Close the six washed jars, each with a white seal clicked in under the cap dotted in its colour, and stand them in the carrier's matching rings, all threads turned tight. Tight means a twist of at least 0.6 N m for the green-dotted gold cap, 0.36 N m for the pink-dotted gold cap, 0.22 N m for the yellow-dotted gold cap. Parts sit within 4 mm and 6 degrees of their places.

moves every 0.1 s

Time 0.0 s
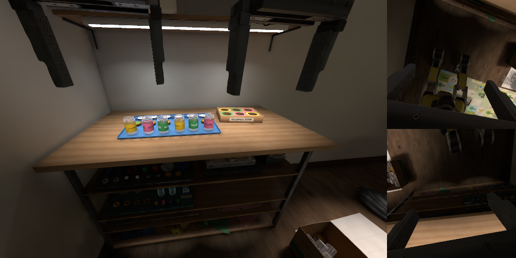C526 R528510298500600500403500477110e590482273 L473507297500600500597500523110e427472245 E487526

hold
R500498500 L500498500
R500491500e500491500 L500491500e500491500
R500483500e500482500 L500483500e500482500
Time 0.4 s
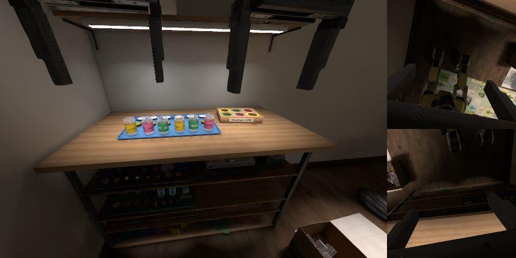C527 R528509298500600500403500477110e590483273 L473507297500600500597500523110e427474245 E487526

R500476500e500477500 L500476500e500477500
R500473500e498477500 L500473500e502478501
R500475500e498478500 L500475500e502479501
R500479500e500479500 L500479500e500480500
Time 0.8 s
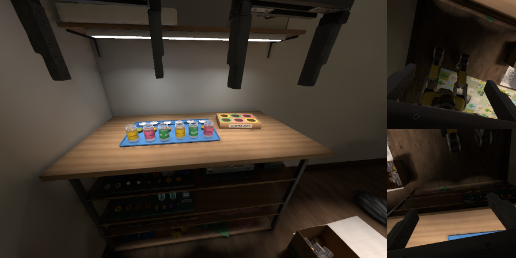C526 R528508298500600500403500477110e590482273 L473505297500600500597500523110e427473245 E487526

R500481500e500480500 L500481500e499479500
R500481500e501480500 L500481500e499479500
R500485500e502481500 L500485500e498479499
R500493500e502488500 L500493500e498487499
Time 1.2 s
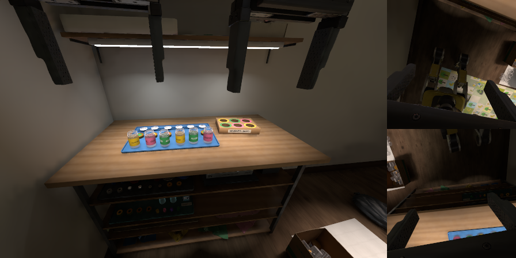C526 R528510298500600500403500477110e590483273 L473507297500600500597500523110e427473245 E487526

hold
hold
hold
hold
hold
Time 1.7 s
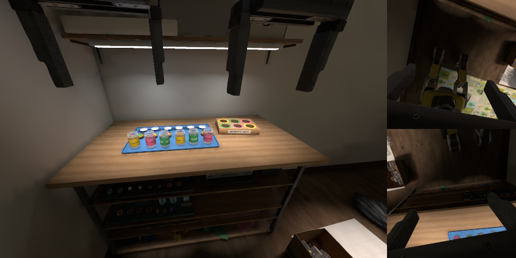C526 R528510298500600500403500477110e590482273 L473507297500600500597500523110e427472245 E487526

B507500493
B519500479
B534499463
B547498451
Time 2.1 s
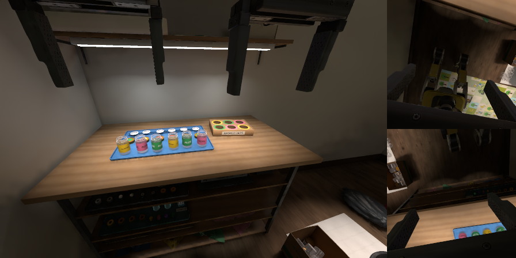C526 R528510298500600500403500477110e590482272 L473507297500600500597500523110e427472241 E487526

L501500502 B556497441
R501500501 B561496436
L501500501 B561496436
B556497440
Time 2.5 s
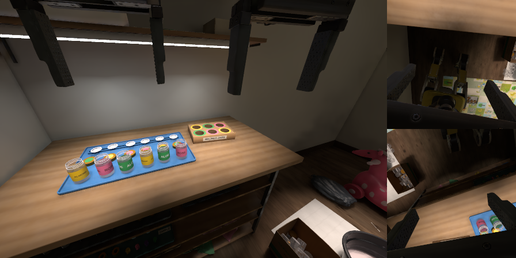C527 R529510298500600500403500477110e590482272 L473507297500600500597500523110e427472240 E487526

B548498448
B537498460
B523499475
B509500489
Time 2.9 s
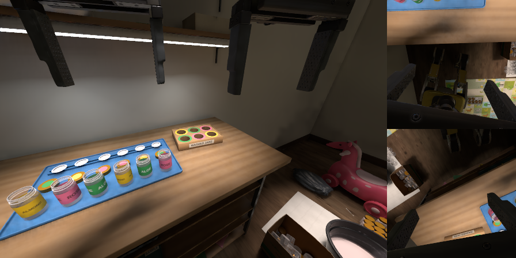C527 R529510298500600500403500477110e590482272 L473507297500600500597500523110e427472244 E487526

R499499498 L499499497
B500500500
B502500498
B504500496
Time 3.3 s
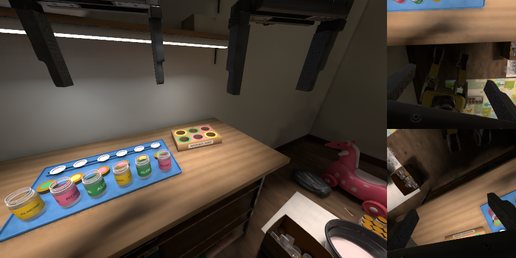C527 R528510298500600500403500477110e590482273 L473507297500600500597500523110e427472244 E487526

B505500495
R500500499 B506500494
B507500493
B508500492
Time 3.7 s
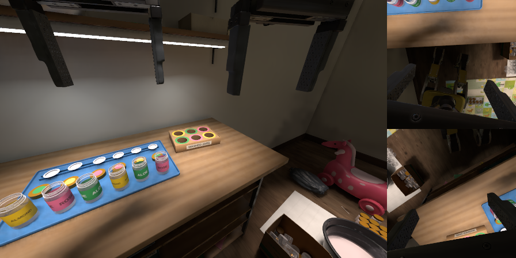C526 R528510298500600500403500477110e590482273 L473507297500600500597500523110e427472244 E487526

B509500491
B509500490
B509500490
B510500490
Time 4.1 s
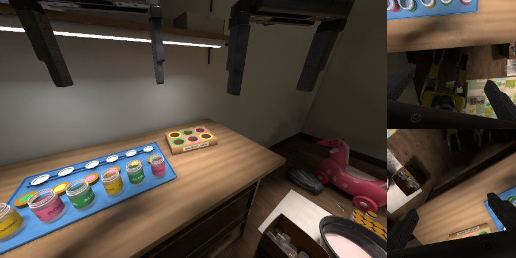C526 R528510298500600500403500477110e590482273 L473507297500600500597500523110e427472245 E487526

B510500489
B511500488
B511500488
B511500489
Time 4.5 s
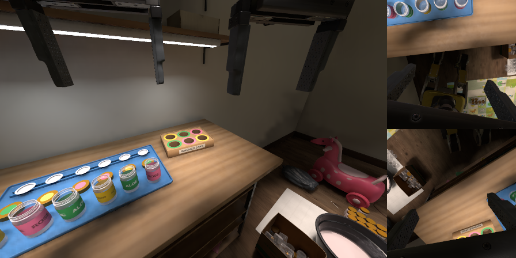C526 R528510298500600500403500477110e590482273 L473507297500600500597500523110e427472244 E487526

B511500489
B511499489
B510499488
B510500489
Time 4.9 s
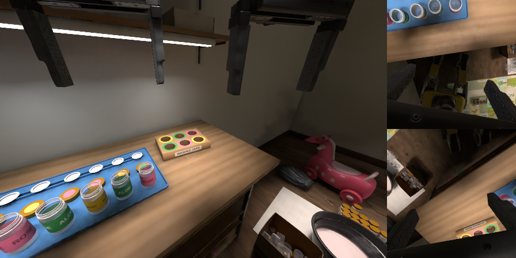C527 R528510298500600500403500477110e590482273 L473507297500600500597500523110e427472244 E487526

B510500490
B509500490
B509500490
B508500491
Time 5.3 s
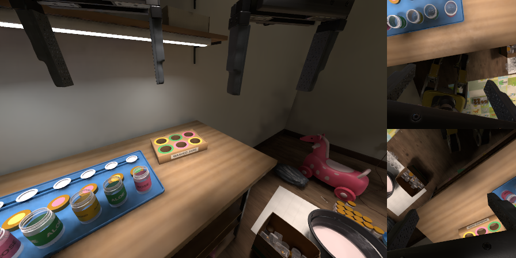C526 R528510298500600500403500477110e590482273 L473507297500600500597500523110e427472244 E487526

B507500493
B506500494
B506500494
B505500495
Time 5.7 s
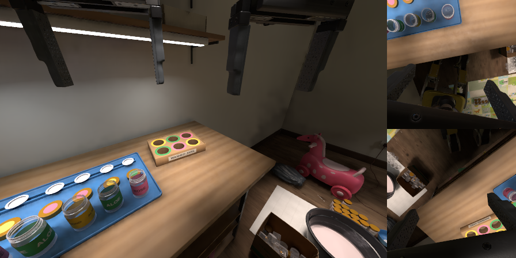C526 R528510298500600500403500477110e590482273 L473507297500600500597500523110e427472244 E487526

B503500496
B502500497
hold
hold
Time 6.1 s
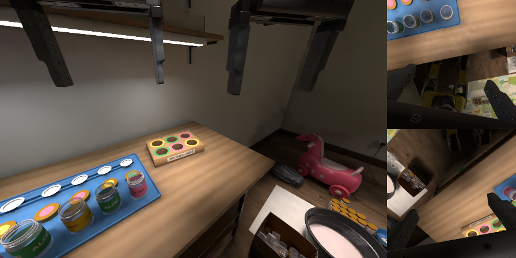C526 R528510298500600500403500477110e590482273 L473507297500600500597500523110e427472245 E487526

B501500500
B502500499
B502500498
B502500497
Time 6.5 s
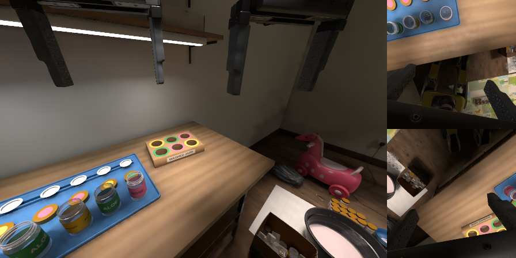C527 R528510298500600500403500477110e590482273 L473507297500600500597500523110e427472245 E487526

B503500496
B504500496
B505500495
B505500495
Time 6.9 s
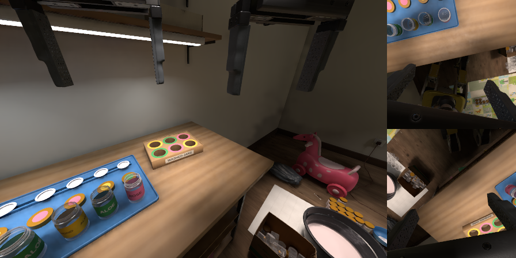C526 R528510298500600500403500477110e590482273 L473507297500600500597500523110e427472244 E487526

B505500495
B505500495
B505500494
B505500494
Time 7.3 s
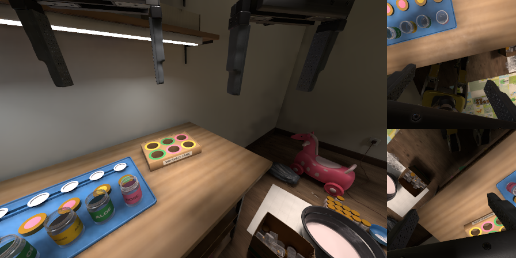C526 R528510298500600500403500477110e590482273 L473507297500600500597500523110e427472244 E487526

B505500494
B505500495
B505500495
B504500496
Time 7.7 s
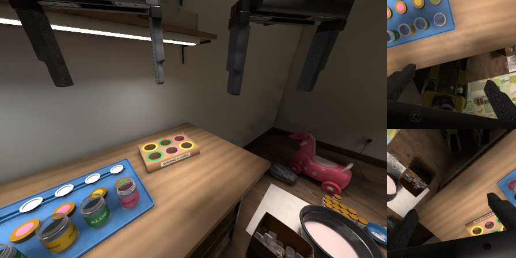C526 R528510298500600500403500477110e590482273 L473507297500600500597500523110e427472244 E487526

B503500496
B503500497
B503500498
B502500499
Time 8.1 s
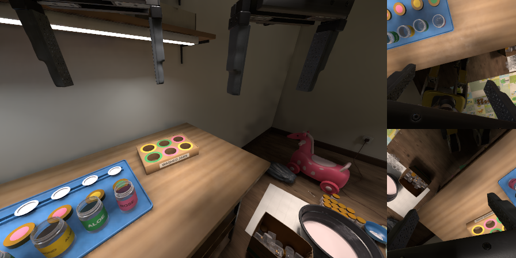C526 R528510298500600500403500477110e590482273 L473507297500600500597500523110e427472245 E487526

hold
hold
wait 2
E502501
E518506
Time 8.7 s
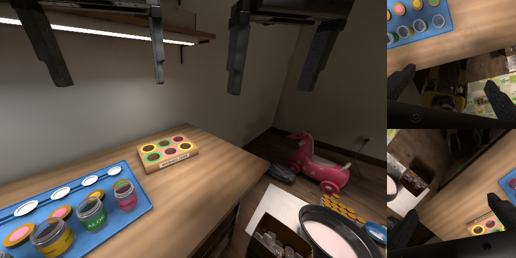C526 R528510298500600500403500477110e590482273 L473507297500600500597500523110e427472245 E487526

E547516
E582528
E609538
E622542
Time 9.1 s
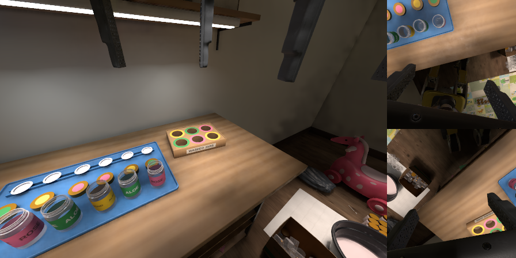C531 R543508291500600500400500498110e598480253 L488505301500600500600500502110e432471260 E499530

E616540
E594532
E559520
hold
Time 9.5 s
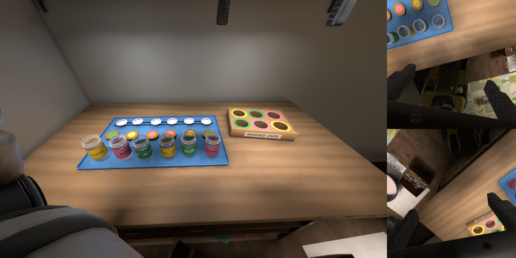C540 R568504264500600500411500546110e599476205 L525501299500600500589500454110e457467290 E528540

hold
hold
hold
hold
hold
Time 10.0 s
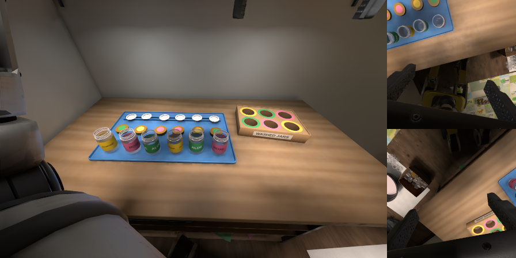C541 R570504262500600500413500550110e598476201 L528501298500600500587500450110e459467292 E530541

R498509503502508504500 L499510504501501499500
R497519507504516508500e515513498 L497522509503503498460
R496526510505522511500e520519496 L495536515505504497460
R495529511505525513500e521523496 L494547518507505496469e479513522
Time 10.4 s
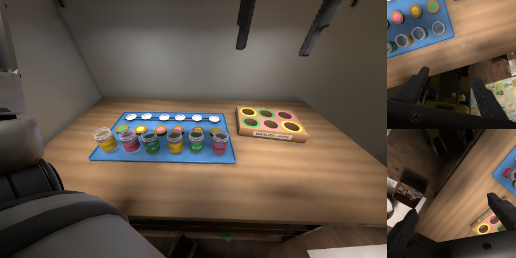C541 R568512265489599507429487569110e603481200 L526513303503600505585500447061e454468295 E530541

R494530511504526514500e520524494 L493552520507506495500
R494530512503526515500e521526495 L493553521507506495500
R495530511502526516500e518525493 L493553521507506495500
R495530511501525517500 L493553521507506495500
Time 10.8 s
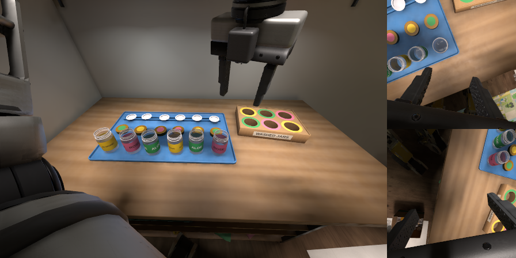C541 R566525270471594518465472589110e611491197 L523536312512598515579500439061e446474304 E530541

R495530511499525517500 L493553521507506494500
R495529511498524518500 L493553521507506494500
R495529511497523519500 L493552520507506494500
R495529511497523520500 L494548518506506494500e490525520
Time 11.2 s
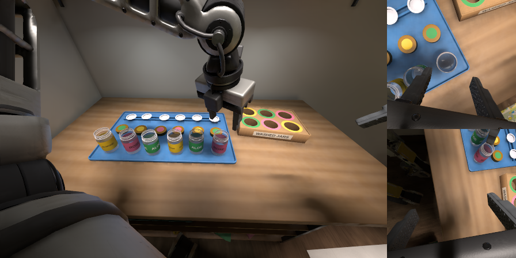C541 R563538274455585528506471596110e616500194 L521558320522595523574500432061e441482311 E530541

R494530511496522520500 L495537514505505496500e491527520
R493531512495520521500 L496525509504503497500e493524516
R491533513496518523500 L499512505
R489535514498516525500 L500504502
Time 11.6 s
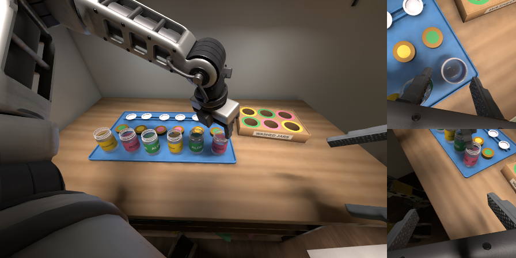C541 R561550279441572537537483591110e620510192 L519567324526593526571500429061e438491318 E530541

R486538514500513527500
R483539515503509528500
R483535515506505523500
R485529513508502518500
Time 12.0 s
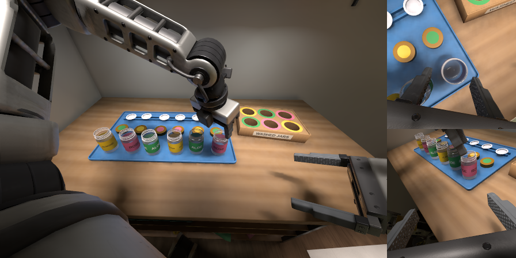C541 R553567286423542549553499585110e623524195 L519567324526593527571500429061e438491318 E530541

R485526511509501516470
R486523509508501514500
R489518507507500511500
R494510504504500506500
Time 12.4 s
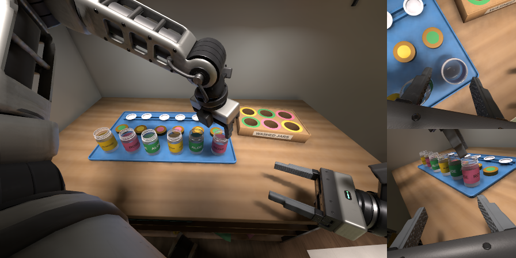C541 R548576289418521553554500584080e624540199 L519567324526593527571500429061e438491318 E530541

R498504501
hold
hold
L504510500
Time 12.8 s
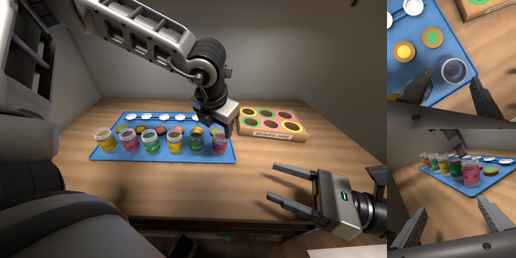C541 R548576290418521553554500584080e624541200 L520567324526593527571500430061e438491318 E530541

L508520501
L509525503
L507522505e511513510
L504513504e505511508
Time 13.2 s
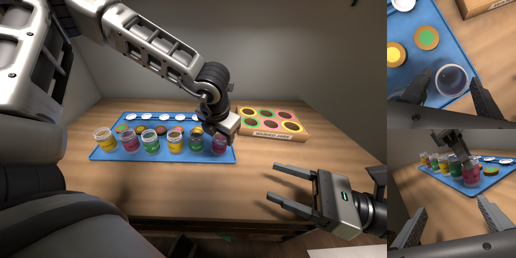C541 R548576289418521553554500584080e624541200 L523577325526593527571500430061e444495321 E530541

hold
L500500500
hold
L500500499499500500482
hold
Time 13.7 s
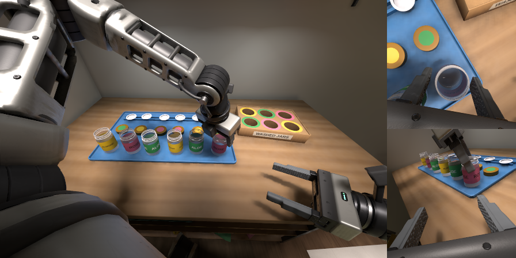C541 R548576289418521553554500584080e624541200 L523578325526593526571500430056e444497322 E530541

L500500500
hold
hold
L500500500500501500494
L500494498
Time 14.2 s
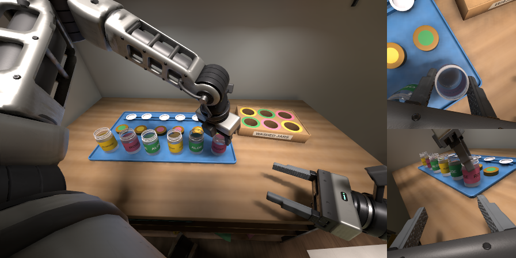C541 R548576289418521553554500584080e624541200 L523577325526593526570500429047e444497322 E530541

L500484495
L502475488501501500500
L504472479501503500500
L511480469500508500500e509485491
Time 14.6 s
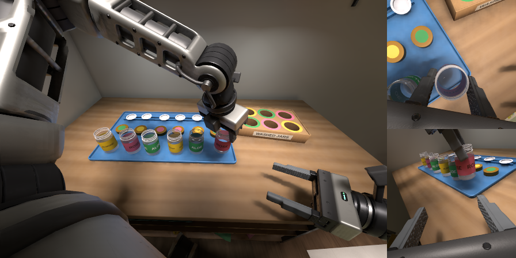C541 R548576289418521553554500584080e624541200 L524567319528593526568500427047e442493320 E530541

L518493462499514500500e520489495
L523504459500517500500
L524509458500518500500
L519515466499515500500
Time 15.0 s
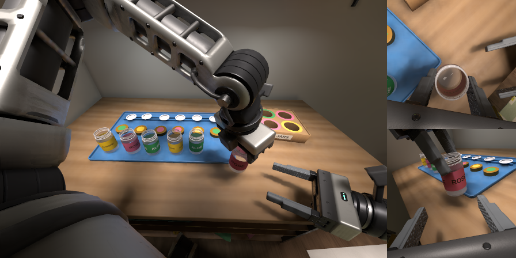C541 R548577289418521553554500584080e624541200 L534569301532593518548500412047e454489318 E530541

L510524481499508500500
L504526494
L501520499500501499500e510505502
L500511500e505502500
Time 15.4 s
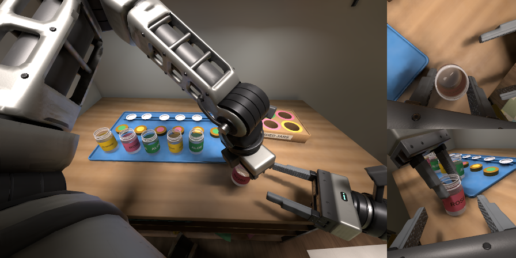C541 R548577289418521553554500584080e624541200 L535578298534593516544500410047e461492320 E530541

hold
hold
hold
L499501500500500500514
hold
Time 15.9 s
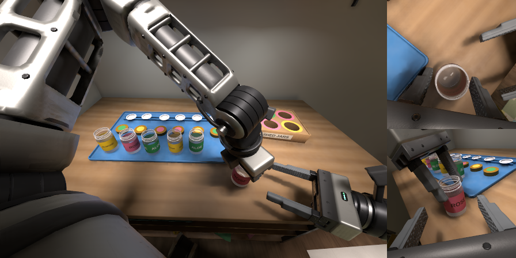C541 R548576289418521553554500584080e624541200 L535579298534593516544500410061e462492320 E530541

hold
hold
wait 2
L500494500
L500483500
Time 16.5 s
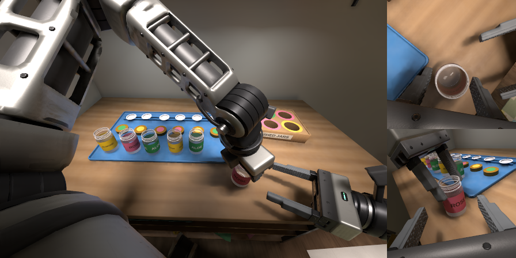C541 R548576289418521553554500584080e624541200 L535577298534593516544500410061e461492320 E530541

L499473508500498501500
L497468520499495503500
L495476534497491505500
L493491547496488506500
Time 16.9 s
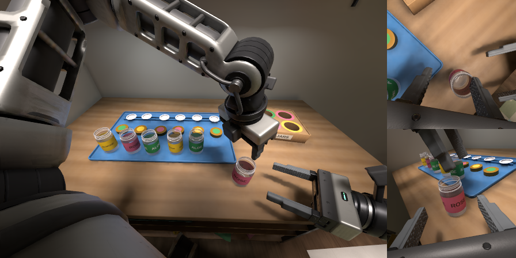C541 R548576289418521553554500584080e624541200 L534566309528595517552500415061e454490319 E530541

L491503556495487507460e491512508
L490507558495486508460
L490508558495486507460
L490511557494486507500
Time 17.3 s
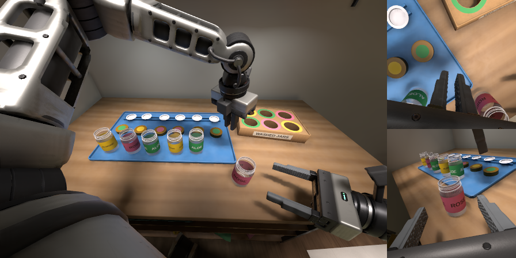C541 R548576289418521553554500584080e624541200 L530568330516598514566499425012e451496323 E530541

L490513556494486506500
L491514555494486506500
L492515554494486506500e519518507
L492517552494487505500e523519506
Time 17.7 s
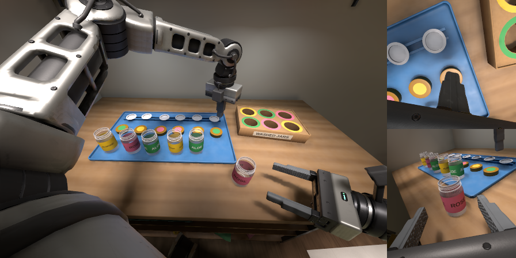C541 R548576289418521553554500584080e624541200 L525575356504600504582499442000e457505327 E530541

L494516544495489504500e523522506
L495513533497492503500e518519504
L498507520499495501500
hold
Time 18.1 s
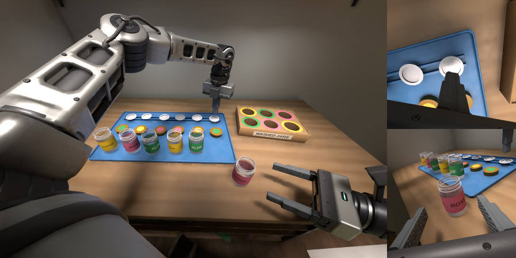C541 R548576289418521553554500584080e624541200 L523580368500600499587500451000e464512329 E530541

hold
L500500500
hold
hold
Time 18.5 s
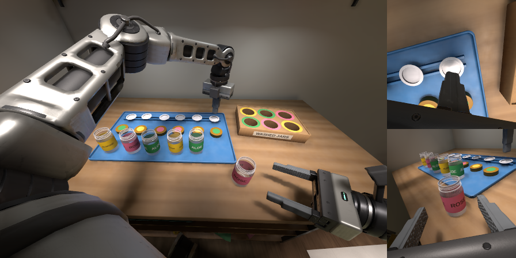C541 R548576289418521553554500584080e624541200 L523580368500600500587500451000e464512329 E530541

R491505506 L500509501500499501500
R481509512 L500518501
R473511518 L500523500e501517505
R470510520 L500520500
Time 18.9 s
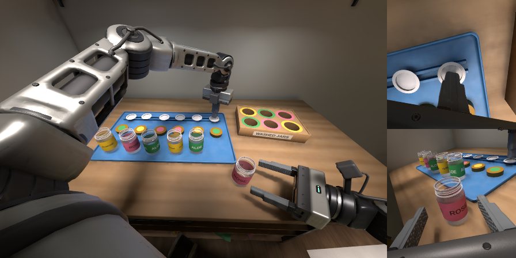C541 R539580295418521553554500584080e623545208 L523587369499600500588500452000e465516330 E530541

R473508517 L500513500500502500500
R479505513 L500506500500504500516
R489502507501501500500 L501501500500505500500
R496501503501501500460 L500501500500505500500
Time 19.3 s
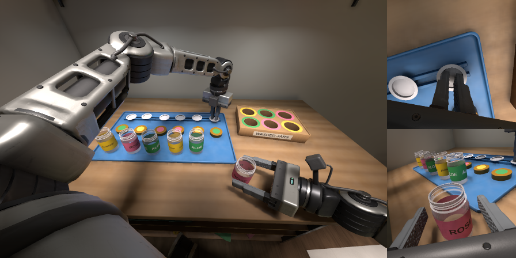C541 R532582300418521553554500584080e621549218 L524589369499600500586500448009e465519330 E530541

R500501500500500500500 L500501500500505500500
L500499499500504500500
L500488497500503500500
L501475492500502500500
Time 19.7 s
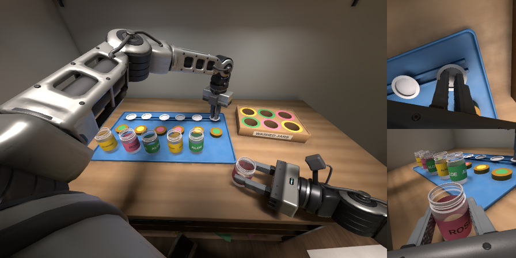C541 R532582300418521553554500584048e621550217 L524586368500600500582500443010e464518330 E530541

L504465476500503500500
L506462459500505500500
L508465448500507500500
L509471443499507500500e492474491
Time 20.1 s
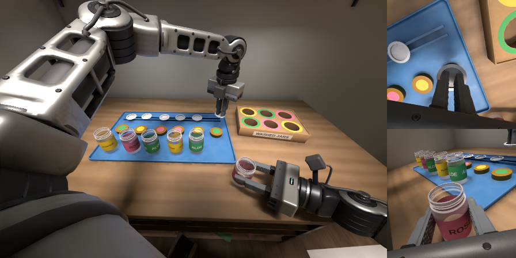C541 R532582300418521553554500584048e621550218 L526571350500600500577500436010e459508328 E530541

L509481440499507500500e496477491
L509488437499508500500
L510494436499508500500
L510497436500508500500
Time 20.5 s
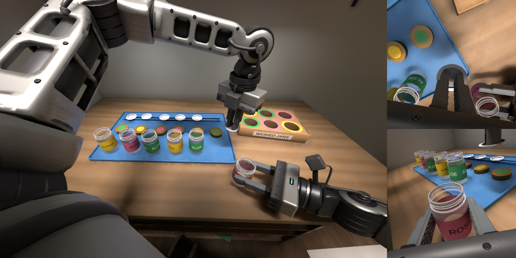C541 R532582300418521553554500584048e621550217 L531567324500600500570500428010e459499324 E530541

L510498436500508500500e516486490
L509498439499508500500e519486489
L507498452499506500500
L505499467499504500500
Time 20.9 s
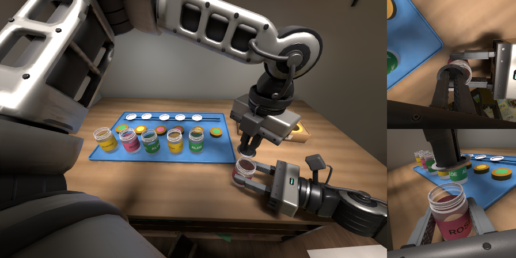C541 R532582300418521553554500584048e621550218 L534566301500600501562501421010e466494320 E530541

L503499483499502500500
L501500494
hold
hold
hold
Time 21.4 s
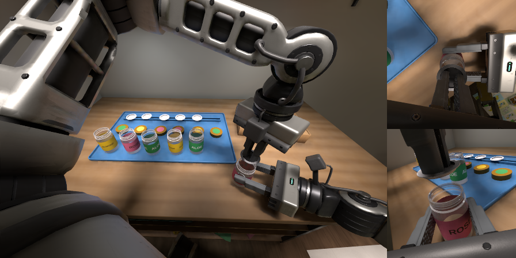C541 R532582300418521553554500584048e621550217 L534566298500600500561500421010e468493319 E530541

hold
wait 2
L500507501504501500500
L501515502507501500500
L501515501506500501500
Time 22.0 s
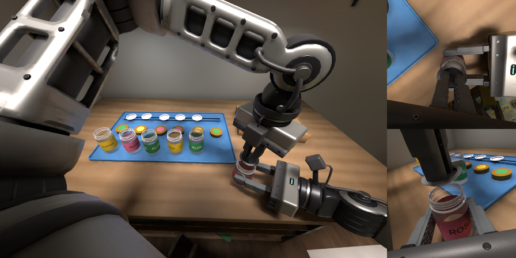C541 R532582300418521553554500584048e621550217 L535569298500600505560504420010e470493319 E530541

L500512501
L500507501501500500500
L500504500501499500500
L500501498500496500500
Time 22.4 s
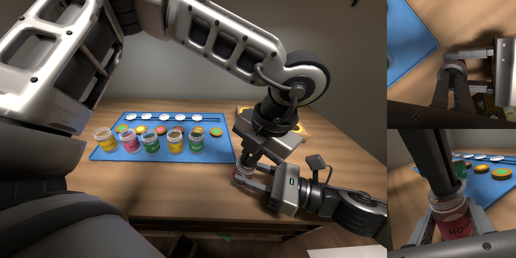C541 R532582300418521553554500584048e621550217 L535572299499600508561507421010e472494319 E530541

L500501497500492499500
L500501497500487499500e501494496
L500501496499483499500
L500501497498478499500
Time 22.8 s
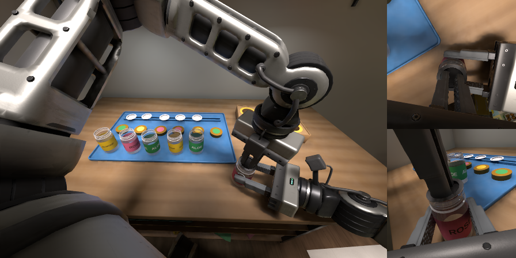C541 R532582300418520553554500584048e621550217 L535572297499600507574506433010e472492317 E530541

L501501498497474498500
L501501499497472498500e499495497
L501501499497471498500
L501501499498470498500
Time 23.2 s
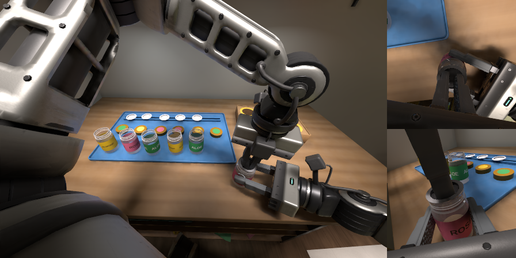C541 R531582299417521552553500585049e621549218 L535572297499600504592503461009e472490316 E530541

L500501499498470499500
L501501498498470499500
R501500502500502500490 L501501499498471499500e501492493
L501502499498471498500
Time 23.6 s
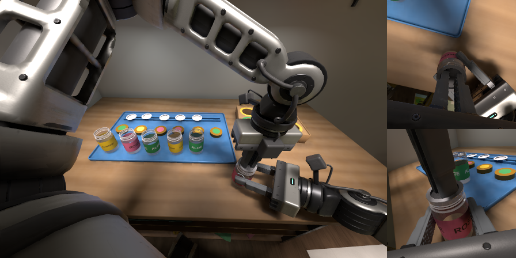C541 R532582299416520550552500586048e621549218 L535572297499600502600501501010e472488314 E530541

L501503500498473499500
L500506500498480500500
L500509500499488500500
L500514500
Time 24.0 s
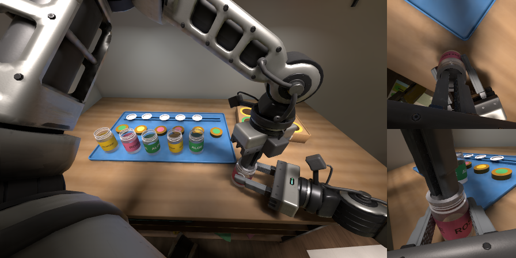C541 R532582300418521553554500584048e621549218 L535573298500600500594500533010e472486313 E530541

L500516500
L500517500
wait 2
L501517499499500500495
L501517499499500500495
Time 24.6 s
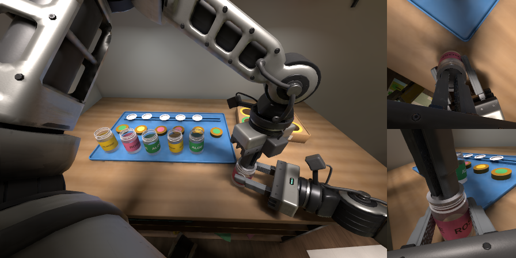C541 R532582300418521554555500584048e621549218 L535573298501600500594499535010e472486313 E530541

L501517499499500501495
hold
L501517499499501500500
hold
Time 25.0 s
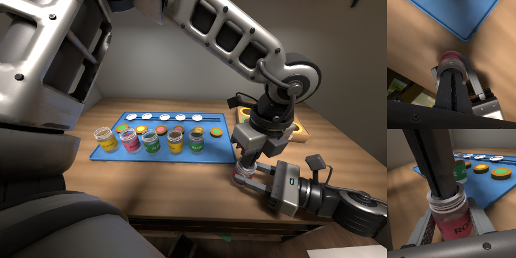C541 R532582300418521554555500584048e621550218 L535573298500600500594500535004e473486313 E530541

L501517500499501500495
hold
L500511500
L500499500
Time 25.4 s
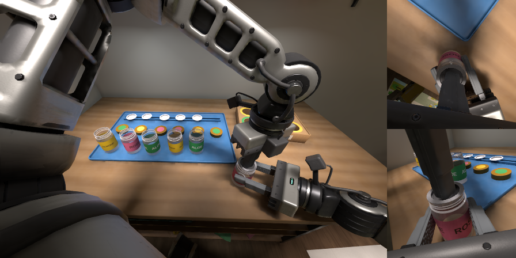C541 R532582300418521554555500584048e621549218 L535573298500600500594500535000e472486313 E530541

L494487506499493500500
L483476518500481500500e473487497
L470478530500469500500e462485496
L463489538500461500500e457491499
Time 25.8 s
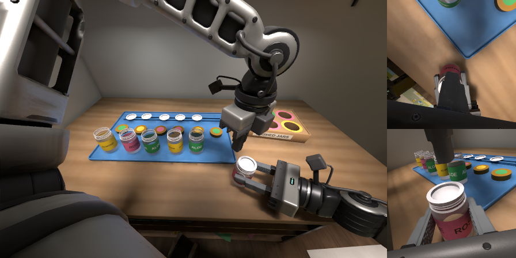C541 R532582300418520553555500584048e621550217 L528566305500600500582500558000e462482312 E530541

L459497542500456500540e454506508
L458500543500455500540e450521516
L458501544500455500540e449531518
L458501544500454501530e451536515
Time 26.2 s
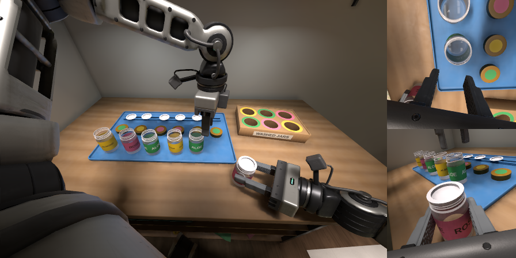C541 R532582300418521554555500584048e621549217 L508565325501600499521501598055e441489317 E530541

L458501543500454501500e455538511
L458501543501454501500e461531504
L462504540501453501500e469526501
L470509532500451500500e478520499
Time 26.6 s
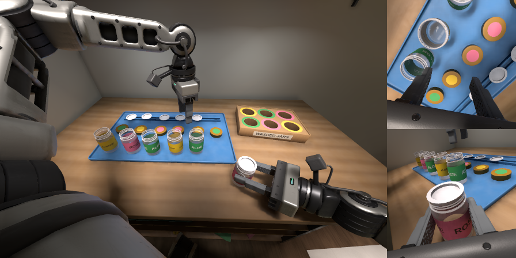C541 R532582300418521554555500584048e621550217 L491566342501600500454501589061e424504320 E530541

L478515524500450500500e486519501
L484519517501450501500
L489522512501451501500e494516503
L493525508500450500500
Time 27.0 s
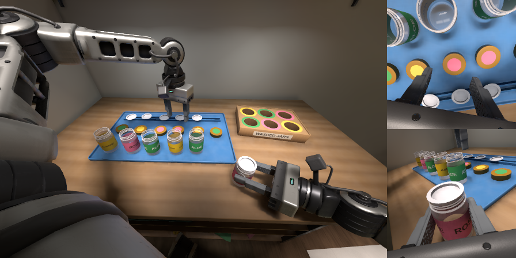C541 R532582300418520554555500584048e621550217 L485575349500600500406500535061e419511320 E530541

L496524505500455500500
L498520502500464500500
L500513500500477500500
L500506500500490500500
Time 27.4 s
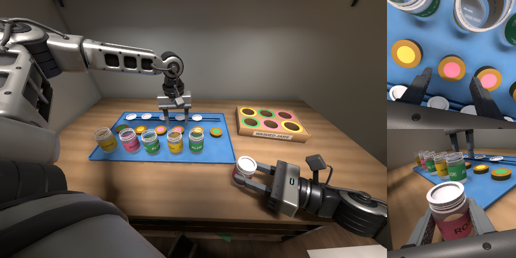C541 R532582300418521554555500584048e621550217 L484582349500600500401500490061e419514321 E530541

L500501500
hold
L500500500500500500500
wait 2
L500509499
L500518498
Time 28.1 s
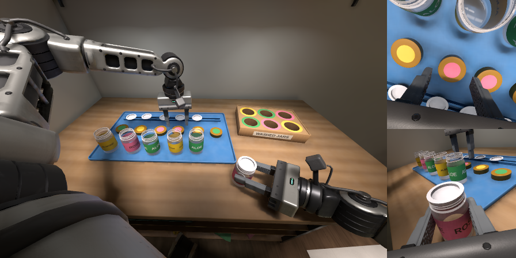C541 R532582300418520554555500584048e621550217 L484583349500600500401500489061e419514321 E530541

L500522499e501514504
L500519500
L499512500
L500504500500500500479
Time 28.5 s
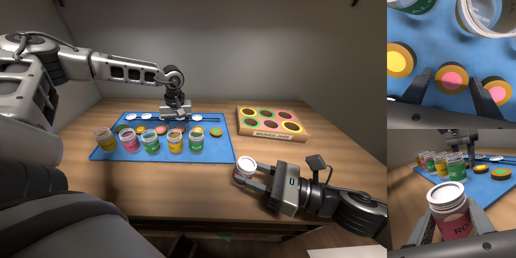C541 R532582300418521554555500584048e621550217 L484591349500600500401500489061e419519322 E530541

hold
hold
hold
hold
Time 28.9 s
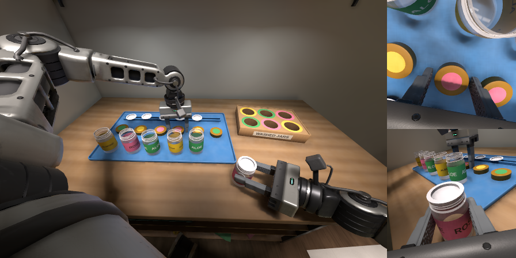C541 R532582300418520554555500584048e621550217 L484591349500600500401500489050e419519322 E530541

hold
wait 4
L500498500
L500486500
L500472500
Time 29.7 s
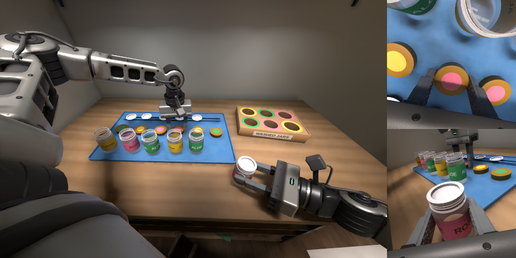C541 R532582300418521554555500584048e621550217 L484589349500600500401500489050e419518322 E530541

L500458500
L502451498
L514457485500499500500
L528469471500498500500e517479502
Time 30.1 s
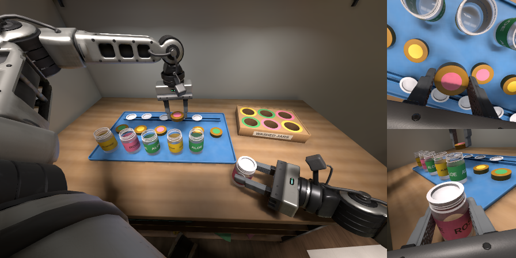C541 R532582300418520553555500584048e621550217 L485572348500600500401501489050e419513321 E530541

R500500500 L539484461500496501500
L544495456499495500500
L546501453499496500500
L546501453500496500500e544484506
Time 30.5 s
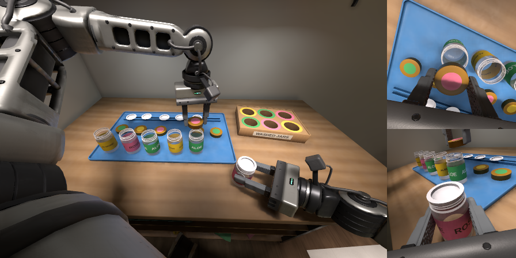C541 R532582300418521554555500584048e621550217 L504566329499600500401500483050e433505324 E530541

L546500453500496499500e548482502
L546500453499495499500e551484499
L546500454499495499500e553485495
L544500456500496499500
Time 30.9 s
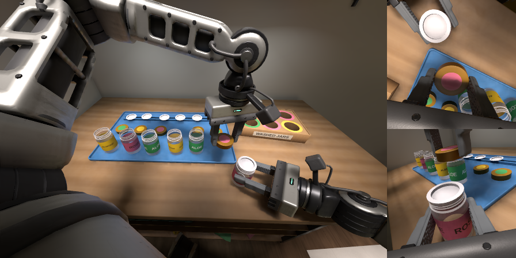C541 R532582300418521554555500584048e621550217 L524567309499600500403500476050e455497323 E530541

L535500465500497499500
L524500475499497500500
L512500488
L504500496
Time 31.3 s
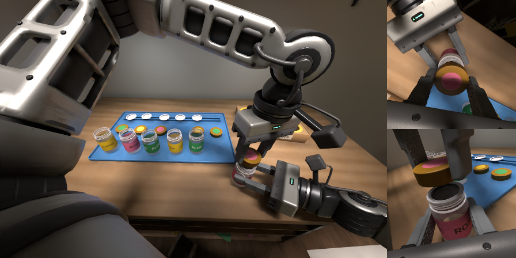C541 R532582300418520554555500584048e621550217 L535566298499600500404499473050e468495320 E530541

hold
hold
L500503501503497497500
L500507500506493495500
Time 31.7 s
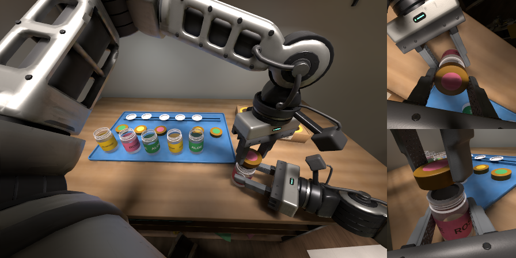C541 R532582300418520554555500584048e621550217 L535567298501600501404501471050e468495320 E530541

L499508499507491495500
L499507499507492495500
L500507499504495497500
L500506500
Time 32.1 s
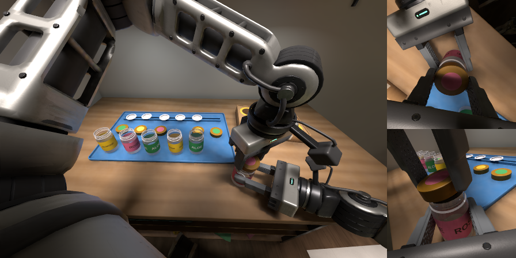C541 R532582300418520554555500584048e621550217 L535571297507599511408511461050e468492318 E530541

L500505500
L500503500500499500500
L501501501500494499500
L502500502499489499500
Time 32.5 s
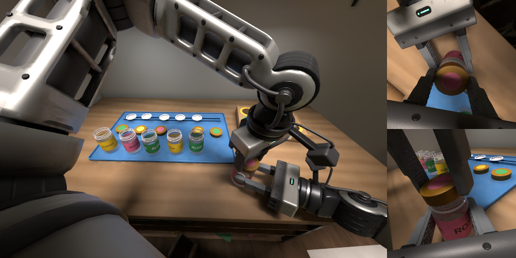C541 R532582300418520554555500584048e621550217 L535572298507599511411511456050e469492318 E530541

L502500503498487499500
L501501502497486500500
L501501502496486501500
L501502501495486502500
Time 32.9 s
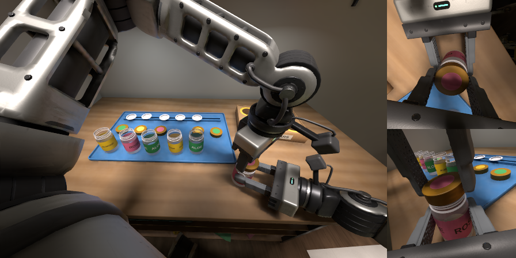C541 R532582300418520554555500584048e621550217 L535572298504600507422507438050e469492318 E530541

L501503501494486503500
L500503500495486503500
L500504499497485502500
L499505499499486500500
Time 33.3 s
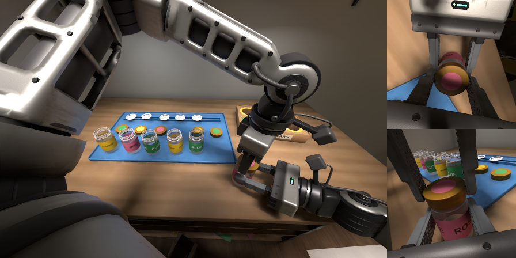C541 R532582300418520554555500584048e621550217 L535573298500600500437500423050e471494319 E530541

L500504500500492500500
hold
hold
hold
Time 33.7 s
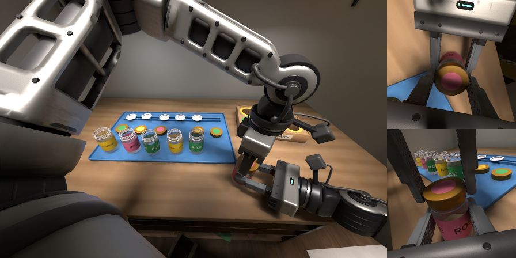C541 R532582300418521553554500584048e621550218 L535574298500600500439500420050e471494319 E530541

R499500500500497500500e500494506 L500503500500522499500
R499500499500494500500e500492508 L500503500500545499500
R499500499500493500500 L500503501500556500500
R500500499500492500500 L501502500500557500500
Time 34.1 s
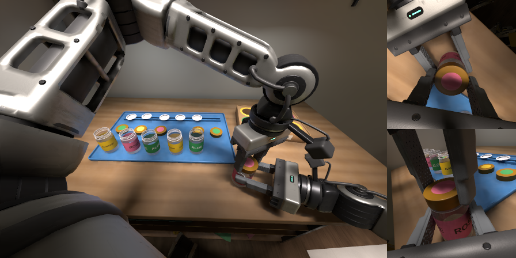C541 R532582300414521546547500588048e621547220 L535574298500600500405500470050e470498321 E530541

R499500499500492500500 L501502500500558499500
R499500499500492500500 L500502501500558499500
R499500499500492500500 L500502501500558500500e498511506
R499500499500492500500 L500502500500558500500
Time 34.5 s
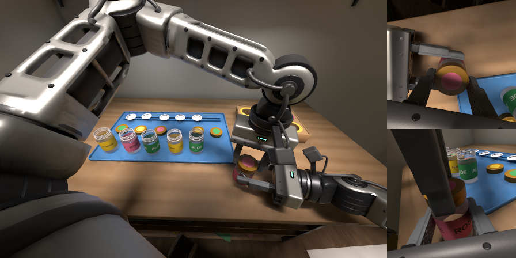C541 R532582299409521536537500593048e620546223 L535574298500600500413500550050e470503324 E530541

R499500499500492500500 L500502500500558500500
R499500499500492500500 L500502500500557500500
R499500499500493500500 L500502500500557499500
R498500499500493500500 L499502500500558500500
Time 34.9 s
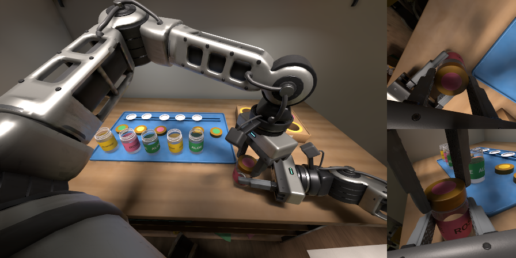C541 R531582299406521526527500596048e619545227 L535574298500600500477500597050e469508326 E530541

R498500499500492500500 L499501500500558500500e500509503
R499500499500492500500 L500501501499558500500
R499500500500492500500 L500501501499558500500
R499500499500492500500 L500501500500557500500
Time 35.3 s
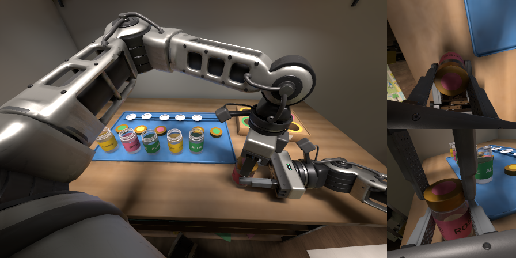C541 R531582298403520516517500599048e618545231 L535574298500600499549501587050e469512328 E530541

R499500499500492500500 L500501500500557500500
R499500499500493500500 L500501500500557500500e502507501
R500500500500493500500 L500501501500556500500
R500500499500492499500 L500501500500556500500
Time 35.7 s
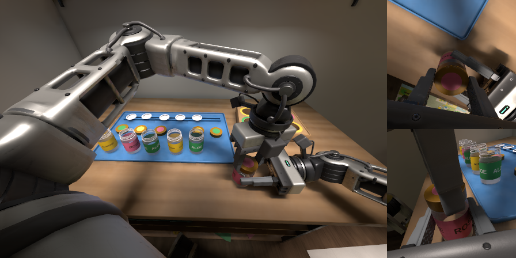C541 R531582298402520504504500600048e616545235 L535574298500600500599500513050e470516329 E530541

R499500499500492499500 L500501500500556500500
R499500499500493500500 L500501500500557500500
R500500499500493500500 L500500501500557500500e500505501
R500500499500492500500 L500500501500556500500
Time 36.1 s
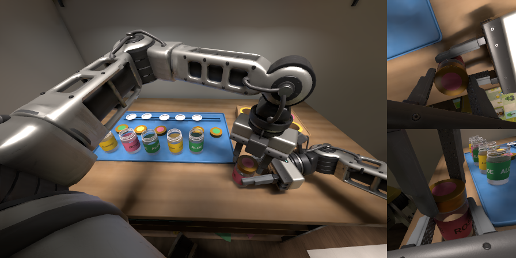C541 R531582298402521493493500600048e614544240 L535574298500600500577500436050e470519329 E530541

R500500499500492500500 L500500500500556500500
R499500499500492500500 L500500500501557500500
R500500499500493500500e493496512 L500500500501557500500
R500500499500493500500 L500500500500553500500
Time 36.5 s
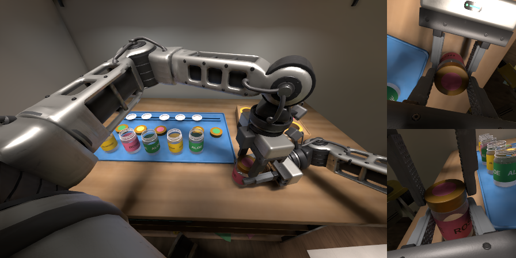C541 R531582297403521485484500599048e611544244 L535574298500600500516501401050e470522330 E530541

L501500500500535500500
R500500499500496500500 L501500500500516500500
R499500497
hold
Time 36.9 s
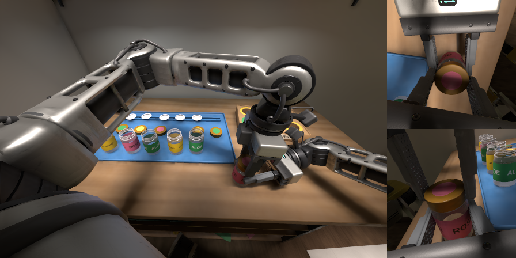C541 R532582298403521484484500599047e611543245 L535574298499600500489500401050e470523330 E530541

L501500499500505499511
hold
L500500499
hold
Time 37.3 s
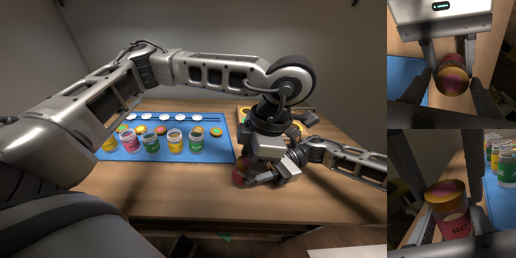C541 R531582297404521480479500598047e609543246 L535574298500600500486500401061e470523330 E530541

R500500501500500500522
hold
R500500500
hold
L500498500
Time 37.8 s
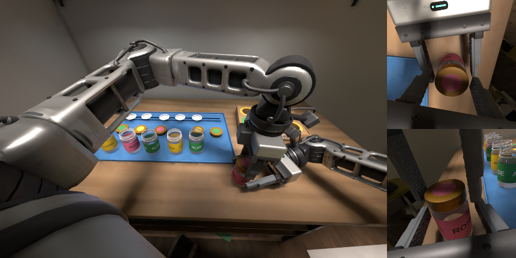C541 R531582297404521479479500598069e609543246 L535574298500600500485500401061e470523330 E530541

L498488501500499500500e498490499
L494478503501495500500
L477478512503484498500
L459485521504472497500
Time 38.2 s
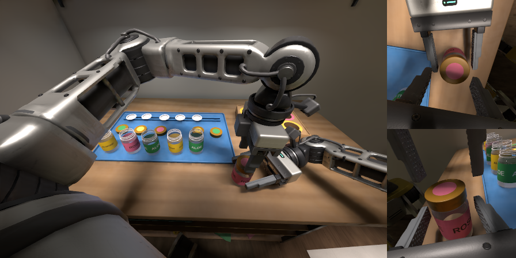C541 R531582297404521480479500598069e609544246 L531567300501600502495503400061e465519330 E530541

L447493526505465495500
R500499500500501499500 L444498527505463494500
R500498501501506494500 L444500528504462493500e426504491
R500497502502512489500 L444500528504462492500e426507483
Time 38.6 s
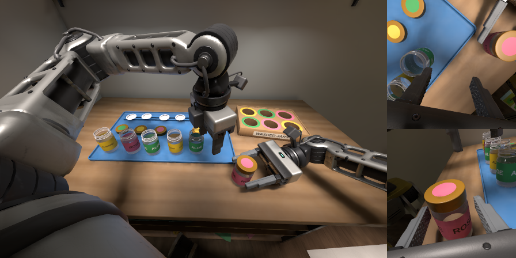C541 R531582297404524483483500598069e611542245 L508565311507599511547507412061e436519329 E530541

R500496502502515486500 L445500527504463492500e430510476
R501496501501516484500 L449500526503466492500e437514471
R501496502500516483500 L460500520502473494500e452512474
R501496502499516483500 L473500513501482496500e468508480
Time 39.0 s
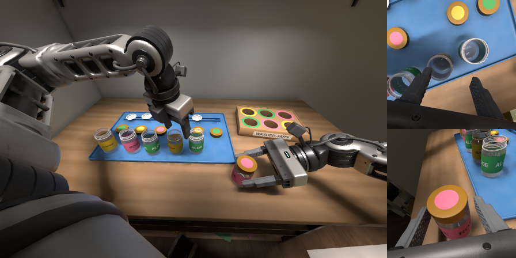C541 R531580298411546505505500600069e616529238 L487565322511597520584502445061e410524318 E530541

R502495502497517484500 L487500507501491498500
R502495501496517484500
R502496501496515485500
R502496501496513487500 L500500500
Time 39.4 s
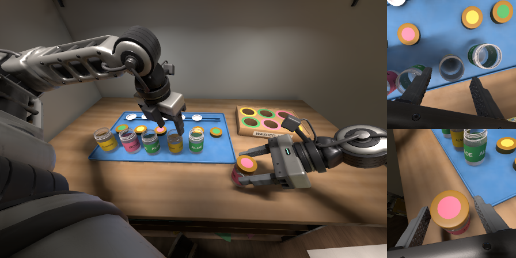C541 R532578298427565522529500596069e612509237 L483565323511597522588501452061e406525315 E530541

R501498501498508492500
R500499500499503497472
hold
hold
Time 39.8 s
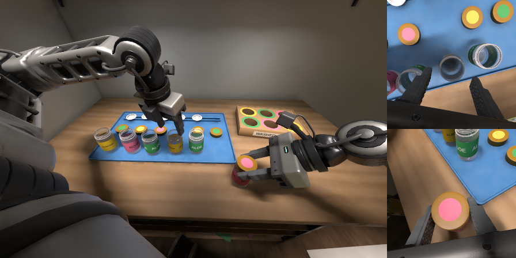C541 R532577299434571526536500593050e608501237 L483565323511597522588501452061e406525315 E530541

hold
hold
hold
R501488500 L501507502
R502474502500501500500 L502515504
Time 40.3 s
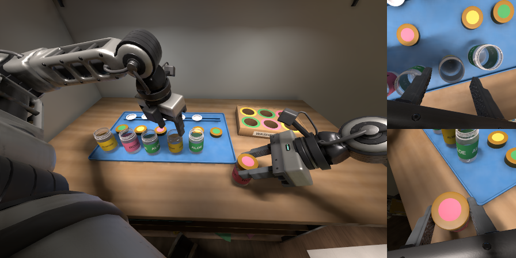C541 R532576299434571525536500593050e608500236 L483566324511597522588501452061e406525315 E530541

R511463512500505500500 L502520504
R522462525500511500500 L502522504
R534475537500516500500 L502520504
R541491545500520500500e495494502 L502516504
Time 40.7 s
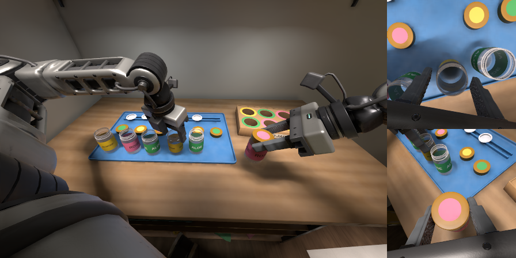C541 R543561311440571537552500585050e607494231 L484576326511597522588501452061e407528316 E530541

R545500549500522500500e493497509 L502509503
R546501550501523500500 L501504501500500500482
R547502549500523500500
R547502548500523499500
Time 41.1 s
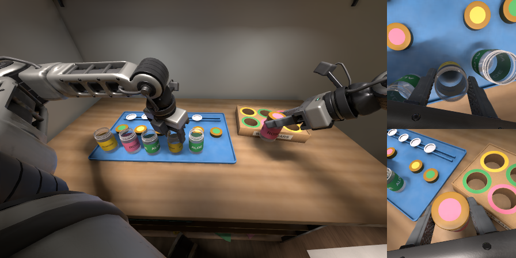C541 R563562332455571554577501564050e604494236 L485578326511597522588501452049e407529316 E530541

R547502548500523499500
R547501548501523499500e491511523 L500497500
R547502548501523500500e494519524 L500486500500500500493
R547501548501523500500e493524527 L500473500500500500504
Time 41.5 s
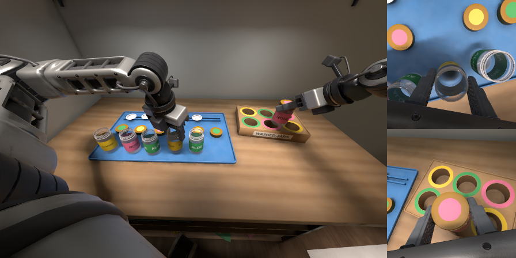C541 R583562352475571566594500535050e600499246 L485574326511597522588501452048e407528316 E530541

R546501547500522499500e489527529 L500459500
R543501544500521499500e487532530 L501450499
R535502534500517500500e486529526 L508449495499503500500
R525502523500513500500e487523520 L519456490499507500500
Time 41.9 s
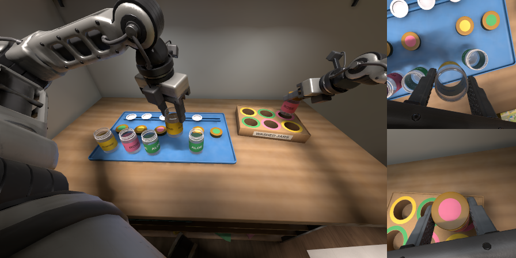C541 R599563368494571570600500508050e595511258 L487553325512597521586500449048e410522317 E530541

R512501512 L535473481500512500500
L548492474500516500500e546479519
L554507470500519500500
R500501500 L554516470500519500500
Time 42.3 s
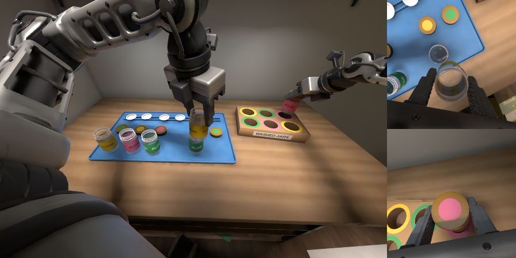C541 R601563370497571570600500505050e593515261 L507551314516597518572501430048e428513325 E530541

L552526472500518499500
L550533473500517499500
L548537473500517499500
L545538474500516499500e548513504
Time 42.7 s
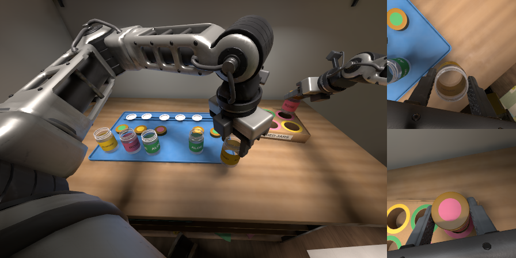C541 R601563370497571570600500505050e593515261 L528564302520597513552501415048e452516330 E530541

L532538482500512499500
L518535490500507499500
L507527497
L502518499
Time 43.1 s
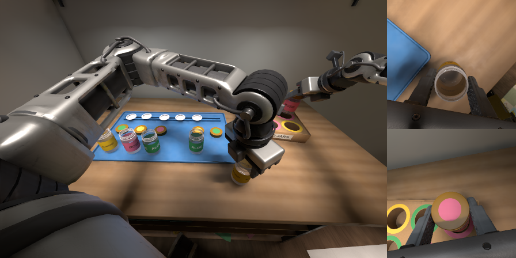C541 R601563370497571570600500505050e593515261 L535577298521597511544501410048e463522331 E530541

L500509500
hold
hold
R501501496507501500500 L500500500500500500513
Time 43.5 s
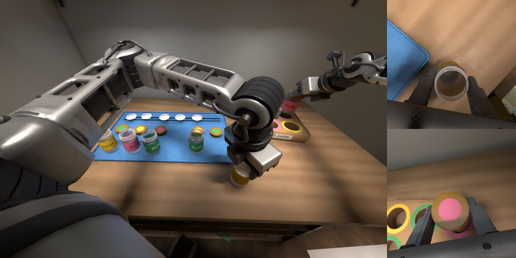C541 R601563370497570571600500505050e593515261 L535579298522597512544501410049e463523331 E530541

R501502492514501500500
R500504491516500501500
R499507494514499501500 L500498500
R499509498508499501500 L500488501
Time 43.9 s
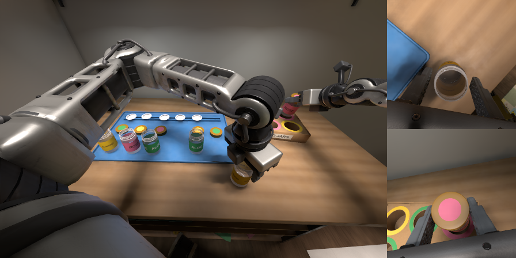C541 R601565367496554584600500505050e601512253 L535578298521597511544501410061e463523331 E530541

R500509500 L499476503
R500506499 L493470515499496502500
R500504497 L486472530498492503500
R500504499495500499500 L481485545498488504500
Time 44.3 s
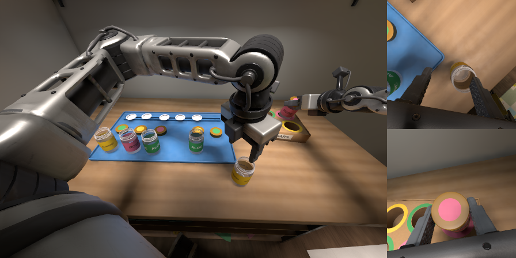C541 R601568367496554584600500505050e602513253 L531566307518598511551500414061e457518331 E530541

R500505503491501499500 L477498554497486504460
R499508506488501499500 L475507558496485505460
R499511507488500500500 L475508558497484505460e475504499
R500513506490500500500 L476509557497484504472
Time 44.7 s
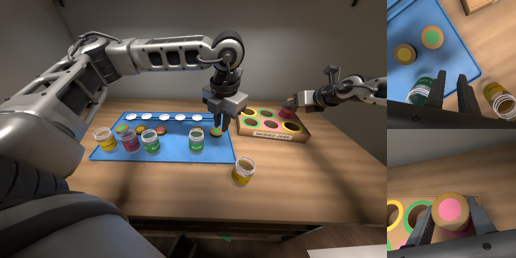C541 R601571369497567574600500505050e597516258 L521569331509599509569500428004e445521331 E530541

R500515504493500500500 L476510556497485504500
R499513502496500500500 L475513556496485504500
R501509501 L477514556496485503500
R501505500 L477516554497485503500
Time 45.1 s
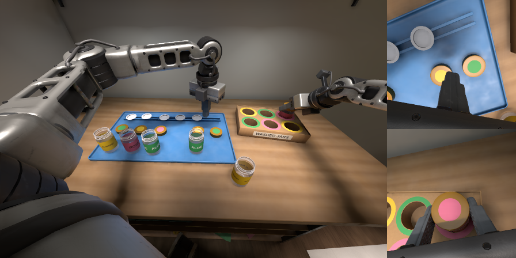C541 R601576370497571571600500504050e595521261 L510574355503600504583500445000e440524331 E530541

R500502500500500500510 L479518550497486503500
L483515539497489502500
L489510527498493502500
R500500500 L495505514500497501500
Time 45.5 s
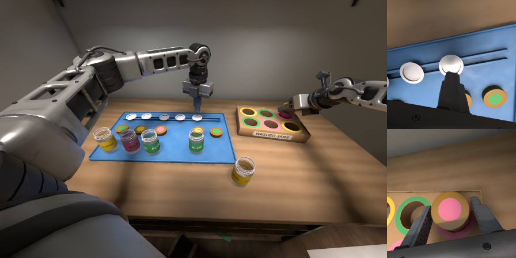C541 R601577370497571571600500505060e595521261 L504580370499600499590500457000e443527331 E530541

R500498500
R500487498
R499473494500499500500
R495462482501496500500
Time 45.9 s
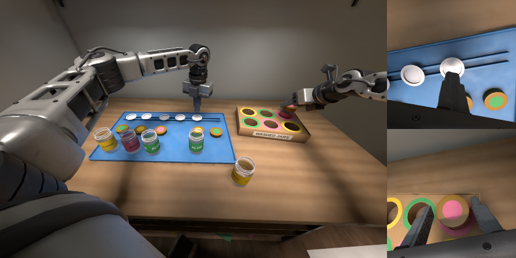C541 R600569368496571571600500506060e595517260 L504580371499600500590501457000e443527331 E530541

R488461469501492500500
R480472454501487500500
R473488443501482500500
R469496437501479501500
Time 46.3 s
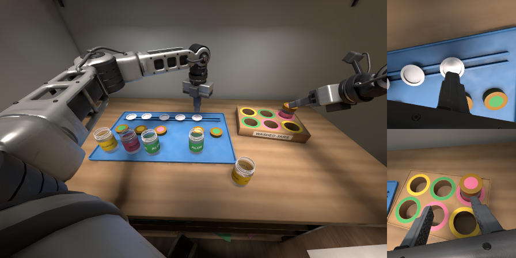C541 R592559347482569570597499526060e606504242 L504580371499600500590501457000e443527331 E530541

R468496436502479501500e528498447
R468495436502479501500e524504448
R468496436501479501500e521510450
R469497436501479501500e517514452
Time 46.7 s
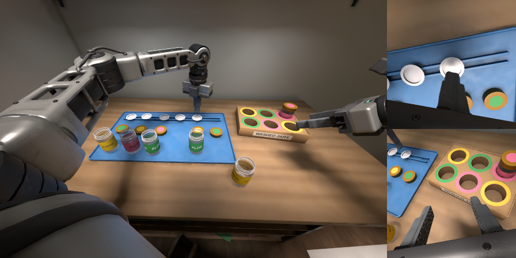C541 R578557321461567563585499553060e617505220 L504580370499600500590501457000e443527331 E530541

R469496435501479502500
R468496435501479502500
R468499437502479503500
R463510446507480508500
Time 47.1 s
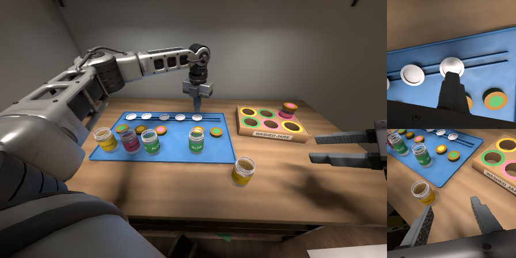C541 R565556294442563551566499576060e622514200 L504580371499600500590501457000e443527331 E530541

R460522458511483515500e505536473
R466528479512489518500e504531489
R474529498512495518500e504530505
R479529507511498517520e504534514
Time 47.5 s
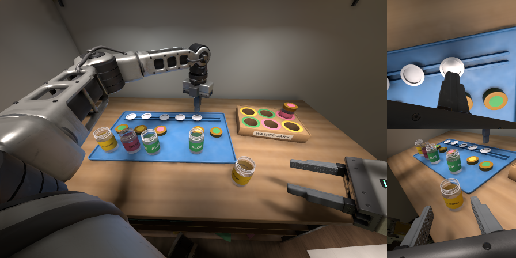C541 R551568287422537551555500584060e624527195 L504580370499600500590501457000e443527331 E530541

R484526508510499515500e501537514
R488520507508500512500
R494512504
R498504501502500502500
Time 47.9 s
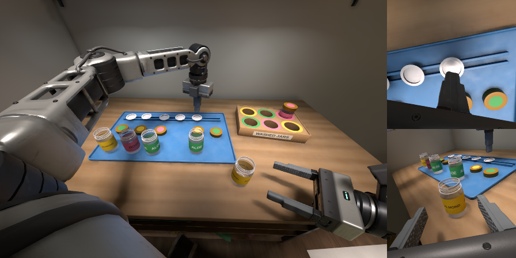C541 R547575289418521553555500584080e624540199 L504580370499600500590501457000e443527331 E530541

hold
hold
hold
hold
R491506506 L500510500
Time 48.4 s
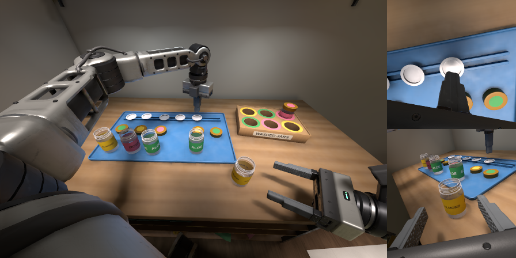C541 R547575290418520554555500584080e624541199 L504580371499600500590501457000e443527331 E530541

R481512512 L501519500
R473515518 L500523501
R470513520 L500519501
R472509518 L500512500500502500500
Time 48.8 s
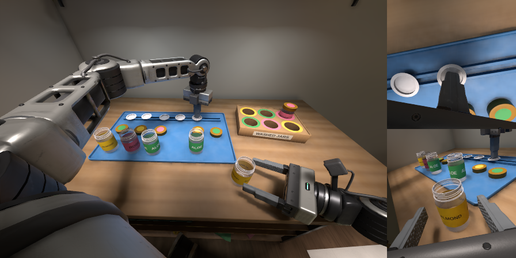C541 R535581297418520553554500584080e623547211 L504589371499600500590501457000e443531332 E530541

R478506514 L500506500500503500516
R488503507 L500502500500504500500
R496501502500500500460 L500501500500505500500
L500501500500505500500
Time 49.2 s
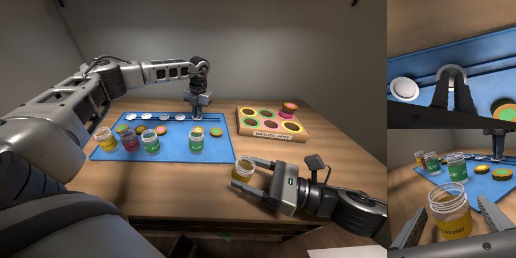C541 R531582300418520553554500584065e621550218 L504589371499600500587501451010e443531332 E530541

L500499499500505500500
L501490498
L503478494500502500500
L509468480500503500500e499482499
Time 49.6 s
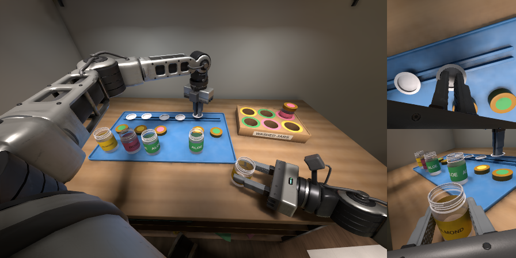C541 R531582300418520553554500584047e621550218 L504585369499600500585501448010e443530332 E530541

L514465465500505500500
R500500500500500500490 L518467455500507500500
L520472451499508500500
L522478448499508500500
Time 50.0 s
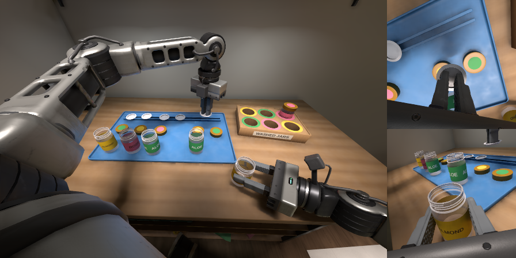C541 R531582300418520553554500584048e621550218 L513570349499600500579501439010e443522331 E530541

L523484446500508500500
L523491445500508500500
L523496444499508500500
L523498444499508500500
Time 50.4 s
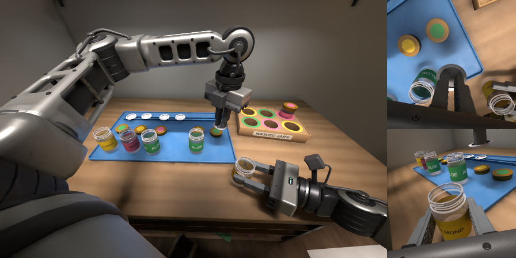C541 R531582300418520553554500584047e621550218 L523566326499600501571501430010e450520331 E530541

L524498444499509500500e530491498
L523498445500509500500
L521498448500508500500
L517498459499506500500
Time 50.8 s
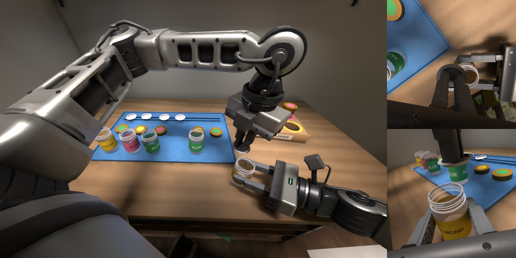C541 R531582300418520553554500584047e621550218 L532566303499600501562501422010e464516330 E530541

L512499473499504500500
L506500486
hold
hold
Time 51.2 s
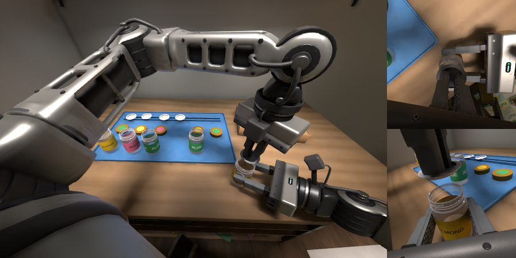C541 R531582300418520553554500584047e621550218 L534566298499600500560501420010e470515328 E530541

hold
hold
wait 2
L499508501504500500500
L499515502507500500500
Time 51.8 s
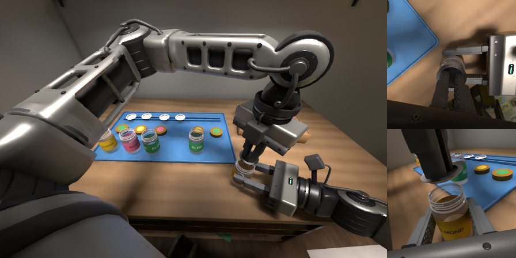C541 R531582300418520553554500584047e621550218 L534568298499600504560504420010e470516328 E530541

L499515502506500500500
L500511501503500500500
L500507501
L500504500
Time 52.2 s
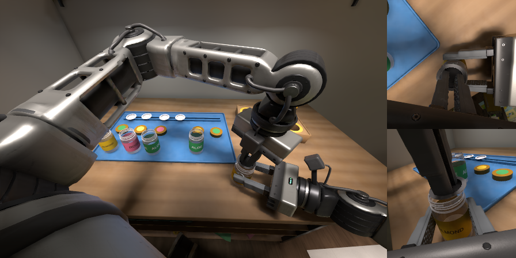C541 R531582300418520553554500584047e621550218 L534572299499600508560507421010e471517328 E530541

L500502499500496500500
L500501497500492499500
L500501496500487499500
L500501496499483499500
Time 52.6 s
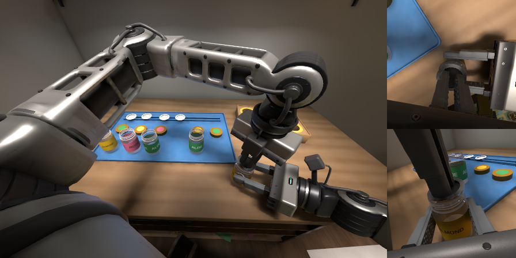C541 R531582300418520553554500584047e621550218 L534572298499600508571506430010e471517328 E530541

L500501497497478499500
L500502499497474498500
L500502499497472498500e497497500
L500502499498471499500
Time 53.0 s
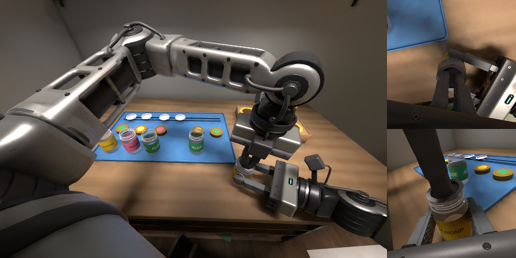C541 R531582300418520553554500584047e621550218 L534572297499600504592502461010e471516328 E530541

L501502499498471499500
L501502500498471499500
L501502500498471499500
L501502501499470499500
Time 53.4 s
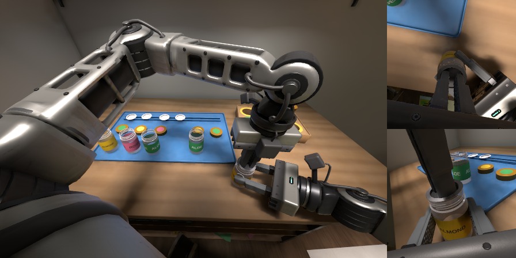C541 R531582299415520549550500587048e621549219 L534572297499600502600501498010e470515328 E530541

L501503501498470499500
L501504501498471499500
L501507502498477499500
L501510502499486500500
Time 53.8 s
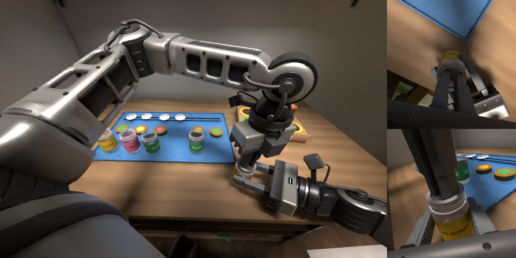C541 R531582300417520551553500585049e621549219 L534573297500600500596500527010e469515329 E530541

L500514502
R501500501500501500500 L500517502
L500518502500498501500
hold
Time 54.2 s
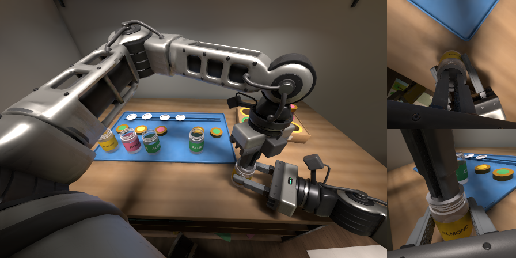C541 R531582300418521553554500584049e621550219 L535573298500600500594500534010e470516329 E530541

hold
hold
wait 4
L500517502500500500495
L500517502500500500495
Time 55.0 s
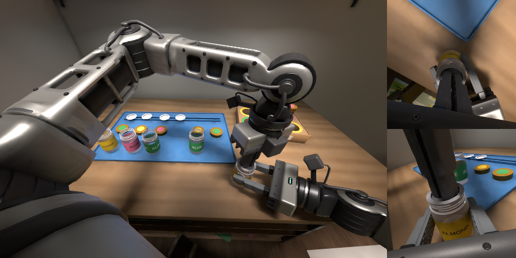C541 R531582300418521553554500584049e621550219 L535573298500600500594500535003e470516329 E530541

L499517502500501501495
hold
hold
L499508502
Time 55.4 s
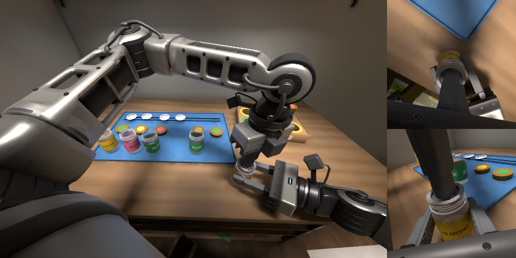C541 R531582300418521553554500584049e621550219 L535573298500600500594500534000e469515329 E530541

L499495502500499501500
L493484513500488501500e489488499
L485475527500472500500
L477481539500459500500
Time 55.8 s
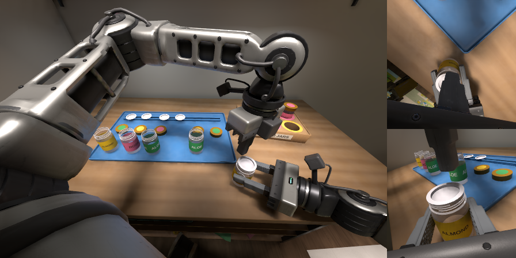C541 R531581300418520553554500584049e621549218 L530566305499600499581501558000e464512329 E530541

R500501500 L474492546500452500540
L472499548500449500540
L472500549501448500540e464499499
L472500549501447500533e468498497
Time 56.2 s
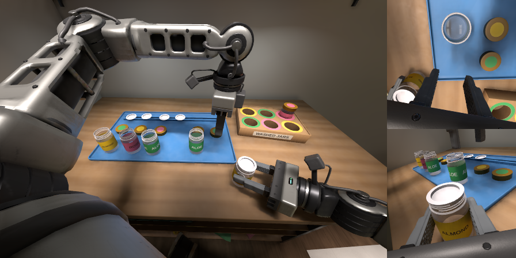C541 R531582300418521553554500584049e621549218 L518565326500600499519501598055e448511329 E530541

L472501548500447500500
L474503544500448500500
L477507539500448501500
L483513530500448501500
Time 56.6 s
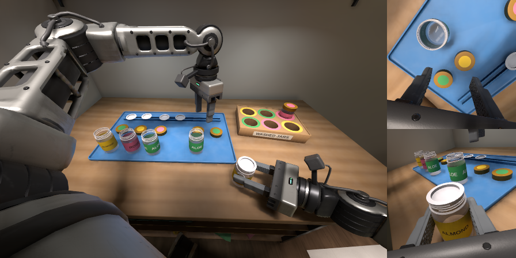C541 R531582300418521553554500584049e621549218 L508567343501600499445501583061e437513328 E530541

L488519522501448501500e492503499
L493524514501448500500e496503500
L496527508501448500500
L498527503500454500500
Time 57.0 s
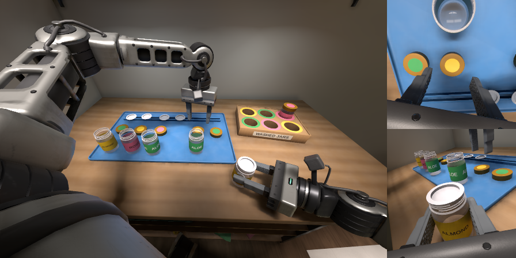C541 R531582300418521553554500584049e621550218 L505578349501600500403500522061e435515328 E530541

L499522501500464500500
L500513500500478500500
L500505500
hold
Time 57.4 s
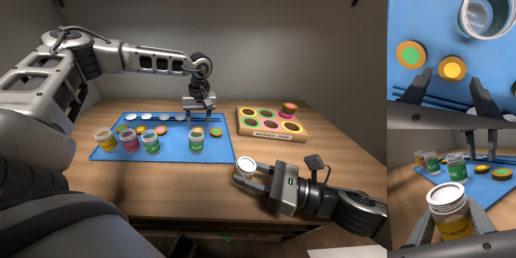C541 R531582300418521553554500584049e621550218 L504582349501600500400501495061e436517329 E530541

hold
L500509499500500500500
L500518498
L500521498499500501500
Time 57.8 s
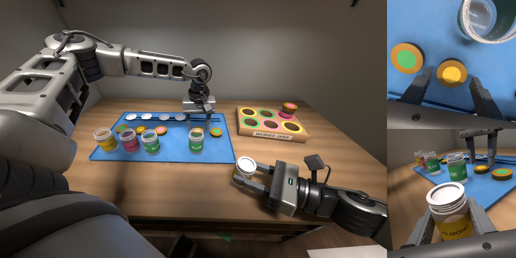C541 R531582300418521553554500584049e621550218 L504587348500600500400500495061e436519329 E530541

L500518499
L501512500500500500500
hold
L500500500
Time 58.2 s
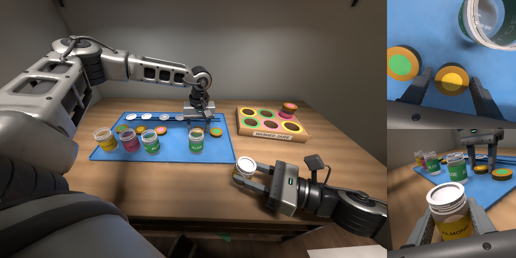C541 R531582300418521553554500584049e621550218 L505591348500600500400500495061e437521329 E530541

L500499500500500500479
hold
L500500500
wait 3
L500499500
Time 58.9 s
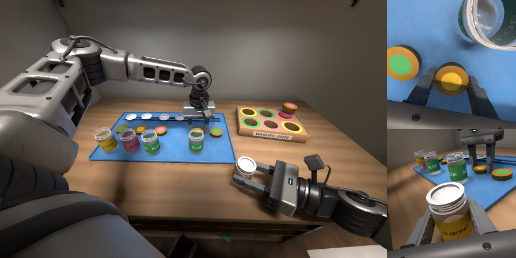C541 R531582300418521553554500584049e621550218 L505591348500600500400500495050e437521329 E530541

L500489500
L500477500
L500464500e498483496
L501456499
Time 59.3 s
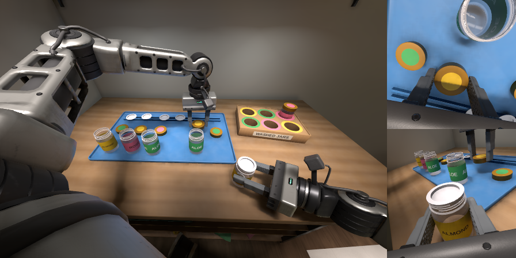C541 R531582300418521553554500584049e621550218 L504582348500600500400500495050e436517328 E530541

L506455491500498500500
L511461481500496500500
L519477467500493501500
L526492455500491501500
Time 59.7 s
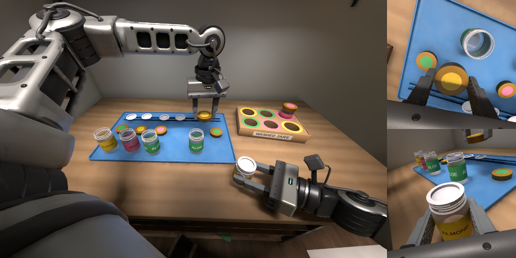C541 R531582300418521553554500584049e621550218 L511566338500600500401500488050e438510327 E530541

L529500450500490500500e525487499
L530500450499490499500e528486498
L530500451499490499500
L529500451500490500500
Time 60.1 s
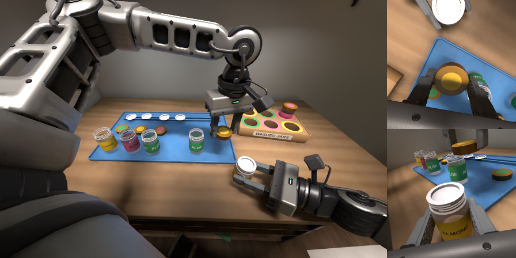C541 R531582300418520553554500584049e621550218 L523566317500600500404500473050e450504326 E530541

L528501451500490500500
L527501454499491500500
L521500465499493500500
L514500477500495499500
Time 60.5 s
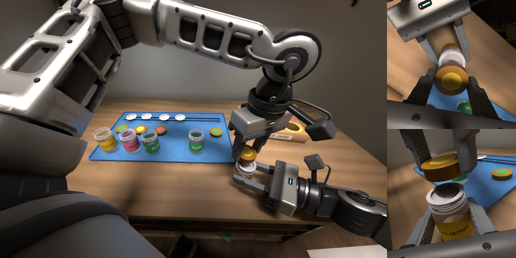C541 R531582300418520553554500584049e621550218 L533566301499600500407499463050e466500324 E530541

L507500488500497499500
hold
hold
hold
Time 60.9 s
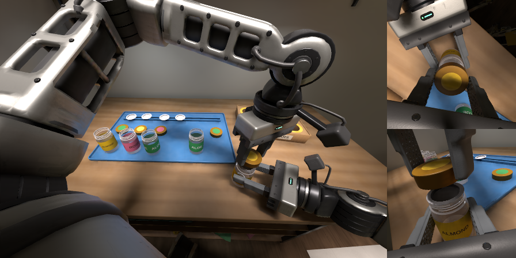C541 R531582300418521553554500584049e621550218 L535566297500600500408500461050e468499323 E530541

hold
L500505500505501497500
L499510499509503494500
L499511498508503495500
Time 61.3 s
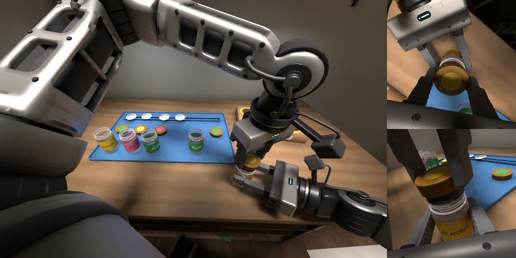C541 R531582300418521553554500584049e621550218 L534569297505600508407508463050e468498322 E530541

L499509499504501498500
L500506500
L500503500500499500500
L501501501500494499500
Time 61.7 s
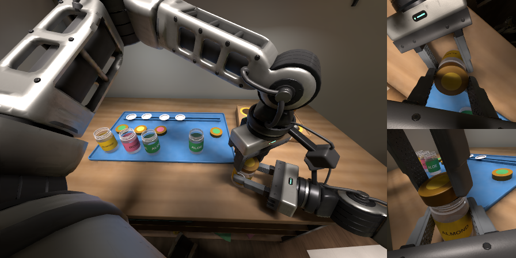C541 R531582300418521553554500584049e621550218 L534571297506599510408510462050e468498322 E530541

L502501502499489499500
L502501503498486499500
L501501503497486500500
L501501502496486501500
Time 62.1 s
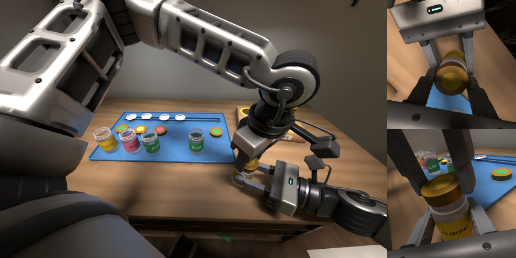C541 R531582300418520554555500584049e621550218 L535572298505600508417508445050e468498322 E530541

L502501501495486502500
L501502501494486503500
L500503500495486503500
L500505500497486502500
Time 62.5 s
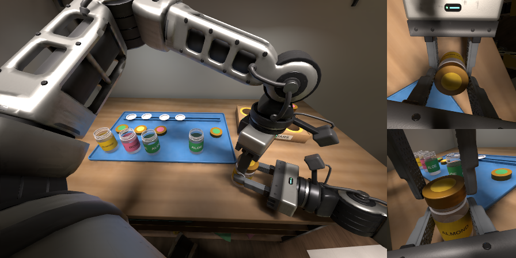C541 R531582300418521554555500584049e621549218 L535573298500600500430500428050e469500323 E530541

L500505499499487500500e502497498
L499503500500491500500
L500502500
hold
hold
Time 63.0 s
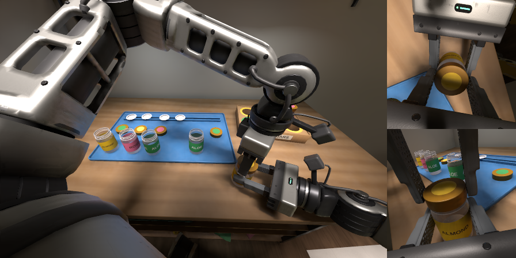C541 R531582300418521553554499584049e621549218 L535573297500600500438499422050e470499322 E530541

R500500500500497500500 L500502501500523499500
R499500499500493500500 L500502501500546499500
R499500499500491501500 L500502501500556500500
R499500499500490501500 L500502501501558500500
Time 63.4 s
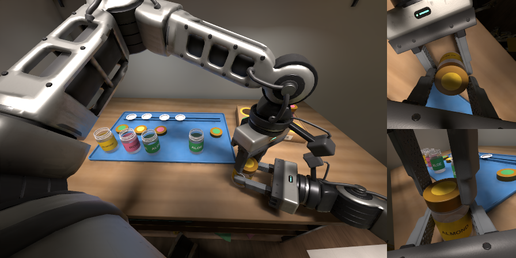C541 R531582300414521546547499588049e621548220 L535574297500600499407499462050e470503324 E530541

R499500499500491500500 L500502501501558500500
R499500499499491500500 L500502501500558499500
R499500499499491501500e498495511 L500501501500558499500
R499500500500491501500 L500501501501558499500e500509503
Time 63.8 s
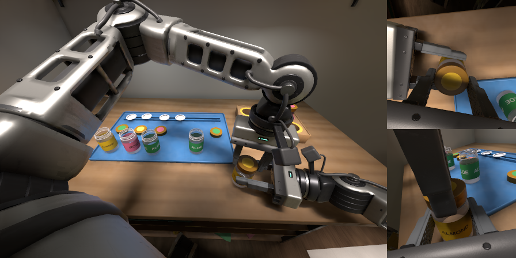C541 R531582299408521534535500594049e620546224 L535574297500600499410500543050e469508326 E530541

R499500499500491500500 L500501501501558499500
R499500499499490500500 L501501500500558500500
R499500499499490500500 L501501500500557500500
R499500499499491500500 L501501500500557499500
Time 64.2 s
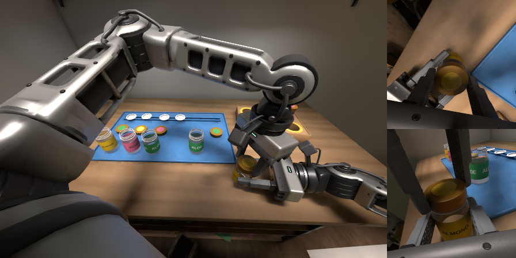C541 R531582298404521521521499598049e618545229 L535574298499600500472500596050e470512328 E530541

R499500499499491500500 L500501500500557499500e499507502
R499500499500491500500 L500501500500557499500
R499500499500491500500 L500501500500557500500
R499500499499491500500 L500500500500556500500
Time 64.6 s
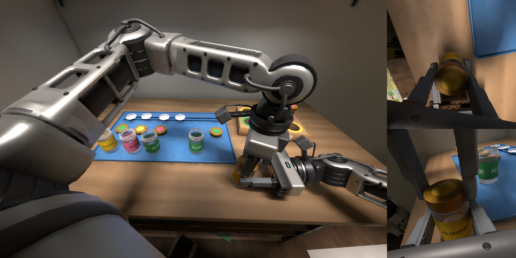C541 R531582298403521508508499600049e616545234 L535574298500600500552500585050e470515328 E530541

R499500499499491500500 L500500500500556500500
R499500500500491500500 L500500500500557499500e500505501
R499500500500491500500 L501500500500557499500
R500500499500491500500 L501500500500557500500
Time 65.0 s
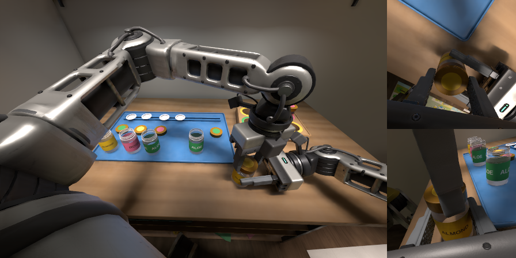C541 R530582297402521495495500600049e614545239 L535574298500600500598500519050e470518329 E530541

R500500499500491500500 L501500499500557500500
R500500499500491500500 L500500499500557500500
R499500500499492500500e491498514 L500500500500557500500
R500500500499492500500 L500500500500556500500
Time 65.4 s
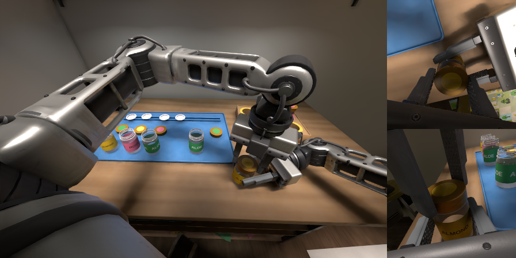C541 R531582297404520483483499599049e610545245 L535574298500600500586500449050e470522330 E530541

R500500499499491499500 L500500499500556500500
R500501499500491499500 L500500499500557500500e501503500
R500501500500491500500 L500500500500557500500
R500500499499491500500 L500500500500554500500
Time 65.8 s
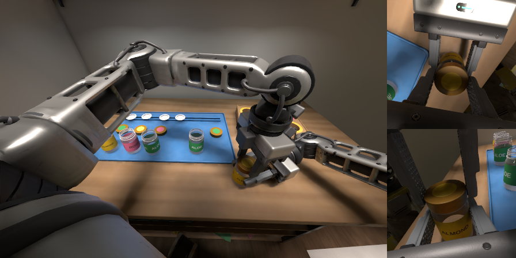C541 R531582297407520470469499595050e606545250 L535574298500600500512500401050e470524330 E530541

L500500499500535500500
R499500499500497500490 L501499499500515500500
R499500499500497500490
R498500499500497500490
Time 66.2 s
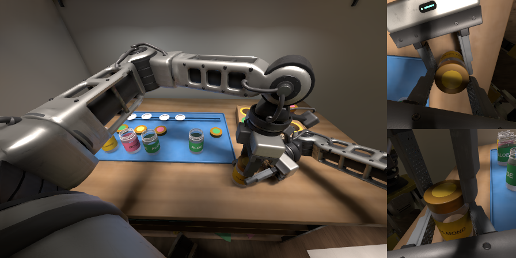C541 R531582297408520467467500594048e605545251 L534574298499600500484500401051e470525330 E530541

hold
hold
hold
L502500498499503499511
hold
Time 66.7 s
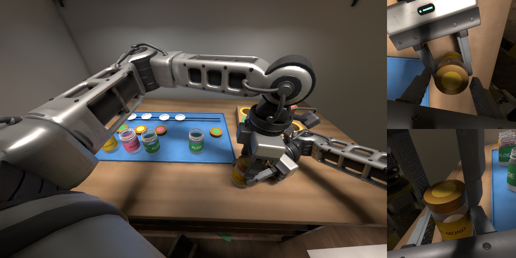C541 R531582296408520466465500594048e605545251 L535574298500600500482500402061e470525330 E530541

hold
hold
R501500500500500500522 L500500500500501500500
hold
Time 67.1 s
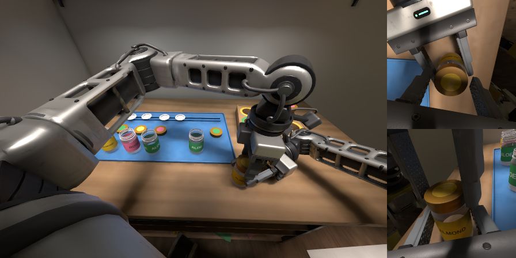C541 R531582296409520465464500593067e604545252 L535574298500600500480500402061e471525330 E530541

R500500500
hold
L499493500500499500500
L498482501501498500500
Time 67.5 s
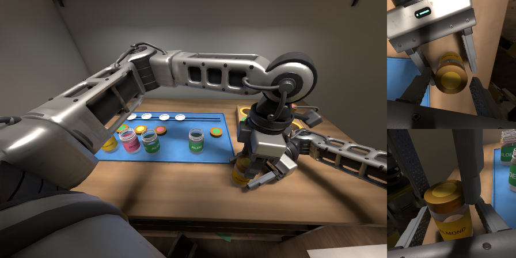C541 R531582296409520465464500593070e604545252 L535572298500600500481500402061e470524330 E530541

L488477509503489497500
L471483522507473494500
L457491532509460490500
L452497536508454486500e429497500
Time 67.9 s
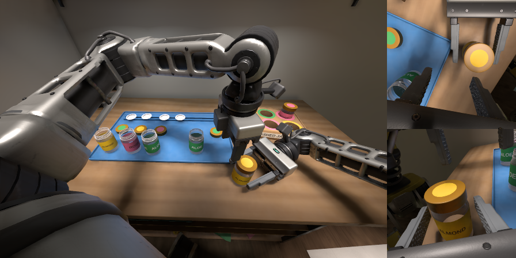C541 R531582296409520465464500593070e604545252 L521566307509599512525510404061e456520331 E530541

R500500500501504496500 L452499536507454484500
R500498501503512490500 L453500535506456483500
R500497502504518485500e522471477 L460500529504464484500
R501496503504520482500 L471500521502474488500
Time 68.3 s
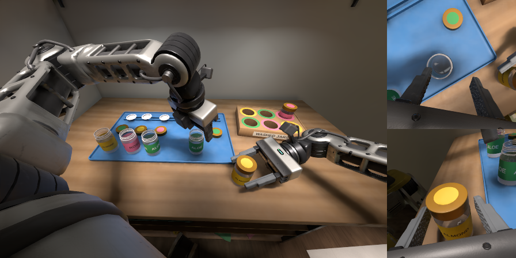C541 R530582297408536483482500598070e610539246 L503566321521594528575503434061e425524326 E530541

R501496503502520481500 L483501513501484493500
R502496503501521481500
R502496503500521481500 L499500501
R502495503498521481500 L500499500500500500500
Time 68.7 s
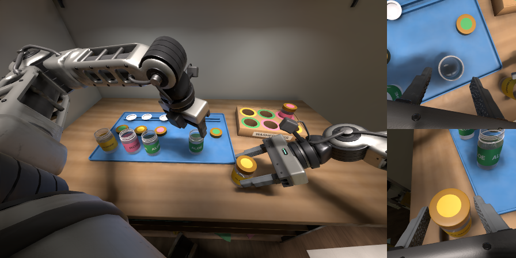C541 R531580298421561510513500599070e614522239 L500566323522593531581500442061e419525323 E530541

R502495502496520482500e482439499
R502495501496519483500e472438502
R503497501497514488500e474453502
R502498501498507494500
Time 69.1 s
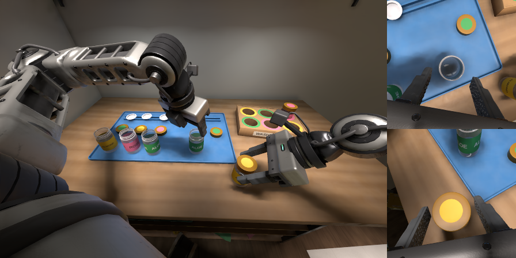C541 R532578298440576523535499594070e605498239 L500566323522593531581500442061e419525323 E530541

R501500500499502499472
R500500500
L500501500
hold
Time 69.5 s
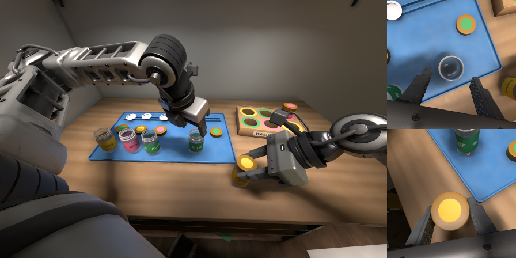C541 R532578298440576523536500593050e604496239 L500566323522593531581500442061e419525323 E530541

hold
hold
R500488500 L502507503
R502475502500501500500 L503514505
R512464510500506500500 L504519506
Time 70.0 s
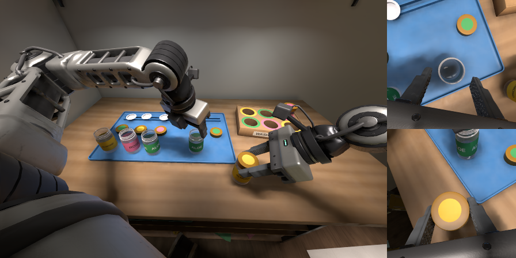C541 R532573299440576524536500593050e604494237 L501569324522593530581500442061e419526324 E530541

R524462521500512500500 L505521507
R537475531500519500500 L505520507
R546491539500525500500 L504515505
R551499542500527500500 L502508503
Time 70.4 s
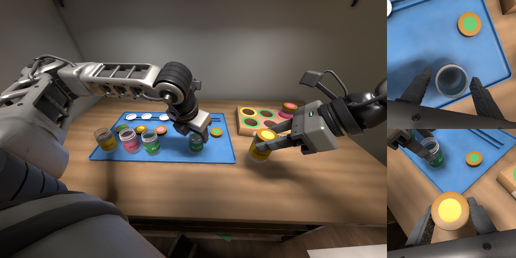C541 R547562311448576538559500581050e604489231 L503577327522593531581500442061e420530324 E530541

R552501542500527499500 L501503501500500500482
R552502541500527499500e493499510
R552502542500527500500e497505513
R553502541500527500500e499510515
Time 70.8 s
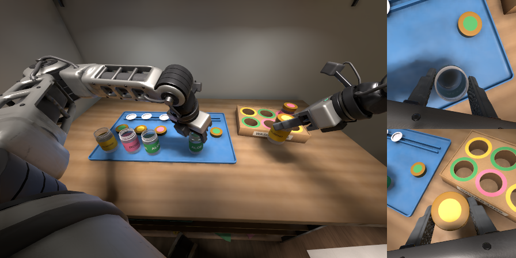C541 R569562329467577555586500551050e602490235 L503577327522593531581500442049e420530325 E530541

R553501541501527499500e497511518 L500498499500500500492
R551501539501526499500e495512521 L500488496
R548501537500525500500e493513522 L501478492500501500500
R538501529500520500500e494513520 L507473484500503500504
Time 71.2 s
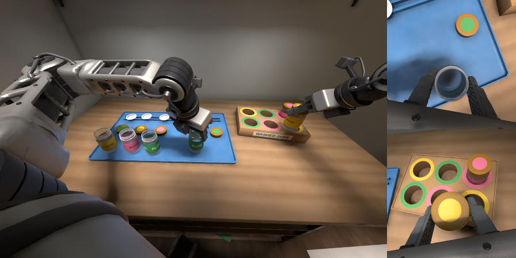C541 R591563345489577563599501516050e600495243 L503573325522593530581500442049e421528325 E530541

R525501519500514499500e496510514 L515475476500507500500
R513501509e497505507 L527486472500512500500
R504501503e499502503 L538498470500516500500e542491512
L543503469500518500500e548492511
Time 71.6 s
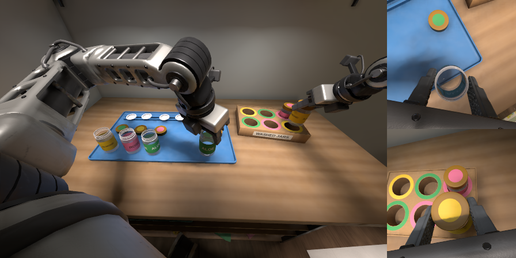C541 R598563350498577564600500503050e599498247 L512566316526593528573500432049e434523329 E530541

L544504468500519500500
L543505468500519499500
L540508470499518499500
L527518480499512500500
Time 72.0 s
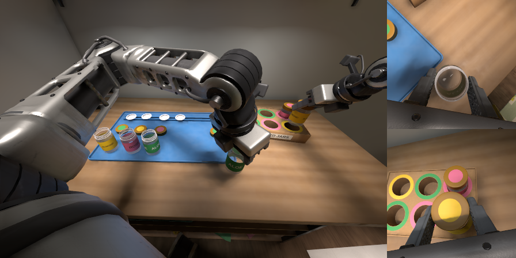C541 R598563351498577564600500504050e599498247 L532569301533593518549500413049e455522332 E530541

L513526491500506500500
L504524497
L500516499
L500508500
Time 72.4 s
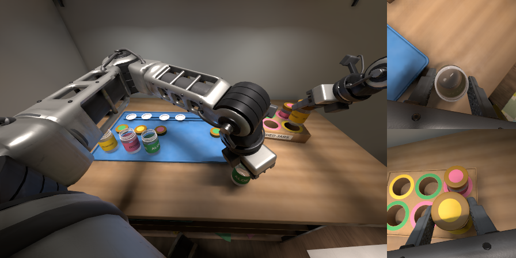C541 R597563351498577564600500504050e599498247 L536578298534593517544500410049e459528332 E530541

R500500500500501500500
hold
hold
R501501500501500501500 L500500500500500500512
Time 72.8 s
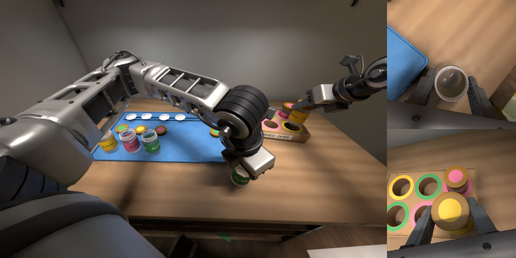C541 R597563351498577564600500503050e599498247 L536578298534593517544500410049e459528332 E530541

R502502497506499504500
R504503494511499507500e523513481
R504504493513500508500e526517478 L500500500
R503507495512500507500e522519482 L500498500
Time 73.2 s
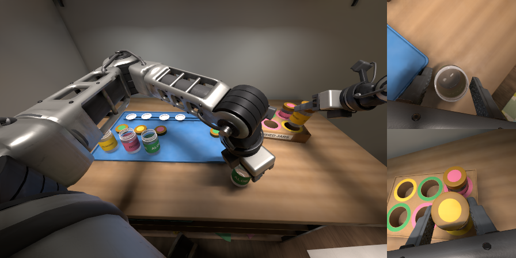C541 R599564349492567574600508504050e606502241 L536578298534593517544500410061e459528332 E530541

R500509498507500505500 L500488500
R499509500 L499477502500499500500
R500506499 L492470512499496501500
R502505497499500499500 L483471525498493503500
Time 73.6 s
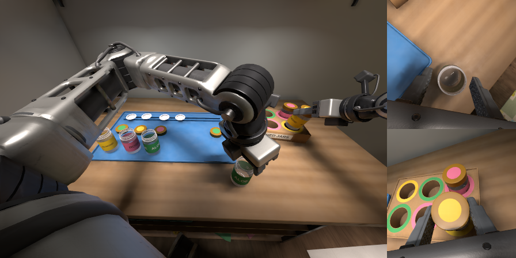C541 R599567348489562578599512504050e609506239 L534570300533593517546500411061e457524332 E530541

R501504499496500497500 L474483538497490505500
R498505503492500495500e495501509 L467497546496487506460
R497508506490500494500e494506514 L464505551496485507460
R497511505490500494500e493507515 L465506551496485506460
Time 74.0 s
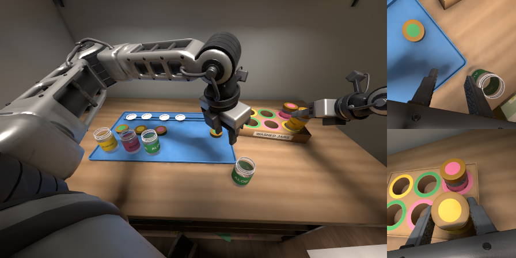C541 R599570349493570571600506504050e608507242 L521567319522596517561500421028e441524331 E530541

R498513504492500495500e494508513 L465507550495485506472
R498513504494500496500e496510511 L465508550495485506500
R499513502496500498500 L466509549495485506500
R499510501 L466511548495486505500
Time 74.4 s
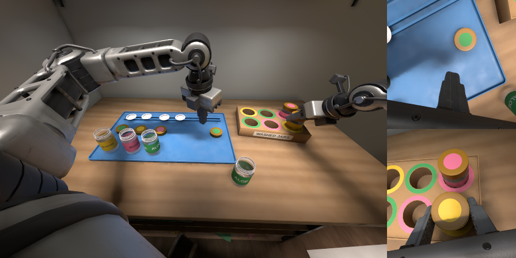C541 R598576350497577564600501503050e606511247 L506570340511599512577500436000e429526328 E530541

R500505500 L466512548494486504500
R500502500500500500510 L466514548494485504500
L468515547495486504500e497502499
L470515544495487504500
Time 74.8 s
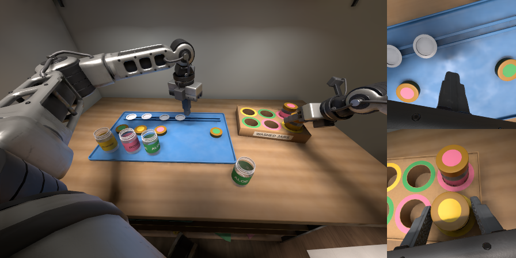C541 R598577350498577564600500503060e606511247 L492576360503600504589499454000e425529327 E530541

L476512534496490502500
R500498500 L484510523497493502500
R500487498 L493504512
R499474494501499500500
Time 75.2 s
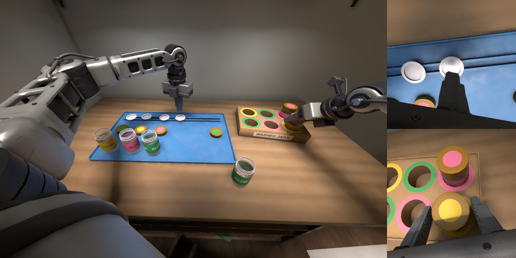C541 R598575350497577564600501503060e606511246 L484580371500600499593500464000e427530327 E530541

R494463484501496500500 L500499500501500500500
R488461472501491500500
R478471458503484500500
R470486447504478501500
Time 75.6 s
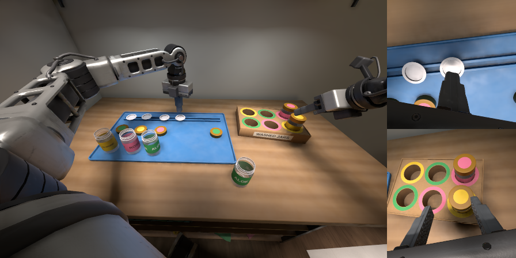C541 R593561339489575565599500516060e611504233 L484580371500600500593500464000e427530327 E530541

R466494442504475502500
R465495441504474502500
R465495440504474502500
R465495439504474502500e511521455
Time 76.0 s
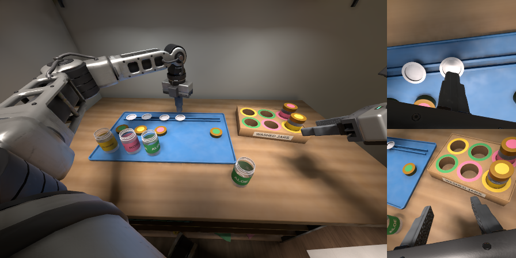C541 R578558314464570561586500550060e621511212 L484580371500600500593500464000e427530327 E530541

R464496439504474504500e507521458
R462499441505474506500
R460511452509476511500 L501500500
R459523466513481516500
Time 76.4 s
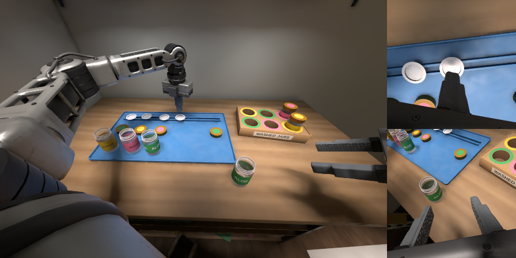C541 R565557292442563551566500575060e623522196 L484580371500600500593500464000e427530327 E530541

R464530486514488520500
R472531501513494520500e503531508
R480530508511498518520e501530515
R485525509510500514500
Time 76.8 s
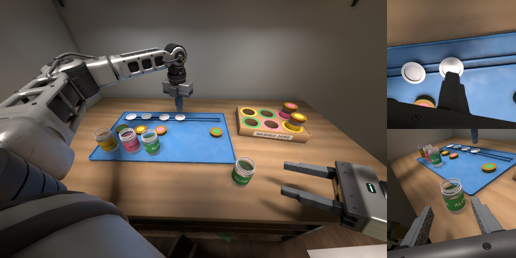C541 R550571288420531551554501584062e624535197 L484580371500600500593500464000e427530327 E530541

R491517506507501509500
R496508503503500504500
hold
R500500500500500500500
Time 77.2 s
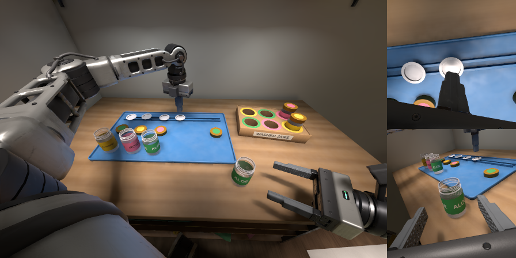C541 R547575290418521553554500584080e624543199 L484580371500600500593500464000e427530327 E530541

hold
hold
hold
R491505505 L500510500
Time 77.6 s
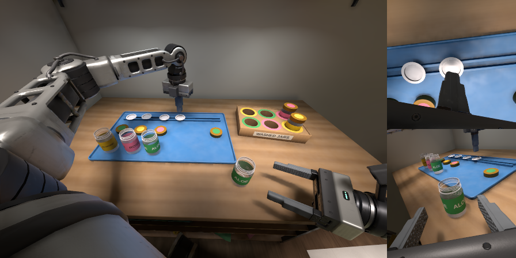C541 R547575290418521553554500584080e624543199 L484580371500600500593500464000e427530327 E530541

R481511512 L499520500
R473514518 L499524500
R470512519 L500520500
R472509517 L500512500500501500500
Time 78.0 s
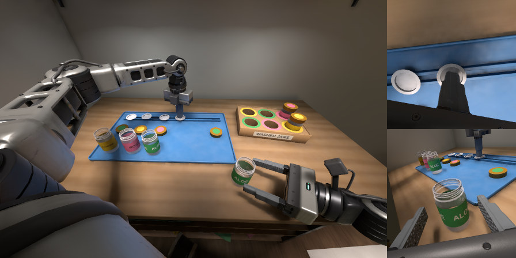C541 R536581297418521553554500584080e622548210 L484589371500600500593500464000e427533327 E530541

R478506514 L500505500500503500516
R488503508 L500501500500505500500
R497501503500501500460 L500501500500505500500
L500501500500505500500
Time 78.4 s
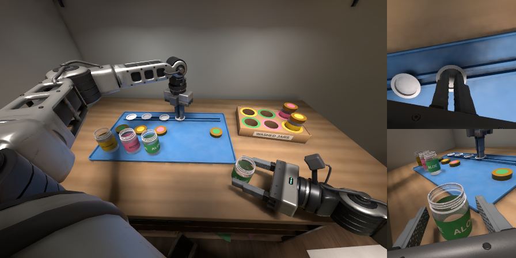C541 R531582300418521553554500584059e621551217 L484589371500600500591500458009e427534327 E530541

R500500499500500500500 L500500499500504500500
L501490498500503500500
L503479495500502500500
L512470483500503500500
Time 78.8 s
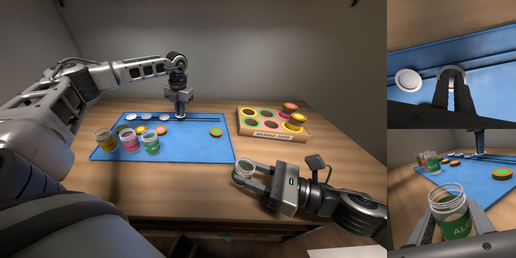C541 R531582300418521553554500584048e621551217 L485584369500600500589500454010e427532327 E530541

L521468469499505500500
L527469461500507500500e507487502
L529473458500508500500e511486503
L531478455500508500500e515488504
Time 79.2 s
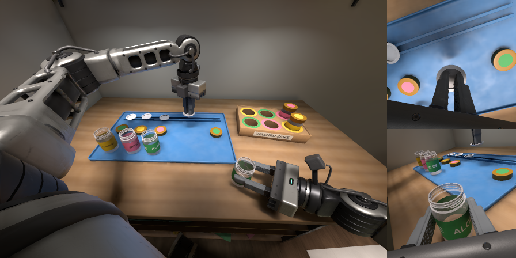C541 R531582300418521553554500584048e621551217 L497571352500600500584500445010e429527328 E530541

L532483453499508500500e519492505
L532489452499508500500e521493505
L532494452499509500500e525493505
L533497452500509500500
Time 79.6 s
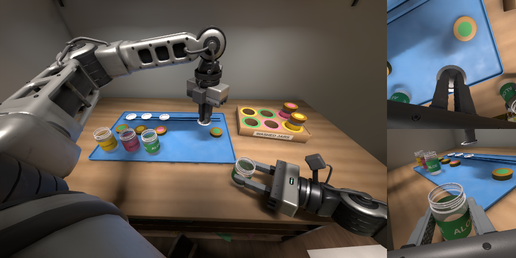C541 R531582300418521553554500584048e621551217 L509567335500600500577500436010e438523330 E530541

L533498452500508500500
L533498451499508499500
L533498452499509499500
L533499453499509500500
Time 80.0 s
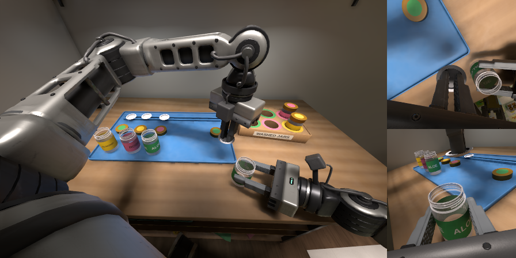C541 R531582300418521553554500584048e621551217 L525566311500600500567500426010e454521331 E530541

L531499455500508500500
L524499465500506500500e534492494
L516499476500504500500
L508499489
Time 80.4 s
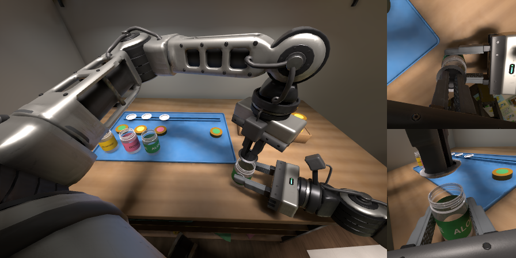C541 R531582300418521553554500584048e621551217 L534566298499600500561501421010e469518329 E530541

L502500497
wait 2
L500500500
hold
L500501500
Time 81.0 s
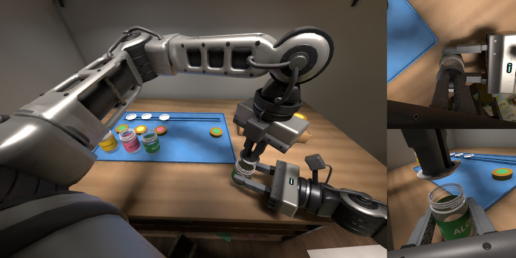C541 R531582300418521553554500584048e621551217 L534566298500600500561500421010e470518329 E530541

L500507501503501500500
L500514502506501500500
L500515502506500500500
L499512501
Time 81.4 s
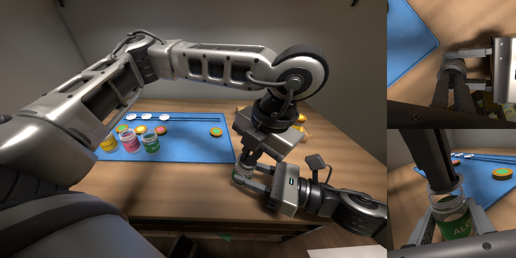C541 R531582300418521553554500584048e621551217 L534571298499600507561506421010e471519329 E530541

L499507501501500500500
L500503500501499500500
L501501498501496500500
L500501497500493499500
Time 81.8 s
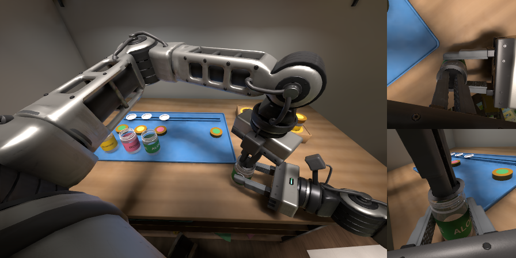C541 R531582300418521553554500584048e621551217 L534572298499600508564507423010e472520329 E530541

L500501497499488499500
L500501497499483499500
L500502497498478499500
L500502498497474498500
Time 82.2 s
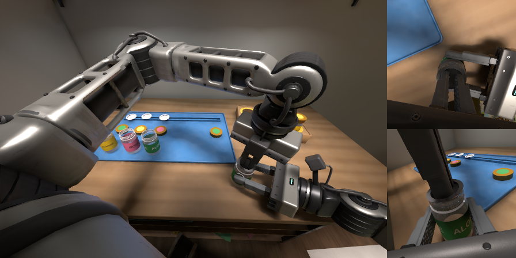C541 R531582299418521553554500584048e621551217 L534572297499600506582504443010e472520329 E530541

L499502499497472498500
L500501499497471498500
L500501499498471499500
L500501500498470499500
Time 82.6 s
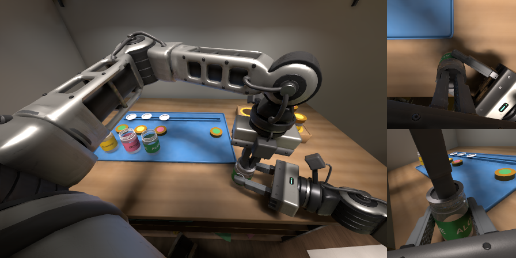C541 R531582299416521551552500585050e621550217 L534572297500600503598501479010e471520329 E530541

L500502499498469499500e498497500
L500502500499469499500
L500502500498471500500
L500503500498474499500
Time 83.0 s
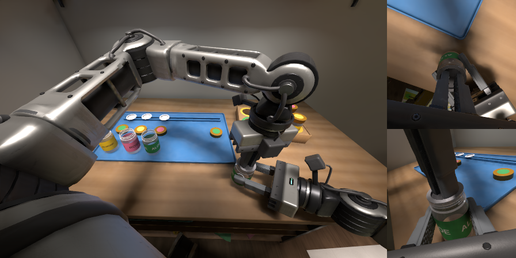C541 R531582299418521553554500584048e621551217 L534573297500600501598500520010e470519329 E530541

R501500501500501500490 L500506500498481499500
R500500501 L500509501499489500500
L500513501499494501500
L499517501
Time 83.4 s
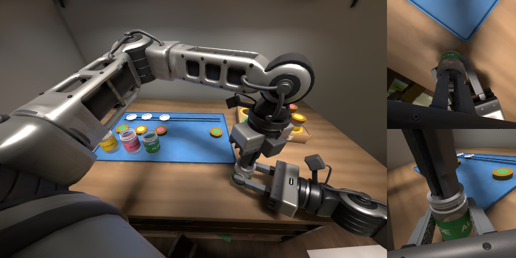C541 R531582300418521553554500584047e621551217 L534573298501600500594499535010e469519330 E530541

L499518501
hold
hold
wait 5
L500517501500501501495
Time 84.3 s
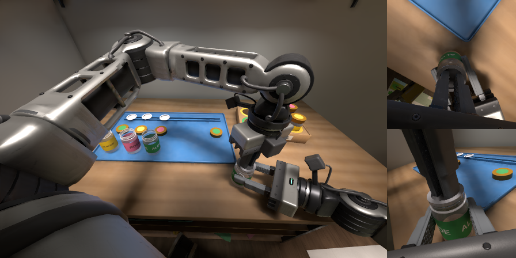C541 R531582300418521553554500584047e621551217 L534573298501600500594499535010e469519330 E530541

L500517501500501501495
hold
R500500501 L500517501499500500495
L500512501
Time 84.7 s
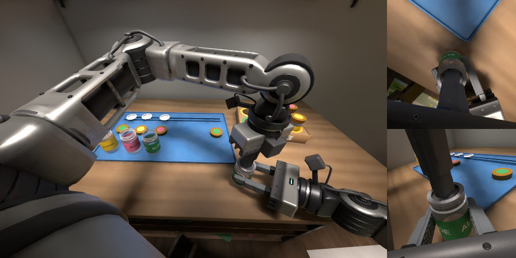C541 R532582300418521553555500584047e621551217 L534573298501600500594499535000e469519330 E530541

L500500502
L499489506500493501500
L497479516501476500500
L495481524500461500500e484485500
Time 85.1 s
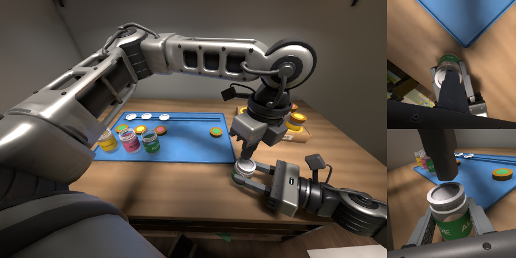C541 R531582300418521553554500584047e621551217 L533568302500600500583500556000e467517329 E530541

L493492530500453500500
L493501532500450500540
L493505532500449500540
L493506531501449500540
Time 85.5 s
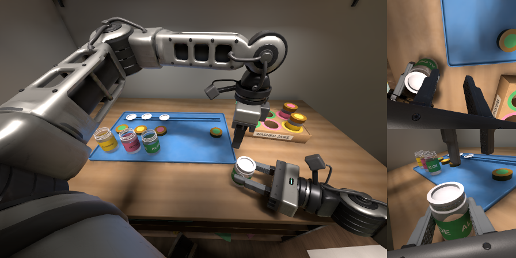C541 R531582300418521553554500584047e621551217 L530568315500600499524501597054e460515330 E530541

L493507531501449500521
L493508532500448500500e489498500
L493510532500448500500
L493512532501449500500
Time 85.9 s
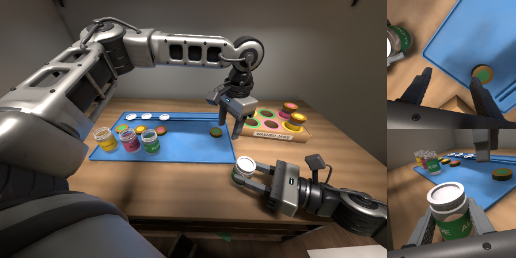C541 R531582300418521553554500584047e621551217 L527571329500600500450500587061e455515330 E530541

L493515531501449500500
L493517531500449500500
L493519531500449500500
L494519528500454500500
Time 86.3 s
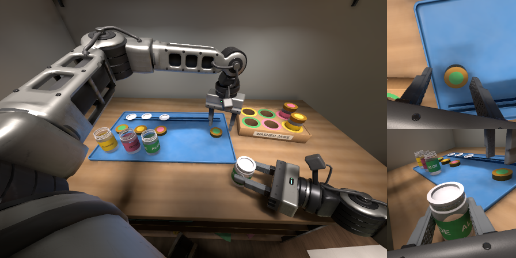C541 R531582300418521553554500584047e621551217 L524579342500600500405500530061e453518331 E530541

L495515522501464500500
L497509514501477500500
L499504506500489500500
hold
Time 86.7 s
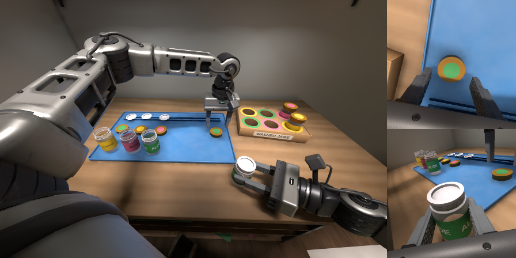C541 R531582300418521553554500584047e621551217 L523582347500600500400500501061e453520331 E530541

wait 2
L500500500
L500504500
L500513499
L500520499500501500500
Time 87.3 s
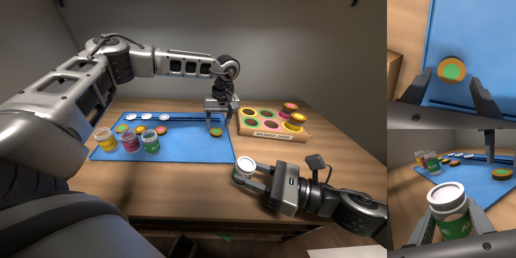C541 R531582300418521553554500584047e621551217 L523585347500600500400500501061e453521331 E530541

L500521499
L500516500
L500508500e501500500
L500502500500500499479
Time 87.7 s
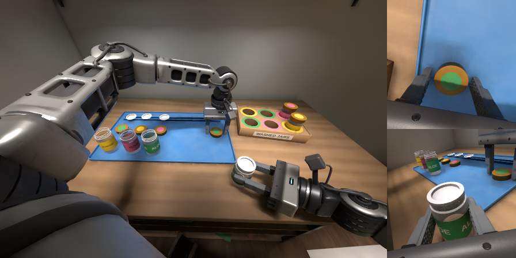C541 R531582300418521553554500584047e621551217 L523591347500600500400500502061e454523332 E530541

hold
L500500500500500500500
hold
hold
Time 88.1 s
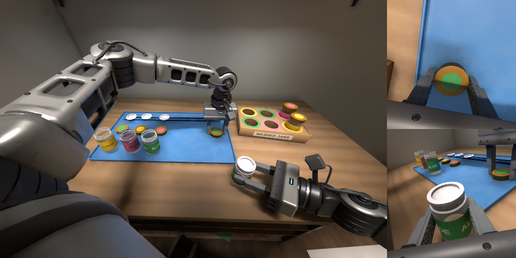C541 R531582300418521553554500584047e621551217 L523591347500600500400500502051e453523332 E530541

hold
L500495499
L501484498
L503471491500498500500
L505461478500494500500
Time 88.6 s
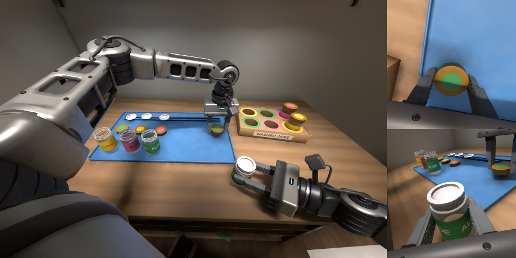C541 R531582300418521553554500584047e621551217 L523585345500600500400500501051e453520331 E530541

L508459465500492500500
L510463456500490500500
L511473449500488501500
L512483444499487501500
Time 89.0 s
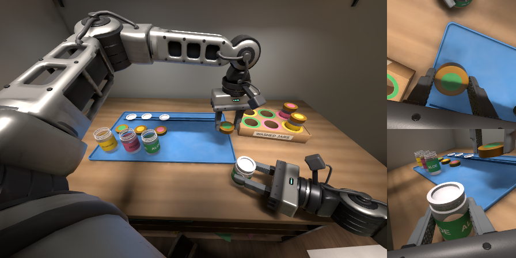C541 R531582300418521553554500584047e621551217 L527570327500600501401500486051e455511329 E530541

L513491442499487500500e520483493
L513496443500487500500
L511498450500488500500
L509498462499491500500
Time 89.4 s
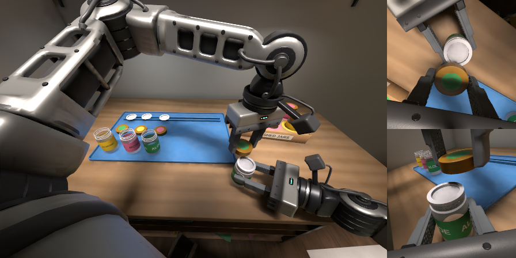C541 R531582300418521553554500584047e621551217 L533567304500600501405500469051e465505326 E530541

L505499477499494500500
L502499490
hold
hold
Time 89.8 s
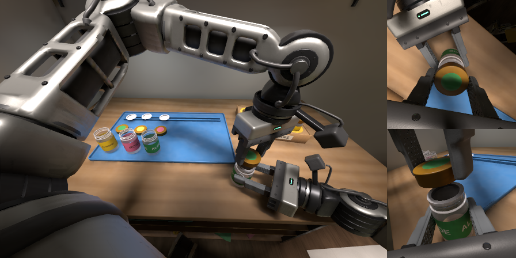C541 R531582300418521553554500584047e621551217 L534566298500600500407500464051e468503325 E530541

hold
L500506499504501496500
L500511498509502493500
L499512498508502494500
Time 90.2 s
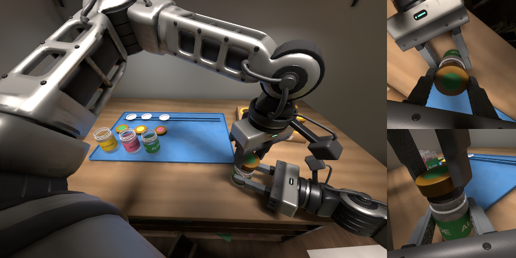C541 R531582300418521553554500584047e621551217 L534569297505600507407507465051e467503325 E530541

L500509499
L500506500501500499500
L500503500500499500500
L501502501500494499500
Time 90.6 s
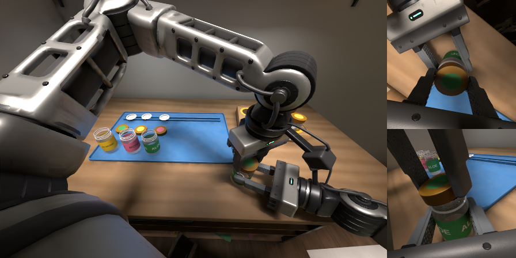C541 R531582300418521553554500584047e621551217 L534572297507599510407510465051e467503325 E530541

L502501503499489499500
L502500503498486499500
L501500502497486500500
L501501502496486501500
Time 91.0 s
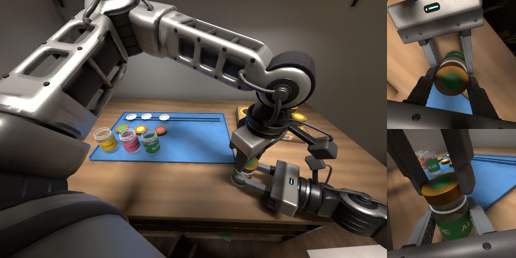C541 R531582300418521553555500584047e621551217 L535572298506600508416509447051e468503325 E530541

L501502501495486502500
L501503501494486503500
L500504500495486503500
L499505500497486502500
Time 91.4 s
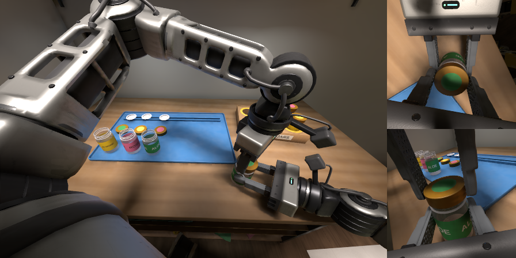C541 R531582300418521553554500584048e621551217 L535573298501600501429501430051e469505325 E530541

L499505499499487501500
L500503500500491500500
hold
hold
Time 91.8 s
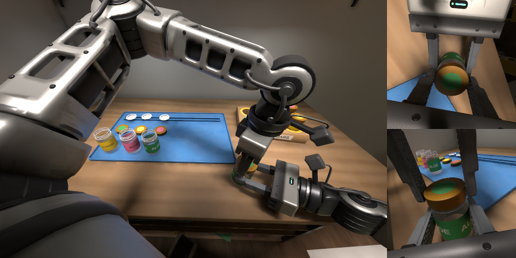C541 R531582300417521552553499585047e621551217 L534574298500600500435500424051e469504325 E530541

R500500500499499501500 L500503500500521500500
R500500500499496501500 L500503500500544500500
R499500500499493500500 L500503500500556500500e499510504
R499500500499492500500e499495510 L500502501500558500500
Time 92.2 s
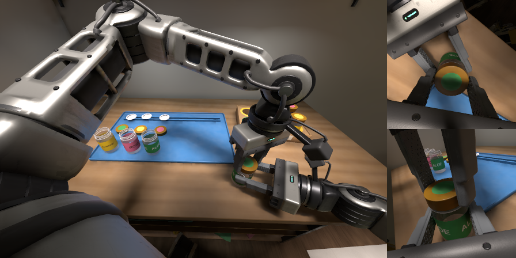C541 R531582299414521546547499588047e621550218 L535574298500600500403500475051e469507326 E530541

R499500500499492501500 L500502500500558500500
R499500499499492500500 L500502500500558500500
R499500499500492500500 L499502500500558500500
R498500500500492500500 L499502500500558500500
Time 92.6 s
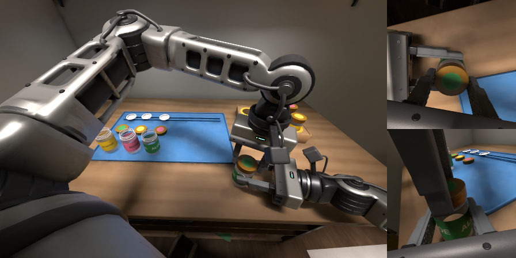C541 R531582299409521536537500593047e620549222 L534574298500600499416500555051e469512328 E530541

R498500500500492500500 L499502500500558500500
R499500499499492500500 L500502500500558500500e501507502
R499500499499492500500 L500502500500558500500
R499500500499492500500 L500502500500558500500
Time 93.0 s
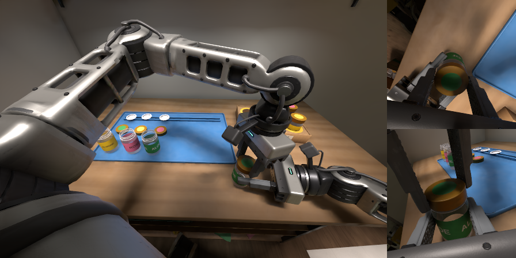C541 R531582299406521525526500597047e619549225 L534574298500600499484501599051e469515329 E530541

R499500500500492500500 L500501500500558500500
R499500500499493500500 L500501500500558500500
R499500500499493500500e497496511 L500501500500558500500
R499500500499493500500 L500501500500557500500
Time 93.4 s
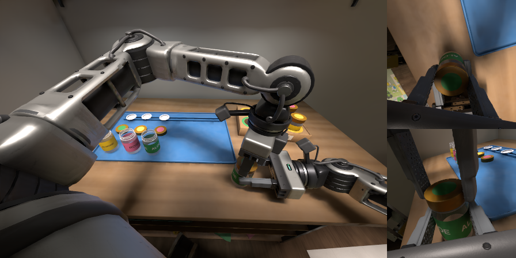C541 R531582298403521515515500599047e618548229 L534574298499600499562501578051e470519329 E530541

R499500500500492500500 L500501500501557500500
R499500500500492500500 L500501499501557500500e502503500
R499500500499492500500 L500501500500557500500
R500500500499493500500 L500501500500557500500
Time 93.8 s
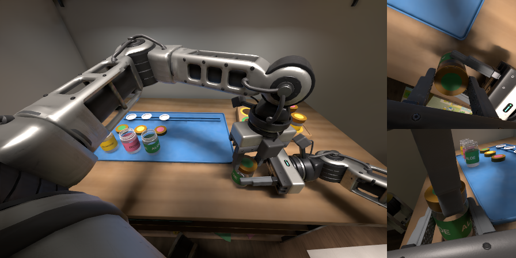C541 R531582298402520503503500600047e616548234 L534574298499600500600501507051e470521330 E530541

R500500500499493500500 L500501500500557500500
R500500500499493500500 L500500500500557500500
R500500500499493500500 L500500500500557500500
R500500500499493500500 L500500500501557499500e500502500
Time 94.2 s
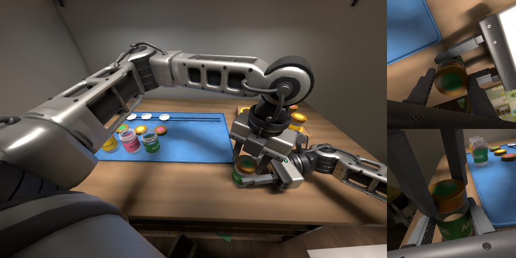C541 R531582297402521493493500600047e614548238 L534574298500600500572500431051e470524330 E530541

R500500499500492500500 L500500499501557499500
R500500500499492500500 L500500499500557500500
R500500500499493500500 L500500500500557500500
R500500500499493500500 L500500500500553500500
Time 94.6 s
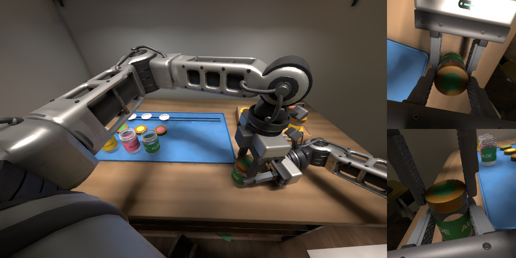C541 R531582298403521485484500599047e611548243 L534574298501600500501500400051e470526330 E530541

L500500498500536500500
L501500498500517500500
hold
hold
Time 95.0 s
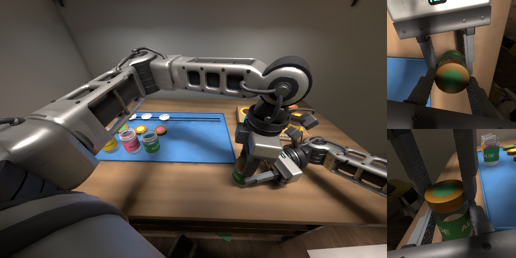C541 R531582297404520482481499598047e610548244 L534574298500600500480500402050e470527330 E530541

R497500499 L502500498500503499511
hold
hold
hold
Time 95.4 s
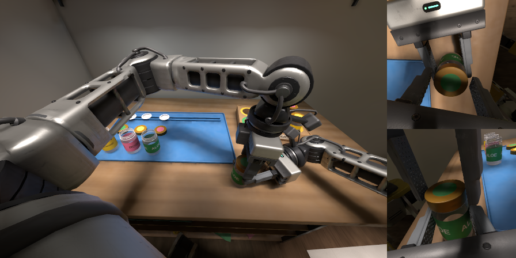C541 R531582297404521480479500598047e609548245 L534574298500600500478500402061e470527330 E530541

R501500500500500500522
hold
hold
hold
L500498500
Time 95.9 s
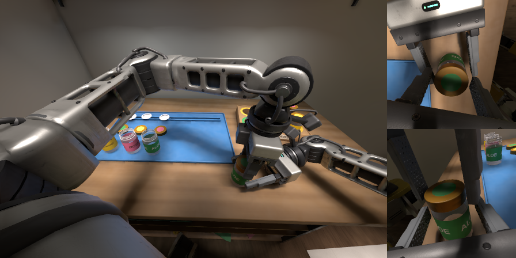C541 R531582297404521479479500598069e609548245 L534574298501600500478500403061e470527330 E530541

L499488500500499500500
L495479502500496500500
L478479507501486499500
L459485513501475499500e457489505
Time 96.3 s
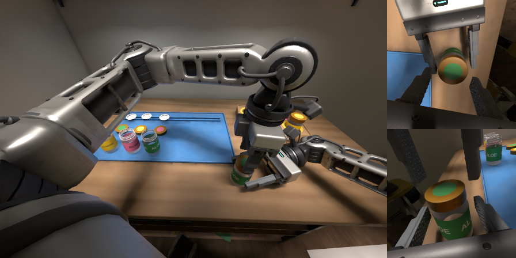C541 R531582297404521480479500598069e609548245 L530568299501600501487501401061e466524331 E530541

L447491516501468499500e442492504
R499500500500501499500 L444497517501465499500
R499499501501506493500 L443500518501464499500
R500497502502511487500e514474486 L442500518501464499500
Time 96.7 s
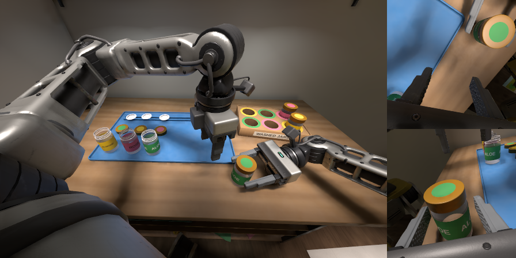C541 R530582297405525483483501598069e611546243 L507565306502600504536503407061e440522330 E530541

R500496501502515483500 L442500517502465499500
R501496501501516481500 L442500518502465500500
R501496502500516481500 L443500521501464499500
R501496502499516481500 L444500523501464499500
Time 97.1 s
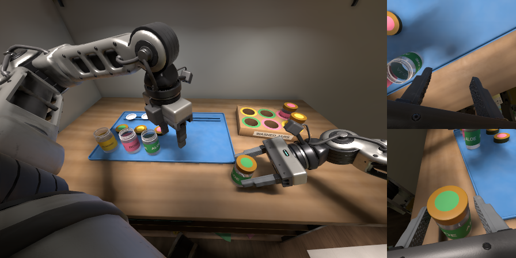C541 R531580298413549505505500600069e616531238 L483565314502600507578503437061e412526320 E530541

R501496501497516481500 L443500522502464499500
R502495501496516481500 L442500520502465499500
R502495501496515483500 L443500515502466499500
R502496501496514485500 L447500511502468499500
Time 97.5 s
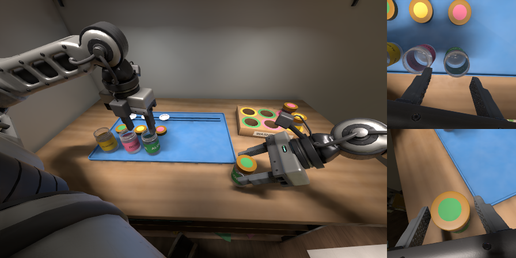C541 R531578298432571520528500596069e611509238 L459565322500600509599502485061e392531300 E530541

R502498501497509491500 L459500508501475499500
R501499500499503497472 L473500507501484499500
L488500505501492500500
L496500501
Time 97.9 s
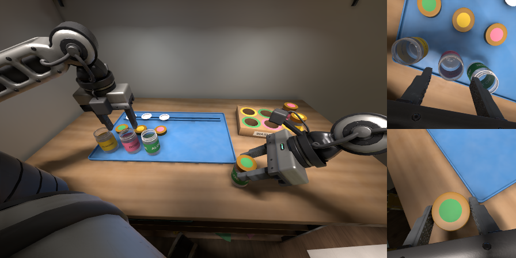C541 R532577298440576523536500593050e607500238 L446565325499599511599500512061e385533288 E530541

L499500500
hold
hold
hold
R500489500e497491497 L501507501
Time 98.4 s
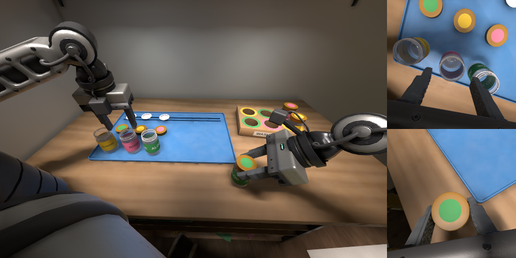C541 R532577298440576523536500593050e607500238 L446565325498599511599500512061e385533288 E530541

R501476502500501500500e497486492 L501515502e499503498
R506465510500505499500 L500521502e498504496
R513462521500510500500 L500522503
R522472536500516500500 L499520502
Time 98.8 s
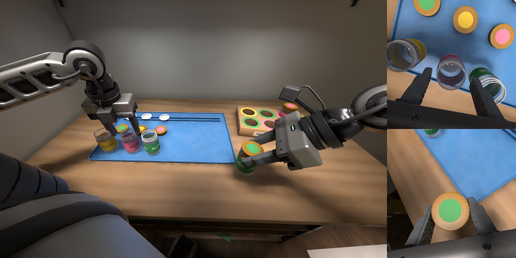C541 R535565303442577528543500591050e605494234 L446573326498599511599500512061e385534287 E530541

R530488547500522500500 L500516502
R534498552500525500500 L500510501
R535501553500525500500 L500503501500500500482
R535501553500525500500e479493521 L500500500
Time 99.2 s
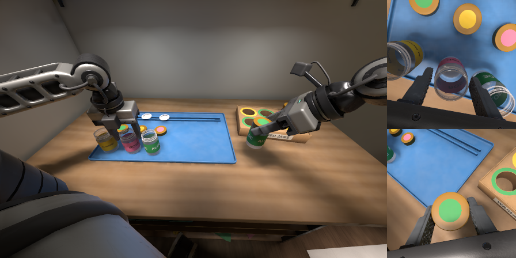C541 R548561324454577545570501571050e600491239 L446578326498599511599501512049e384534286 E530541

R535502552501526500500
R535501552501526499500
R536501552500525499500 L500498500500500500493
R536501552500525500500e478512529 L500487500500500500504
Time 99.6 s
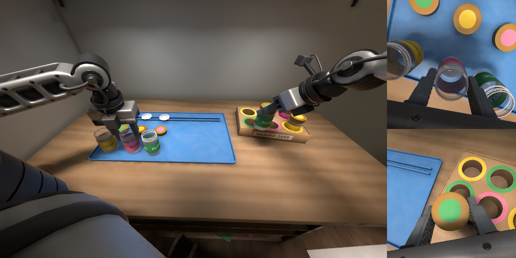C541 R563562346473577558591500541050e590491249 L446578326498599511599501512048e384534286 E530541

R536502550501526500500e482520530 L500474500
R535502549501525499500e482526530 L500461500
R532502546500523499500e481532530 L502453500500501500500
R525502535500518500500e485531525 L513453497500505500500
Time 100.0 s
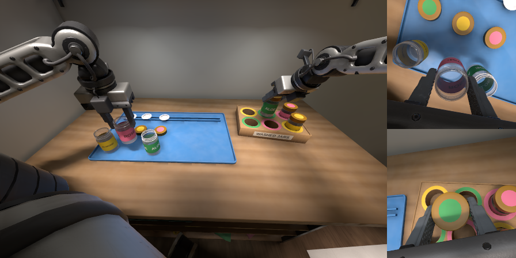C541 R577562367495577564600500507050e582501262 L446562326499599511599500511048e386533290 E530541

R517502523501513500500e489524517 L526460493500510500500
R509501512e494514509 L537476490499514501500
R503501504500502499500e497506504 L544491491499517500500
L549499490500519500500
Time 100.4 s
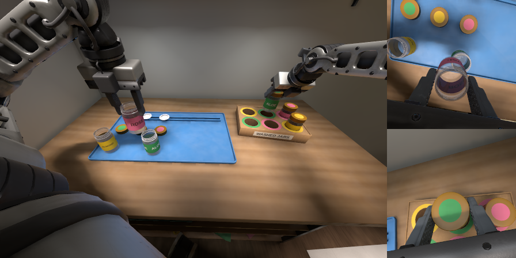C541 R582562373503576564600500495050e579508266 L460551323500599511600501492048e396527305 E530541

L550501489500519500500
L549501485500519499500e537486530
L547502482500518499500e538485526
L545505480500518499500
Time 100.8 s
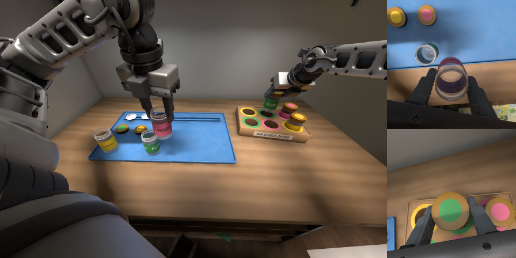C541 R582562373503577564600500495050e579508267 L481551317503599511594501465048e412521319 E530541

L545510480500519500500
L545514482500519500500
L546516484499519499500
L547518484499518499500e547501514
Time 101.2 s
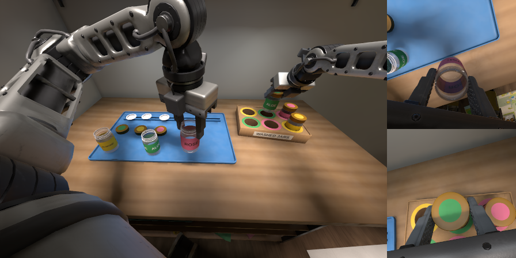C541 R582563373503577564600500495050e579508267 L498556310505599510582501443048e432520328 E530541

L547519485500518500500e549501511
L547518485501519500500e549503508
L547518485500519499500e548506504
L547518485500519499500
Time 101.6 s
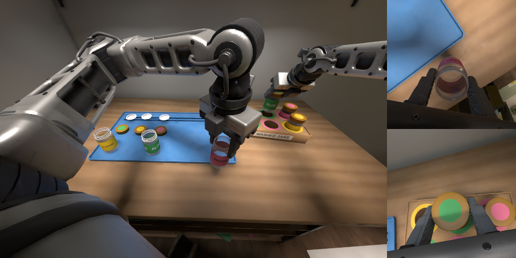C541 R582563373503577564600500495050e579508267 L521565302508599507561501421048e453521331 E530541

L545519487500517499500
L531524491500512499500
L517528495500507499500
L506523499
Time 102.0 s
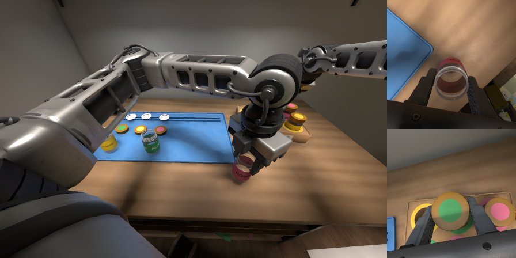C541 R582562373503577564600500495050e579508267 L534575298509599505545500411048e467526331 E530541

L501515500
L500507501
hold
L500501501
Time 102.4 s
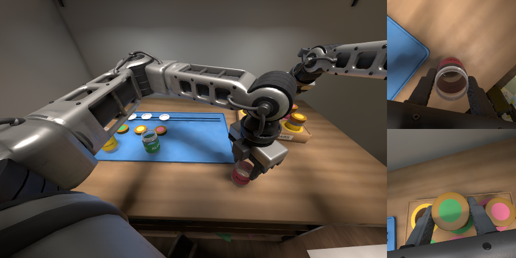C541 R582562373503577564600500495050e579508267 L535579298510599505544500410048e467529331 E530541

hold
R501500500501500501500 L499501500500500500513
R503502497506500503500
R504503494511500506500e524492483
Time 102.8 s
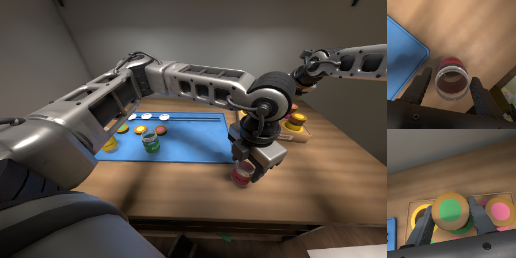C541 R582563373502574567600502495050e581507265 L535579298510599505544500410061e467529331 E530541

R504505493514500507500e528496482
R502507495513500507500e522501486 L501498500
R500509498e511504494 L500488501
R500509500502500501500e505506499 L498477502
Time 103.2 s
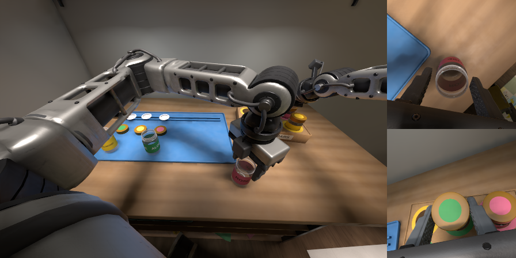C541 R583566370496562578599511496050e590507260 L535576298510599505544500410061e467528331 E530541

R500506498e504504499 L490470511500496501500
R501504497 L481471521500492501500
R500503500496500498500 L470482532499489501500
R499505503491500496500e496512508 L462496540499486501460
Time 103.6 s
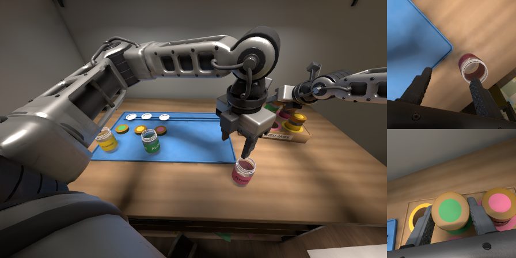C541 R583568370497565576599509496050e591508260 L525566309508600506555500417061e457523332 E530541

R497509505489500494500e491515512 L458504544499485502460
R498511506490500494500 L459505544499485502460
R497512505492500496500 L459505544499485502478
R497514503493500497500 L459506544499485502500
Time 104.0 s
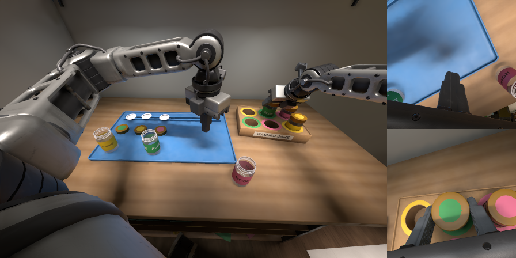C541 R582573372502575566600502495050e586515265 L507568327504600505573500431000e436526330 E530541

R499513502 L459507544499485501500e463505489
R500509501499500499500 L460508543499485501500e466504488
R500505500 L460509543499485501500e471503488
R500503500500500500510e503506500 L460510543499485501500
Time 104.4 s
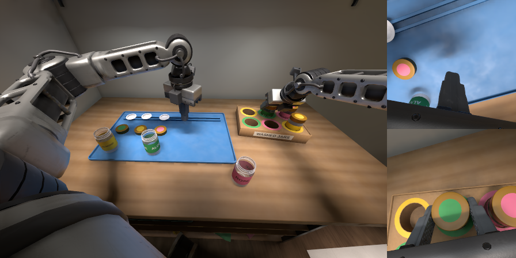C541 R582576373503577564600500495050e584518267 L490572346502600504586500449000e421529325 E530541

L460511543499485501500
L461512542498485502500
L461513541498485501500
R500498500 L463514538499486501500
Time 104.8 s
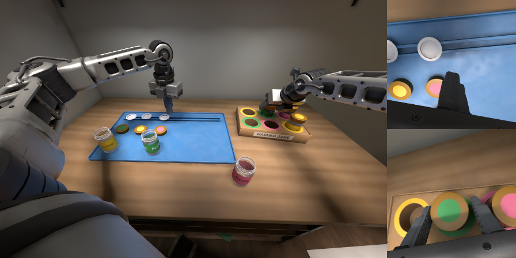C541 R582577373503577564600500495060e585519267 L473577364501600501595500469000e415531322 E530541

R499487498 L471511530500489501500
R499474494500499500500 L482508521500493501500
R497463483501496500500 L491504510
R494461469501492500500 L498501503
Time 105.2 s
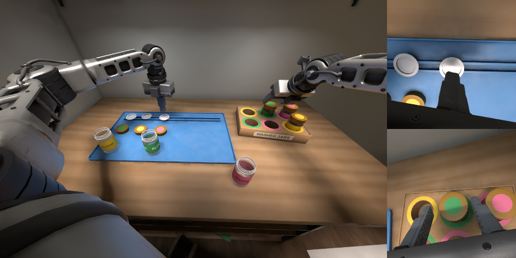C541 R581565368501576565600500499060e588512263 L466580371499600500597501477000e414532321 E530541

R490472454502486500500
R486487443503481501500
R484496437503478501500
R482496435503477501500 L500500500
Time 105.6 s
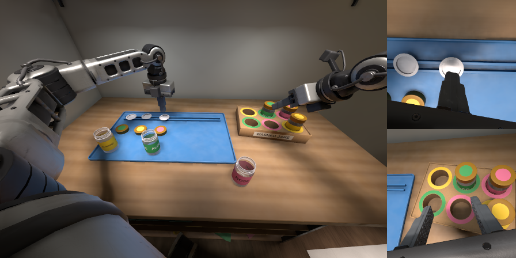C541 R576559344482573566597500526060e604501243 L466580371499600500597501477000e414532321 E530541

R482496434503477501500
R482496433503477502500
R483496433503476503500e527522445
R483497432503476503500
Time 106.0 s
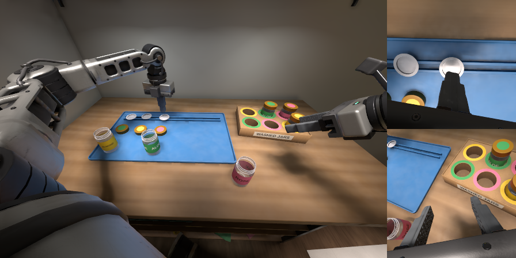C541 R569557315459569560583500556060e618507220 L466580371499600500597501477000e414532321 E530541

R482497432503477503500
R481499433503477504500
R476510443507478509500
R470522456512481516500
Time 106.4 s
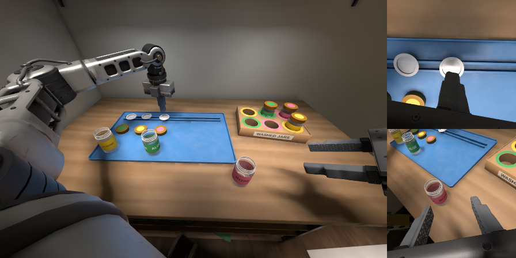C541 R559559290436559549561500579060e623520198 L466580371499600500597501477000e414532321 E530541

R471530477514487519500e502536483
R475532497514494520500e502530502
R480531508512498518520e501533512
R485526509510500515500e500535511
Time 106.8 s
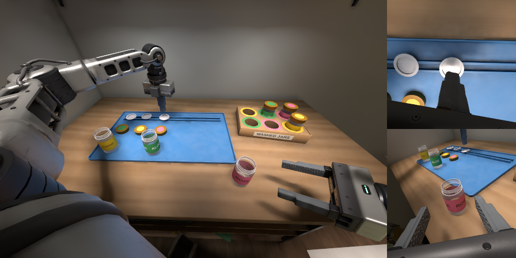C541 R549571288419529552554501584080e624535196 L466580371499600500597501477000e414532321 E530541

R490518507507500510500
R495509503504500505500
hold
hold
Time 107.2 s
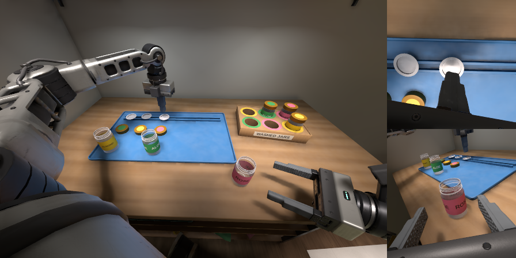C541 R547575289418520553554500584080e624543198 L466580371499600501597501477000e414532321 E530541

hold
hold
hold
R491506506 L500509500500499499500
R482512513 L500519500499499499500
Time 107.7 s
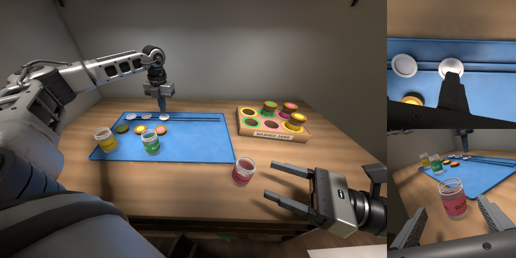C541 R545576291418520553554500584080e624544200 L466582371500600500598500478000e414532321 E530541

R474514518 L500523500
R471512519 L500519500
R473509517 L500512500500502500500
R479507514 L500506500500504500516
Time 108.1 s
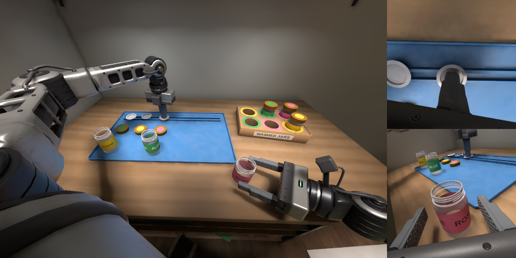C541 R534581298418520553554500584080e622550213 L466589371500600499597500476000e414535321 E530541

R488504508 L500502500500505500500
R496501503500500500460 L500501500500505500500
L500501500500505500500
L500499499500504500500
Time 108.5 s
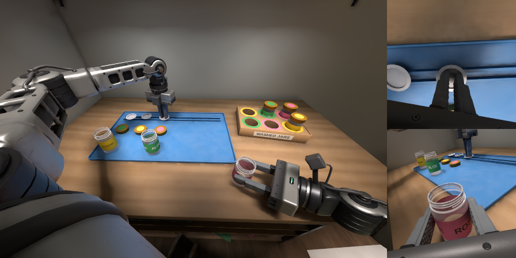C541 R531582300418520553554500584049e621551217 L466589371500600500595500470009e414535321 E530541

L502489498500503500500
L506476494500503500500
L519468480500505500500e502488501
L531468467500508500500e505487502
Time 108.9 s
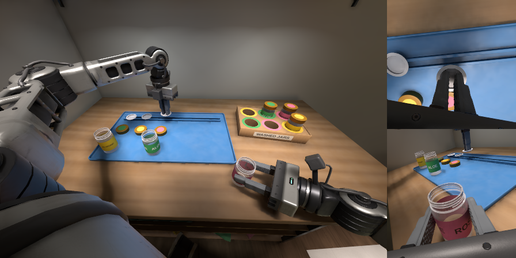C541 R532582300418520553554500584048e621552217 L471580365500600500593500464009e414533321 E530541

L538471459500509500500
L540475457500510500500
L541478455500510500500
L542484454499511500500
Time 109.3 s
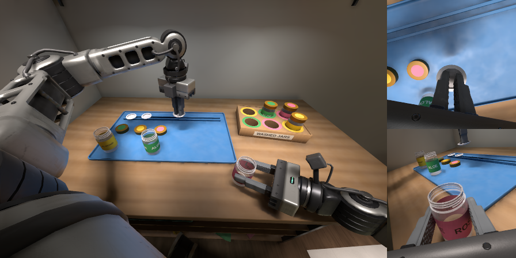C541 R532581300418520553554500584048e621551217 L489569347500600501587500450009e420528324 E530541

L543490453499511500500
L544494453499511500500
L544497453500511500500e540493512
L544498453500511499500e542492510
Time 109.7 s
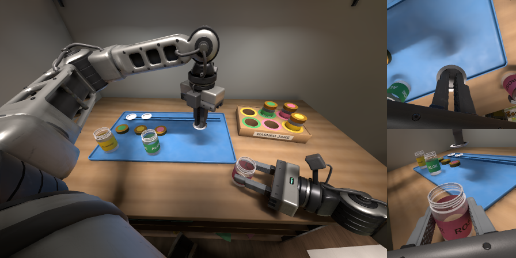C541 R532582300418520553554500584048e621552217 L507567327500600501577501437009e435526330 E530541

L544499452499511499500e548492507
L544499453499511500500e552493504
L544498454500511500500
L541498455500510500500
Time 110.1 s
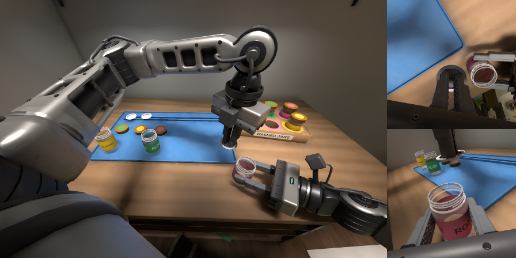C541 R531582300418520553554500584048e621551217 L526566307499600500566501425009e457522332 E530541

L533498464500508499500
L523499476499505499500
R500500500 L511499488499503499500
L504500496
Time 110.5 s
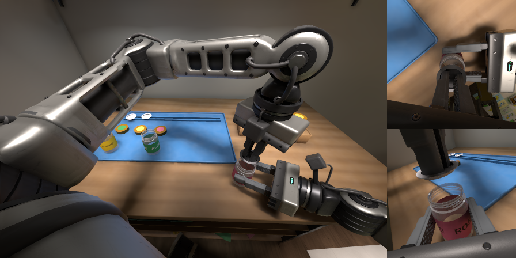C541 R532582300418520553554500584048e621551217 L534565298500600500561500421009e470521329 E530541

hold
hold
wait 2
L500508502504500501500
L500515503507500501500
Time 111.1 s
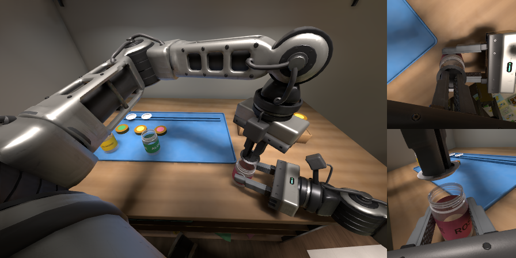C541 R532582300418520553554500584048e621551217 L535567298500600502561501421009e471521329 E530541

L501515502506500500500
L500511501503500500500
L500507501
L500504500501500500500
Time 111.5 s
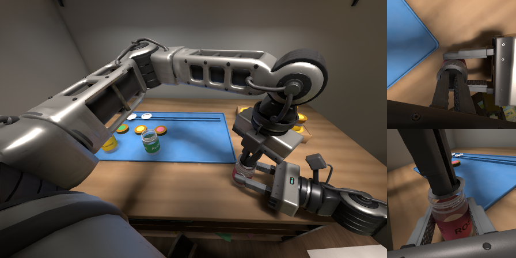C541 R532582300418520553554500584048e621551217 L535572299499600507561506421009e472523329 E530541

L500502499501496500500
L500501497500492500500
L500501496499487499500
L500501496498483498500
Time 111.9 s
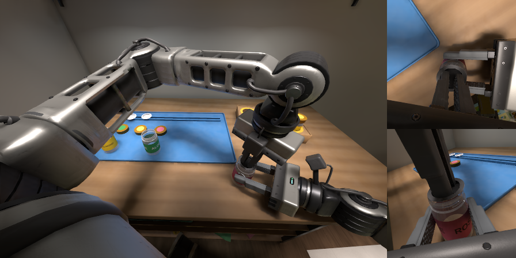C541 R532582300418520553554500584048e621551217 L535572298499600508569506428009e473523329 E530541

L500501498498478498500
L500502499497473499500
L500502500497470499500e496497501
L500502500498469498500
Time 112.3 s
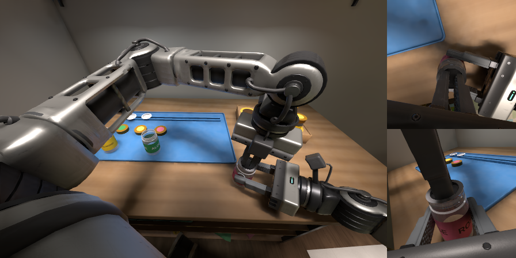C541 R531582299416520551552500585050e621551217 L535572297499600505587503451009e472522329 E530541

L500502500498469499500
R501500501499502500500 L500502499498470499500
R501500502499503500490 L500502500499470499500
L500502499499470499500
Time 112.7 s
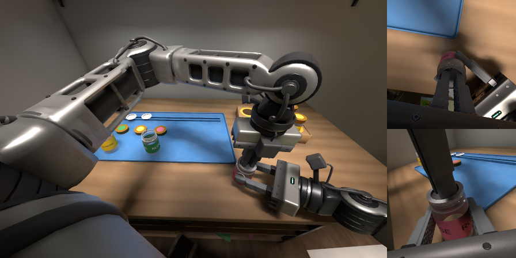C541 R532582300417521552554500584048e621551217 L535573298500600502600501496009e471522329 E530541

R500500501500501500500 L500502499498472499500
L500503500498475500500
L500506501498482500500
L500510501499490500500
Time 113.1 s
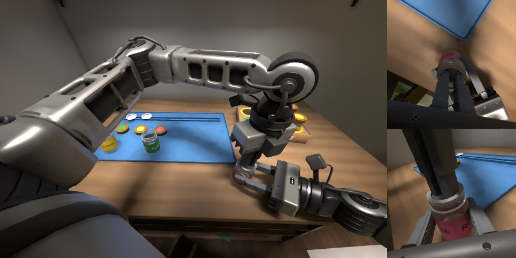C541 R532582300418521553554500584047e621551217 L535573298500600500595500531009e470522330 E530541

L500514501500495500500
L500517501
hold
L500518501
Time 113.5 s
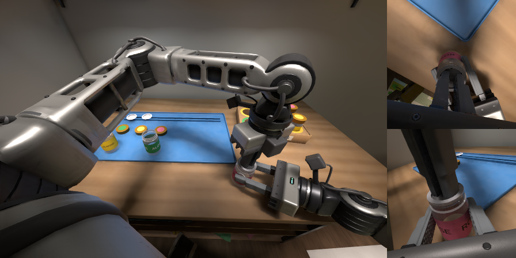C541 R532582300418521553554500584047e621551217 L535573298501600500594499535009e470522330 E530541

hold
hold
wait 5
L500518501500501501495
L500518501499501501495
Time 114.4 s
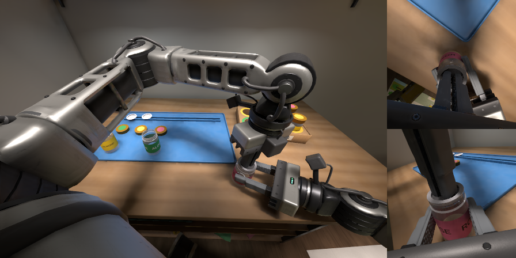C541 R532582300418521553554500584047e621551217 L535573298500600500594500535003e470522330 E530541

hold
hold
L500515501
L500505501
L498493503500498500500
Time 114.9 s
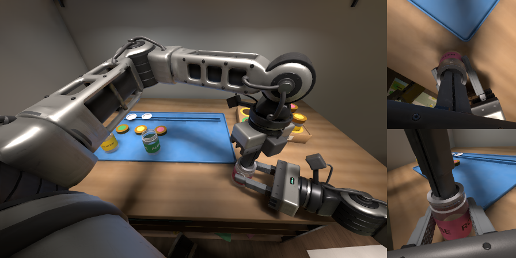C541 R532582300418521553554500584047e621551217 L535573298500600499594500535000e470522330 E530541

L487483511500484500500
L475477519501468500500
L466487525500457500500
R500501500 L462498529500451500540e451495502
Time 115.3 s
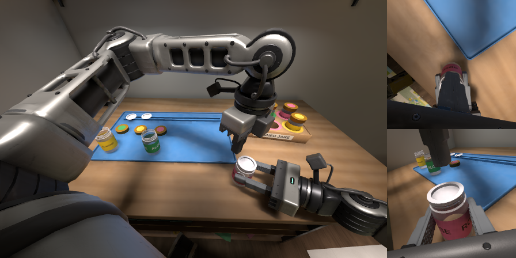C541 R532581300418521553554500584047e621551217 L525566305500600500572500569000e458519331 E530541

L460504531500449500540
L460504530500448500540
L460505529500448500521
L460506530500448501500
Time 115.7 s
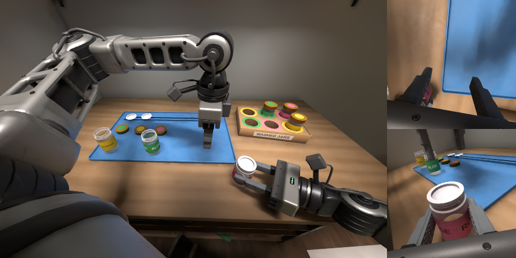C541 R532582300418521553554500584047e621551217 L510568316501600499514501599061e437519329 E530541

L460508530500449501500
L461509530500449501500e460505486
L461511529500448500500
L461512530501448500500
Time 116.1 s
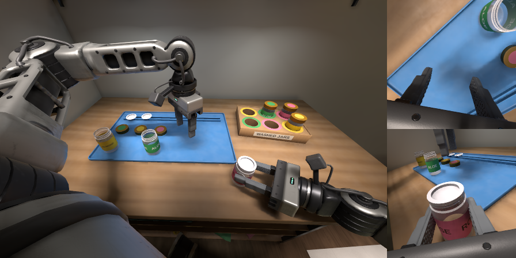C541 R532582300418521553554500584047e621551217 L491572330501600500434501575061e419522323 E530541

L461514529500449501500
L461515529500449501500
L462517529500449501500
L464517527500452500500
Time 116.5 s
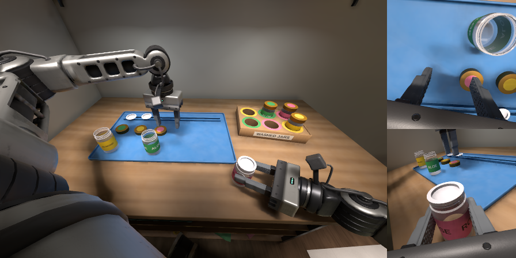C541 R532582300418521553554500584047e621551217 L475578343500600500400500509061e407527316 E530541

L472513521501463500500
L481509514501475500500
L490505508500487501500
hold
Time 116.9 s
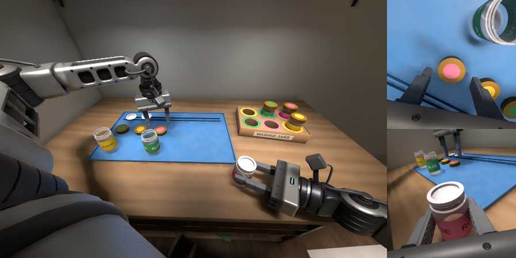C541 R532582300418521553554500584047e621551217 L465582349500600500405500469061e403530313 E530541

hold
hold
L501509499
L502517499e500500500
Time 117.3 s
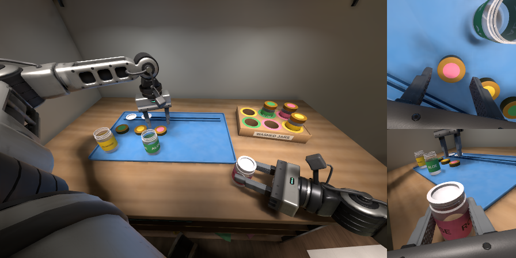C541 R532582300418521553554500584047e621551217 L465583349500600500405500469061e403530313 E530541

L501521499
L501518499
L500512499
L500504500500500499479
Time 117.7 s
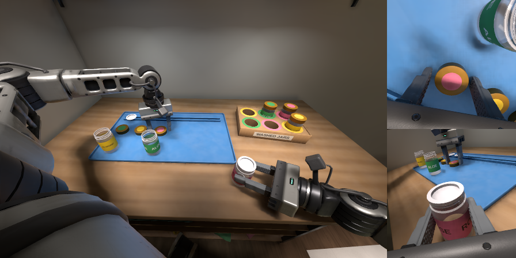C541 R532582300418521553554500584047e621551217 L466591349500600500405500469061e404531313 E530541

hold
hold
hold
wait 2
L501498500
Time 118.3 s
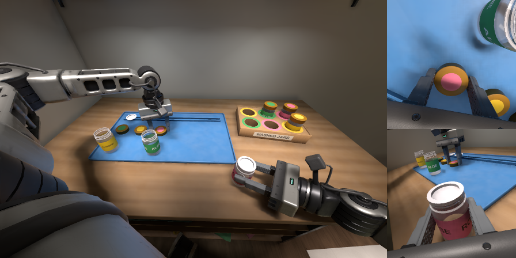C541 R532582300418521553554500584047e621551217 L466591349501600500405501469050e403531313 E530541

L502487498
L507475495
L520467485
L535465474500499501500
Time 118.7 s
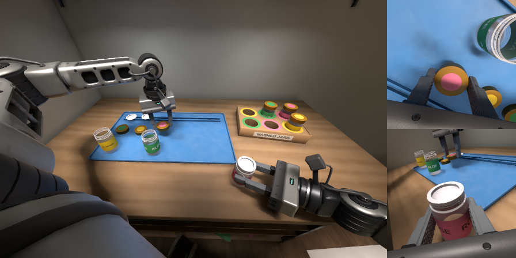C541 R532582300418521553554500584047e621551217 L470582346501600500405501469050e405529314 E530541

L543467468e525483518
L546472466e530481519
L548479464e538482520
L550485462499499499500e543483519
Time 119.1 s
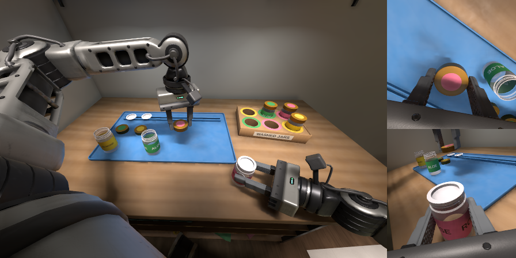C541 R532582300418521553554500584047e621551217 L489570332500600501405500468050e418521322 E530541

L551492461
L552496461500499499500
L552498461
L552498461500499500500
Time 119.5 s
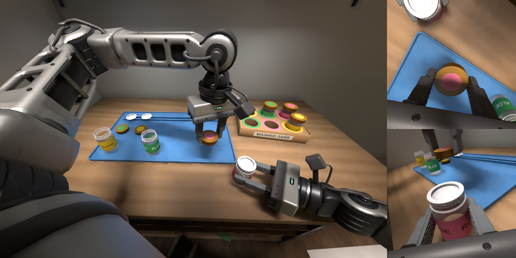C541 R532582300418521553554500584047e621551217 L514567313500600501406500467050e441515329 E530541

L551498462
L549498464
L539499471
L527499479499499499500e531493493
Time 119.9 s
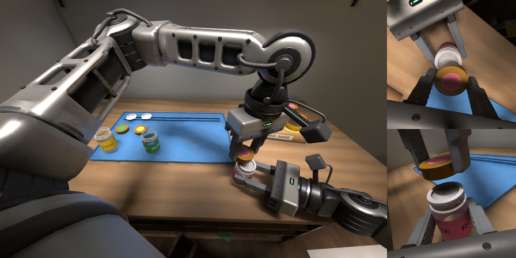C541 R532582300418521553554500584047e621551217 L532567299500600501406500466050e465512328 E530541

L513499490
L504500497
hold
hold
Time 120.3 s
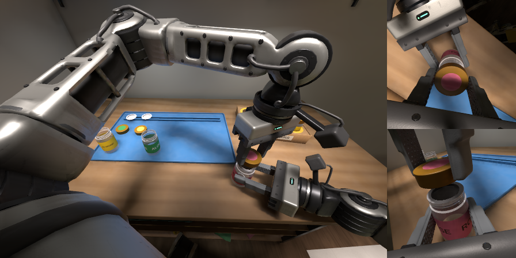C541 R532582300418521553554500584047e621551217 L535567298500600500406500465050e469511327 E530541

L499505500505503497500
L499510498510505495500
L499511498508504495500
L500509499504501498500
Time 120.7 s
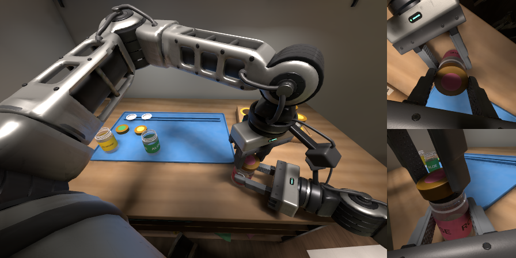C541 R532582300418521553554500584047e621551217 L534570297506599510405509470050e468510327 E530541

L500506500501500499500
L500503500500499500500
L500502501500494500500
L501501503499489499500
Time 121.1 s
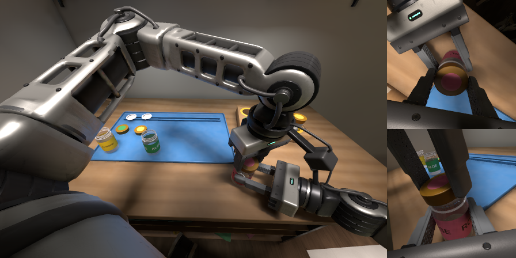C541 R532582300418521553554500584047e621551217 L535572297506599511407510465050e469511327 E530541

L502500503498487499500
L502501502497486500500
L501501502496486501500
L501502501495486502500
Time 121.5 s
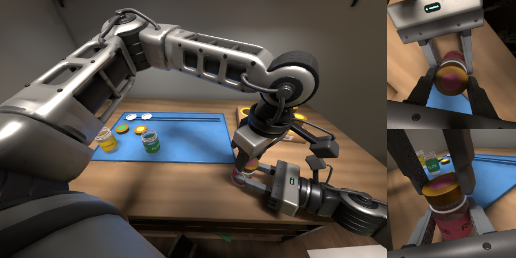C541 R532582300418521553555500584047e621551217 L535572298504600506416506446050e469511327 E530541

L501502501494486503500
L500503500495486503500
L500504500497486501500
L500505499499486500500
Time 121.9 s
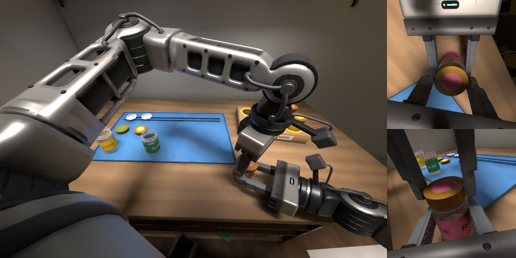C541 R532582300418521553554500584048e621551217 L535574298500600500429500430050e470513328 E530541

L500504500500491500500
hold
hold
R499500499500497500500 L500502500500523500500
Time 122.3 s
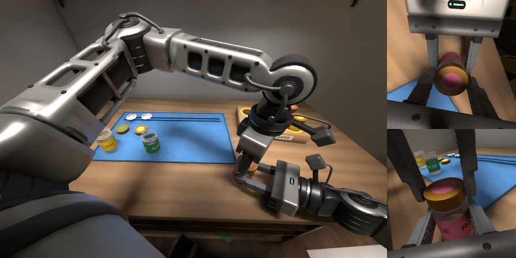C541 R532582300418521553554500584047e621551217 L535574298500600500430500428050e470513328 E530541

R499500499500494500500 L500502500500546500500
R499500499500492500500 L500502500500556500500
R499500499500492500500 L500502501500558500500
R499500499500492500500 L500502501500558500500
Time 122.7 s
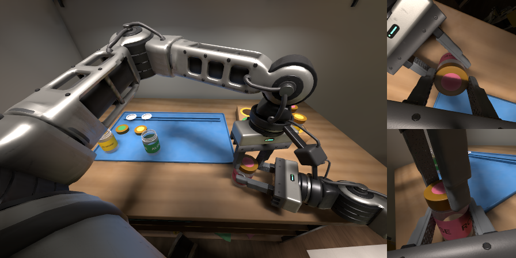C541 R532582300413521545546500589047e621550219 L535574298500600500401500490050e470516329 E530541

R499500499500492500500 L500502501500558500500
R498500499500492500500 L500502501501558500500
R498500499500492500500 L500502500500558500500e500505501
R498500499500492500500e498496511 L500502500500558500500
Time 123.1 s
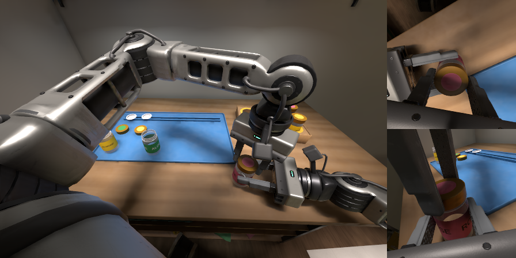C541 R532582299408521534534500594047e620550222 L535574298500600500433500574050e470519329 E530541

R498500499500492500500 L501502500500558499500
R498500500500492500500 L501501500500558499500
R498500500500492500500 L501501500500558500500
R498500500500492500500 L501501500500558500500
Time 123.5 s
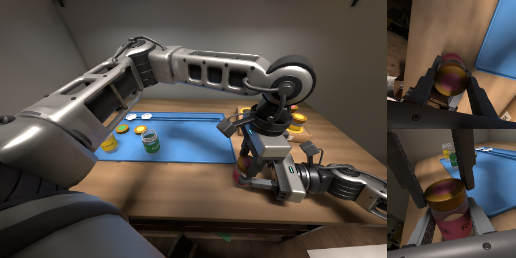C541 R532582299405520523523500597047e619549226 L535574298500600500509500600050e470522330 E530541

R498500500500493500500 L501501500500558499500
R498500500500493499500 L501501500499558499500
R498500500500492500500 L501501499499558500500
R498500500500492500500 L501501499500558500500
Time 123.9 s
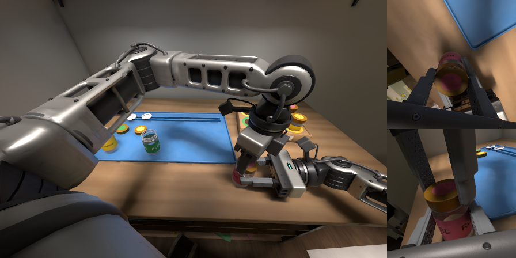C541 R531582298403520512512500599047e617549230 L535574298500600500579500561050e470525330 E530541

R499500500500493500500 L501501499500558500500
R499500500500493499500 L501501499499558500500e501502500
R499500500500492499500 L501500499499558500500
R499500501500492500500 L500500499500558500500
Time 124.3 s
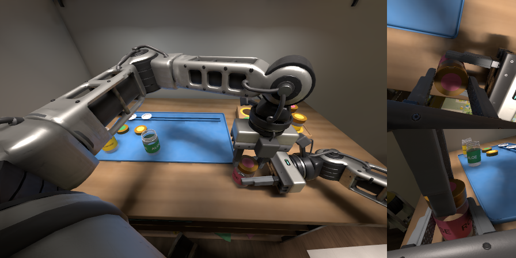C541 R531582298402520501501500600047e615549235 L535574298500600500598500482050e471526330 E530541

R499500501500493500500 L500500499500558500500
R499500500500493499500 L500500499499558500500
R500500500500493499500 L500500499499558500500
R500501500500493500500 L500500499500558500500
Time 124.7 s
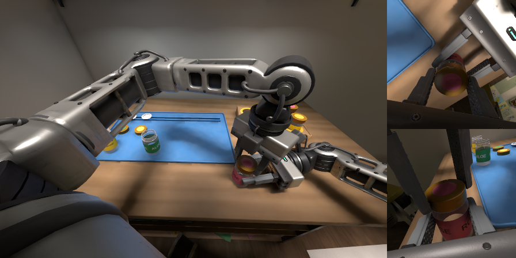C541 R531582297403521490490500600047e613549239 L535574298500600500553500415050e471528330 E530541

R500500500500493500500 L500500499500557500500
R500500500500492500500 L500500499500557500500
R500500500500493499500 L500500500500553500500
R500500500499495500500 L500500499500535500500
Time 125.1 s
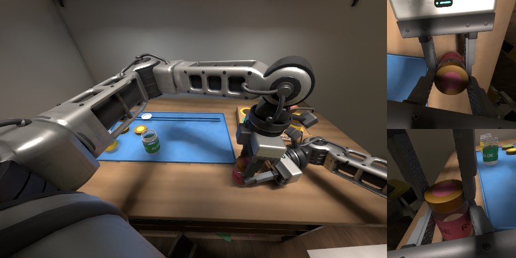C541 R531582298404521483483500598048e610549243 L535574298500600500481500402050e471530330 E530541

R500500499499496500500
hold
hold
L501500498500506500511
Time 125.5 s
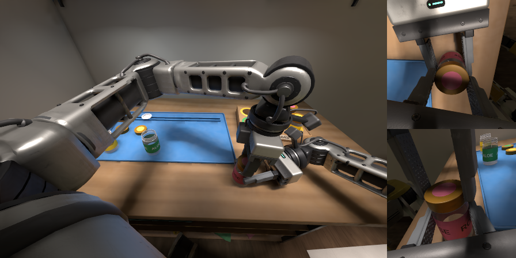C541 R531582298404521483483500598048e610549243 L535574298500600500478500403052e471530330 E530541

hold
hold
hold
R500500500500501500522
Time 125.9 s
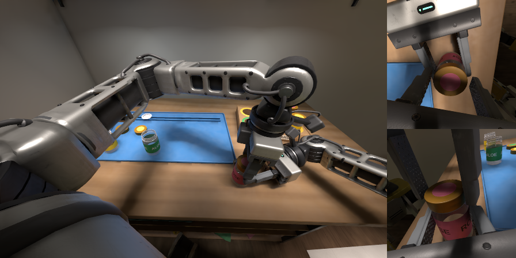C541 R531582297404521479479501598047e609549245 L535574298500600501473500404061e472530330 E530541

hold
hold
hold
L499498500
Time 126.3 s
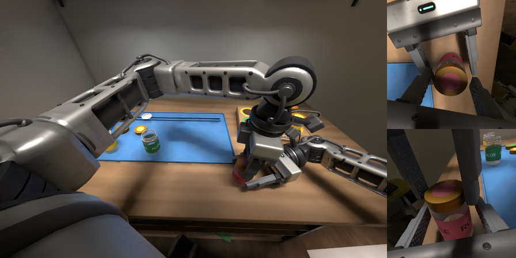C541 R531582297404521480479501598069e609549245 L535574298500600501473500404061e472530330 E530541

L498487500500499500500
L493477502500496500500
L475478507500485499500e475486504
L455486512501473499500e453491507
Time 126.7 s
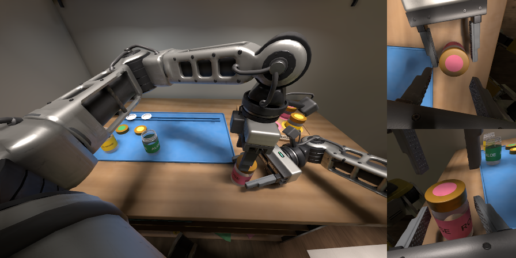C541 R531582297404521480480501598069e609549245 L527567300500600501488501401061e467526331 E530541

L443493515501466499500e439496505
R500500500501501499500e501495500 L439498515501464500500e433499499
R500498500502506493500 L438500516501464500500
R499497501502511487500 L438500516501464499500
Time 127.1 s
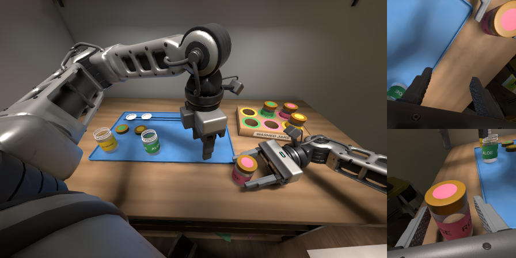C541 R531581297405528486485500599069e611546243 L502565306501600503539503408061e439525331 E530541

R500496502501515483500 L440500518501464499500
R501496502501516481500 L441500521501463500500
R501496502500516481500 L441500525501463500500
R501496502499516481500 L440500526502464499500
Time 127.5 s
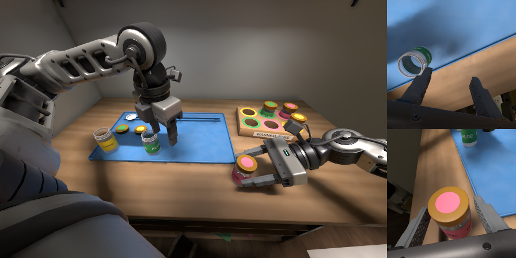C541 R531580298415552507509500600069e616532237 L477565316500600505581503442061e410528318 E530541

R501496502497516481500 L437500523502464499500
R502495501496516482500e488443502 L435500517502464499500
R502495500496515483500e480440505 L435500509502464500500
R502496500496514485500 L436500504502464500500e466508439
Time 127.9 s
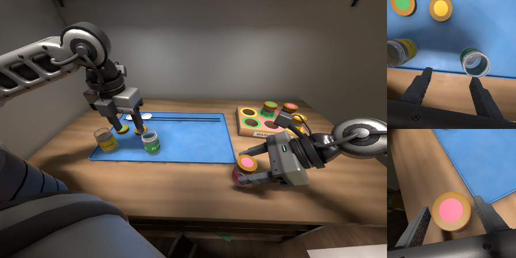C541 R532578299435573521531500595069e612509237 L449565321499600508600502491061e388531294 E530541

R502498501497509491500 L439500506502465499500e475508444
R501499501498503497472 L443500511502467499500e484503452
Re499499502 L456500510501474500500e490494464
L470500507501483500500e495490476
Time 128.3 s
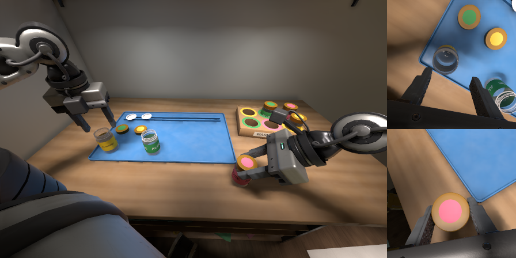C541 R532577299440577523536500593050e607501238 L428565325497600509594500534061e380532273 E530541

L485500504501492500500e498493488
L495500502
L500500501
hold
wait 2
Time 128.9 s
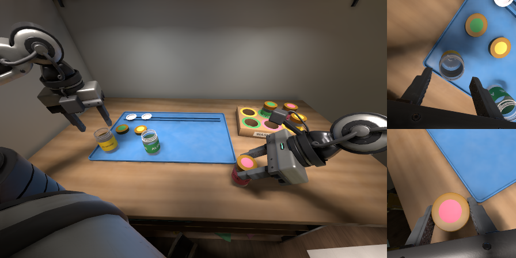C541 R532578299440576523536500593050e607501238 L425565325496599509593500538061e380531270 E530541

R500487500 L500508501500499500500
R502474502500502500500 L499516503
R509464512500508499500 L499521503500499501500
R519463524500515500500 L499522502
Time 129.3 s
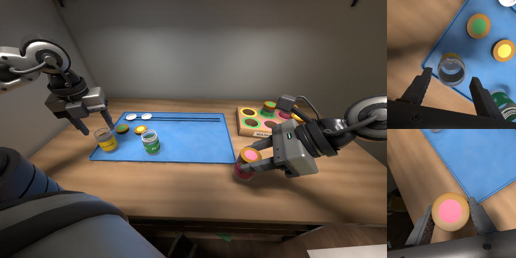C541 R534568301441577526540500592050e606496235 L425571326496599509592500539061e380530269 E530541

R527474535500521500500 L499520502
R532490540500525500500 L499516502
R534499543500528500500e482483507 L500509501
R535501543501528500500e477482511 L500503500500500500482
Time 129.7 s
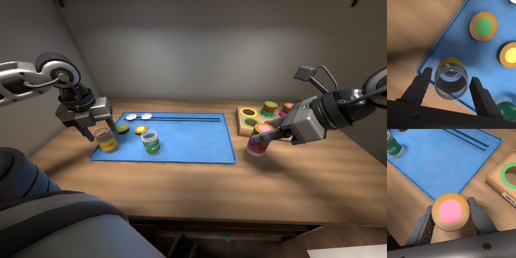C541 R546562317453577544569501572050e602490234 L425578327495599509592501539061e380529268 E530541

R536501542501528499500
R536502542500528499500
R536501542500528499500
R536501541500528500500e471495524 L500498500
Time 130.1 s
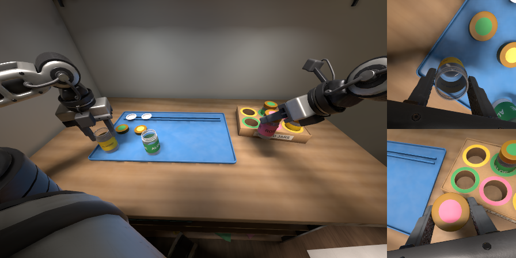C541 R562562335475577559592500539050e590484242 L425577327495599509592501539049e380529268 E530541

R537501541501527500500e479504525 L500488500500500499492
R536503539500526499500e485512525 L500475500
R529502531500522499500e489514521 L500461500500500500500
R520501523500517500500e492512516 L502452500500501501500e503496515
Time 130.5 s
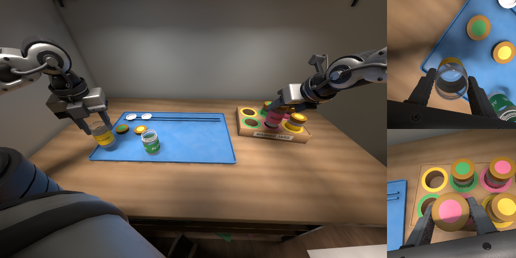C541 R575562350496577564600500506050e583488251 L425570327496599509592500539049e380530270 E530541

R511501512501509500500e495506509 L513452497500505500500e505487520
R504501504e497501503 L526460493500510500500e507489527
Re499500500 L538477490500515500500
L545492489499518500500
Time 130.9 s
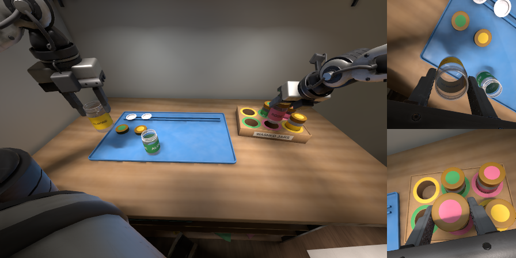C541 R579562354503576565600500495050e582489254 L434551325497599511596500526049e383527281 E530541

L547499493499519500500
L547501498499518500500
L543501499500516500500e527507544
Re500499501 L538500499500514500500e525501535
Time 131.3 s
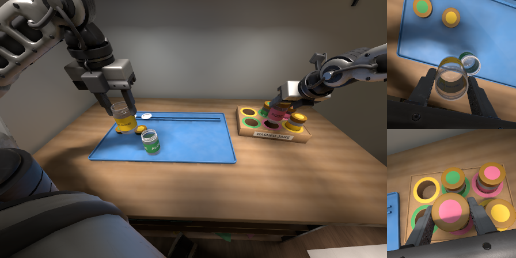C541 R579563354503576565600500495050e582489254 L454551323499599510600501501049e393530301 E530541

L537500497500514499500
L543500493500515499500
L549502489500517500500e538494535
L550505484500519500500e539488530
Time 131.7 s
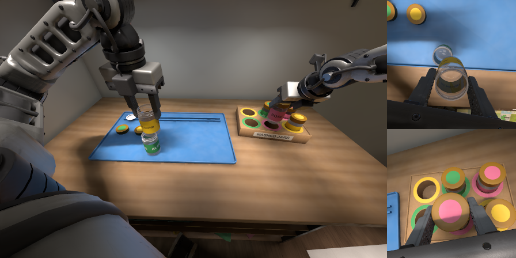C541 R579563354503576565600500495050e582489254 L469551321501599510598500481049e407529316 E530541

L548509480500519499500e537484523
L544512477500519499500e537490521
L542514476500518499500e541493519
L543515479499518500500e541491517
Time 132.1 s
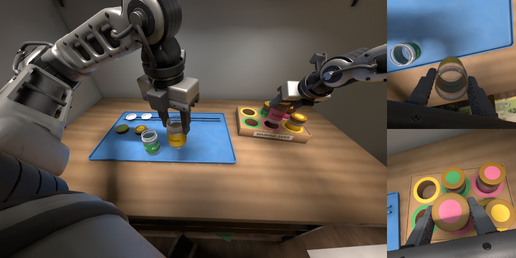C541 R579562354503576565600500495050e582489254 L489555312504599510589501455049e423524325 E530541

L545515483499519500500e544493515
L546515486500519499500e547498512
L547515487500519499500
L548515487500519499500
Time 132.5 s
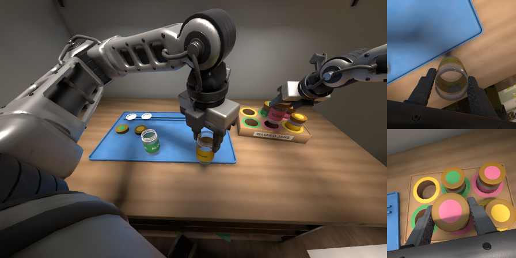C541 R579563354503576564600500495050e582489254 L511562304506599508571501430049e444522331 E530541

L548515487500518499500
L547515487500518499500
L544516488500517499500
L530522492500512500500
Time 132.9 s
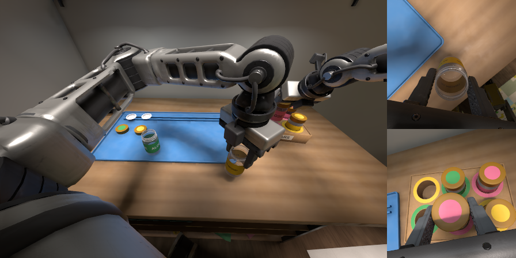C541 R579562354503576564600500495050e582489254 L528568299508599506553501415049e464526331 E530541

L516527497500507500500
L506523500
L501514500
L499506500
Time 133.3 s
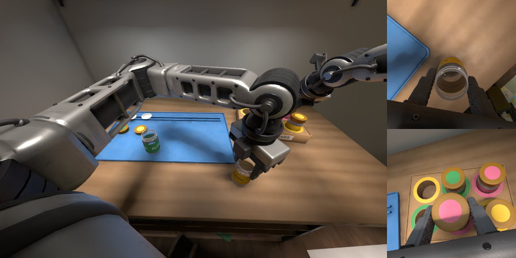C541 R579562354503576565600500495050e582489254 L535578298509600505544501410049e468531331 E530541

hold
L500501501
hold
R501501499500501501500 L500501500500500500512
R504502497504501506500e515503493
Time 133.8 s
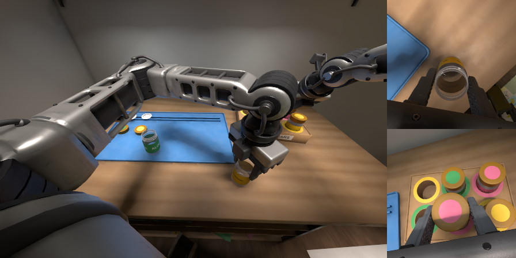C541 R579563354503576565600501495050e582489254 L535579298509599505545501411051e468531331 E530541

R506503495508500510500e527508487
R506506494509500512500e530512486
R504509496508500511500e525513490 L500497500
R501509499e513510497 L500486501
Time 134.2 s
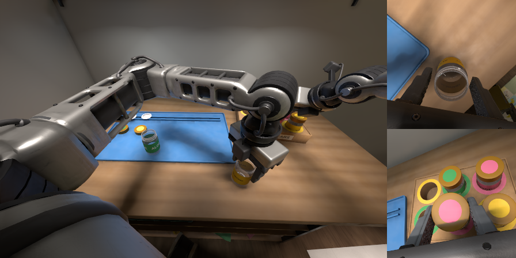C541 R581565352492568573598517495050e593493249 L535578298509599505545501410061e468531331 E530541

R500509500e503505502 L497476503500499500500
R500506499e500502502 L487470511500495500500
R502504498 L475472521500491500500
R501505500497500496500 L463484531499487501500
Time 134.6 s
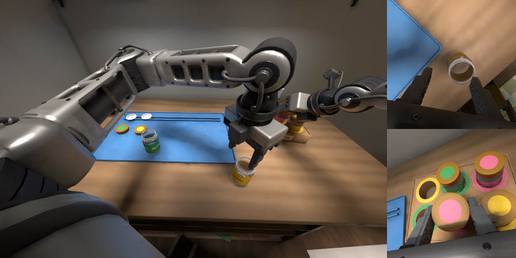C541 R581568352491567574598518495050e594495249 L529567303509599505551500414061e461526332 E530541

R497506502494500492500e489499509 L456497537499485502460
R495508504492500490500e487501512 L452504540499484502460
R495510504493500491500e489504512 L453504540499483501460
R496513503494500493500e492507511 L453504539499483501469
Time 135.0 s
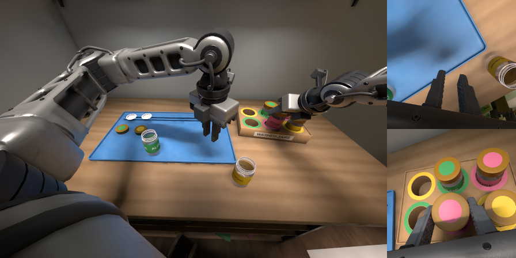C541 R580571353500574567600505495050e590496254 L510567319506600505569500428021e438528331 E530541

R497513503496500494500e496509509 L453504539499484502500
R498512501e499508506 L453505539499484502500
R500509500e502506503 L453506539499483501500
R500505500e503505501 L453507539499483501500
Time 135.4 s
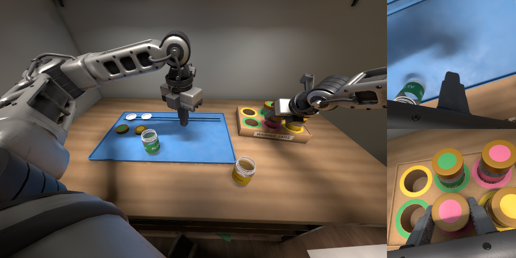C541 R579576353504577564600500494050e589499256 L490569335503600504585500447000e418530323 E530541

R500502500500500500510e504504500 L454508539499484501500
Re502503500 L454509539499484501500
R500501500 L454510539499484501500
L454511539499484501500
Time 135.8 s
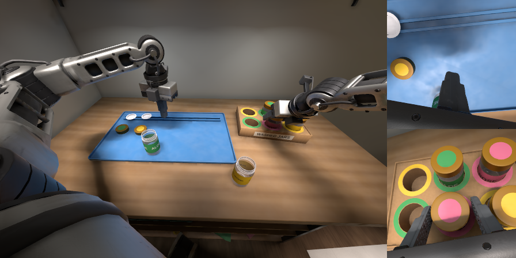C541 R579577353504577564600500494060e590500256 L472572350501600503594500466000e407532316 E530541

R500497500 L454511538499484501500
R500487498e509499493 L455512537499484501500
R499474494500499500500e517499486 L458512535499485501500
R497464483500495500500e527498474 L468510527499488501500
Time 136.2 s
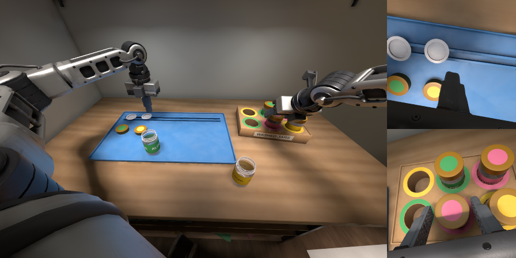C541 R579571352504577564600500495060e593499253 L450578368500600500600500492000e404533313 E530541

R494461471501490500500e531494463 L479507518500492500500
R489471456503482501500 L491502509
R484486443504475501500
R482494437504472501500 L501500500
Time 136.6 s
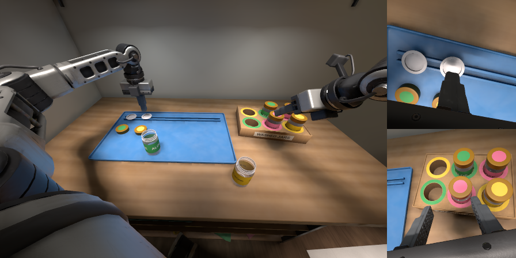C541 R575559335488574566598500519060e608498235 L445580372500600500600500499000e404533314 E530541

R482495436504472502500
R481495435504471503500
R481496434504471503500
R480498434505471504500e515534447
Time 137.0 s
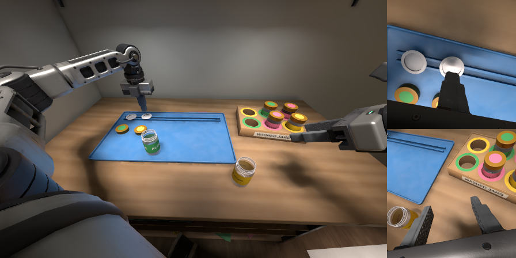C541 R567557308460569560583500556060e621511210 L445580372500600500600500499000e404533314 E530541

R478502438506472506500
R473513451510475512500
R470524468513480518500
R473530488513489520500
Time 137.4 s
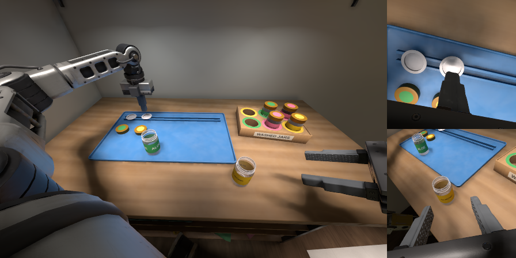C541 R557562287431552549558500582060e624526194 L445580372500600500600500499000e404533314 E530541

R477531502513496519500
R482528508511499516519e501532510
R486524508509499513500
R491516506506500509500
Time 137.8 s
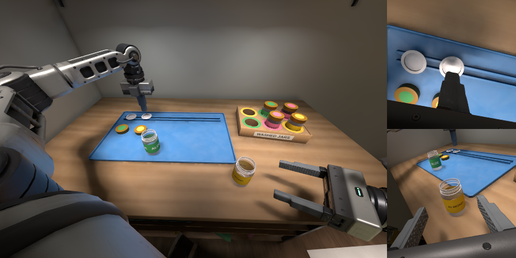C541 R549573289419526553555500584079e624540197 L445580372500600500600500499000e404533313 E530541

R496508502503500504500
hold
hold
R500500500
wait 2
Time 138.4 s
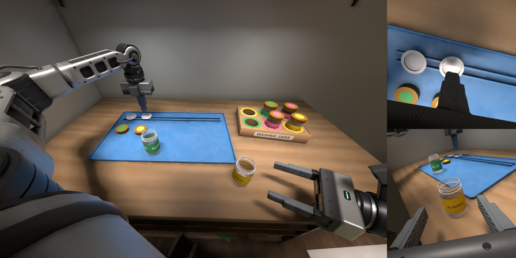C541 R548575289418522553555500584079e623544198 L445580372500600500600500499000e404533314 E530541

R490506506500500501500 L500510501
R481512512 L501519501
R473514518 L500523501
R471512519 L500519500
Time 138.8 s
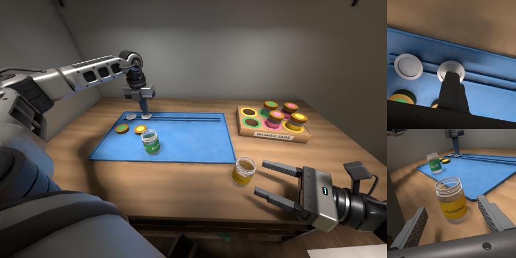C541 R541579294418521553555501584079e623548206 L445586373500600500600500499000e404535313 E530541

R473509517 L500513500500502500500
R479506514 L500506500500504500516
R488503508 L500501500500504500500
R496501503501500500460 L500501500500504500500
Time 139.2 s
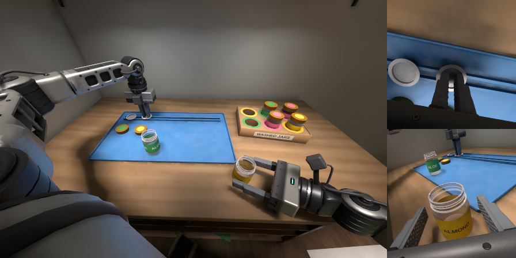C541 R532582300418521553554501584079e621552216 L445589373500600500600500495010e404535313 E530541

L500501500500505500500
R501500500500500500500 L500500500500505500500
L501490499500503500500
R500500500 L505479495500502501500
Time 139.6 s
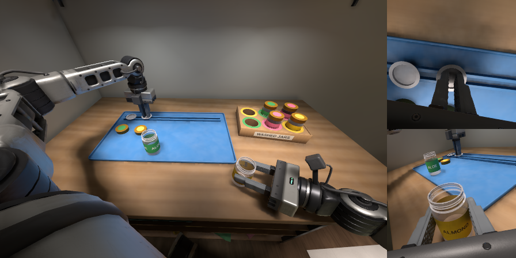C541 R532582300418521553554500584047e621552216 L445588373500600500599500488010e404535313 E530541

L518472484500505500500e500492501
R500500499500500500490 L532472474500508500500e502492503
R500500500 L539474467500510500500e506494504
L542477465500511500500e509494506
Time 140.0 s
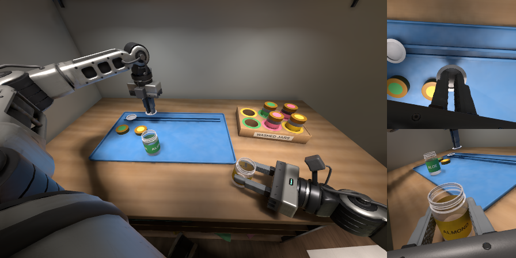C541 R531582300418520553554500584047e621553216 L457577363499600501598501478010e405533314 E530541

L543479464499511500500
L544482463499511500500
L544487463500512500500
L545491462500512500500
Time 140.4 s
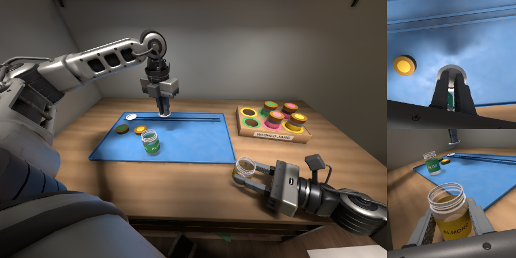C541 R531582300418521553554500584047e621552216 L475569347499600501593501462010e411530319 E530541

L545494462499511500500
L546496462499512499500e533495517
L546498462499512499500e535492516
L546499461500512500500e541494516
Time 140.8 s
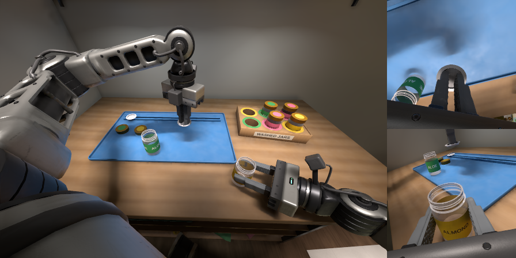C541 R531582300418521553554500584047e621552216 L495567331500600500585501447010e425528326 E530541

L545499461500512500500e547494514
L545499461499512500500
L545498462499511499500
L546498462500511499500
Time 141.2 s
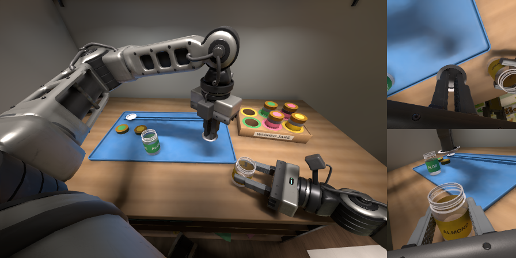C541 R531582300418521553554500584047e621552216 L514566315499600500574501433010e446526332 E530541

L545499463500512500500
L542499465500511500500
L533499472500508499500
L522499481500506499500
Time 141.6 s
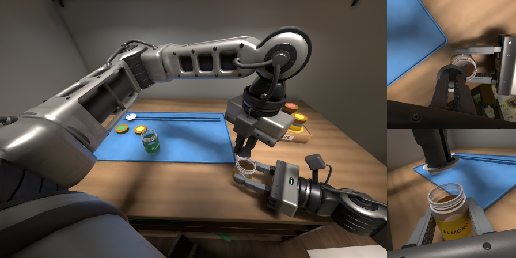C541 R531582300418521553554500584047e620552216 L532566300499600501563501422010e468524330 E530541

L511500491
hold
hold
hold
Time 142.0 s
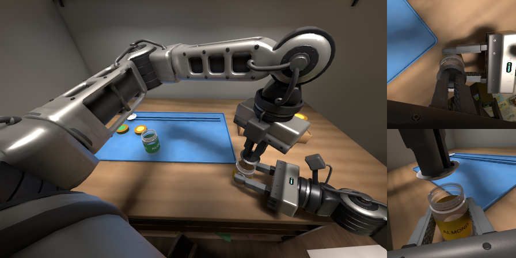C541 R531582300418521553554500584047e621552216 L535566298500600501561501421010e471524330 E530541

hold
L500508501503500500500
L500515503506500500500
L501515502506500500500
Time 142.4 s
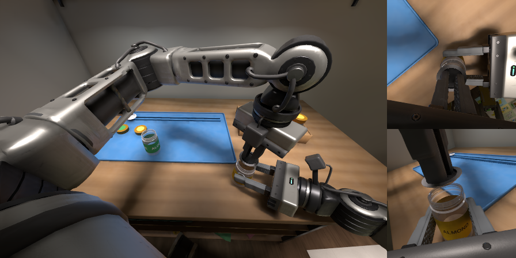C541 R531582300418521553554500584047e621552216 L535569298500600505561504421010e472524330 E530541

L500511501
L500507500501500501500
hold
L500501499501496500500
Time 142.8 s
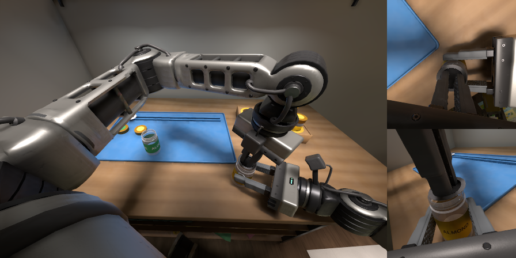C541 R531582300418520553554500584047e621552216 L535572299499600508561507421010e473525329 E530541

L500501498500492499500
L500501496499487499500
L500502496499483499500
L500502497498478499500
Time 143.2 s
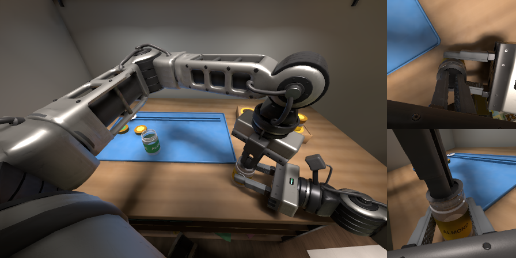C541 R531582300418520553554500584047e621552216 L535572298499600508572506431010e473525329 E530541

L500502499497473498500
L500502499497471498500e496498501
L500502499498471499500
L500502499498471499500
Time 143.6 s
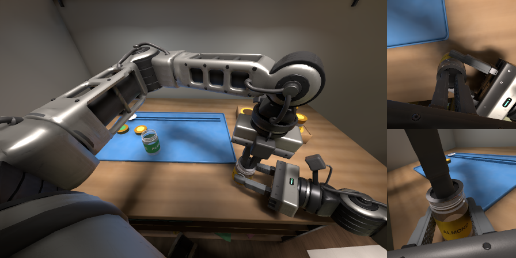C541 R531582300418521553554500584047e621552216 L535572297499600505594502467010e472525330 E530541

L500502499498471499500
L501502500498471499500
L501502501498469499500
R501500502500505500490 L500503501498469499500
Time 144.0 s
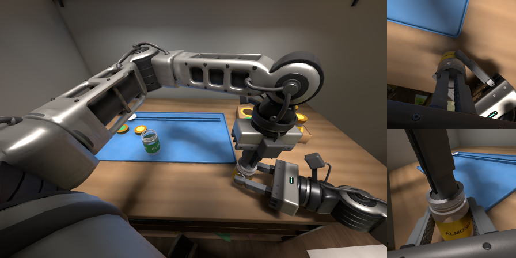C541 R531582299416521550551500586050e621552217 L535572297499600502600501504010e472525330 E530541

L500504501498472499500
R501500501 L500507501498480500500
L499510502499487501500
L499513502500493501500
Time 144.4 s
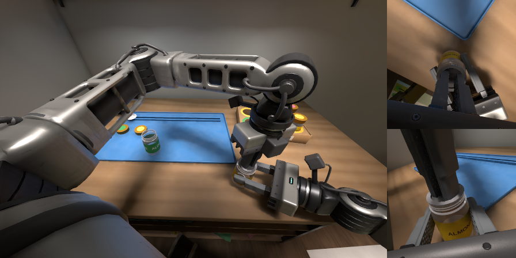C541 R531582300418521553554500584049e621552217 L535573298500600500595500532010e471525330 E530541

L499517502
L499518502
L499518502500500501500
hold
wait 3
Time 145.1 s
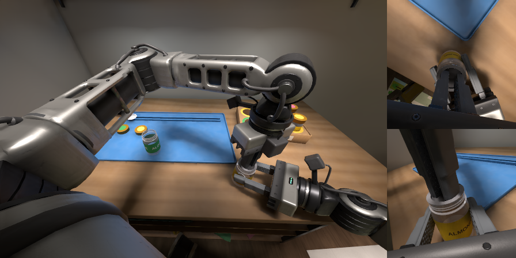C541 R532582300418521553555500584049e621552217 L535573298501600500594499535010e471525330 E530541

L499518502500500501495
L499518502500500501495
L499518502500501501495
L499518502500501501495
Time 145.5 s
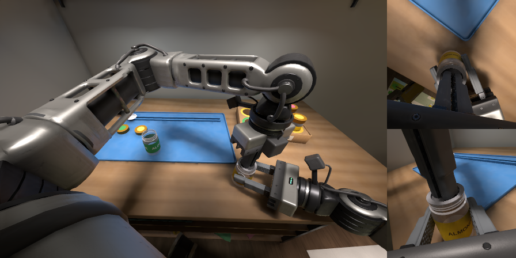C541 R532582300418520554555500584049e621552217 L535573298501600500594499535004e471525330 E530541

hold
hold
L500511502
L500500502
L492488507500495501500
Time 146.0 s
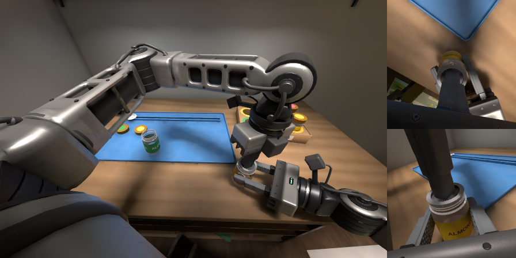C541 R531582300418521554555500584049e621552217 L535573298500600500594500535000e471525330 E530541

L478477515500486500500
L463477521500478500500
L454489527501472500500
L449497530501468500540e438499500
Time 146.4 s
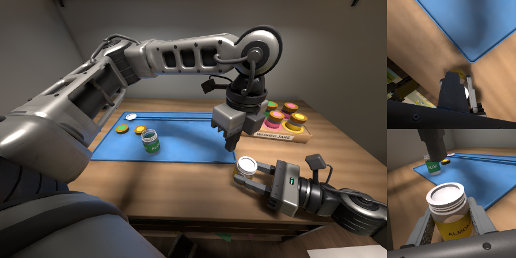C541 R531582300418521553554500584049e621552216 L521565306500600500579500561000e454522332 E530541

L447500531500467500540e436500494
L448500531500467500540
L448501531500467501530
L448501530500467501500
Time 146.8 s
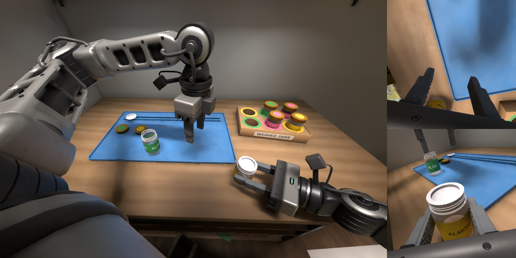C541 R531581300418521553554500584049e621552216 L498565319500600500541500591061e428523327 E530541

L448501530500468500500
L448500531500468500500
L447500531500467501500
L448500531500467501500
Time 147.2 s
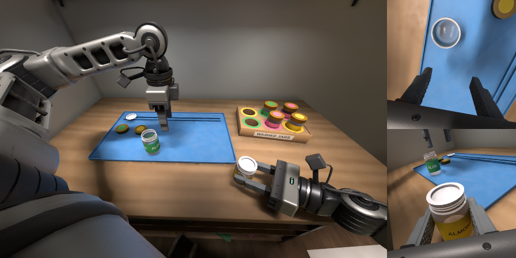C541 R531582300418521553554500584049e621552216 L476565332501600499493501600061e407527316 E530541

L448501531500467501500
L452503528500463500500
L459508524500457500500
L468512519501453501500
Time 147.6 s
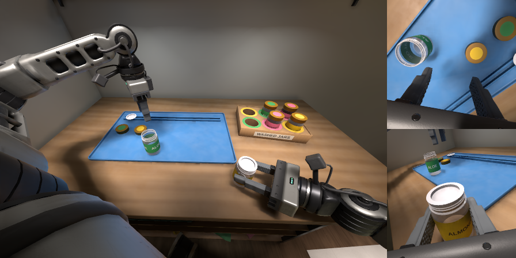C541 R531582300418521553554500584049e621552216 L456567344501600499441502581061e397530306 E530541

L477515514501451501500
L484516510500450500500
L488518508500450500500
L491519506500450501500
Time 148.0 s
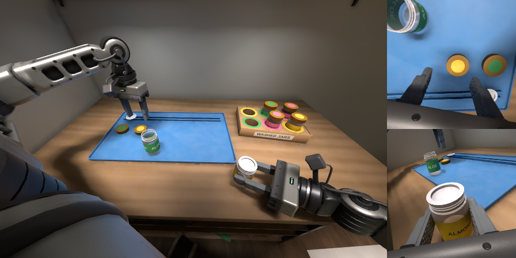C541 R531582300418521553554500584049e621552216 L447574349501600500402501521061e393532302 E530541

L493520504500450501500
L494518503500454500500
L496515502500462500500
L499510501500475500500
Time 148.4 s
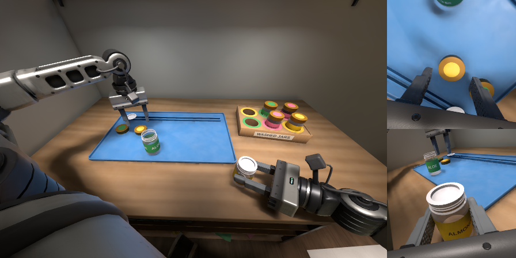C541 R531582300418521553554500584049e621552216 L445581350500600500410500456061e392532301 E530541

L500504500500488500500
hold
L500500500
hold
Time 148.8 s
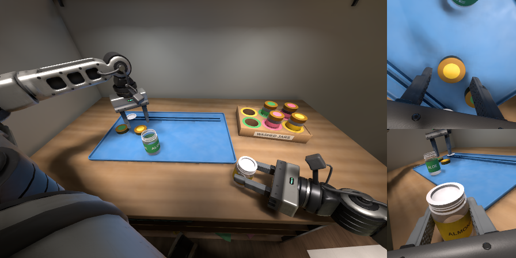C541 R531582300418521553554500584049e621552216 L445582350500600500415500447061e392532301 E530541

L500505500500501500500
L500513500
L500519500500501501500
L500520500
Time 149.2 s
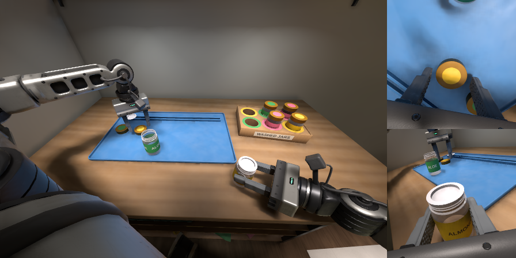C541 R531582300418521553554500584049e621552216 L445588350500600500415500448061e392533301 E530541

L500515500501501500500
L500507500
L500501500500500500479
hold
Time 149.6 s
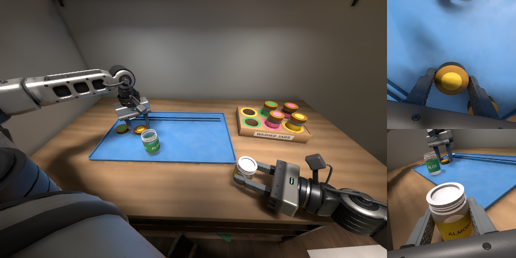C541 R531582300418521553554500584049e621552216 L445591350500600500414500448050e392533300 E530541

hold
L500500500
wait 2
L500494500
L500482500
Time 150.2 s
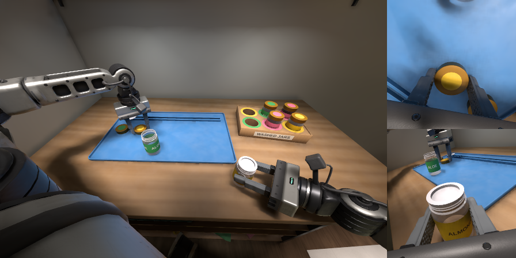C541 R531582300418521553554500584049e621552216 L445589350500600500414500448050e392533301 E530541

L500468500
L500456500
L507454496500501500500
L520460488
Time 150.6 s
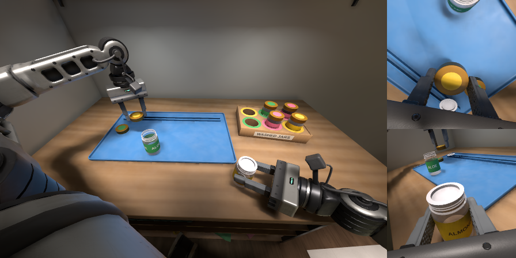C541 R531582300418521553554500584049e621552216 L447571349500600501414500449050e393532302 E530541

L534473480500502500500
L545487474500504500500
L551497470499505500500
L553501469499504500500e526495525
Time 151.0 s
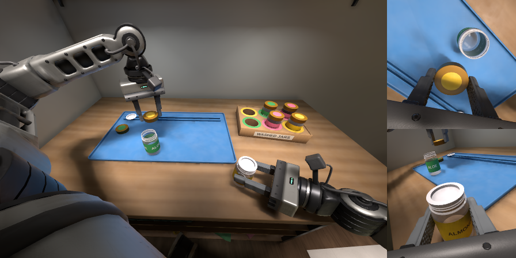C541 R531582300418521553554500584049e621552216 L463566339500600501412500453050e400531310 E530541

L553501469499504499500
L553500469500504499500
L553500469500504500500
L553500469500504500500
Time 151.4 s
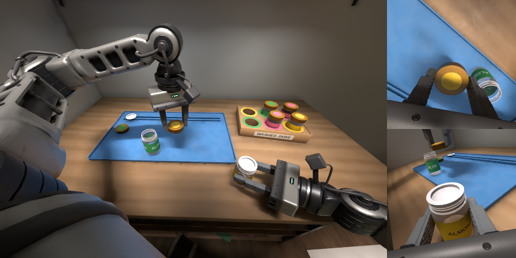C541 R531581300418521553554500584049e621552216 L489566324499600501409500459050e416528322 E530541

L552500469499504499500
L552500469499504499500
L553501469500504500500e560490514
L553500469500504500500
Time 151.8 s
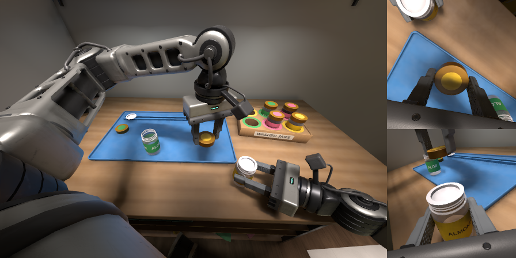C541 R531581300418521553554500584049e621552216 L511566311499600501406499465050e441526331 E530541

L552500469500504499500
L551500470500504499500
L545500474500504499500
L533500481
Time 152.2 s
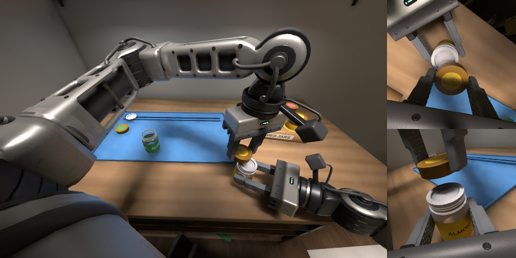C541 R531581300418521553554500584049e621552216 L532566299500600500405500470050e466523331 E530541

L519500489
L508500495500501500500
hold
hold
hold
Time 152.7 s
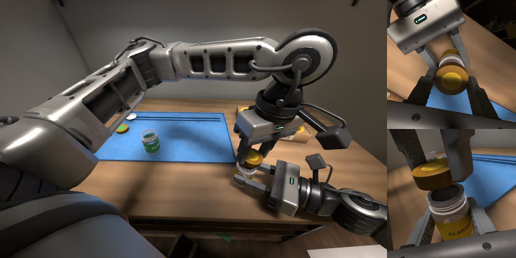C541 R531581300418521553554500584049e621552216 L535566297500600501404500471050e472522329 E530541

hold
L499505499504501496500
L498510498509502493500
L498511499507502494500
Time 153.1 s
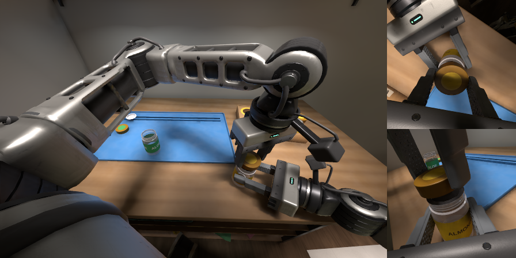C541 R531581300418521553554500584049e621552216 L534569297506599508404508473050e470523330 E530541

L500509500503501497500
L500507500501500500500
hold
L501501501500495499500
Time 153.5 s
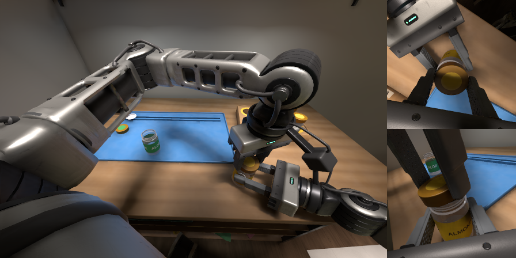C541 R531581300418521553554500584049e621552216 L534571297507599510404509473050e470524330 E530541

L502500503499489499500
L502501503498486499500
L502501502498486500500
L501501502496486501500
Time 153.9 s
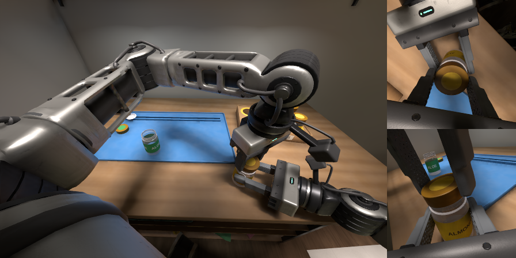C541 R532581300418521553555500584049e621552216 L535571298506599509411509456050e470524330 E530541

L500501501495486502500
L500502501494485503500
L500503500494485503500
L500505499496486502500
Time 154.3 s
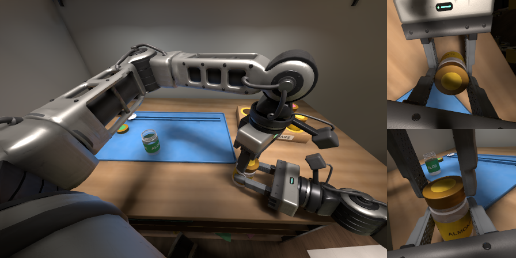C541 R532581300418521553555500584049e621552216 L535572298501600501422501438050e470525330 E530541

L499505499499487501500
L499504499500492500500
hold
hold
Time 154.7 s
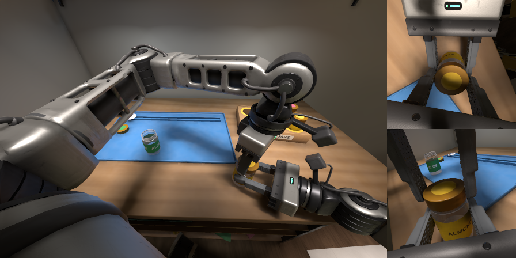C541 R531582300418521553554500584049e621552216 L535573298501600500430500429050e471526330 E530541

R500500500499497500500 L500503500500522500500
R500500499499493500500 L500503500500545500500
R499500499500491500500 L500503500500556500500
R499500499500491500500 L499503500500558500500
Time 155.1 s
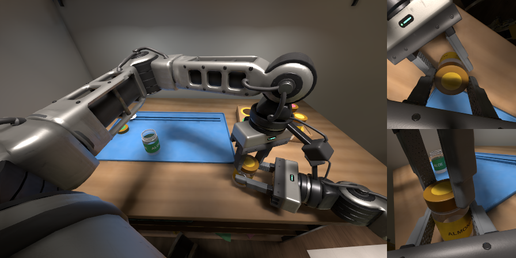C541 R531581300413520545546500589049e620552218 L535573298501600500402500482050e471527330 E530541

R499500499500491500500 L499503500500558500500
R499500499500490500500 L499502499500558500500
R499500498500490500500 L499502499500558501500
R499500499500491500500 L499502499500558501500
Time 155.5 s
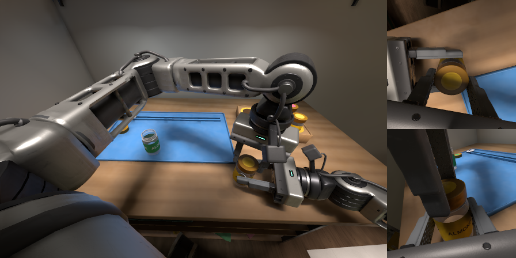C541 R531581299407520532533500594049e619552222 L535573298500600500421500561050e471529330 E530541

R499500499500491500500 L499502500500558501500
R500500499499491499500 L499502500499558501500
R500500499499491499500 L499502500500558501500
R500500499500491499500 L499502500500558501500
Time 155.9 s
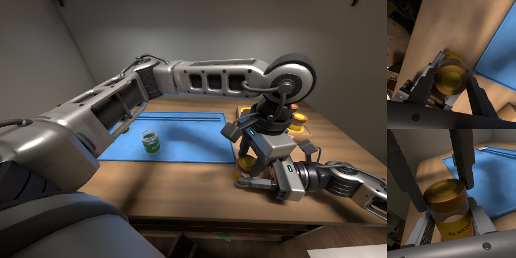C541 R531581298404520520520500598049e618552226 L535573298500600500491500600050e471530330 E530541

R500500499500491499500 L499502500500558501500
R500500499500491500500 L499501500500558501500
R500500499500491500500 L499501500500558501500
R500500499500491499500 L499501500500558501500e500497500
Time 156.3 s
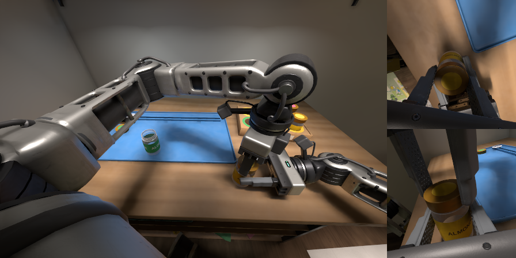C541 R531581298402520506507500600049e616552231 L535573298500600500568500573050e472532330 E530541

R500500499500491499500 L499501500500557501500e499489500
R500500499500491499500 L499501500500557501500
R500500499500491499500 L499501500500557501500
R500500499499491499500 L499501500500557501500
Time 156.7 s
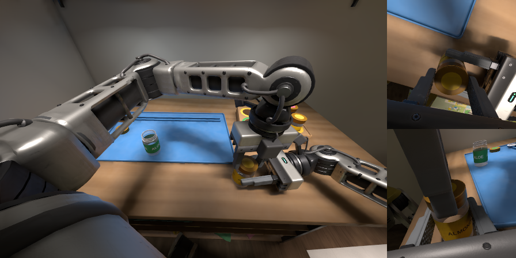C541 R531582297402520493493500600049e613552237 L535574298500600500600500499050e471530330 E530541

R500500499499491499500 L500501500500557501500
R501500499500491499500 L500501500501557501500
R501500499500491499500 L500500500501557500500
R500500499499491499500 L500500500500557501500
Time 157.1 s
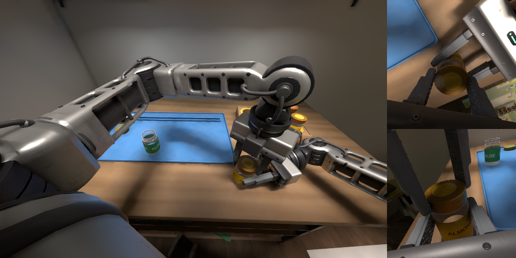C541 R531582297404520480480500598049e610552242 L535574298501600500566500425050e471532330 E530541

R500500499499491500500 L500500500500557501500
R500501499499491500500 L500501500501556501500
R500500499500491499500e491495514 L500500499501556500500
R500500498499492499500 L500500499500554500500
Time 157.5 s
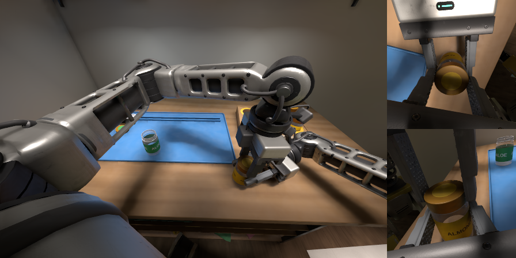C541 R531582297407520470469499595050e606552248 L535574298501600500502500400050e472533330 E530541

R500500499499494499500 L500500499500536500500
hold
hold
hold
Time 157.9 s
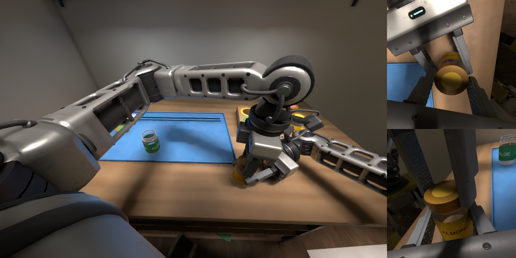C541 R531582296408521467466500594048e605551249 L535574298500600500473500404050e472533330 E530541

L500500499500503500511
hold
hold
hold
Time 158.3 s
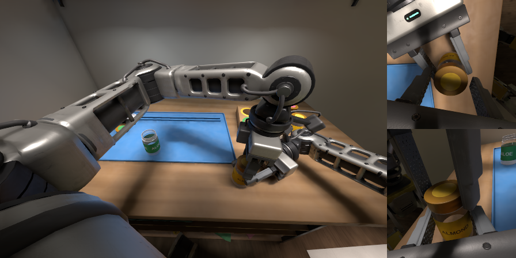C541 R531582296409521465464501593048e604551250 L535574297500600500470500405061e472533330 E530541

R501500500500500500522
hold
R500500500
hold
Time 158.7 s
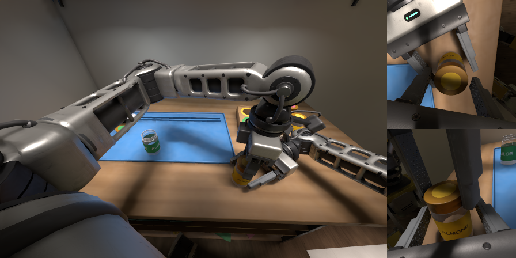C541 R531582296409521465464501593070e604551250 L535574297500600500470500405061e472533330 E530541

L500494500
L499484501500499500500e499487500
L489479505501492500500e488478502
L471481511501480499500e466475505
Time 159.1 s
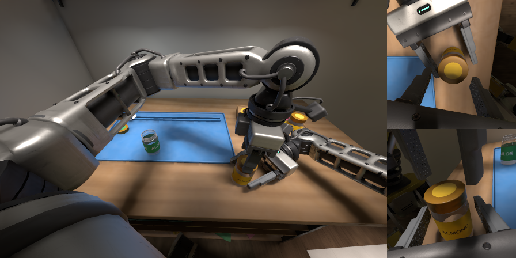C541 R531582296409521465464501593070e604551250 L531567299501600501478501402061e470528330 E530541

L456488516501470498500
L449494519501465498500
R500500500501504497500 L447499519501463499500
R500498501503511490500 L446500520502462499500
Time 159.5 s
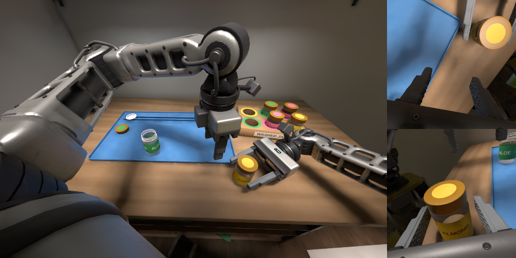C541 R531582296408524469468501595070e605550249 L510565307502600504530503404061e446525331 E530541

R500497502504517485500 L446500520502462499500
R500496503504520482500 L445499520501462498500e436502480
R501496503503521481500 L445500520501462498500e436501473
R502495503501521481500 L446500520502463498500
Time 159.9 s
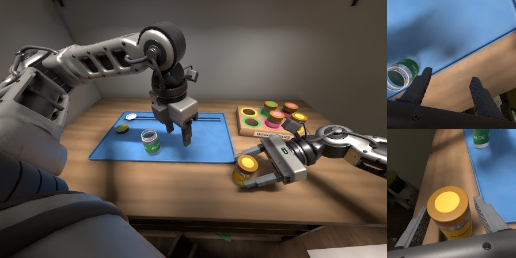C541 R531580297412546494493501600070e614538240 L489565314503600507571503430061e419526323 E530541

R502496503499521481500e506455489 L447500519502464498500
R502495503498521481500e499447494 L449500519501465498500
R502495502497520482500e492443498 L457500516501471498500
R502496501496519484500 L470500512501479499500
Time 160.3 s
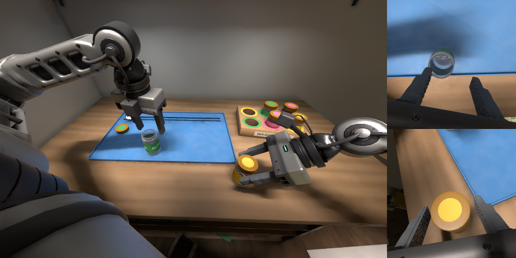C541 R532578298432571519527500596070e615517236 L467565322502599510597500476061e398529308 E530541

R502496501496514488500 L483499507501487500500
R502498500498507494500 L492500503
R501500500499502499472
R500501500500500500500
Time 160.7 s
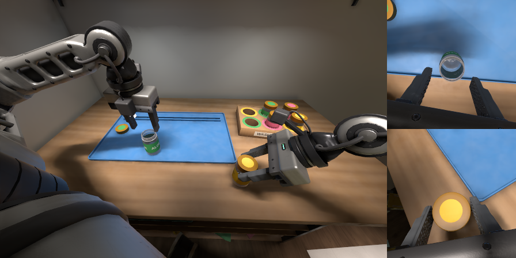C541 R532577298440576523536500593058e610505237 L464565323501599511599500484061e395530304 E530541

hold
R500500500
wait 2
R500489500 L501507500499500500500
R501477502500501500500 L501515501499500499500
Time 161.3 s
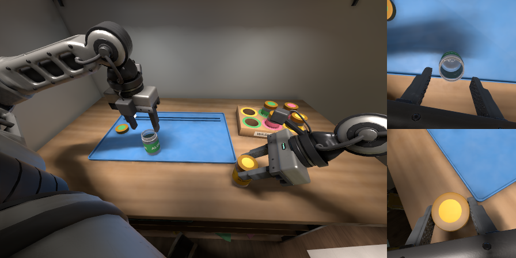C541 R532576298440577523536500593050e610505237 L464566323501599510599501484061e395530304 E530541

R504465512500505500500 L500521502
R508461524500511500500 L500523502
R513472538500517500500 L501520502
R517489549500522500500e482482513 L501516502
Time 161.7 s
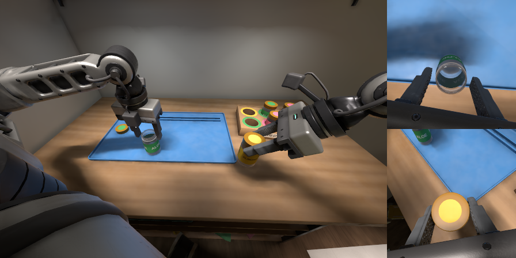C541 R536562308444577532549500587050e607498235 L464575324502599510599500484061e394531303 E530541

R520499554500525500500e477483519 L500509501
R521500554500526500500e474484521 L499503500500500500482
R521501554501526500500 L500500500
R521501554501526500500
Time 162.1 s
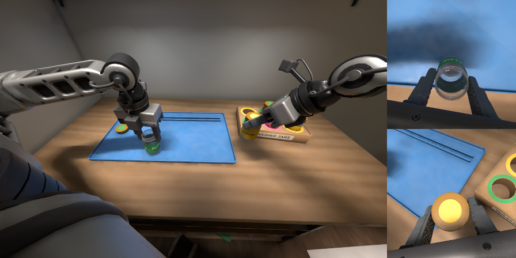C541 R544562331459577549577501563050e597492244 L464577325502599510599500484049e393532302 E530541

R522501554501525499500
R522501553500525499500 L500498499500500500493
R522502553500526500500 L500488496
R522502552501526500500e466513530 L501477493500501500500
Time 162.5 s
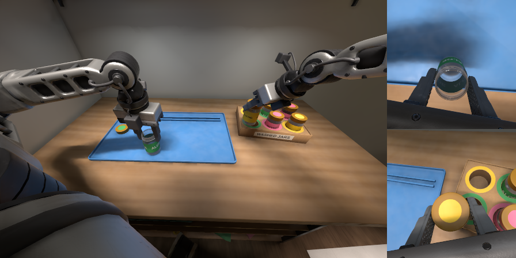C541 R553562353480577561595501531050e582492256 L464575324502599510599500484049e394532302 E530541

R522501551501525499500e472525531 L510473492500504500500
R521502548500524499500e476535530 L522475491500507500500
R516502538500519500500e480534525 L536486488499512500500
R512502525501513500500e484526518 L546496483499517500500
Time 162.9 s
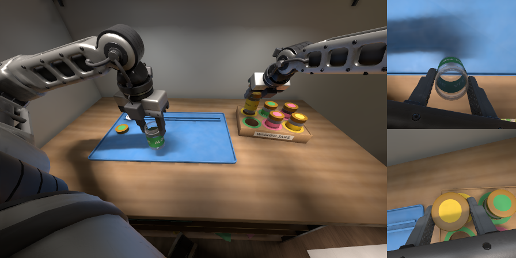C541 R561562373501577564600501498050e572504268 L473566320503599510596500474049e401529311 E530541

R507501513501507499500e491515509 L549502478500519500500
L547503477500519500500
L547502479500520500500
L549502482500520499500e552495523
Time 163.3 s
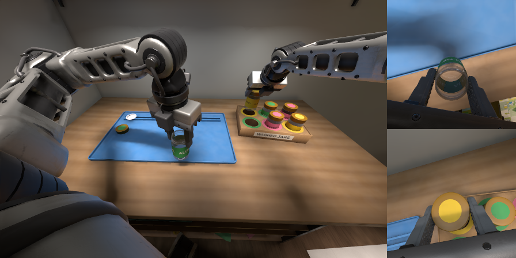C541 R563563376505576564600500492050e569508270 L493567311505600509585501447049e423526325 E530541

R500500500 L550502484500519499500e554495518
L549502485500519500500e555495513
L550502484500519500500e555497509
L550503484500519499500e553499504
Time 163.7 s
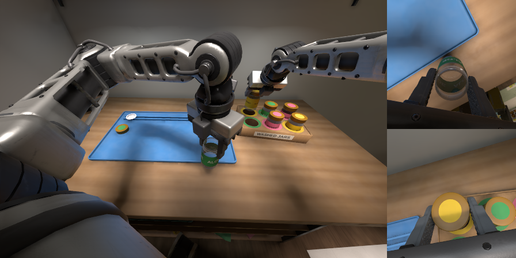C541 R563562376505576564600500492050e569508270 L512567305507600507569501428049e447524332 E530541

L549503484500519499500e551500500
L546505485500518499500
L533516490500513499500
L518526495500507500500
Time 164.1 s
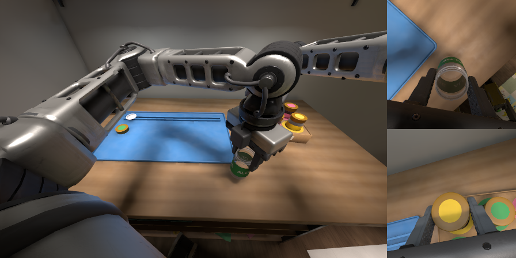C541 R563562376505576564600500492050e569508270 L533571298509600505546500411049e466525331 E530541

L506525499
L501516500
L499508500500500499500
hold
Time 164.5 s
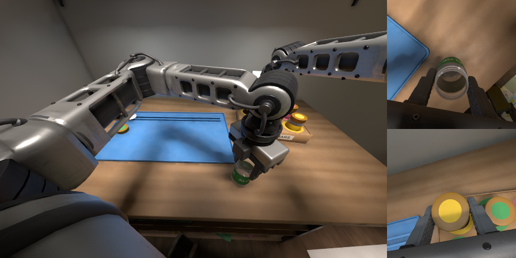C541 R563563376505576564600500492050e569508270 L535578298509599505544500410049e467530331 E530541

hold
R503501497506500503500 L500501500500500501513
R505503494512500506500e523485486
R505505492514500507500e523487486
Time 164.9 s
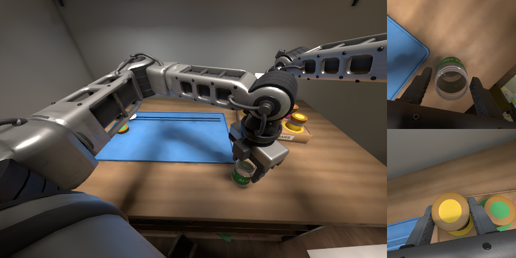C541 R564563375502571571600504492050e574505267 L535579298509599505544500410062e468530331 E530541

R501507494512500507500e511490491 L500498500
R499509497507500504500e503496497 L499488501
R499508500e500502501 L498476502500499500500
R501508499 L487470509500496500500
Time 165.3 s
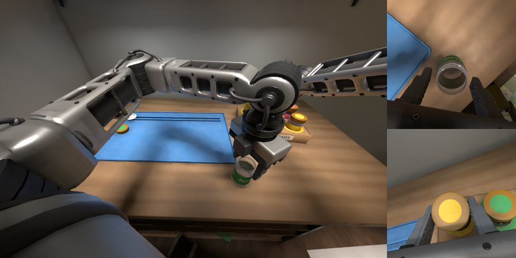C541 R564566373498562578599512493050e577503265 L535574298509600505545500410062e467527331 E530541

R502505497499500500500 L474471518499492500500
R500503499496500498500e508510501 L461482527499487501500
R498504504492500496500 L453496532499484502460
R498509506489500495500 L450503535499483502460
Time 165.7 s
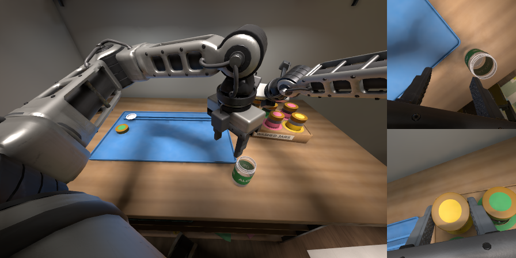C541 R564568374500567574599508492050e578507266 L520566308507600505559500419050e450524332 E530541

R497511506489500495500 L449504535499483501460e440503491
R497513504491500496500e491522511 L449503535499484501478
R498514503494500497500e494521509 L449503535499484501500
R500512502497500498500 L450504535499483502500
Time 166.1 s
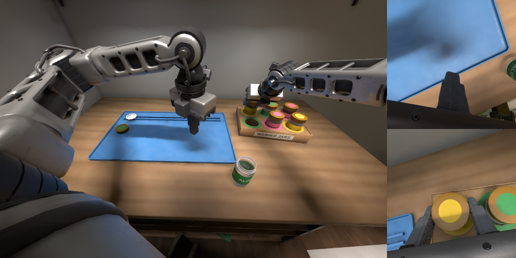C541 R563574375504576565600501492050e575516271 L498567323505600505577499436000e424527326 E530541

R500510501 L450505535499483502500
R500505501 L450505535499483501500
R500503500500500500510 L449506535499483501500
L450507534499484501500
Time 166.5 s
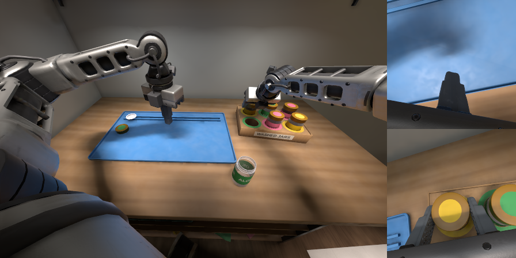C541 R563576376505576564600500492052e575518272 L476569338503600503591499458000e407530316 E530541

L450508534499484501500
L450509534499483501500
R500497500 L450509535499483501500
R499486498 L451510535499484501500
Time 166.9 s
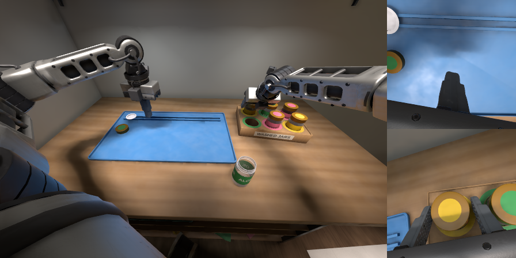C541 R563576376505577564600500492060e575518271 L454573353501600501598499481000e398532308 E530541

R499474494500499500500 L451510534499484501500
R500464482500496500500 L452511533499484501500
R500461469501491500500 L455511531500485500500
R499472455502486500500 L465509524500488500500
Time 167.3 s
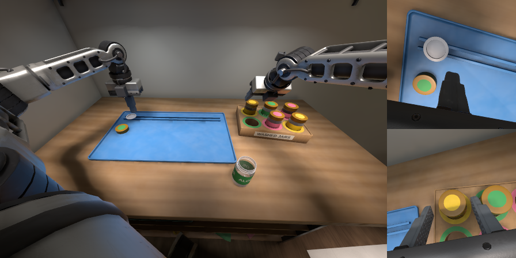C541 R563563368501576565600500498060e582506264 L434578367501600500600499504000e396533306 E530541

R498487444503481500500 L477506517500492500500
R498495437503478501500 L489503510500496501500
R497496433503477502500
R496496431503477502500 L500500500
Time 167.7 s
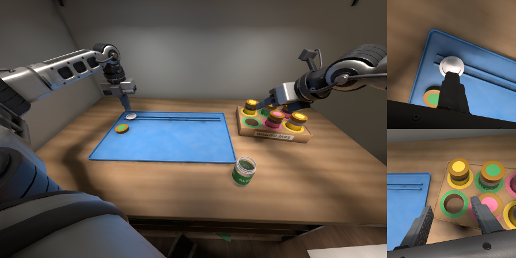C541 R562558343481573566596500528060e602499244 L427579371500600499599500512000e397533307 E530541

R496496431503476502500e543515442
R497496431503476502500
R497497430503476502500
R497498430503476502500
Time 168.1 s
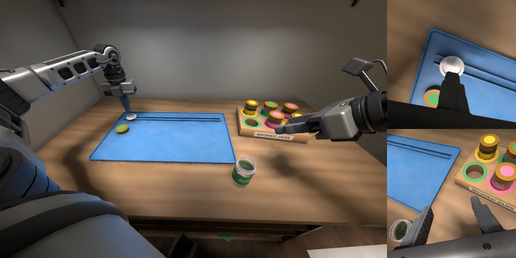C541 R561557314458569559581500558060e618508219 L427580371500600499599500512000e397533306 E530541

R497499431503477503500
R490508439507478509500
R483520451511479515500
R480528473513486518500
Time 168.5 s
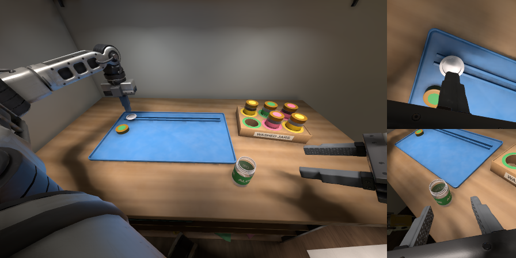C541 R557560288433556549559500581060e624525196 L427580371500600499599500512000e397533307 E530541

R480529494513494518500e500530494
R481529505511498518519e501529506
R485527508510499515500
R488522508509500512500
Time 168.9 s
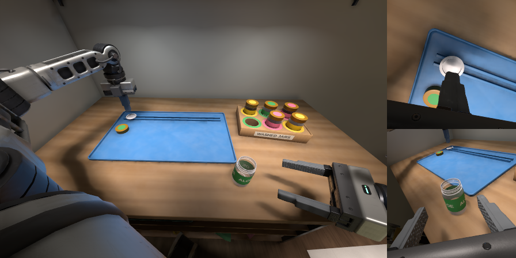C541 R549571288419529552554501584079e624538196 L427579371500600500599500512000e397533306 E530541

R493512505505500507500
hold
hold
R491507505501500500500 L500510501
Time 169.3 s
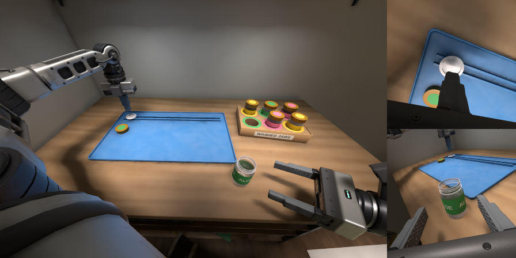C541 R548574289418521553554501584079e623544198 L427579371500600500599500512000e397533306 E530541

R481513512 L500519502
R473514518 L500523502
R471512519 L500520501
R473510517 L500513500500502500500
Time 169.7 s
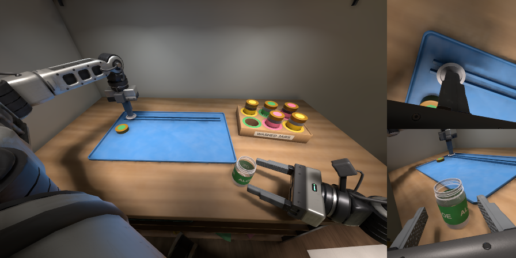C541 R539579295418521553554500584079e622550209 L427587372500600499599500512000e397534307 E530541

R479507514 L500506500500504500516
R488503508 L500501500500504500500
R496501503500500500460 L500502500500505500500
L500502500500505500500
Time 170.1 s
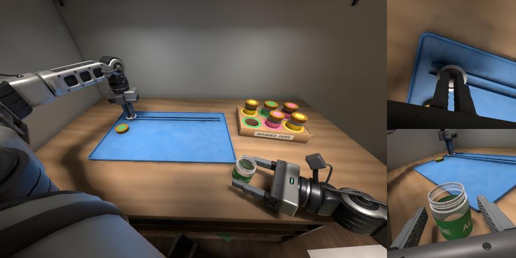C541 R531582300418521553554500584074e621552216 L427589372500600500600500506009e397534307 E530541

L501500499500505500500
L503489498
L508477494500503499500e498494499
L524471484500506499500e498493498
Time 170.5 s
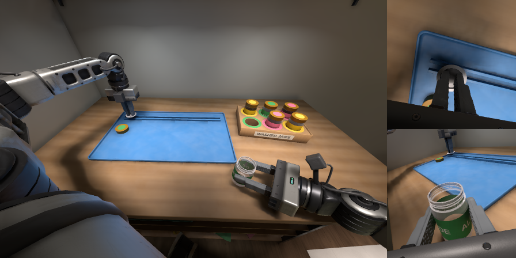C541 R532582300418521553554500584048e621552216 L429585371500600500600500501010e397534306 E530541

L540472473500510500500e500495500
L548474467500512501500e504497503
L550476465500513500500e507497507
L551480464499513499500e511496510
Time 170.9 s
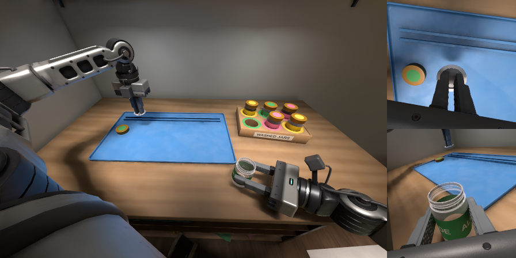C541 R532582300418521553554500584048e620553216 L445575360500600500599500487010e398532307 E530541

L552483463499513500500e515495514
L553487463499514500500
L554490463500514500500
L554495463500513499500
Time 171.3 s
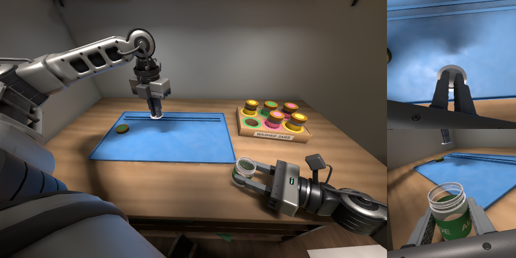C541 R532582300418521553554500584048e621552216 L470567342500600500594501465010e406530315 E530541

L554497462499513499500
L554498462499514500500e541493525
L554499462499514500500e547492524
L554499463500513500500e551491521
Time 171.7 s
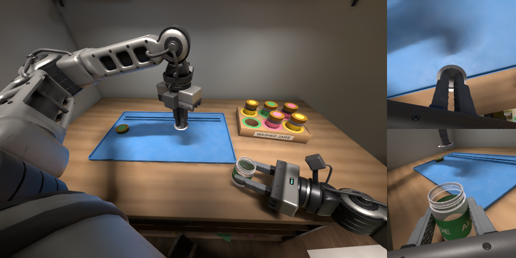C541 R532582300418521553554500584048e621552216 L493566326499600500585500447010e423527326 E530541

L553499463500513499500e556492517
L554498463500514499500
L553498463499514499500
L553499463499513500500
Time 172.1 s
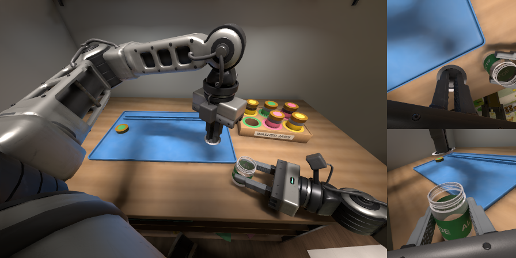C541 R532581300418521553554500584048e621552216 L516565311500600500572500431010e448524332 E530541

L551499465500513500500
L541499471500510499500
L528499480500507499500
L514500491500504499500
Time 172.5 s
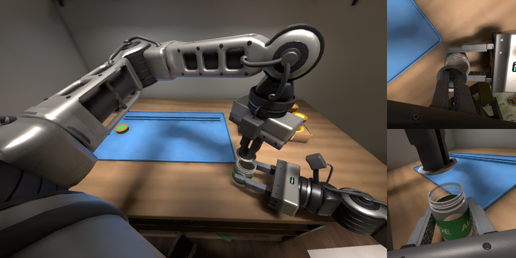C541 R532581300418521553554500584048e621552216 L533565298499600500561500421010e470522330 E530541

hold
hold
L499500500
hold
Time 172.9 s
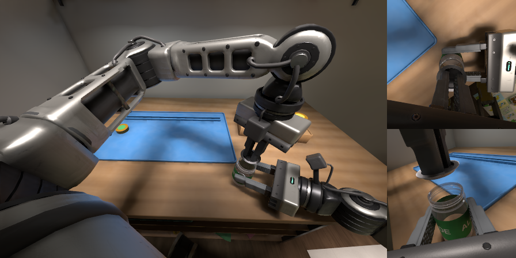C541 R532581300418521553554500584048e621552216 L535565298500600500560500420010e471522329 E530541

hold
L500507502503500500500
L500514503506500500500
L500515502506500501500
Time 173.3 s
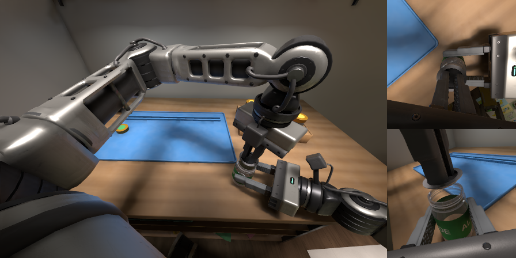C541 R532581300418521553554500584048e621552216 L535569298500600505560504420010e471523329 E530541

L500511501504500500500
L500507501
L500504501500499500500
L500502499500496500500
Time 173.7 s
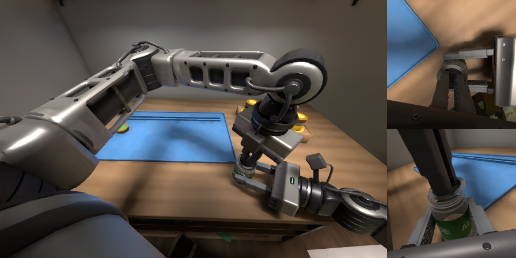C541 R532581300418521553554500584048e621552216 L535571299499600507561506421010e472524329 E530541

L500501497500492499500
L500501496499487499500
L500501496499482499500
L500501497498477499500
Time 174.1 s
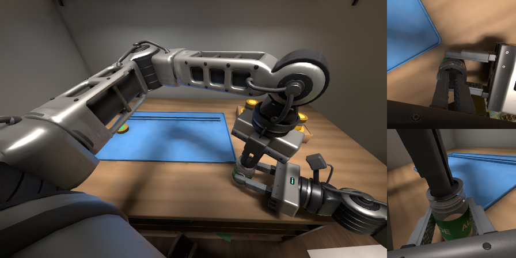C541 R532581300418521553554500584048e621552216 L535571298499600507574505433010e472524329 E530541

L500502498497474498500e496497501
L500501499497472498500
L500501499498471498500
L500501499498471499500
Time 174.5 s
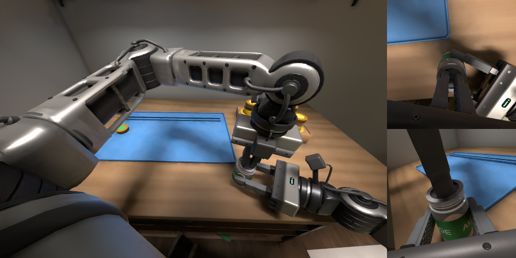C541 R531582299416521550552500586050e621552216 L535572297500600503596501471010e471523330 E530541

L500501500498470499500
L500501500499470499500
L500501500499470499500
R501500501 L500502499498471499500
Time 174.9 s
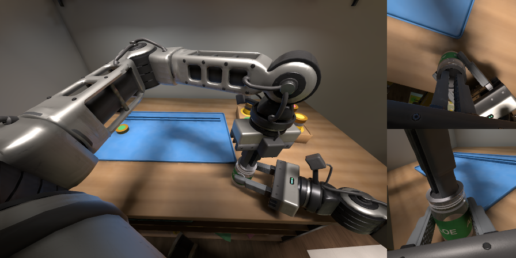C541 R531582300417521552553500585048e621552216 L535572297500600502599500512010e471523330 E530541

L500503499497475500500
L500506500498482500500
L500509501499489500500
L500513501
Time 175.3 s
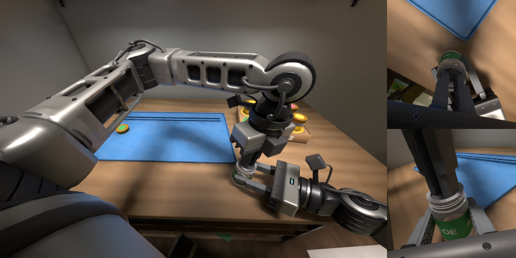C541 R532582300418521553554500584048e621552216 L535573298501600500594499534010e470523330 E530541

L500517501
L500517501
hold
hold
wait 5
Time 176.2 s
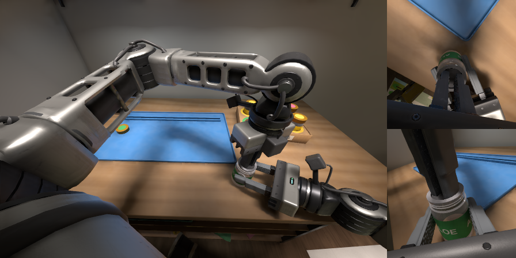C541 R532582300418521553554500584048e621552217 L535573298501600500594500535010e470523330 E530541

L500517501500500500495
L500517501500500500495
L500517501500500500495
hold
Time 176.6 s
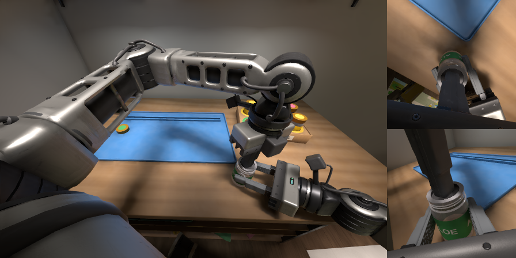C541 R532582300418521553554500584048e621552216 L535573298501600500594499535000e470523330 E530541

L501517502
L501508502
L500496502
L490485507500492500500
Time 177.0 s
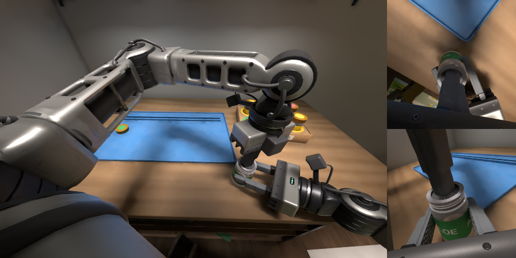C541 R531581299418521553554500584048e621552216 L534571298500600499593500536000e470523330 E530541

L473477514500479500500
L458483521500467500500
L450495525500460500540
L447501527500457500540e436498497
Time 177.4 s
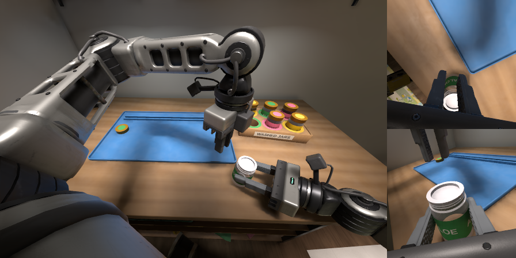C541 R532582300418521553554500584048e621552216 L519566306501600499570500571019e451520331 E530541

L445503527500456500540e435501491
L445504527500455501521
L445505527500455501500
L446505527500454501500
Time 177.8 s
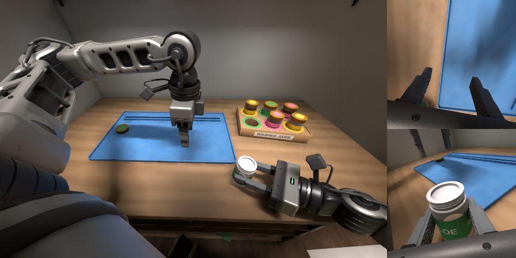C541 R532582300418521553554500584048e621552216 L492568318501600500503500600061e424523325 E530541

L445506527500453501500
L445507527500451501500
L446508526500450500500
L448509526501450501500
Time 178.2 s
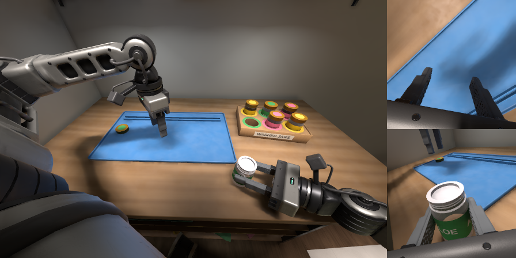C541 R532582300418521553554500584048e621552216 L469571330501600500435501576061e402528312 E530541

L449510525500450501500
L451510525500450501500
L452511524501450500500
L453512523501450500500
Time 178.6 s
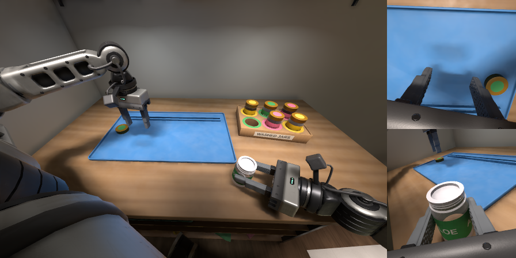C541 R532582300418521553554500584048e621552216 L448575340501600500401501512061e391532299 E530541

L454512523500450501500
L456512522500450501500
L459512521500452500500
Re500500500 L466510517500460500500e496504492
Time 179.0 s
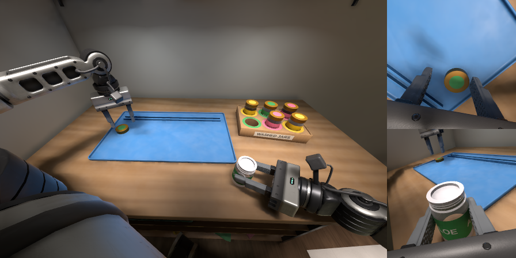C541 R532582300418521553554500584048e621552216 L430580349500600500417500444061e387533292 E530541

L476508512500472501500
L487504507501484501500
L495502502
hold
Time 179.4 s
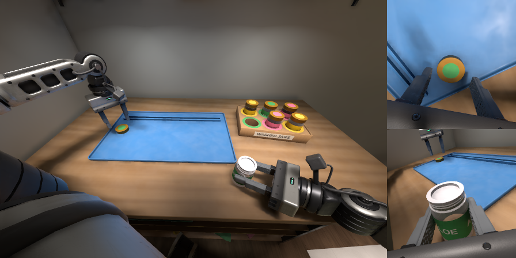C541 R532582300418521553554500584048e621552216 L425582351500600500430500428061e386534290 E530541

L500500500
hold
L500506500
L501515501
L501521501
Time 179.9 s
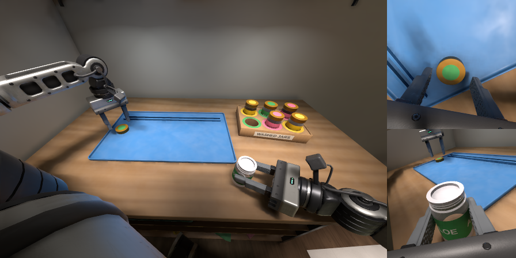C541 R532582300418521553554500584048e621552216 L425585351499600500430500429061e386534290 E530541

L500520500
L500514500
L500506500500500500479
hold
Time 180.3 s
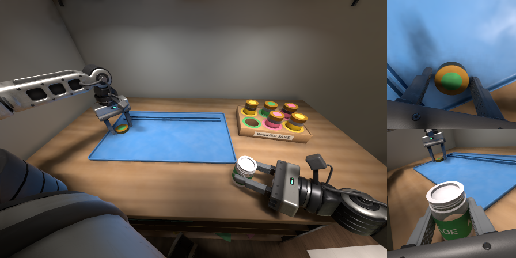C541 R532582300418521553554500584048e621552216 L425591351499600500430500429052e386534290 E530541

hold
hold
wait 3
L502491499
L505480498
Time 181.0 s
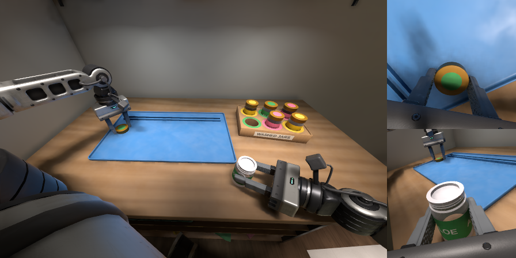C541 R532582300418521553554500584048e621552216 L425589351499600500430500429050e386534290 E530541

L518473491500502500500
L535472483500505500500
L547473477500507500500
L550475475499507500500
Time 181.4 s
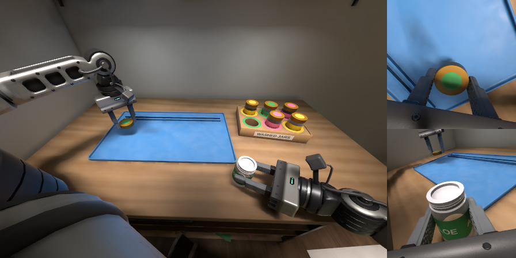C541 R532582300418521553554500584048e621552216 L435579346499600501427500432050e388533294 E530541

L552478474499507500500
L553481474499507499500
L554485474500508499500e524490530
L555489473500508500500e529486532
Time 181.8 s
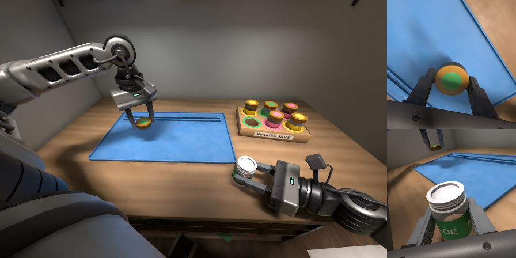C541 R532582300418521553554500584048e621552216 L460570334500600501419500441050e396530305 E530541

L555493473500507500500
L555496473499507500500
L556498472499508499500
L556499472499508499500
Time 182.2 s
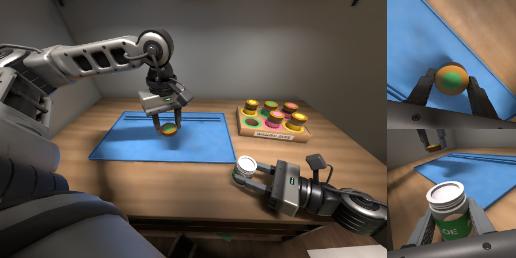C541 R532582300418521553554500584048e621552216 L484567322499600500413499451050e413524320 E530541

L555498473500508499500e556486525
L556498473500507499500e560484520
L556498472500507499500e564487515
L556499472500508500500
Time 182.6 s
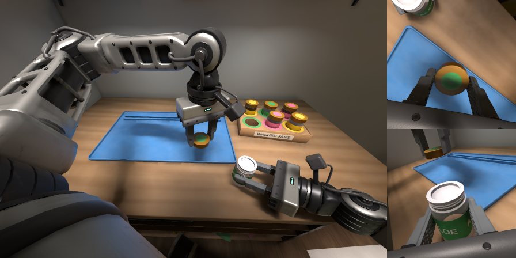C541 R532582300418521553554500584048e621552216 L508567311499600501408499461050e439518329 E530541

L555499473500508499500
L554499474500507499500
L544499478500506499500
L532499484500505500500
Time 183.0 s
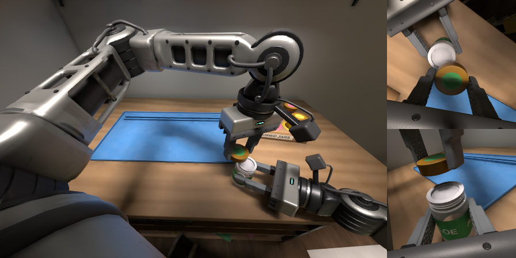C541 R532582300418521553554500584048e620552216 L530566300499600501404499470050e465516330 E530541

L518499492
L507500497
L501500500
hold
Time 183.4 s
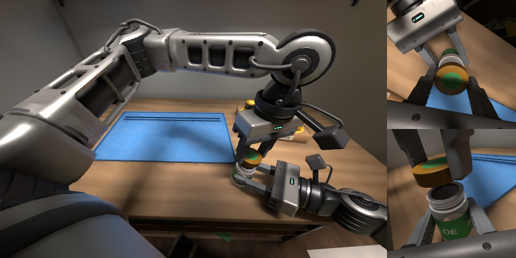C541 R532582300418521553554500584048e621552216 L535566298499600501404499472050e470515328 E530541

hold
hold
L499505499505500496500
L499511498509499493500
L499511498507499495500
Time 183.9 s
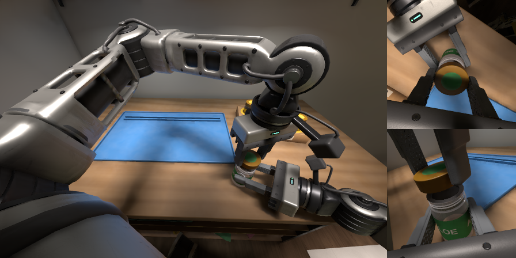C541 R532582300418521553554500584048e621552216 L534568297504600507404506472050e469515329 E530541

L499509500503500498500
L500506500501500499500
L500503500501499500500
L501501501500494500500
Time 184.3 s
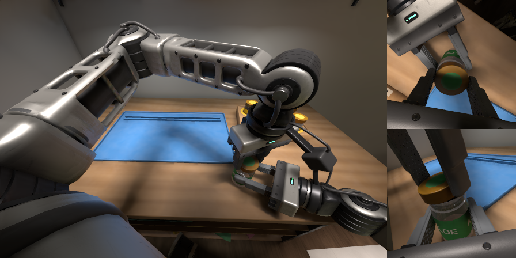C541 R532582300418521553554500584048e621552216 L534571297506599510404509472050e469516329 E530541

L502501503499489499500
L501501503498486499500
L501501502497486500500
L501501501496486501500
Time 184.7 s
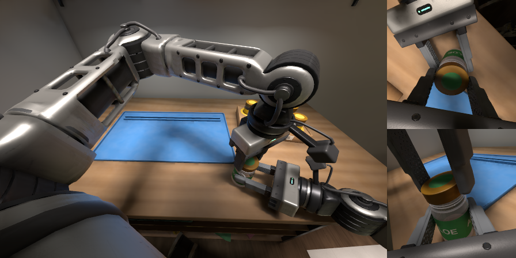C541 R532582300418521553554500584048e621552216 L535571298505599509410509457050e469516329 E530541

L501502501495486502500
L500503501494486503500
L499503500495486503500
L499504499497486502500
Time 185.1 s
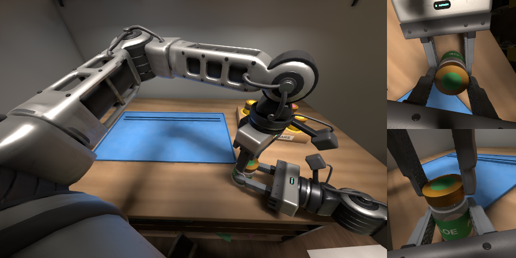C541 R532582300418521553554500584048e621552216 L535572298501600502421502439050e470518329 E530541

L499505499499487501500
L499504500500492500500
hold
L500502500500499500500
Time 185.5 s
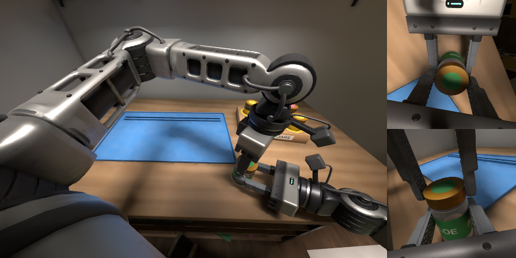C541 R532582300417521552554500584048e621552216 L535573298500600500431500428050e470518329 E530541

hold
hold
R500500500500497500500 L500502500500523500500
R500500500500494500500 L500502500500546500500
R499500499500491500500 L500502500500556500500e500505501
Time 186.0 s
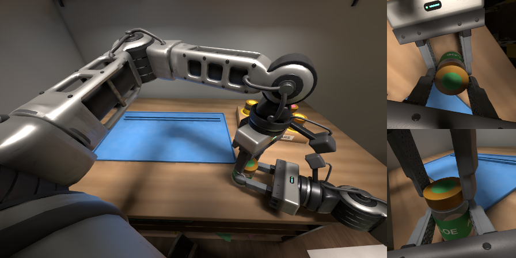C541 R532582300415520549550500587048e620552217 L535573298500600500412500452050e470519329 E530541

R499500499500491500500 L499502500500558500500
R499500499500491500500 L499502500500558500500
R499500499500491500500 L499502500500558500500
R499500499500490500500e498496512 L499502500500558500500
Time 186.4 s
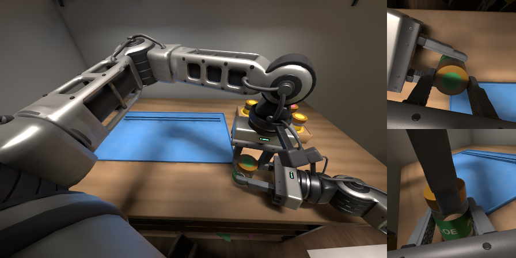C541 R531582299409520537538500593048e620552221 L535573298500600501405500532050e470521330 E530541

R500500499500490500500 L499502500500558501500
R500500499499491500500 L500501500500558501500
R500500499500491500500 L500501500500558501500
R500500499500491499500 L499501500500558500500
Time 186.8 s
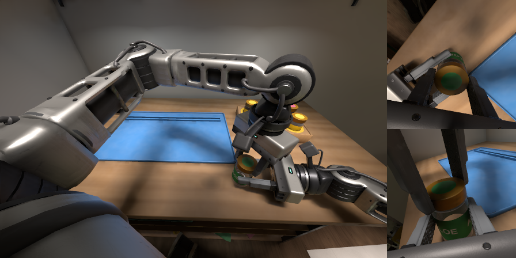C541 R531582299405520524525500597048e618551225 L535574298500600500461500592050e470524330 E530541

R500500499500491499500 L499501500500557500500
R500500499500491500500 L499501500500557501500
R500500498500491500500 L500501500500557501500
R500500499499491500500 L500501500500557501500
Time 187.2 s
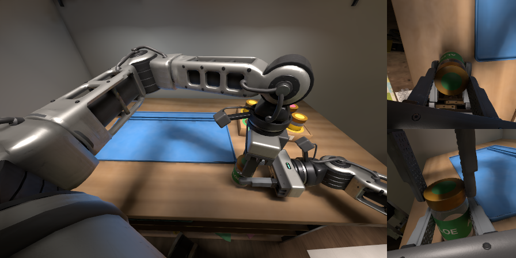C541 R531582298403520513513500599048e617551230 L535574298501600500532500595050e470527330 E530541

R500500499500491499500 L500501500500557500500e500501500
R500500499500491499500 L499500500500557500500
R500500498500491500500 L499500500500557500500
R500500499500491500500 L500500500500556501500
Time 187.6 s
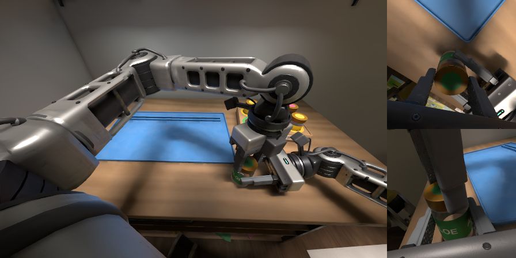C541 R531582298402520498498500600048e614551236 L534574298501600499595499530050e470528330 E530541

R501500499500491500500 L500500500501556501500
R500500499500491500500 L500500500500557500500
R500500499499491499500 L499500500500557500500
R500500499499491500500 L500500500500557500500
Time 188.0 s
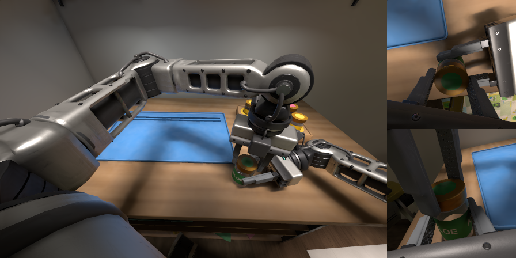C541 R531582297403520485485500599048e611551241 L534574298500600499587499450050e471530330 E530541

R500500499500491500500 L500500500500557500500
R500500499500491500500e491496514 L500500500501557500500
R500500499500491500500 L500500500501556500500
R500501499500491500500 L500500500500557500500
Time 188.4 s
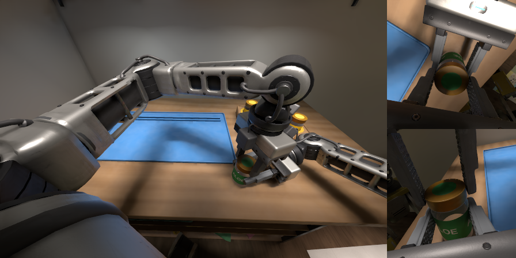C541 R531582297406520473473500596048e607550247 L534574298500600500524500403050e471531330 E530541

R501501498499490500500 L500500499500555500500
R500500498 L500500499500537500500
R500500498500494500500
hold
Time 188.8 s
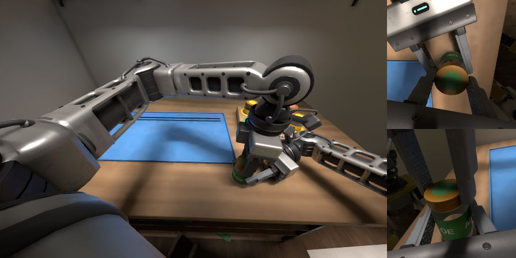C541 R531582297407520468467500595049e605551249 L534574298500600500476500403050e471532330 E530541

hold
L500500499499505500511
hold
hold
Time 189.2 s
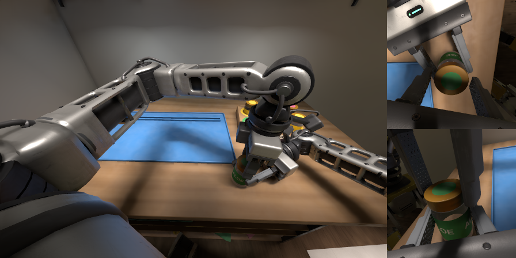C541 R531582296409520464464500593049e604551251 L535574298500600500472500404061e471532330 E530541

R500500500 L500500500500501500500
R500500500500501500520
hold
hold
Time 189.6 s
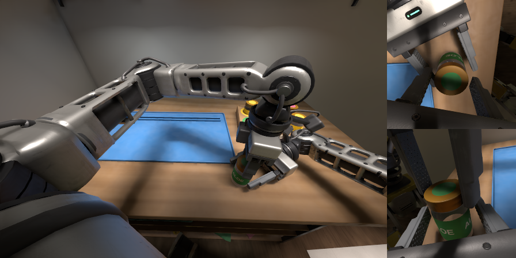C541 R531582296409520465464500593069e604551250 L535574298500600500471500404061e472532330 E530541

hold
L500498500
L499488501
L497478503500498500500
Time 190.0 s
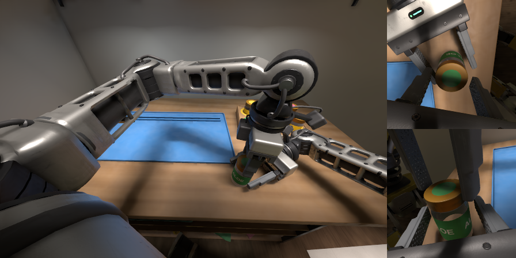C541 R531582296409520465464500593069e604551250 L534571298500600500471500404061e471531330 E530541

L489472512500494500500e485477502
L480472522500489500500e471471503
L474479530500485500500
R500499500500501498500 L471489533500483500500
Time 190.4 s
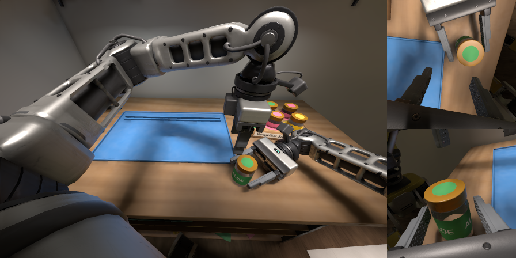C541 R531582296409520465464500593069e604551250 L527561306500600500486500401061e461522331 E530541

R500498501502507493500 L469493534500482500500
R499497501504514487500 L468493534500482501500
R500497502504519483500 L469493534500482501500
R501497503503521481500 L469494535500482500500
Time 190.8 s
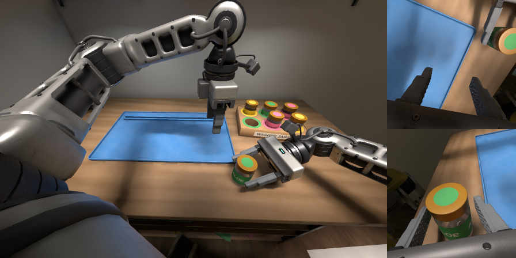C541 R531581297409540486485501599069e611544243 L512558322500600499515499401061e445523331 E530541

R501496503502521481500e515462481 L469494535500482500500
R501495502501521481500e508456487 L470494533500483500500
R502495502499521481500 L476495527501487501500e477497494
R502495502497521482500 L483496520501490500500e484497495
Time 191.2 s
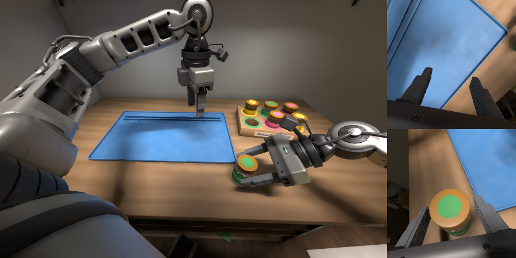C541 R532579298424564513516500599069e616525237 L501555335500600500537500407061e433523329 E530541

R502495502496519483500 L491497510
R502496501496517485500
R502497501497511491500 L500500501500500501500
R501499500499504497473
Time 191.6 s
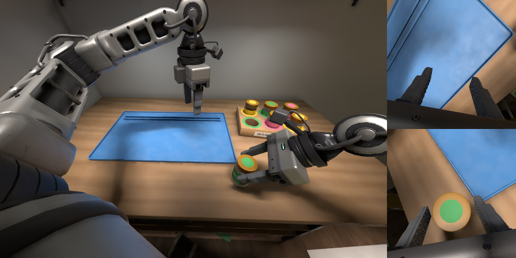C541 R532577298440577523536500593068e610505237 L499555337500600500540500408061e431522328 E530541

hold
hold
hold
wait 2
R500487500
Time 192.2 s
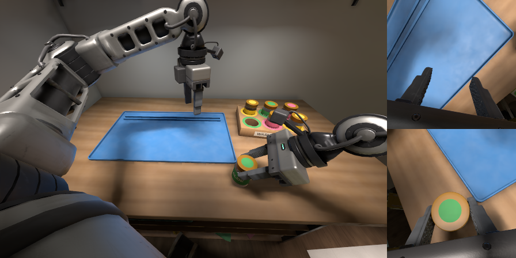C541 R532577298440576523536500593050e610505237 L499555337499600500540500408061e431522328 E530541

R501474502500501500500
R506464513500508500500
R511463526500516500500
R515475537500522500500
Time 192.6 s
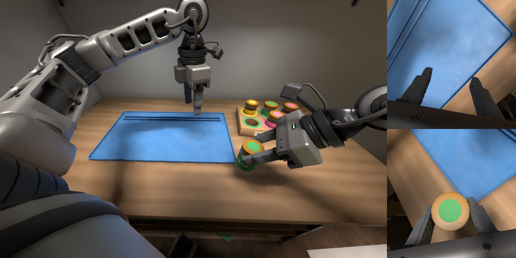C541 R535564304443577530546500589050e608498234 L499555337499600500540500408061e431522328 E530541

R518490543500526500500e479475509
R520499545500527500500e473475514 L500500500
R520501544500527500500e467475516
R521502544500528500500
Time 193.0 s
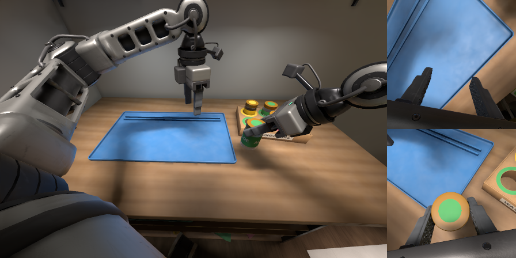C541 R541562320456577547573500569050e597488239 L499555337499600500540500408061e431523328 E530541

R522501544501528500500
R521501543501528499500
R521501542500527499500
R522501543500527499500e455498526
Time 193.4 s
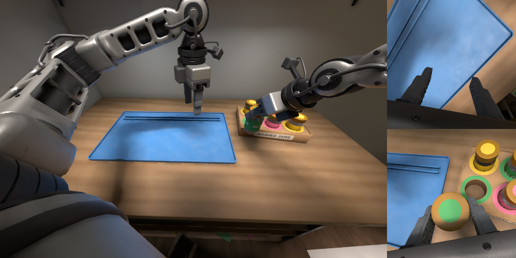C541 R551562341481577561596500529050e578481248 L499555337499600500540500408061e431522328 E530541

R522501541500527500500e468508526
R518502534501523500500e479513522
R513502525501518500500e487513517
R507501513500510500500
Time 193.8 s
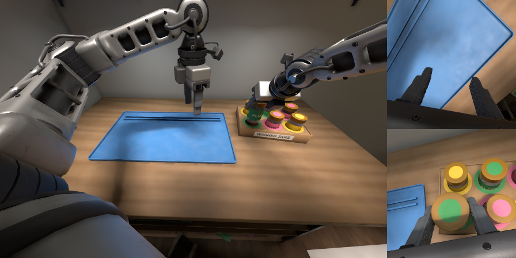C541 R559563355502576565600500496050e569486257 L499555337499600500540500408061e431522328 E530541

R503500504
hold
hold
hold
hold
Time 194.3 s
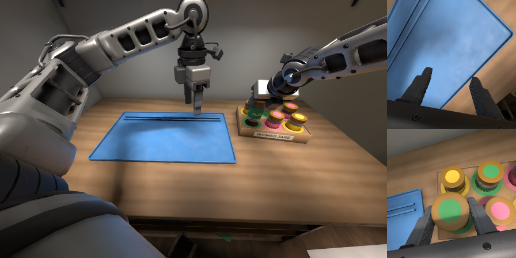C541 R560563357504576564600500494050e568487258 L499555337499600500540500408061e431523328 E530541

R503502499502500506500
R507504497504500512500e531508493
R508507497505500515500e539514492
R505508498505500513500e534516494
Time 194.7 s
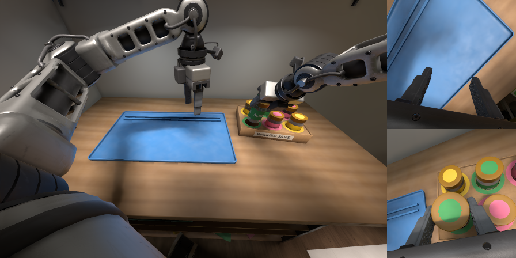C541 R562564356493573568599515494050e578489256 L499555337499600500540500408061e431522328 E530541

R501509500503500508500e518511499
R499509500
R501507499
R503505499
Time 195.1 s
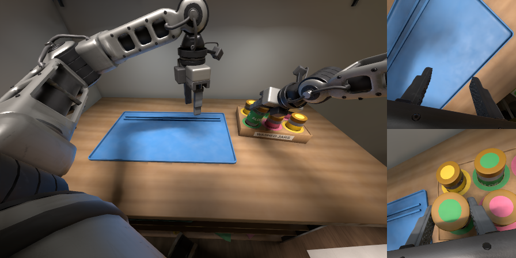C541 R562568355488571570597522494050e583493256 L499555337500600500540500408061e431522328 E530541

R502504500498500495500
R498505501497500491500e486498506
R494506502496500489500e483499509
R494509502496500489500e483502510
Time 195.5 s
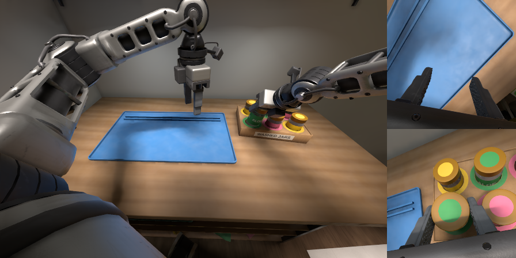C541 R562570356496574567599511494050e578492259 L499555337499600500540500408061e431522328 E530541

R495512502497500490500e486505510
R496514501498500493500e491507509
R497512501499500496500e496507506
R499510500e500506504
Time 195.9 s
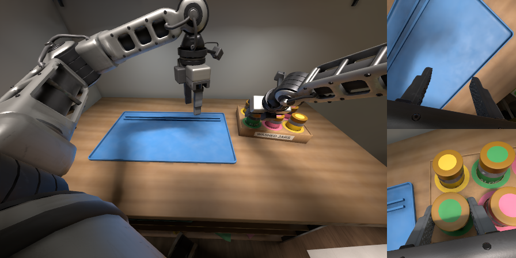C541 R560575356504576564600500494050e574495262 L499555337499600500540500408061e431522328 E530541

R500506500e504505502
R500502500500500501510e505503500
Re503503500
hold
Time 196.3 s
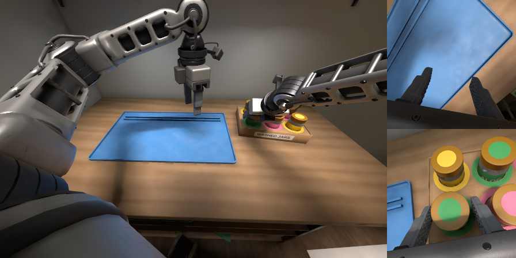C541 R560577356504577564600500494060e575496263 L499555337499600500540500408061e431522328 E530541

hold
hold
hold
R500498500
R500489498e507497495
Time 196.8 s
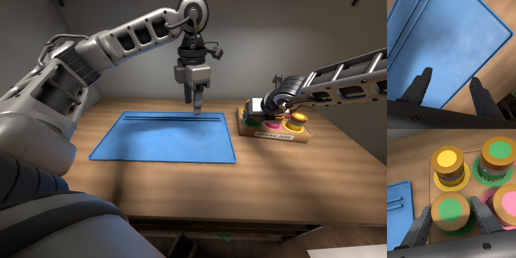C541 R560576356504576564600500494060e576496262 L499555337499600500540500408061e431522328 E530541

R500477495e514494490
R500465490e522492484
R499459484e526491479
R499460473e521483473
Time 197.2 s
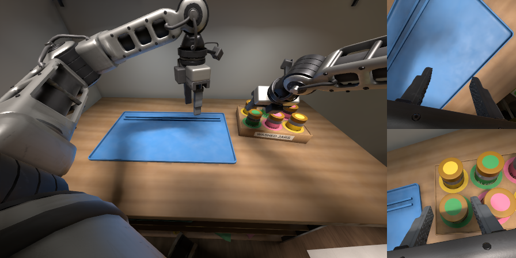C541 R560563352504576564600500494060e584493256 L499555337499600500540500408061e431522328 E530541

R498467464
R497471458
R497475458
R497481465
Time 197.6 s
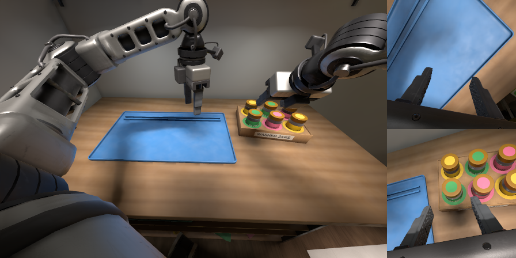C541 R559550336504576565600500494060e589483241 L499555337500600500540500408061e431522328 E530541

R498487475
R499494487
hold
hold
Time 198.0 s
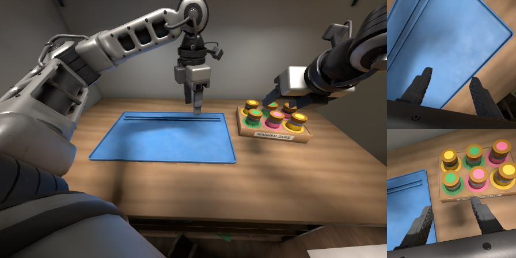C541 R558546329504576564600500494060e591480235 L499555337499600500540500408061e431522328 E530541

hold
hold
hold
hold
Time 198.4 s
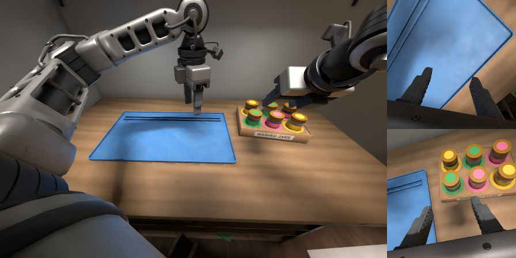C541 R558547329504576564600500494060e591480235 L499555337499600500540500408061e431522328 E530541

hold
hold
hold
hold
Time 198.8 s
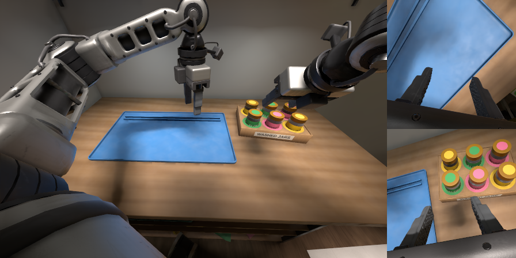C541 R558547329504576564600500494060e591480235 L499555337499600500540500408061e431522328 E530541

done
